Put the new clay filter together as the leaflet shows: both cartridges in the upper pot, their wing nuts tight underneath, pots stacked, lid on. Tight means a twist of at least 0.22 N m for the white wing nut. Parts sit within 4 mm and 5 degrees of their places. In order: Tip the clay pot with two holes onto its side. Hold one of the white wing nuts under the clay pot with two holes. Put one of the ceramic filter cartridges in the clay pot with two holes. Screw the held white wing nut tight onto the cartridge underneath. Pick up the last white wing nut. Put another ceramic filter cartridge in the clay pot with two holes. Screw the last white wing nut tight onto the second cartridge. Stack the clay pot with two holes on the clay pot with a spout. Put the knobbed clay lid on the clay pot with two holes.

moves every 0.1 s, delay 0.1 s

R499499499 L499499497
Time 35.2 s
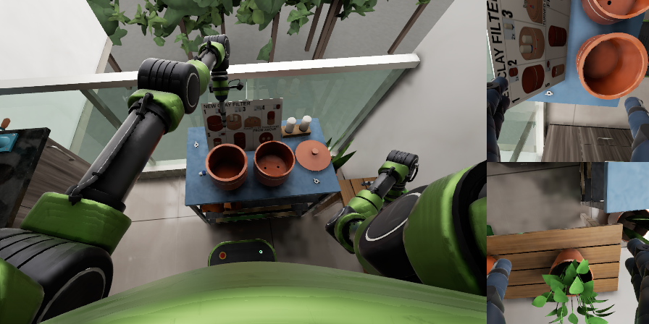C563 R637715314500600500491500600126t500425646i512574647m488574647e572651272 L475665395500600500509500400126t500575645i512426647m488426647e458578333

R490499503501492498500
R476500511501480496500
R457499519501467494500 L498498496
R441495525499460492500
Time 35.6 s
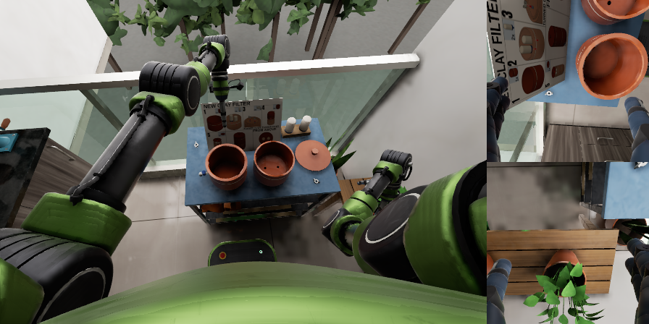C563 R633716316502600501478500598126t500425646i512574647m488574647e569652271 L475665395500600499509499400126t500575645i512426647m488426647e458579333

R430491528498456492500
R425488528497456492500
R425487527497457493500 L499499497
R425487526497458494500
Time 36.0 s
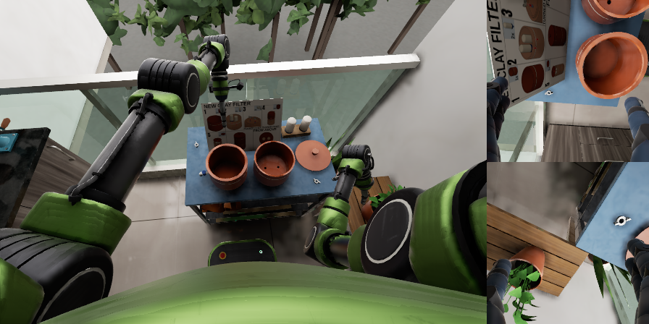C563 R611713326511599501434507575126t500425646i512574647m488574647e556655261 L476665395500600499509499400126t500575645i512426647m488426647e459578333

R426486526498458494500
R426486525499459494500
R434487521500464495500
R447490516501471496500
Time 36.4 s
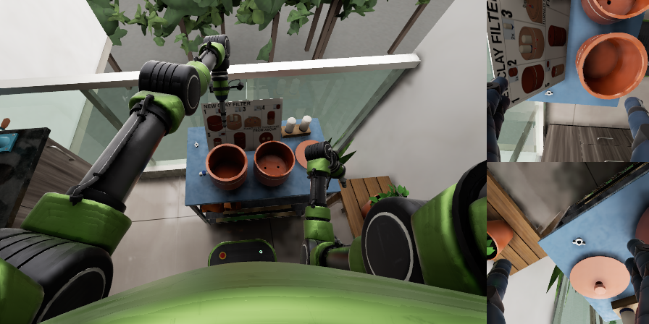C563 R586708335518598505407515535126t500425646i512574647m488574647e551656252 L476665395500600499509499400126t500575645i512426647m488426647e459579333

R465493510501481498500
R482497505501490499500
hold
hold
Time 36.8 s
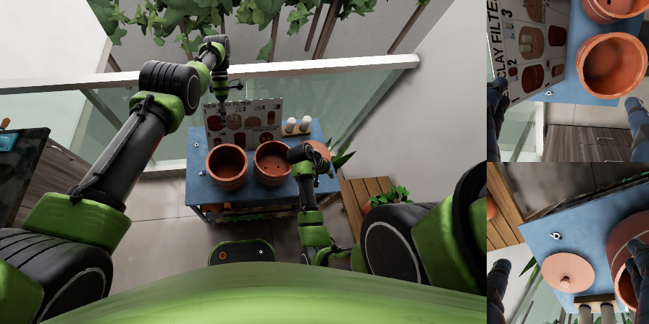C563 R575706338520598510403518514126t500425646i512574647m488574647e551656249 L476665395500600499509499400126t500575645i512426647m488426647e459579333

hold
hold
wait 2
R499498498
hold
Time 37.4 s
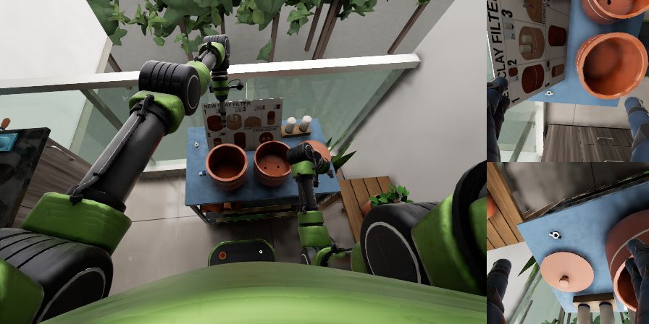C563 R575706339519598510403518514126t500425646i512574647m488574647e551656249 L476665395500600499509499400126t500575645i512426647m488426647e459579333

hold
hold
B501500498
B504502488
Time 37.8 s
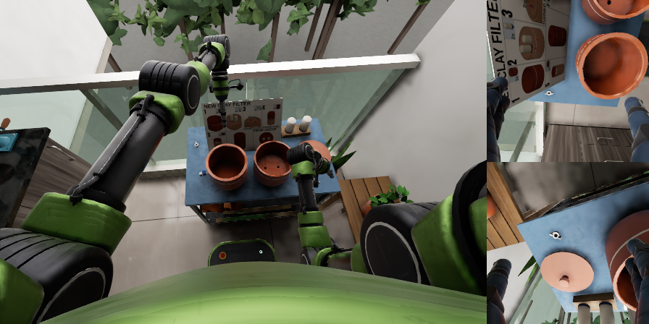C563 R574706338519598510403518514126t500425646i512574647m488574647e551656248 L476665395500600499509499400126t500575645i512426647m488426647e459579333

B511504471
B517506453
B522506443
B523507441
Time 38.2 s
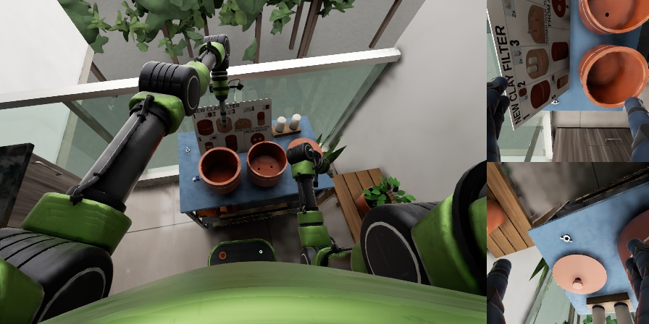C563 R574706339519598510403518514126t500425646i512574647m488574647e551656250 L476665396500600500509500400126t500575645i512426647m488426647e457580333

B520506447
B514504459
B508502478
hold
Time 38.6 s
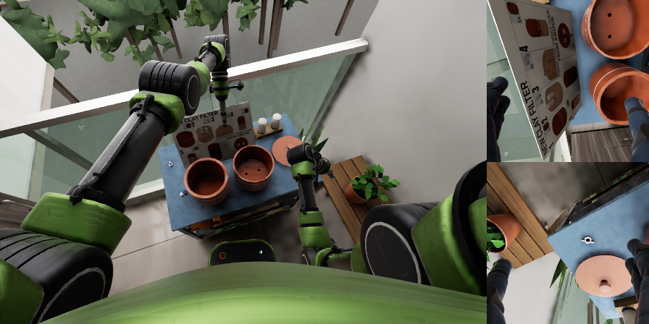C563 R575706337519598510403518514126t500425646i512574647m488574647e551656246 L476666395500600499509499400126t500575645i512426647m488426647e458579330

R499498496
hold
hold
hold
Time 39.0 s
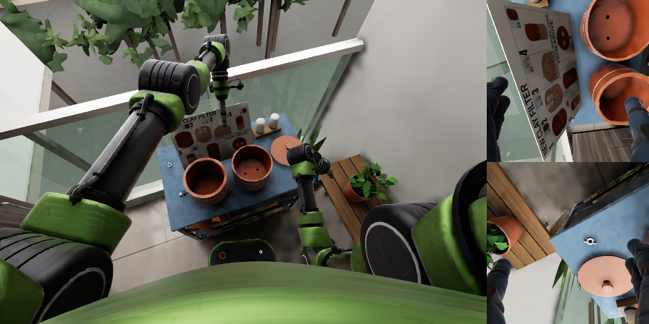C563 R574706339519598511403518514126t500425646i512574647m488574647e551656249 L476665396500600500509500400126t500575645i512426647m488426647e459578334

hold
hold
hold
hold
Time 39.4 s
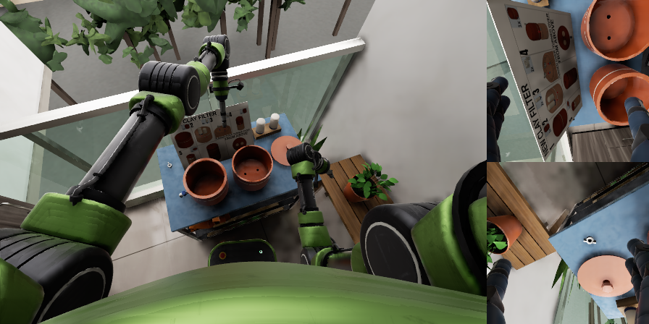C563 R574706338519598510403518514126t500425646i512574647m488574647e551656248 L476665395500600499509499400126t500575645i512426647m488426647e459579333

hold
hold
hold
R499501499 L499500498
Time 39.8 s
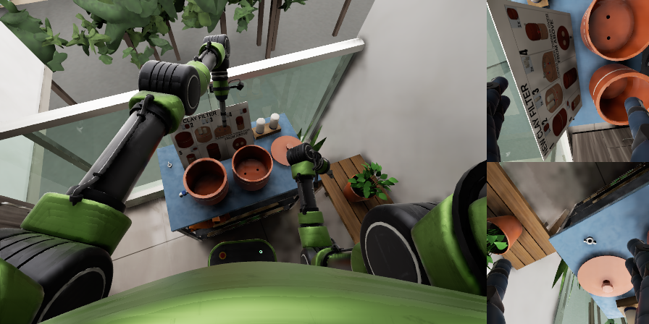C563 R574706338519598510403518514126t500425646i512574647m488574647e551656248 L476665396500600499509500400126t500575645i512426647m488426647e459579333

R499506499e500507502 L499505497e500510499
R500514498e500515502 L499514497e500517500
R500523499e500523502 L499523496e500528499
R500529499e500526502 L499528497e499539497
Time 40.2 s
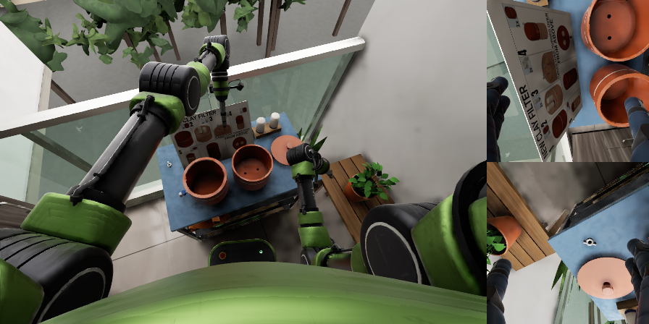C563 R574706338519598510403518514126t500425646i512574647m488574647e551655248 L476665395500600500509500400126t500575645i512426647m488426647e459578333

R499530499e500526502 L499530497e499540497
R499527499e500526502 L499527498e499534498
R499519499e500525502 L499519497e500517502
hold
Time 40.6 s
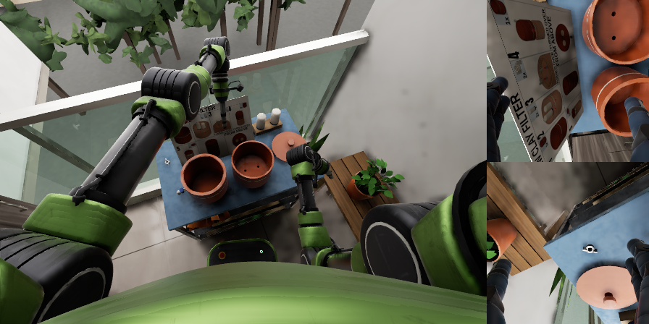C563 R574707338519598510403518514126t500425646i512574647m488574647e551655248 L476667395500600499509499400126t500575645i512426647m488426647e459581332

hold
hold
hold
hold
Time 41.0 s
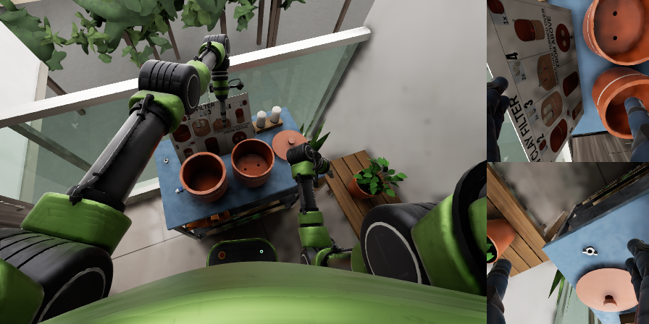C563 R574706338519598510403518514126t500425646i512574647m488574647e551656248 L476665396500600500509500400126t500575645i512426647m488426647e459579333

hold
R485497499499494499500t500506500i500494500m500494500 L500502514508503495500t500493500i500507500m500507500
R469494499498486498500t500512500i500488500m500488500 L499505529515507491500t500488500i500512500m500512500e491531495
R450490499497478496500t500511500i500489500m500489500 L487506533517514487500t500488500i500512500m500512500e482549489
R438488499496473495500t500511499i500490499m500490499 L473506526516521486500t500489500i500511500m500511500e474554488
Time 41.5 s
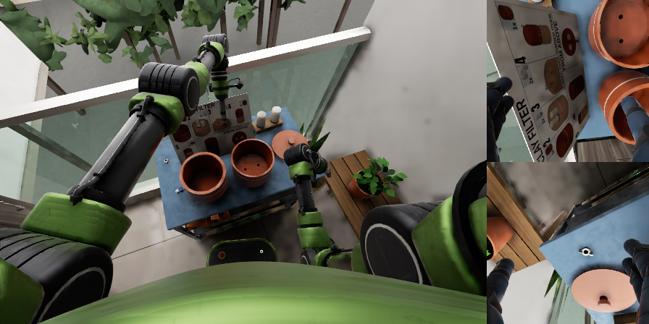C563 R570705338520597511402519508119t500431646i512567647m488567647e551656247 L476666400504600506506506400119t500569646i512433647m488433647e457581333

R430487498496469495500t500511500i500489500m500489500 L457505516513529485500t500489500i500511500m500511500
R427487498496468496500t500511500i500489500m500489500 L448505508511534485500t500489500i500511500m500511500
R427488497497466497500t500512500i500488500m500488500 L442505500509537485500t500489500i500511500m500511500
R428489497498466497500t500511500i500489500m500489500 L440506492508539486500t500489500i500511500m500511500
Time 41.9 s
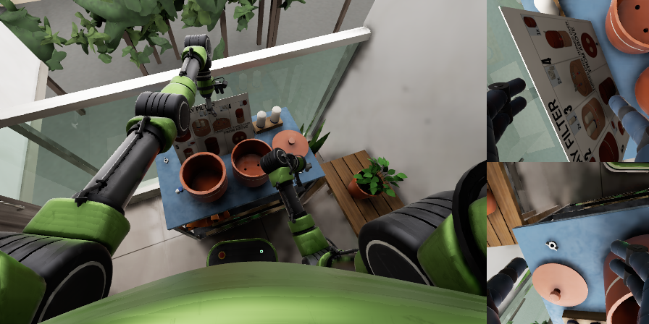C563 R546701338522597514408525470088t500446646i512552647m488552647e554656247 L463668409528594518475525406088t500553646i512448647m488448647e445598329

R428491497500465497500t500511500i500489500m500489500 L438505484506539488500t500489500i500511500m500511500
R428493499502463497500t500512500i500488500m500488500 L436505477505540489500t500489500i500511500m500511500
R428499500505462496500t500512500i500488500m500488500 L435503471503539490500t500489500i500512500m500512500
R431504502508461494500t500503500i500498500m500498500 L435503466502539490500t500497500i500502500m500502500
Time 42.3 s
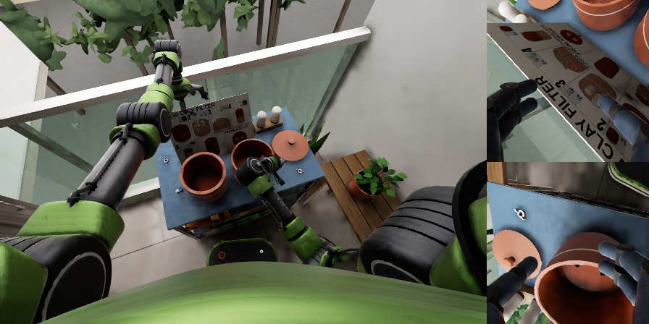C563 R524698338520596521426528439065t500458646i512541647m488541647e554656248 L445670405546588509445536425065t500542646i512459647m488459647e435602327

R441510502511462492500t500513497i500490498m500490498 L436502461500537491500t500487497i500510498m500510498
R454513502513466490500t500503499i500498499m500498499 L437502459499535492500t500498500i500501500m500501500
R473516500510476492500t500514497i500489498m500489498 L438501457497533493500t500487497i500510498m500510498
R488517499506487495500t500498501i500500501m500500501 L441501456496531494500t500501501i500501501m500501501
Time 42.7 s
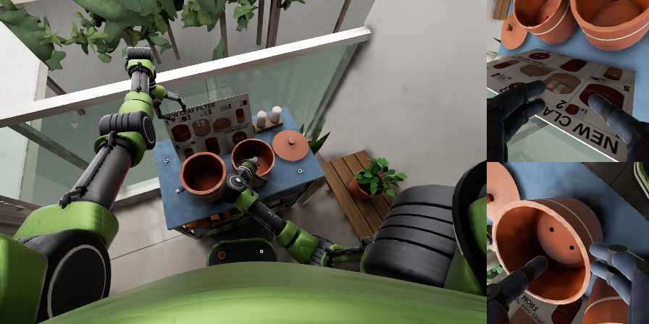C563 R504700339516591539461542418044t500470644i512531646m488531646e556656249 L423671393555582487423545455046t500531645i512468646m488468646e424607323

R497513499m500500501 L448499460496527495500t500492498i500507499m500507499
R500507500501498500500i500503501 L457499466497523496500t500505501i500498501m500498501
L470499475497516497500t500504501
L480498482498511498500
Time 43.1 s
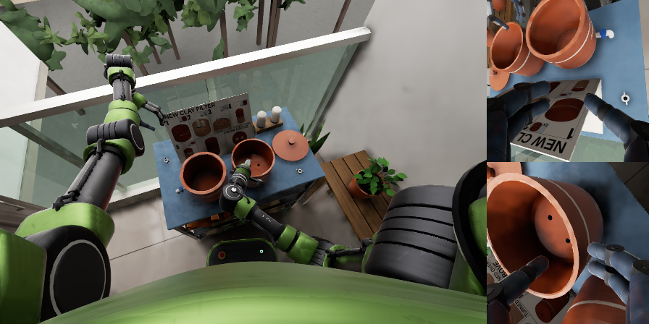C563 R500705340515588545473548417044t500469645i512531647m488530646e556656249 L404671379553578466415549480037t500527644i512472646m488472646e417610319

L491498490
hold
L500499497
L501499498
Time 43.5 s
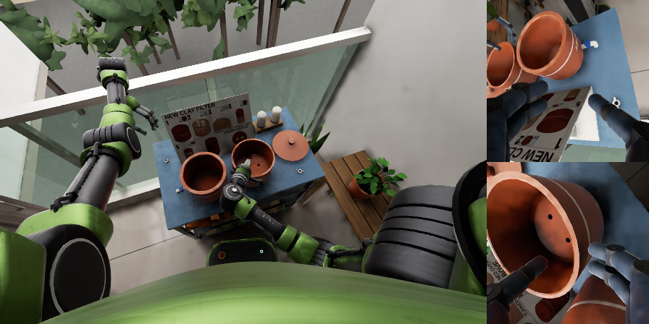C563 R500705340515588545473548416045t500468645i512531647m488530647e557656249 L399671375551576460415551488045t500532646i512469647m488469647e415611318

hold
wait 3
R502500499 L502498498
L503498497
hold
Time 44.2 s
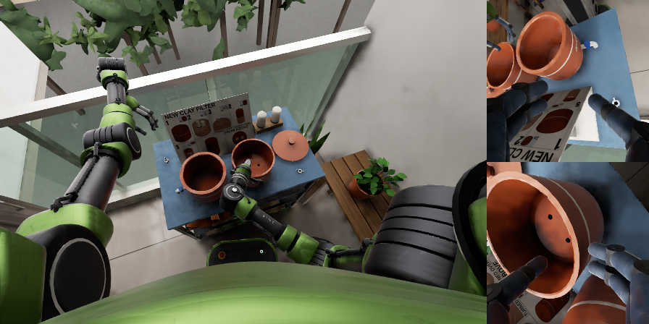C563 R500705340515588545473548416045t500468645i512531647m488530647e557656249 L399671375551576460415550487045t500532646i512469647m488469647e415611318

hold
hold
R501511498t500502500i500498500m500498500
R502522498t500505500i500495500m500495500
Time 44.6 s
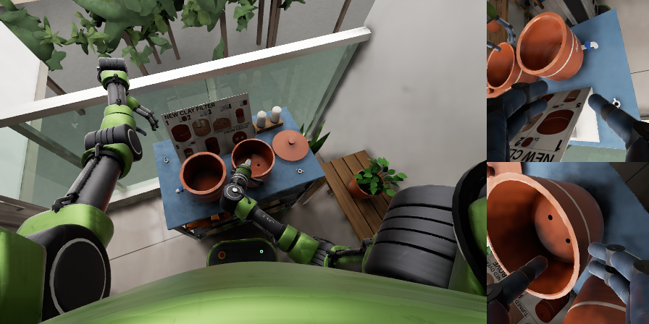C563 R501705340515588545473548417045t500468645i512531647m488530647e557656248 L399671374551576460415550487045t500532646i512469647m488469647e415612317

R502534498
R501537499t500504500i500495500m500495500
R501536499t500504500i500495500m500495500
R501530499t500504500i500495500m500495500
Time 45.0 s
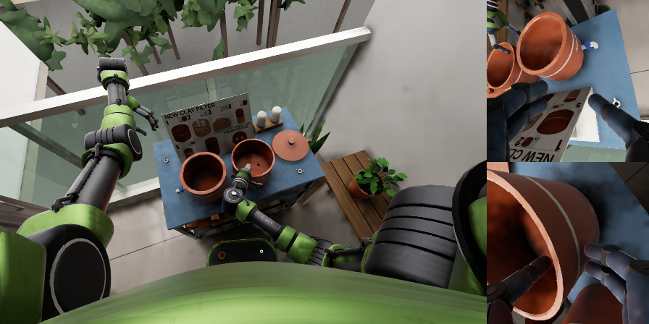C563 R501716340515588545473548417035t500473645i512526646m488525647e556656249 L399671374551576460415550487045t500532646i512469647m488469647e415612317

R501519499t500504500i500495500m500495500
Rt500504500i500495500m500495500
R501502499t500504500i500495500m500495500
Rt500504500i500495500m500495500
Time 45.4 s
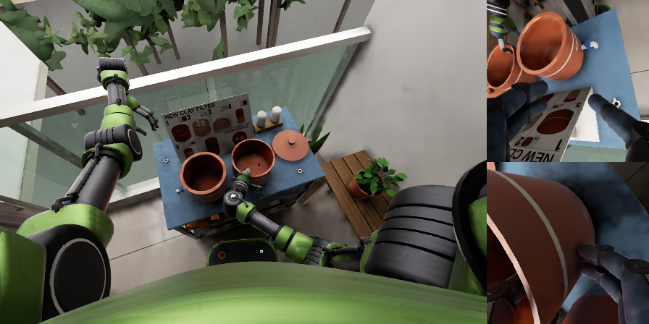C563 R501722340515588545473548417024t500478645i512520646m488519647e554656250 L399671374551576460415550487045t500532646i512469647m488469647e415612317

Rt500504500i500495500m500498500
Rt500504500i500501500m500501500
Rt500504501i500501500m500501500
Rt500504501
Rt500505500
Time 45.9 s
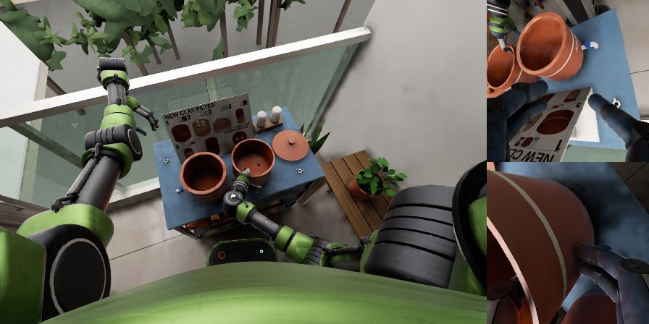C563 R501722340515588545473548416018t500483645i512518647m488518647e554656250 L399671374551576460415550487045t500532646i512469647m488469647e415612318

Rt500506500
Rt500506500
Rt500506500
Rt500502500i500499500m500499500
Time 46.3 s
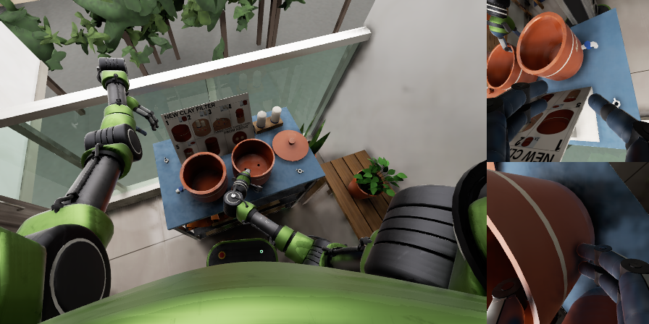C563 R501722340515588545473548416012t500490646i512519647m488519647e554656250 L399671374551576460415550487045t500532646i512469647m488469647e415612317

Rt500505497i500495498m500495498
Rt500505497i500494498m500494498
Rt500507497i500493498m500492498
Rt500507497i500493498
Ri500492498m500492498
Rt500508496
Rt500509496i500492498m500491498
hold
Rt500511495i500491497m500490497
hold
Rt500512494i500489496m500489496
hold
Rt500513493i500488496m500488495
Rt500514493m500487495
Rt500515492i500487495
hold
Rt500516491i500486495m500486494
hold
Rt500518490i500485494m500484494
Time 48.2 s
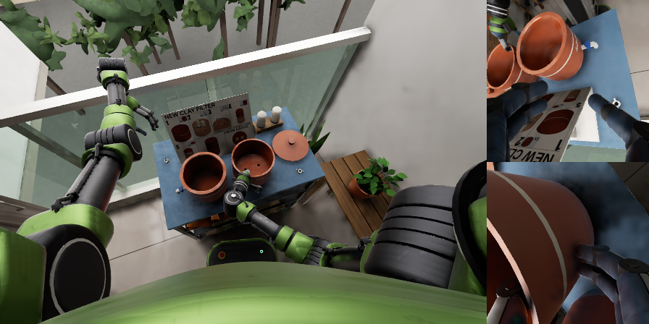C563 R501723340515588545473547416005t500494645i512516646m488516646e554656250 L399671374551576460415550487045t500532646i512469647m488469647e415612317

hold
Rt500519489i500483493m500483493
hold
Rt500520488i500482493m500482492
hold
Rt500522487i500481492m500481492
hold
Rt500523486i500480491m500479491
hold
Rt500524485i500479491m500478491
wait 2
R501492497507499498500
R503485494510499497500
R509475492504498499500
R515465490494497502500
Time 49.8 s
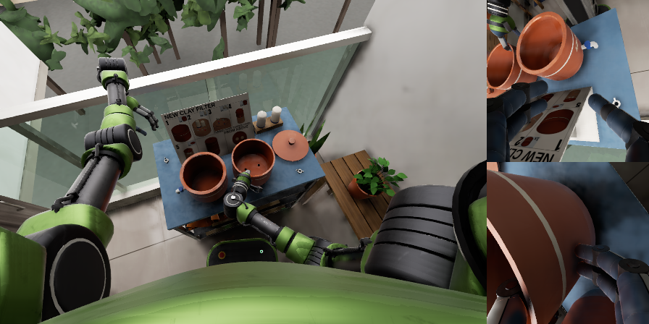C563 R501722339516586548474551418005t500493645i512516646m488516646e555656249 L399671374551576460415550487045t500532646i512469647m488469647e415612317

R517460485487498504500t500525484i500477490m500476489
R514454478484500505500
R509456470484503505500 L501498497
R505460466484505506500
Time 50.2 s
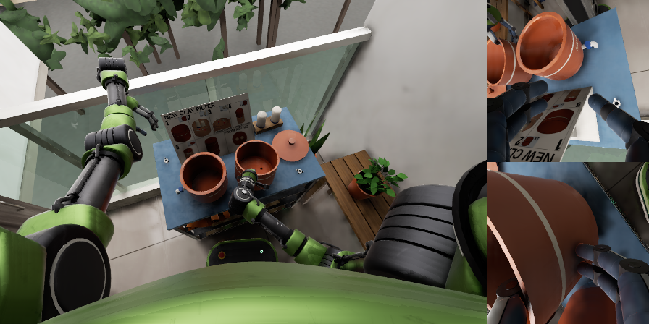C563 R506711334510593534474536410006t500493645i512517646m488517647e561655243 L399671374551576460415550487045t500532646i512469647m488469647e415613317

R504466466484506506500
R503471469483507506500
R500474477483508506500
R496477485484508507500
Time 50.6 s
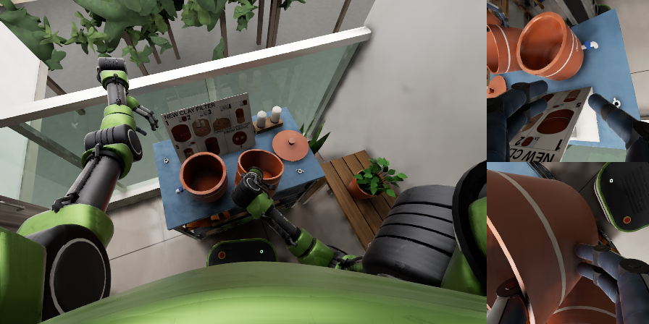C563 R508701322504599510466511407006t500493645i512517646m488517646e563654241 L399671374551576460415550487045t500532646i512469647m488469647e415612317

R490480494484508507500
R487482501484509508500
R485484508484509508500
R486486513484508509500
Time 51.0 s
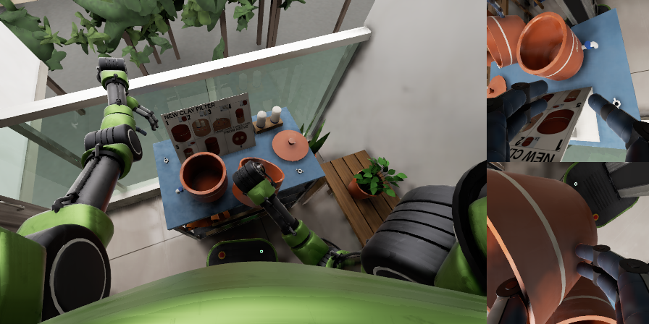C563 R505696319494599487457486411006t500493645i512516646m488516646e557655246 L399671374551576460415550487045t500532646i512469647m488469647e415612317

R489488517484507509500
R495490520483506510500
R503492525483505510500
R511494530483503511500t500527482m500480491
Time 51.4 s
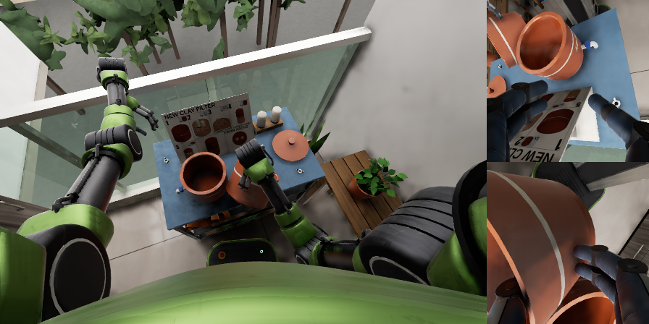C563 R501693323481592467453462421005t500492645i512514646m488514646e549656256 L399671374551576460415550487045t500532646i512469647m488469647e415612317

R518494535483502512500
R523495537482501512500
R526497538482500512500
R526500538482500512500
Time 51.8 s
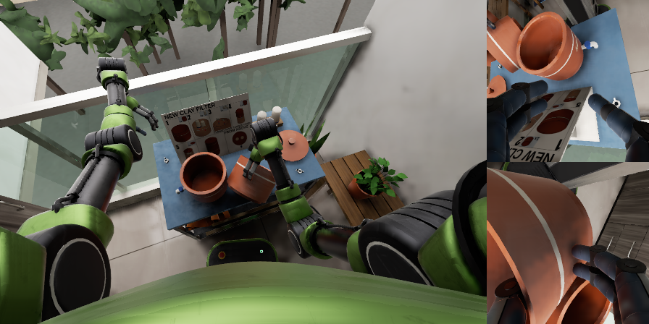C563 R505692334467579448458439433004t500491646i512513645m488512645e545654271 L399671374551576460415550487045t500532646i512469647m488469647e415613317

R526504538482500512500
R525507536483500512500
R522507532485500510500
R518506525488501508500
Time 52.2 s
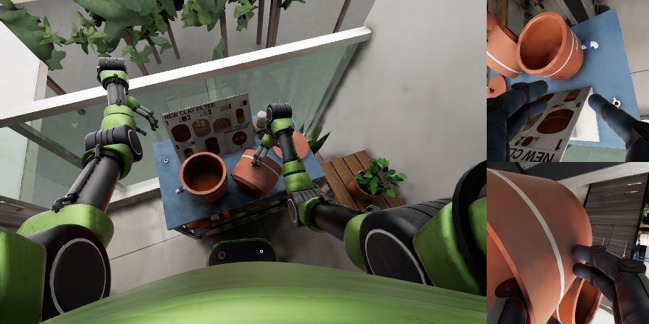C563 R513694346457559432468419450003t500491645i512512645m488512645e545648289 L399671374551576460415550487045t500532646i512469647m488469647e415613317

R511503515
R506500507498501502500
hold
hold
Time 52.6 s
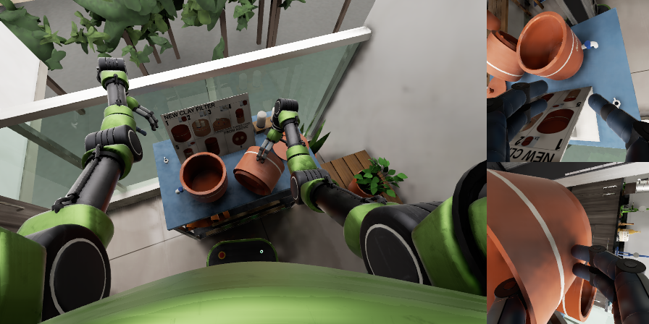C563 R517696352453547425475412460003t500491645i512512645m488511645e547642301 L399671374551576460414550487045t500532646i512469647m488469647e415613316

hold
hold
R501499500t500515492i500491496m500491496 L498515499506509501500
Rt500500501i500499500m500499500 L495533499512519502500
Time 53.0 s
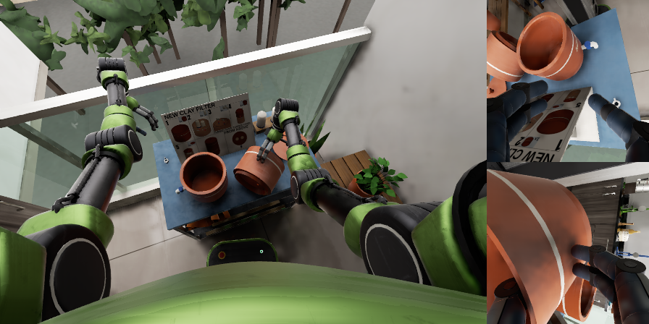C563 R517696353453547426475412460003t500491645i512512645m488511645e547642301 L399671374551576460415550487045t500532646i512469647m488469647e415613317

Rt500499500i500502500m500502500 L493552499519530504500
R501499499t500498500i500503500m500503500 L491563500523536505500
Rt500498499i500504500m500504500 L491569501526539507500
Rt500489499i500509501m500509501 L491571501527540508500
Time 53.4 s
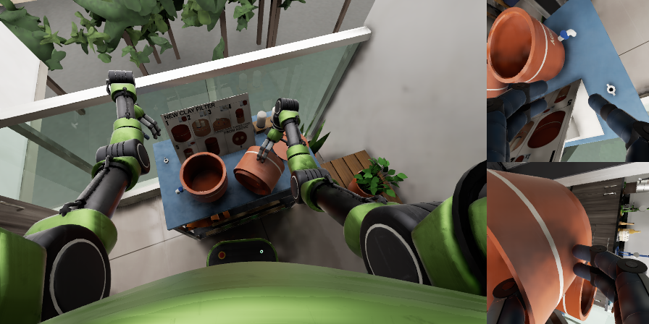C563 R517696353453548426474412460009t500487646i512514645m488513645e547642301 L396689374534586462415545527046t500532646i512469647m488469647e420627307

Rt500479498i500517501m500517501 L492569501528539509500
Rt500482499i500514501 L492567500528538510500
Rt500490500i500508501m500509501 L494561498528534511500
L497554497526530511500
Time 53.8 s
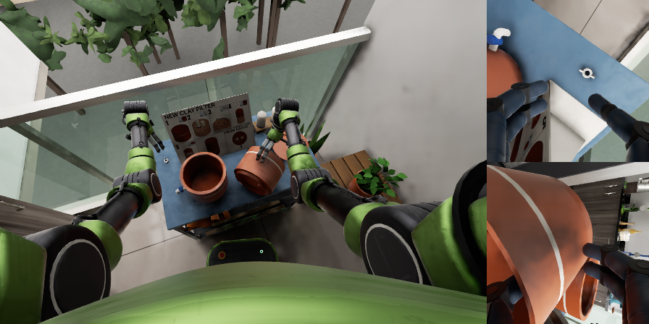C563 R517696353453548426474412460039t500471645i512527646m488527646e547642302 L393710376514596477432526569046t500532646i512469647m488469647e424638294

Ri500501500 L499542497519520508500
R501499500t500501500 L499531498
R507499509 L499518499505504502500
R513499518
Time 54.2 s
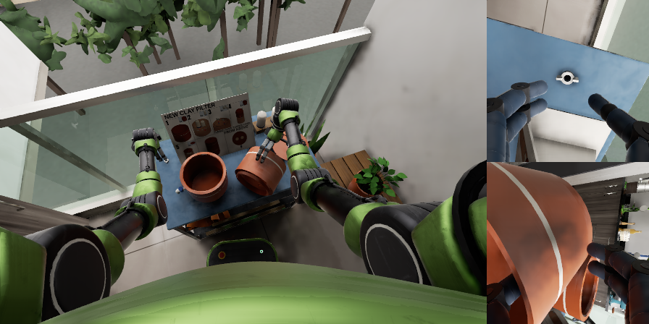C563 R517696353453548426474412460044t500468645i512530647m488530647e547642302 L391726376501600498452502588046t500532646i512469647m488469647e427646283

R517499526
R520499528
R522496528
R526494526501500501500
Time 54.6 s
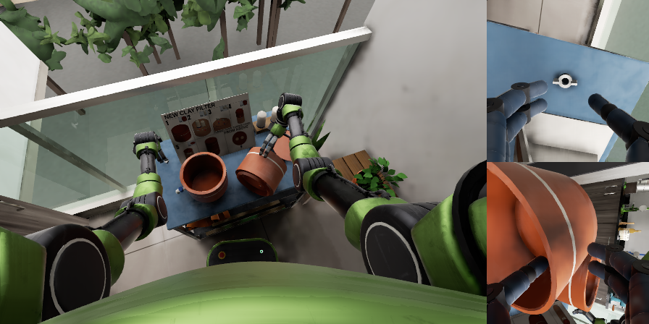C563 R522696361453548426474412460044t500469645i512530646m488530647e548636310 L391728376500600500453500588046t500532646i512469647m488469647e427646282

R537494518
R546497509
R546501501500500499500
R538504497
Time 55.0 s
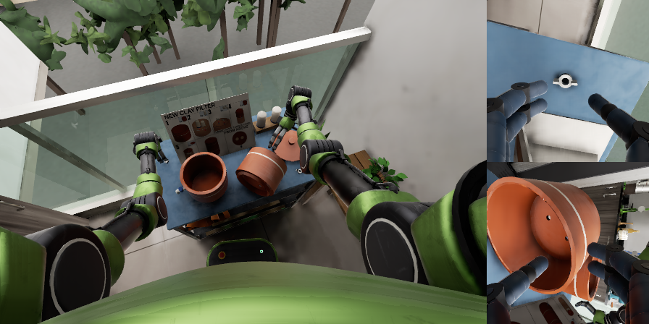C563 R533695368452547426475412460044t500469645i512530646m488530647e553628319 L391728376500600500453500588046t500532646i512469647m488469647e427646282

R523503496
hold
hold
hold
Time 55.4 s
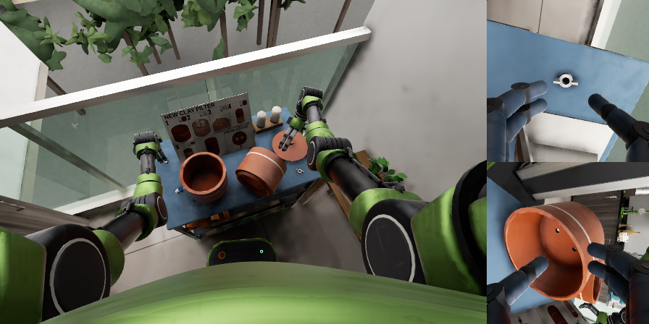C563 R542696368452547426475412460044t500469645i512530646m488530647e557627320 L391728376500600500453500588046t500532646i512469647m488469647e427646282

hold
hold
hold
L500499500
hold
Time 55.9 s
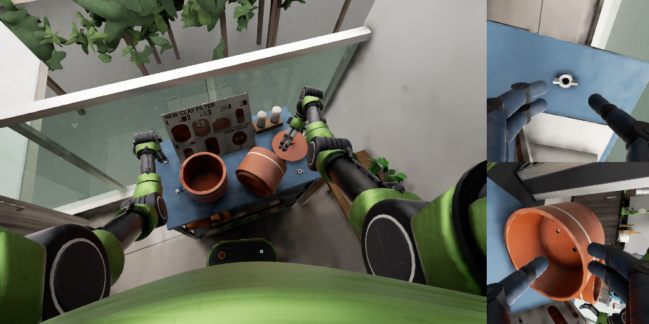C563 R543696368453548426474412460044t500469645i512530646m488530647e557627320 L391728376500600500453500588046t500532646i512469647m488469647e427646282

L499499499
hold
hold
R500498498
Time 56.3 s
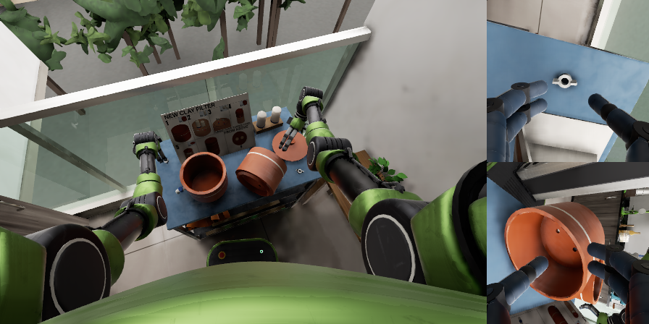C563 R543696368453548426474412460044t500469645i512530646m488530647e557627320 L391728376500600500453500588046t500532646i512469647m488469647e427646282

L500501499
L501510499500499500500
L500521499
L501528499
L500529499
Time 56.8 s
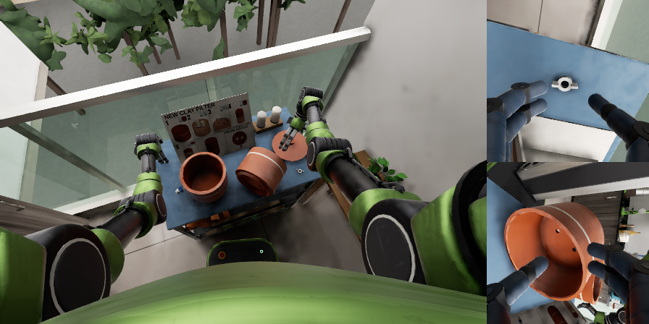C563 R543696368453548426474412460044t500469645i512530646m488530647e557627320 L391733376500600500453500588046t500532646i512469647m488469647e426645284

L500526499
L501521498
R500499498 L501513498
hold
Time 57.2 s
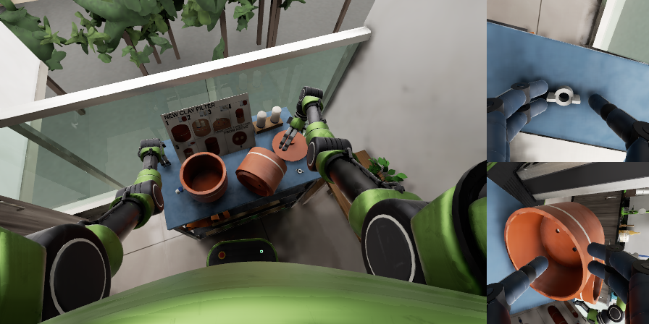C563 R543696368453548426474412460044t500469645i512530646m488530647e557627319 L391742376500600500453500588046t500532646i512469647m488469647e424641290

hold
L500501498
hold
hold
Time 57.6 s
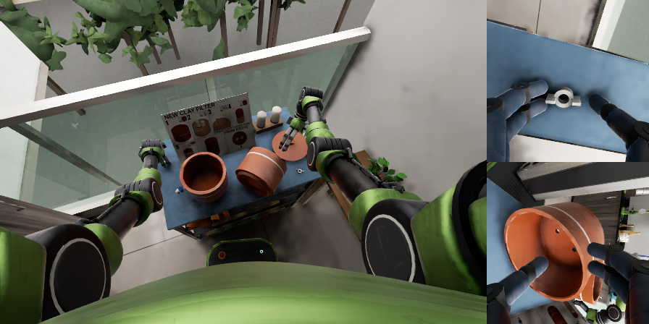C563 R543696368453548426474412460044t500469645i512530646m488530647e557627320 L391742376500600500453500588046t500532645i512469647m488469647e424640291

hold
L500500498t500495500i500505500m500505500
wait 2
Lt500495500i500505500m500505500
Lt500495500i500505500m500505500
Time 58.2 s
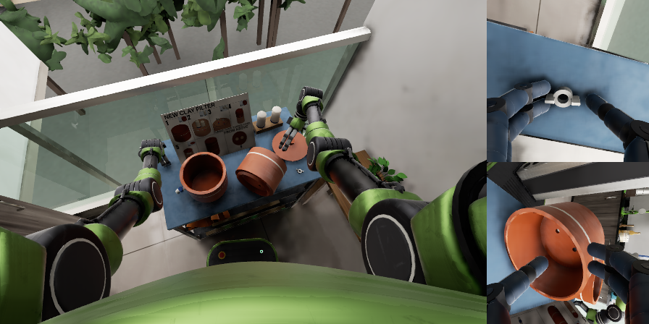C563 R543696368453548426474412460044t500469645i512530646m488530647e557627320 L391742376500600500453500588039t500528645i512473647m488473647e424640291

Lt500495500i500505500m500505500
Lt500495500i500505500m500505500
Lt500495500i500505500m500505500
Lt500495500i500505500m500505500
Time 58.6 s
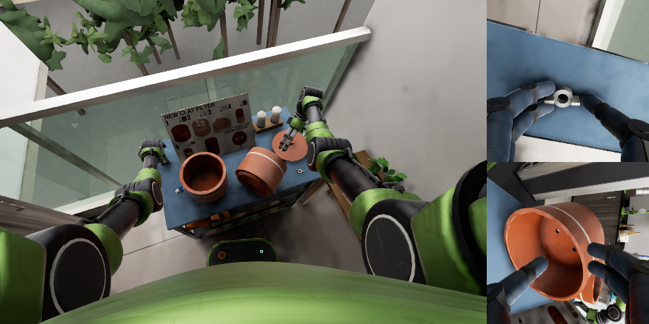C563 R543696368453548426474412460044t500469645i512530646m488530647e557627320 L391742376500600500453500588029t500524645i512478647m488478647e424640291

Lt500495500i500505500m500505500
Lt500499500i500502500m500500499
L501500497t500496499i500502499m500502499
Lt500494497i500504498m500504498
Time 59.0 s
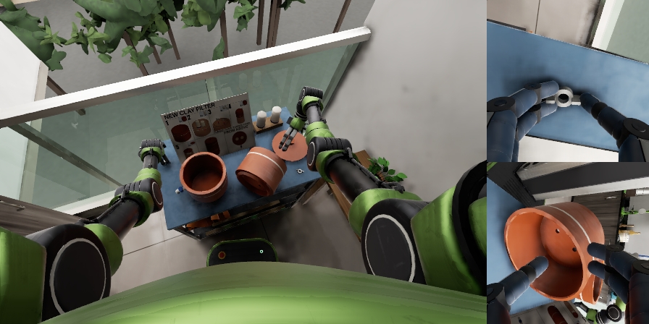C563 R543696368453548426474412460044t500469645i512530646m488530647e557627320 L391742376500600500453500588023t500522646i512481647m488481647e424640291

hold
Lt500494498m500505499
hold
L500500498
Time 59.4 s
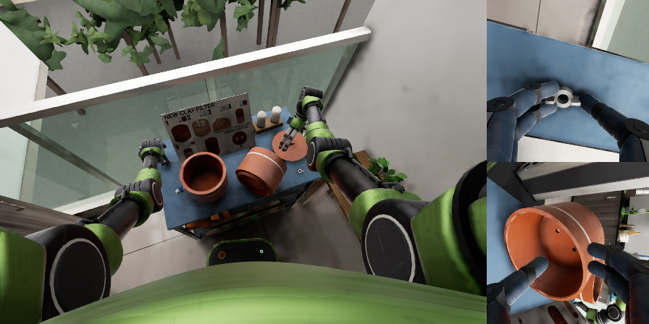C563 R543696368453548426474412460044t500469645i512530646m488530647e557627320 L391742376500600500453500588022t500521645i512482646m488481646e424640291

hold
hold
hold
L500497498
L500496498
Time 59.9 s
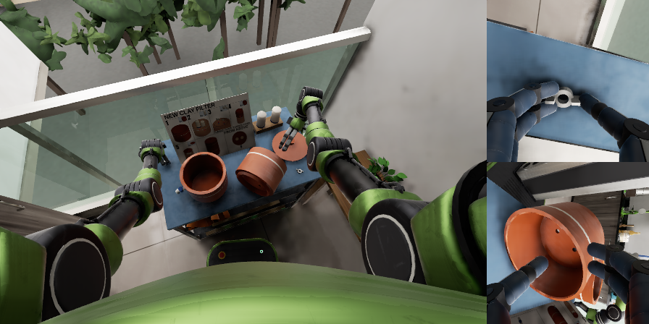C563 R543696368453548426474412460044t500469645i512530646m488530647e557627320 L391742376500600500453500588022t500521645i512482646m488481646e424640291

L500493498
L500491498
L501491499
hold
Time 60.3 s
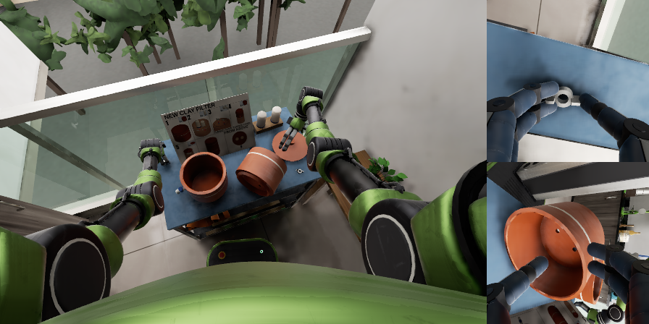C563 R543696368453548426474412460044t500469645i512530646m488530647e557627319 L391740376500600500453500588022t500520645i512481646m488481647e425642289

hold
L500499499
hold
hold
hold
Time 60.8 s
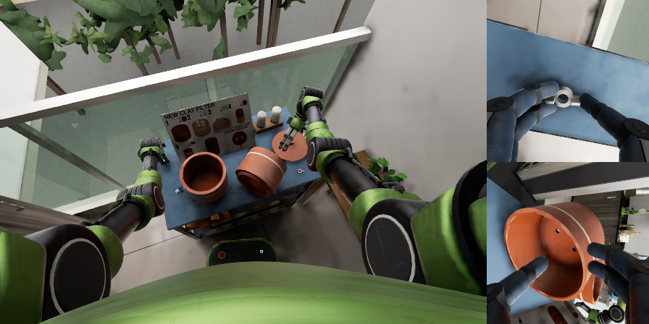C563 R543696368453548426474412460044t500469645i512530646m488530647e557627319 L391740376500600500453500588022t500520645i512481646m488481647e425642288

R514499497499503500500 L500488498501498499500
R530500495499507500500 L499478498501495496500
R549500493498511501500 L499470496504487488500
R561500491499514501500 L498468495507479479500
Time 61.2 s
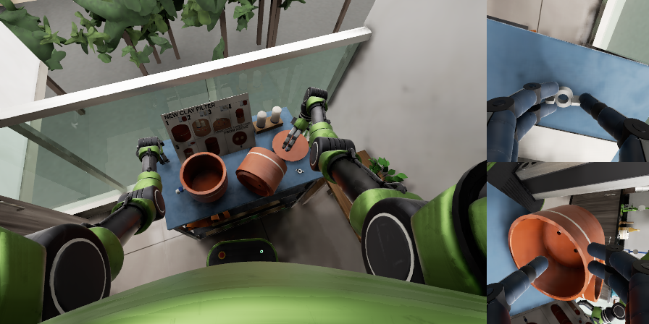C563 R548696367449547428473412462044t500469645i512530646m488530647e560627319 L391736376503600501450501586022t500520645i512481646m488481647e426643286

R567499489499516501500 L497469492510473472500
R568499488500517500500 L496468491511470470500
R566499488500517499500 L496468490512470469500
R562499488501516499500 L496468489512470468500
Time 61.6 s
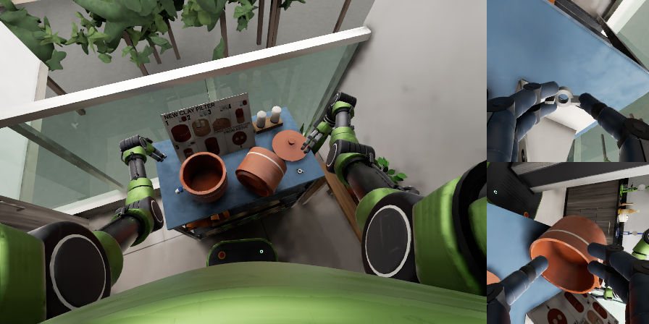C563 R570696365436546438467411468044t500469645i512530646m488530647e571627316 L390725374530594517427511567022t500520645i512481646m488481647e424647278

R551498490501513499500 L496468489512471468500
R538498492502510499500 L496469489512472469500
R522498495 L497473490510476473500
R510499497 L498479491508481479500
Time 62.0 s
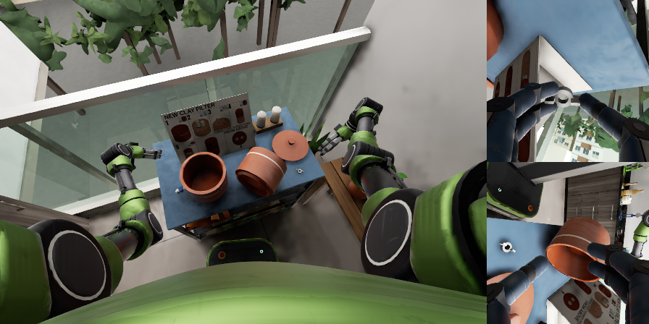C563 R587696363428547449462412473044t500469645i512530646m488530647e582626313 L390714371551574544416532543022t500520645i512481646m488481647e423650269

L498487494505488487500
hold
hold
hold
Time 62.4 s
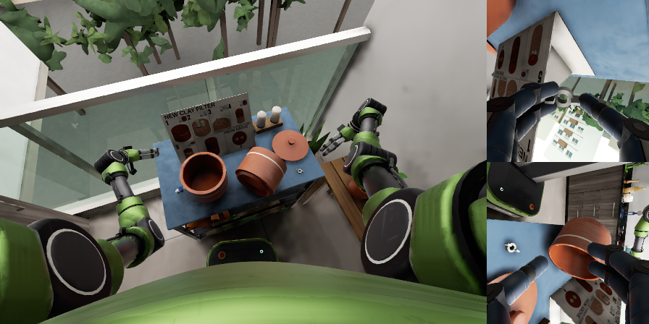C563 R588696362427547450461412473044t500469645i512530646m488530647e583626313 L389710370554563555416543533022t500520645i512481646m488481647e425652265

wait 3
L500500499
hold
L500500499
hold
hold
B500498503
B499491511
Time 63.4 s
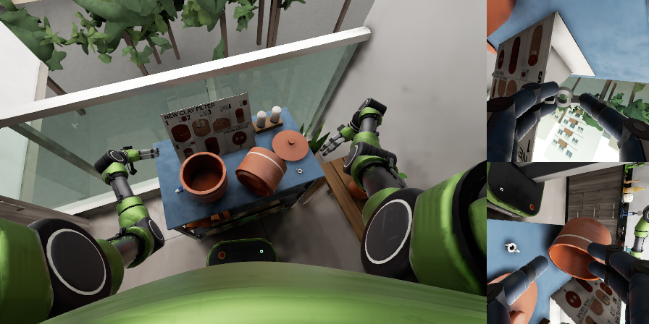C563 R588696362427547450461412473044t500469645i512530646m488530647e583626313 L390710370554563555416543534022t500520645i512481646m488481647e425652264

B499480524
B499469537
B499460548
Lt500495499m500506498 B498452558
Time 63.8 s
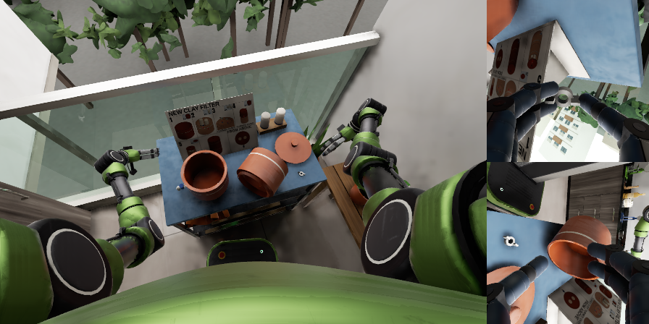C563 R589696362428548450461412473044t500469645i512530646m488530647e586626313 L391710370555563555416543534022t500520645i512481646m488481647e427652265

B499445566
B499440572
B500437576
B500436577
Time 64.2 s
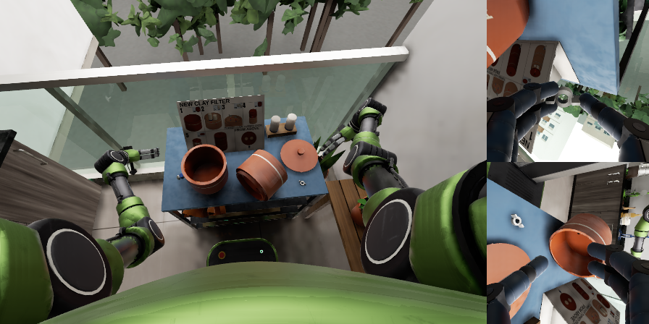C563 R588696363427548450461412473044t500469645i512530646m488530647e584626314 L390710370554563555416543534022t500521645i512481646m488481646e425652265

B500437577
B499440574
B499444569
B499449561
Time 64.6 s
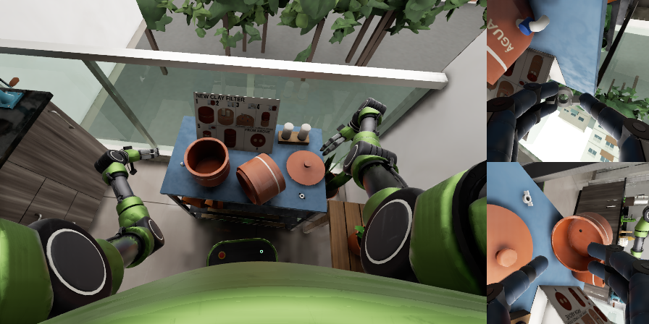C563 R588696363427547450461412473044t500469645i512530646m488530647e583626313 L389710370554563555416543534022t500521645i512481646m488481646e424652265

B499457552
B499466541
B499476529
B499487517
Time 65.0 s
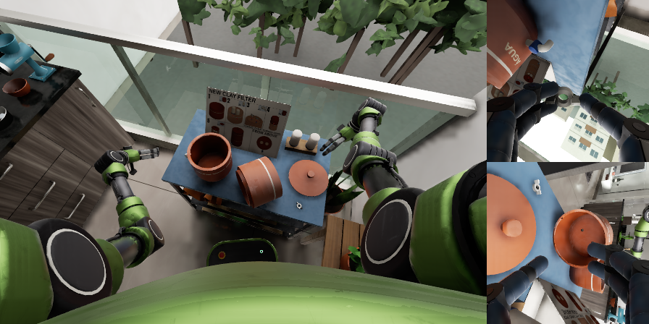C563 R587696363427547450461412473044t500469645i512530646m488530647e582626313 L389710370554563555416543533022t500521645i512481646m488481646e423652265

hold
hold
hold
hold
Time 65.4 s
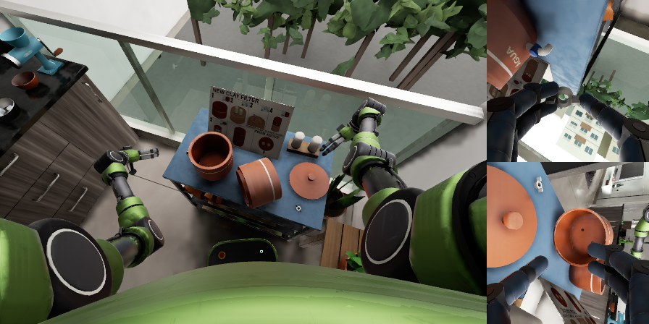C563 R588696362428547450461412473044t500469645i512530646m488530647e583626313 L389710370554563555416543533022t500521645i512481646m488481646e424652264

hold
hold
R500503499e500502502 L500503499e499504501
R499510498e500510502 L499511499e499511501
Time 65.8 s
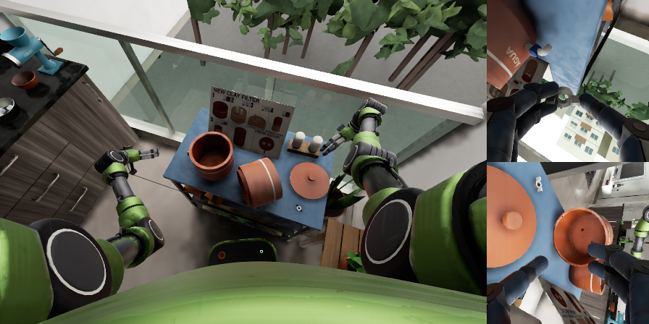C563 R588696362427547450461412473044t500469645i512530646m488530647e583626313 L389710370554563555416543534022t500521645i512481646m488481646e424652264

R498520498e501517502 L499520499e499519502
R499528498e502519504 L499528499e499524502
R499530499e502520505 L500531499e499525502
R500529499e502521505 L500529499e499525502
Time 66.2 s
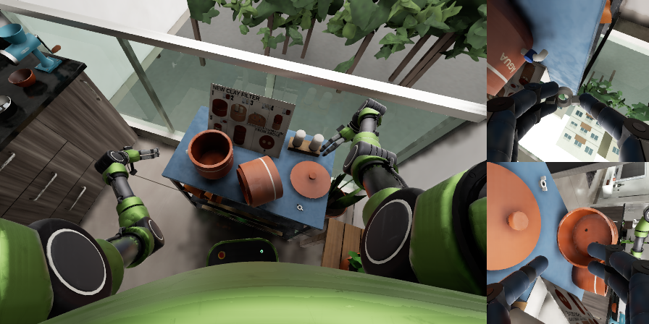C563 R588697362427547450461412473044t500469645i512530646m488530647e584626313 L390711370554563555416543534022t500521645i512481646m488481646e425652265

R500526499e501523503 L500526499e499525502
R500524499e500524502 L500524499e499526501
R500522499e500526501 L500523499e500526501
R499518498e498529498 L500519499e500527500
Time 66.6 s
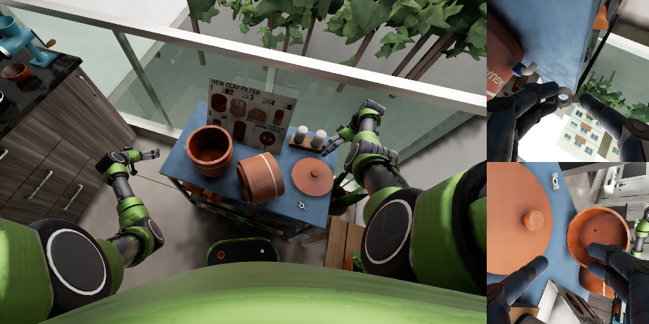C563 R588698362427547450461412473044t500469645i512530646m488530647e584625314 L389711370554563555416543534022t500521645i512481646m488481646e424652265

R499511498e499520498 Le500518500
hold
hold
hold
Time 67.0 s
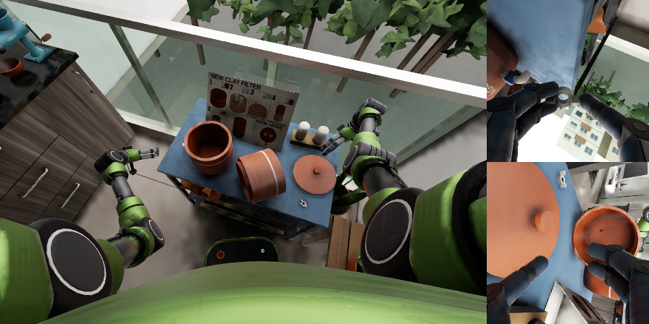C563 R588696362427547450461412473044t500469645i512530646m488530647e583626313 L390709370554563555416543533022t500521645i512481646m488481646e425652264

R506497512507497492500t500496500i500504500m500504500
R513495525515495484500t500487500i500513500m500513500
R518491536523492475500t500482500i500517500m500518500
R519489539527492471500t500486500i500514500 L499500499
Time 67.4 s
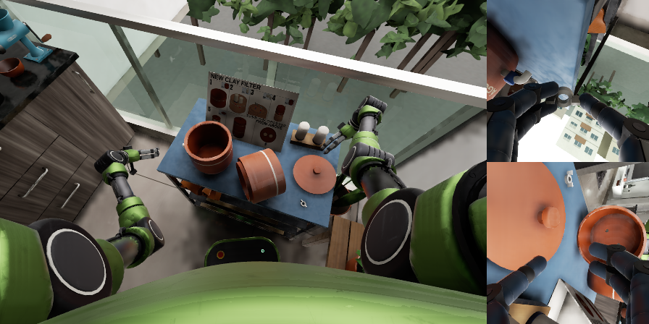C563 R590696366432556452456417466052t500465645i512534647m488534647e582627312 L389710370554563555416543533022t500521645i512481646m488481646e425652264

R515484539529492469500
R509480538530492469500
R498474534530493468500
R488469530530493468500
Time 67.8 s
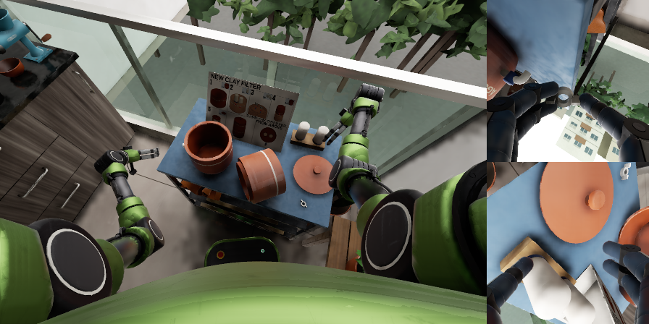C563 R596692380462587470437452439079t500451645i512547647m488548647e573636306 L389710370554563555416543534022t500521645i512481646m488481646e425652264

R481464523528495469500
R479464516524496471500
R484479508516498480500
R491497503
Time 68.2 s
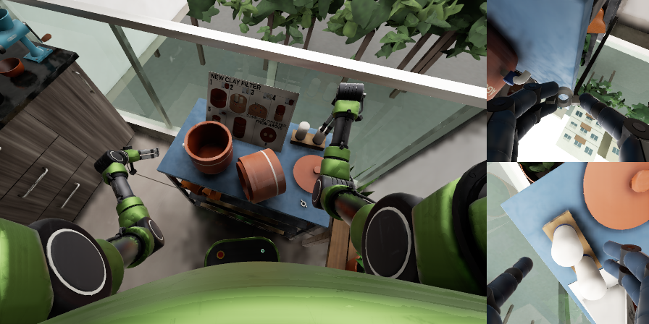C563 R593682390498600501433499426079t500451645i512547647m488548647e562645295 L390710370554563555416543533022t500521645i512481646m488481646e425652265

R498507500
hold
hold
R500500499
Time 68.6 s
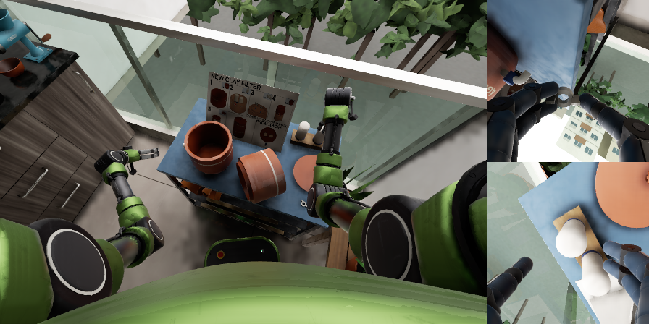C563 R591681391507599508434510426079t500451645i512547647m488548647e559647291 L390710370554563555416543534022t500521645i512481646m488481646e425652265

hold
hold
hold
hold
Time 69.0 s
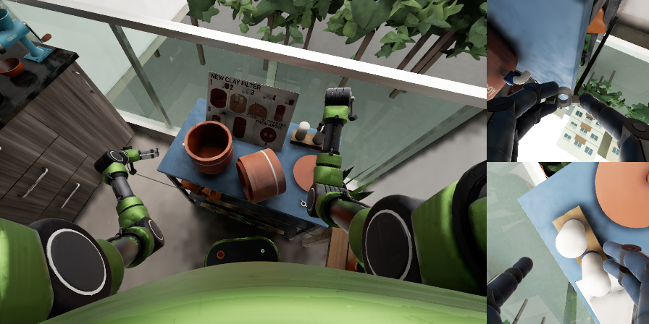C563 R591681391507600507434510426079t500451645i512547647m488548647e559647291 L390710370554563555416543534022t500521645i512481646m488481646e425652265

R500500500
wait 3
R500510499t500505500i500495500m500495500
R501520499
R501531499t500505500i500495500
R501534499t500505500i500495500m500495500
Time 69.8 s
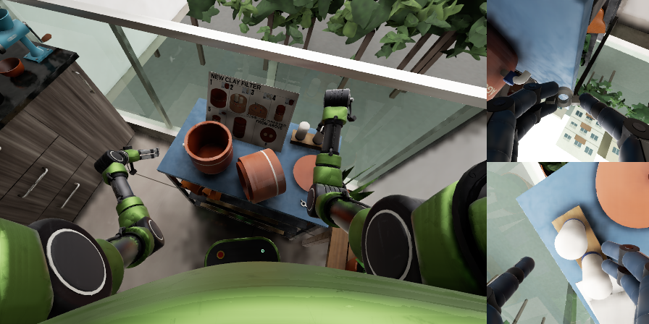C563 R591684391507600507434510426073t500454645i512544647m488545647e559647291 L390710370554563555416543534022t500521645i512481646m488481646e425652265

R500531499t500505500i500495500m500495500
R500526499t500505500i500495500m500495500
R500516499t500505500i500495500m500495500
Rt500505500i500495500m500495500
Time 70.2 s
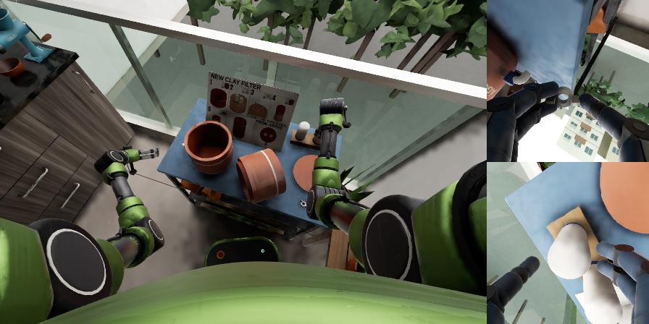C563 R591695391507600507434510426062t500460645i512539647m488540647e559648290 L390710370554563555416543533022t500521645i512481646m488481646e425652265

Rt500505500i500495500m500495500
Rt500505500i500495500m500495500
Rt500505500i500495500m500495500
Rt500505500i500495500m500495500
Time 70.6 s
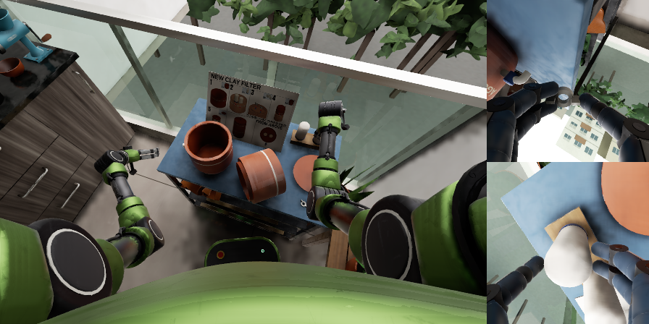C563 R591697391507600507434510426051t500465646i512534647m488534647e559648289 L390710370554563555416543534022t500521645i512481646m488481646e425652265

Rt500505500i500495500m500495500
Rt500501500i500499500m500495500
Rm500499500
Rt500512497i500491498m500492498
Rt500524492i500482495m500483495
Rt500531487i500475492m500476492
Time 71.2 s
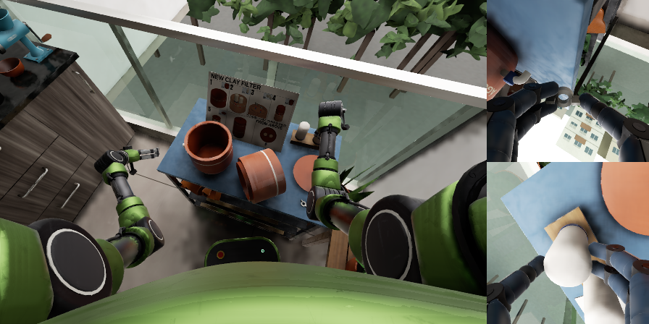C563 R591697391507600507434510426044t500469646i512531647m488530647e559648289 L390710370554563555416543534022t500521645i512481646m488481646e425652265

Rt500529488
Ri500475492m500476492
R500492499m500475492 L507500494498501498500
R499480499 L520501485495502495500
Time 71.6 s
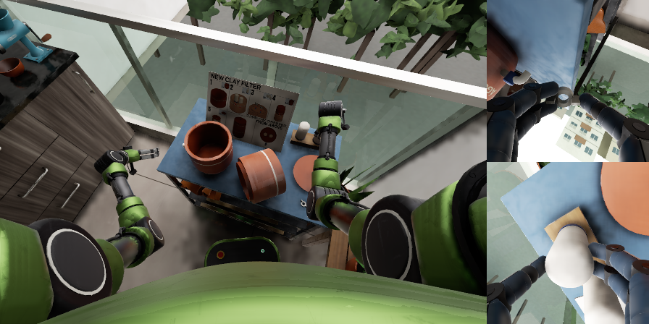C563 R591697391506600507434510426040t500472644i512530646m488529647e559648289 L390710370554563555416543534022t500521645i512481646m488481646e425652265

R499470498499500504500 L537502474492504492500
R499466496497500510500 L552501465488506489500
R496473488493499521500 L561501460486506487500
R490486476488498532500 L564500457485506487500
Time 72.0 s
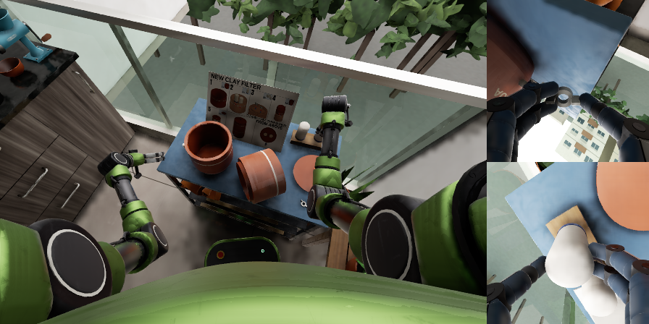C563 R590690391503600506433506426040t500472644i512530646m488529647e559647290 L400711363561563548421552533022t500521645i512481646m488481646e429653260

R482499463485497540500 L566500457485506487500
R476510452483497545500 L567499457485506486500
R472515446483497547500 L568499458485506486500
R470519442483497547500 L568499459485505486500
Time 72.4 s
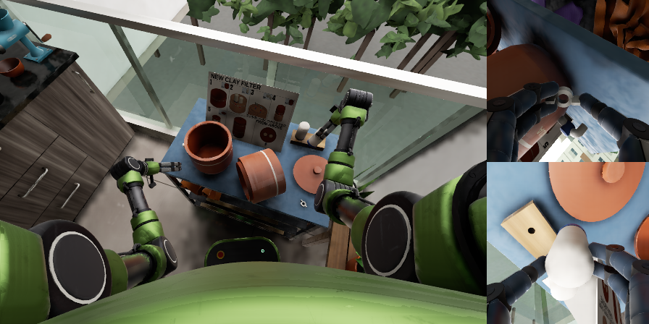C563 R584688380463592491440468426040t500472644i512530646m488529647e565646292 L422711349573560533432568527022t500521645i512481646m488481646e436655251

R467520439483497548500 L569499462485504486500
R464521438484498548500 L571499465486503485500
R462520441485500547500 L572498467487502484500
R460517448487501546500 L573498467488500483500
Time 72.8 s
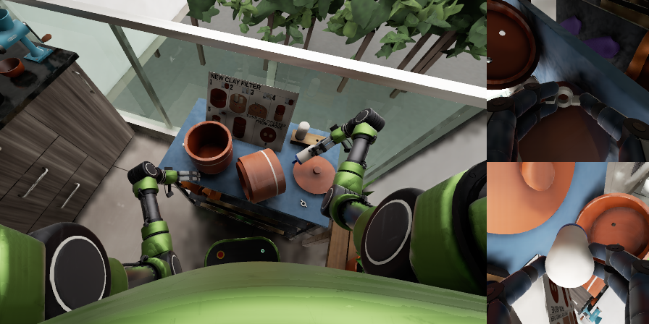C563 R572694360422556473472429435040t500472644i512530646m488529647e570647288 L446710336583552520445582517022t500521645i512481646m488481646e441656242

R462512459490502537500 L572498466490496480500
R466507472494502525500 L570498463492492474500
R471502482497501512500 L561498465495487469500
R475500488 L547498470498483465500
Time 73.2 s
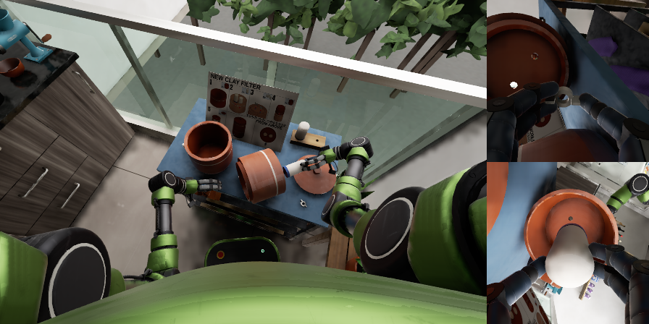C563 R559698346405513470506416445040t500472644i512530646m488529647e570649283 L471710325592535517464593505022t500521645i512481646m488481646e443655231

R481499491 L533498481500483470500
R488499495 L523499492500488480500
L516499500500494490500
Rt500527490i500474492 L509500502
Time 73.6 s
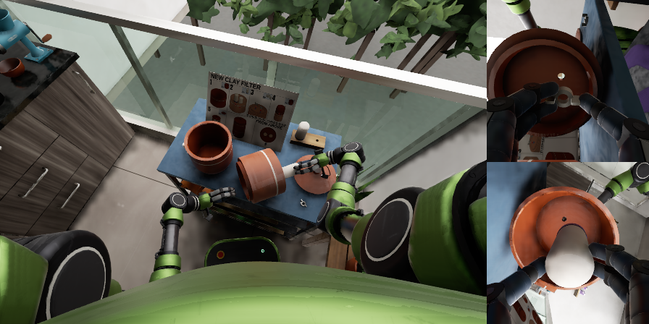C563 R553698343405509470509416446040t500472644i512530646m488529647e566651279 L485708318594503533497600500022t500521645i512481646m488481646e444653222

hold
hold
hold
hold
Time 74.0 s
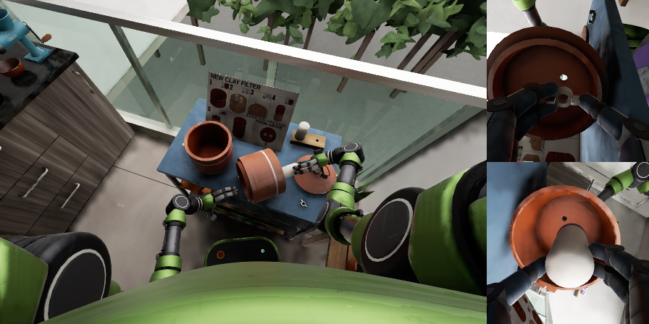C563 R552698343405509470509416446040t500472644i512530646m488529647e566651279 L487708318594500535500600499022t500521645i512481646m488481646e443653221

hold
L499499500
hold
L499499500
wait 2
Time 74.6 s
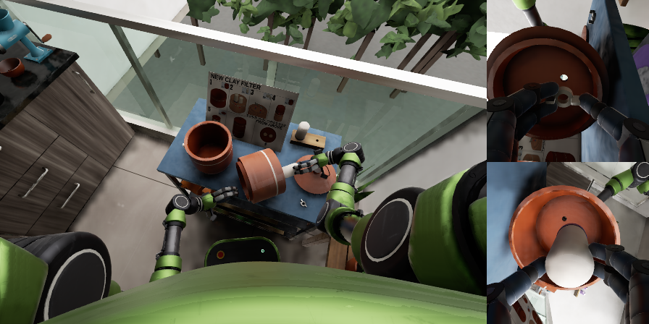C563 R552698343405509470509416446040t500472644i512530646m488529647e566651279 L487708318594500535500600499022t500521645i512481646m488481646e443653221

R488501495499500502500
R477503491499500503500
R468507487499500503500
R467510487499499503500
R469514487
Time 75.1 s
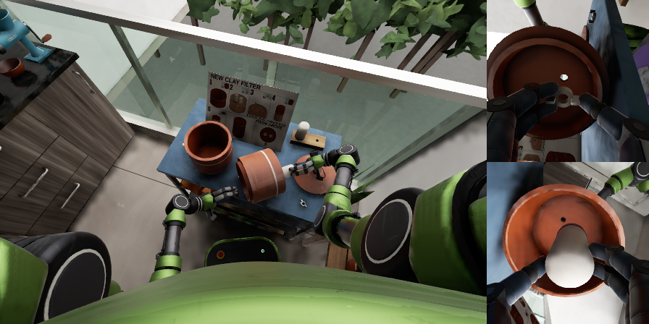C563 R546699341405506470511416447040t500472644i512530646m488529647e563652276 L487708318594500535500600499022t500521645i512481646m488481646e443653221

R473518490
R477518490
R480515492
R486509494
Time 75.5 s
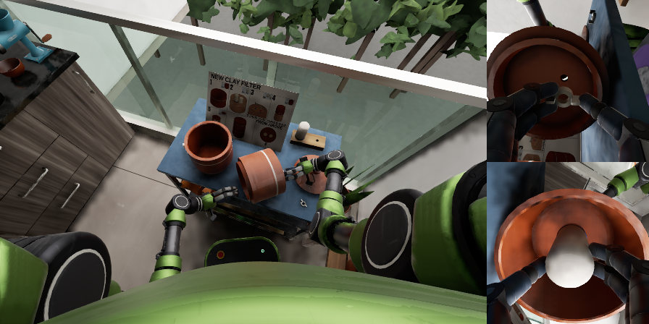C563 R537705337405504469513416448040t500472644i512530646m488529647e560653273 L487708318594500535500600499022t500521645i512481646m488481646e443653222

hold
hold
hold
hold
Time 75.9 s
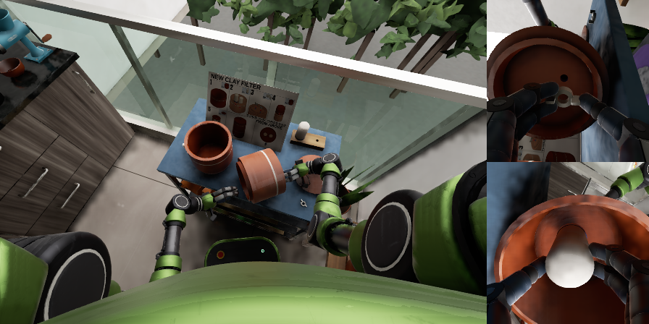C563 R533707336405505469513416448040t500472644i512530646m488529647e559654271 L487708318594500535500600499022t500521645i512481646m488481646e443653222

R499499499
R497499498
R495499497
R494499497
R494499497
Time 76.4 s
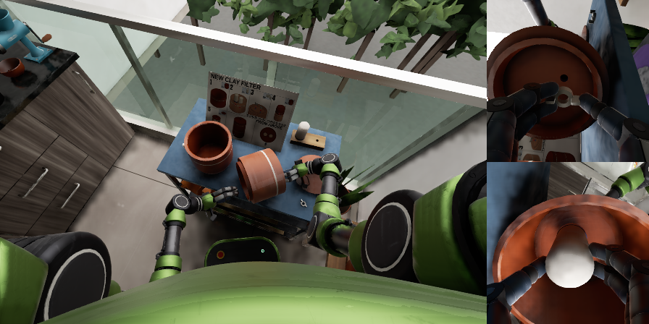C563 R532707335405505469513416448040t500472644i512530646m488529647e558654271 L487708318594500535500600499022t500521645i512481646m488481646e443653222

R493499497
R493499497
R493499496
R493499496
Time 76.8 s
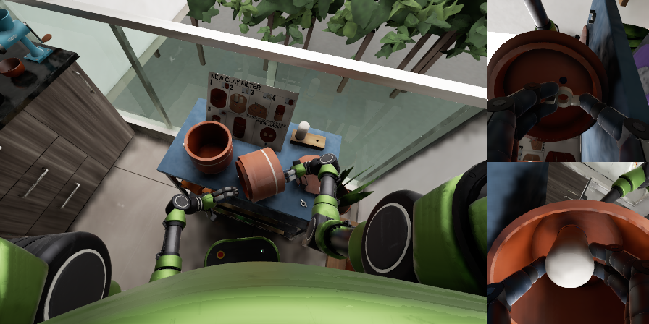C563 R530707335405505469513416448040t500472644i512530646m488529647e557654269 L487708318594500535500600499022t500521645i512481646m488481646e443653222

R493499496
R493499496
R493499497
R494499497
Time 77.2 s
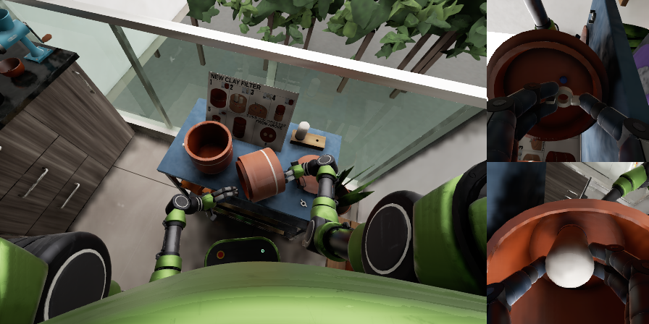C563 R528707334405504469513416448040t500472644i512530647m488529646e556654268 L487708318594500535500600499022t500521645i512481646m488481646e443653222

R494499497
R495500497
R496500497t500526491i500474491m500475491
R497499498
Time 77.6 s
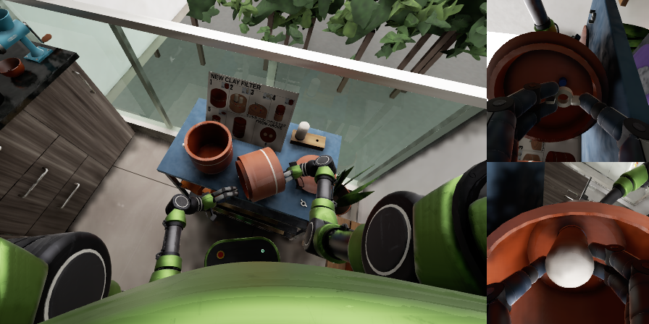C563 R526707333405504469513416448040t500472644i512530647m488529646e556655266 L487708318594500535500600499022t500521645i512481646m488481646e443653222

hold
hold
R500499499
R500499499
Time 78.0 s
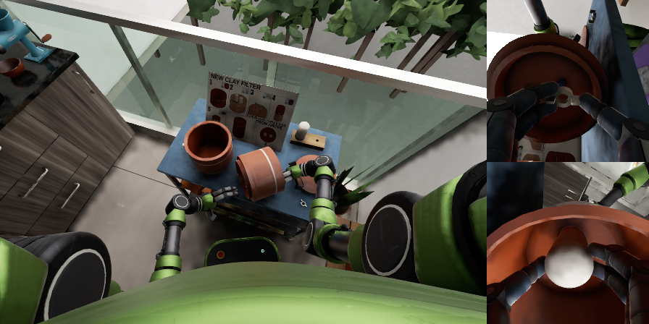C563 R526707333405504470513416448040t500472644i512530646m488529646e555655266 L487708318594500535500600499022t500521645i512481646m488481646e443653221

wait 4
R499499499501499499500 L499499500
R499498500501498499500 L499499502501500500500
R499498501501497498500 L499499503
R498497502501497498500 L499499503
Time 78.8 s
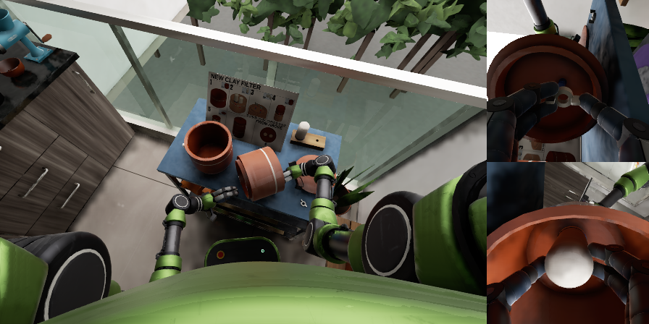C563 R526707333405505469512416447040t500472644i512530646m488529646e555655266 L487708319594500535500600500022t500521645i512481646m488481646e443653222

R498497502501497498500 L498499503501500501500
R498497501501497498500 L498499502
R499498501 L499499501
R500499500
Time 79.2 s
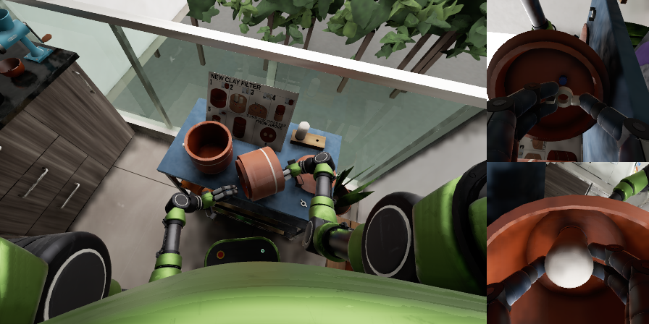C563 R525706334406508466512416447040t500472644i512530646m488529646e556654268 L487708320594500535499600501022t500521645i512481646m488481646e443654223

hold
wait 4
L501499499
hold
hold
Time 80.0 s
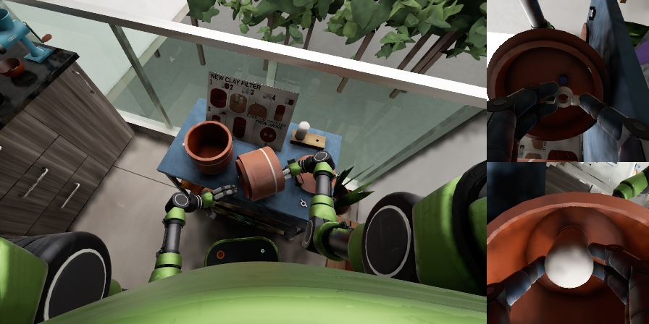C563 R525706334407508465512416447040t500472645i512530646m488529646e556654268 L487708320594501535499600501022t500521645i512481646m488481646e443654223

hold
L508500502
L517500504500499499500
L522499505500498499500
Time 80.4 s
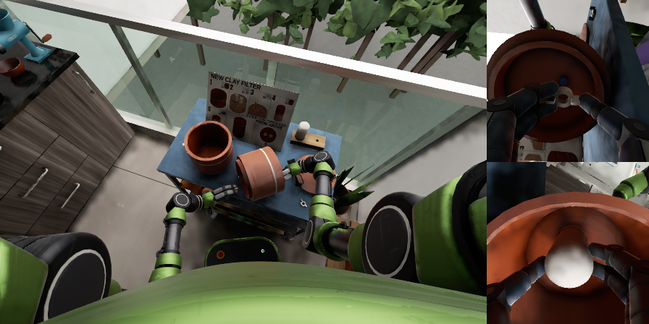C563 R525706335407508465512416447040t500472645i512530646m488529646e556654268 L488708321594501535499600501022t500521645i512481646m488481646e443654223

L521499504500497499500
L514499502
hold
hold
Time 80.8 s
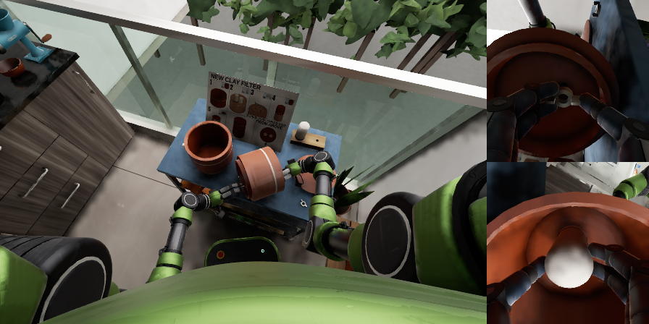C563 R525706334407508465512416447040t500472645i512530646m488529646e556654268 L494708322593500537500600501022t500521645i512481646m488481646e440654223

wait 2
L501499500
L502499500
L503499501
L503499501
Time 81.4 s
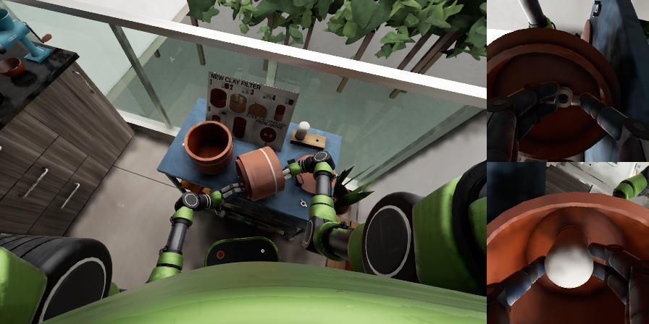C563 R525706334407508465512416447040t500472645i512530646m488529646e556654268 L495708323593500537500600501022t500521645i512481646m488481646e440654223

L504499501
L504499501
L505499501
L505499501
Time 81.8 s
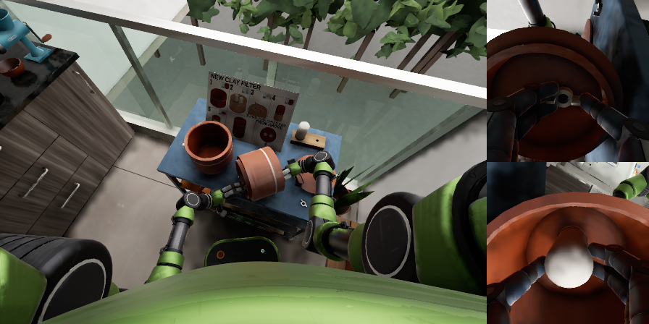C563 R525706334407508465512416447040t500472645i512530646m488529646e556654268 L496707323593500537500600501022t500521645i512481646m488481646e440654224

L505499501
L504499501
L503499501
L502500500
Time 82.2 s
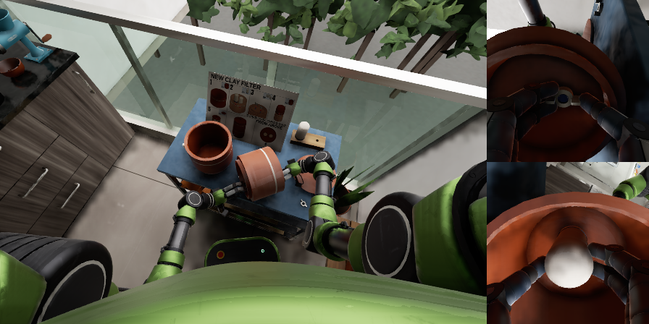C563 R525706334407508465512416447040t500472645i512530646m488529646e556654268 L498707324593500537500600501022t500521645i512481646m488481646e439654225

L502500500
hold
L501499500
hold
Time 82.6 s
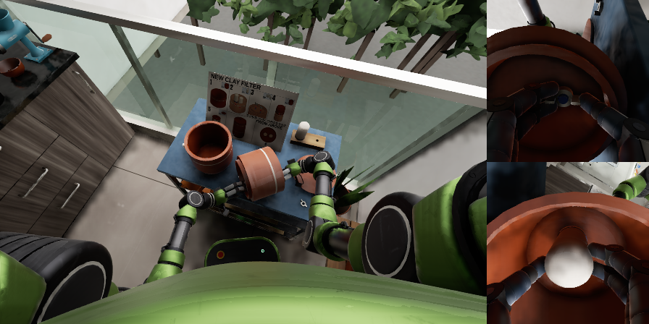C563 R525706334407508465512416447040t500472645i512530646m488529646e556654268 L499707324593500537500600501022t500521645i512481646m488481646e439654225

hold
R500499499487499495500 L500499500513500504500
R500499499475499490500 L499499500526500509500
R499499499465499487500 L499499500535500513500
R499500499462499485500 L499499501538500515500
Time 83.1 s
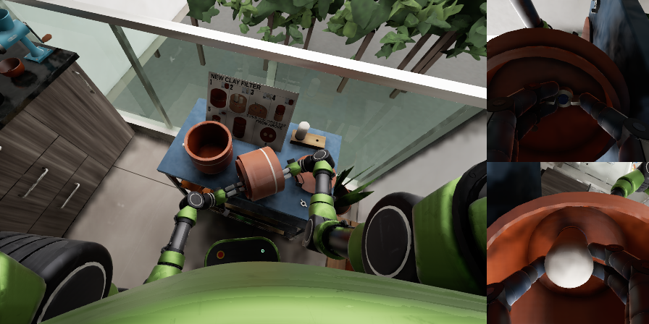C563 R525706334407508464508410457040t500472645i512530646m488529646e556654270 L499707324593499537496599513022t500521645i512481646m488481646e439654224

R500500499462499485500 L499499501538500515500
R500499500462499485500 L500499501538499514500i500503500
R500499499465499486500 L500499500535499513500
R499499499468499487500 L499499500532499512500
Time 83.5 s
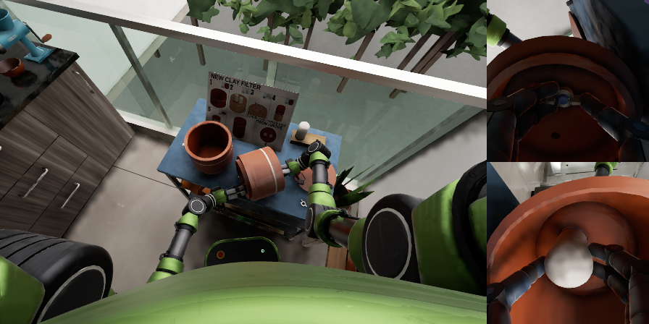C563 R525706334409507460492400500040t500471645i512529646m488529646e557652279 L499707325593498536481582554022t500521645i512482646m488482646e437653220

R499499499474499490500 L499499500526499510500
R499499499484500493500 L499500500517499507500
hold
hold
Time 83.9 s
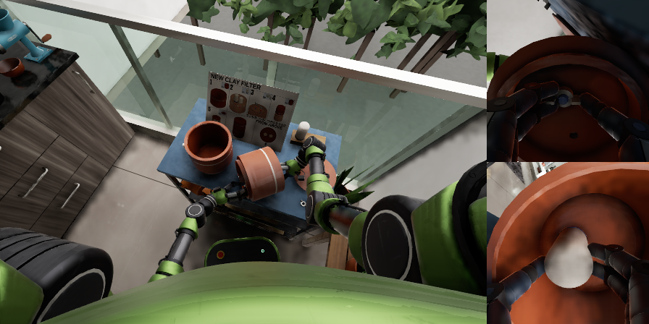C563 R525706334409505458480407532040t500471645i512529646m488528646e558649287 L499707325593498536472558576022t500521645i512481647m488482646e436653219

hold
R500499499 L500499499
Lm500504499
Lt500498500i500501500m500502500
Lt500501500i500499500m500499500
Lt500502500i500498500m500498500
Lt500503500i500497500m500497500
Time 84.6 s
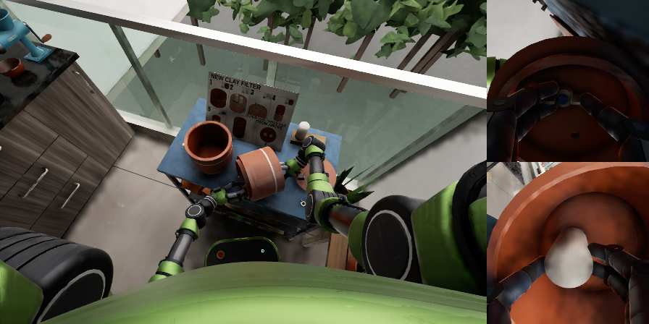C563 R525706334409506458479408533040t500471645i512529646m488528646e558649287 L499707325593499536471556577026t500523646i512479647m488479647e436653219

Lt500503500i500497500m500497500
hold
Li500497500m500498500
hold
L499499499
L498499498m500499500
L494500496
R500499499500500501500 L490500494499500500500
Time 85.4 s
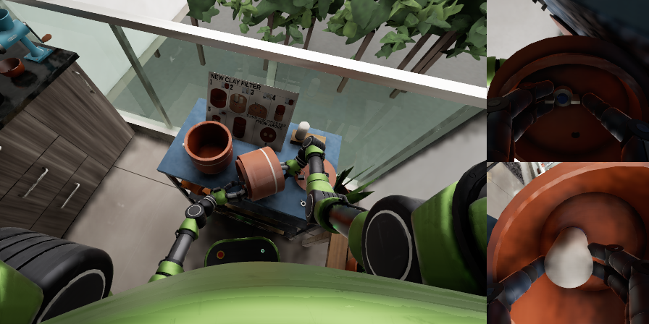C563 R525706334409506458479408533040t500471645i512529646m488528646e558649287 L498707325593499536471556577032t500525646i512476647m488476647e436652219

R500499499504500502500 L490500493492501497500
R500499499509500504500 L492500492481501493500
R500499499513500505500 L495500491473501490500
R500499499515500506500 L497501490468500489500
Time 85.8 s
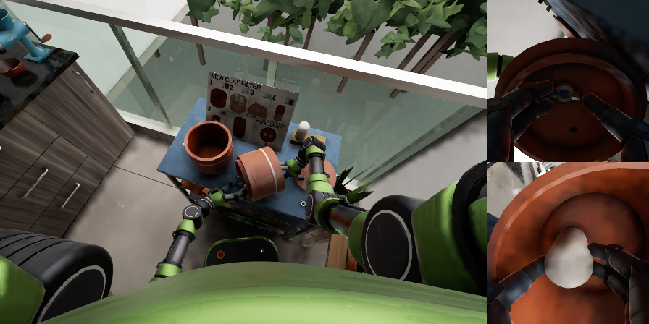C563 R525706334409506458480407530040t500471645i512529646m488528646e558649286 L496707323593498536473563573032t500525646i512476647m488476647e437652217

R500499499520500508500 L498500493459500486500
R499499499525500510500 L499499496449500482500
R500499499528500511500 L498497499441500479500
R500499499530500511500 L498497500437500477500
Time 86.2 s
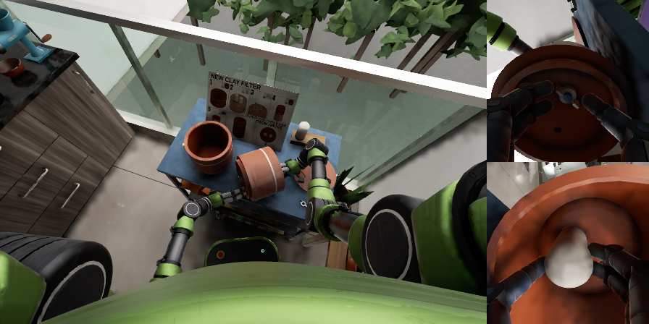C563 R525706334409507459489401508040t500471645i512529646m488528646e557651281 L495707321593499536487592538032t500525646i512476647m488476647e439652217

R500499499530500511500 L499497500436500477500
R500499499530500511500 L499497500437501476500
R500499498530500512500 L499496501437501476500
R500499498530500512500 L499495502438501475500
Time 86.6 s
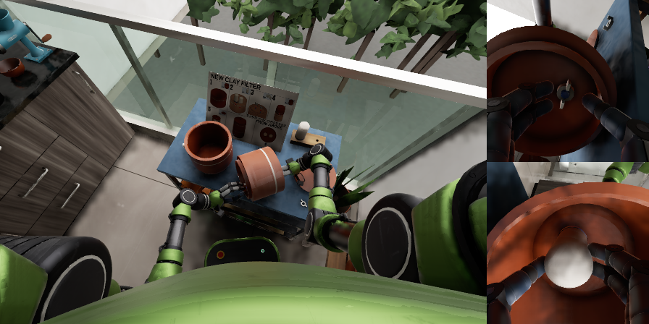C563 R525706335408509462502404474040t500471645i512529646m488528646e556653273 L495706321593500537513593466032t500525646i512476647m488476647e441654227

R500499499530501512500 L499496502438501475500
R500499499529501511500 L499496502440501476500
R500499499521501508500 L499497502456501482500
R500499499512500504500
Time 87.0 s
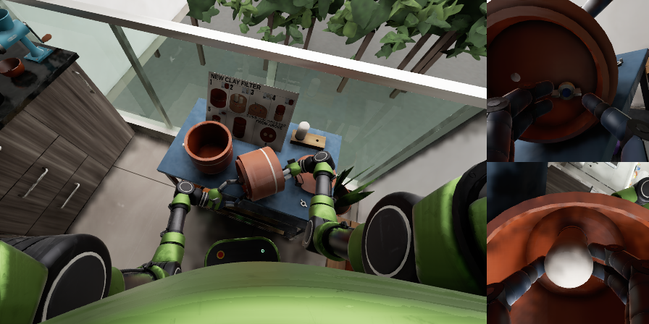C563 R525706334407509465514420442040t500471645i512529646m488528646e556655267 L494705321593500537534540415032t500525646i512476647m488476647e441656240

L500499500492501496500
hold
hold
hold
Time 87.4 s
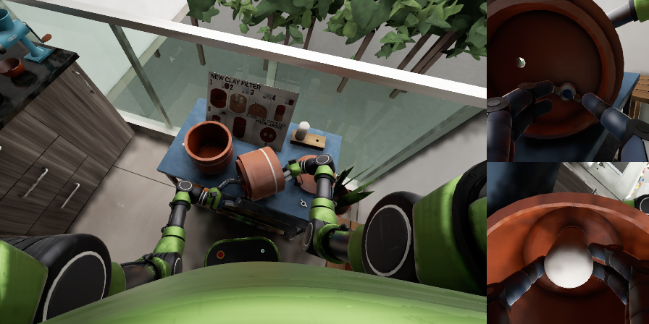C563 R525706335406509466517427434040t500471645i512529646m488528646e555655266 L494705322593500536535518408032t500525646i512476647m488476647e441656245

L501499500497500499500t500494500i500506500m500505500
L501499500495500498500
L501499500495500498500i500506500m500505500
L501499500t500496499i500504499m500503499
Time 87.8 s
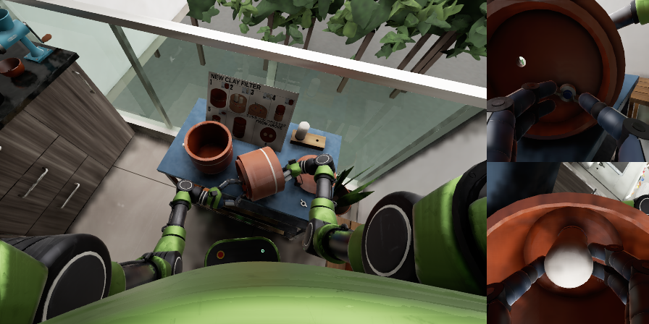C563 R525706335406509466517427434040t500471645i512529646m488528646e555655266 L494705322593500536536514408023t500520646i512480647m488480647e441656245

L504499501t500499500i500502500m500502500
L507499502
L509499502
R500499499499500500500 L508500502503500501500
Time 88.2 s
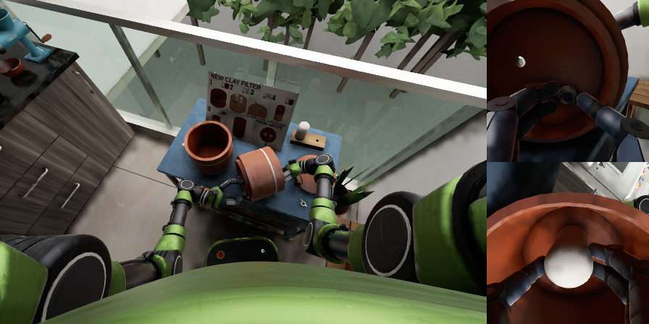C563 R525706335406509466517427434040t500471645i512529646m488528646e555655266 L496705323593500536536513407019t500519646i512482647m488482647e441656246

R499500499493500497500 L506500500518500507500
R499500499485500495500t500527491i500474490m500476492 L503500498535500513500
R499499499480499492500 L502501497547500518500
R500499498478499491500 L501501497553500520500
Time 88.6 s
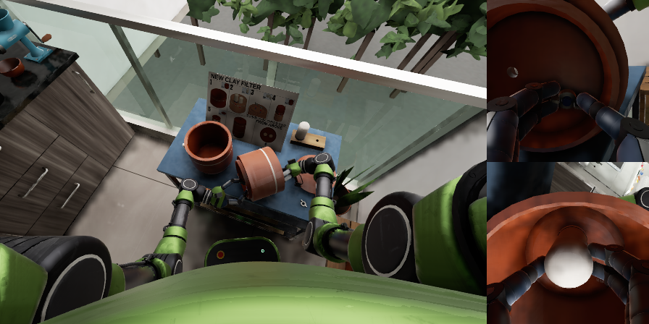C563 R525706335406508466514420442040t500471645i512529646m488528646e555655267 L498705323593500536534537414019t500519646i512483647m488482647e441656244

R500499498477499491500 L501501497554500521500
R500499499477500491500 L501501497555500521500
R499499499477500491500 L500502497554499521500
R499499499477500491500 L500502498554499521500
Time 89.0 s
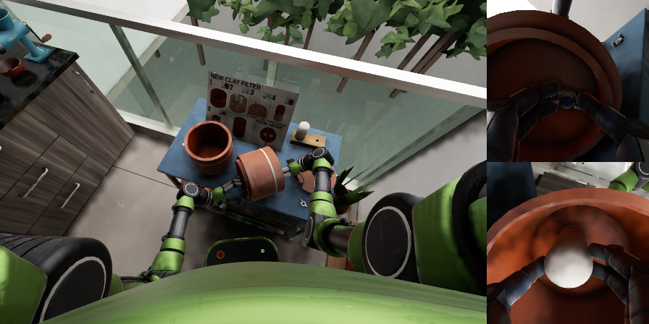C563 R525706335407509463505406465040t500471645i512529646m488528646e556654271 L498706323593500536518587455019t500519646i512483647m488482647e441655233

R499499499477499492500 L500503498554499521500
R500499499477499492500 L500503499555500521500
R500500499477499492500 L500503499555499521500
R500500499477499491500 L500502500553499520500
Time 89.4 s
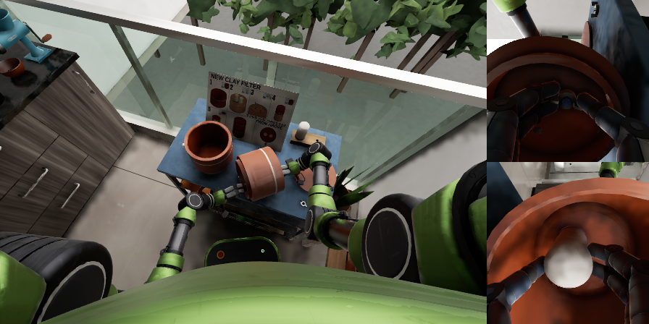C563 R525706335408508461495400492040t500471645i512529646m488528646e557653276 L499707322594500535494598517019t500519646i512483647m488482647e439654223

R499499499480499492500 L499502500546499517500
R499499499484499494500 L499502500538499514500
R500499499487500495500 L499502500532499512500
R500499499489500496500 L499502500526499510500
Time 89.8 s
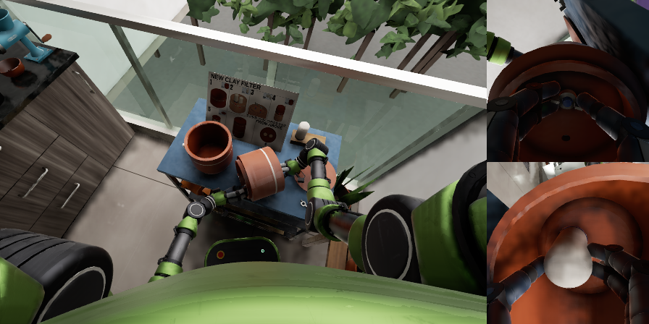C563 R525706334409507459486402514040t500471645i512529646m488528646e557651282 L498707323594499535477574564019t500519646i512483647m488482647e436652218

L497502499517499507500t500500499
L495501498
L490500495
L488499494498500499500
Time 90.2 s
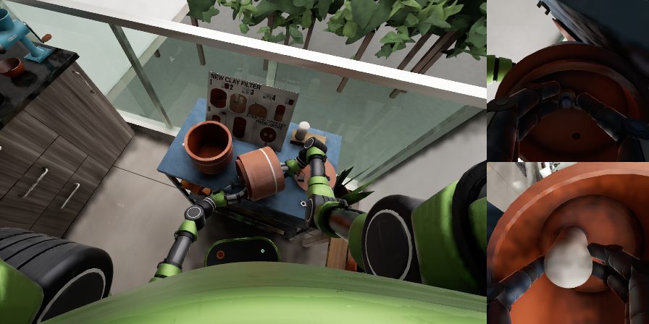C563 R525706334409507459483404522040t500471645i512529646m488528646e557650284 L498708323593500536471558576020t500519645i512483647m488482647e436652217

R500499499505500502500 L490499494488500495500m500501499
R500499499510500504500 L496498497478500491500t500500501
R500499499513500506500 L499498498470500489500
R500499499516500507500 L500498498464500487500
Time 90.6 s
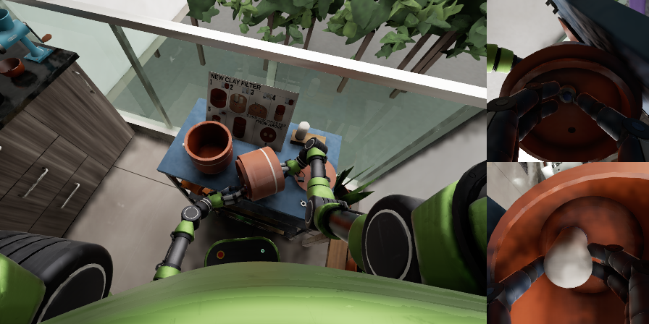C563 R525706334409507459486402515040t500471645i512529646m488528646e557651283 L495707321593499536475571566019t500519645i512483647m488483646e437652216

R500499499520500508500 L500498499454500483500
R500499499523500509500 L499497499445500480500
R500499499526500510500 L499497500439500478500
R500499498526500510500 L499497500438500477500
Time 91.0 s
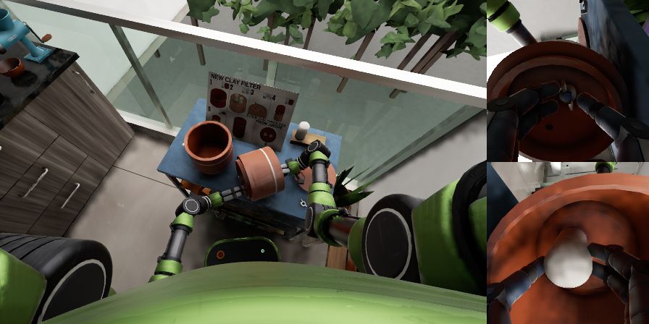C563 R525706335408508461495400492040t500471645i512529646m488528646e557652278 L495706321593499536493598519019t500519646i512483647m488483646e439652218

R500499499527500510500 L499497500438500477500
R500499499527500510500 L499496501438501476500
R499499498527500511500 L499496501438501476500
R500499498526500511500 L499495502438501475500
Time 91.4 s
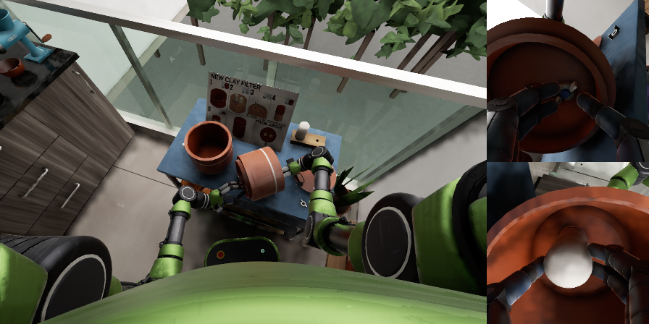C563 R525706335408509463507408461040t500471645i512529646m488528646e556654272 L495706321593500537520584450019t500519646i512483647m488483646e441655229

R500499498526500510500 L499496502438501476500
R500499499522500508500 L499497502448501479500
R500499499515500505500 L499498501467501487500
Ri500475491m500477493
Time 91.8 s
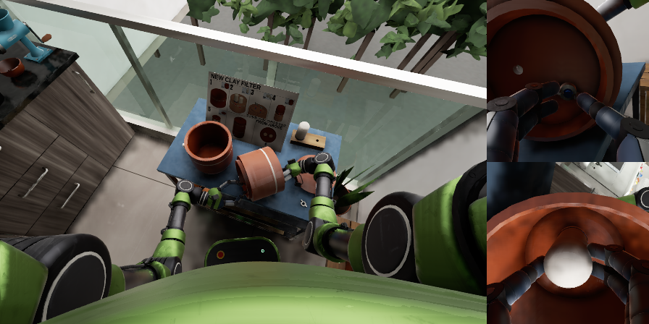C563 R525706334407509466516424437040t500471645i512529646m488528646e556655267 L494705322593501537535527410019t500519646i512483647m488483646e441656242

R500499499502500501500 L500498499496501498500
L500499499
hold
hold
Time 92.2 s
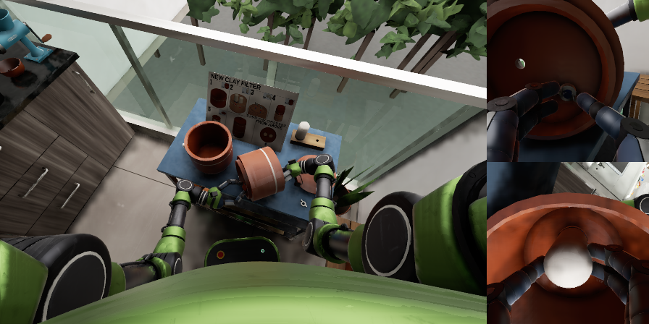C563 R525706335406509466517426434040t500471645i512529646m488528646e555655266 L494705322593501536535519408019t500519646i512483647m488483646e441656245

R500499499500500500500 L504499501
L509499502
L511499503
R500499499499500500500 L510499502502500500500
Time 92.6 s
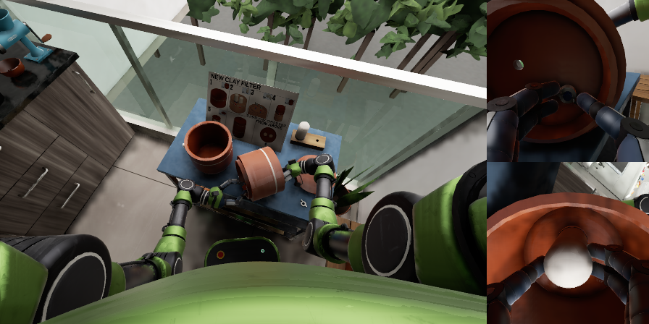C563 R525706335406509466517426435040t500471645i512529646m488528646e556655266 L496705323593500536535519408019t500519646i512483647m488483646e441656245

R500499499493500498500 L506499501516500505500
R499499499486499495500 L503500499533500512500
R499499499481499492500 L501501497546500517500
R499500498478499491500 L501501496551500520500m500500501
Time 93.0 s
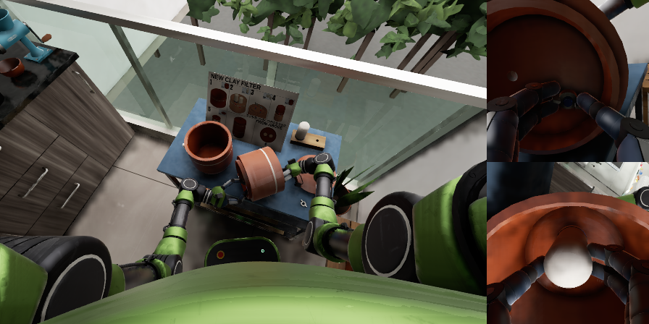C563 R525706335407508465514420442040t500471645i512529646m488528646e556655267 L498705323593500536533541415019t500519646i512483647m488483646e441656244

R500500498477500491500 L501501496552499520500
R500499499477500491500 L501501497553499521500m500500501
R500499499477499491500 L501502498553499520500
R500499499477499491500 L500502498553500521500
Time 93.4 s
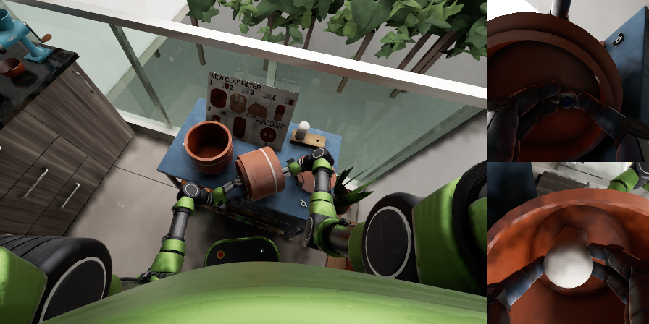C563 R525706334407509463504405468040t500471645i512529646m488528646e556654272 L499705322593500536514592464019t500519646i512483647m488482647e440655230

R499499499477499492500 L500503498553500520500
R499499499478499492500 L500503499553500520500t500500499m500500499
R499499499478499491500 L500503499553499520500
R500499499478499491500 L500502499552499520500
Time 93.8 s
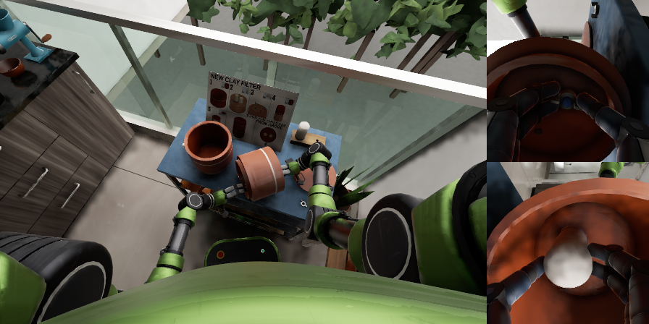C563 R525706334408508461495400491040t500471645i512529646m488528646e557653276 L499706322594499535494598517019t500518645i512483647m488482647e439654223

R500499499480499492500 L499502500546499517500t500501500
R500500499483500494500 L499502500538499514500
R500499499486500495500 L499502500532498512500
R500499499489500496500 L499502500526498510500
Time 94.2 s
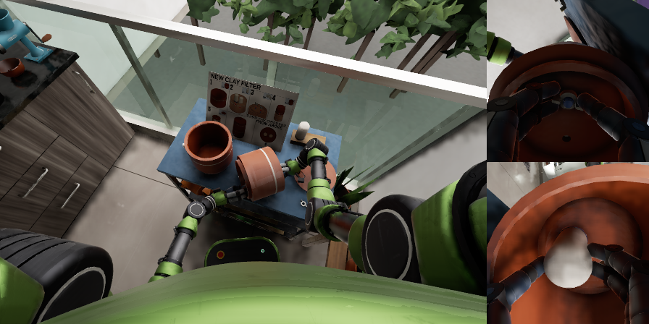C563 R525706334409507459486402514040t500471645i512529646m488528646e557651282 L499707323594499535477574564020t500519645i512483647m488483646e436652218

R500499499493499497500 L497502499517499507500m500499501
L495501498t500499501
L490500495
R500499499501500501500 L488499494498500499500m500501500
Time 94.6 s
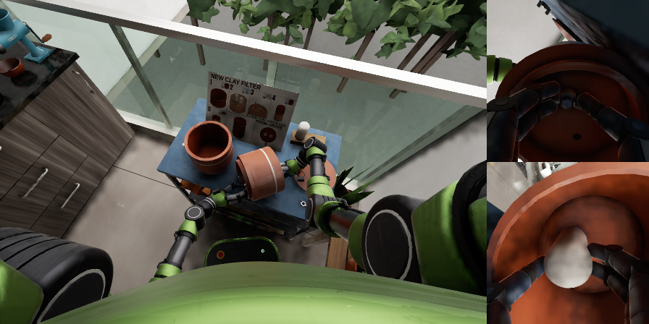C563 R525707334409507458483404522040t500471645i512529646m488528646e557650284 L498707323593500536471558576020t500519646i512483647m488481647e435652217

R500499499505500503500 L490498494488500495500
R500499499510500504500 L495498496478500491500
R500499499513500505500 L499498497471500489500
R500499499516500506500 L500498498464500487500
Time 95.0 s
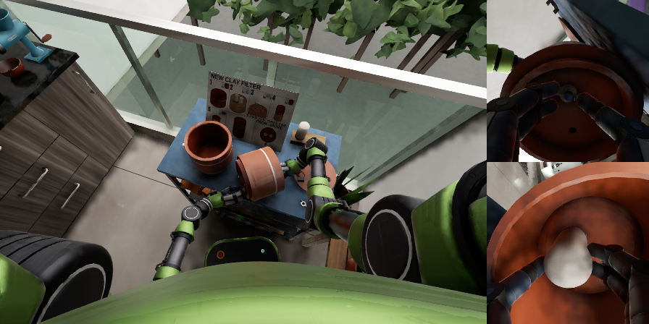C563 R525706334409507459486402515040t500471645i512529646m488528646e557650283 L495707321593499536475571566019t500519646i512483647m488482647e437652215

R500499499520500508500 L500498499454500483500
R500499499523500509500 L499498500445500480500
R500499499525500510500 L499498500439500478500
R499499499526500510500 L499497500438500477500
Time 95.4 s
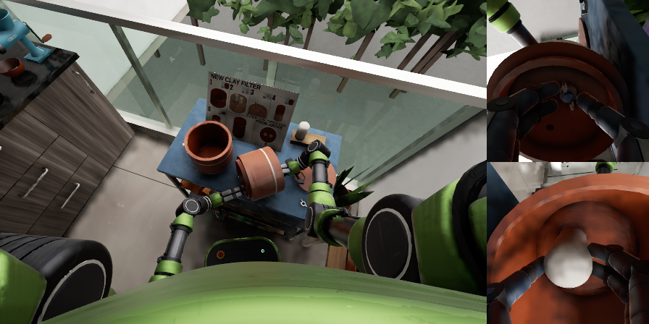C563 R525706335409508460495400492040t500471645i512529646m488528646e557652278 L495706321593499536493598520019t500519646i512483647m488482647e439652218

R500499499527500510500 L499496500437501477500
R500499498527500511500 L499495501438501476500
R500499498527500511500 L499496502438501476500
R500499499527500510500 L499496502438501476500
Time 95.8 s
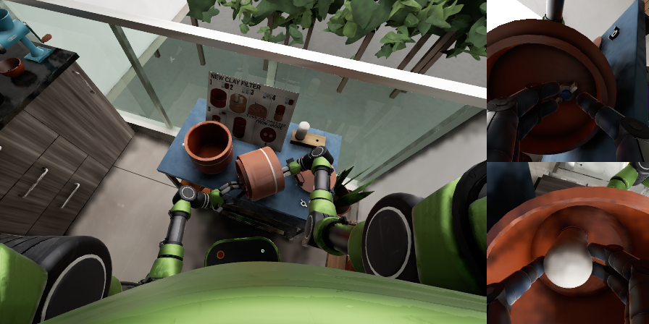C563 R525706334408509463507408462040t500471645i512529646m488528646e556654272 L495706321593500537520584449019t500519646i512483647m488482647e441655229

R500499499526501510500 L499496502438501476500
R500499499522501509500 L499496502448501479500
R500499498514500506500 L499498501467501486500
hold
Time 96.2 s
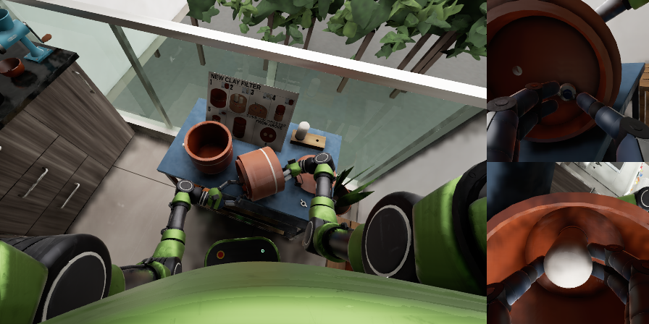C563 R525706335406509466516424437040t500471645i512529646m488528646e556655267 L495705322593501537535527410019t500519646i512483647m488482647e441656242

hold
hold
hold
L505499501
L509499503
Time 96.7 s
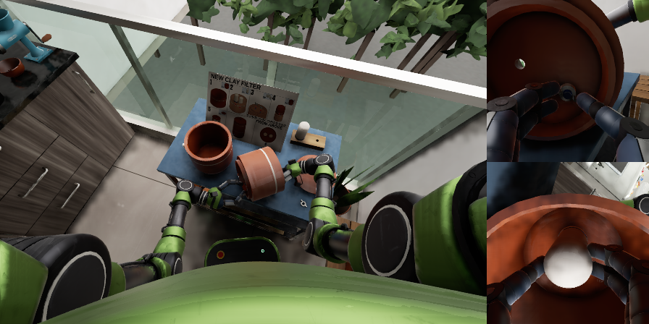C563 R525706334406508466517426435040t500471645i512529646m488528646e555655266 L494705322593500536535519408019t500519646i512483647m488482647e441656245

L511499503
R499499499499500499500 L509499503503500501500
R499499499493500497500 L506500500517500507500
R499499499486500494500 L503500499534500513500
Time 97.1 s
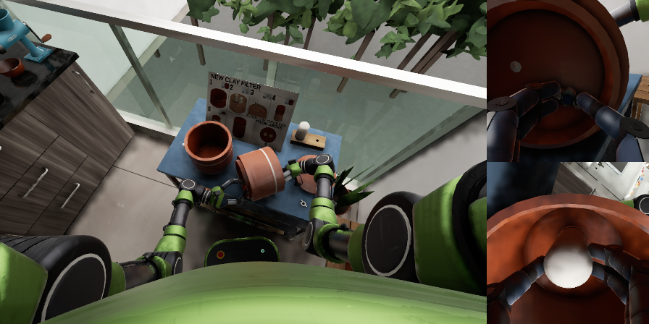C563 R525706334406508466517426435040t500471645i512529646m488528646e555655266 L498705323593500536535520408019t500519646i512483647m488482647e441656246

R500499499480499493500 L501501497546500518500
R500499499478499492500 L501501496552500520500t500500499
R500499499477499491500 L501501496553500520500
R500499500477500491500 L501502497553500520500
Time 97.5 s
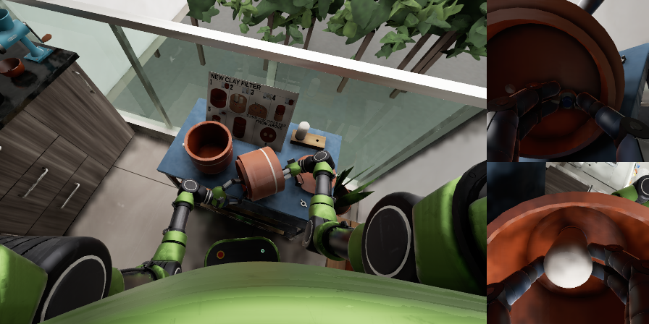C563 R525706334407508464511414451040t500471645i512529646m488528646e556654269 L499705323593500536528563428019t500518646i512483647m488482647e441656238

R500500499477500491500 L500502498553500520500t500501500m500501499
R500500499477499491500 L500502498553499521500
R500499499477499491500 L500502498553499520500
R500499500477499491500 L500503498553499520500
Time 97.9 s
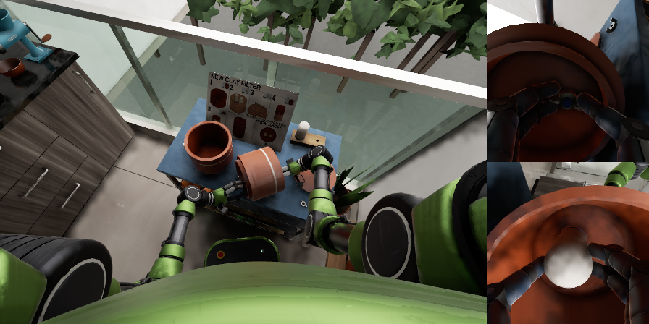C563 R525707334408508462501403476040t500471645i512529646m488528646e556653273 L499706323594500535508598480019t500519645i512483647m488482647e440654227

R500499499478499492500 L499503499553499520500
R500499499478499492500 L499502499551499520500
R500499499481499493500 L499502499545499517500
R500499499484500493500 L499502500537499514500
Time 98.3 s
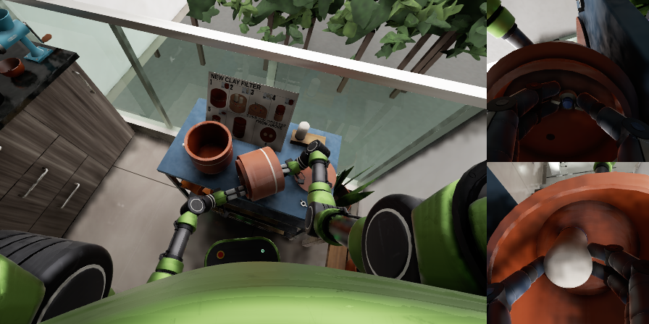C563 R525706334409507460491400502040t500471645i512529646m488528646e557652279 L499706323594500535485590541019t500519645i512483647m488482646e437653219

R500499499487500495500 L499502500531499512500
R500499499489500496500 L498502500525499510500
L497502499516499506500
L494501497508499503500
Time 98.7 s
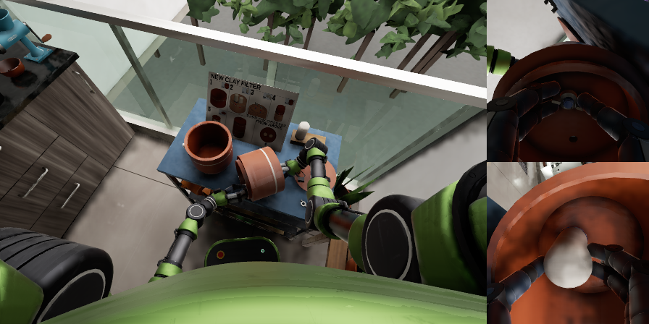C563 R525706334409506459485403519040t500471645i512529646m488528646e557650283 L499707323594500535473564572020t500520645i512483647m488483646e435652218

L490500495
R500499499501499501500 L488499494497500499500t500499500
R500499499505500502500 L491498495487500494500
R500499499510500504500 L496498496477500491500
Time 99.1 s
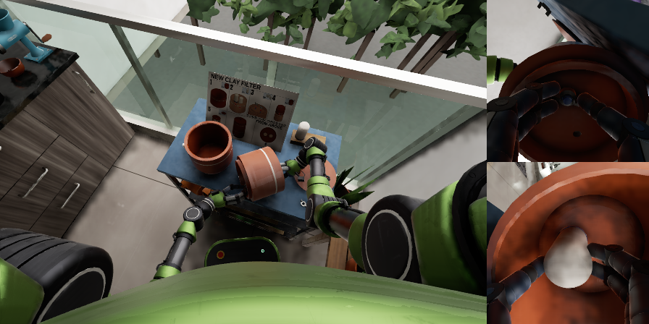C563 R525706334409506458483404521040t500471645i512529646m488528646e557650284 L496707322593500536471559575020t500519645i512483647m488482646e436652216

R500499499513500505500 L499499497470500489500
R500499499516500507500 L500498498463500486500
R500499499520500508500t500528490m500478494 L499498499453500482500
R500499499524500509500 L499497500444500479500
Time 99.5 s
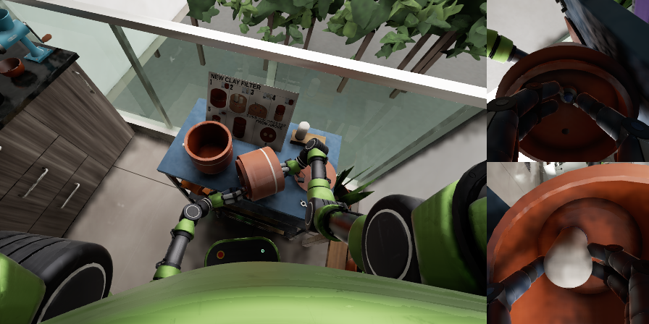C563 R525706335409507459489401508040t500471645i512529646m488528646e557651281 L495707321593499536480582554019t500519645i512483647m488482646e438652216

R500499499526500510500 L499497500439500478500
R499499498527500510500 L499497500438500478500
R500499499527500511500 L499497500438501477500
R500499499527500511500 L499496501438501476500
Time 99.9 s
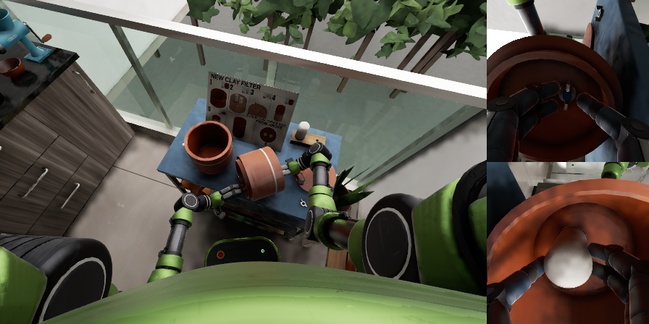C563 R525706335408508461500402480040t500471645i512529646m488528646e556653275 L495706321593500537504599490019t500519645i512483647m488482646e440654223

R500499499526500510500 L499495502438501476500
R500499498526500510500 L499495502438501476500
R500499498526500510500 L499496502439501475500
R500499498522500509500 L499497502450501479500
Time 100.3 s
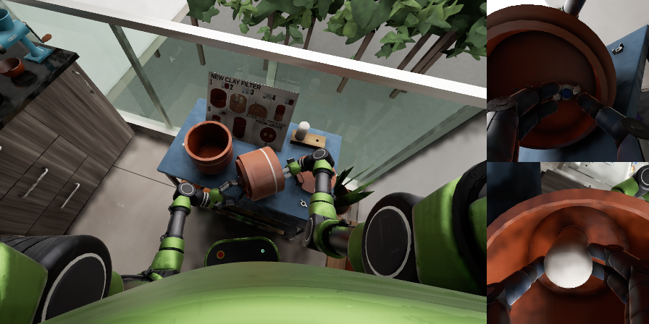C563 R525706335407509464511414450040t500471645i512529646m488528646e556654269 L495705321593501537528563428019t500519645i512483647m488483646e441655236

R500499499514501505500 L499498501469501487500
hold
hold
hold
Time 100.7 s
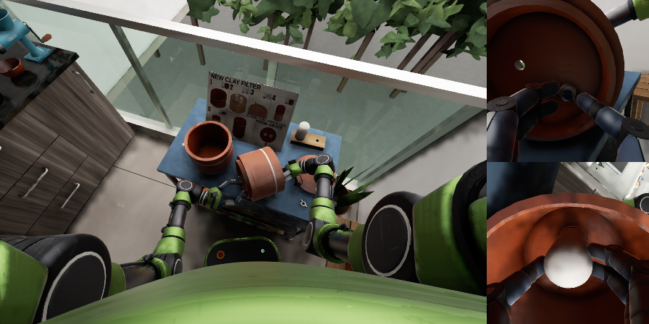C563 R525706334406509466517426435040t500471645i512529646m488528646e555655266 L495705322593500536535520409019t500519645i512483647m488483646e441656244

hold
L505500501504500501500
L509500503507500503500
L511500503507500503500
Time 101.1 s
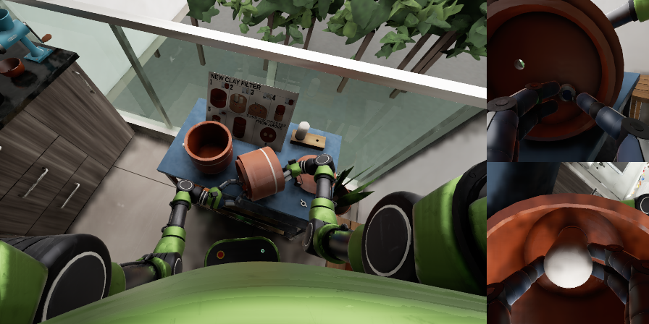C563 R525706335406509467517426434040t500471645i512529646m488528646e555655266 L495705322593500536535520409019t500519645i512483647m488483646e441656245

R500499499499499500500 L509499502507500503500
R500499499493499497500 L506500500518500507500
R499499499485499494500 L503500499533500512500
R499499499480500492500 L502501497545500517500
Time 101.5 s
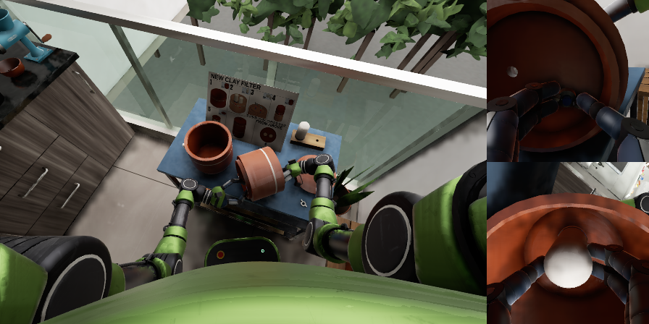C563 R525706335406508466516425436040t500471645i512529646m488528646e556655267 L498705323593500536534531411019t500519645i512483647m488483646e441656244

R499500498478500492500 L501501497550500519500
R500500498477500492500 L501501497551500520500
R500499499477499491500 L501502497551500520500m500500501
R500499499477499491500 L501502498551500520500
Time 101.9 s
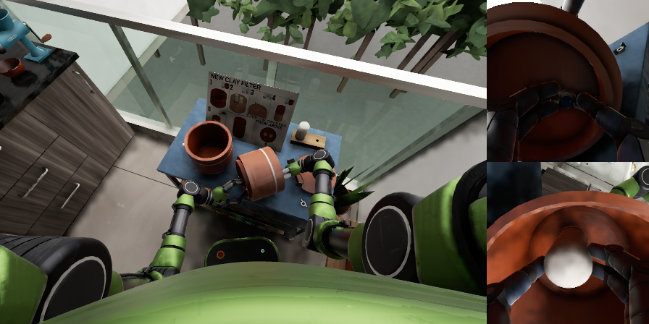C563 R525706334407508464509410456040t500471645i512529646m488528646e556654270 L499705323593500536522579442019t500519645i512483647m488483646e441655234

R499499499477499491500 L500502498552500519500m500500501
R499499499477499491500 L500502498552499519500t500501500
R499499499477499491500 L500502499551499519500t500501501
R500500499478499491500 L500502499551499519500
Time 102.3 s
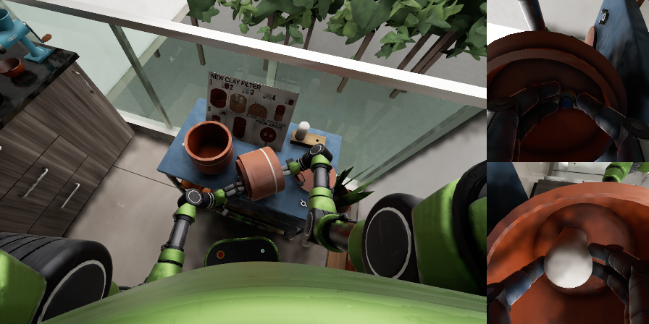C563 R525706334408508462499402482040t500471645i512529646m488528646e557653275 L499706322594500535501600499019t500519645i512483647m488482647e439654224

R500500499478499492500 L500502500550499519500
R500499499481499493500 L500502500544499517500m500499499
R500499499484500494500 L499502500536499514500
R500499499487500494500 L499502500530499511500
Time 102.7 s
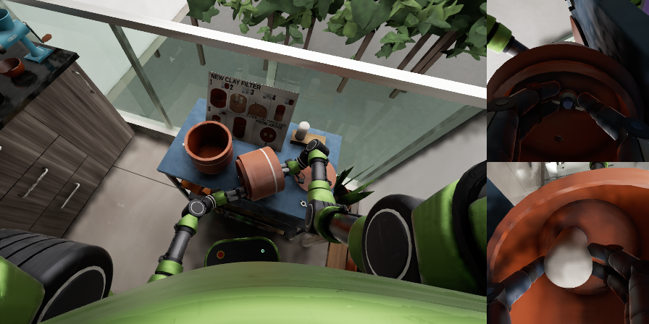C563 R525706334409507459488401510040t500471645i512529646m488528646e557651282 L499707323594500535479579558020t500520646i512483647m488483646e436652218

R500499499489500495500 L498502499525499509500t500499499
R500499499493499497500 L497502499516499506500
L495501497m500499501
L490500495
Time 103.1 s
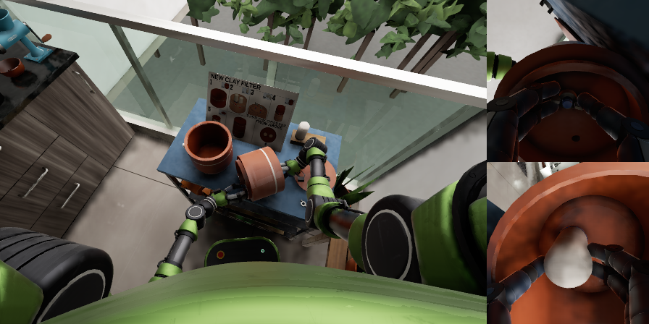C563 R525707334409507459483404521040t500471645i512529646m488528646e557650284 L499707323593500536472560575020t500519646i512483647m488482646e435652218

R500499499502500501500 L488499493497500499500
R500499499506500502500 L491499494487500495500
R500499499510500504500 L496498497478500491500
R500499499512500505500 L499498498471500489500m500501499
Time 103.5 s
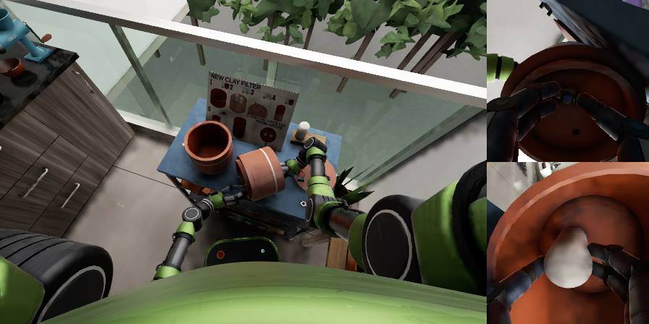C563 R525706334409507458484403518040t500471645i512529646m488528646e557651283 L495707321593500536473565571020t500519645i512483647m488481647e437652216

R500499499515500506500 L500498499464500487500
R500499499520500508500 L500498499454500483500
R500499499524500509500 L499498499445500480500
R500499499526500510500 L499497500440500478500
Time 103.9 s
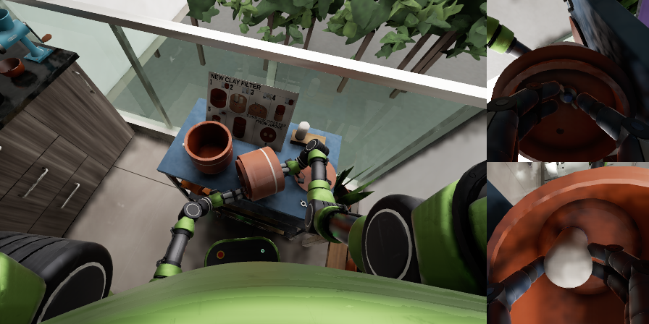C563 R525706334409507460491400503040t500471645i512529646m488528646e557652280 L496707321593499536484589543019t500519645i512483647m488482646e438652217

R500499499526500510500 L499497500438500477500
R500499499527500510500 L499496501438501477500
R500499499527500510500 L499496501438501476500
R500499499527500510500 L499496501438501476500
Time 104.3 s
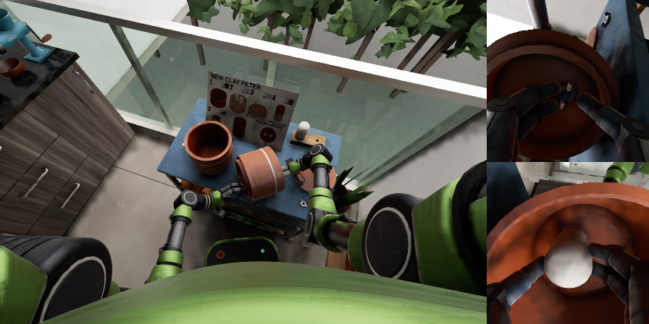C563 R525706335408509462504405469040t500471645i512529646m488528646e556654272 L495706321593500537514593466019t500519645i512483647m488482646e441655229

R500499499526500510500 L499496502438501476500
R500499498526500510500 L499496502438501476500
R500499498523500509500 L499496502448501479500
L499497501467501486500
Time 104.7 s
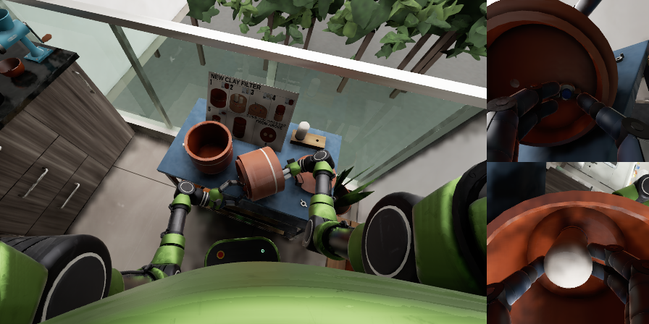C563 R525706335407509464513418445040t500471645i512529646m488528646e556654268 L495705322593501537532549419019t500519645i512483647m488482646e441656239

R500500499
R500499499502500501500 L500499499
hold
hold
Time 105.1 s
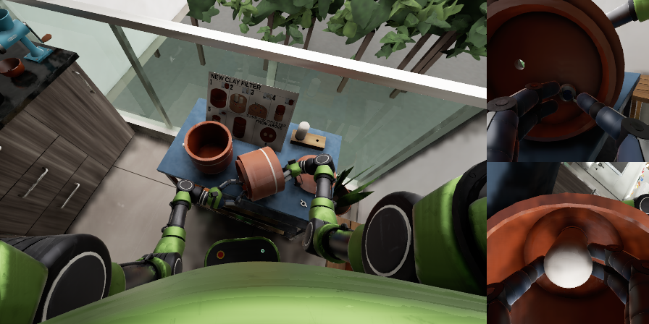C563 R525706334406509466517426435040t500471645i512529646m488528646e555655266 L495705322593500536536519408019t500519645i512483647m488482646e441656245

L505500501504500502500
L509500502507500503500
L511500503507500503500
R500500499499500499500 L509500502507500502500
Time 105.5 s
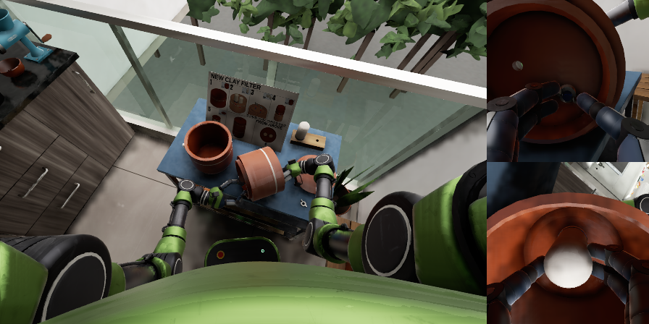C563 R525706335406509466517427434040t500471645i512529646m488528646e556655266 L496705322593500536535523409019t500519645i512483647m488482646e441656245

R500500499493499497500 L506500500518500507500
R500500499485499494500 L503500499533500513500
R500499499480499492500 L502500497545500517500
R500499499478500491500 L501501497550500519500
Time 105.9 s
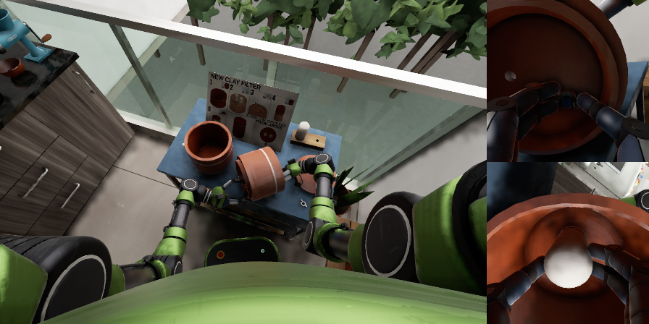C563 R525706335407509465515422440040t500471645i512529646m488528646e556655267 L499705323593500536533542415019t500519645i512483647m488482646e441656242

R500499499477500491500 L501501497551500520500m500500501
R500499499477500491500 L501501497551500520500
R500499499477499491500 L501502498551500520500
R500500499477499491500 L501502498551500519500
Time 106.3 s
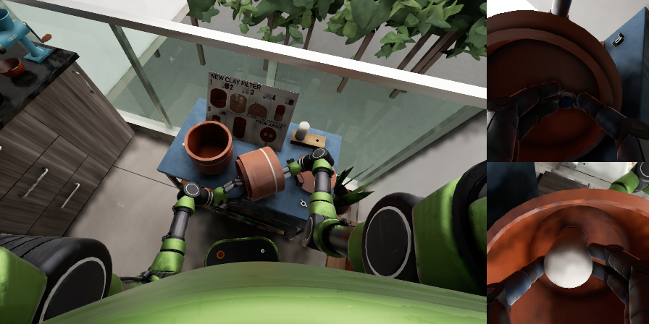C563 R525706334407509463505406466040t500471645i512529646m488528646e556654272 L499706323593500536515591462019t500519645i512483647m488482647e440655229

R500500500478499491500 L501502499552499519500
R500500499478499491500 L500502499552499519500
R500499499478500491500 L500502499551499520500
R500499499478500491500 L500502499550499519500
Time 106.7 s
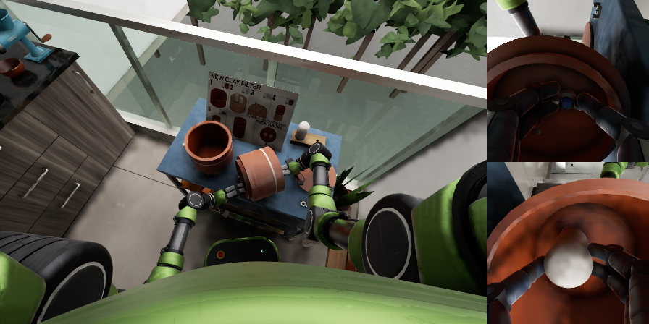C563 R525707334408508461496401488040t500471645i512529646m488528646e557653276 L499706323594499535496599514019t500519645i512483647m488483647e439653222

R500499500480500492500 L500502499543499517500t500500501
R500500499484499494500 L500502500536499514500
R500500500486499495500 L500502500530499511500m500498500
R500500499489499496500 L499503500525499509500t500499500
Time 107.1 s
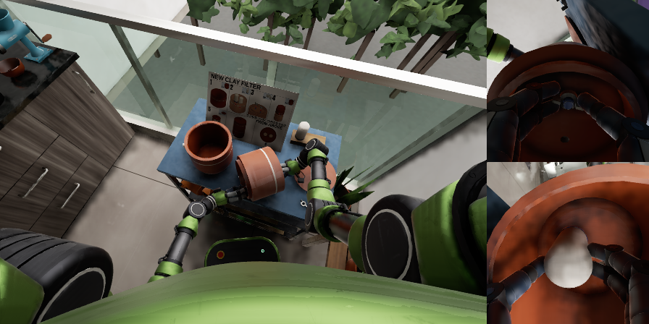C563 R525706335409507459487402512040t500471645i512529646m488528646e557651282 L499707323594500535477576561019t500520646i512483647m488484647e436652218

L498502499516499506500
R501499499 L495501497m500497501
R501499499499500499500 L490500495
R501499499501500500500 L488499493497500498500t500499499
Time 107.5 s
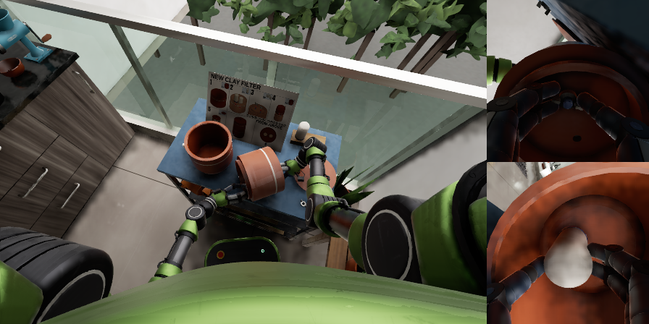C563 R525707334409506458483404521040t500471645i512529646m488528646e557650284 L499707323593500536471558576019t500519646i512483647m488483647e435652217

R500499499506500502500 L491499494487500494500t500500499
R500499499510500504500 L496498497477500491500
R501499499513499505500 L499498498471500489500m500501500
R501499499515499506500 L500498499464500487500
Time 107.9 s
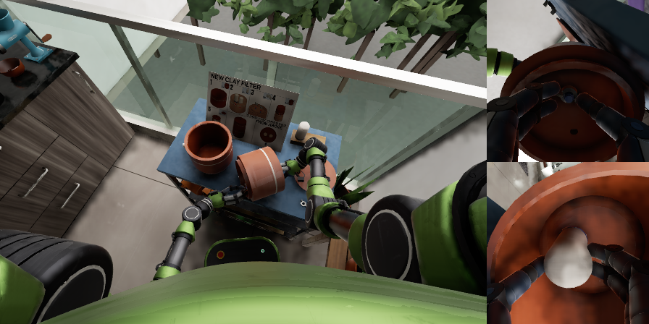C563 R525707334409507459485402515040t500471645i512529646m488528646e557651282 L496707321593500536475571566020t500519645i512483647m488481647e437652216

R500499499520500508500 L500498499454500483500
R500499499523500510500 L500497500445500480500
R500499499526500510500 L499497500440500478500
R501499499527500510500 L499497500438500477500
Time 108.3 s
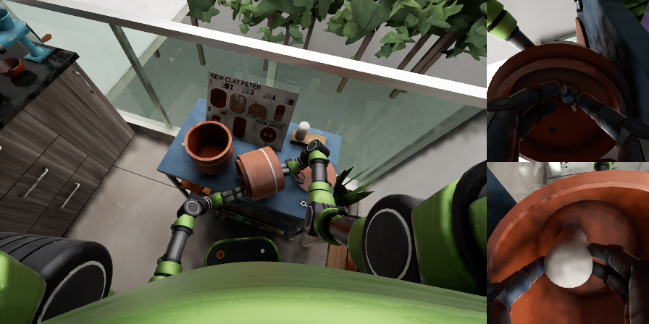C563 R525707334409508460493400496040t500471645i512529646m488528646e557652278 L496706321593499536490596528020t500519645i512483647m488482647e439653219

R501499499527500510500 L499497500438500477500
R501499499527500511500 L499496501438501476500
R500499499527500511500 L499496501438501476500
R500499499527500511500 L499496502438501476500
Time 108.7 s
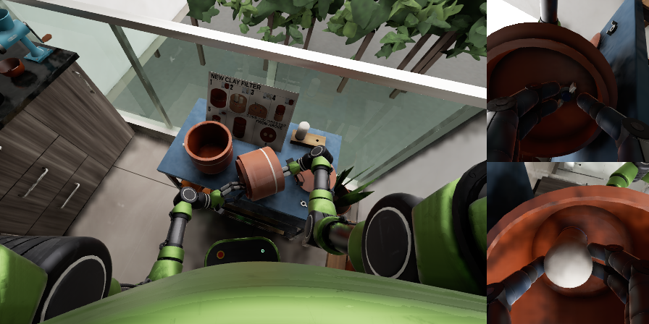C563 R525706335408509462505406465040t500471645i512529646m488528646e556654272 L495706321593500537517589458020t500519645i512483647m488482647e441655229

R501499499526500510500 L499496502438501476500
R501499499522500509500 L499496502448501479500
R501500499514500506500 L499497501467501486500
R500500499507500503500
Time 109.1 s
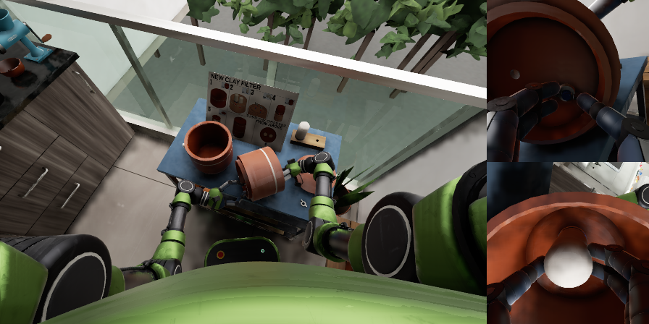C563 R525706334407509465515422439040t500471645i512529646m488528646e556655267 L495705322593501537535533412020t500519645i512483647m488482647e441656242

hold
L501500499
hold
hold
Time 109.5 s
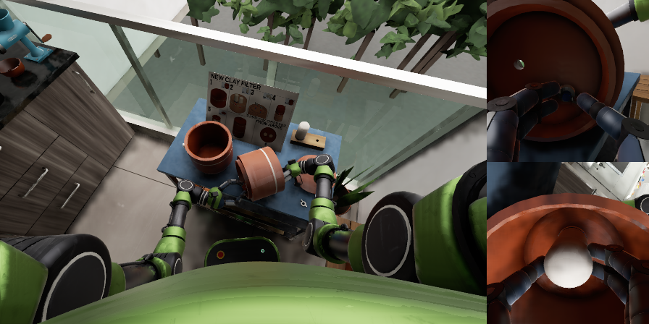C563 R525706335406509466517427434040t500471645i512529646m488528646e555655266 L495705322593500536536519408020t500519645i512483647m488482647e441656245

L504500501504500501500
L508500503508500503500
L510500504508500503500
L509500503506500503500
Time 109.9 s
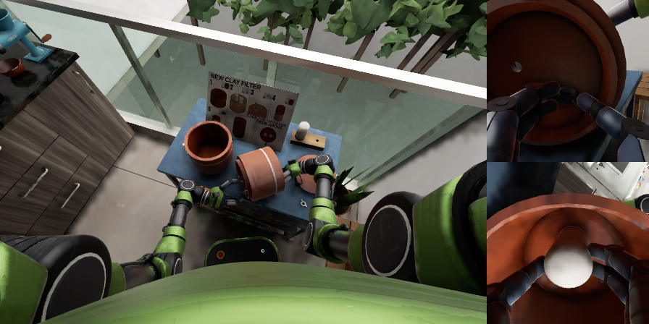C563 R525706335406509466517426434040t500471645i512529646m488528646e555655266 L497705323593500536535525410020t500519645i512483647m488482647e441656245

R501499499495499498500 L507500501514500506500
R501499499489499496500 L504500499525500510500
R500499499485499494500 L502501498535500513500
R500499499483499494500 L501501497539500515500m500500499
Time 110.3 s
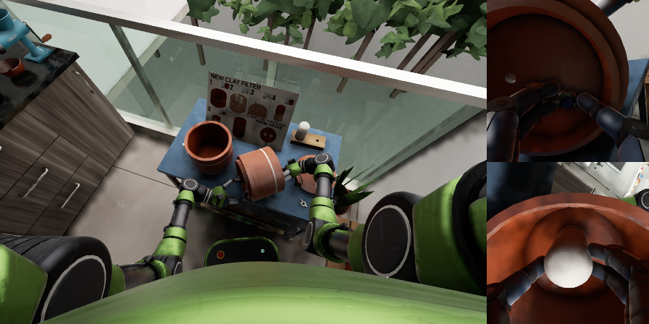C563 R525706334407509465515422440040t500471645i512529646m488528646e556655267 L499705323593500536532544416020t500519645i512483647m488482647e441656243

R501499499483500494500 L501501497541500515500m500501499
R501500499483500494500 L501501498541500516500
R500499499483499493500 L500502498540500516500t500500501
R500499500483499493500 L500501498540500516500
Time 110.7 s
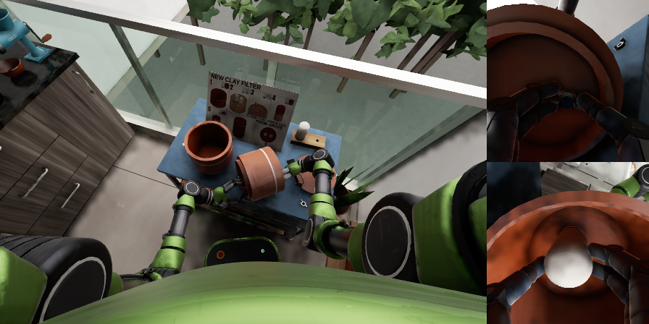C563 R525706334407509464508410456040t500471645i512529646m488528646e556654269 L499706323593500536521582447020t500519645i512483647m488482647e441655235

R501499499488499495500 L500502498543499516500
L501502498545499517500
L500502498544499517500
L500502499542500516500
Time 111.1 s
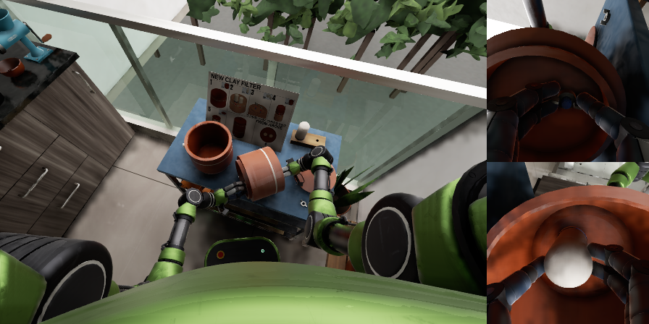C563 R525706334408509463503405468040t500471645i512529646m488528646e556654272 L499706323593500536503600494019t500519646i512483647m488482647e440654226

L500502499538500515500
L500502499535499513500
L500501499531499512500m500502500
L500501500527499510500t500500499
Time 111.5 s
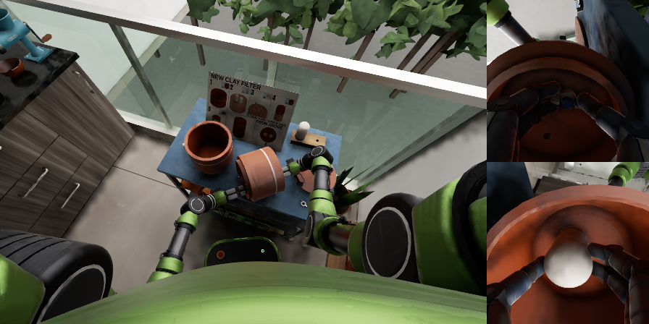C563 R525706334408509462503405468040t500471645i512529646m488528646e556654272 L499707323593500536486592537020t500519646i512483647m488482646e438653220

L500501500523500509500
L500501500519500507500
L500500499513500505500
L500500499
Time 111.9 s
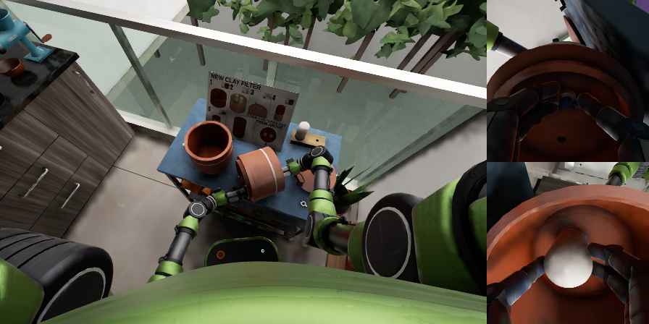C563 R525706334408510462503405468040t500471645i512529646m488528646e556654272 L499708323593500535478578559020t500519645i512483647m488482647e436652219

Lt500499500
hold
hold
R500500500499500500500t500516495i500486496m500487497 L500499499492500496500t500507500i500492500m500494500
Rt500502500i500499500m500499500 L500498498483500493500t500515499i500486499m500486499
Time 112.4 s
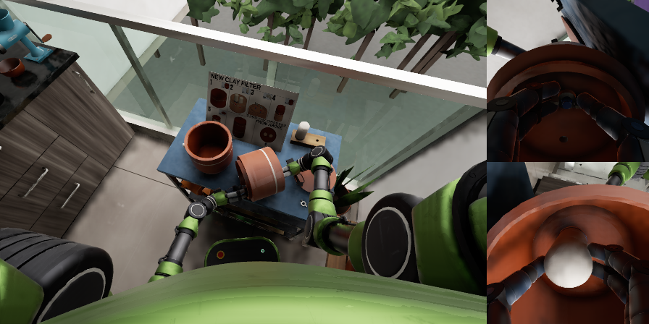C563 R525707334408509462503405468040t500471645i512529646m488528646e556654272 L499708323593500536477576561020t500519645i512483647m488482647e436652219

Rt500499500i500501500m500501500 L499499498483499494500t500517499m500483499
Rt500497500i500502500m500502500 Li500492500m500484500
R500499499t500496500i500502500m500503500 Lt500502500i500497500m500495500
R502499500t500493500i500506500m500507500 L500499499t500498501m500501501
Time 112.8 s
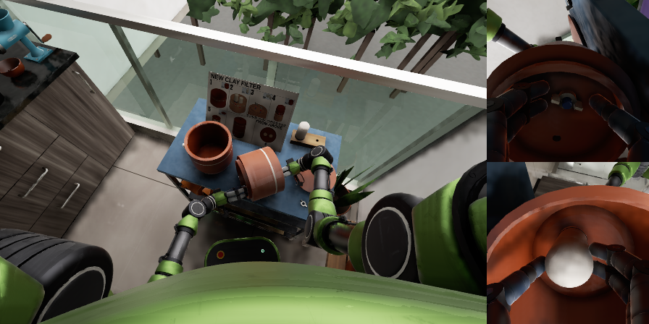C563 R525707334408509462503405469045t500469645i512532646m488531646e556654272 L499707323593500536481586547049t500535645i512470646m488467646e437652218

R513499504t500493500i500507500m500507500 Lt500497501
R525499509i500505500m500505500 Lm500503500
R536497514503500497500i500502500 L496499498
R543493516505501494500 L491499496
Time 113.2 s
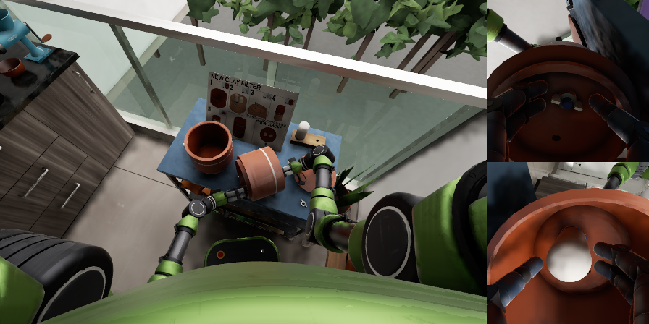C563 R529706336408509462503405469058t500462645i512538646m488537646e558653275 L499707323593500536481586547047t500533646i512469647m488468647e437652219

R553485516509504492500 L481499492
R562476516512509491500 L473499489498501499500
R568470515513514492500 L475495488489504496500
R571468513513518494500 L483489489478507493500
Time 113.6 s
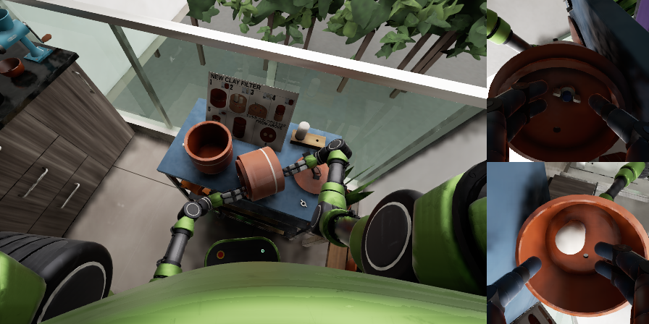C563 R546703342407519468495408461059t500461645i512538646m488538646e562652277 L494707321593500536482587546046t500532646i512469647m488469646e439652216

R571467512513520495500 L492480488468510490500
R568468511513520496500 L497470487463512489500
R557473508511517497500 L502460485460513489500
R543479505508513498500 L506453483459514490500
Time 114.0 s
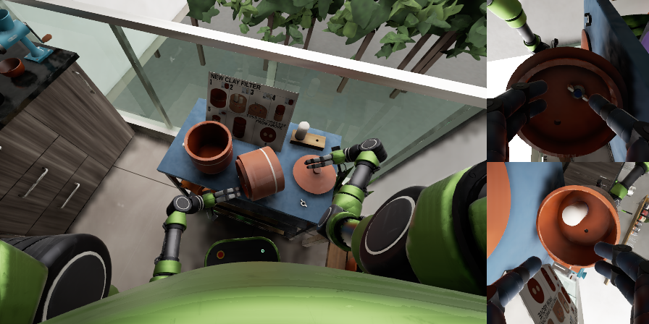C563 R570692348405529493478416450059t500461645i512538646m488538646e567652275 L489702317596500527494598519046t500532646i512469646m488469646e443652218

R525487502505508499500 L510450485460514491500
L515450489461514492500
L523451497462512493500
L532454505463511495500
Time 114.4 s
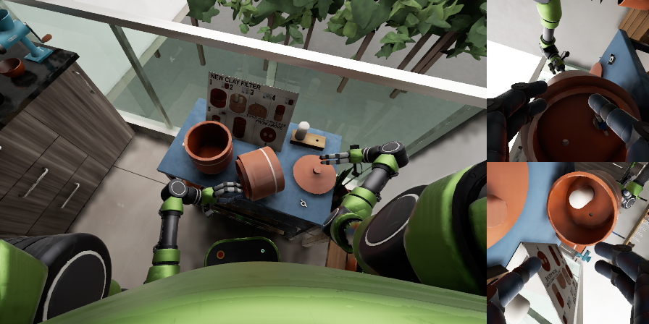C563 R581687350405531506471420447059t500461645i512538646m488538646e570652274 L492686312599498513505596473046t500532646i512469646m488469646e442654225

L540460515466508498500
L545468524469506501500
L548476530473503504500
L551482534475501508500
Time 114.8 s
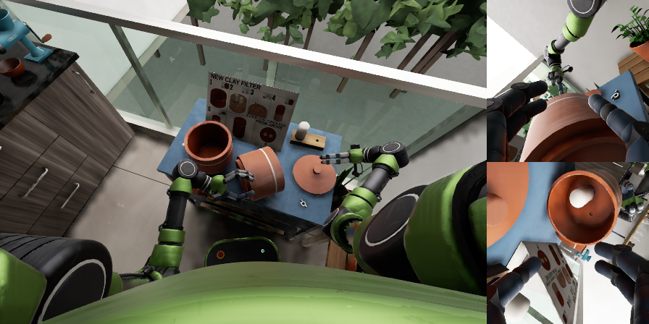C563 R581687349405531506471420447059t500461645i512538646m488538646e570651273 L505672315600498504504577436046t500532646i512469646m488469646e440656238

L557489534475499514500
L563495531474497521500
L566505520473495529500
L565514507473492535500
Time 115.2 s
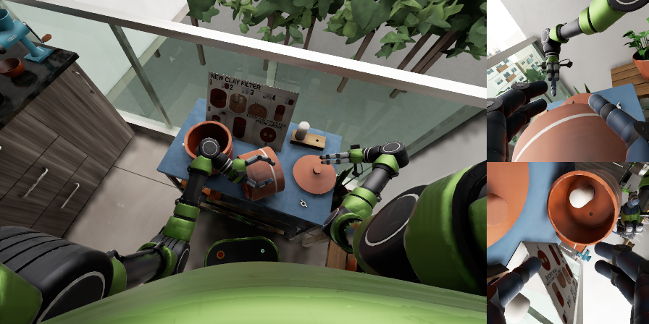C563 R581687349405531506471420447059t500461645i512538646m488538646e570651273 L523668327599514503495554416046t500532646i512469646m488469646e445655257

L559523494473489538500
L552528484475487540500
L545532477477484540500
L541534473479482540500
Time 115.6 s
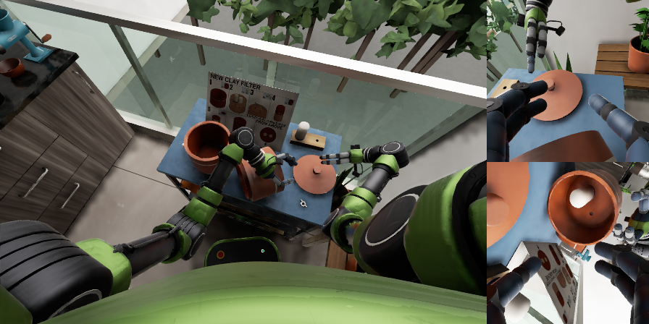C563 R581687349405531506471420447059t500461645i512538646m488538646e570652273 L544676328584554502489521403046t500532646i512469646m488469646e456651269

L537536470481478540500
L534537469483476539500
L530537470486473538500
L526537472489471537500
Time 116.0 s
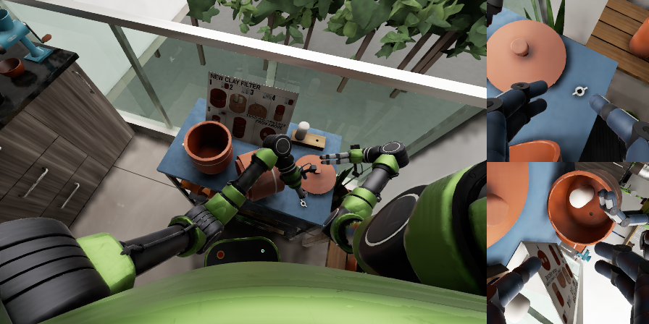C563 R581687349405531506471420447059t500461645i512538646m488538646e570652273 L557689319550587501509496400046t500532646i512469646m488469646e468647272

L520535477492470535500
L514532483495472531500
L507527490497480521500
L502523495499489511500
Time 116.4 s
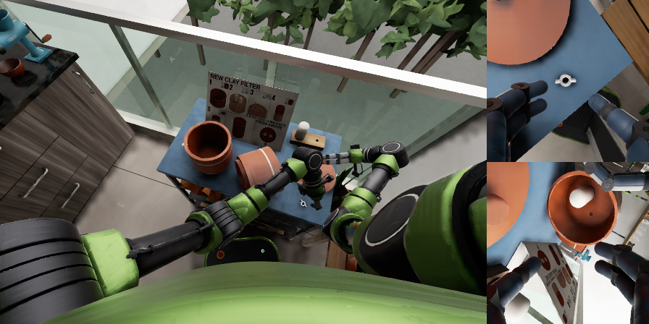C563 R581687349405531506471420447059t500461645i512538646m488538646e569652273 L563702311510600500543496410046t500532646i512469646m488469646e482640274

L499515498
hold
hold
hold
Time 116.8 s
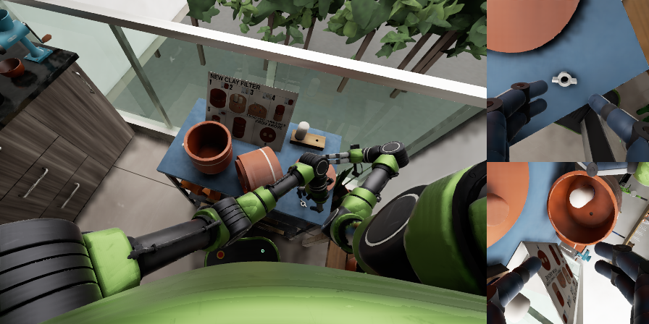C563 R580687349405531506471420447059t500461645i512538646m488538646e569652273 L564708310499600500552500415046t500532646i512469646m488469646e485638275

hold
L500510499500499500500
L500521499
L500529499
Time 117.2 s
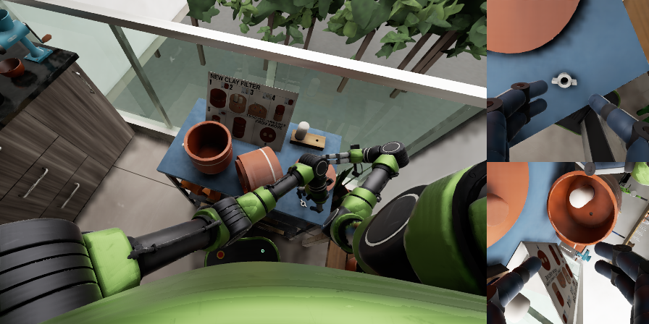C563 R581687349405531506471420447059t500461645i512538646m488538646e569652273 L564710310500600500553500415046t500532646i512469646m488469646e486638275

L500529499
L500525499
L499521499
L499514499
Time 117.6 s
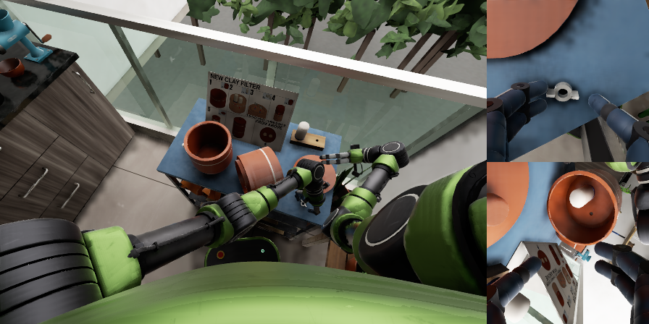C563 R581687349405531506471420447059t500461645i512538646m488538646e569652273 L564720310499600499553500415046t500532646i512469646m488469646e489635277

hold
hold
hold
R500499500
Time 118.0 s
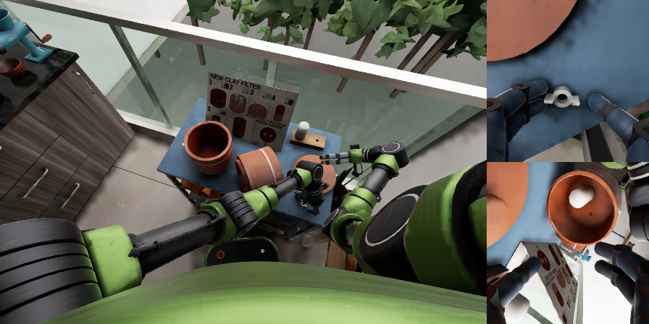C563 R581687349405531506471420447059t500461645i512538646m488538646e570652273 L565722310500600500553500415046t500532645i512469646m488469646e491633279

hold
L498502498t500495500i500504500m500504500
L498501498
L498500498
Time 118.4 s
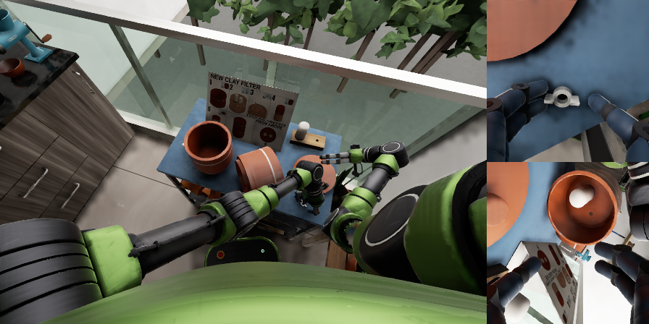C563 R581687350405531506471420447059t500461645i512538646m488538646e570651273 L565722310500600500553500415044t500531645i512470646m488470646e490633279

Lt500495500i500504500m500504500
Lt500495500i500504500m500504500
Lt500495500i500504500m500504500
Lt500495500i500504500m500504500
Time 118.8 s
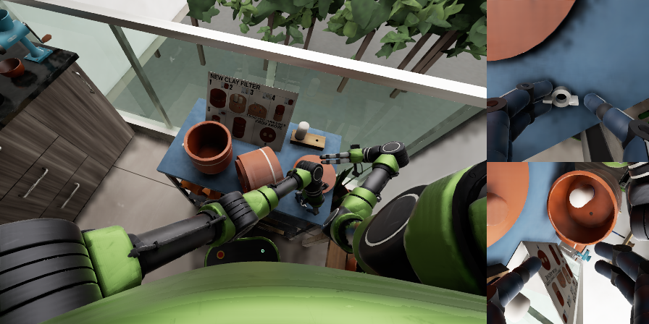C563 R581687349405531506471420447059t500461645i512538646m488538646e569652273 L565722310500600499553499415035t500527646i512475646m488475646e490633278

Lt500495500i500504500m500504500
Lt500495500i500504501m500504501
Lt500495500i500504501m500504501
Lt500495500i500504500m500504500
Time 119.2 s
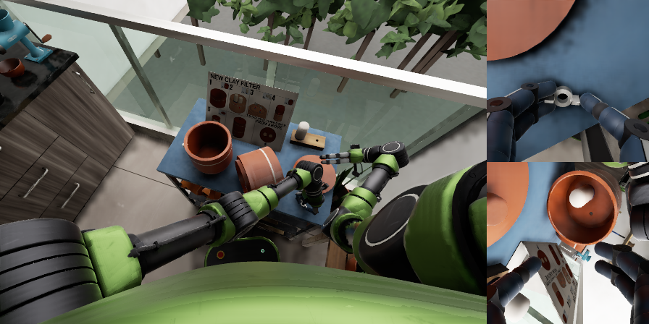C563 R581687349405531506471420447059t500461645i512538646m488538646e569652273 L565722310500600499553499415026t500522646i512479647m488479647e490634278

L498501499t500500499i500505500m500502500
Lt500497499i500503499m500503499
L498500499t500494498i500504499m500505499
Lt500493498
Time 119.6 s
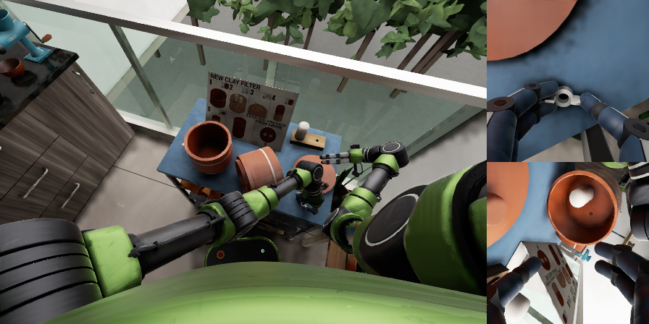C563 R581687349405531506471420447059t500461645i512538646m488538646e569652273 L565722310500600500553500415023t500521645i512481647m488481647e490634278

Lm500504499
hold
hold
L499501499
hold
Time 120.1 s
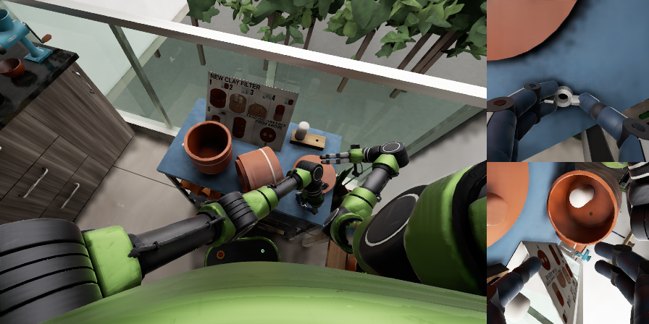C563 R581687349405531506471420447059t500461645i512538646m488538646e569652273 L564721310500600500553500415022t500520645i512481647m488481647e490634278

hold
hold
L499498499
L499496499
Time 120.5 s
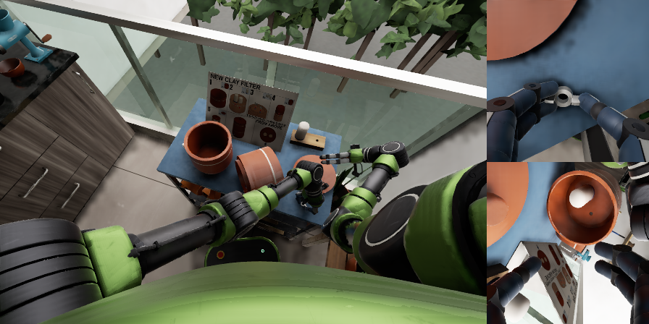C563 R581687349405531506471420447059t500461645i512538646m488538646e569652273 L564722310499600500553500415022t500520645i512481647m488481647e490633278

L499493499
L499491499
hold
L499495499
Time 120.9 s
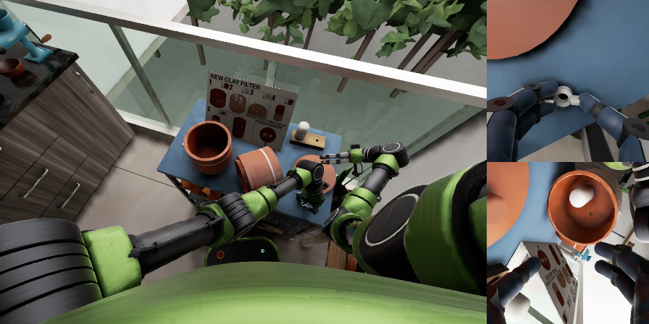C563 R581687349405531506471420447059t500461645i512538646m488538646e569652273 L564720310500600500553500415022t500520645i512481647m488481647e489634277

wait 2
L499499499
hold
Rt500491500i500509500m500508500 L499492499500501498500
Rt500490500i500510500m500510500 L498479499500504496500
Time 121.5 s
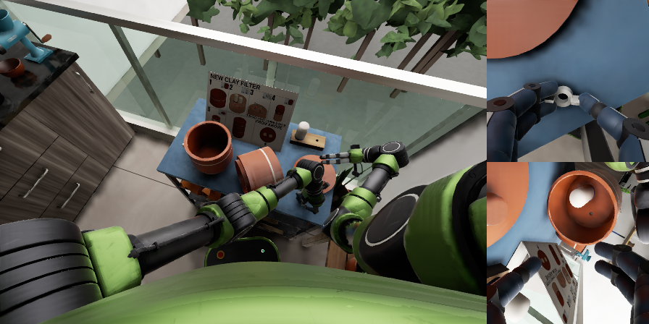C563 R581687349405531506471420447059t500461645i512538646m488538646e569652273 L564719310500600500553500415022t500520645i512481647m488481647e488635277

L495464503501509491500
L489453510503517483500t500495499i500505498m500505498
L481445519507523475500
L473440528510525470500
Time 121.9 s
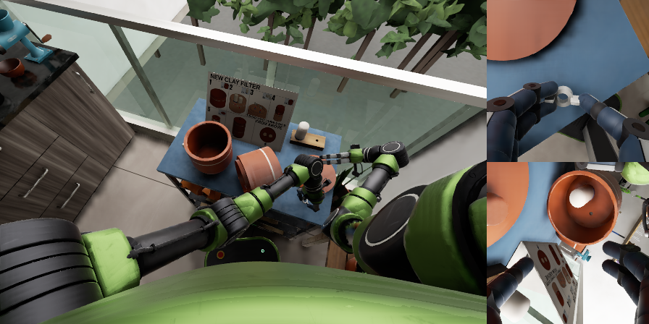C563 R580687349405531506471420447078t500452645i512547646m488547647e569652273 L563709311509600500545496411022t500520645i512481647m488481647e482639275

R497498508500498494500 L466438534514525467500
R493495525501495485500 L462438537517523466500
R489491545502492473500 L458440537520521466500
R484488561503489464500 L454443536523519466500
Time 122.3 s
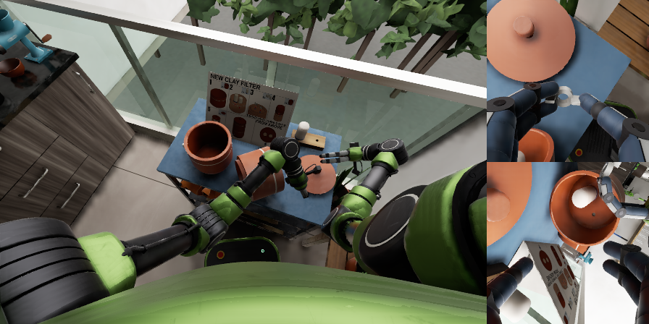C563 R580687352407536505467422446079t500451645i512547646m488548646e569651275 L554689322545589507516499401022t500521646i512481646m488481646e468647272

R481486569504489457500 L447448534526517466500
R479484572506489454500 L440454530528514467500
R478483569507490452500 L432464524531511470500
R478483565508490452500 L425474516533508474500
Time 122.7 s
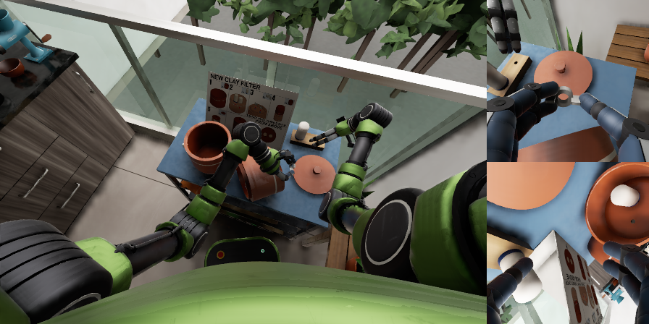C563 R575684374432574496444445438079t500451645i512548646m488548646e567647287 L539670334578561516500524403022t500521646i512481646m488481646e454651268

R480484555508491453500 L421484508534507480500
R483485543507492456500 L419492501534505486500
R488492527505494465500 L419501496535504491500
R493503514503496478500 L420511492535504496500
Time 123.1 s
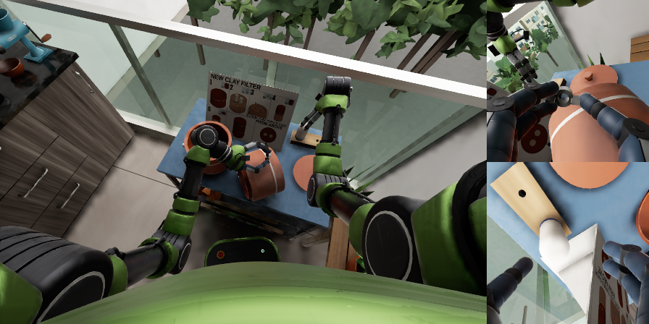C563 R570679394481598498433485428079t500451645i512548646m488548646e558643299 L514663339592530525503559419022t500521646i512481646m488481646e444655256

R497510504 L426526489536504499500
R500509500 L437542488537503502500
R501504499500500499500 L451558488539502504500
L466570488540501505500
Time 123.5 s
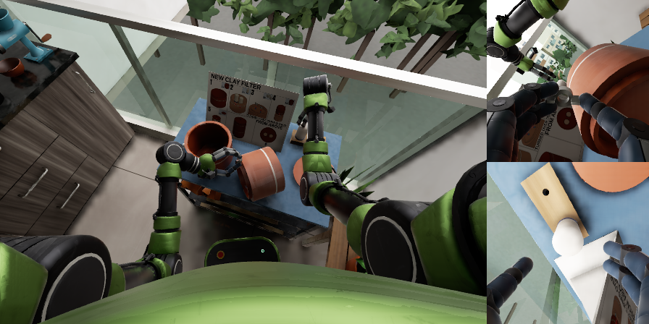C563 R569681398500600500434500425079t500451645i512548646m488548646e554643300 L489669336594515530503586450022t500521646i512481646m488481646e441656242

L478571489542501506500
L487562491542500506500
L496545494536499505500
L506525499523499504500
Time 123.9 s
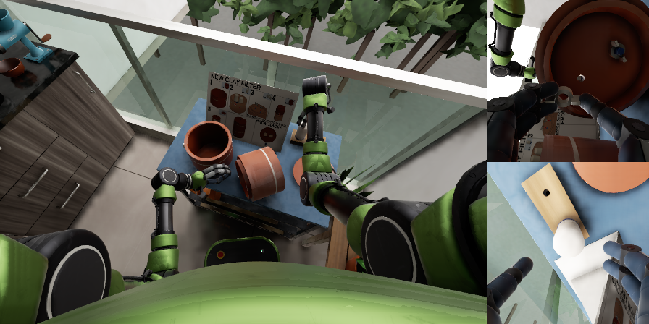C563 R569681398500600500434500425079t500451645i512548646m488548646e553643300 L479690333594504533498600496022t500521646i512481646m488481646e443655232

L510511502511499502500
L508503502504499501500
hold
hold
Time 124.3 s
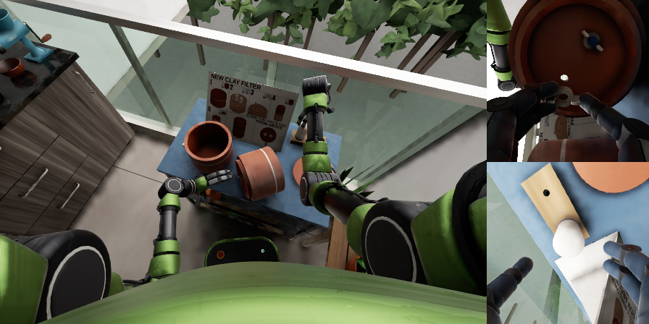C563 R569681398500600500434500425079t500451645i512548646m488548646e553643300 L481697333594500534495599516022t500521646i512481646m488481646e443655230

hold
hold
hold
R500509499t500506500i500495500m500495500 Li500503499m500503499
R500520499
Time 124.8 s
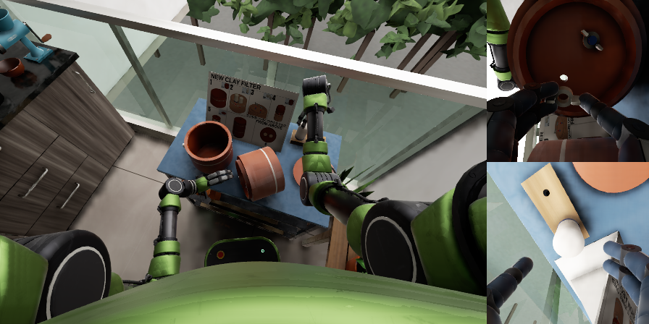C563 R569681398500600500434500425079t500451645i512547646m488548646e553643300 L481697333594500534494599516022t500521646i512481646m488481646e443655229

R500530498t500506500i500495500m500495500
R500533499t500506500i500495500m500495500
R500531499t500505500i500495500m500495500
R500526499t500505500i500495500m500495500
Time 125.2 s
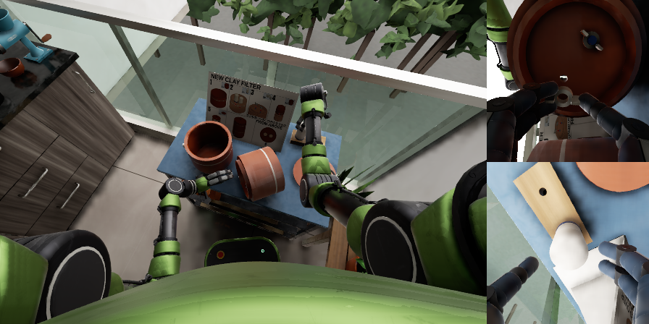C563 R569691398500600500434500425065t500459645i512541646m488542646e553644299 L481697333594500535494599516022t500520645i512481646m488481646e443655229

R499516499t500505500i500495500m500495500
R499508498t500505500i500495500m500495500
Rt500505500i500495500m500495500
Rt500505500i500495500m500495500
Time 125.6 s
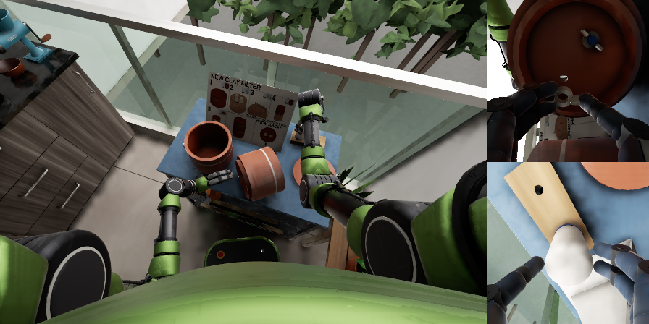C563 R569697398500600500434500425054t500465645i512536646m488536646e553644298 L481697333594500535494599516022t500520645i512481646m488481646e443655229

Rt500504500i500495500m500495500
Rt500504500i500495500m500495500
Rt500499500i500495500m500495500
Ri500499500m500495500
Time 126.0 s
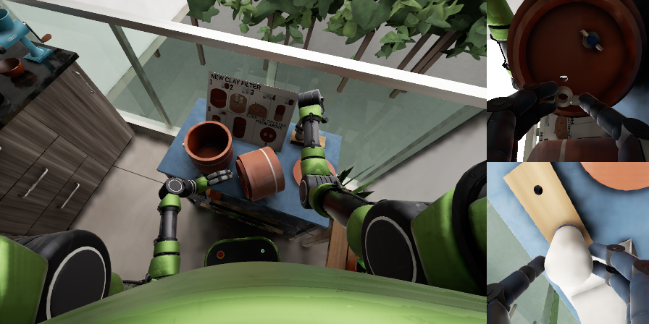C563 R569697398500600500434500425045t500469645i512531647m488530647e553644298 L481697333594500534494599516022t500520645i512481646m488481646e443655229

Ri500501500m500499500
Rt500512497i500492498m500493498
Rt500524493i500483495m500484495
Rt500531489i500476493m500477493
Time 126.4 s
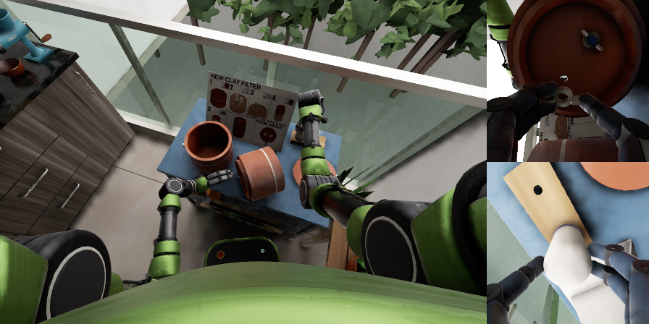C563 R569697398500600500434500425042t500469645i512529646m488528646e553644298 L481697334594500534494599516022t500520645i512481646m488481646e443655230

Rm500477493
Ri500476493m500476493
hold
hold
R500498499
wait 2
R499485499
R499472498500500501500
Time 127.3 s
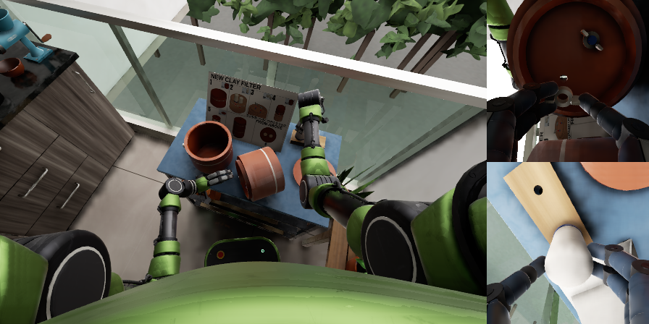C563 R569696398500600500434500425040t500471644i512529646m488528646e553644298 L481697333594500534494599516022t500520645i512481646m488481646e443655229

R499465498498499506500
R500469495494499514500
R501481487487498525500
R500495477482497535500
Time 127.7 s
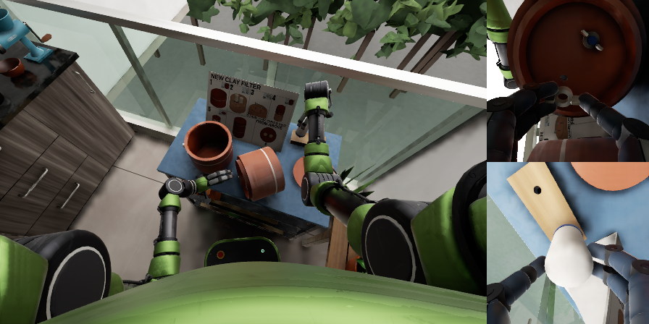C563 R569687397491600496435491425040t500471644i512529646m488528646e554643300 L482697333594500534494599516022t500520645i512481646m488481646e443655230

R498507467480496542500
R495514460481496546500
R491517455482497547500
R488517452484498548500
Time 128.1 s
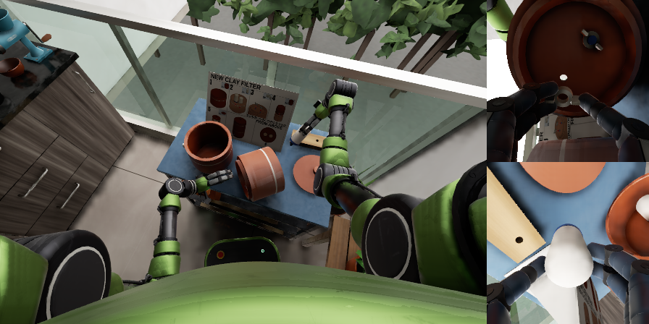C563 R566689385448581474453447429040t500471644i512529646m488528646e563639304 L481697333594500534494599516022t500520645i512481646m488481646e443655229

R484516450485499548500
R481514450487501548500
R477511453489503547500
R474508459490504544500
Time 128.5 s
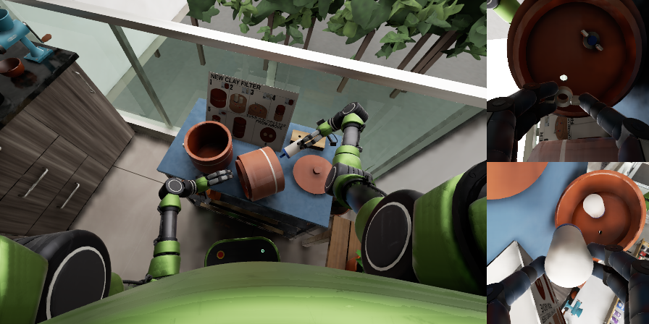C563 R560694369415536463492420441040t500471644i512529646m488528646e572638303 L481697333594500534494599516022t500520645i512481646m488481646e443655229

R473505469493504532500
R474502479496503519500
R475501486
R477499489
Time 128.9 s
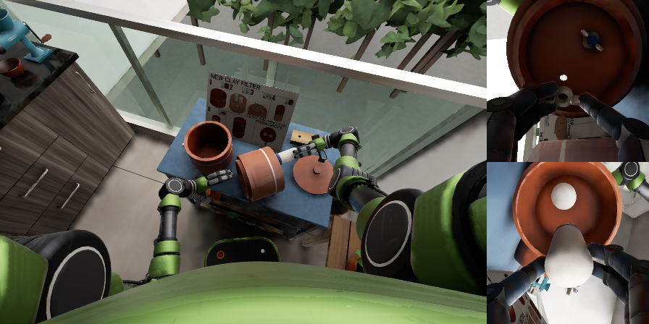C563 R551695359406501465519417447040t500471644i512529646m488528646e574639301 L481697333594500535494599516022t500520645i512481646m488481646e443655229

R484499493
hold
R497499498
hold
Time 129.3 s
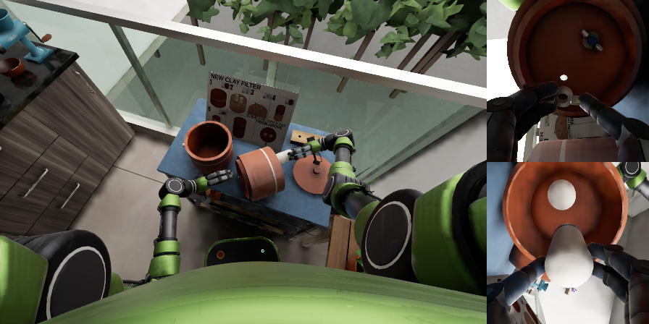C563 R547695358406501465519417447040t500471644i512529646m488528646e571642297 L481697334594500534494599516022t500520645i512481646m488481646e443655230

hold
hold
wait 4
R489499495500500501500
R479499491
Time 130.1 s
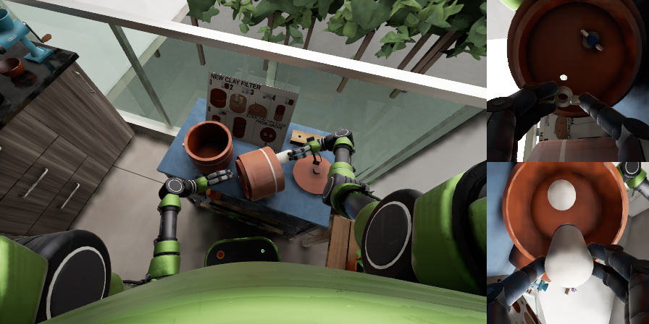C563 R546695357406500465519417447040t500471644i512529646m488528646e570643296 L481697334594500534494599516022t500520645i512481646m488481646e443655230

R469500487500501502500
R466499487
R466499487
R470499488
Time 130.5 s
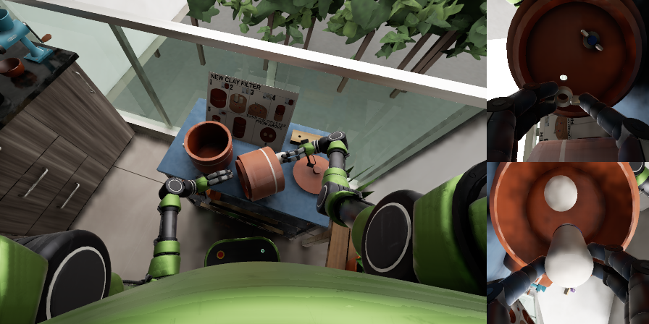C563 R538695354406499465520418447040t500471644i512529646m488528646e565647290 L481697334594500534494599516022t500520645i512481646m488481646e443655230

R475499490
R481499492
R488499495
hold
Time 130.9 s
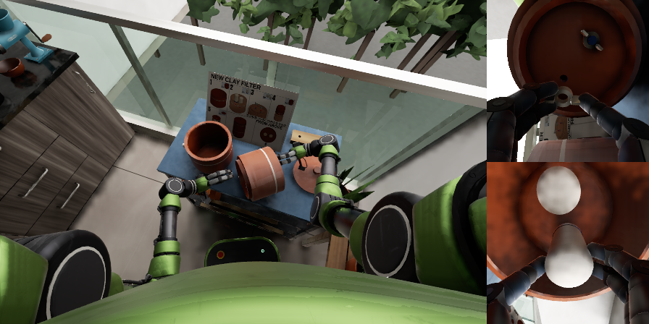C563 R529695351406499466520418447040t500471644i512529646m488528646e561650284 L481697334594500534494599516022t500520645i512481646m488481646e443655230

hold
Rm500476492
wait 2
R499499498
R497499498
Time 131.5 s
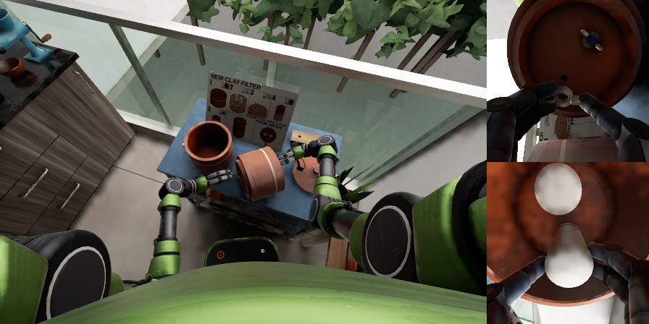C563 R528695351406499466520418447040t500471644i512529646m488528646e560650283 L481697334594500534494599516022t500520645i512481646m488481646e443655230

R495499497
R494499497
R494499497
R493499497
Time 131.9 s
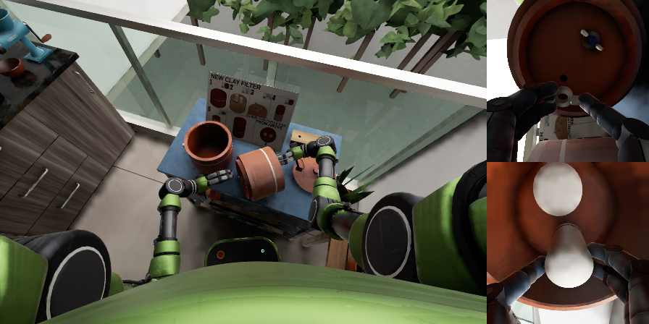C563 R527695350406499466520418447040t500471644i512529646m488528646e560651282 L481697334594500534494599516022t500520645i512481646m488481646e443655230

R500499499
hold
hold
hold
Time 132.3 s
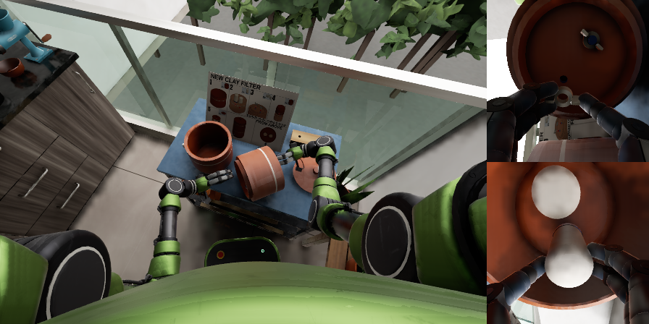C563 R527695350406499466520418447040t500471644i512529646m488528646e560651282 L481697334594500534494599516022t500520645i512481646m488481646e443655230

Lt500494498
hold
R500499500
R500498501500499501500 L499499498500498500500
R500498503499498501500 L499499497500497500500
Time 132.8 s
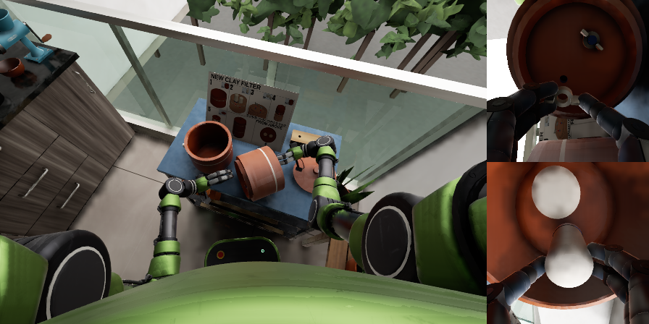C563 R527695350406499466520418447040t500471644i512529646m488528646e560651282 L481697334594500534494599516022t500520645i512481646m488480646e443655230

R500498503499497501500 L499500496500497500500
R499498503500497501500 L499500497501498500500
hold
hold
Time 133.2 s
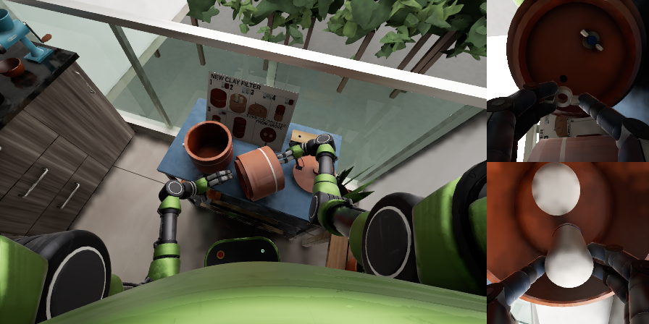C563 R527695351407497463523417448040t500471644i512529646m488528646e560649286 L481697333593500537494599516022t500520645i512481646m488480646e443654228

R500499499 L500499499500499500500
hold
hold
hold
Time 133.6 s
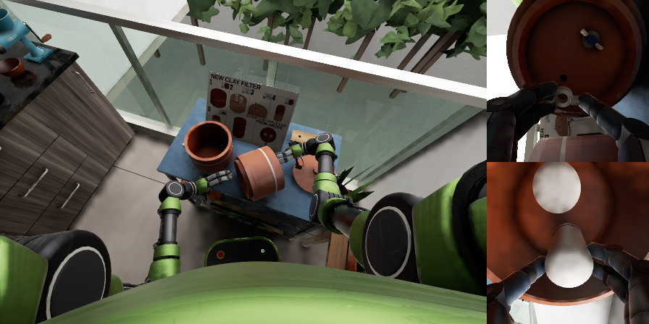C563 R527695352407497463523418448040t500471644i512529646m488528646e561649286 L481697333592500538494598516022t500520645i512481646m488480646e443654227

hold
R499499498
R497499498
R496499497
R495499497
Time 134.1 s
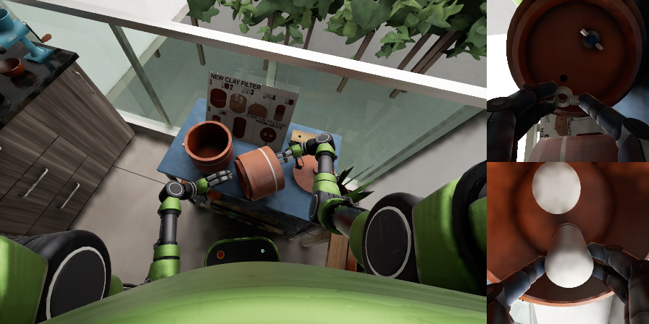C563 R526695351407497463523418448040t500471644i512529646m488528646e560649286 L481697333592500538494598516022t500520645i512481646m488480646e443654227

R494499496
R493499496
R493499497
R493499497
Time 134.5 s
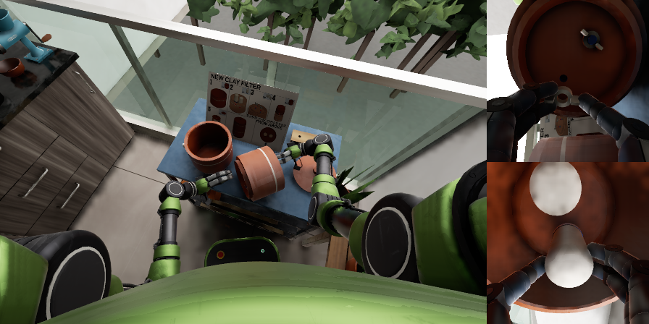C563 R524695350407497463523418448040t500471644i512529646m488528646e560650285 L481697333592500538494598516022t500520645i512481646m488480646e443654227

R493499496
R493499496
R493499496
R493499497
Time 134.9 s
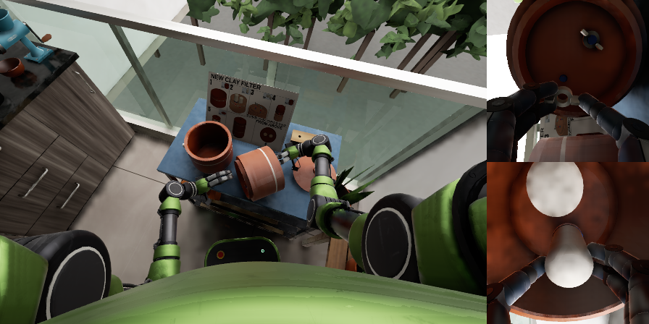C563 R522695349407497463523418448040t500471644i512529646m488528646e558650283 L481697333592500538494598516022t500520645i512481646m488480646e443654227

R494499497
R495499497
R496499497
R497499497
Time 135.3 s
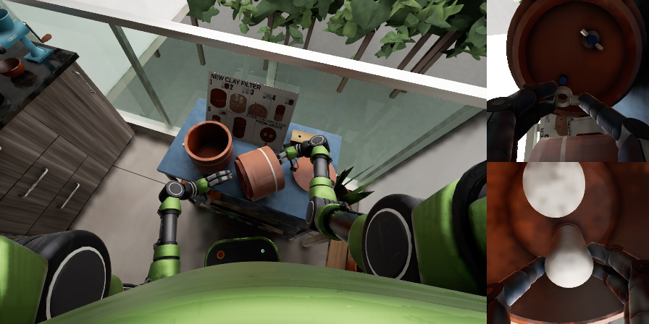C563 R520695349407497463523418448040t500471644i512529646m488528646e558651282 L481697333592500538494598516022t500520645i512481646m488480646e443654227

R498499498t500527490m500475491
hold
hold
L508500502
L517499506500500499500
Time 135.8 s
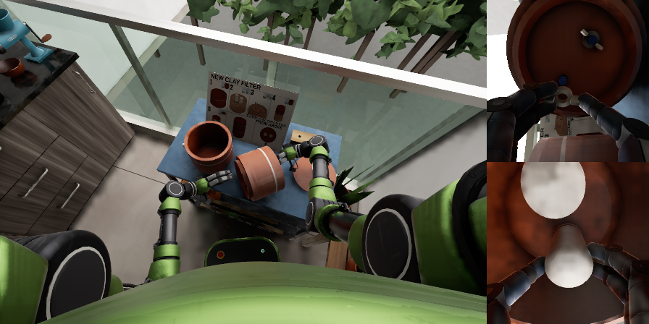C563 R520695349407497463523418448040t500471644i512529646m488528646e558651282 L481697333592500538494598516022t500520645i512481646m488480646e443654227

L522499508
L521499507501500498500
L514499504
hold
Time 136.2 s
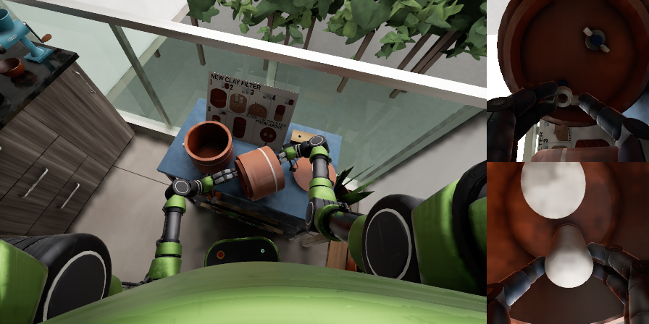C563 R520695349407497463523418448040t500471644i512529646m488528646e558651282 L487697335592499538495598516022t500520645i512481646m488480646e442655229

L502499500500500500500
hold
hold
hold
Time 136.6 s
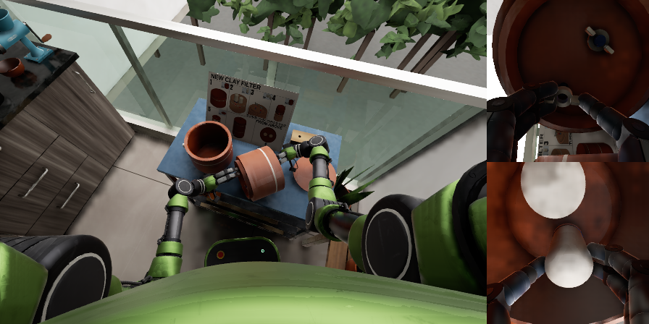C563 R520695349407497463523418448040t500471644i512529646m488528646e558651282 L489697336592498538495598517022t500520645i512481646m488480646e441655229

hold
L501499500
L502498500
L503498500
L504499500
L505499501
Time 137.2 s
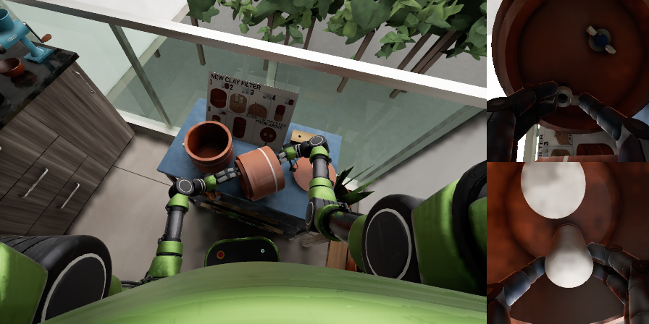C563 R520695349407497463523418448040t500471644i512529646m488528646e558651282 L490696336592498538495598517022t500520645i512481646m488480646e441655229

L505500501
L505499501
L504500501
L504499501
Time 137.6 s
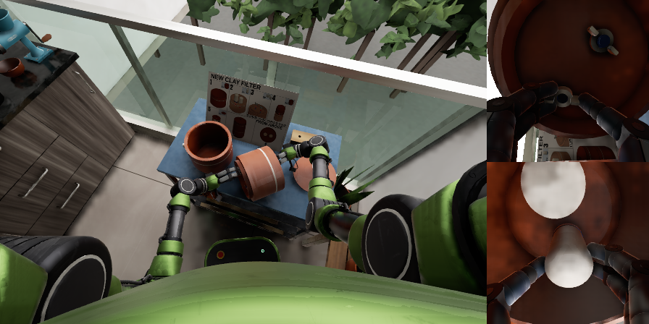C563 R520695349407497463523418448040t500471644i512529646m488528646e557651282 L491696337592498538495598517022t500520645i512481646m488480646e441655230

L503499501
L502499500
L502499500
hold
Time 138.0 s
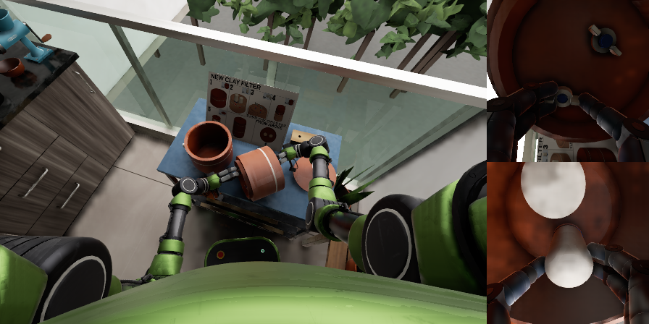C563 R520695349407497463523418448040t500471644i512529646m488528646e557651282 L493696337592498538495598517022t500520645i512481646m488480646e441655230

hold
hold
R499499499487500495500 L500499500512500505500
R499499499475500490500 L500499501524500510500
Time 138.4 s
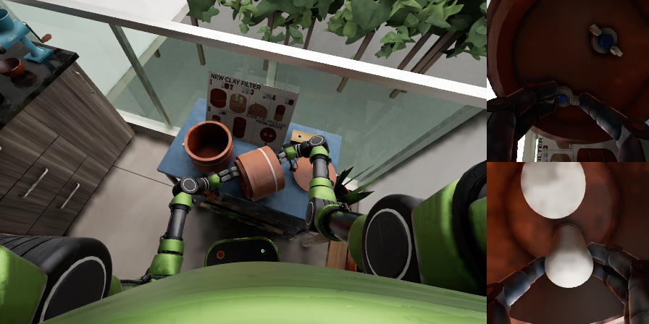C563 R520695349407497463523418448040t500471644i512529646m488528646e557651282 L493696338592498538495598517022t500520645i512481646m488480646e441655231

R500499499466500486500 L499499501533500514500
R500499499464500485500 L499499500536500515500
R500499499463500485500 L499498500537499515500
R500499499463499485500 L499498500537499514500
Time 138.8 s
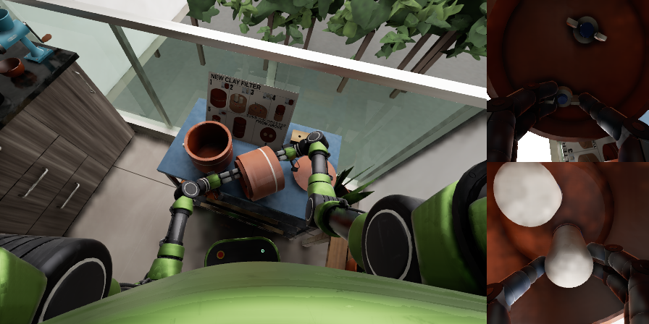C563 R520695349407498464511403478040t500471644i512529646m488528646e557650285 L493696338593498537483587547022t500520645i512480646m488480646e440654227

R500499499463499485500 L500498500537499514500
R500499499465499486500 L499498500535500514500
R499499499475500489500 L499499500525499511500
hold
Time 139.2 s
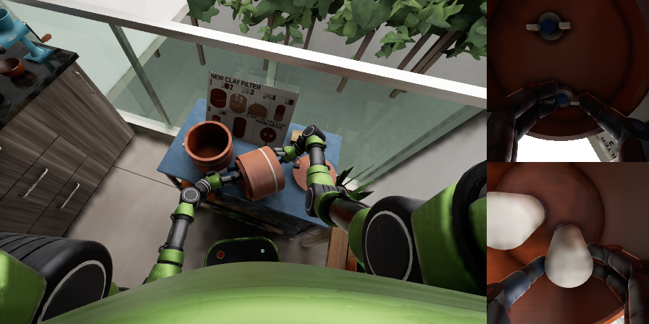C563 R520695348407498464494402521040t500471644i512529646m488528646e558647293 L493695338593498536471556578022t500520645i512480646m488481646e439654224

R500498499
R500498499499500500500
hold
hold
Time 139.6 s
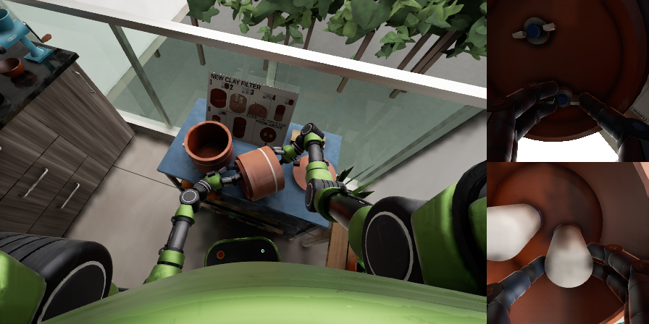C563 R520695348407499464488406532040t500471644i512529646m488528646e557645295 L493696339593499537467545583022t500520645i512481646m488481646e439654224

Lt500497499i500503499m500502500
Lt500499500i500501500m500501500
Lt500501500i500499500m500499500
Lt500503500i500497500m500497500
Li500497500
hold
Lt500501500
Lt500501500
L499499499t500501500
L498499498
L496499497
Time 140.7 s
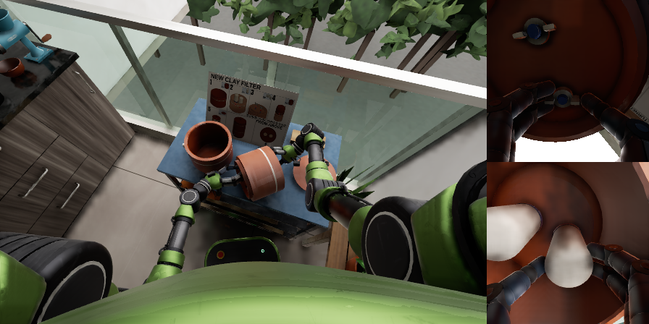C563 R520695348407499464488406532040t500471644i512529646m488528646e557645295 L493696339593499537467545583029t500524645i512477647m488477647e439654224

L492499496
R500499499503500502500 L490500493495500498500
R500499499509500504500 L491501490484500493500
R500499499515500506500 L493502488473499489500
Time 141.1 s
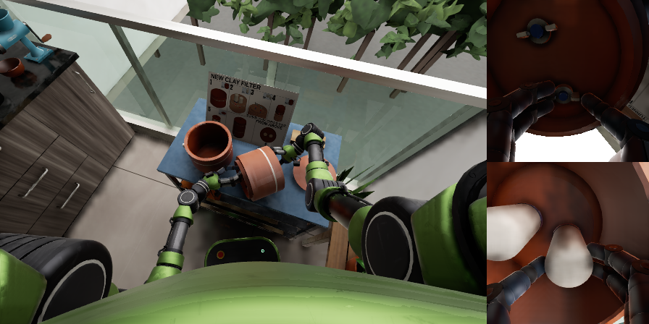C563 R520695348407499464489406532040t500471644i512529646m488528646e557645295 L491695338593499537467546583030t500524645i512477647m488477647e440654223

R499499499520500508500 L495502489464499486500
R499499499524501510500 L497500492454499483500
R499499499528501512500 L498499496447500480500
R500499500531501513500 L498498499442500478500
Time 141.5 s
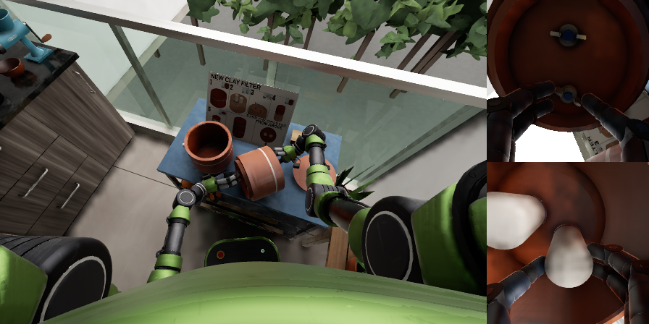C563 R519695349407499464497401511040t500471644i512529646m488528646e557647291 L489696334593499538477577559030t500524645i512477647m488477647e441653221

R500499500532501514500 L499497500441500477500
R500499500532501514500 L499497500440500476500
R500499499532501513500 L500496500440501476500
R500499499532501513500 L499496500441501475500
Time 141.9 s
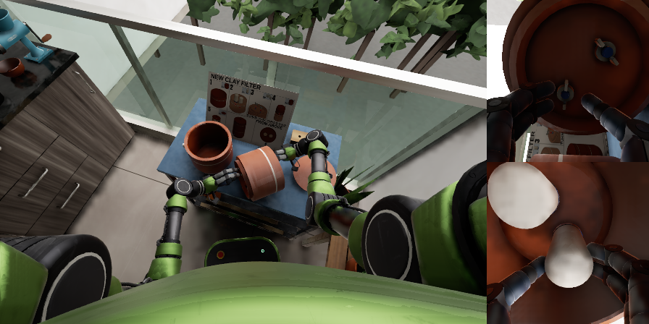C563 R519695349407497463513404475040t500471644i512529646m488528646e557650285 L489695334592500539502600496030t500524645i512477647m488477647e442655229

R500499498532501513500 L499495501441501475500
R500499499532500513500 L499495501441501475500
R500499499528500512500 L499496502447502477500
R500499499519500508500 L499497501465502485500
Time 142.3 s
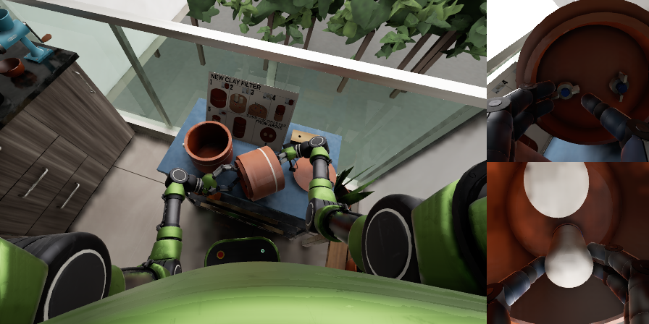C563 R520695349407497463526423441040t500471644i512529646m488528646e558651281 L489694334592500540528570434030t500524645i512477647m488477647e441656242

L499498500483501492500
hold
hold
hold
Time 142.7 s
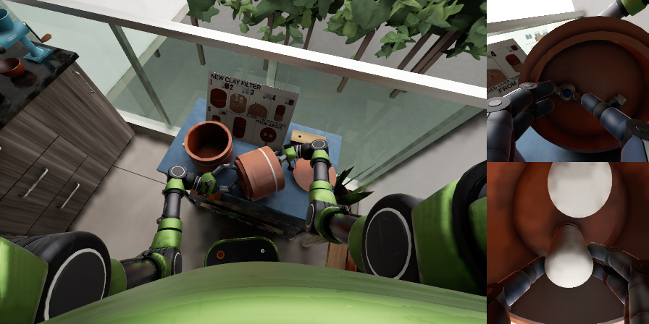C563 R520695348408497462531436430040t500471644i512529646m488528646e558652280 L488694334592500538535542416030t500524645i512477647m488477647e440656247

L501499500496500498500t500499500i500502500m500502500
L502499501492500497500t500495500i500505500m500505500
L502499501492500497500
Rt500527491i500476492 L501499500495500498500t500498499i500502499m500502499
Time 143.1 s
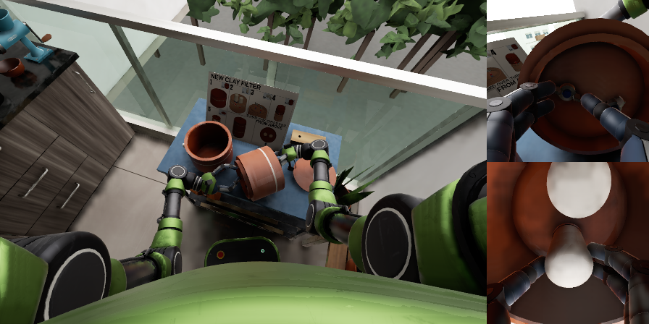C563 R520695349407497462531436430040t500471644i512529646m488528646e558652280 L489694335592500539536538415027t500523645i512479647m488479647e440656248

L504499500t500490496i500509497m500509497
R499499499 L507500501t500496499i500503499m500504499
L509500502t500491497i500507498m500508498
R500499499499500500500 L508500502503500501500t500488496i500509497m500510497
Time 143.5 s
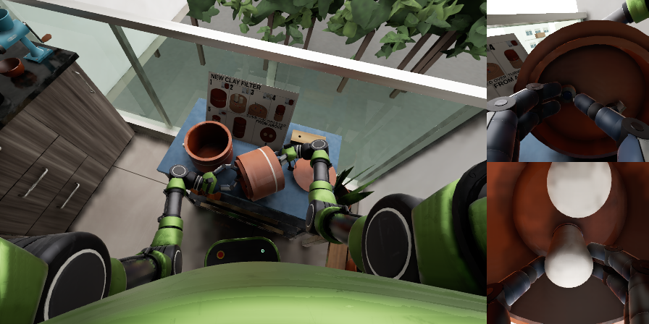C563 R520695349407497462531436430040t500471644i512529646m488528646e558652280 L490694335592500539536533413012t500515643i512486645m488486645e440656249

R500499499492500497500 L506500501517500507500t500505503i500496502m500496502
R500499499484500494500 L503500499533500514500t500509504
R499499498478500491500 L502500498546500519500t500513505i500492503m500490503
R498499498476500490500 L501501497551500521500t500510503m500492502
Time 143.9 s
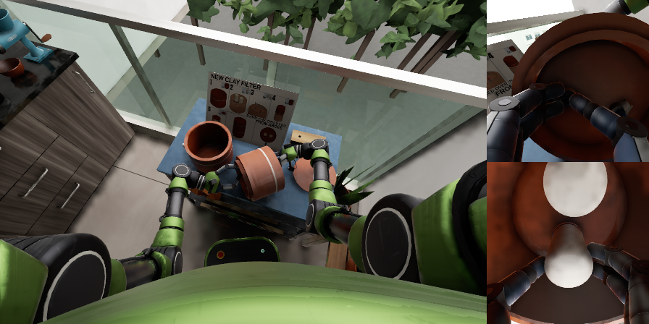C563 R520695349407497463528427437040t500471644i512528646m488528646e558651280 L492694336592500539532555423013t500515644i512484646m488486646e441656245

R499499498475500490500 L501502497552500521500t500507502m500494501
R499499499475499490500 L500502497552500521500
R500499499475499490500 L500502498552499522500
R500499499475499490500 L500502498552499522500
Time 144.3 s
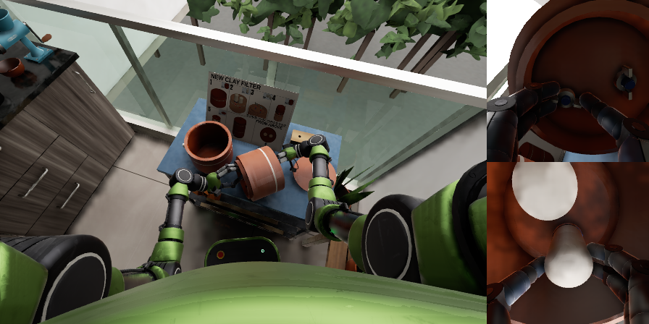C563 R520695349407497463519411458040t500471644i512528646m488527646e557651282 L493695336593499538516592463024t500523647i512482647m488480647e441656238

R500499499476500490500 L500502499552499522500t500499499m500499500
R500499499476500490500 L500502499552499521500t500498499m500501500
R499499499476500490500 L500501499553499521500t500497499
R499499499476500491500 L500501499552499520500t500497499i500501500
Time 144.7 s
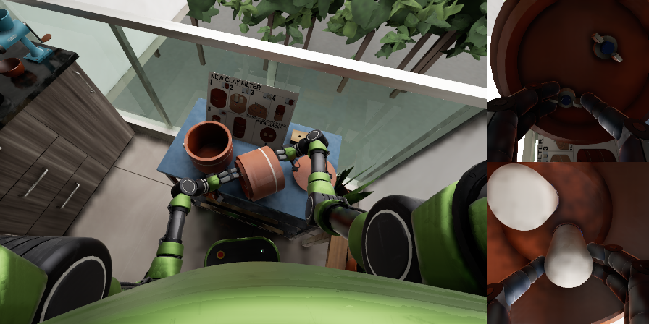C563 R520695348407498464508401485040t500471645i512528646m488527646e557649286 L493696335593500538491597523025t500523646i512482647m488480647e441654227

R499499499478500492500 L499501500546499519500t500492498i500504499m500504499
R500499499481500493500 L499502500539499516500t500489496i500507498m500507498
R500499499484499493500 L499502500534499514500t500488496
R500499499488500495500 L498502500524498510500t500491497i500503499
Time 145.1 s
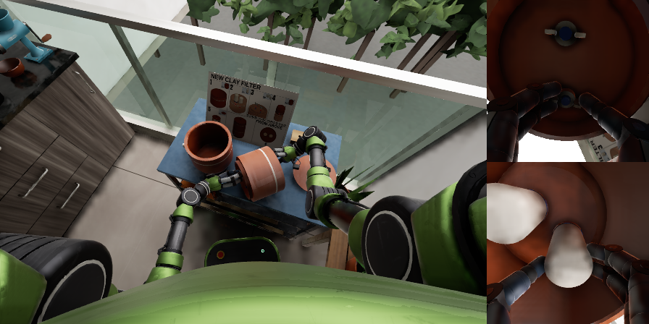C563 R520695348407498464498401511040t500471645i512528646m488527646e558647291 L493696336593500537472566570019t500520645i512486646m488482647e439653222

L496502499t500498500i500499500m500502499
L492500496505499502500t500501501i500497501m500501500
L487500494501500500500t500503501m500499500
R500498499505500502500 L489499493492500496500t500503501i500497501
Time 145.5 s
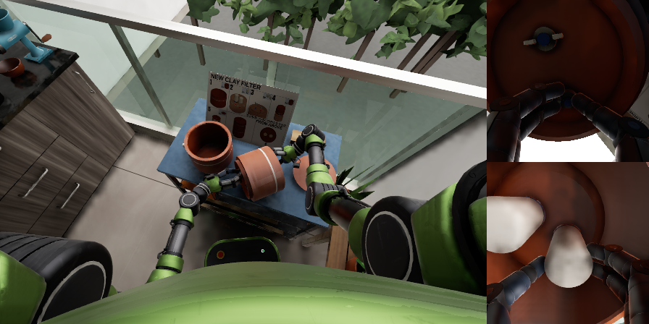C563 R519695348407499464493403521040t500471645i512528646m488527646e557647293 L492696336592500539466547581010t500513644i512487645m488485646e439653221

R500498499510500505500 L493498495480500491500t500505502i500496501m500497501
R500499499515500507500 L498498497470500487500
R500499500513500506500 L499499499474500489500t500503501
hold
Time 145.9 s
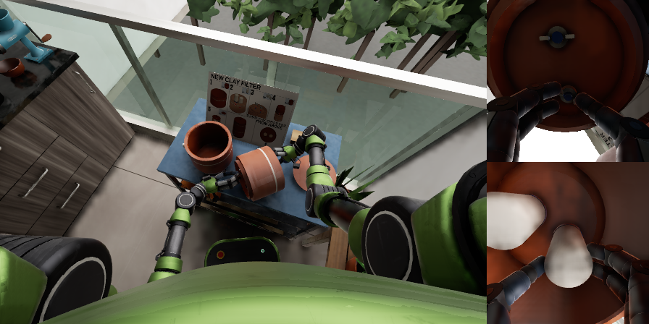C563 R520695348407499464497401512040t500471645i512528646m488527646e558647291 L489696334592499538471563572017t500518645i512484646m488483646e440653220

L500500499494500498500
L500499499
hold
hold
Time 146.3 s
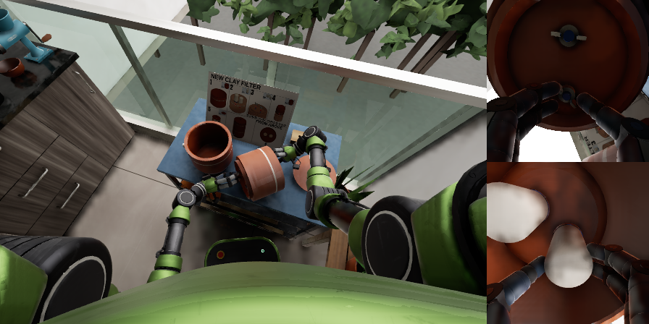C563 R520695349407498464500400506040t500471645i512528646m488527646e558648290 L489696334592499538475574562019t500519646i512483646m488483647e441653221

hold
R499499499509500504500 L501498499482500492500
R499499499519500508500 L501496499463500485500
R499499498526500511500 L501495499448500480500
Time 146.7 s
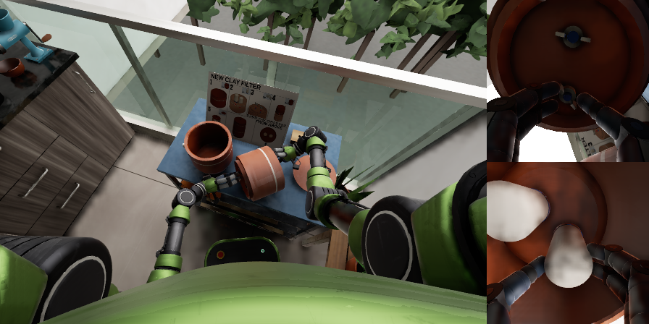C563 R520695349407498464502400501040t500471645i512528646m488527646e558648290 L489696334592499538478581555019t500519646i512483646m488483647e441653221

R500499499528501511500 L500496499443500478500
R500499499529501512500 L499497499441501477500
R500499499529501512500 L499497500441501476500
R499499499529500512500 L499496501441501476500
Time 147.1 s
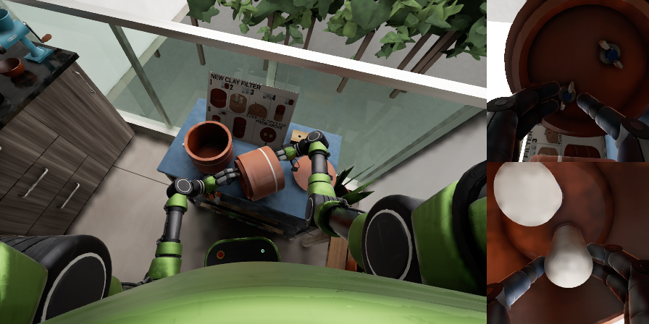C563 R519695349407498463515406468040t500471645i512528646m488527646e557650285 L489695334592500539503600493019t500519646i512483646m488483647e442655228

R499499499529500512500 L499496501442501476500
R500499499529500512500 L499496501442501476500
R500499499528501512500 L499496501443501476500
R500499499521501509500 L499497501457502482500
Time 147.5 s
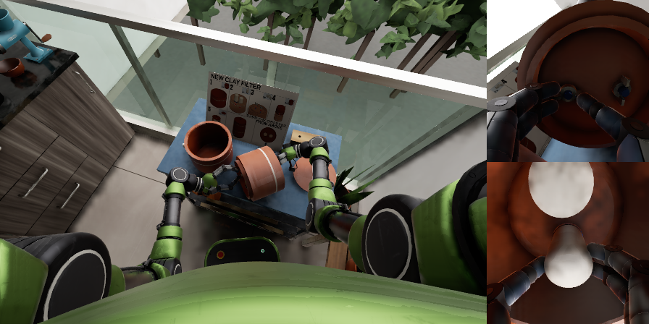C563 R519695348408498462528428436040t500471645i512528646m488527646e558651280 L489694334592500540531561427019t500519646i512483646m488483647e441656243

L499498500476501490500
L500499499491501496500
hold
L500499499
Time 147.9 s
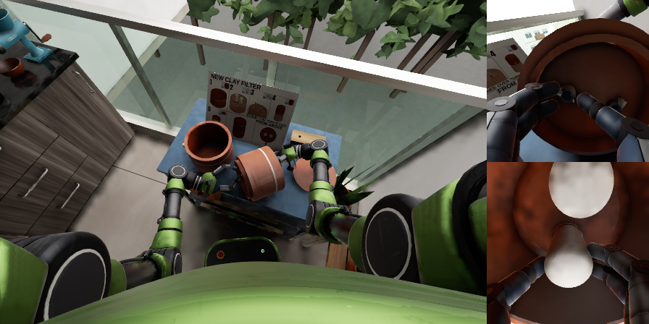C563 R519695348407498462531436429040t500471645i512528646m488527646e558652279 L489693334592501539535541416019t500519646i512483646m488483647e440656247

hold
L501500500503500501500
L506501501509500503500
L510501502513500505500
L511500502511500504500
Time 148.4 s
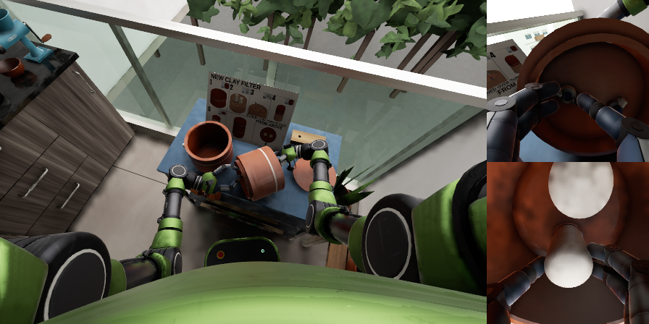C563 R519695348407497462531436429040t500471645i512528646m488527646e558652279 L490694335592500538534544417019t500519646i512483646m488483647e441656247

R500499499497500499500 L508500501512500505500
R500499499488500495500 L505500500525500510500
R500499499479500492500 L503501499540500517500
R499499499474500489500 L501501498551500521500
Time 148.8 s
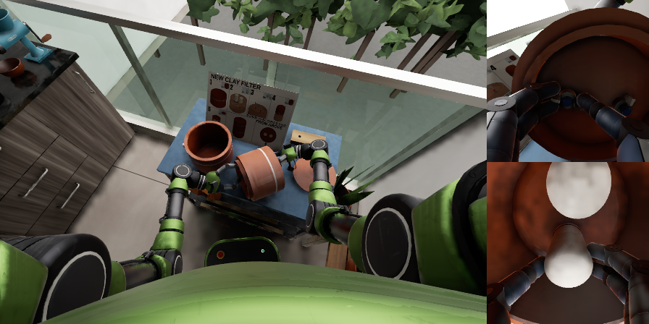C563 R519695348407497463529430434040t500471645i512528646m488527646e557651280 L493694336592500538529565430019t500519646i512483646m488483647e441656243

R499499499472499488500 L501502497554499522500
R499499499471499488500 L500502497555499523500
R499499499471500488500 L500502498555499523500
R499499499471500488500 L500503499555500523500
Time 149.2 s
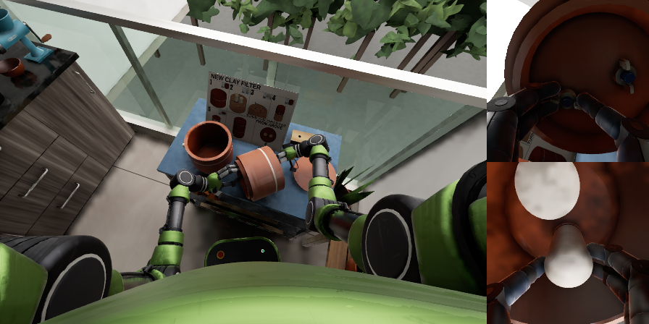C563 R519695349407498463519412457040t500471645i512528646m488527646e557651283 L493695335592500538511596476019t500519646i512483646m488482647e441655235

R499499499471500488500 L500503500555500523500
R499499499471500488500 L500503500555499523500
R500499499472500489500 L500502500553499521500m500499500
R500499499476500490500 L499502500545499518500
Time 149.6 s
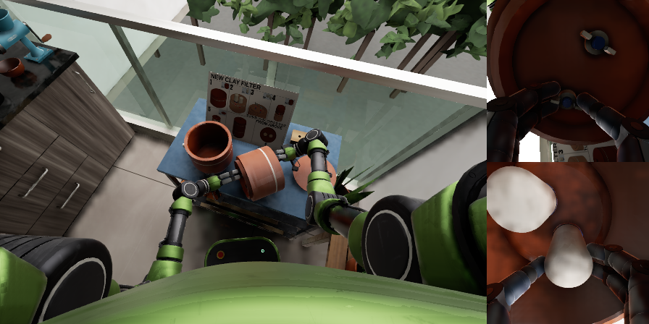C563 R519695349407498464506401490040t500471645i512528646m488527646e557649287 L493696336593500537484591539019t500519646i512483646m488482647e440654225

R500499499480499492500 L499502500538499515500
R499499499483499493500 L499502500533498513500
R499499499488500495500 L498501500524498510500
L496501499
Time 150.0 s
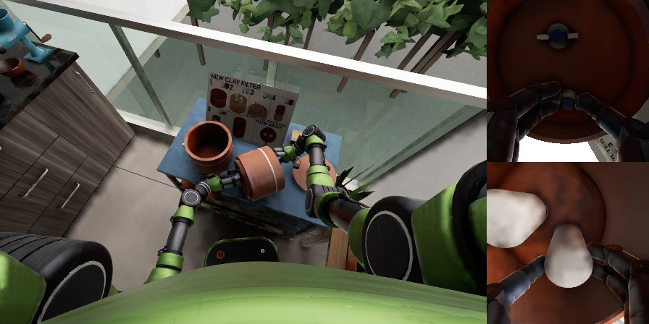C563 R519695348407499464495401515040t500471645i512528646m488527646e557647292 L493696336593500537469557576020t500519646i512483646m488483646e439653222

L492500497
L488500494500500500500
R500499499504500503500 L489499493491501496500t500499499
R500499499510500505500 L493499494480501491500t500499500
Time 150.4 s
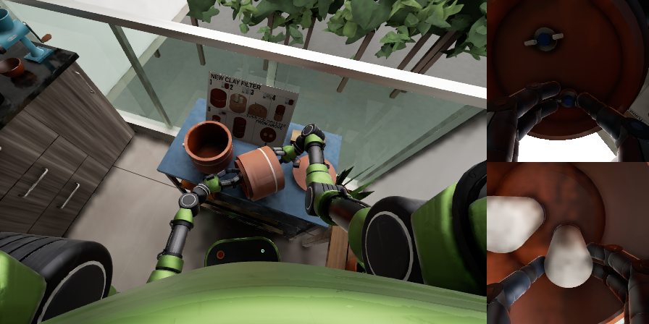C563 R519695348407500464492403521040t500471645i512528646m488527646e557647293 L491696336592500539466547581020t500519646i512483646m488482647e439653221

R500499499515500507500 L498498497471500487500
R500499499519500508500 L499498498462500484500m500501500
R500498499523500510500 L500498499453500481500
R500499499526500511500 L499498499446500479500
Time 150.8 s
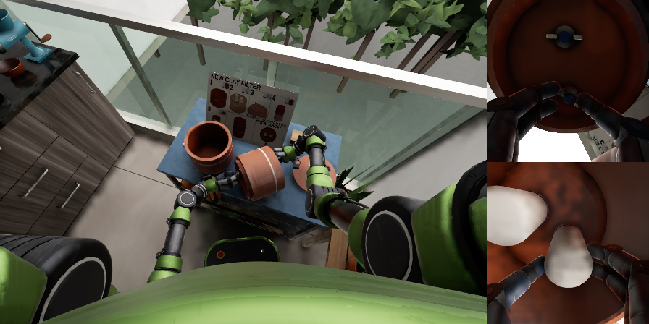C563 R519695349407499464499400507040t500471645i512528646m488527646e557648290 L490696334593499538474572565019t500518646i512483646m488482647e440653221

R500499499528501512500 L499497499442500478500
R500499499529501512500 L499496499441500477500
R500499499529501512500 L499496500441500477500
R500499500529501512500 L500496500441501476500
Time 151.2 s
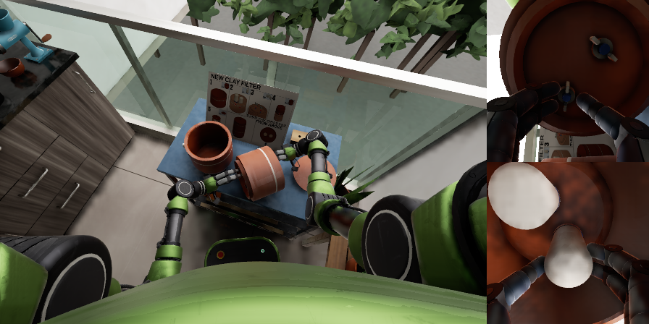C563 R519695348407498463512404475040t500471645i512528646m488527646e557650285 L490695334592500539498600507019t500518646i512483646m488482647e441655228

R500499499529500512500 L500496501441501476500
R500499499529500512500 L500496501441501475500
R499499499529500512500 L499496502442501475500
R499499499524501510500 L499496501452501479500
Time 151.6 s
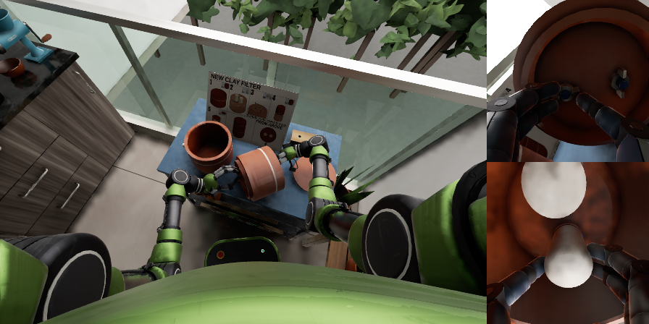C563 R520695349408498462525421444040t500471645i512528646m488527646e557651281 L490694334592501539524578443019t500518646i512483646m488482647e441656240

L499497501471501487500
R500499499506501503500
hold
hold
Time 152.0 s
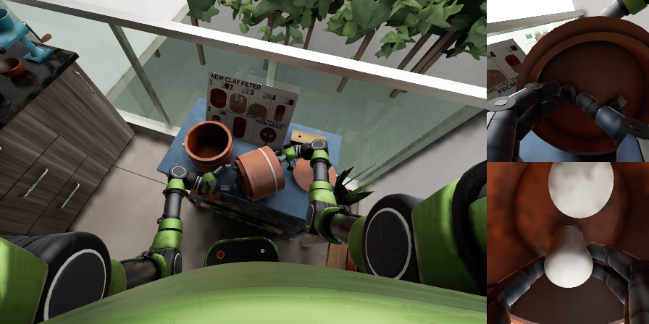C563 R519695348407498462531436429040t500471645i512528646m488527646e558652279 L489694335592500539535542416019t500518646i512483646m488482647e440656247

hold
L504499501500500500500
L508499503
L510499504
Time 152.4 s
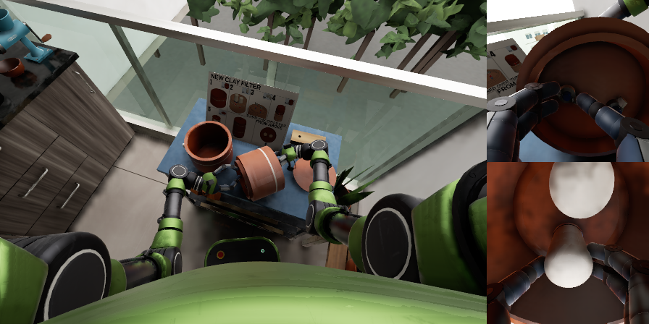C563 R519695349407497462531437429040t500471645i512528646m488527646e558652279 L490694335592500539535541416019t500518646i512483646m488482647e440656248

R500499499499499500500 L509500503503500501500
R500499499492499497500 L506500501516500507500
R500499499484500494500 L504501499532500513500
R500498499478500491500 L502501497544500518500
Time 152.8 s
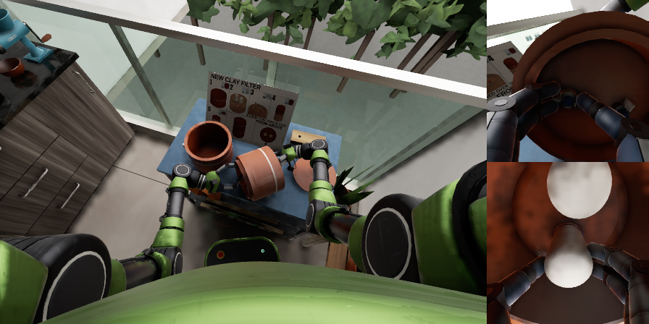C563 R519695348408497462530433432040t500471645i512528646m488527646e558651280 L493694336592500539533551420019t500518646i512483646m488482647e441656248

R499498498476500490500 L501501496549500520500t500501500
R499499498475500490500 L500501497550500521500
R499499499475500490500 L500502498550500521500
R499499499475499490500 L500503499550500521500
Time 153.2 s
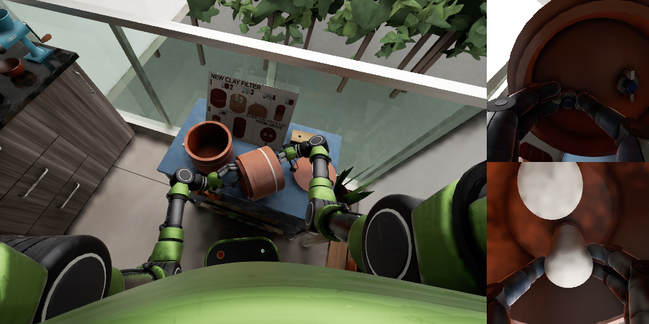C563 R519695349407498463519412457040t500471645i512528646m488527646e557651282 L493695336592500538513594468019t500519645i512483646m488482647e441656237

R500499499475499490500 L500503499550500521500
R500499499475499490500 L500502499550499521500
R500499499475500490500 L500502499550499520500
R499499499475500490500 L500502499550499520500
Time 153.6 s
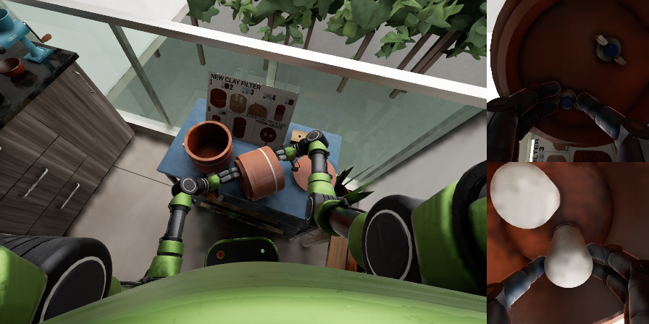C563 R520695348407498464509402481040t500471645i512528646m488527646e557650285 L493695336593500538492598519019t500519645i512483646m488482647e441655229

R499499499476500490500 L500502500549499520500
R499499499478499491500 L499502500544499518500
R500499499481499492500 L499502500539499516500
R499499499484500494500 L499502500534499514500
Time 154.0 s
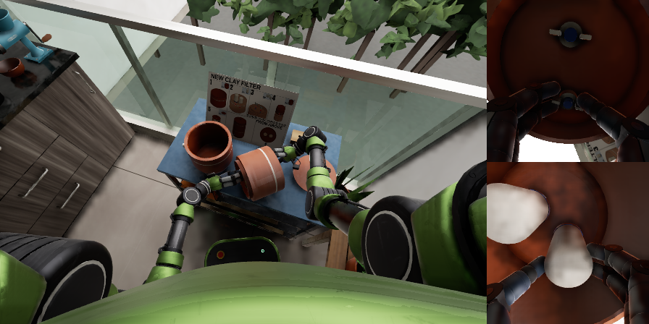C563 R519695349407499464498400509040t500471645i512528646m488527646e557648290 L493696336593500538473569567020t500519646i512483646m488482647e439654223

R500499499489500496500 L498502500523499510500
R499499499494500498500 L496501499
L491500496
R500499499500500500500 L487500494
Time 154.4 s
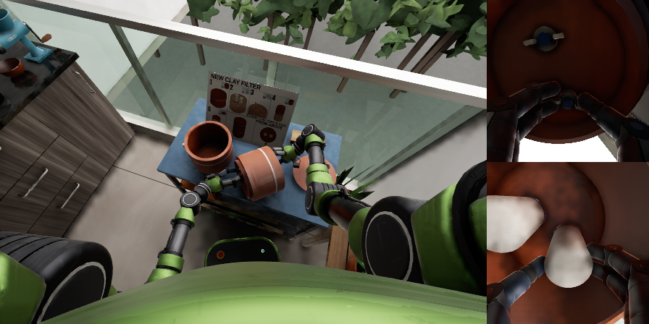C563 R519695348407499464493402521040t500471645i512528646m488527646e557647293 L493696336592500538466547581020t500519646i512483646m488482647e439653222

R500498499505500502500 L489499494491500495500
R500498499510500505500 L494498495480500491500
R500499499515500507500 L499498497471500487500
R500499499519500508500 L500498497462500485500
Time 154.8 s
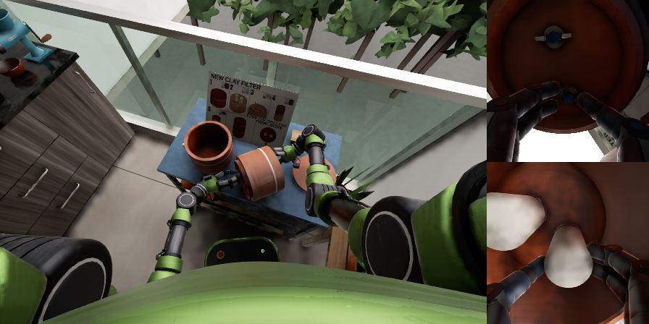C563 R519695348407499463495401514040t500471645i512528646m488527646e557647292 L490696335592499538470559575020t500519646i512483646m488482647e440653220

R500499499523501510500 L500498498454500482500
R500499499526501511500 L499498499446500479500
R500499499528501512500 L499497500442500477500
R500499500529500512500 L499497500441500477500
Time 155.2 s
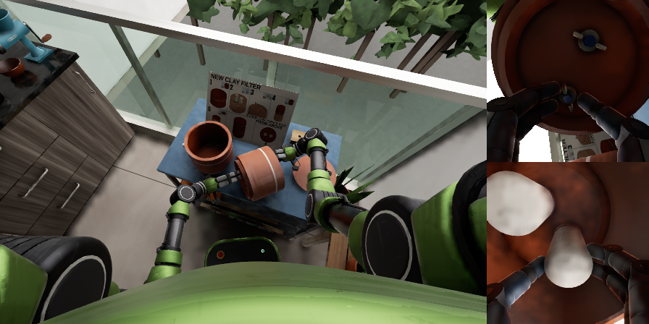C563 R519695349407498463507401487040t500471645i512528646m488527646e557649288 L490695334592499538487594532020t500519646i512483646m488482647e441654223

R499499499529500512500 L499496500441501477500
R499499499529500512500 L499496500441501476500
R500499499529501512500 L499496501441501475500
R500499499529501512500 L500496501442501475500
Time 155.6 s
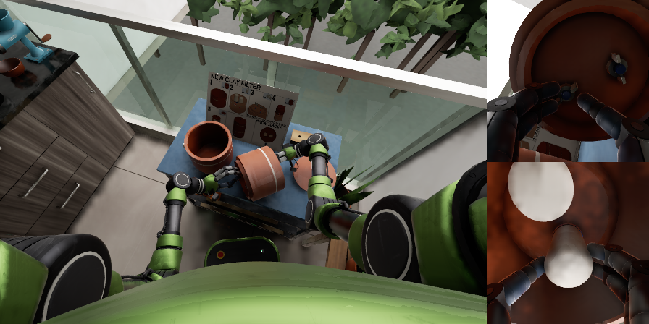C563 R519695348407498462520413455040t500471645i512528646m488527646e557651283 L489695334592500539515592465020t500519646i512483646m488482647e442655234

R500499499529501512500 L499495501442501475500
R499499499523501510500 L499496501452501480500
R500499500514501506500 L499497500470501488500
R500499499506500503500
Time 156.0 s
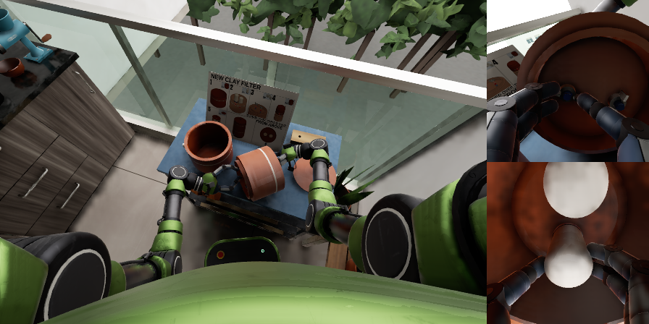C563 R519695349407498462530434431040t500471645i512528646m488527646e558652280 L489694335592500539534547419020t500519646i512483646m488482647e441656245

hold
hold
hold
L505500501
L509500503
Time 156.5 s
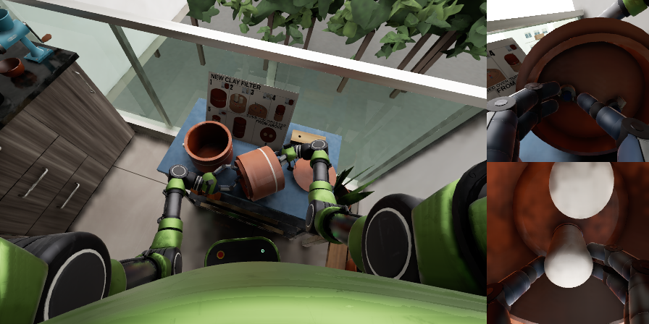C563 R519695349408497462531437429040t500471645i512528646m488527646e558652280 L489694335592501538535541416020t500519646i512483646m488482647e440656247

L511500503
R500499499499500499500 L509499503503500501500
R500499499492500497500 L506500501517500506500
R500499499484500494500 L503500499532500513500
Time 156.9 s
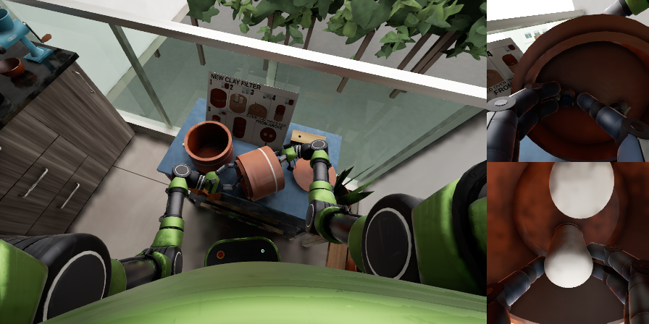C563 R519695349408498462531436429040t500471645i512528646m488527646e558652280 L492694336592501538535542416020t500519646i512483646m488482647e441656248

R499499499478500491500 L502501497544500518500
R499499499476500490500 L501501497549500520500t500499500
R499499499475500490500i500477493m500475490 L500502497550500521500
R499499499475500490500 L500502498550500521500
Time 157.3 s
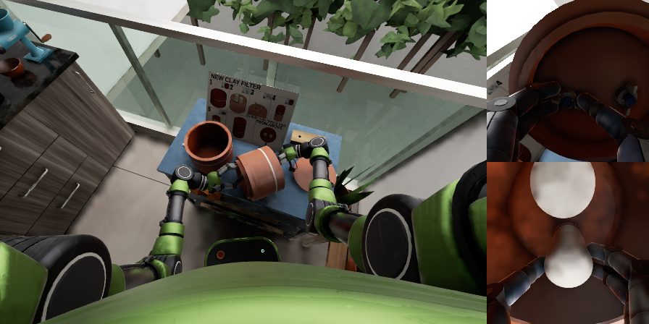C563 R519695349407498463524420445040t500471645i512528646m488527646e557651281 L493694336592500538524578443020t500519646i512483646m488482647e441656242

R500499499475500490500 L500502498550500521500
R500499499475500490500 L500502498550500520500
R500499499475499490500 L500502498550499520500
R499499499475499490500 L500502499550499520500
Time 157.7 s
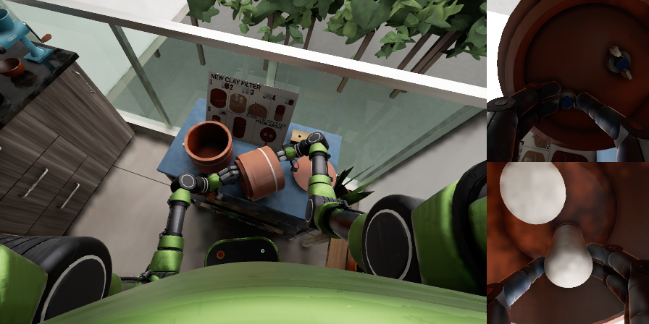C563 R519695349407498464514405471040t500470645i512528646m488527646e557650284 L493695336593500538501600497019t500519646i512483646m488482647e441655232

R499499499475499490500 L500502500550499521500
R499499499476500490500 L500502500549499520500
R500499499479500491500 L499502500544499518500
R500499499481500492500 L499502500538499515500
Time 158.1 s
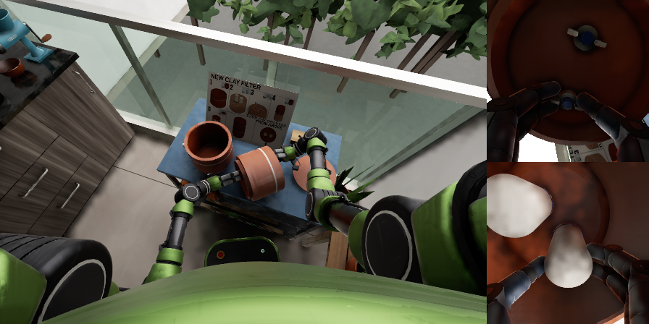C563 R519695349407498464502400499040t500470645i512528646m488527646e557648289 L494696336593500537479582553019t500519646i512483646m488482647e440654224

R500499499484500493500 L499502500533499513500
R500499499488500495500 L498502500524499509500
L496502499t500500499
L492501496505499502500
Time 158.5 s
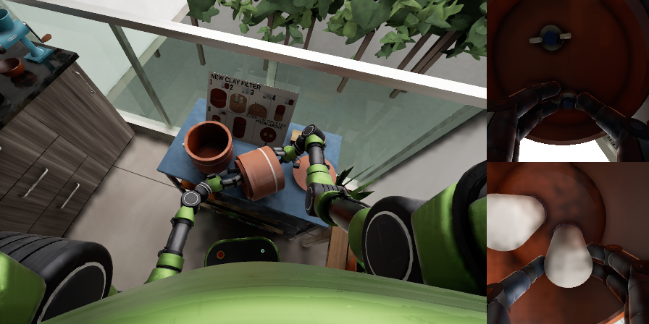C563 R519695348407499464493402519040t500470645i512528646m488527646e557647293 L493696336593500538468551580019t500519646i512483646m488483647e439653222

L488500494
R500498499505500503500 L489499493491500496500m500500499
R500499499510500505500 L494498495480500492500
R499499499514500507500 L498498497471500488500t500500501
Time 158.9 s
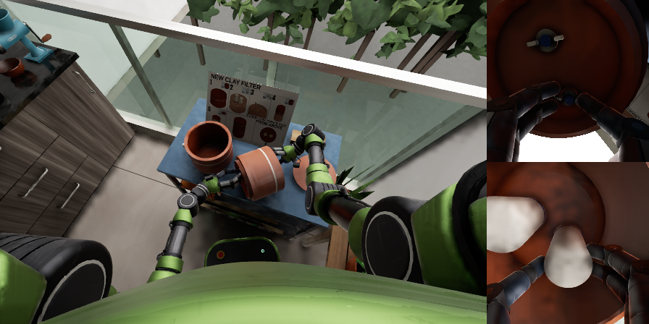C563 R519695349407500464493402520040t500470645i512528646m488527646e557647293 L490697335592500538467549581019t500519645i512483646m488483647e439653220

R499499499518501508500 L499498498464500485500m500500501
R500499499522501509500 L499498498455500482500
R500499499526501511500 L499498498447500479500
R500499499528500512500 L499497499442500478500
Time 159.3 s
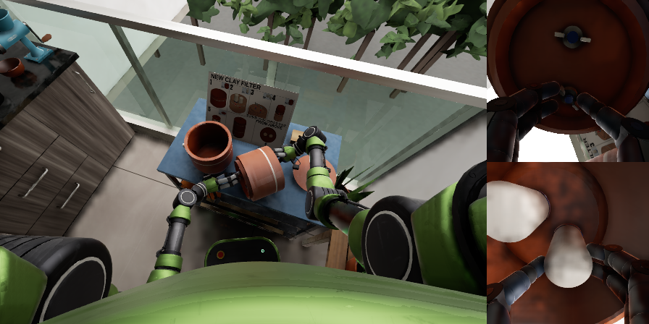C563 R519695348407499464503400497040t500470645i512528646m488527646e557649288 L490696334592499538481585549019t500519646i512483646m488482647e441654223

R500499500529500512500 L499497500441500477500
R500499499529501512500 L500496500441500476500
R500499500529501512500 L500496500441501476500
R499499499529501512500 L500495501441501476500
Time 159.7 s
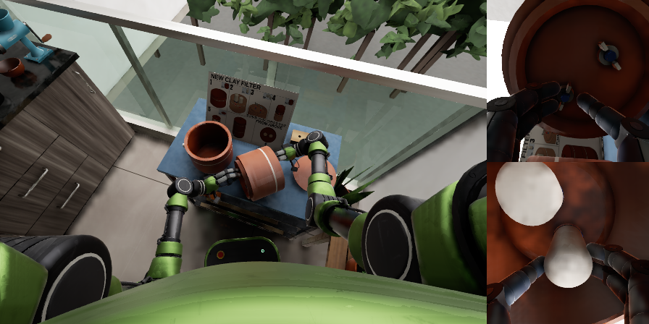C563 R519695349407498463515407468040t500470645i512528646m488527646e557650284 L490695334592500539504600492019t500519646i512483646m488483647e441655230

R500499499529500512500 L499495501442501475500
R500499499529500512500 L499496502442501475500
R500499499524501510500 L499497501451501479500
R499499499516501507500 L499497501468501486500
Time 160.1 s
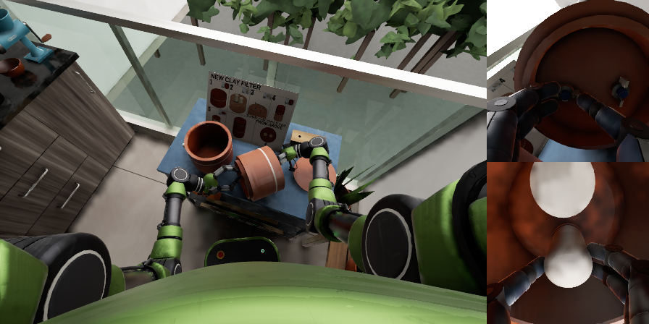C563 R519695349408498462527426439040t500470645i512528646m488527646e558651281 L490694334592500540529567432019t500519646i512483646m488483647e441656242

hold
hold
hold
hold
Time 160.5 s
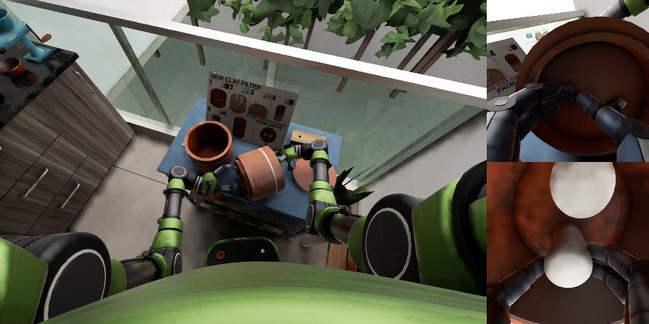C563 R519695349407498462531437429040t500470645i512528646m488527646e558652279 L490694335592500539535541416019t500519646i512483646m488483647e440656247

R500499499
hold
L504499501502500501500
L508499503504500502500
L510499504
R500499499499500499500 L509499503505500502500
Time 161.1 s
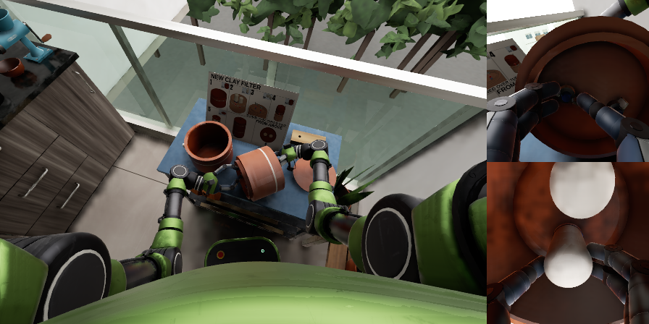C563 R519695349407497462531437429040t500470645i512528646m488527646e558652280 L491694335592500539535543417019t500519646i512483646m488483647e441656248

R500499499491500496500 L506500501518500507500
R500499499482499493500 L504501499535500514500
R500499499475500490500 L502501497549500520500
R499499499472500489500 L501502497555500523500
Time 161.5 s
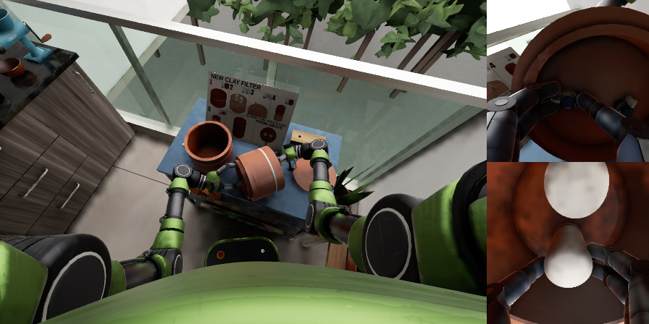C563 R519695348407498463528430435040t500470645i512528646m488527646e557651280 L493694336592500539531560426019t500519646i512483646m488483647e441656246

R499499499471500488500 L501502497557500524500
R499499499471500488500 L501502498558500524500m500499499
R500499499471499488500 L500503498558500524500
R500499499471500488500 L500503499558499524500
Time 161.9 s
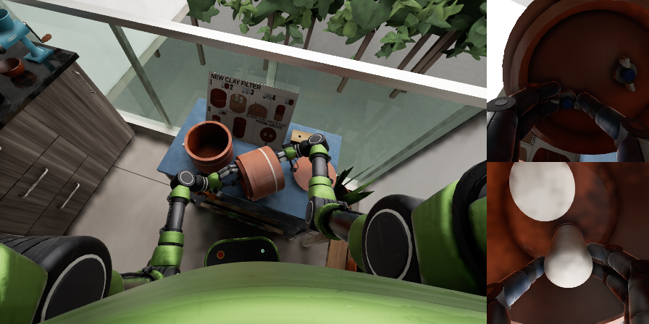C563 R519695349407498463517409462040t500470645i512528646m488527646e557651283 L494695336592500538509598480019t500519646i512483646m488482647e441655235

R500499499471500488500 L500503499558499524500t500500499
R500499499471500489500 L500502499557499523500
R500499500475499490500 L499502500550499520500
R500499499479499492500 L499502500541499517500m500500501
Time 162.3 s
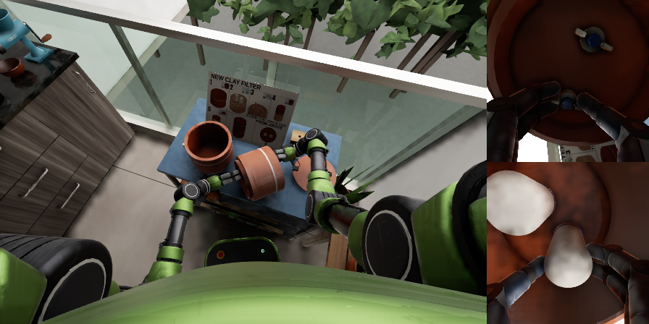C563 R519695349407499464504400495040t500470645i512528646m488527646e557649288 L494696336593499537482587546019t500519645i512483646m488482646e440654225

R500499500482500493500 L499502500535498514500
R500499499486500494500 L498502500529498512500
R500499499491500496500 L497502499t500499500
L494501498509499503500m500498501
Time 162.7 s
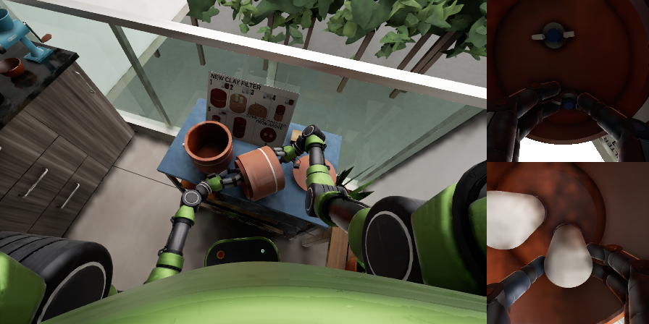C563 R519695348407499464494402518040t500470645i512528646m488527646e558647292 L494696336593500538468553578019t500520645i512483646m488483646e439653222

L490500495
R500499499502500501500 L488500494497500498500t500499501m500499500
R500499499507500503500 L491499494486500494500t500500501
R500499499512500506500 L496498496475500490500
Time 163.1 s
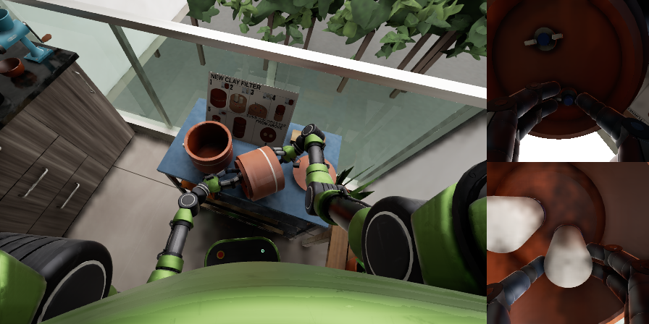C563 R519695349407500464492402521040t500470645i512528646m488527646e557647293 L491697335592500538466547581019t500519645i512483646m488482647e439653221

R500499499516500507500 L499498497467500487500m500501500
R500499499520500509500 L500498498458500483500
R500499500525501510500 L500498499451500480500
R500499499527501512500 L500497499444500478500
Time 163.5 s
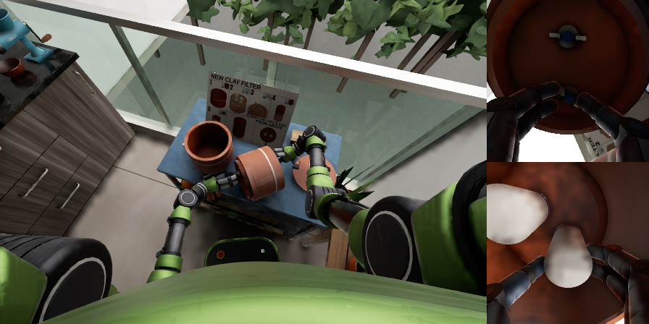C563 R519695349407499463500400504040t500470645i512528646m488527646e557648290 L490696334592499538476576561019t500519646i512483646m488482647e440653221

R500499499529501512500 L499497500442500477500
R500499499529500512500 L499496499441500477500
R500499500529500512500 L499496500441500476500
R500499499529500512500 L500495500441501476500
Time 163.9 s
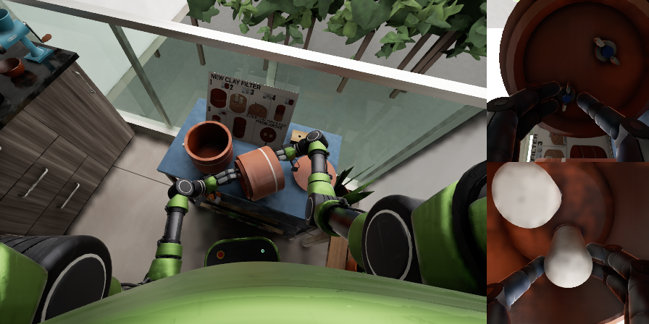C563 R519695349407498463513405471040t500470645i512528646m488527646e557650284 L490695334592500539500600500019t500519646i512483646m488482647e441655229

R500499499529501513500 L499496501441501475500
R500499499529501513500 L499496502442501475500
R500499499527501512500 L499496502444501476500
R500499499520500508500 L499496501459501482500
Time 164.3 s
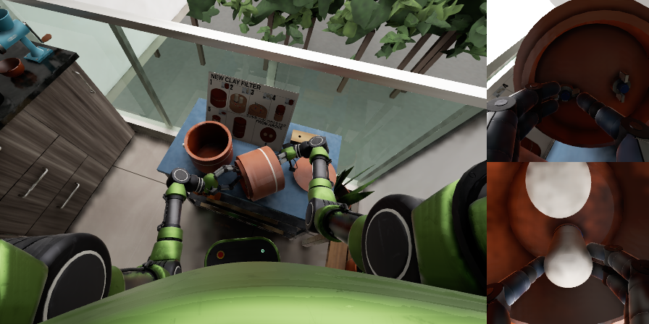C563 R519695349407498462526423442040t500470645i512528646m488527646e557651281 L490694334592500540527573437019t500519646i512483646m488482647e441656241

hold
R500499499504500502500
hold
hold
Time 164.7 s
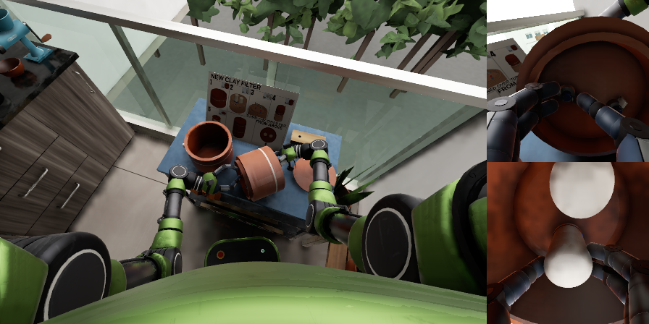C563 R519695348408498462531436429040t500470645i512528646m488527646e558652280 L490694335592500539535542416019t500519646i512483646m488482647e441656247

hold
L505500501
L509500503
L511500504
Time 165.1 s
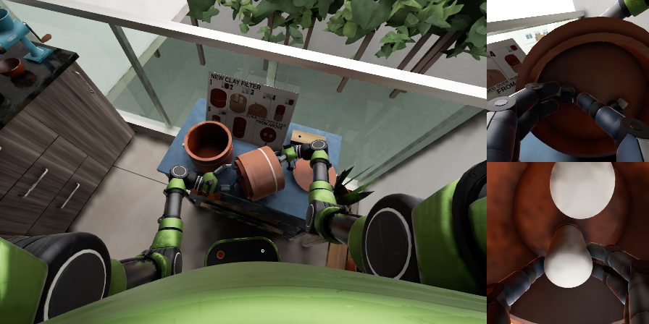C563 R519695349407498462531437429040t500470645i512528646m488527646e558652280 L490694335592500539535541416019t500519646i512483646m488482647e440656248

R500499499499500500500 L509500503502500501500
R500499499492500497500 L506500501513500505500
R500499499485500494500 L503500499526500511500
R500499499479500492500 L502500498535500515500
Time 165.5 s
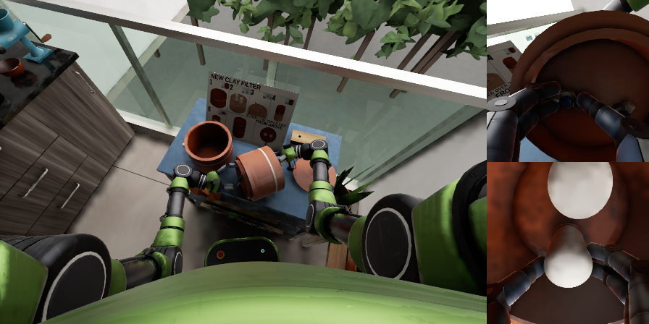C563 R519695348407497462529433432040t500470645i512528646m488527646e558652280 L493694336592500539534549420019t500519646i512483646m488482647e441656248

R500499499477499491500 L501500497539500516500
R500499499476499490500 L501501497540500516500t500500499m500500499
R500499499476499490500 L501501497540500516500
R500499499476500490500 L501502498540500517500
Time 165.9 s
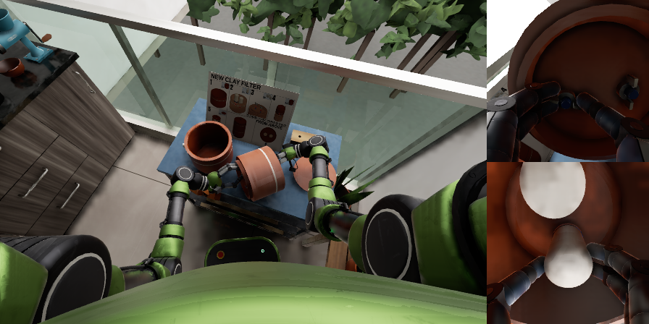C563 R519695349407498463521415452040t500470645i512528646m488527646e558651282 L494694336592499538521584450019t500519646i512483646m488482647e441656241

R500499499477500491500 L500502497540500517500
R500499499484500493500 L500502497542500518500
L500502498544499518500
L500502498544499518500
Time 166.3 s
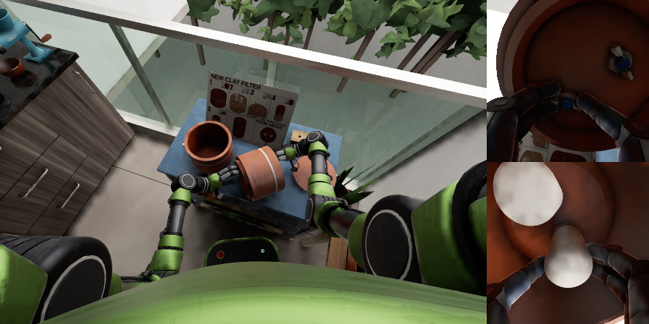C563 R519695348407498463512404474040t500470645i512528646m488527646e557650284 L494695336593500538502600495019t500519645i512483646m488482646e441655233

L500502498542499517500
L500502498538500516500
L500502498534500515500t500500501m500499501
L500502498530499513500
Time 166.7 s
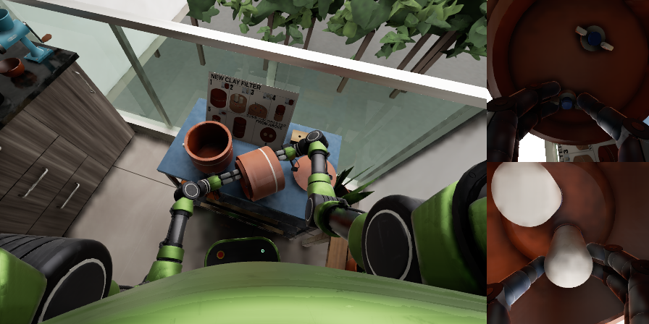C563 R519695349407499463511404474040t500470645i512528646m488527646e557650285 L494696336593500538483590541019t500519645i512483646m488483646e440654226

L500502498527499511500
L500502498523499509500t500499500
L500502499518500507500
L500502498512500505500
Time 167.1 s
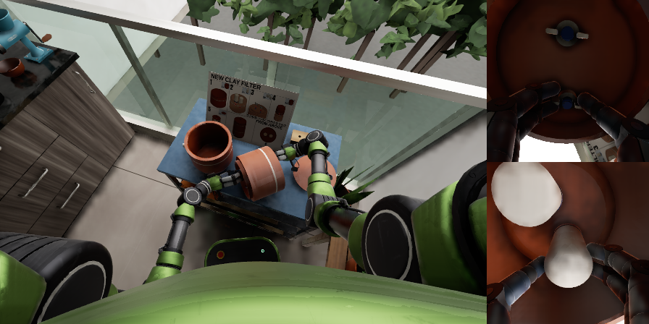C563 R519695349407499463511404474040t500471645i512528646m488527646e557650285 L494696337592500539472569567020t500520646i512483646m488483647e439654223

L500501498t500498499
Lm500499500
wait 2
R500499499500500500500
hold
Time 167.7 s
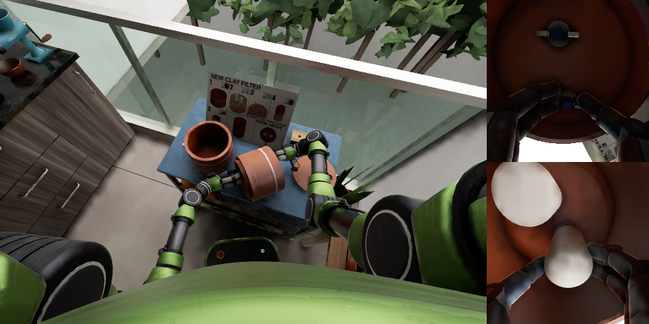C563 R519695349407499463512404474040t500471645i512528646m488527646e557650285 L493696337592500539471565570019t500519646i512483646m488482647e439653223

Lm500499500
hold
Rt500517496i500486497m500485496 L500500498497500499500
Rt500503500i500497500m500497500 L500500497488500495500
Rt500499500i500501500m500501500 L498500496482500492500
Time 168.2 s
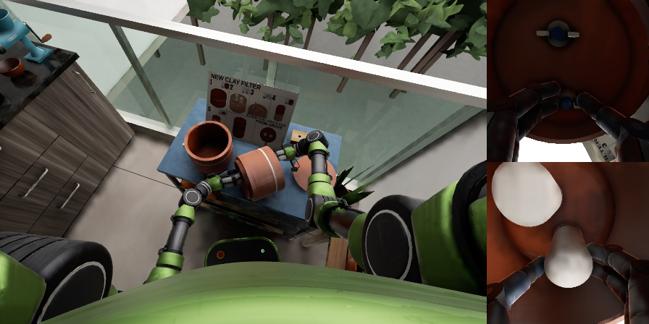C563 R519695348407499463511404474040t500470645i512528646m488527646e557650284 L493696337592500539471566569019t500519646i512483646m488482647e439653223

Rt500498500i500502500m500502500 L495500495485500493500
R503500501t500497500i500503500m500503500 L488500492
R513500504499500500500t500494500i500506500m500507500 L477500488t500501500
R524500509t500492500i500507500m500508500 L470500488497503500500
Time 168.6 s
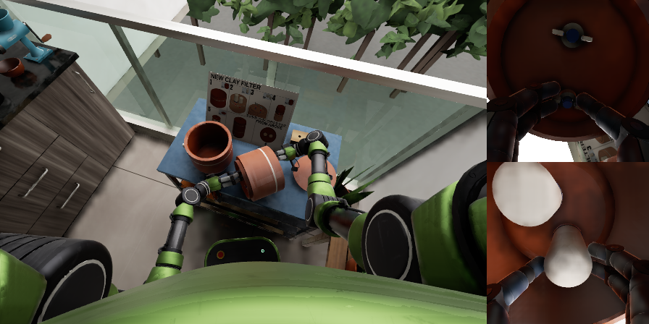C563 R519695349407499463512404474046t500467645i512531646m488530646e557650285 L492696335592500539476578558019t500518645i512483646m488481647e440653222

R531499512499500500500t500495500 L468501494493510499500
R534499514 L465504500488516498500m500501500
R534499514500500499500 L454508505483517497500
R536499510499500495500 L440510504481514496500
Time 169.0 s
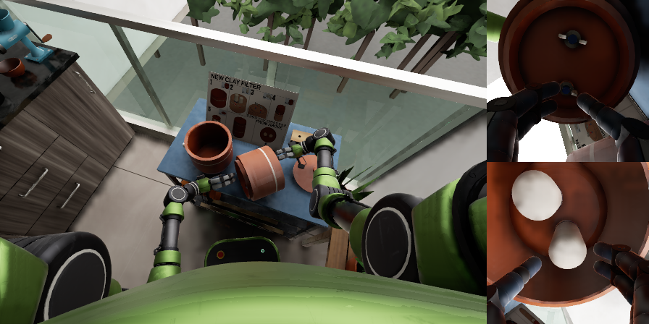C563 R529695353407498463512404475059t500461645i512537646m488537646e561647292 L482697333595501531481582554020t500519645i512483646m488481647e443654226

R542497502497499486500 L428511500482507495500
R544495493496499478500 L422510495484500494500
R540494489496499477500 L419510492485494495500
R531495488497499482500 L419510491486491495500
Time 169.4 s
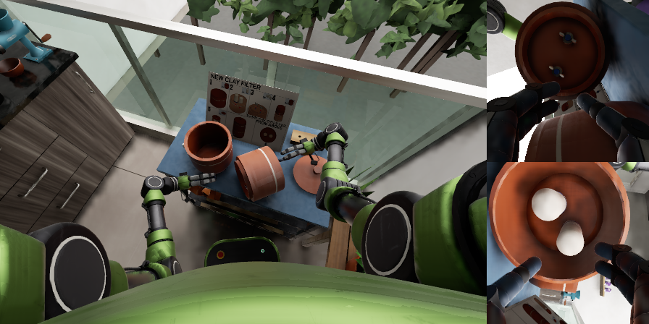C563 R542695354408509463500402478059t500461645i512537646m488538646e566645293 L460701332598501520491592537019t500519645i512483646m488482647e442656240

R518497492498499490500 L420510491487489496500
L427510491489488496500
L440508492491490497500
L457505494493493498500
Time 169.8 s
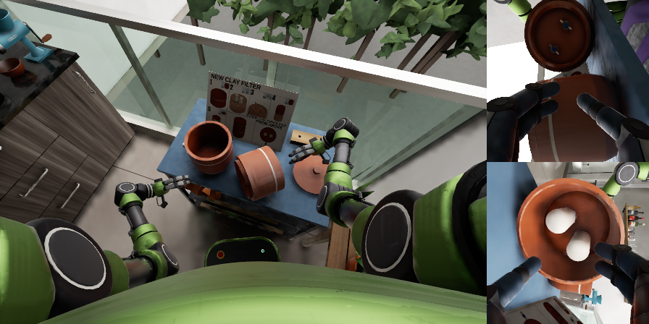C563 R550694352410522462484403480059t500461645i512537646m488538646e566646291 L433704330595500532493597522019t500519645i512483646m488482647e435655249

L476502496496496499500
hold
hold
hold
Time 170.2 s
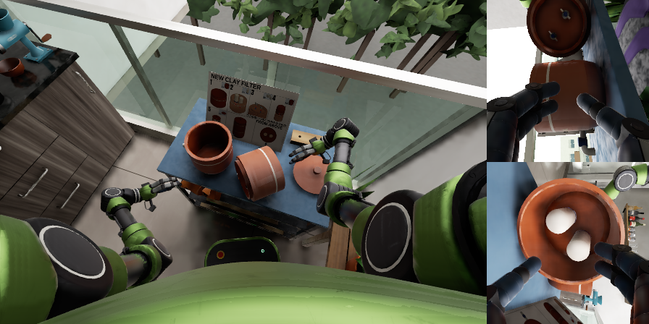C563 R551694352410522462484403480059t500461645i512537646m488538646e567646291 L422706329592500539494599516019t500519645i512483646m488482647e431655251

hold
hold
R500498499 L500498499
R500494499e500494500 L500494499e500494501
R500487499e500487500 L500487499e499487501
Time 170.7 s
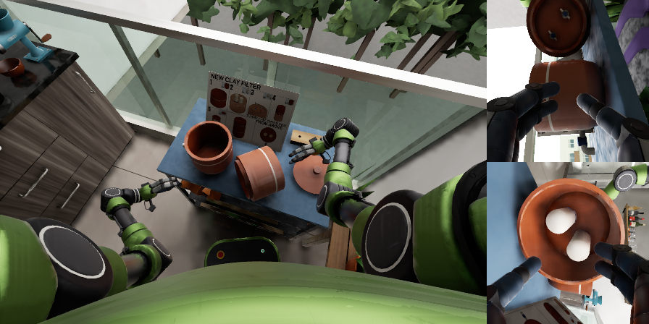C563 R551694352410522462484403480059t500461645i512537646m488538646e567646291 L422706329592500539494599516019t500519645i512483646m488482647e431655251

R500478499e500479500 L500478499e500479501
R500471499e500475500 L500471499e501475500
R500467499e499474499 L500467499e501474499
R500469499e500474500 L500469499e501474499
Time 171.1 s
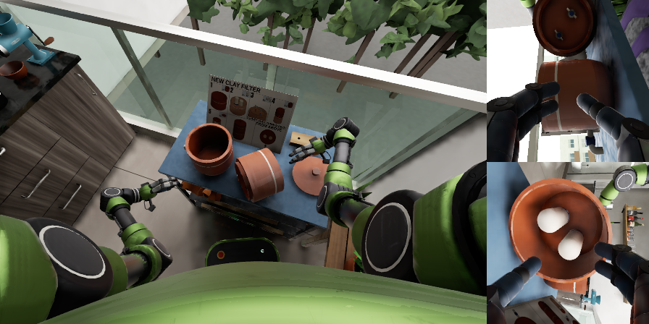C563 R551693352410522462484403480059t500461645i512537646m488538646e566646291 L422705329592500539494599516019t500519645i512483646m488482647e431655251

R500472499e500474500 L500472499e500474500
R500474499e500474501 L500474499e499474501
R500474499e500474501 L500475499e499474501
R500475499e500474501 L500475499e499474501
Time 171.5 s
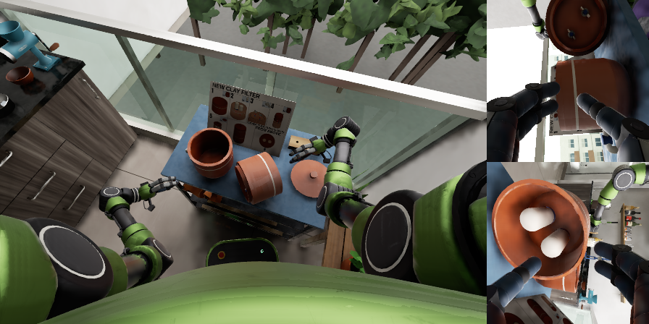C563 R550692352410522462484403480059t500461645i512537646m488538646e566646291 L422704329592500539494599516019t500519645i512483646m488482647e432655251

R500474499e500474501 L500475499e499474501
R500474499e500474501 L500474499e499474501
R500474499e500474501 L500474499e499474501
R500477499e500474501 L500476499e498474502
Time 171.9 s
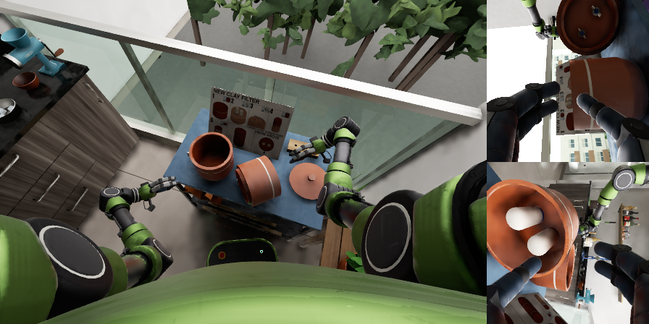C563 R551692352410522462484403480059t500461645i512537646m488538646e566646291 L422704329592500539494599516019t500519645i512483646m488482647e432655251

R500483499e500475502 L500482499e497475503
R500490499
hold
hold
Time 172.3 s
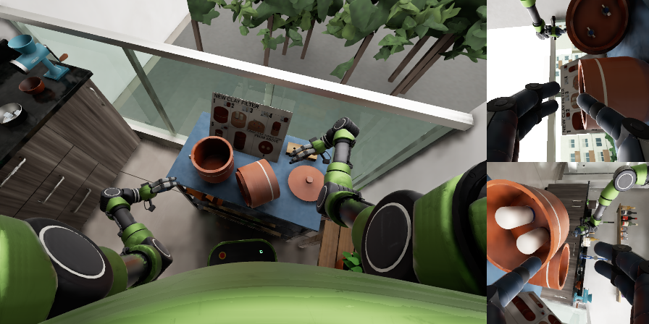C563 R550694352410522462484403480059t500461645i512537646m488538646e567646291 L422706329592500539494599516019t500519645i512483646m488482647e431655252

hold
R488511496500501492500t500505500i500495500m500495500
R476523492500503485500
R464533487500504479500t500505500i500495500m500495500
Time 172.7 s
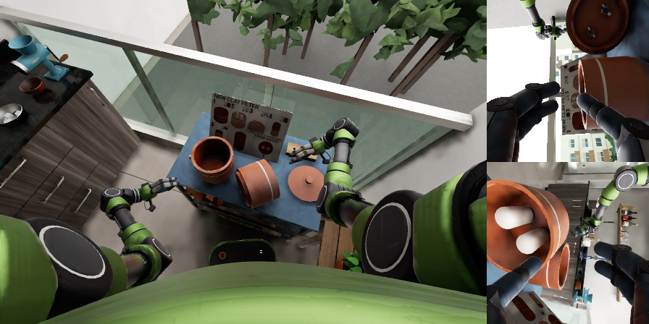C563 R550695352411524462482403480058t500462645i512537646m488537646e566646291 L422706329592500539494599516019t500519645i512483646m488482647e431655251

R460533485501504477500i500498500m500498500
R463524486501503482500t500512498i500491499m500491499
R471513489501502489500t500503500i500497500m500497500
R483504493t500512497i500490498m500490498
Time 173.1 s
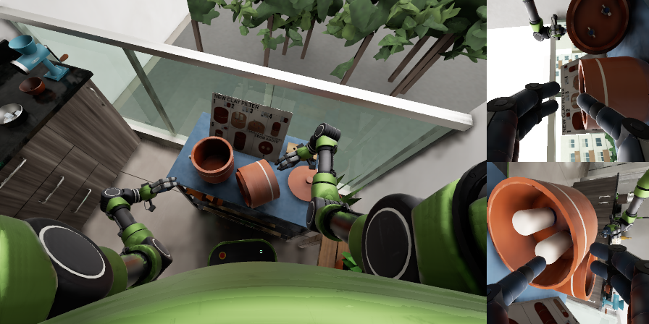C563 R538706348418545466459411481046t500468645i512531646m488532646e558651280 L422706329592500539494599516019t500519645i512483646m488482647e432655251

R493501496500501499500t500496501i500503500m500502500
Ri500503501m500503501
Rt500493502
hold
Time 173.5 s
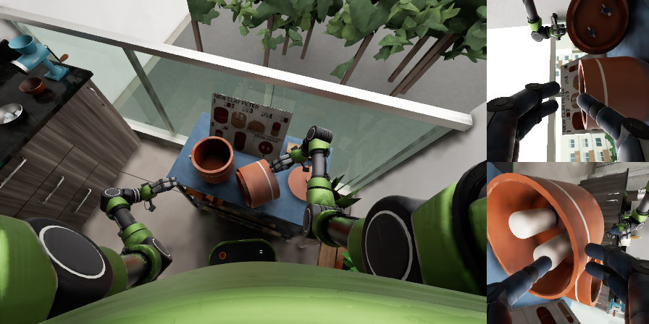C563 R533708346419549467455413482040t500471645i512528646m488528646e556652277 L422706329592500539494599516019t500519645i512483646m488482647e431655252

Ri500501500m500501500
hold
hold
R501499500
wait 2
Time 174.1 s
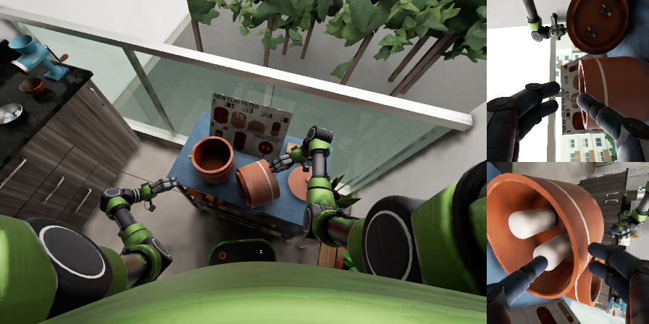C563 R534708346419548467455412482045t500468646i512531647m488531647e556652277 L422706329592500539494599516019t500519645i512483646m488482647e431655252

hold
R490499495t500504500i500496500m500496500
R479499490t500505500i500495500m500495500
R469500486t500505500i500495500m500495500
R465500484t500505500i500495500m500495500
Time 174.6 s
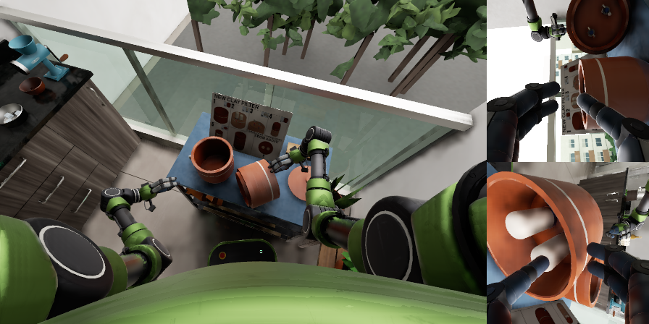C563 R531707345419548467455412482040t500471646i512528647m488528647e555653276 L422706329592500539494599516019t500519645i512483646m488482647e431655251

R467500485t500505500i500495500m500495500
R472500487t500505500i500495500m500495500
R483499492t500505500i500495500m500495500
Rt500505500i500495500m500495500
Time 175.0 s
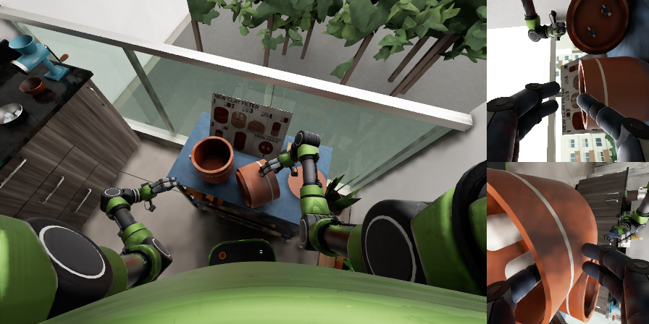C563 R520708341419549467455413482028t500477646i512523647m488523647e552654270 L422706329592500539494599516019t500519645i512483646m488482647e432655252

R498499498t500505500i500495500m500495500
Rt500505500i500495500m500495500
Rt500505500i500495500m500495500
Rt500505500i500500499m500500499
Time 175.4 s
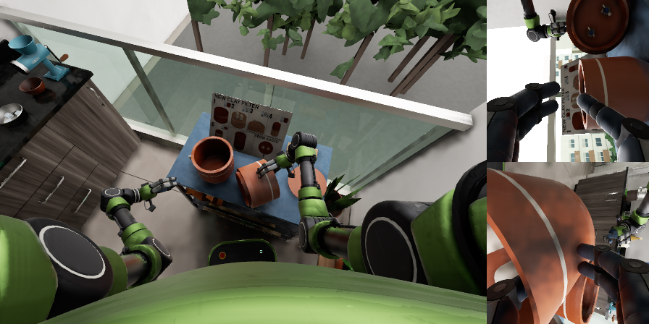C563 R518708340419548467455412482017t500483646i512518647m488518647e552654269 L422706329592500539494599516019t500519645i512483646m488482647e431655252

Rt500505500i500501500m500501500
Rt500505500
Rt500505500
Rt500505500
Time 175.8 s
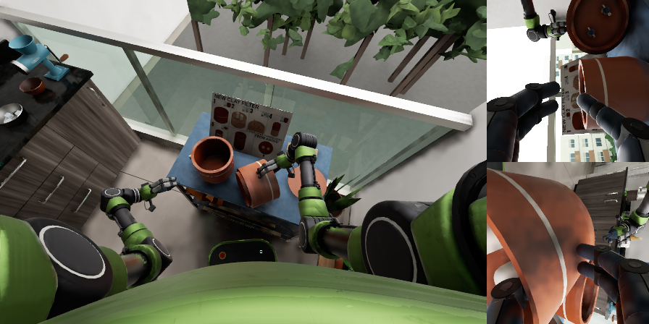C563 R518708340419548467455412482012t500489646i512518647m488518647e552654269 L422706329592500539494599516019t500519645i512483646m488482647e431655252

Rt500502499i500497499m500497499
Rt500505497i500494498m500494498
Rt500506497i500492498m500492498
Rt500507497
Rt500508497i500493498m500493498
Rt500509496i500492497m500492497
hold
Rt500510495i500491497m500491497
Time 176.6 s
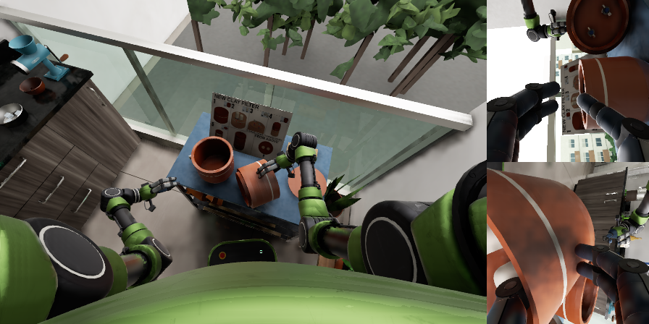C563 R518708340419548467456412482005t500493645i512516646m488516646e552654269 L422706329592500539494599516019t500519645i512483646m488482647e431655252

hold
Rt500511495i500490497m500490497
Rt500512494m500489496
Rt500513494i500489496
R501500500
Rt500514493i500488496m500488496
Rt500515492i500487495m500487495
hold
Rt500516491i500485494m500485494
hold
Rt500518490i500484494m500484494
hold
Rt500519489i500483493m500483493
hold
Rt500520488i500482492m500482492
hold
Rt500522487i500481492m500481492
R502500500
Rt500523486i500479491m500479491
hold
Rt500524485i500478491m500478491
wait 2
R496495497502500496500
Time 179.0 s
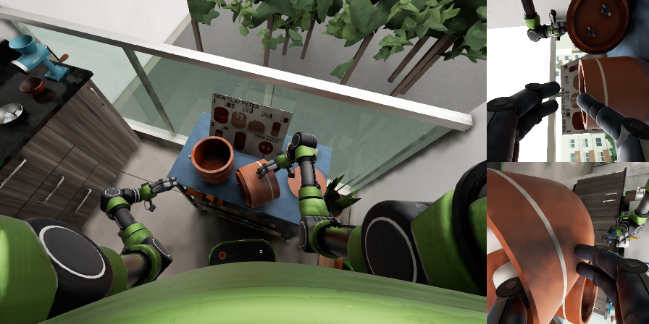C563 R518708340419547466456412482005t500494644i512515646m488515646e552654270 L422706329592500539494599516019t500519645i512483646m488482647e432655252

R488491494504500492500
R477488490506500486500
R468486485507500482500
R466484481509498479500
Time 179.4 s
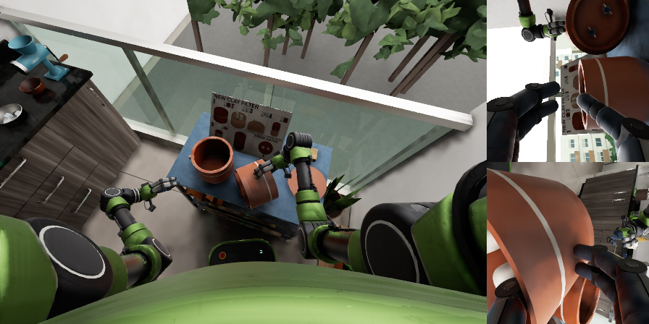C563 R513706338424556469448417479005t500492645i512514646m488514646e550655266 L422706329592500539494599516019t500519645i512483646m488482647e431655251

R469482478509496479500
R478478477509492481500
R487475477509489483500t500527483i500482491m500481491
R494470478509485485500i500483491m500482491 L502499499
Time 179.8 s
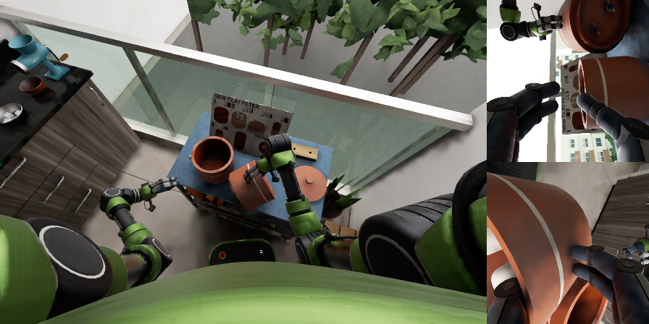C563 R504702330441575471432434468003t500489646i512509645m488510645e550656259 L423706329592500539494599516019t500519645i512483646m488482647e432655251

R497468479508483487500t500530481m500485492
R497469480508482488500i500486493
R496472481508482489500
R496474483509481489500m500486493
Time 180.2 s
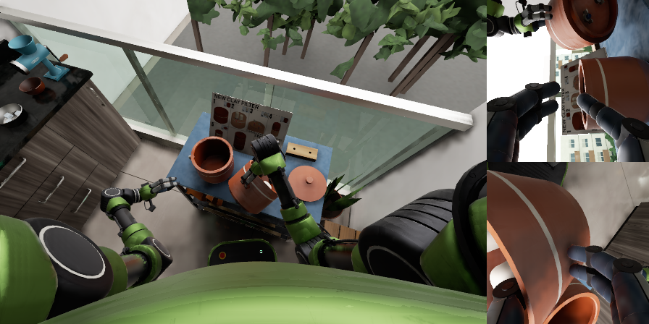C563 R502693323459586469431449449002t500488646i512508644m488508644e550656255 L422706329592500539494599516019t500519645i512483646m488482647e431655251

R496476485509481490500
R496476487510481491500
R496476490510481491500
R496476491511481492500
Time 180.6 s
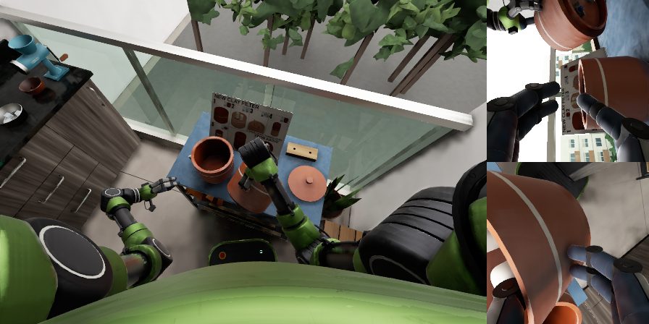C563 R501687318475592471440461430003t500488646i512508644m488508644e550656254 L423706329592500539494599516019t500519645i512483646m488482647e432655251

R496476493511480492500
R495475496512480493500
R495475498512480493500
R494475500512480494500
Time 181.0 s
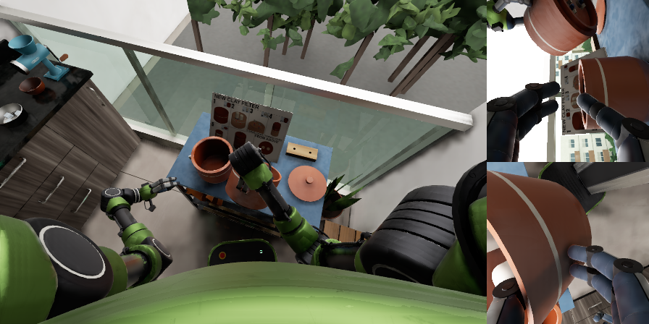C563 R499681316488596476456474414003t500488646i512509644m488509644e550656254 L422706329592500539494599516019t500519645i512483646m488482647e432655251

R494475502513480495500
R494475504513480496500
R493475506514480497500
R492476508514480498500
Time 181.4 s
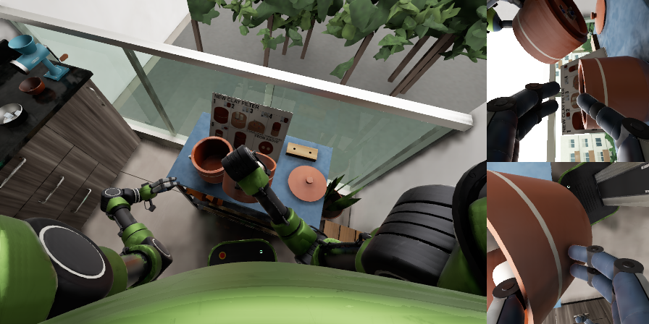C563 R497675318497599486477485404003t500488646i512509644m488509644e550656254 L422706329592500539494599516019t500519645i512483646m488482647e432655251

R492477510515480498500
R491479512515480499500
R490481514516481500500
R488483516516481501500
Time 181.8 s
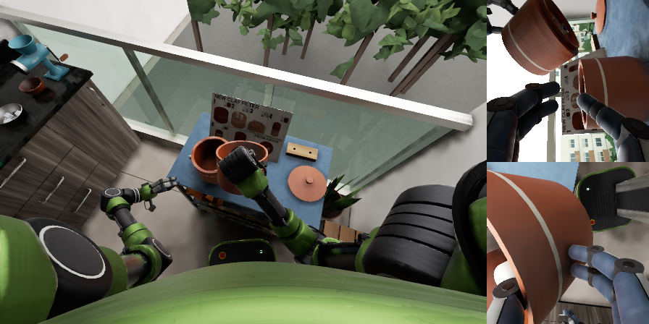C563 R494670322500600497500497400004t500488646i512509644m488509644e549656254 L423706329592500539494599516019t500519645i512483646m488482647e432655251

R486486518517481502500
R485490520518482503500
R484494521520483504500
R483499522521484505500
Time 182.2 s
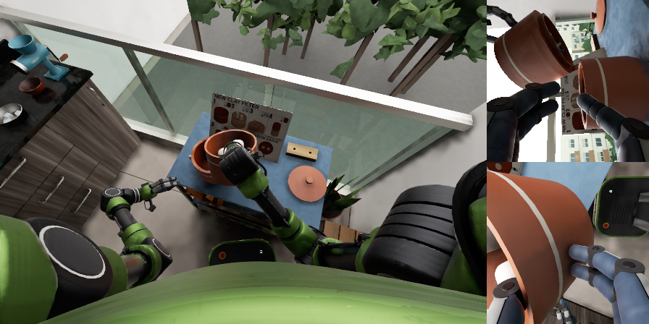C563 R489668329498599511522511403004t500489646i512510644m488510644e550656254 L423706329592500539494599516019t500519645i512483646m488482647e432655251

R482503523521484506500
R481509523522485508500
R481513523522486510500
R480518524523487511500
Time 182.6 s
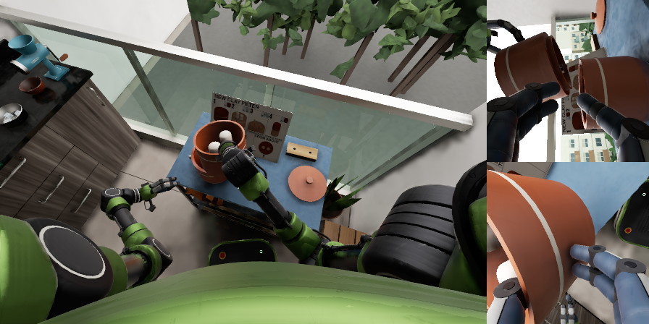C563 R482672338489595528538530412005t500489646i512511644m488511644e552656251 L423706329592500539494599516019t500519645i512483646m488482647e432655251

R480521524523488512500
R483522521521490512500
R486519516518492511500
R492511509514495508500
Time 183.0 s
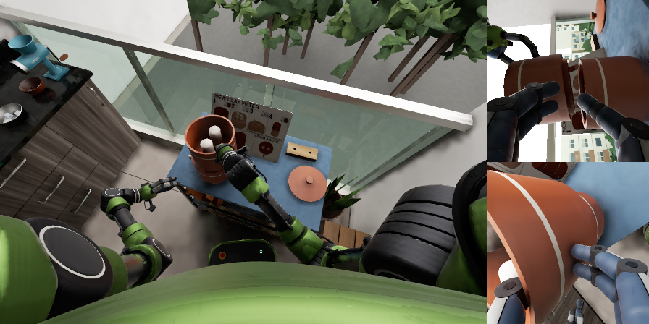C563 R475681347476587542545548425005t500490646i512513644m488513644e555656248 L423706329592500539494599516019t500519645i512483646m488482647e432655251

hold
R501495500
hold
R503492499508501506500
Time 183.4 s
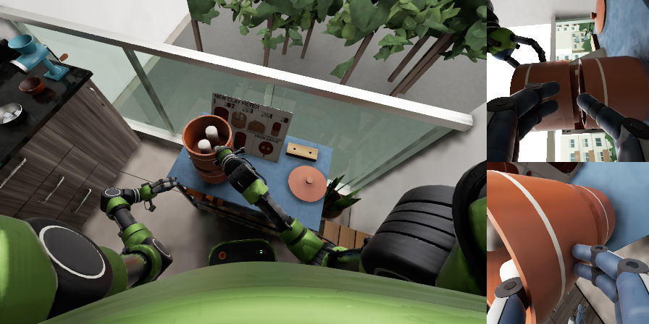C563 R473685348472585545546553429006t500491646i512513645m488514644e556656247 L423706328592500539494599516019t500519645i512483646m488482647e432655251

R503492499509501506500
R503492499509500506500
R502492499509500506500
hold
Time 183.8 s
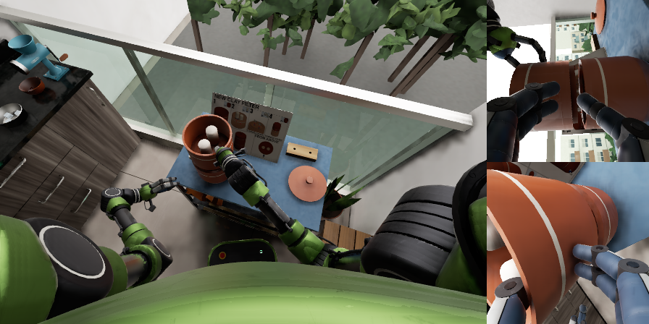C563 R473685348470583548545556430006t500491646i512514645m488514645e557655247 L423706328592500539494599516019t500519645i512483646m488482647e432655251

hold
R503491500507500505500
hold
R504491500
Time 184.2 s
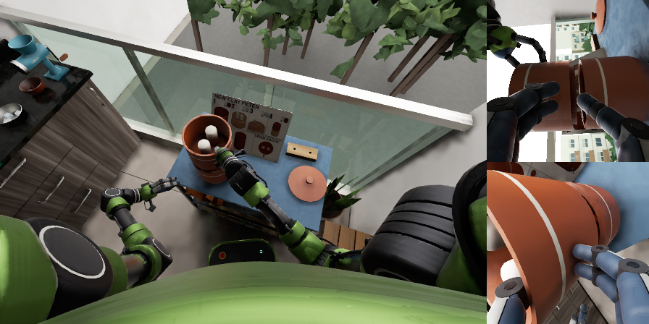C563 R473685348469582549544558431006t500491646i512514645m488514645e557655246 L423706329592500539494599516019t500519645i512483646m488482647e432655251

R504492500507501504500
hold
hold
hold
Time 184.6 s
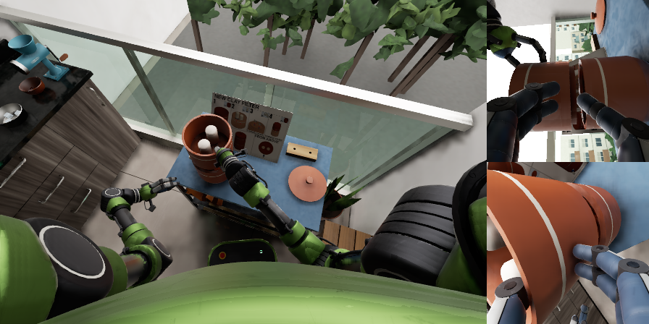C563 R473685348469581549544558432006t500491646i512514645m488514645e557655246 L423706328592500539494599516019t500519645i512483646m488482647e432655251

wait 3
R504489500
R505488501
hold
hold
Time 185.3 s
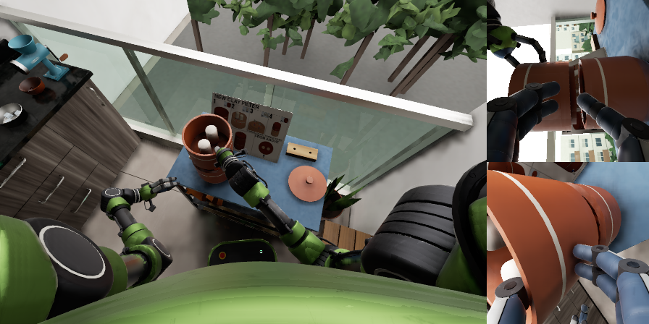C563 R473684348469581549544558432006t500491646i512514645m488514645e557655246 L423706328592500539494599516019t500519645i512483646m488482647e432655251

hold
hold
R503495500505499504500
R503499499504499503500
R503502499
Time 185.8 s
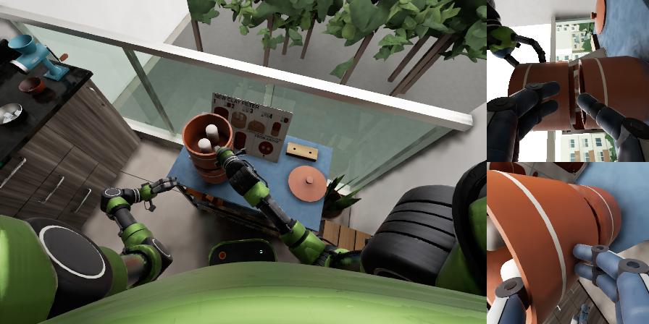C563 R473684349469582549544558432006t500491646i512514645m488514645e557655246 L423706328592500539494599516019t500519645i512483646m488482647e432655251

R503503499
R503503499
R503502499
R503501499
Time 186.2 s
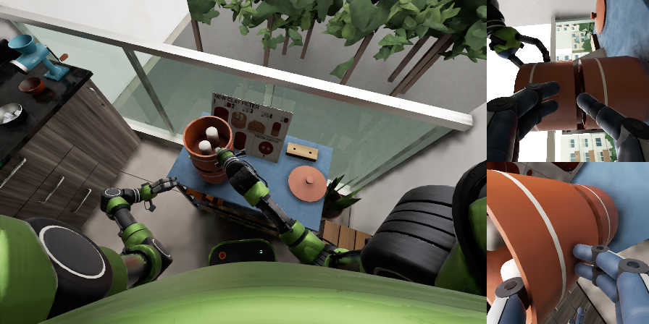C563 R473688349470583547545556431006t500491646i512514645m488514645e557655246 L423706328592500539494599516019t500519645i512483646m488482647e432655251

R503501499506500504500
R503500500
R504499500
R504498500
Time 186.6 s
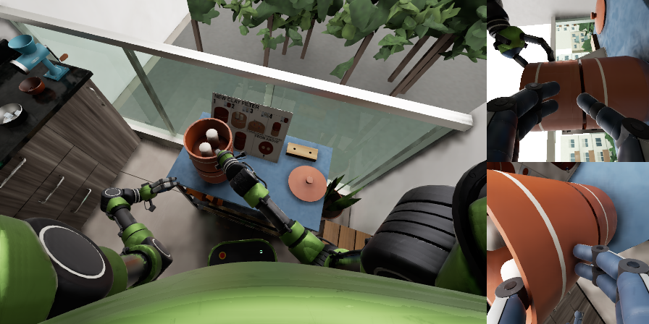C563 R473691348469583547546556431006t500491646i512514645m488514645e557655246 L423706328592500539494599516019t500519645i512483646m488482647e432655251

R504498500
R504497500505500504500
R504496500504500503500
R504496501503501502500
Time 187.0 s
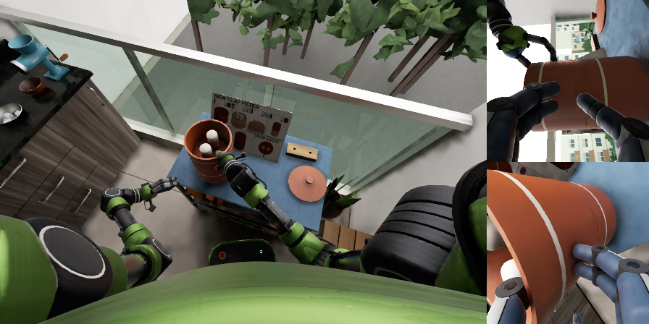C563 R473693348469583547546556431006t500491646i512514645m488514645e557655246 L423706329592500539494599516019t500519645i512483646m488482647e432655251

R504496501502501501500
R504496500
hold
hold
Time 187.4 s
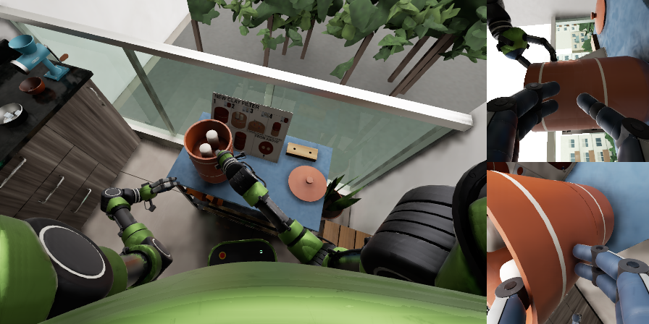C563 R473693349471584545546554430005t500491646i512514645m488514645e556656248 L423706329592500539494599516019t500519645i512483646m488482647e432655251

hold
R502494498506500504500
hold
hold
hold
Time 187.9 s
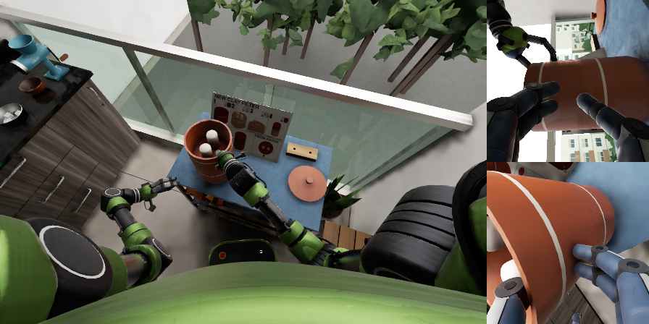C563 R473693349470583546546555431006t500491646i512514645m488514645e557655247 L423706329592500539494599516019t500519645i512483646m488482647e432655251

hold
R502499500499500499500t500520489i500485495m500485495
Rt500506497i500495499m500496499
R502499500t500499500i500501500m500501500
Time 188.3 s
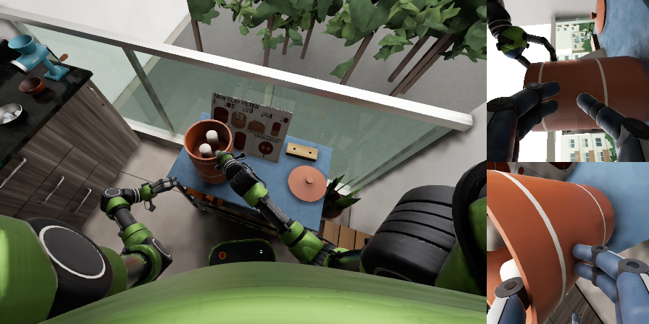C563 R472693348471584545547554430005t500491646i512514645m488514645e556655247 L422706329592500539494599516019t500519645i512483646m488482647e432655251

Rt500497500i500502500m500502500
Rt500496500i500503500m500503500
Rt500494500i500504500m500504500
Rt500482500i500515501m500515501
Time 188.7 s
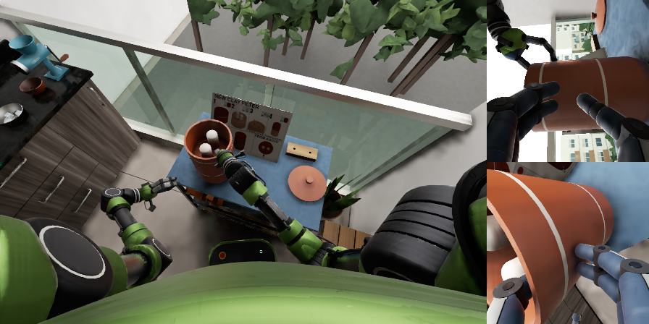C563 R473692349471584545547554430011t500489646i512517645m488517645e556656248 L423706329592500539494599516019t500519645i512483646m488482647e432655252

Rt500476500i500522501m500522501
Rt500472500i500527501m500528501
Rt500480499m500520500
Ri500509500m500509500
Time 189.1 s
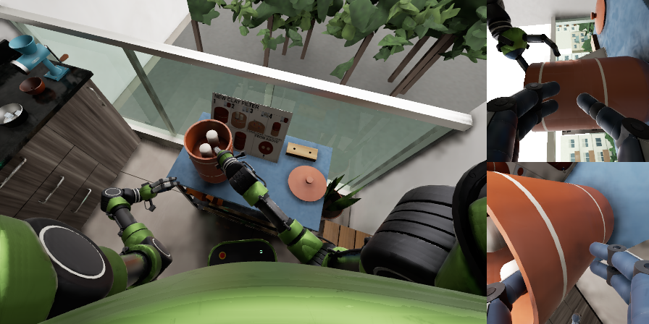C563 R473693349471584545547554430062t500462646i512541647m488541647e556656248 L422706329592500539494599516019t500519645i512483646m488482647e432655252

Ri500501500m500501500
Rt500498500i500499500
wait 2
R501501501498501499500
R501501502497501499500
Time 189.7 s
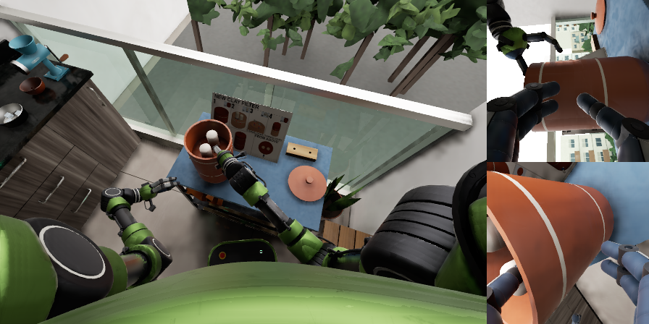C563 R473693349471584545547554430074t500454645i512545647m488545647e556656248 L422706329592500539494599516019t500519645i512483646m488482647e432655252

R501501502497501498500
R501501501497501498500
hold
R500500500498500499500
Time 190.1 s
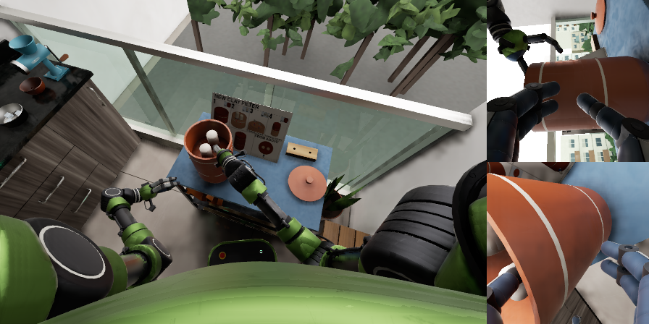C563 R473693350473586543547551428074t500454645i512545647m488545647e555656249 L422706329592500539494599516019t500519645i512483646m488482647e432655252

R500500500498500499500
R500497501
R501485500499501499500
R501472500
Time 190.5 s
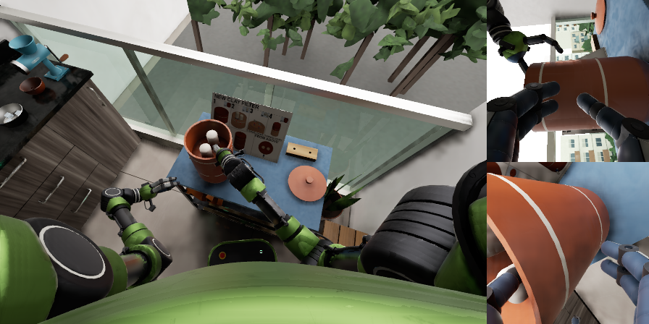C563 R473694350474588541547548426074t500454645i512545647m488545647e554656251 L422706329592500539494599516019t500519645i512483646m488482647e432655252

R501461499
R503459499498501501500
R512462499492505505500
R526470501485510509500
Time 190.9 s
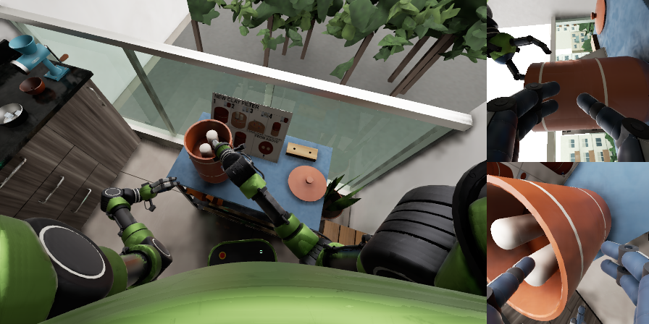C563 R473683351475588540547548426074t500454645i512545647m488545647e553656252 L422706329592500539494599516019t500519645i512483646m488482647e432655252

R548482503480517510500
R565495503478521509500
R575508502479524506500
R577519501480525503500
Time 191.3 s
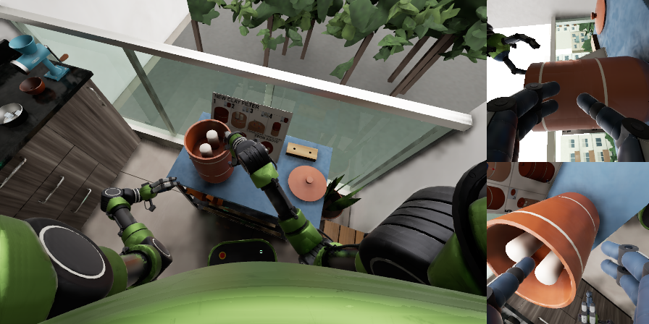C563 R489676351471592525526533409074t500454645i512545647m488545647e553656250 L423706329592500539494599516019t500519645i512483646m488482647e432655252

R576527501482525500500
R575531500484525498500
R574534499487526496500
R573536498489526494500
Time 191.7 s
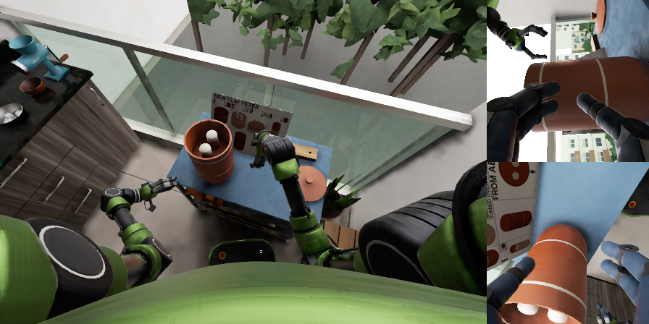C563 R511683352474595514501515401074t500454645i512545647m488545647e553656248 L422706329592500539494599516019t500519645i512483646m488482647e431655252

R572537498491526493500
R572538497492525492500
R572538497493525492500
R572538496494524491500
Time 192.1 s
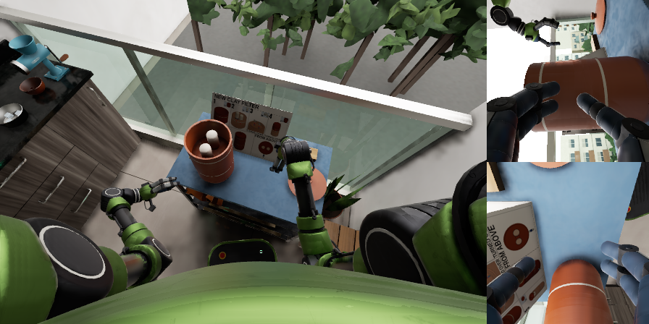C563 R535695352483598509472504404074t500454645i512545647m488545647e552655245 L422706329592500539494599516019t500519645i512483646m488482647e431655252

R572538496495524491500
R572539495496523491500
R571540494496522492500
R568541494496522492500
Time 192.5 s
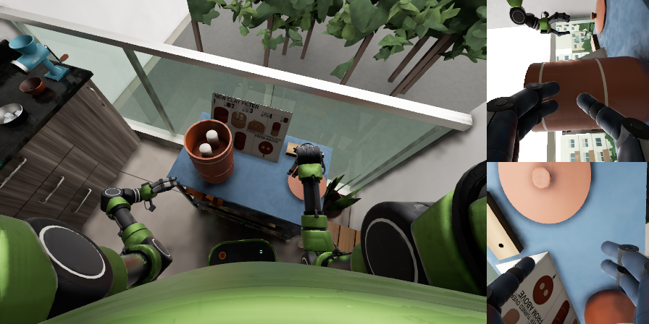C563 R560708351493600505447501415074t500454645i512545647m488545647e551656246 L422706329592500539494599516019t500519645i512483646m488482647e431655252

R559542495496521495500
R546541496497518497500
R528536497498512498500
R514528498
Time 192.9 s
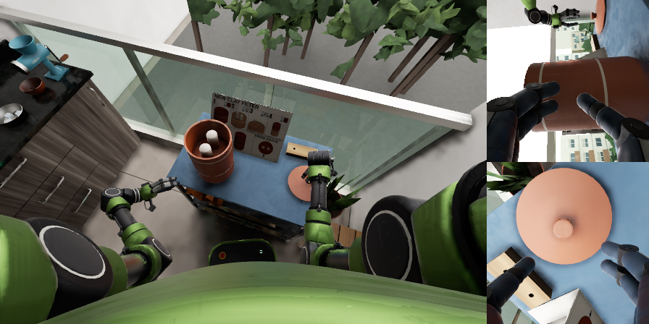C563 R580722349499600501428500431074t500454645i512545647m488545647e551656252 L422706329592500539494599516019t500519645i512483646m488482647e431655252

R505517498
R501508498500501499500
R500502499
hold
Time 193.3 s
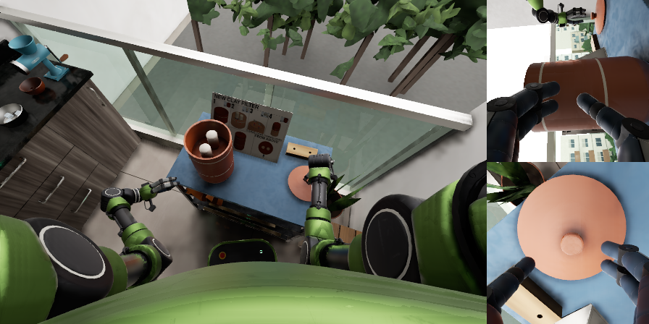C563 R584730348501600500424501435074t500454645i512545647m488545647e551656254 L422706329592500539494599516019t500519645i512483646m488482647e431655252

hold
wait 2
R500500499
R499502498
R498502498
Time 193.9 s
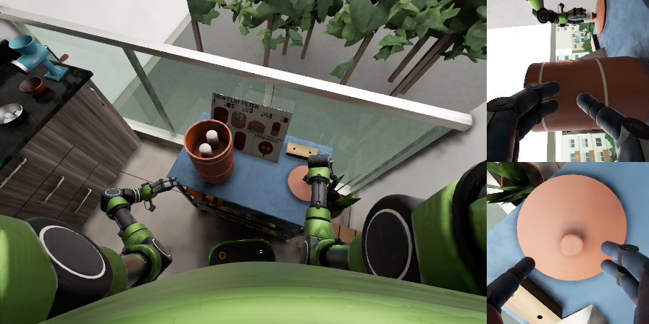C563 R583730349501600500424501435074t500454645i512545647m488545647e552656255 L422706329592500539494599516019t500519645i512483646m488482647e431655252

hold
hold
hold
R501509499t500505500i500495500m500495500
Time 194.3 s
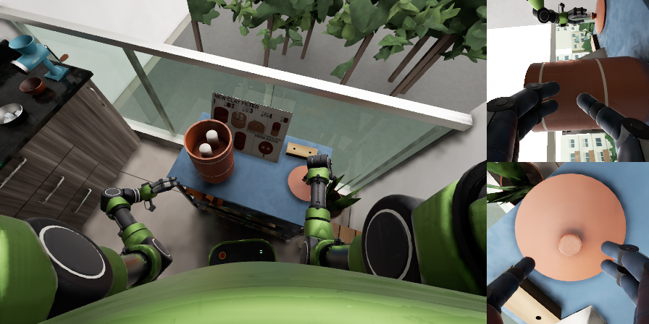C563 R583730348501600500424501435074t500454645i512545647m488545647e552656254 L422706329592500539494599516019t500519645i512483646m488482647e431655252

R501520499
R501529499t500505500i500495500m500495500
R501533500t500505500i500495500m500495500
R501530499t500505500i500495500m500495500
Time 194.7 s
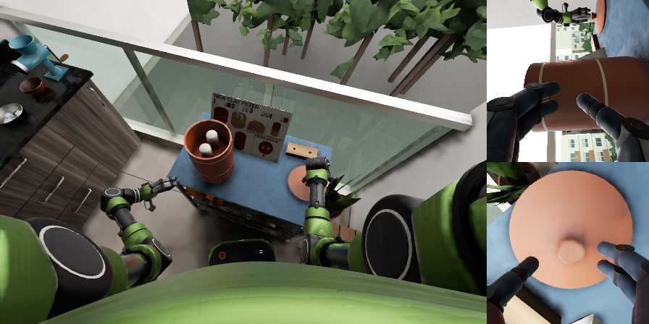C563 R583737349501600500424501435065t500458645i512540647m488540647e552656256 L422706329592500539494599516019t500519645i512483646m488482647e431655252

R501525499t500505500i500495500m500495500
R500515499t500505500i500495500m500495500
Rt500505500i500495500m500495500
R500502499t500505500i500495500m500495500
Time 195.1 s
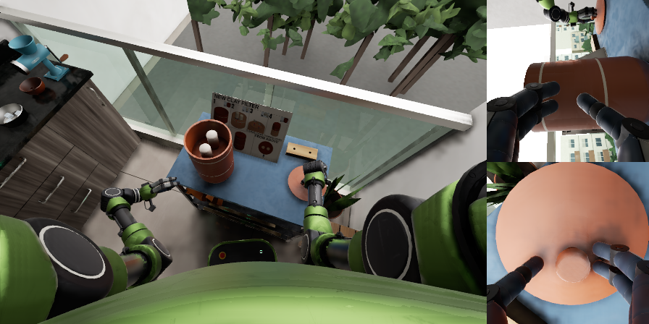C563 R583745348501600500424501435053t500464645i512535647m488535647e553656259 L422706329592500539494599516019t500519645i512483646m488482647e431655252

Rt500505500i500495500m500495500
Rt500505500i500495500m500495500
Rt500505500i500494500m500495500
Rt500505500i500494500m500495500
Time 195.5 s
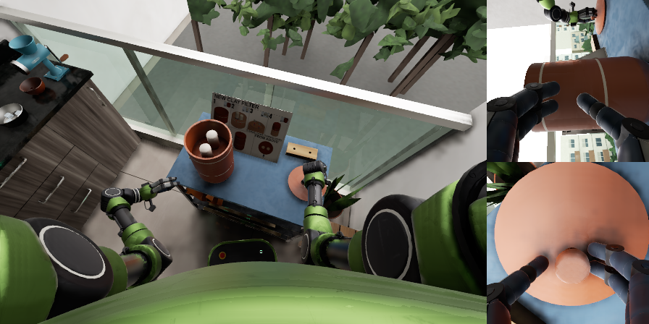C563 R583745349501600500424501435042t500470646i512530647m488529647e553656259 L422706329592500539494599516019t500519645i512483646m488482647e431655252

Rt500505500i500494500m500495500
Rt500505500i500494500m500495500
Rt500505500i500494500m500495500
Rt500505500i500494500m500495500
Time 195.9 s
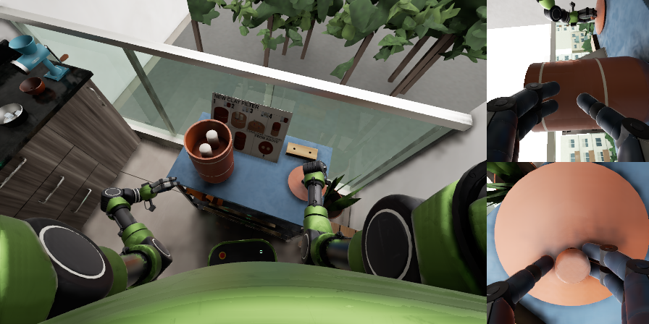C563 R583745348501600500424501435030t500476645i512524647m488524647e553656259 L422706329592500539494599516019t500519645i512483646m488482647e431655252

Rt500505500i500494500m500495500
Rt500505500i500499500m500499500
Rt500505500
Rt500506498i500494498m500494498
Rt500515493i500484495m500485495
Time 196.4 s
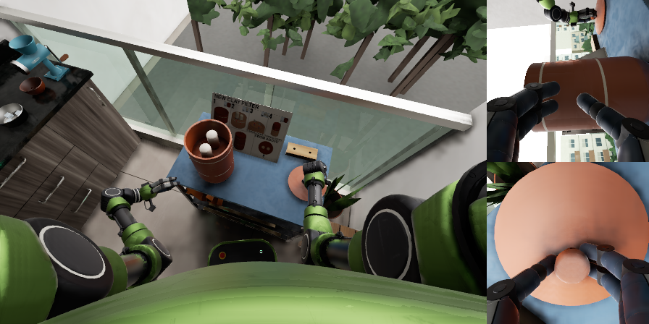C563 R583745349501600500424501435023t500482646i512522647m488522647e553656259 L422706329592500539494599516019t500519645i512483646m488482647e431655252

Rt500524487i500476491m500477491
Rt500526485i500476490m500477490
Rt500526486m500478491
hold
Ri500478492
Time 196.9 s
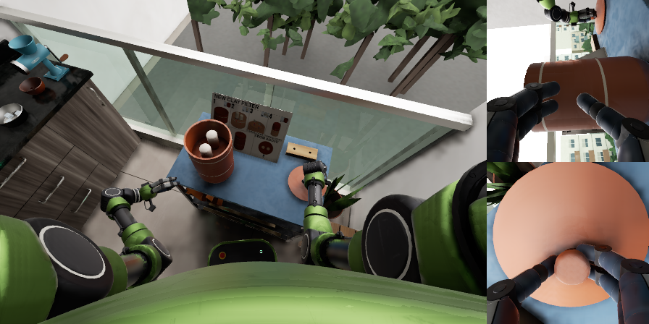C563 R583746348500600500424500435016t500484644i512518646m488518645e553656259 L422706329592500539494599516019t500519645i512483646m488482647e431655252

hold
R501497500
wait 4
R501484499
R500469500501501499500
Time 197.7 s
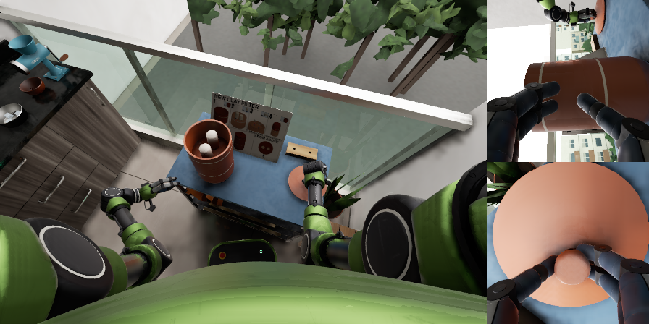C563 R583746348501600500424500435016t500484644i512518646m488518645e553656259 L422706329592500539494599516019t500519645i512483646m488482647e431655251

R491452503503503498500
R477442507505505497500
R462438511506505498500
R451439514505504500500
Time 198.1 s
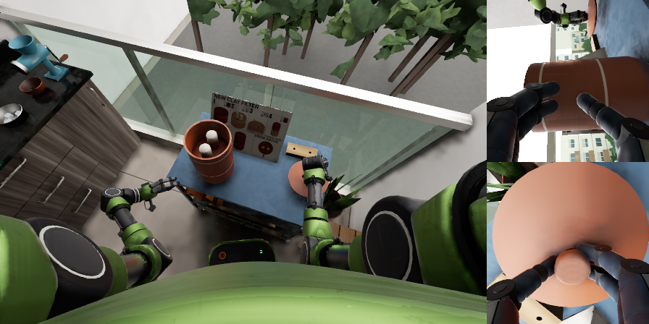C563 R579730350503600503422505438016t500484644i512517646m488518646e551656254 L422706329592500539494599516019t500519645i512483646m488482647e431655251

R445442516504503503500
R442444517502502504500
R441445517500501506500
R440446517497499506500
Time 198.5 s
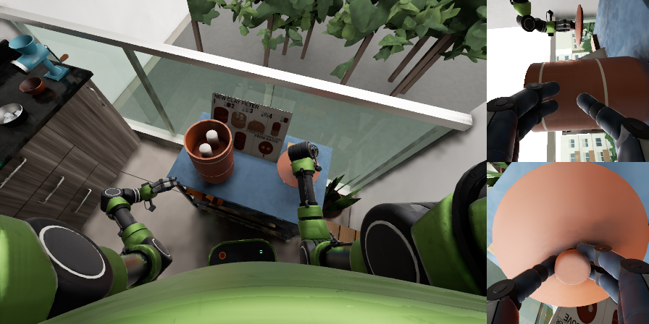C563 R561711356502600508420506441016t500484644i512518646m488518646e551656254 L422706329592500539494599516019t500519645i512483646m488482647e431655252

R439446517496498507500
R439446516494498507500
R439446515494497508500
R440447514493496508500
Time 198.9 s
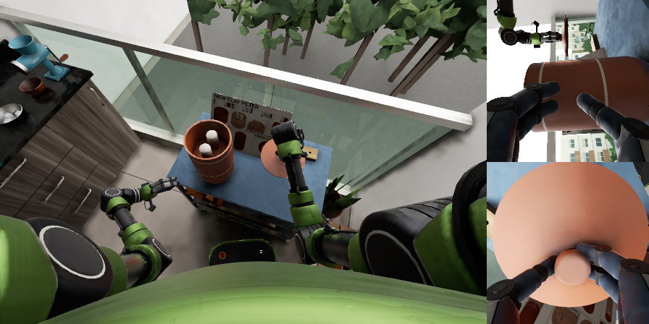C563 R541694361494600503420497440016t500484644i512518646m488518646e549655264 L422706329592500539494599516019t500519645i512483646m488482647e431655251

R444452513494495508500
R449458511494495507500
R456465509496495505500
R461470507497495504500
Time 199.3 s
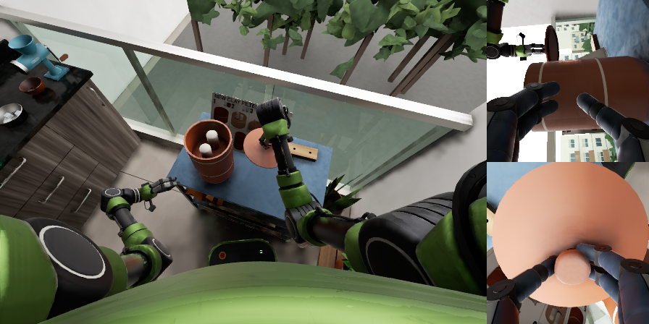C563 R522679365486599496424487436016t500484644i512517646m488518646e543652278 L422706329592500539494599516019t500519645i512483646m488482647e432655251

R463475505498494503500
R463478505498494502500
R462481504499494501500
R462484504500494500500
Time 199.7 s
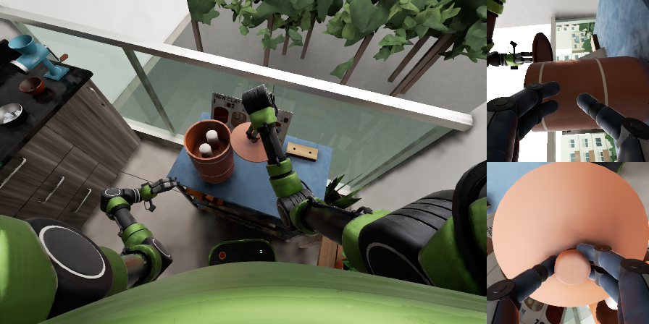C563 R509671367484598492429483432016t500484644i512517646m488518646e537648286 L422706329592500539494599516019t500519645i512483646m488482647e432655251

R461486503501494499500
R459488503501493499500
R455488503502492498500
R449489503503490497500
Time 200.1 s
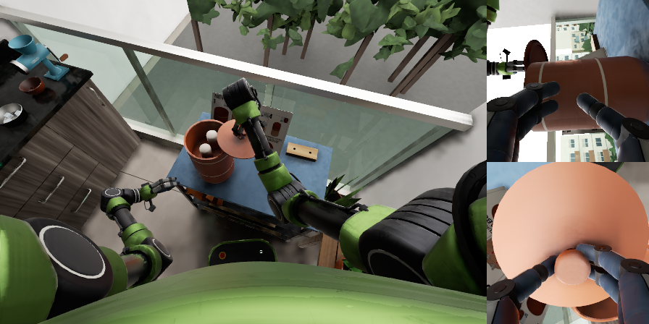C563 R495667369486599491434484426016t500484644i512517646m488518646e531645291 L423706329592500539494599516019t500519645i512483646m488482647e432655251

R440489503505487497500
R433490502506483496500
R430490501507479495500
R434491500507477494500
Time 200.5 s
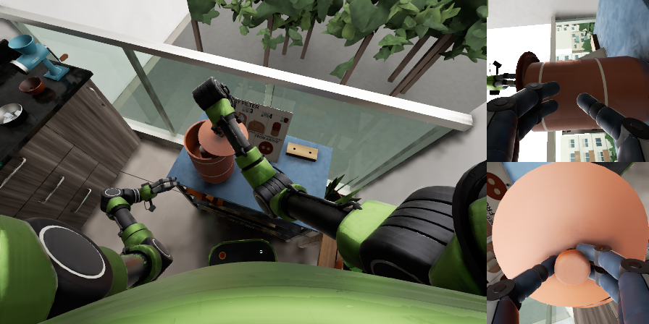C563 R472665370493600496449493414016t500484644i512517646m488518646e517639294 L423706329592500539494599516019t500519645i512483646m488482647e432655251

R453497499506480494500
R475503498504486495500
R493504499502493497500
hold
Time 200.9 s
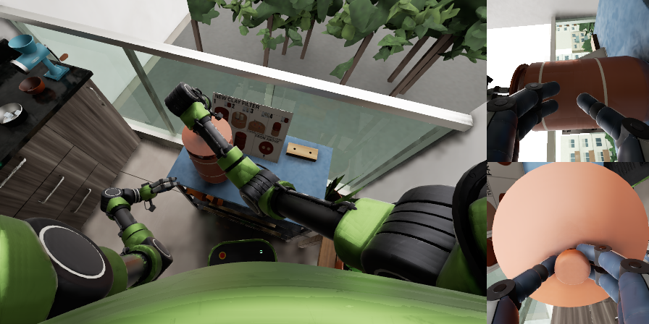C563 R460665370500600500465500406016t500484644i512518646m488518646e512635294 L423706329592500539494599516019t500519645i512483646m488482647e433655251

R502499499500499500500
hold
hold
hold
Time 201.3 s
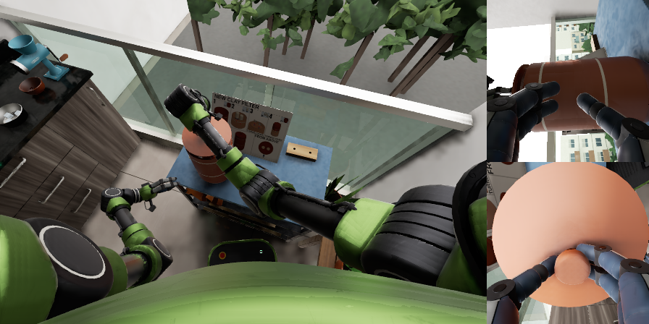C563 R459666370501600500467500406016t500484644i512518646m488518646e511635294 L423706329592500539494599516019t500519645i512483646m488482647e432655251

hold
hold
R502497498
hold
hold
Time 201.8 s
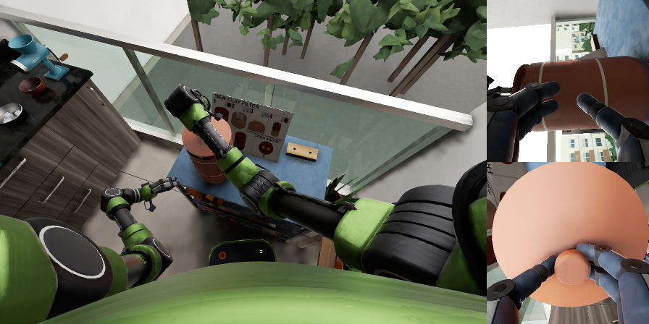C563 R460666370501600500467500406016t500484644i512517646m488518646e511636294 L423706329592500539494599516019t500519645i512483646m488482647e432655251

hold
R502503498499500501500
R503507498498500501500
R503510499
R502508499
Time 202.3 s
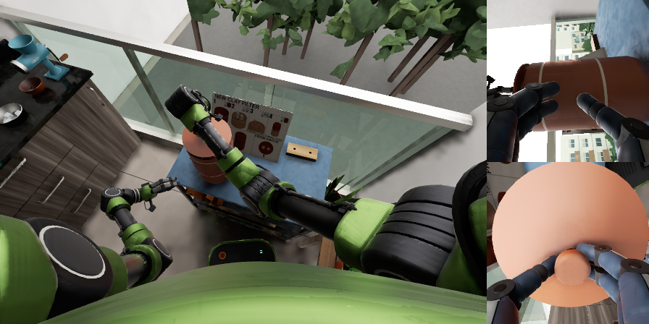C563 R460667370500600499467499406016t500484644i512518646m488518646e512636294 L423706329592500539494599516019t500519645i512483646m488482647e432655251

R502506499
R502505499
R501503499
R501502499
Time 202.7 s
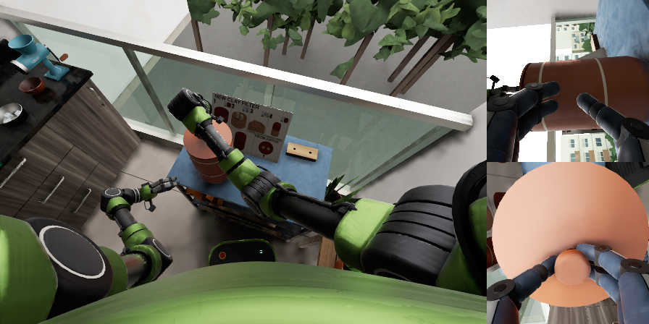C563 R460671370500600498467498406016t500484644i512517646m488518646e512636294 L423706329592500539494599516019t500519645i512483646m488482647e432655251

R501501499
Rt500524488i500478491
hold
hold
R501498499
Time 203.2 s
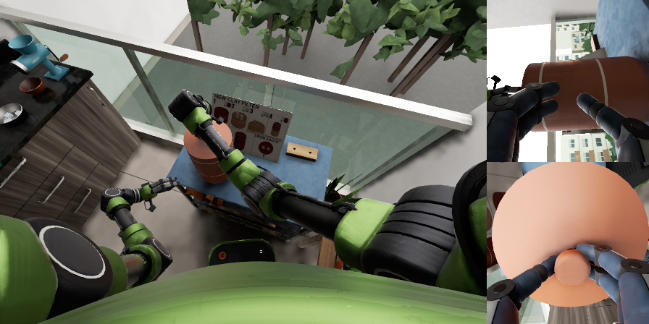C563 R460671370500600498467499406016t500484644i512518646m488518646e512636294 L423706329592500539494599516019t500519645i512483646m488482647e432655251

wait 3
R501500499t500515493i500486495m500486495
Rt500503499i500497499m500497499
R501501499t500499500i500501500m500501500
Rt500498500i500502500m500503500
Rt500497500i500503500m500504500
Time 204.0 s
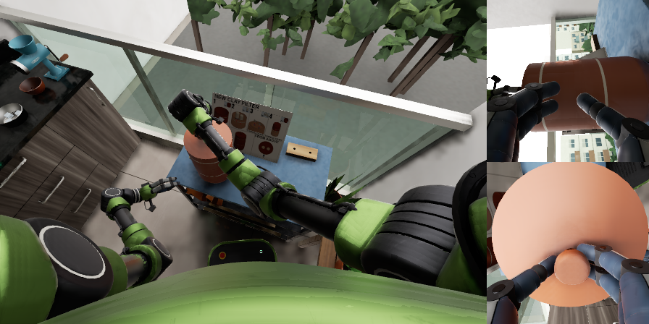C563 R460671371500600499467499406019t500483644i512519646m488519646e512636294 L423706329592500539494599516019t500519645i512483646m488482647e432655252

Rt500493500i500507500m500507500
Rt500481502i500517501m500517501
R501501498t500473501i500525500m500525500
Rt500473501i500524500m500524500
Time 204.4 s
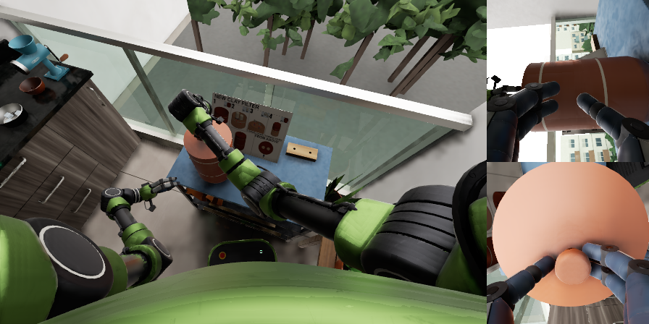C563 R460671371500600499467499406039t500472645i512528646m488529646e512636294 L423706329592500539494599516019t500519645i512483646m488482647e432655251

Rt500490500i500519499m500519499
Rt500501500i500504500m500501500
Ri500495501m500493501
Rt500504500i500492501m500491501
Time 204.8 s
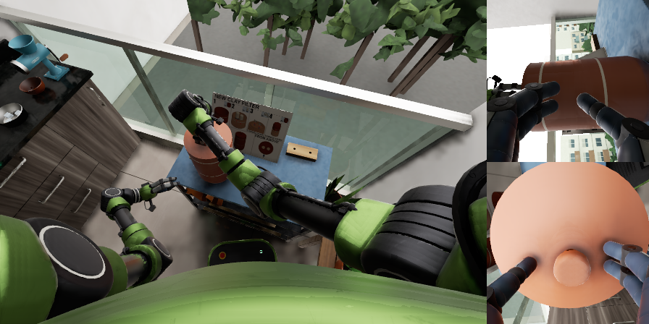C563 R460672370500600498467498406072t500457645i512547646m488547646e512637294 L423706329592500539494599516019t500519645i512483646m488482647e432655251

hold
hold
Ri500497500m500497500
Rm500497500
Ri500497500
R502499499m500497500
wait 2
R501498499
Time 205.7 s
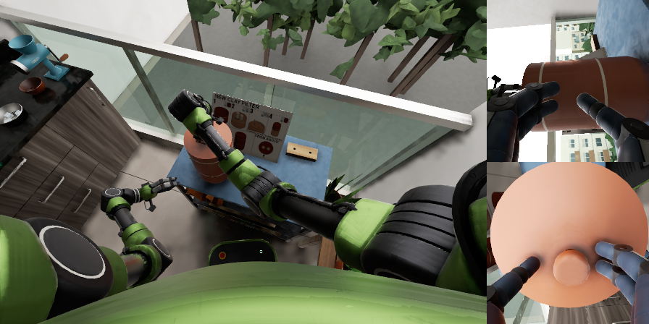C563 R460672370500600498467498406062t500459645i512539647m488539647e512636294 L423706329592500539494599516019t500519645i512483646m488482647e432655251

R501494499
R501482499
R507472498499499500500i500501500m500501500
R521469494494495499500
R539474490489492498500
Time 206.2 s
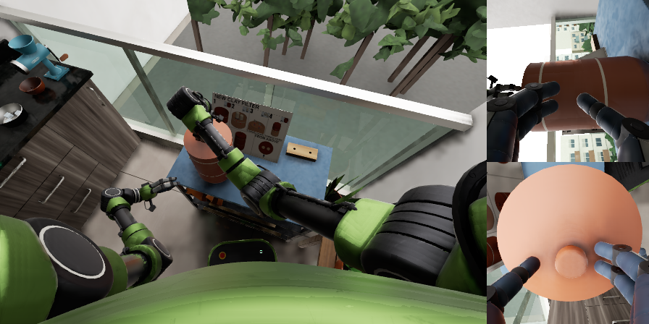C563 R460667370500600498467498406061t500460645i512538647m488538647e512636294 L423706329592500539494599516019t500519645i512483646m488482647e432655251

R556484487486490496500
R566492485485490495500
R570498484486491494500
R565500485487492494500
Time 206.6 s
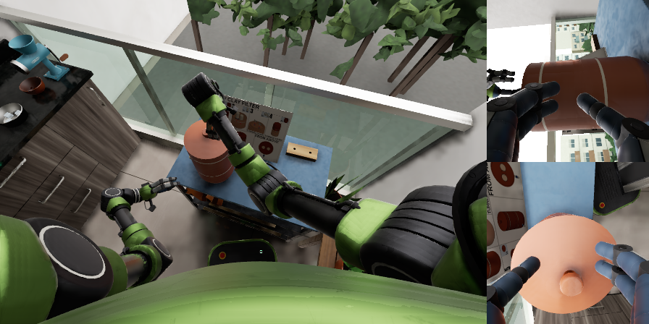C563 R476661366504599485476486404062t500460645i512539647m488538647e518638296 L423706329592500539494599516019t500519645i512483646m488482647e432655251

R553500487490493494500
R537500490493495496500
R521500494
hold
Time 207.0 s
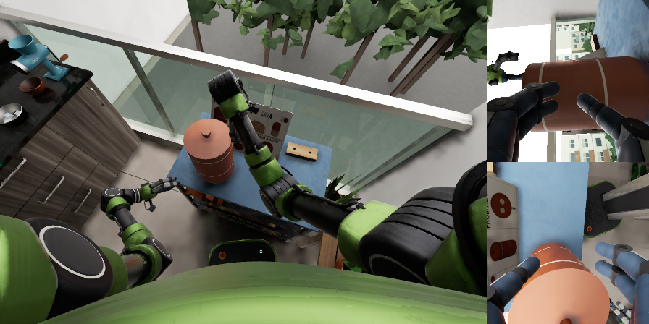C563 R495661362512596473483475405062t500460645i512539647m488538647e525642294 L422706329592500539494599516019t500519645i512483646m488482647e432655251

hold
hold
hold
hold
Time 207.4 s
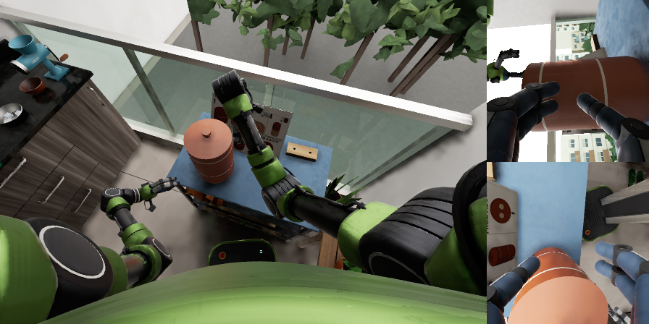C563 R497661361513595472484474405062t500460645i512539647m488538647e527642294 L423706329592500539494599516019t500519645i512483646m488482647e432655251

hold
hold
hold
hold
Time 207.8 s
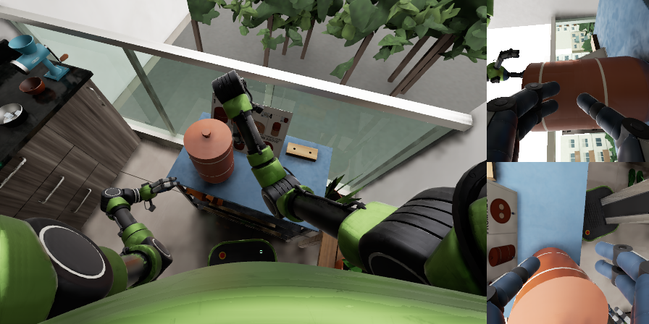C563 R497661361513595472484474405062t500460645i512539647m488538647e526642294 L423706329592500539494599516019t500519645i512483646m488482647e432655251

hold
hold
hold
hold
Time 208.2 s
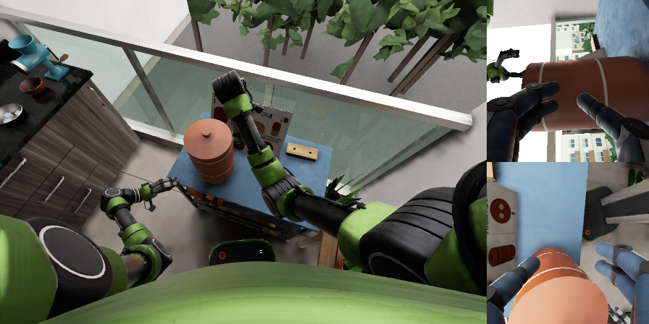C563 R497661362513595472484474405062t500460645i512539647m488538647e526642294 L423706329592500539494599516019t500519645i512483646m488482647e432655251

done
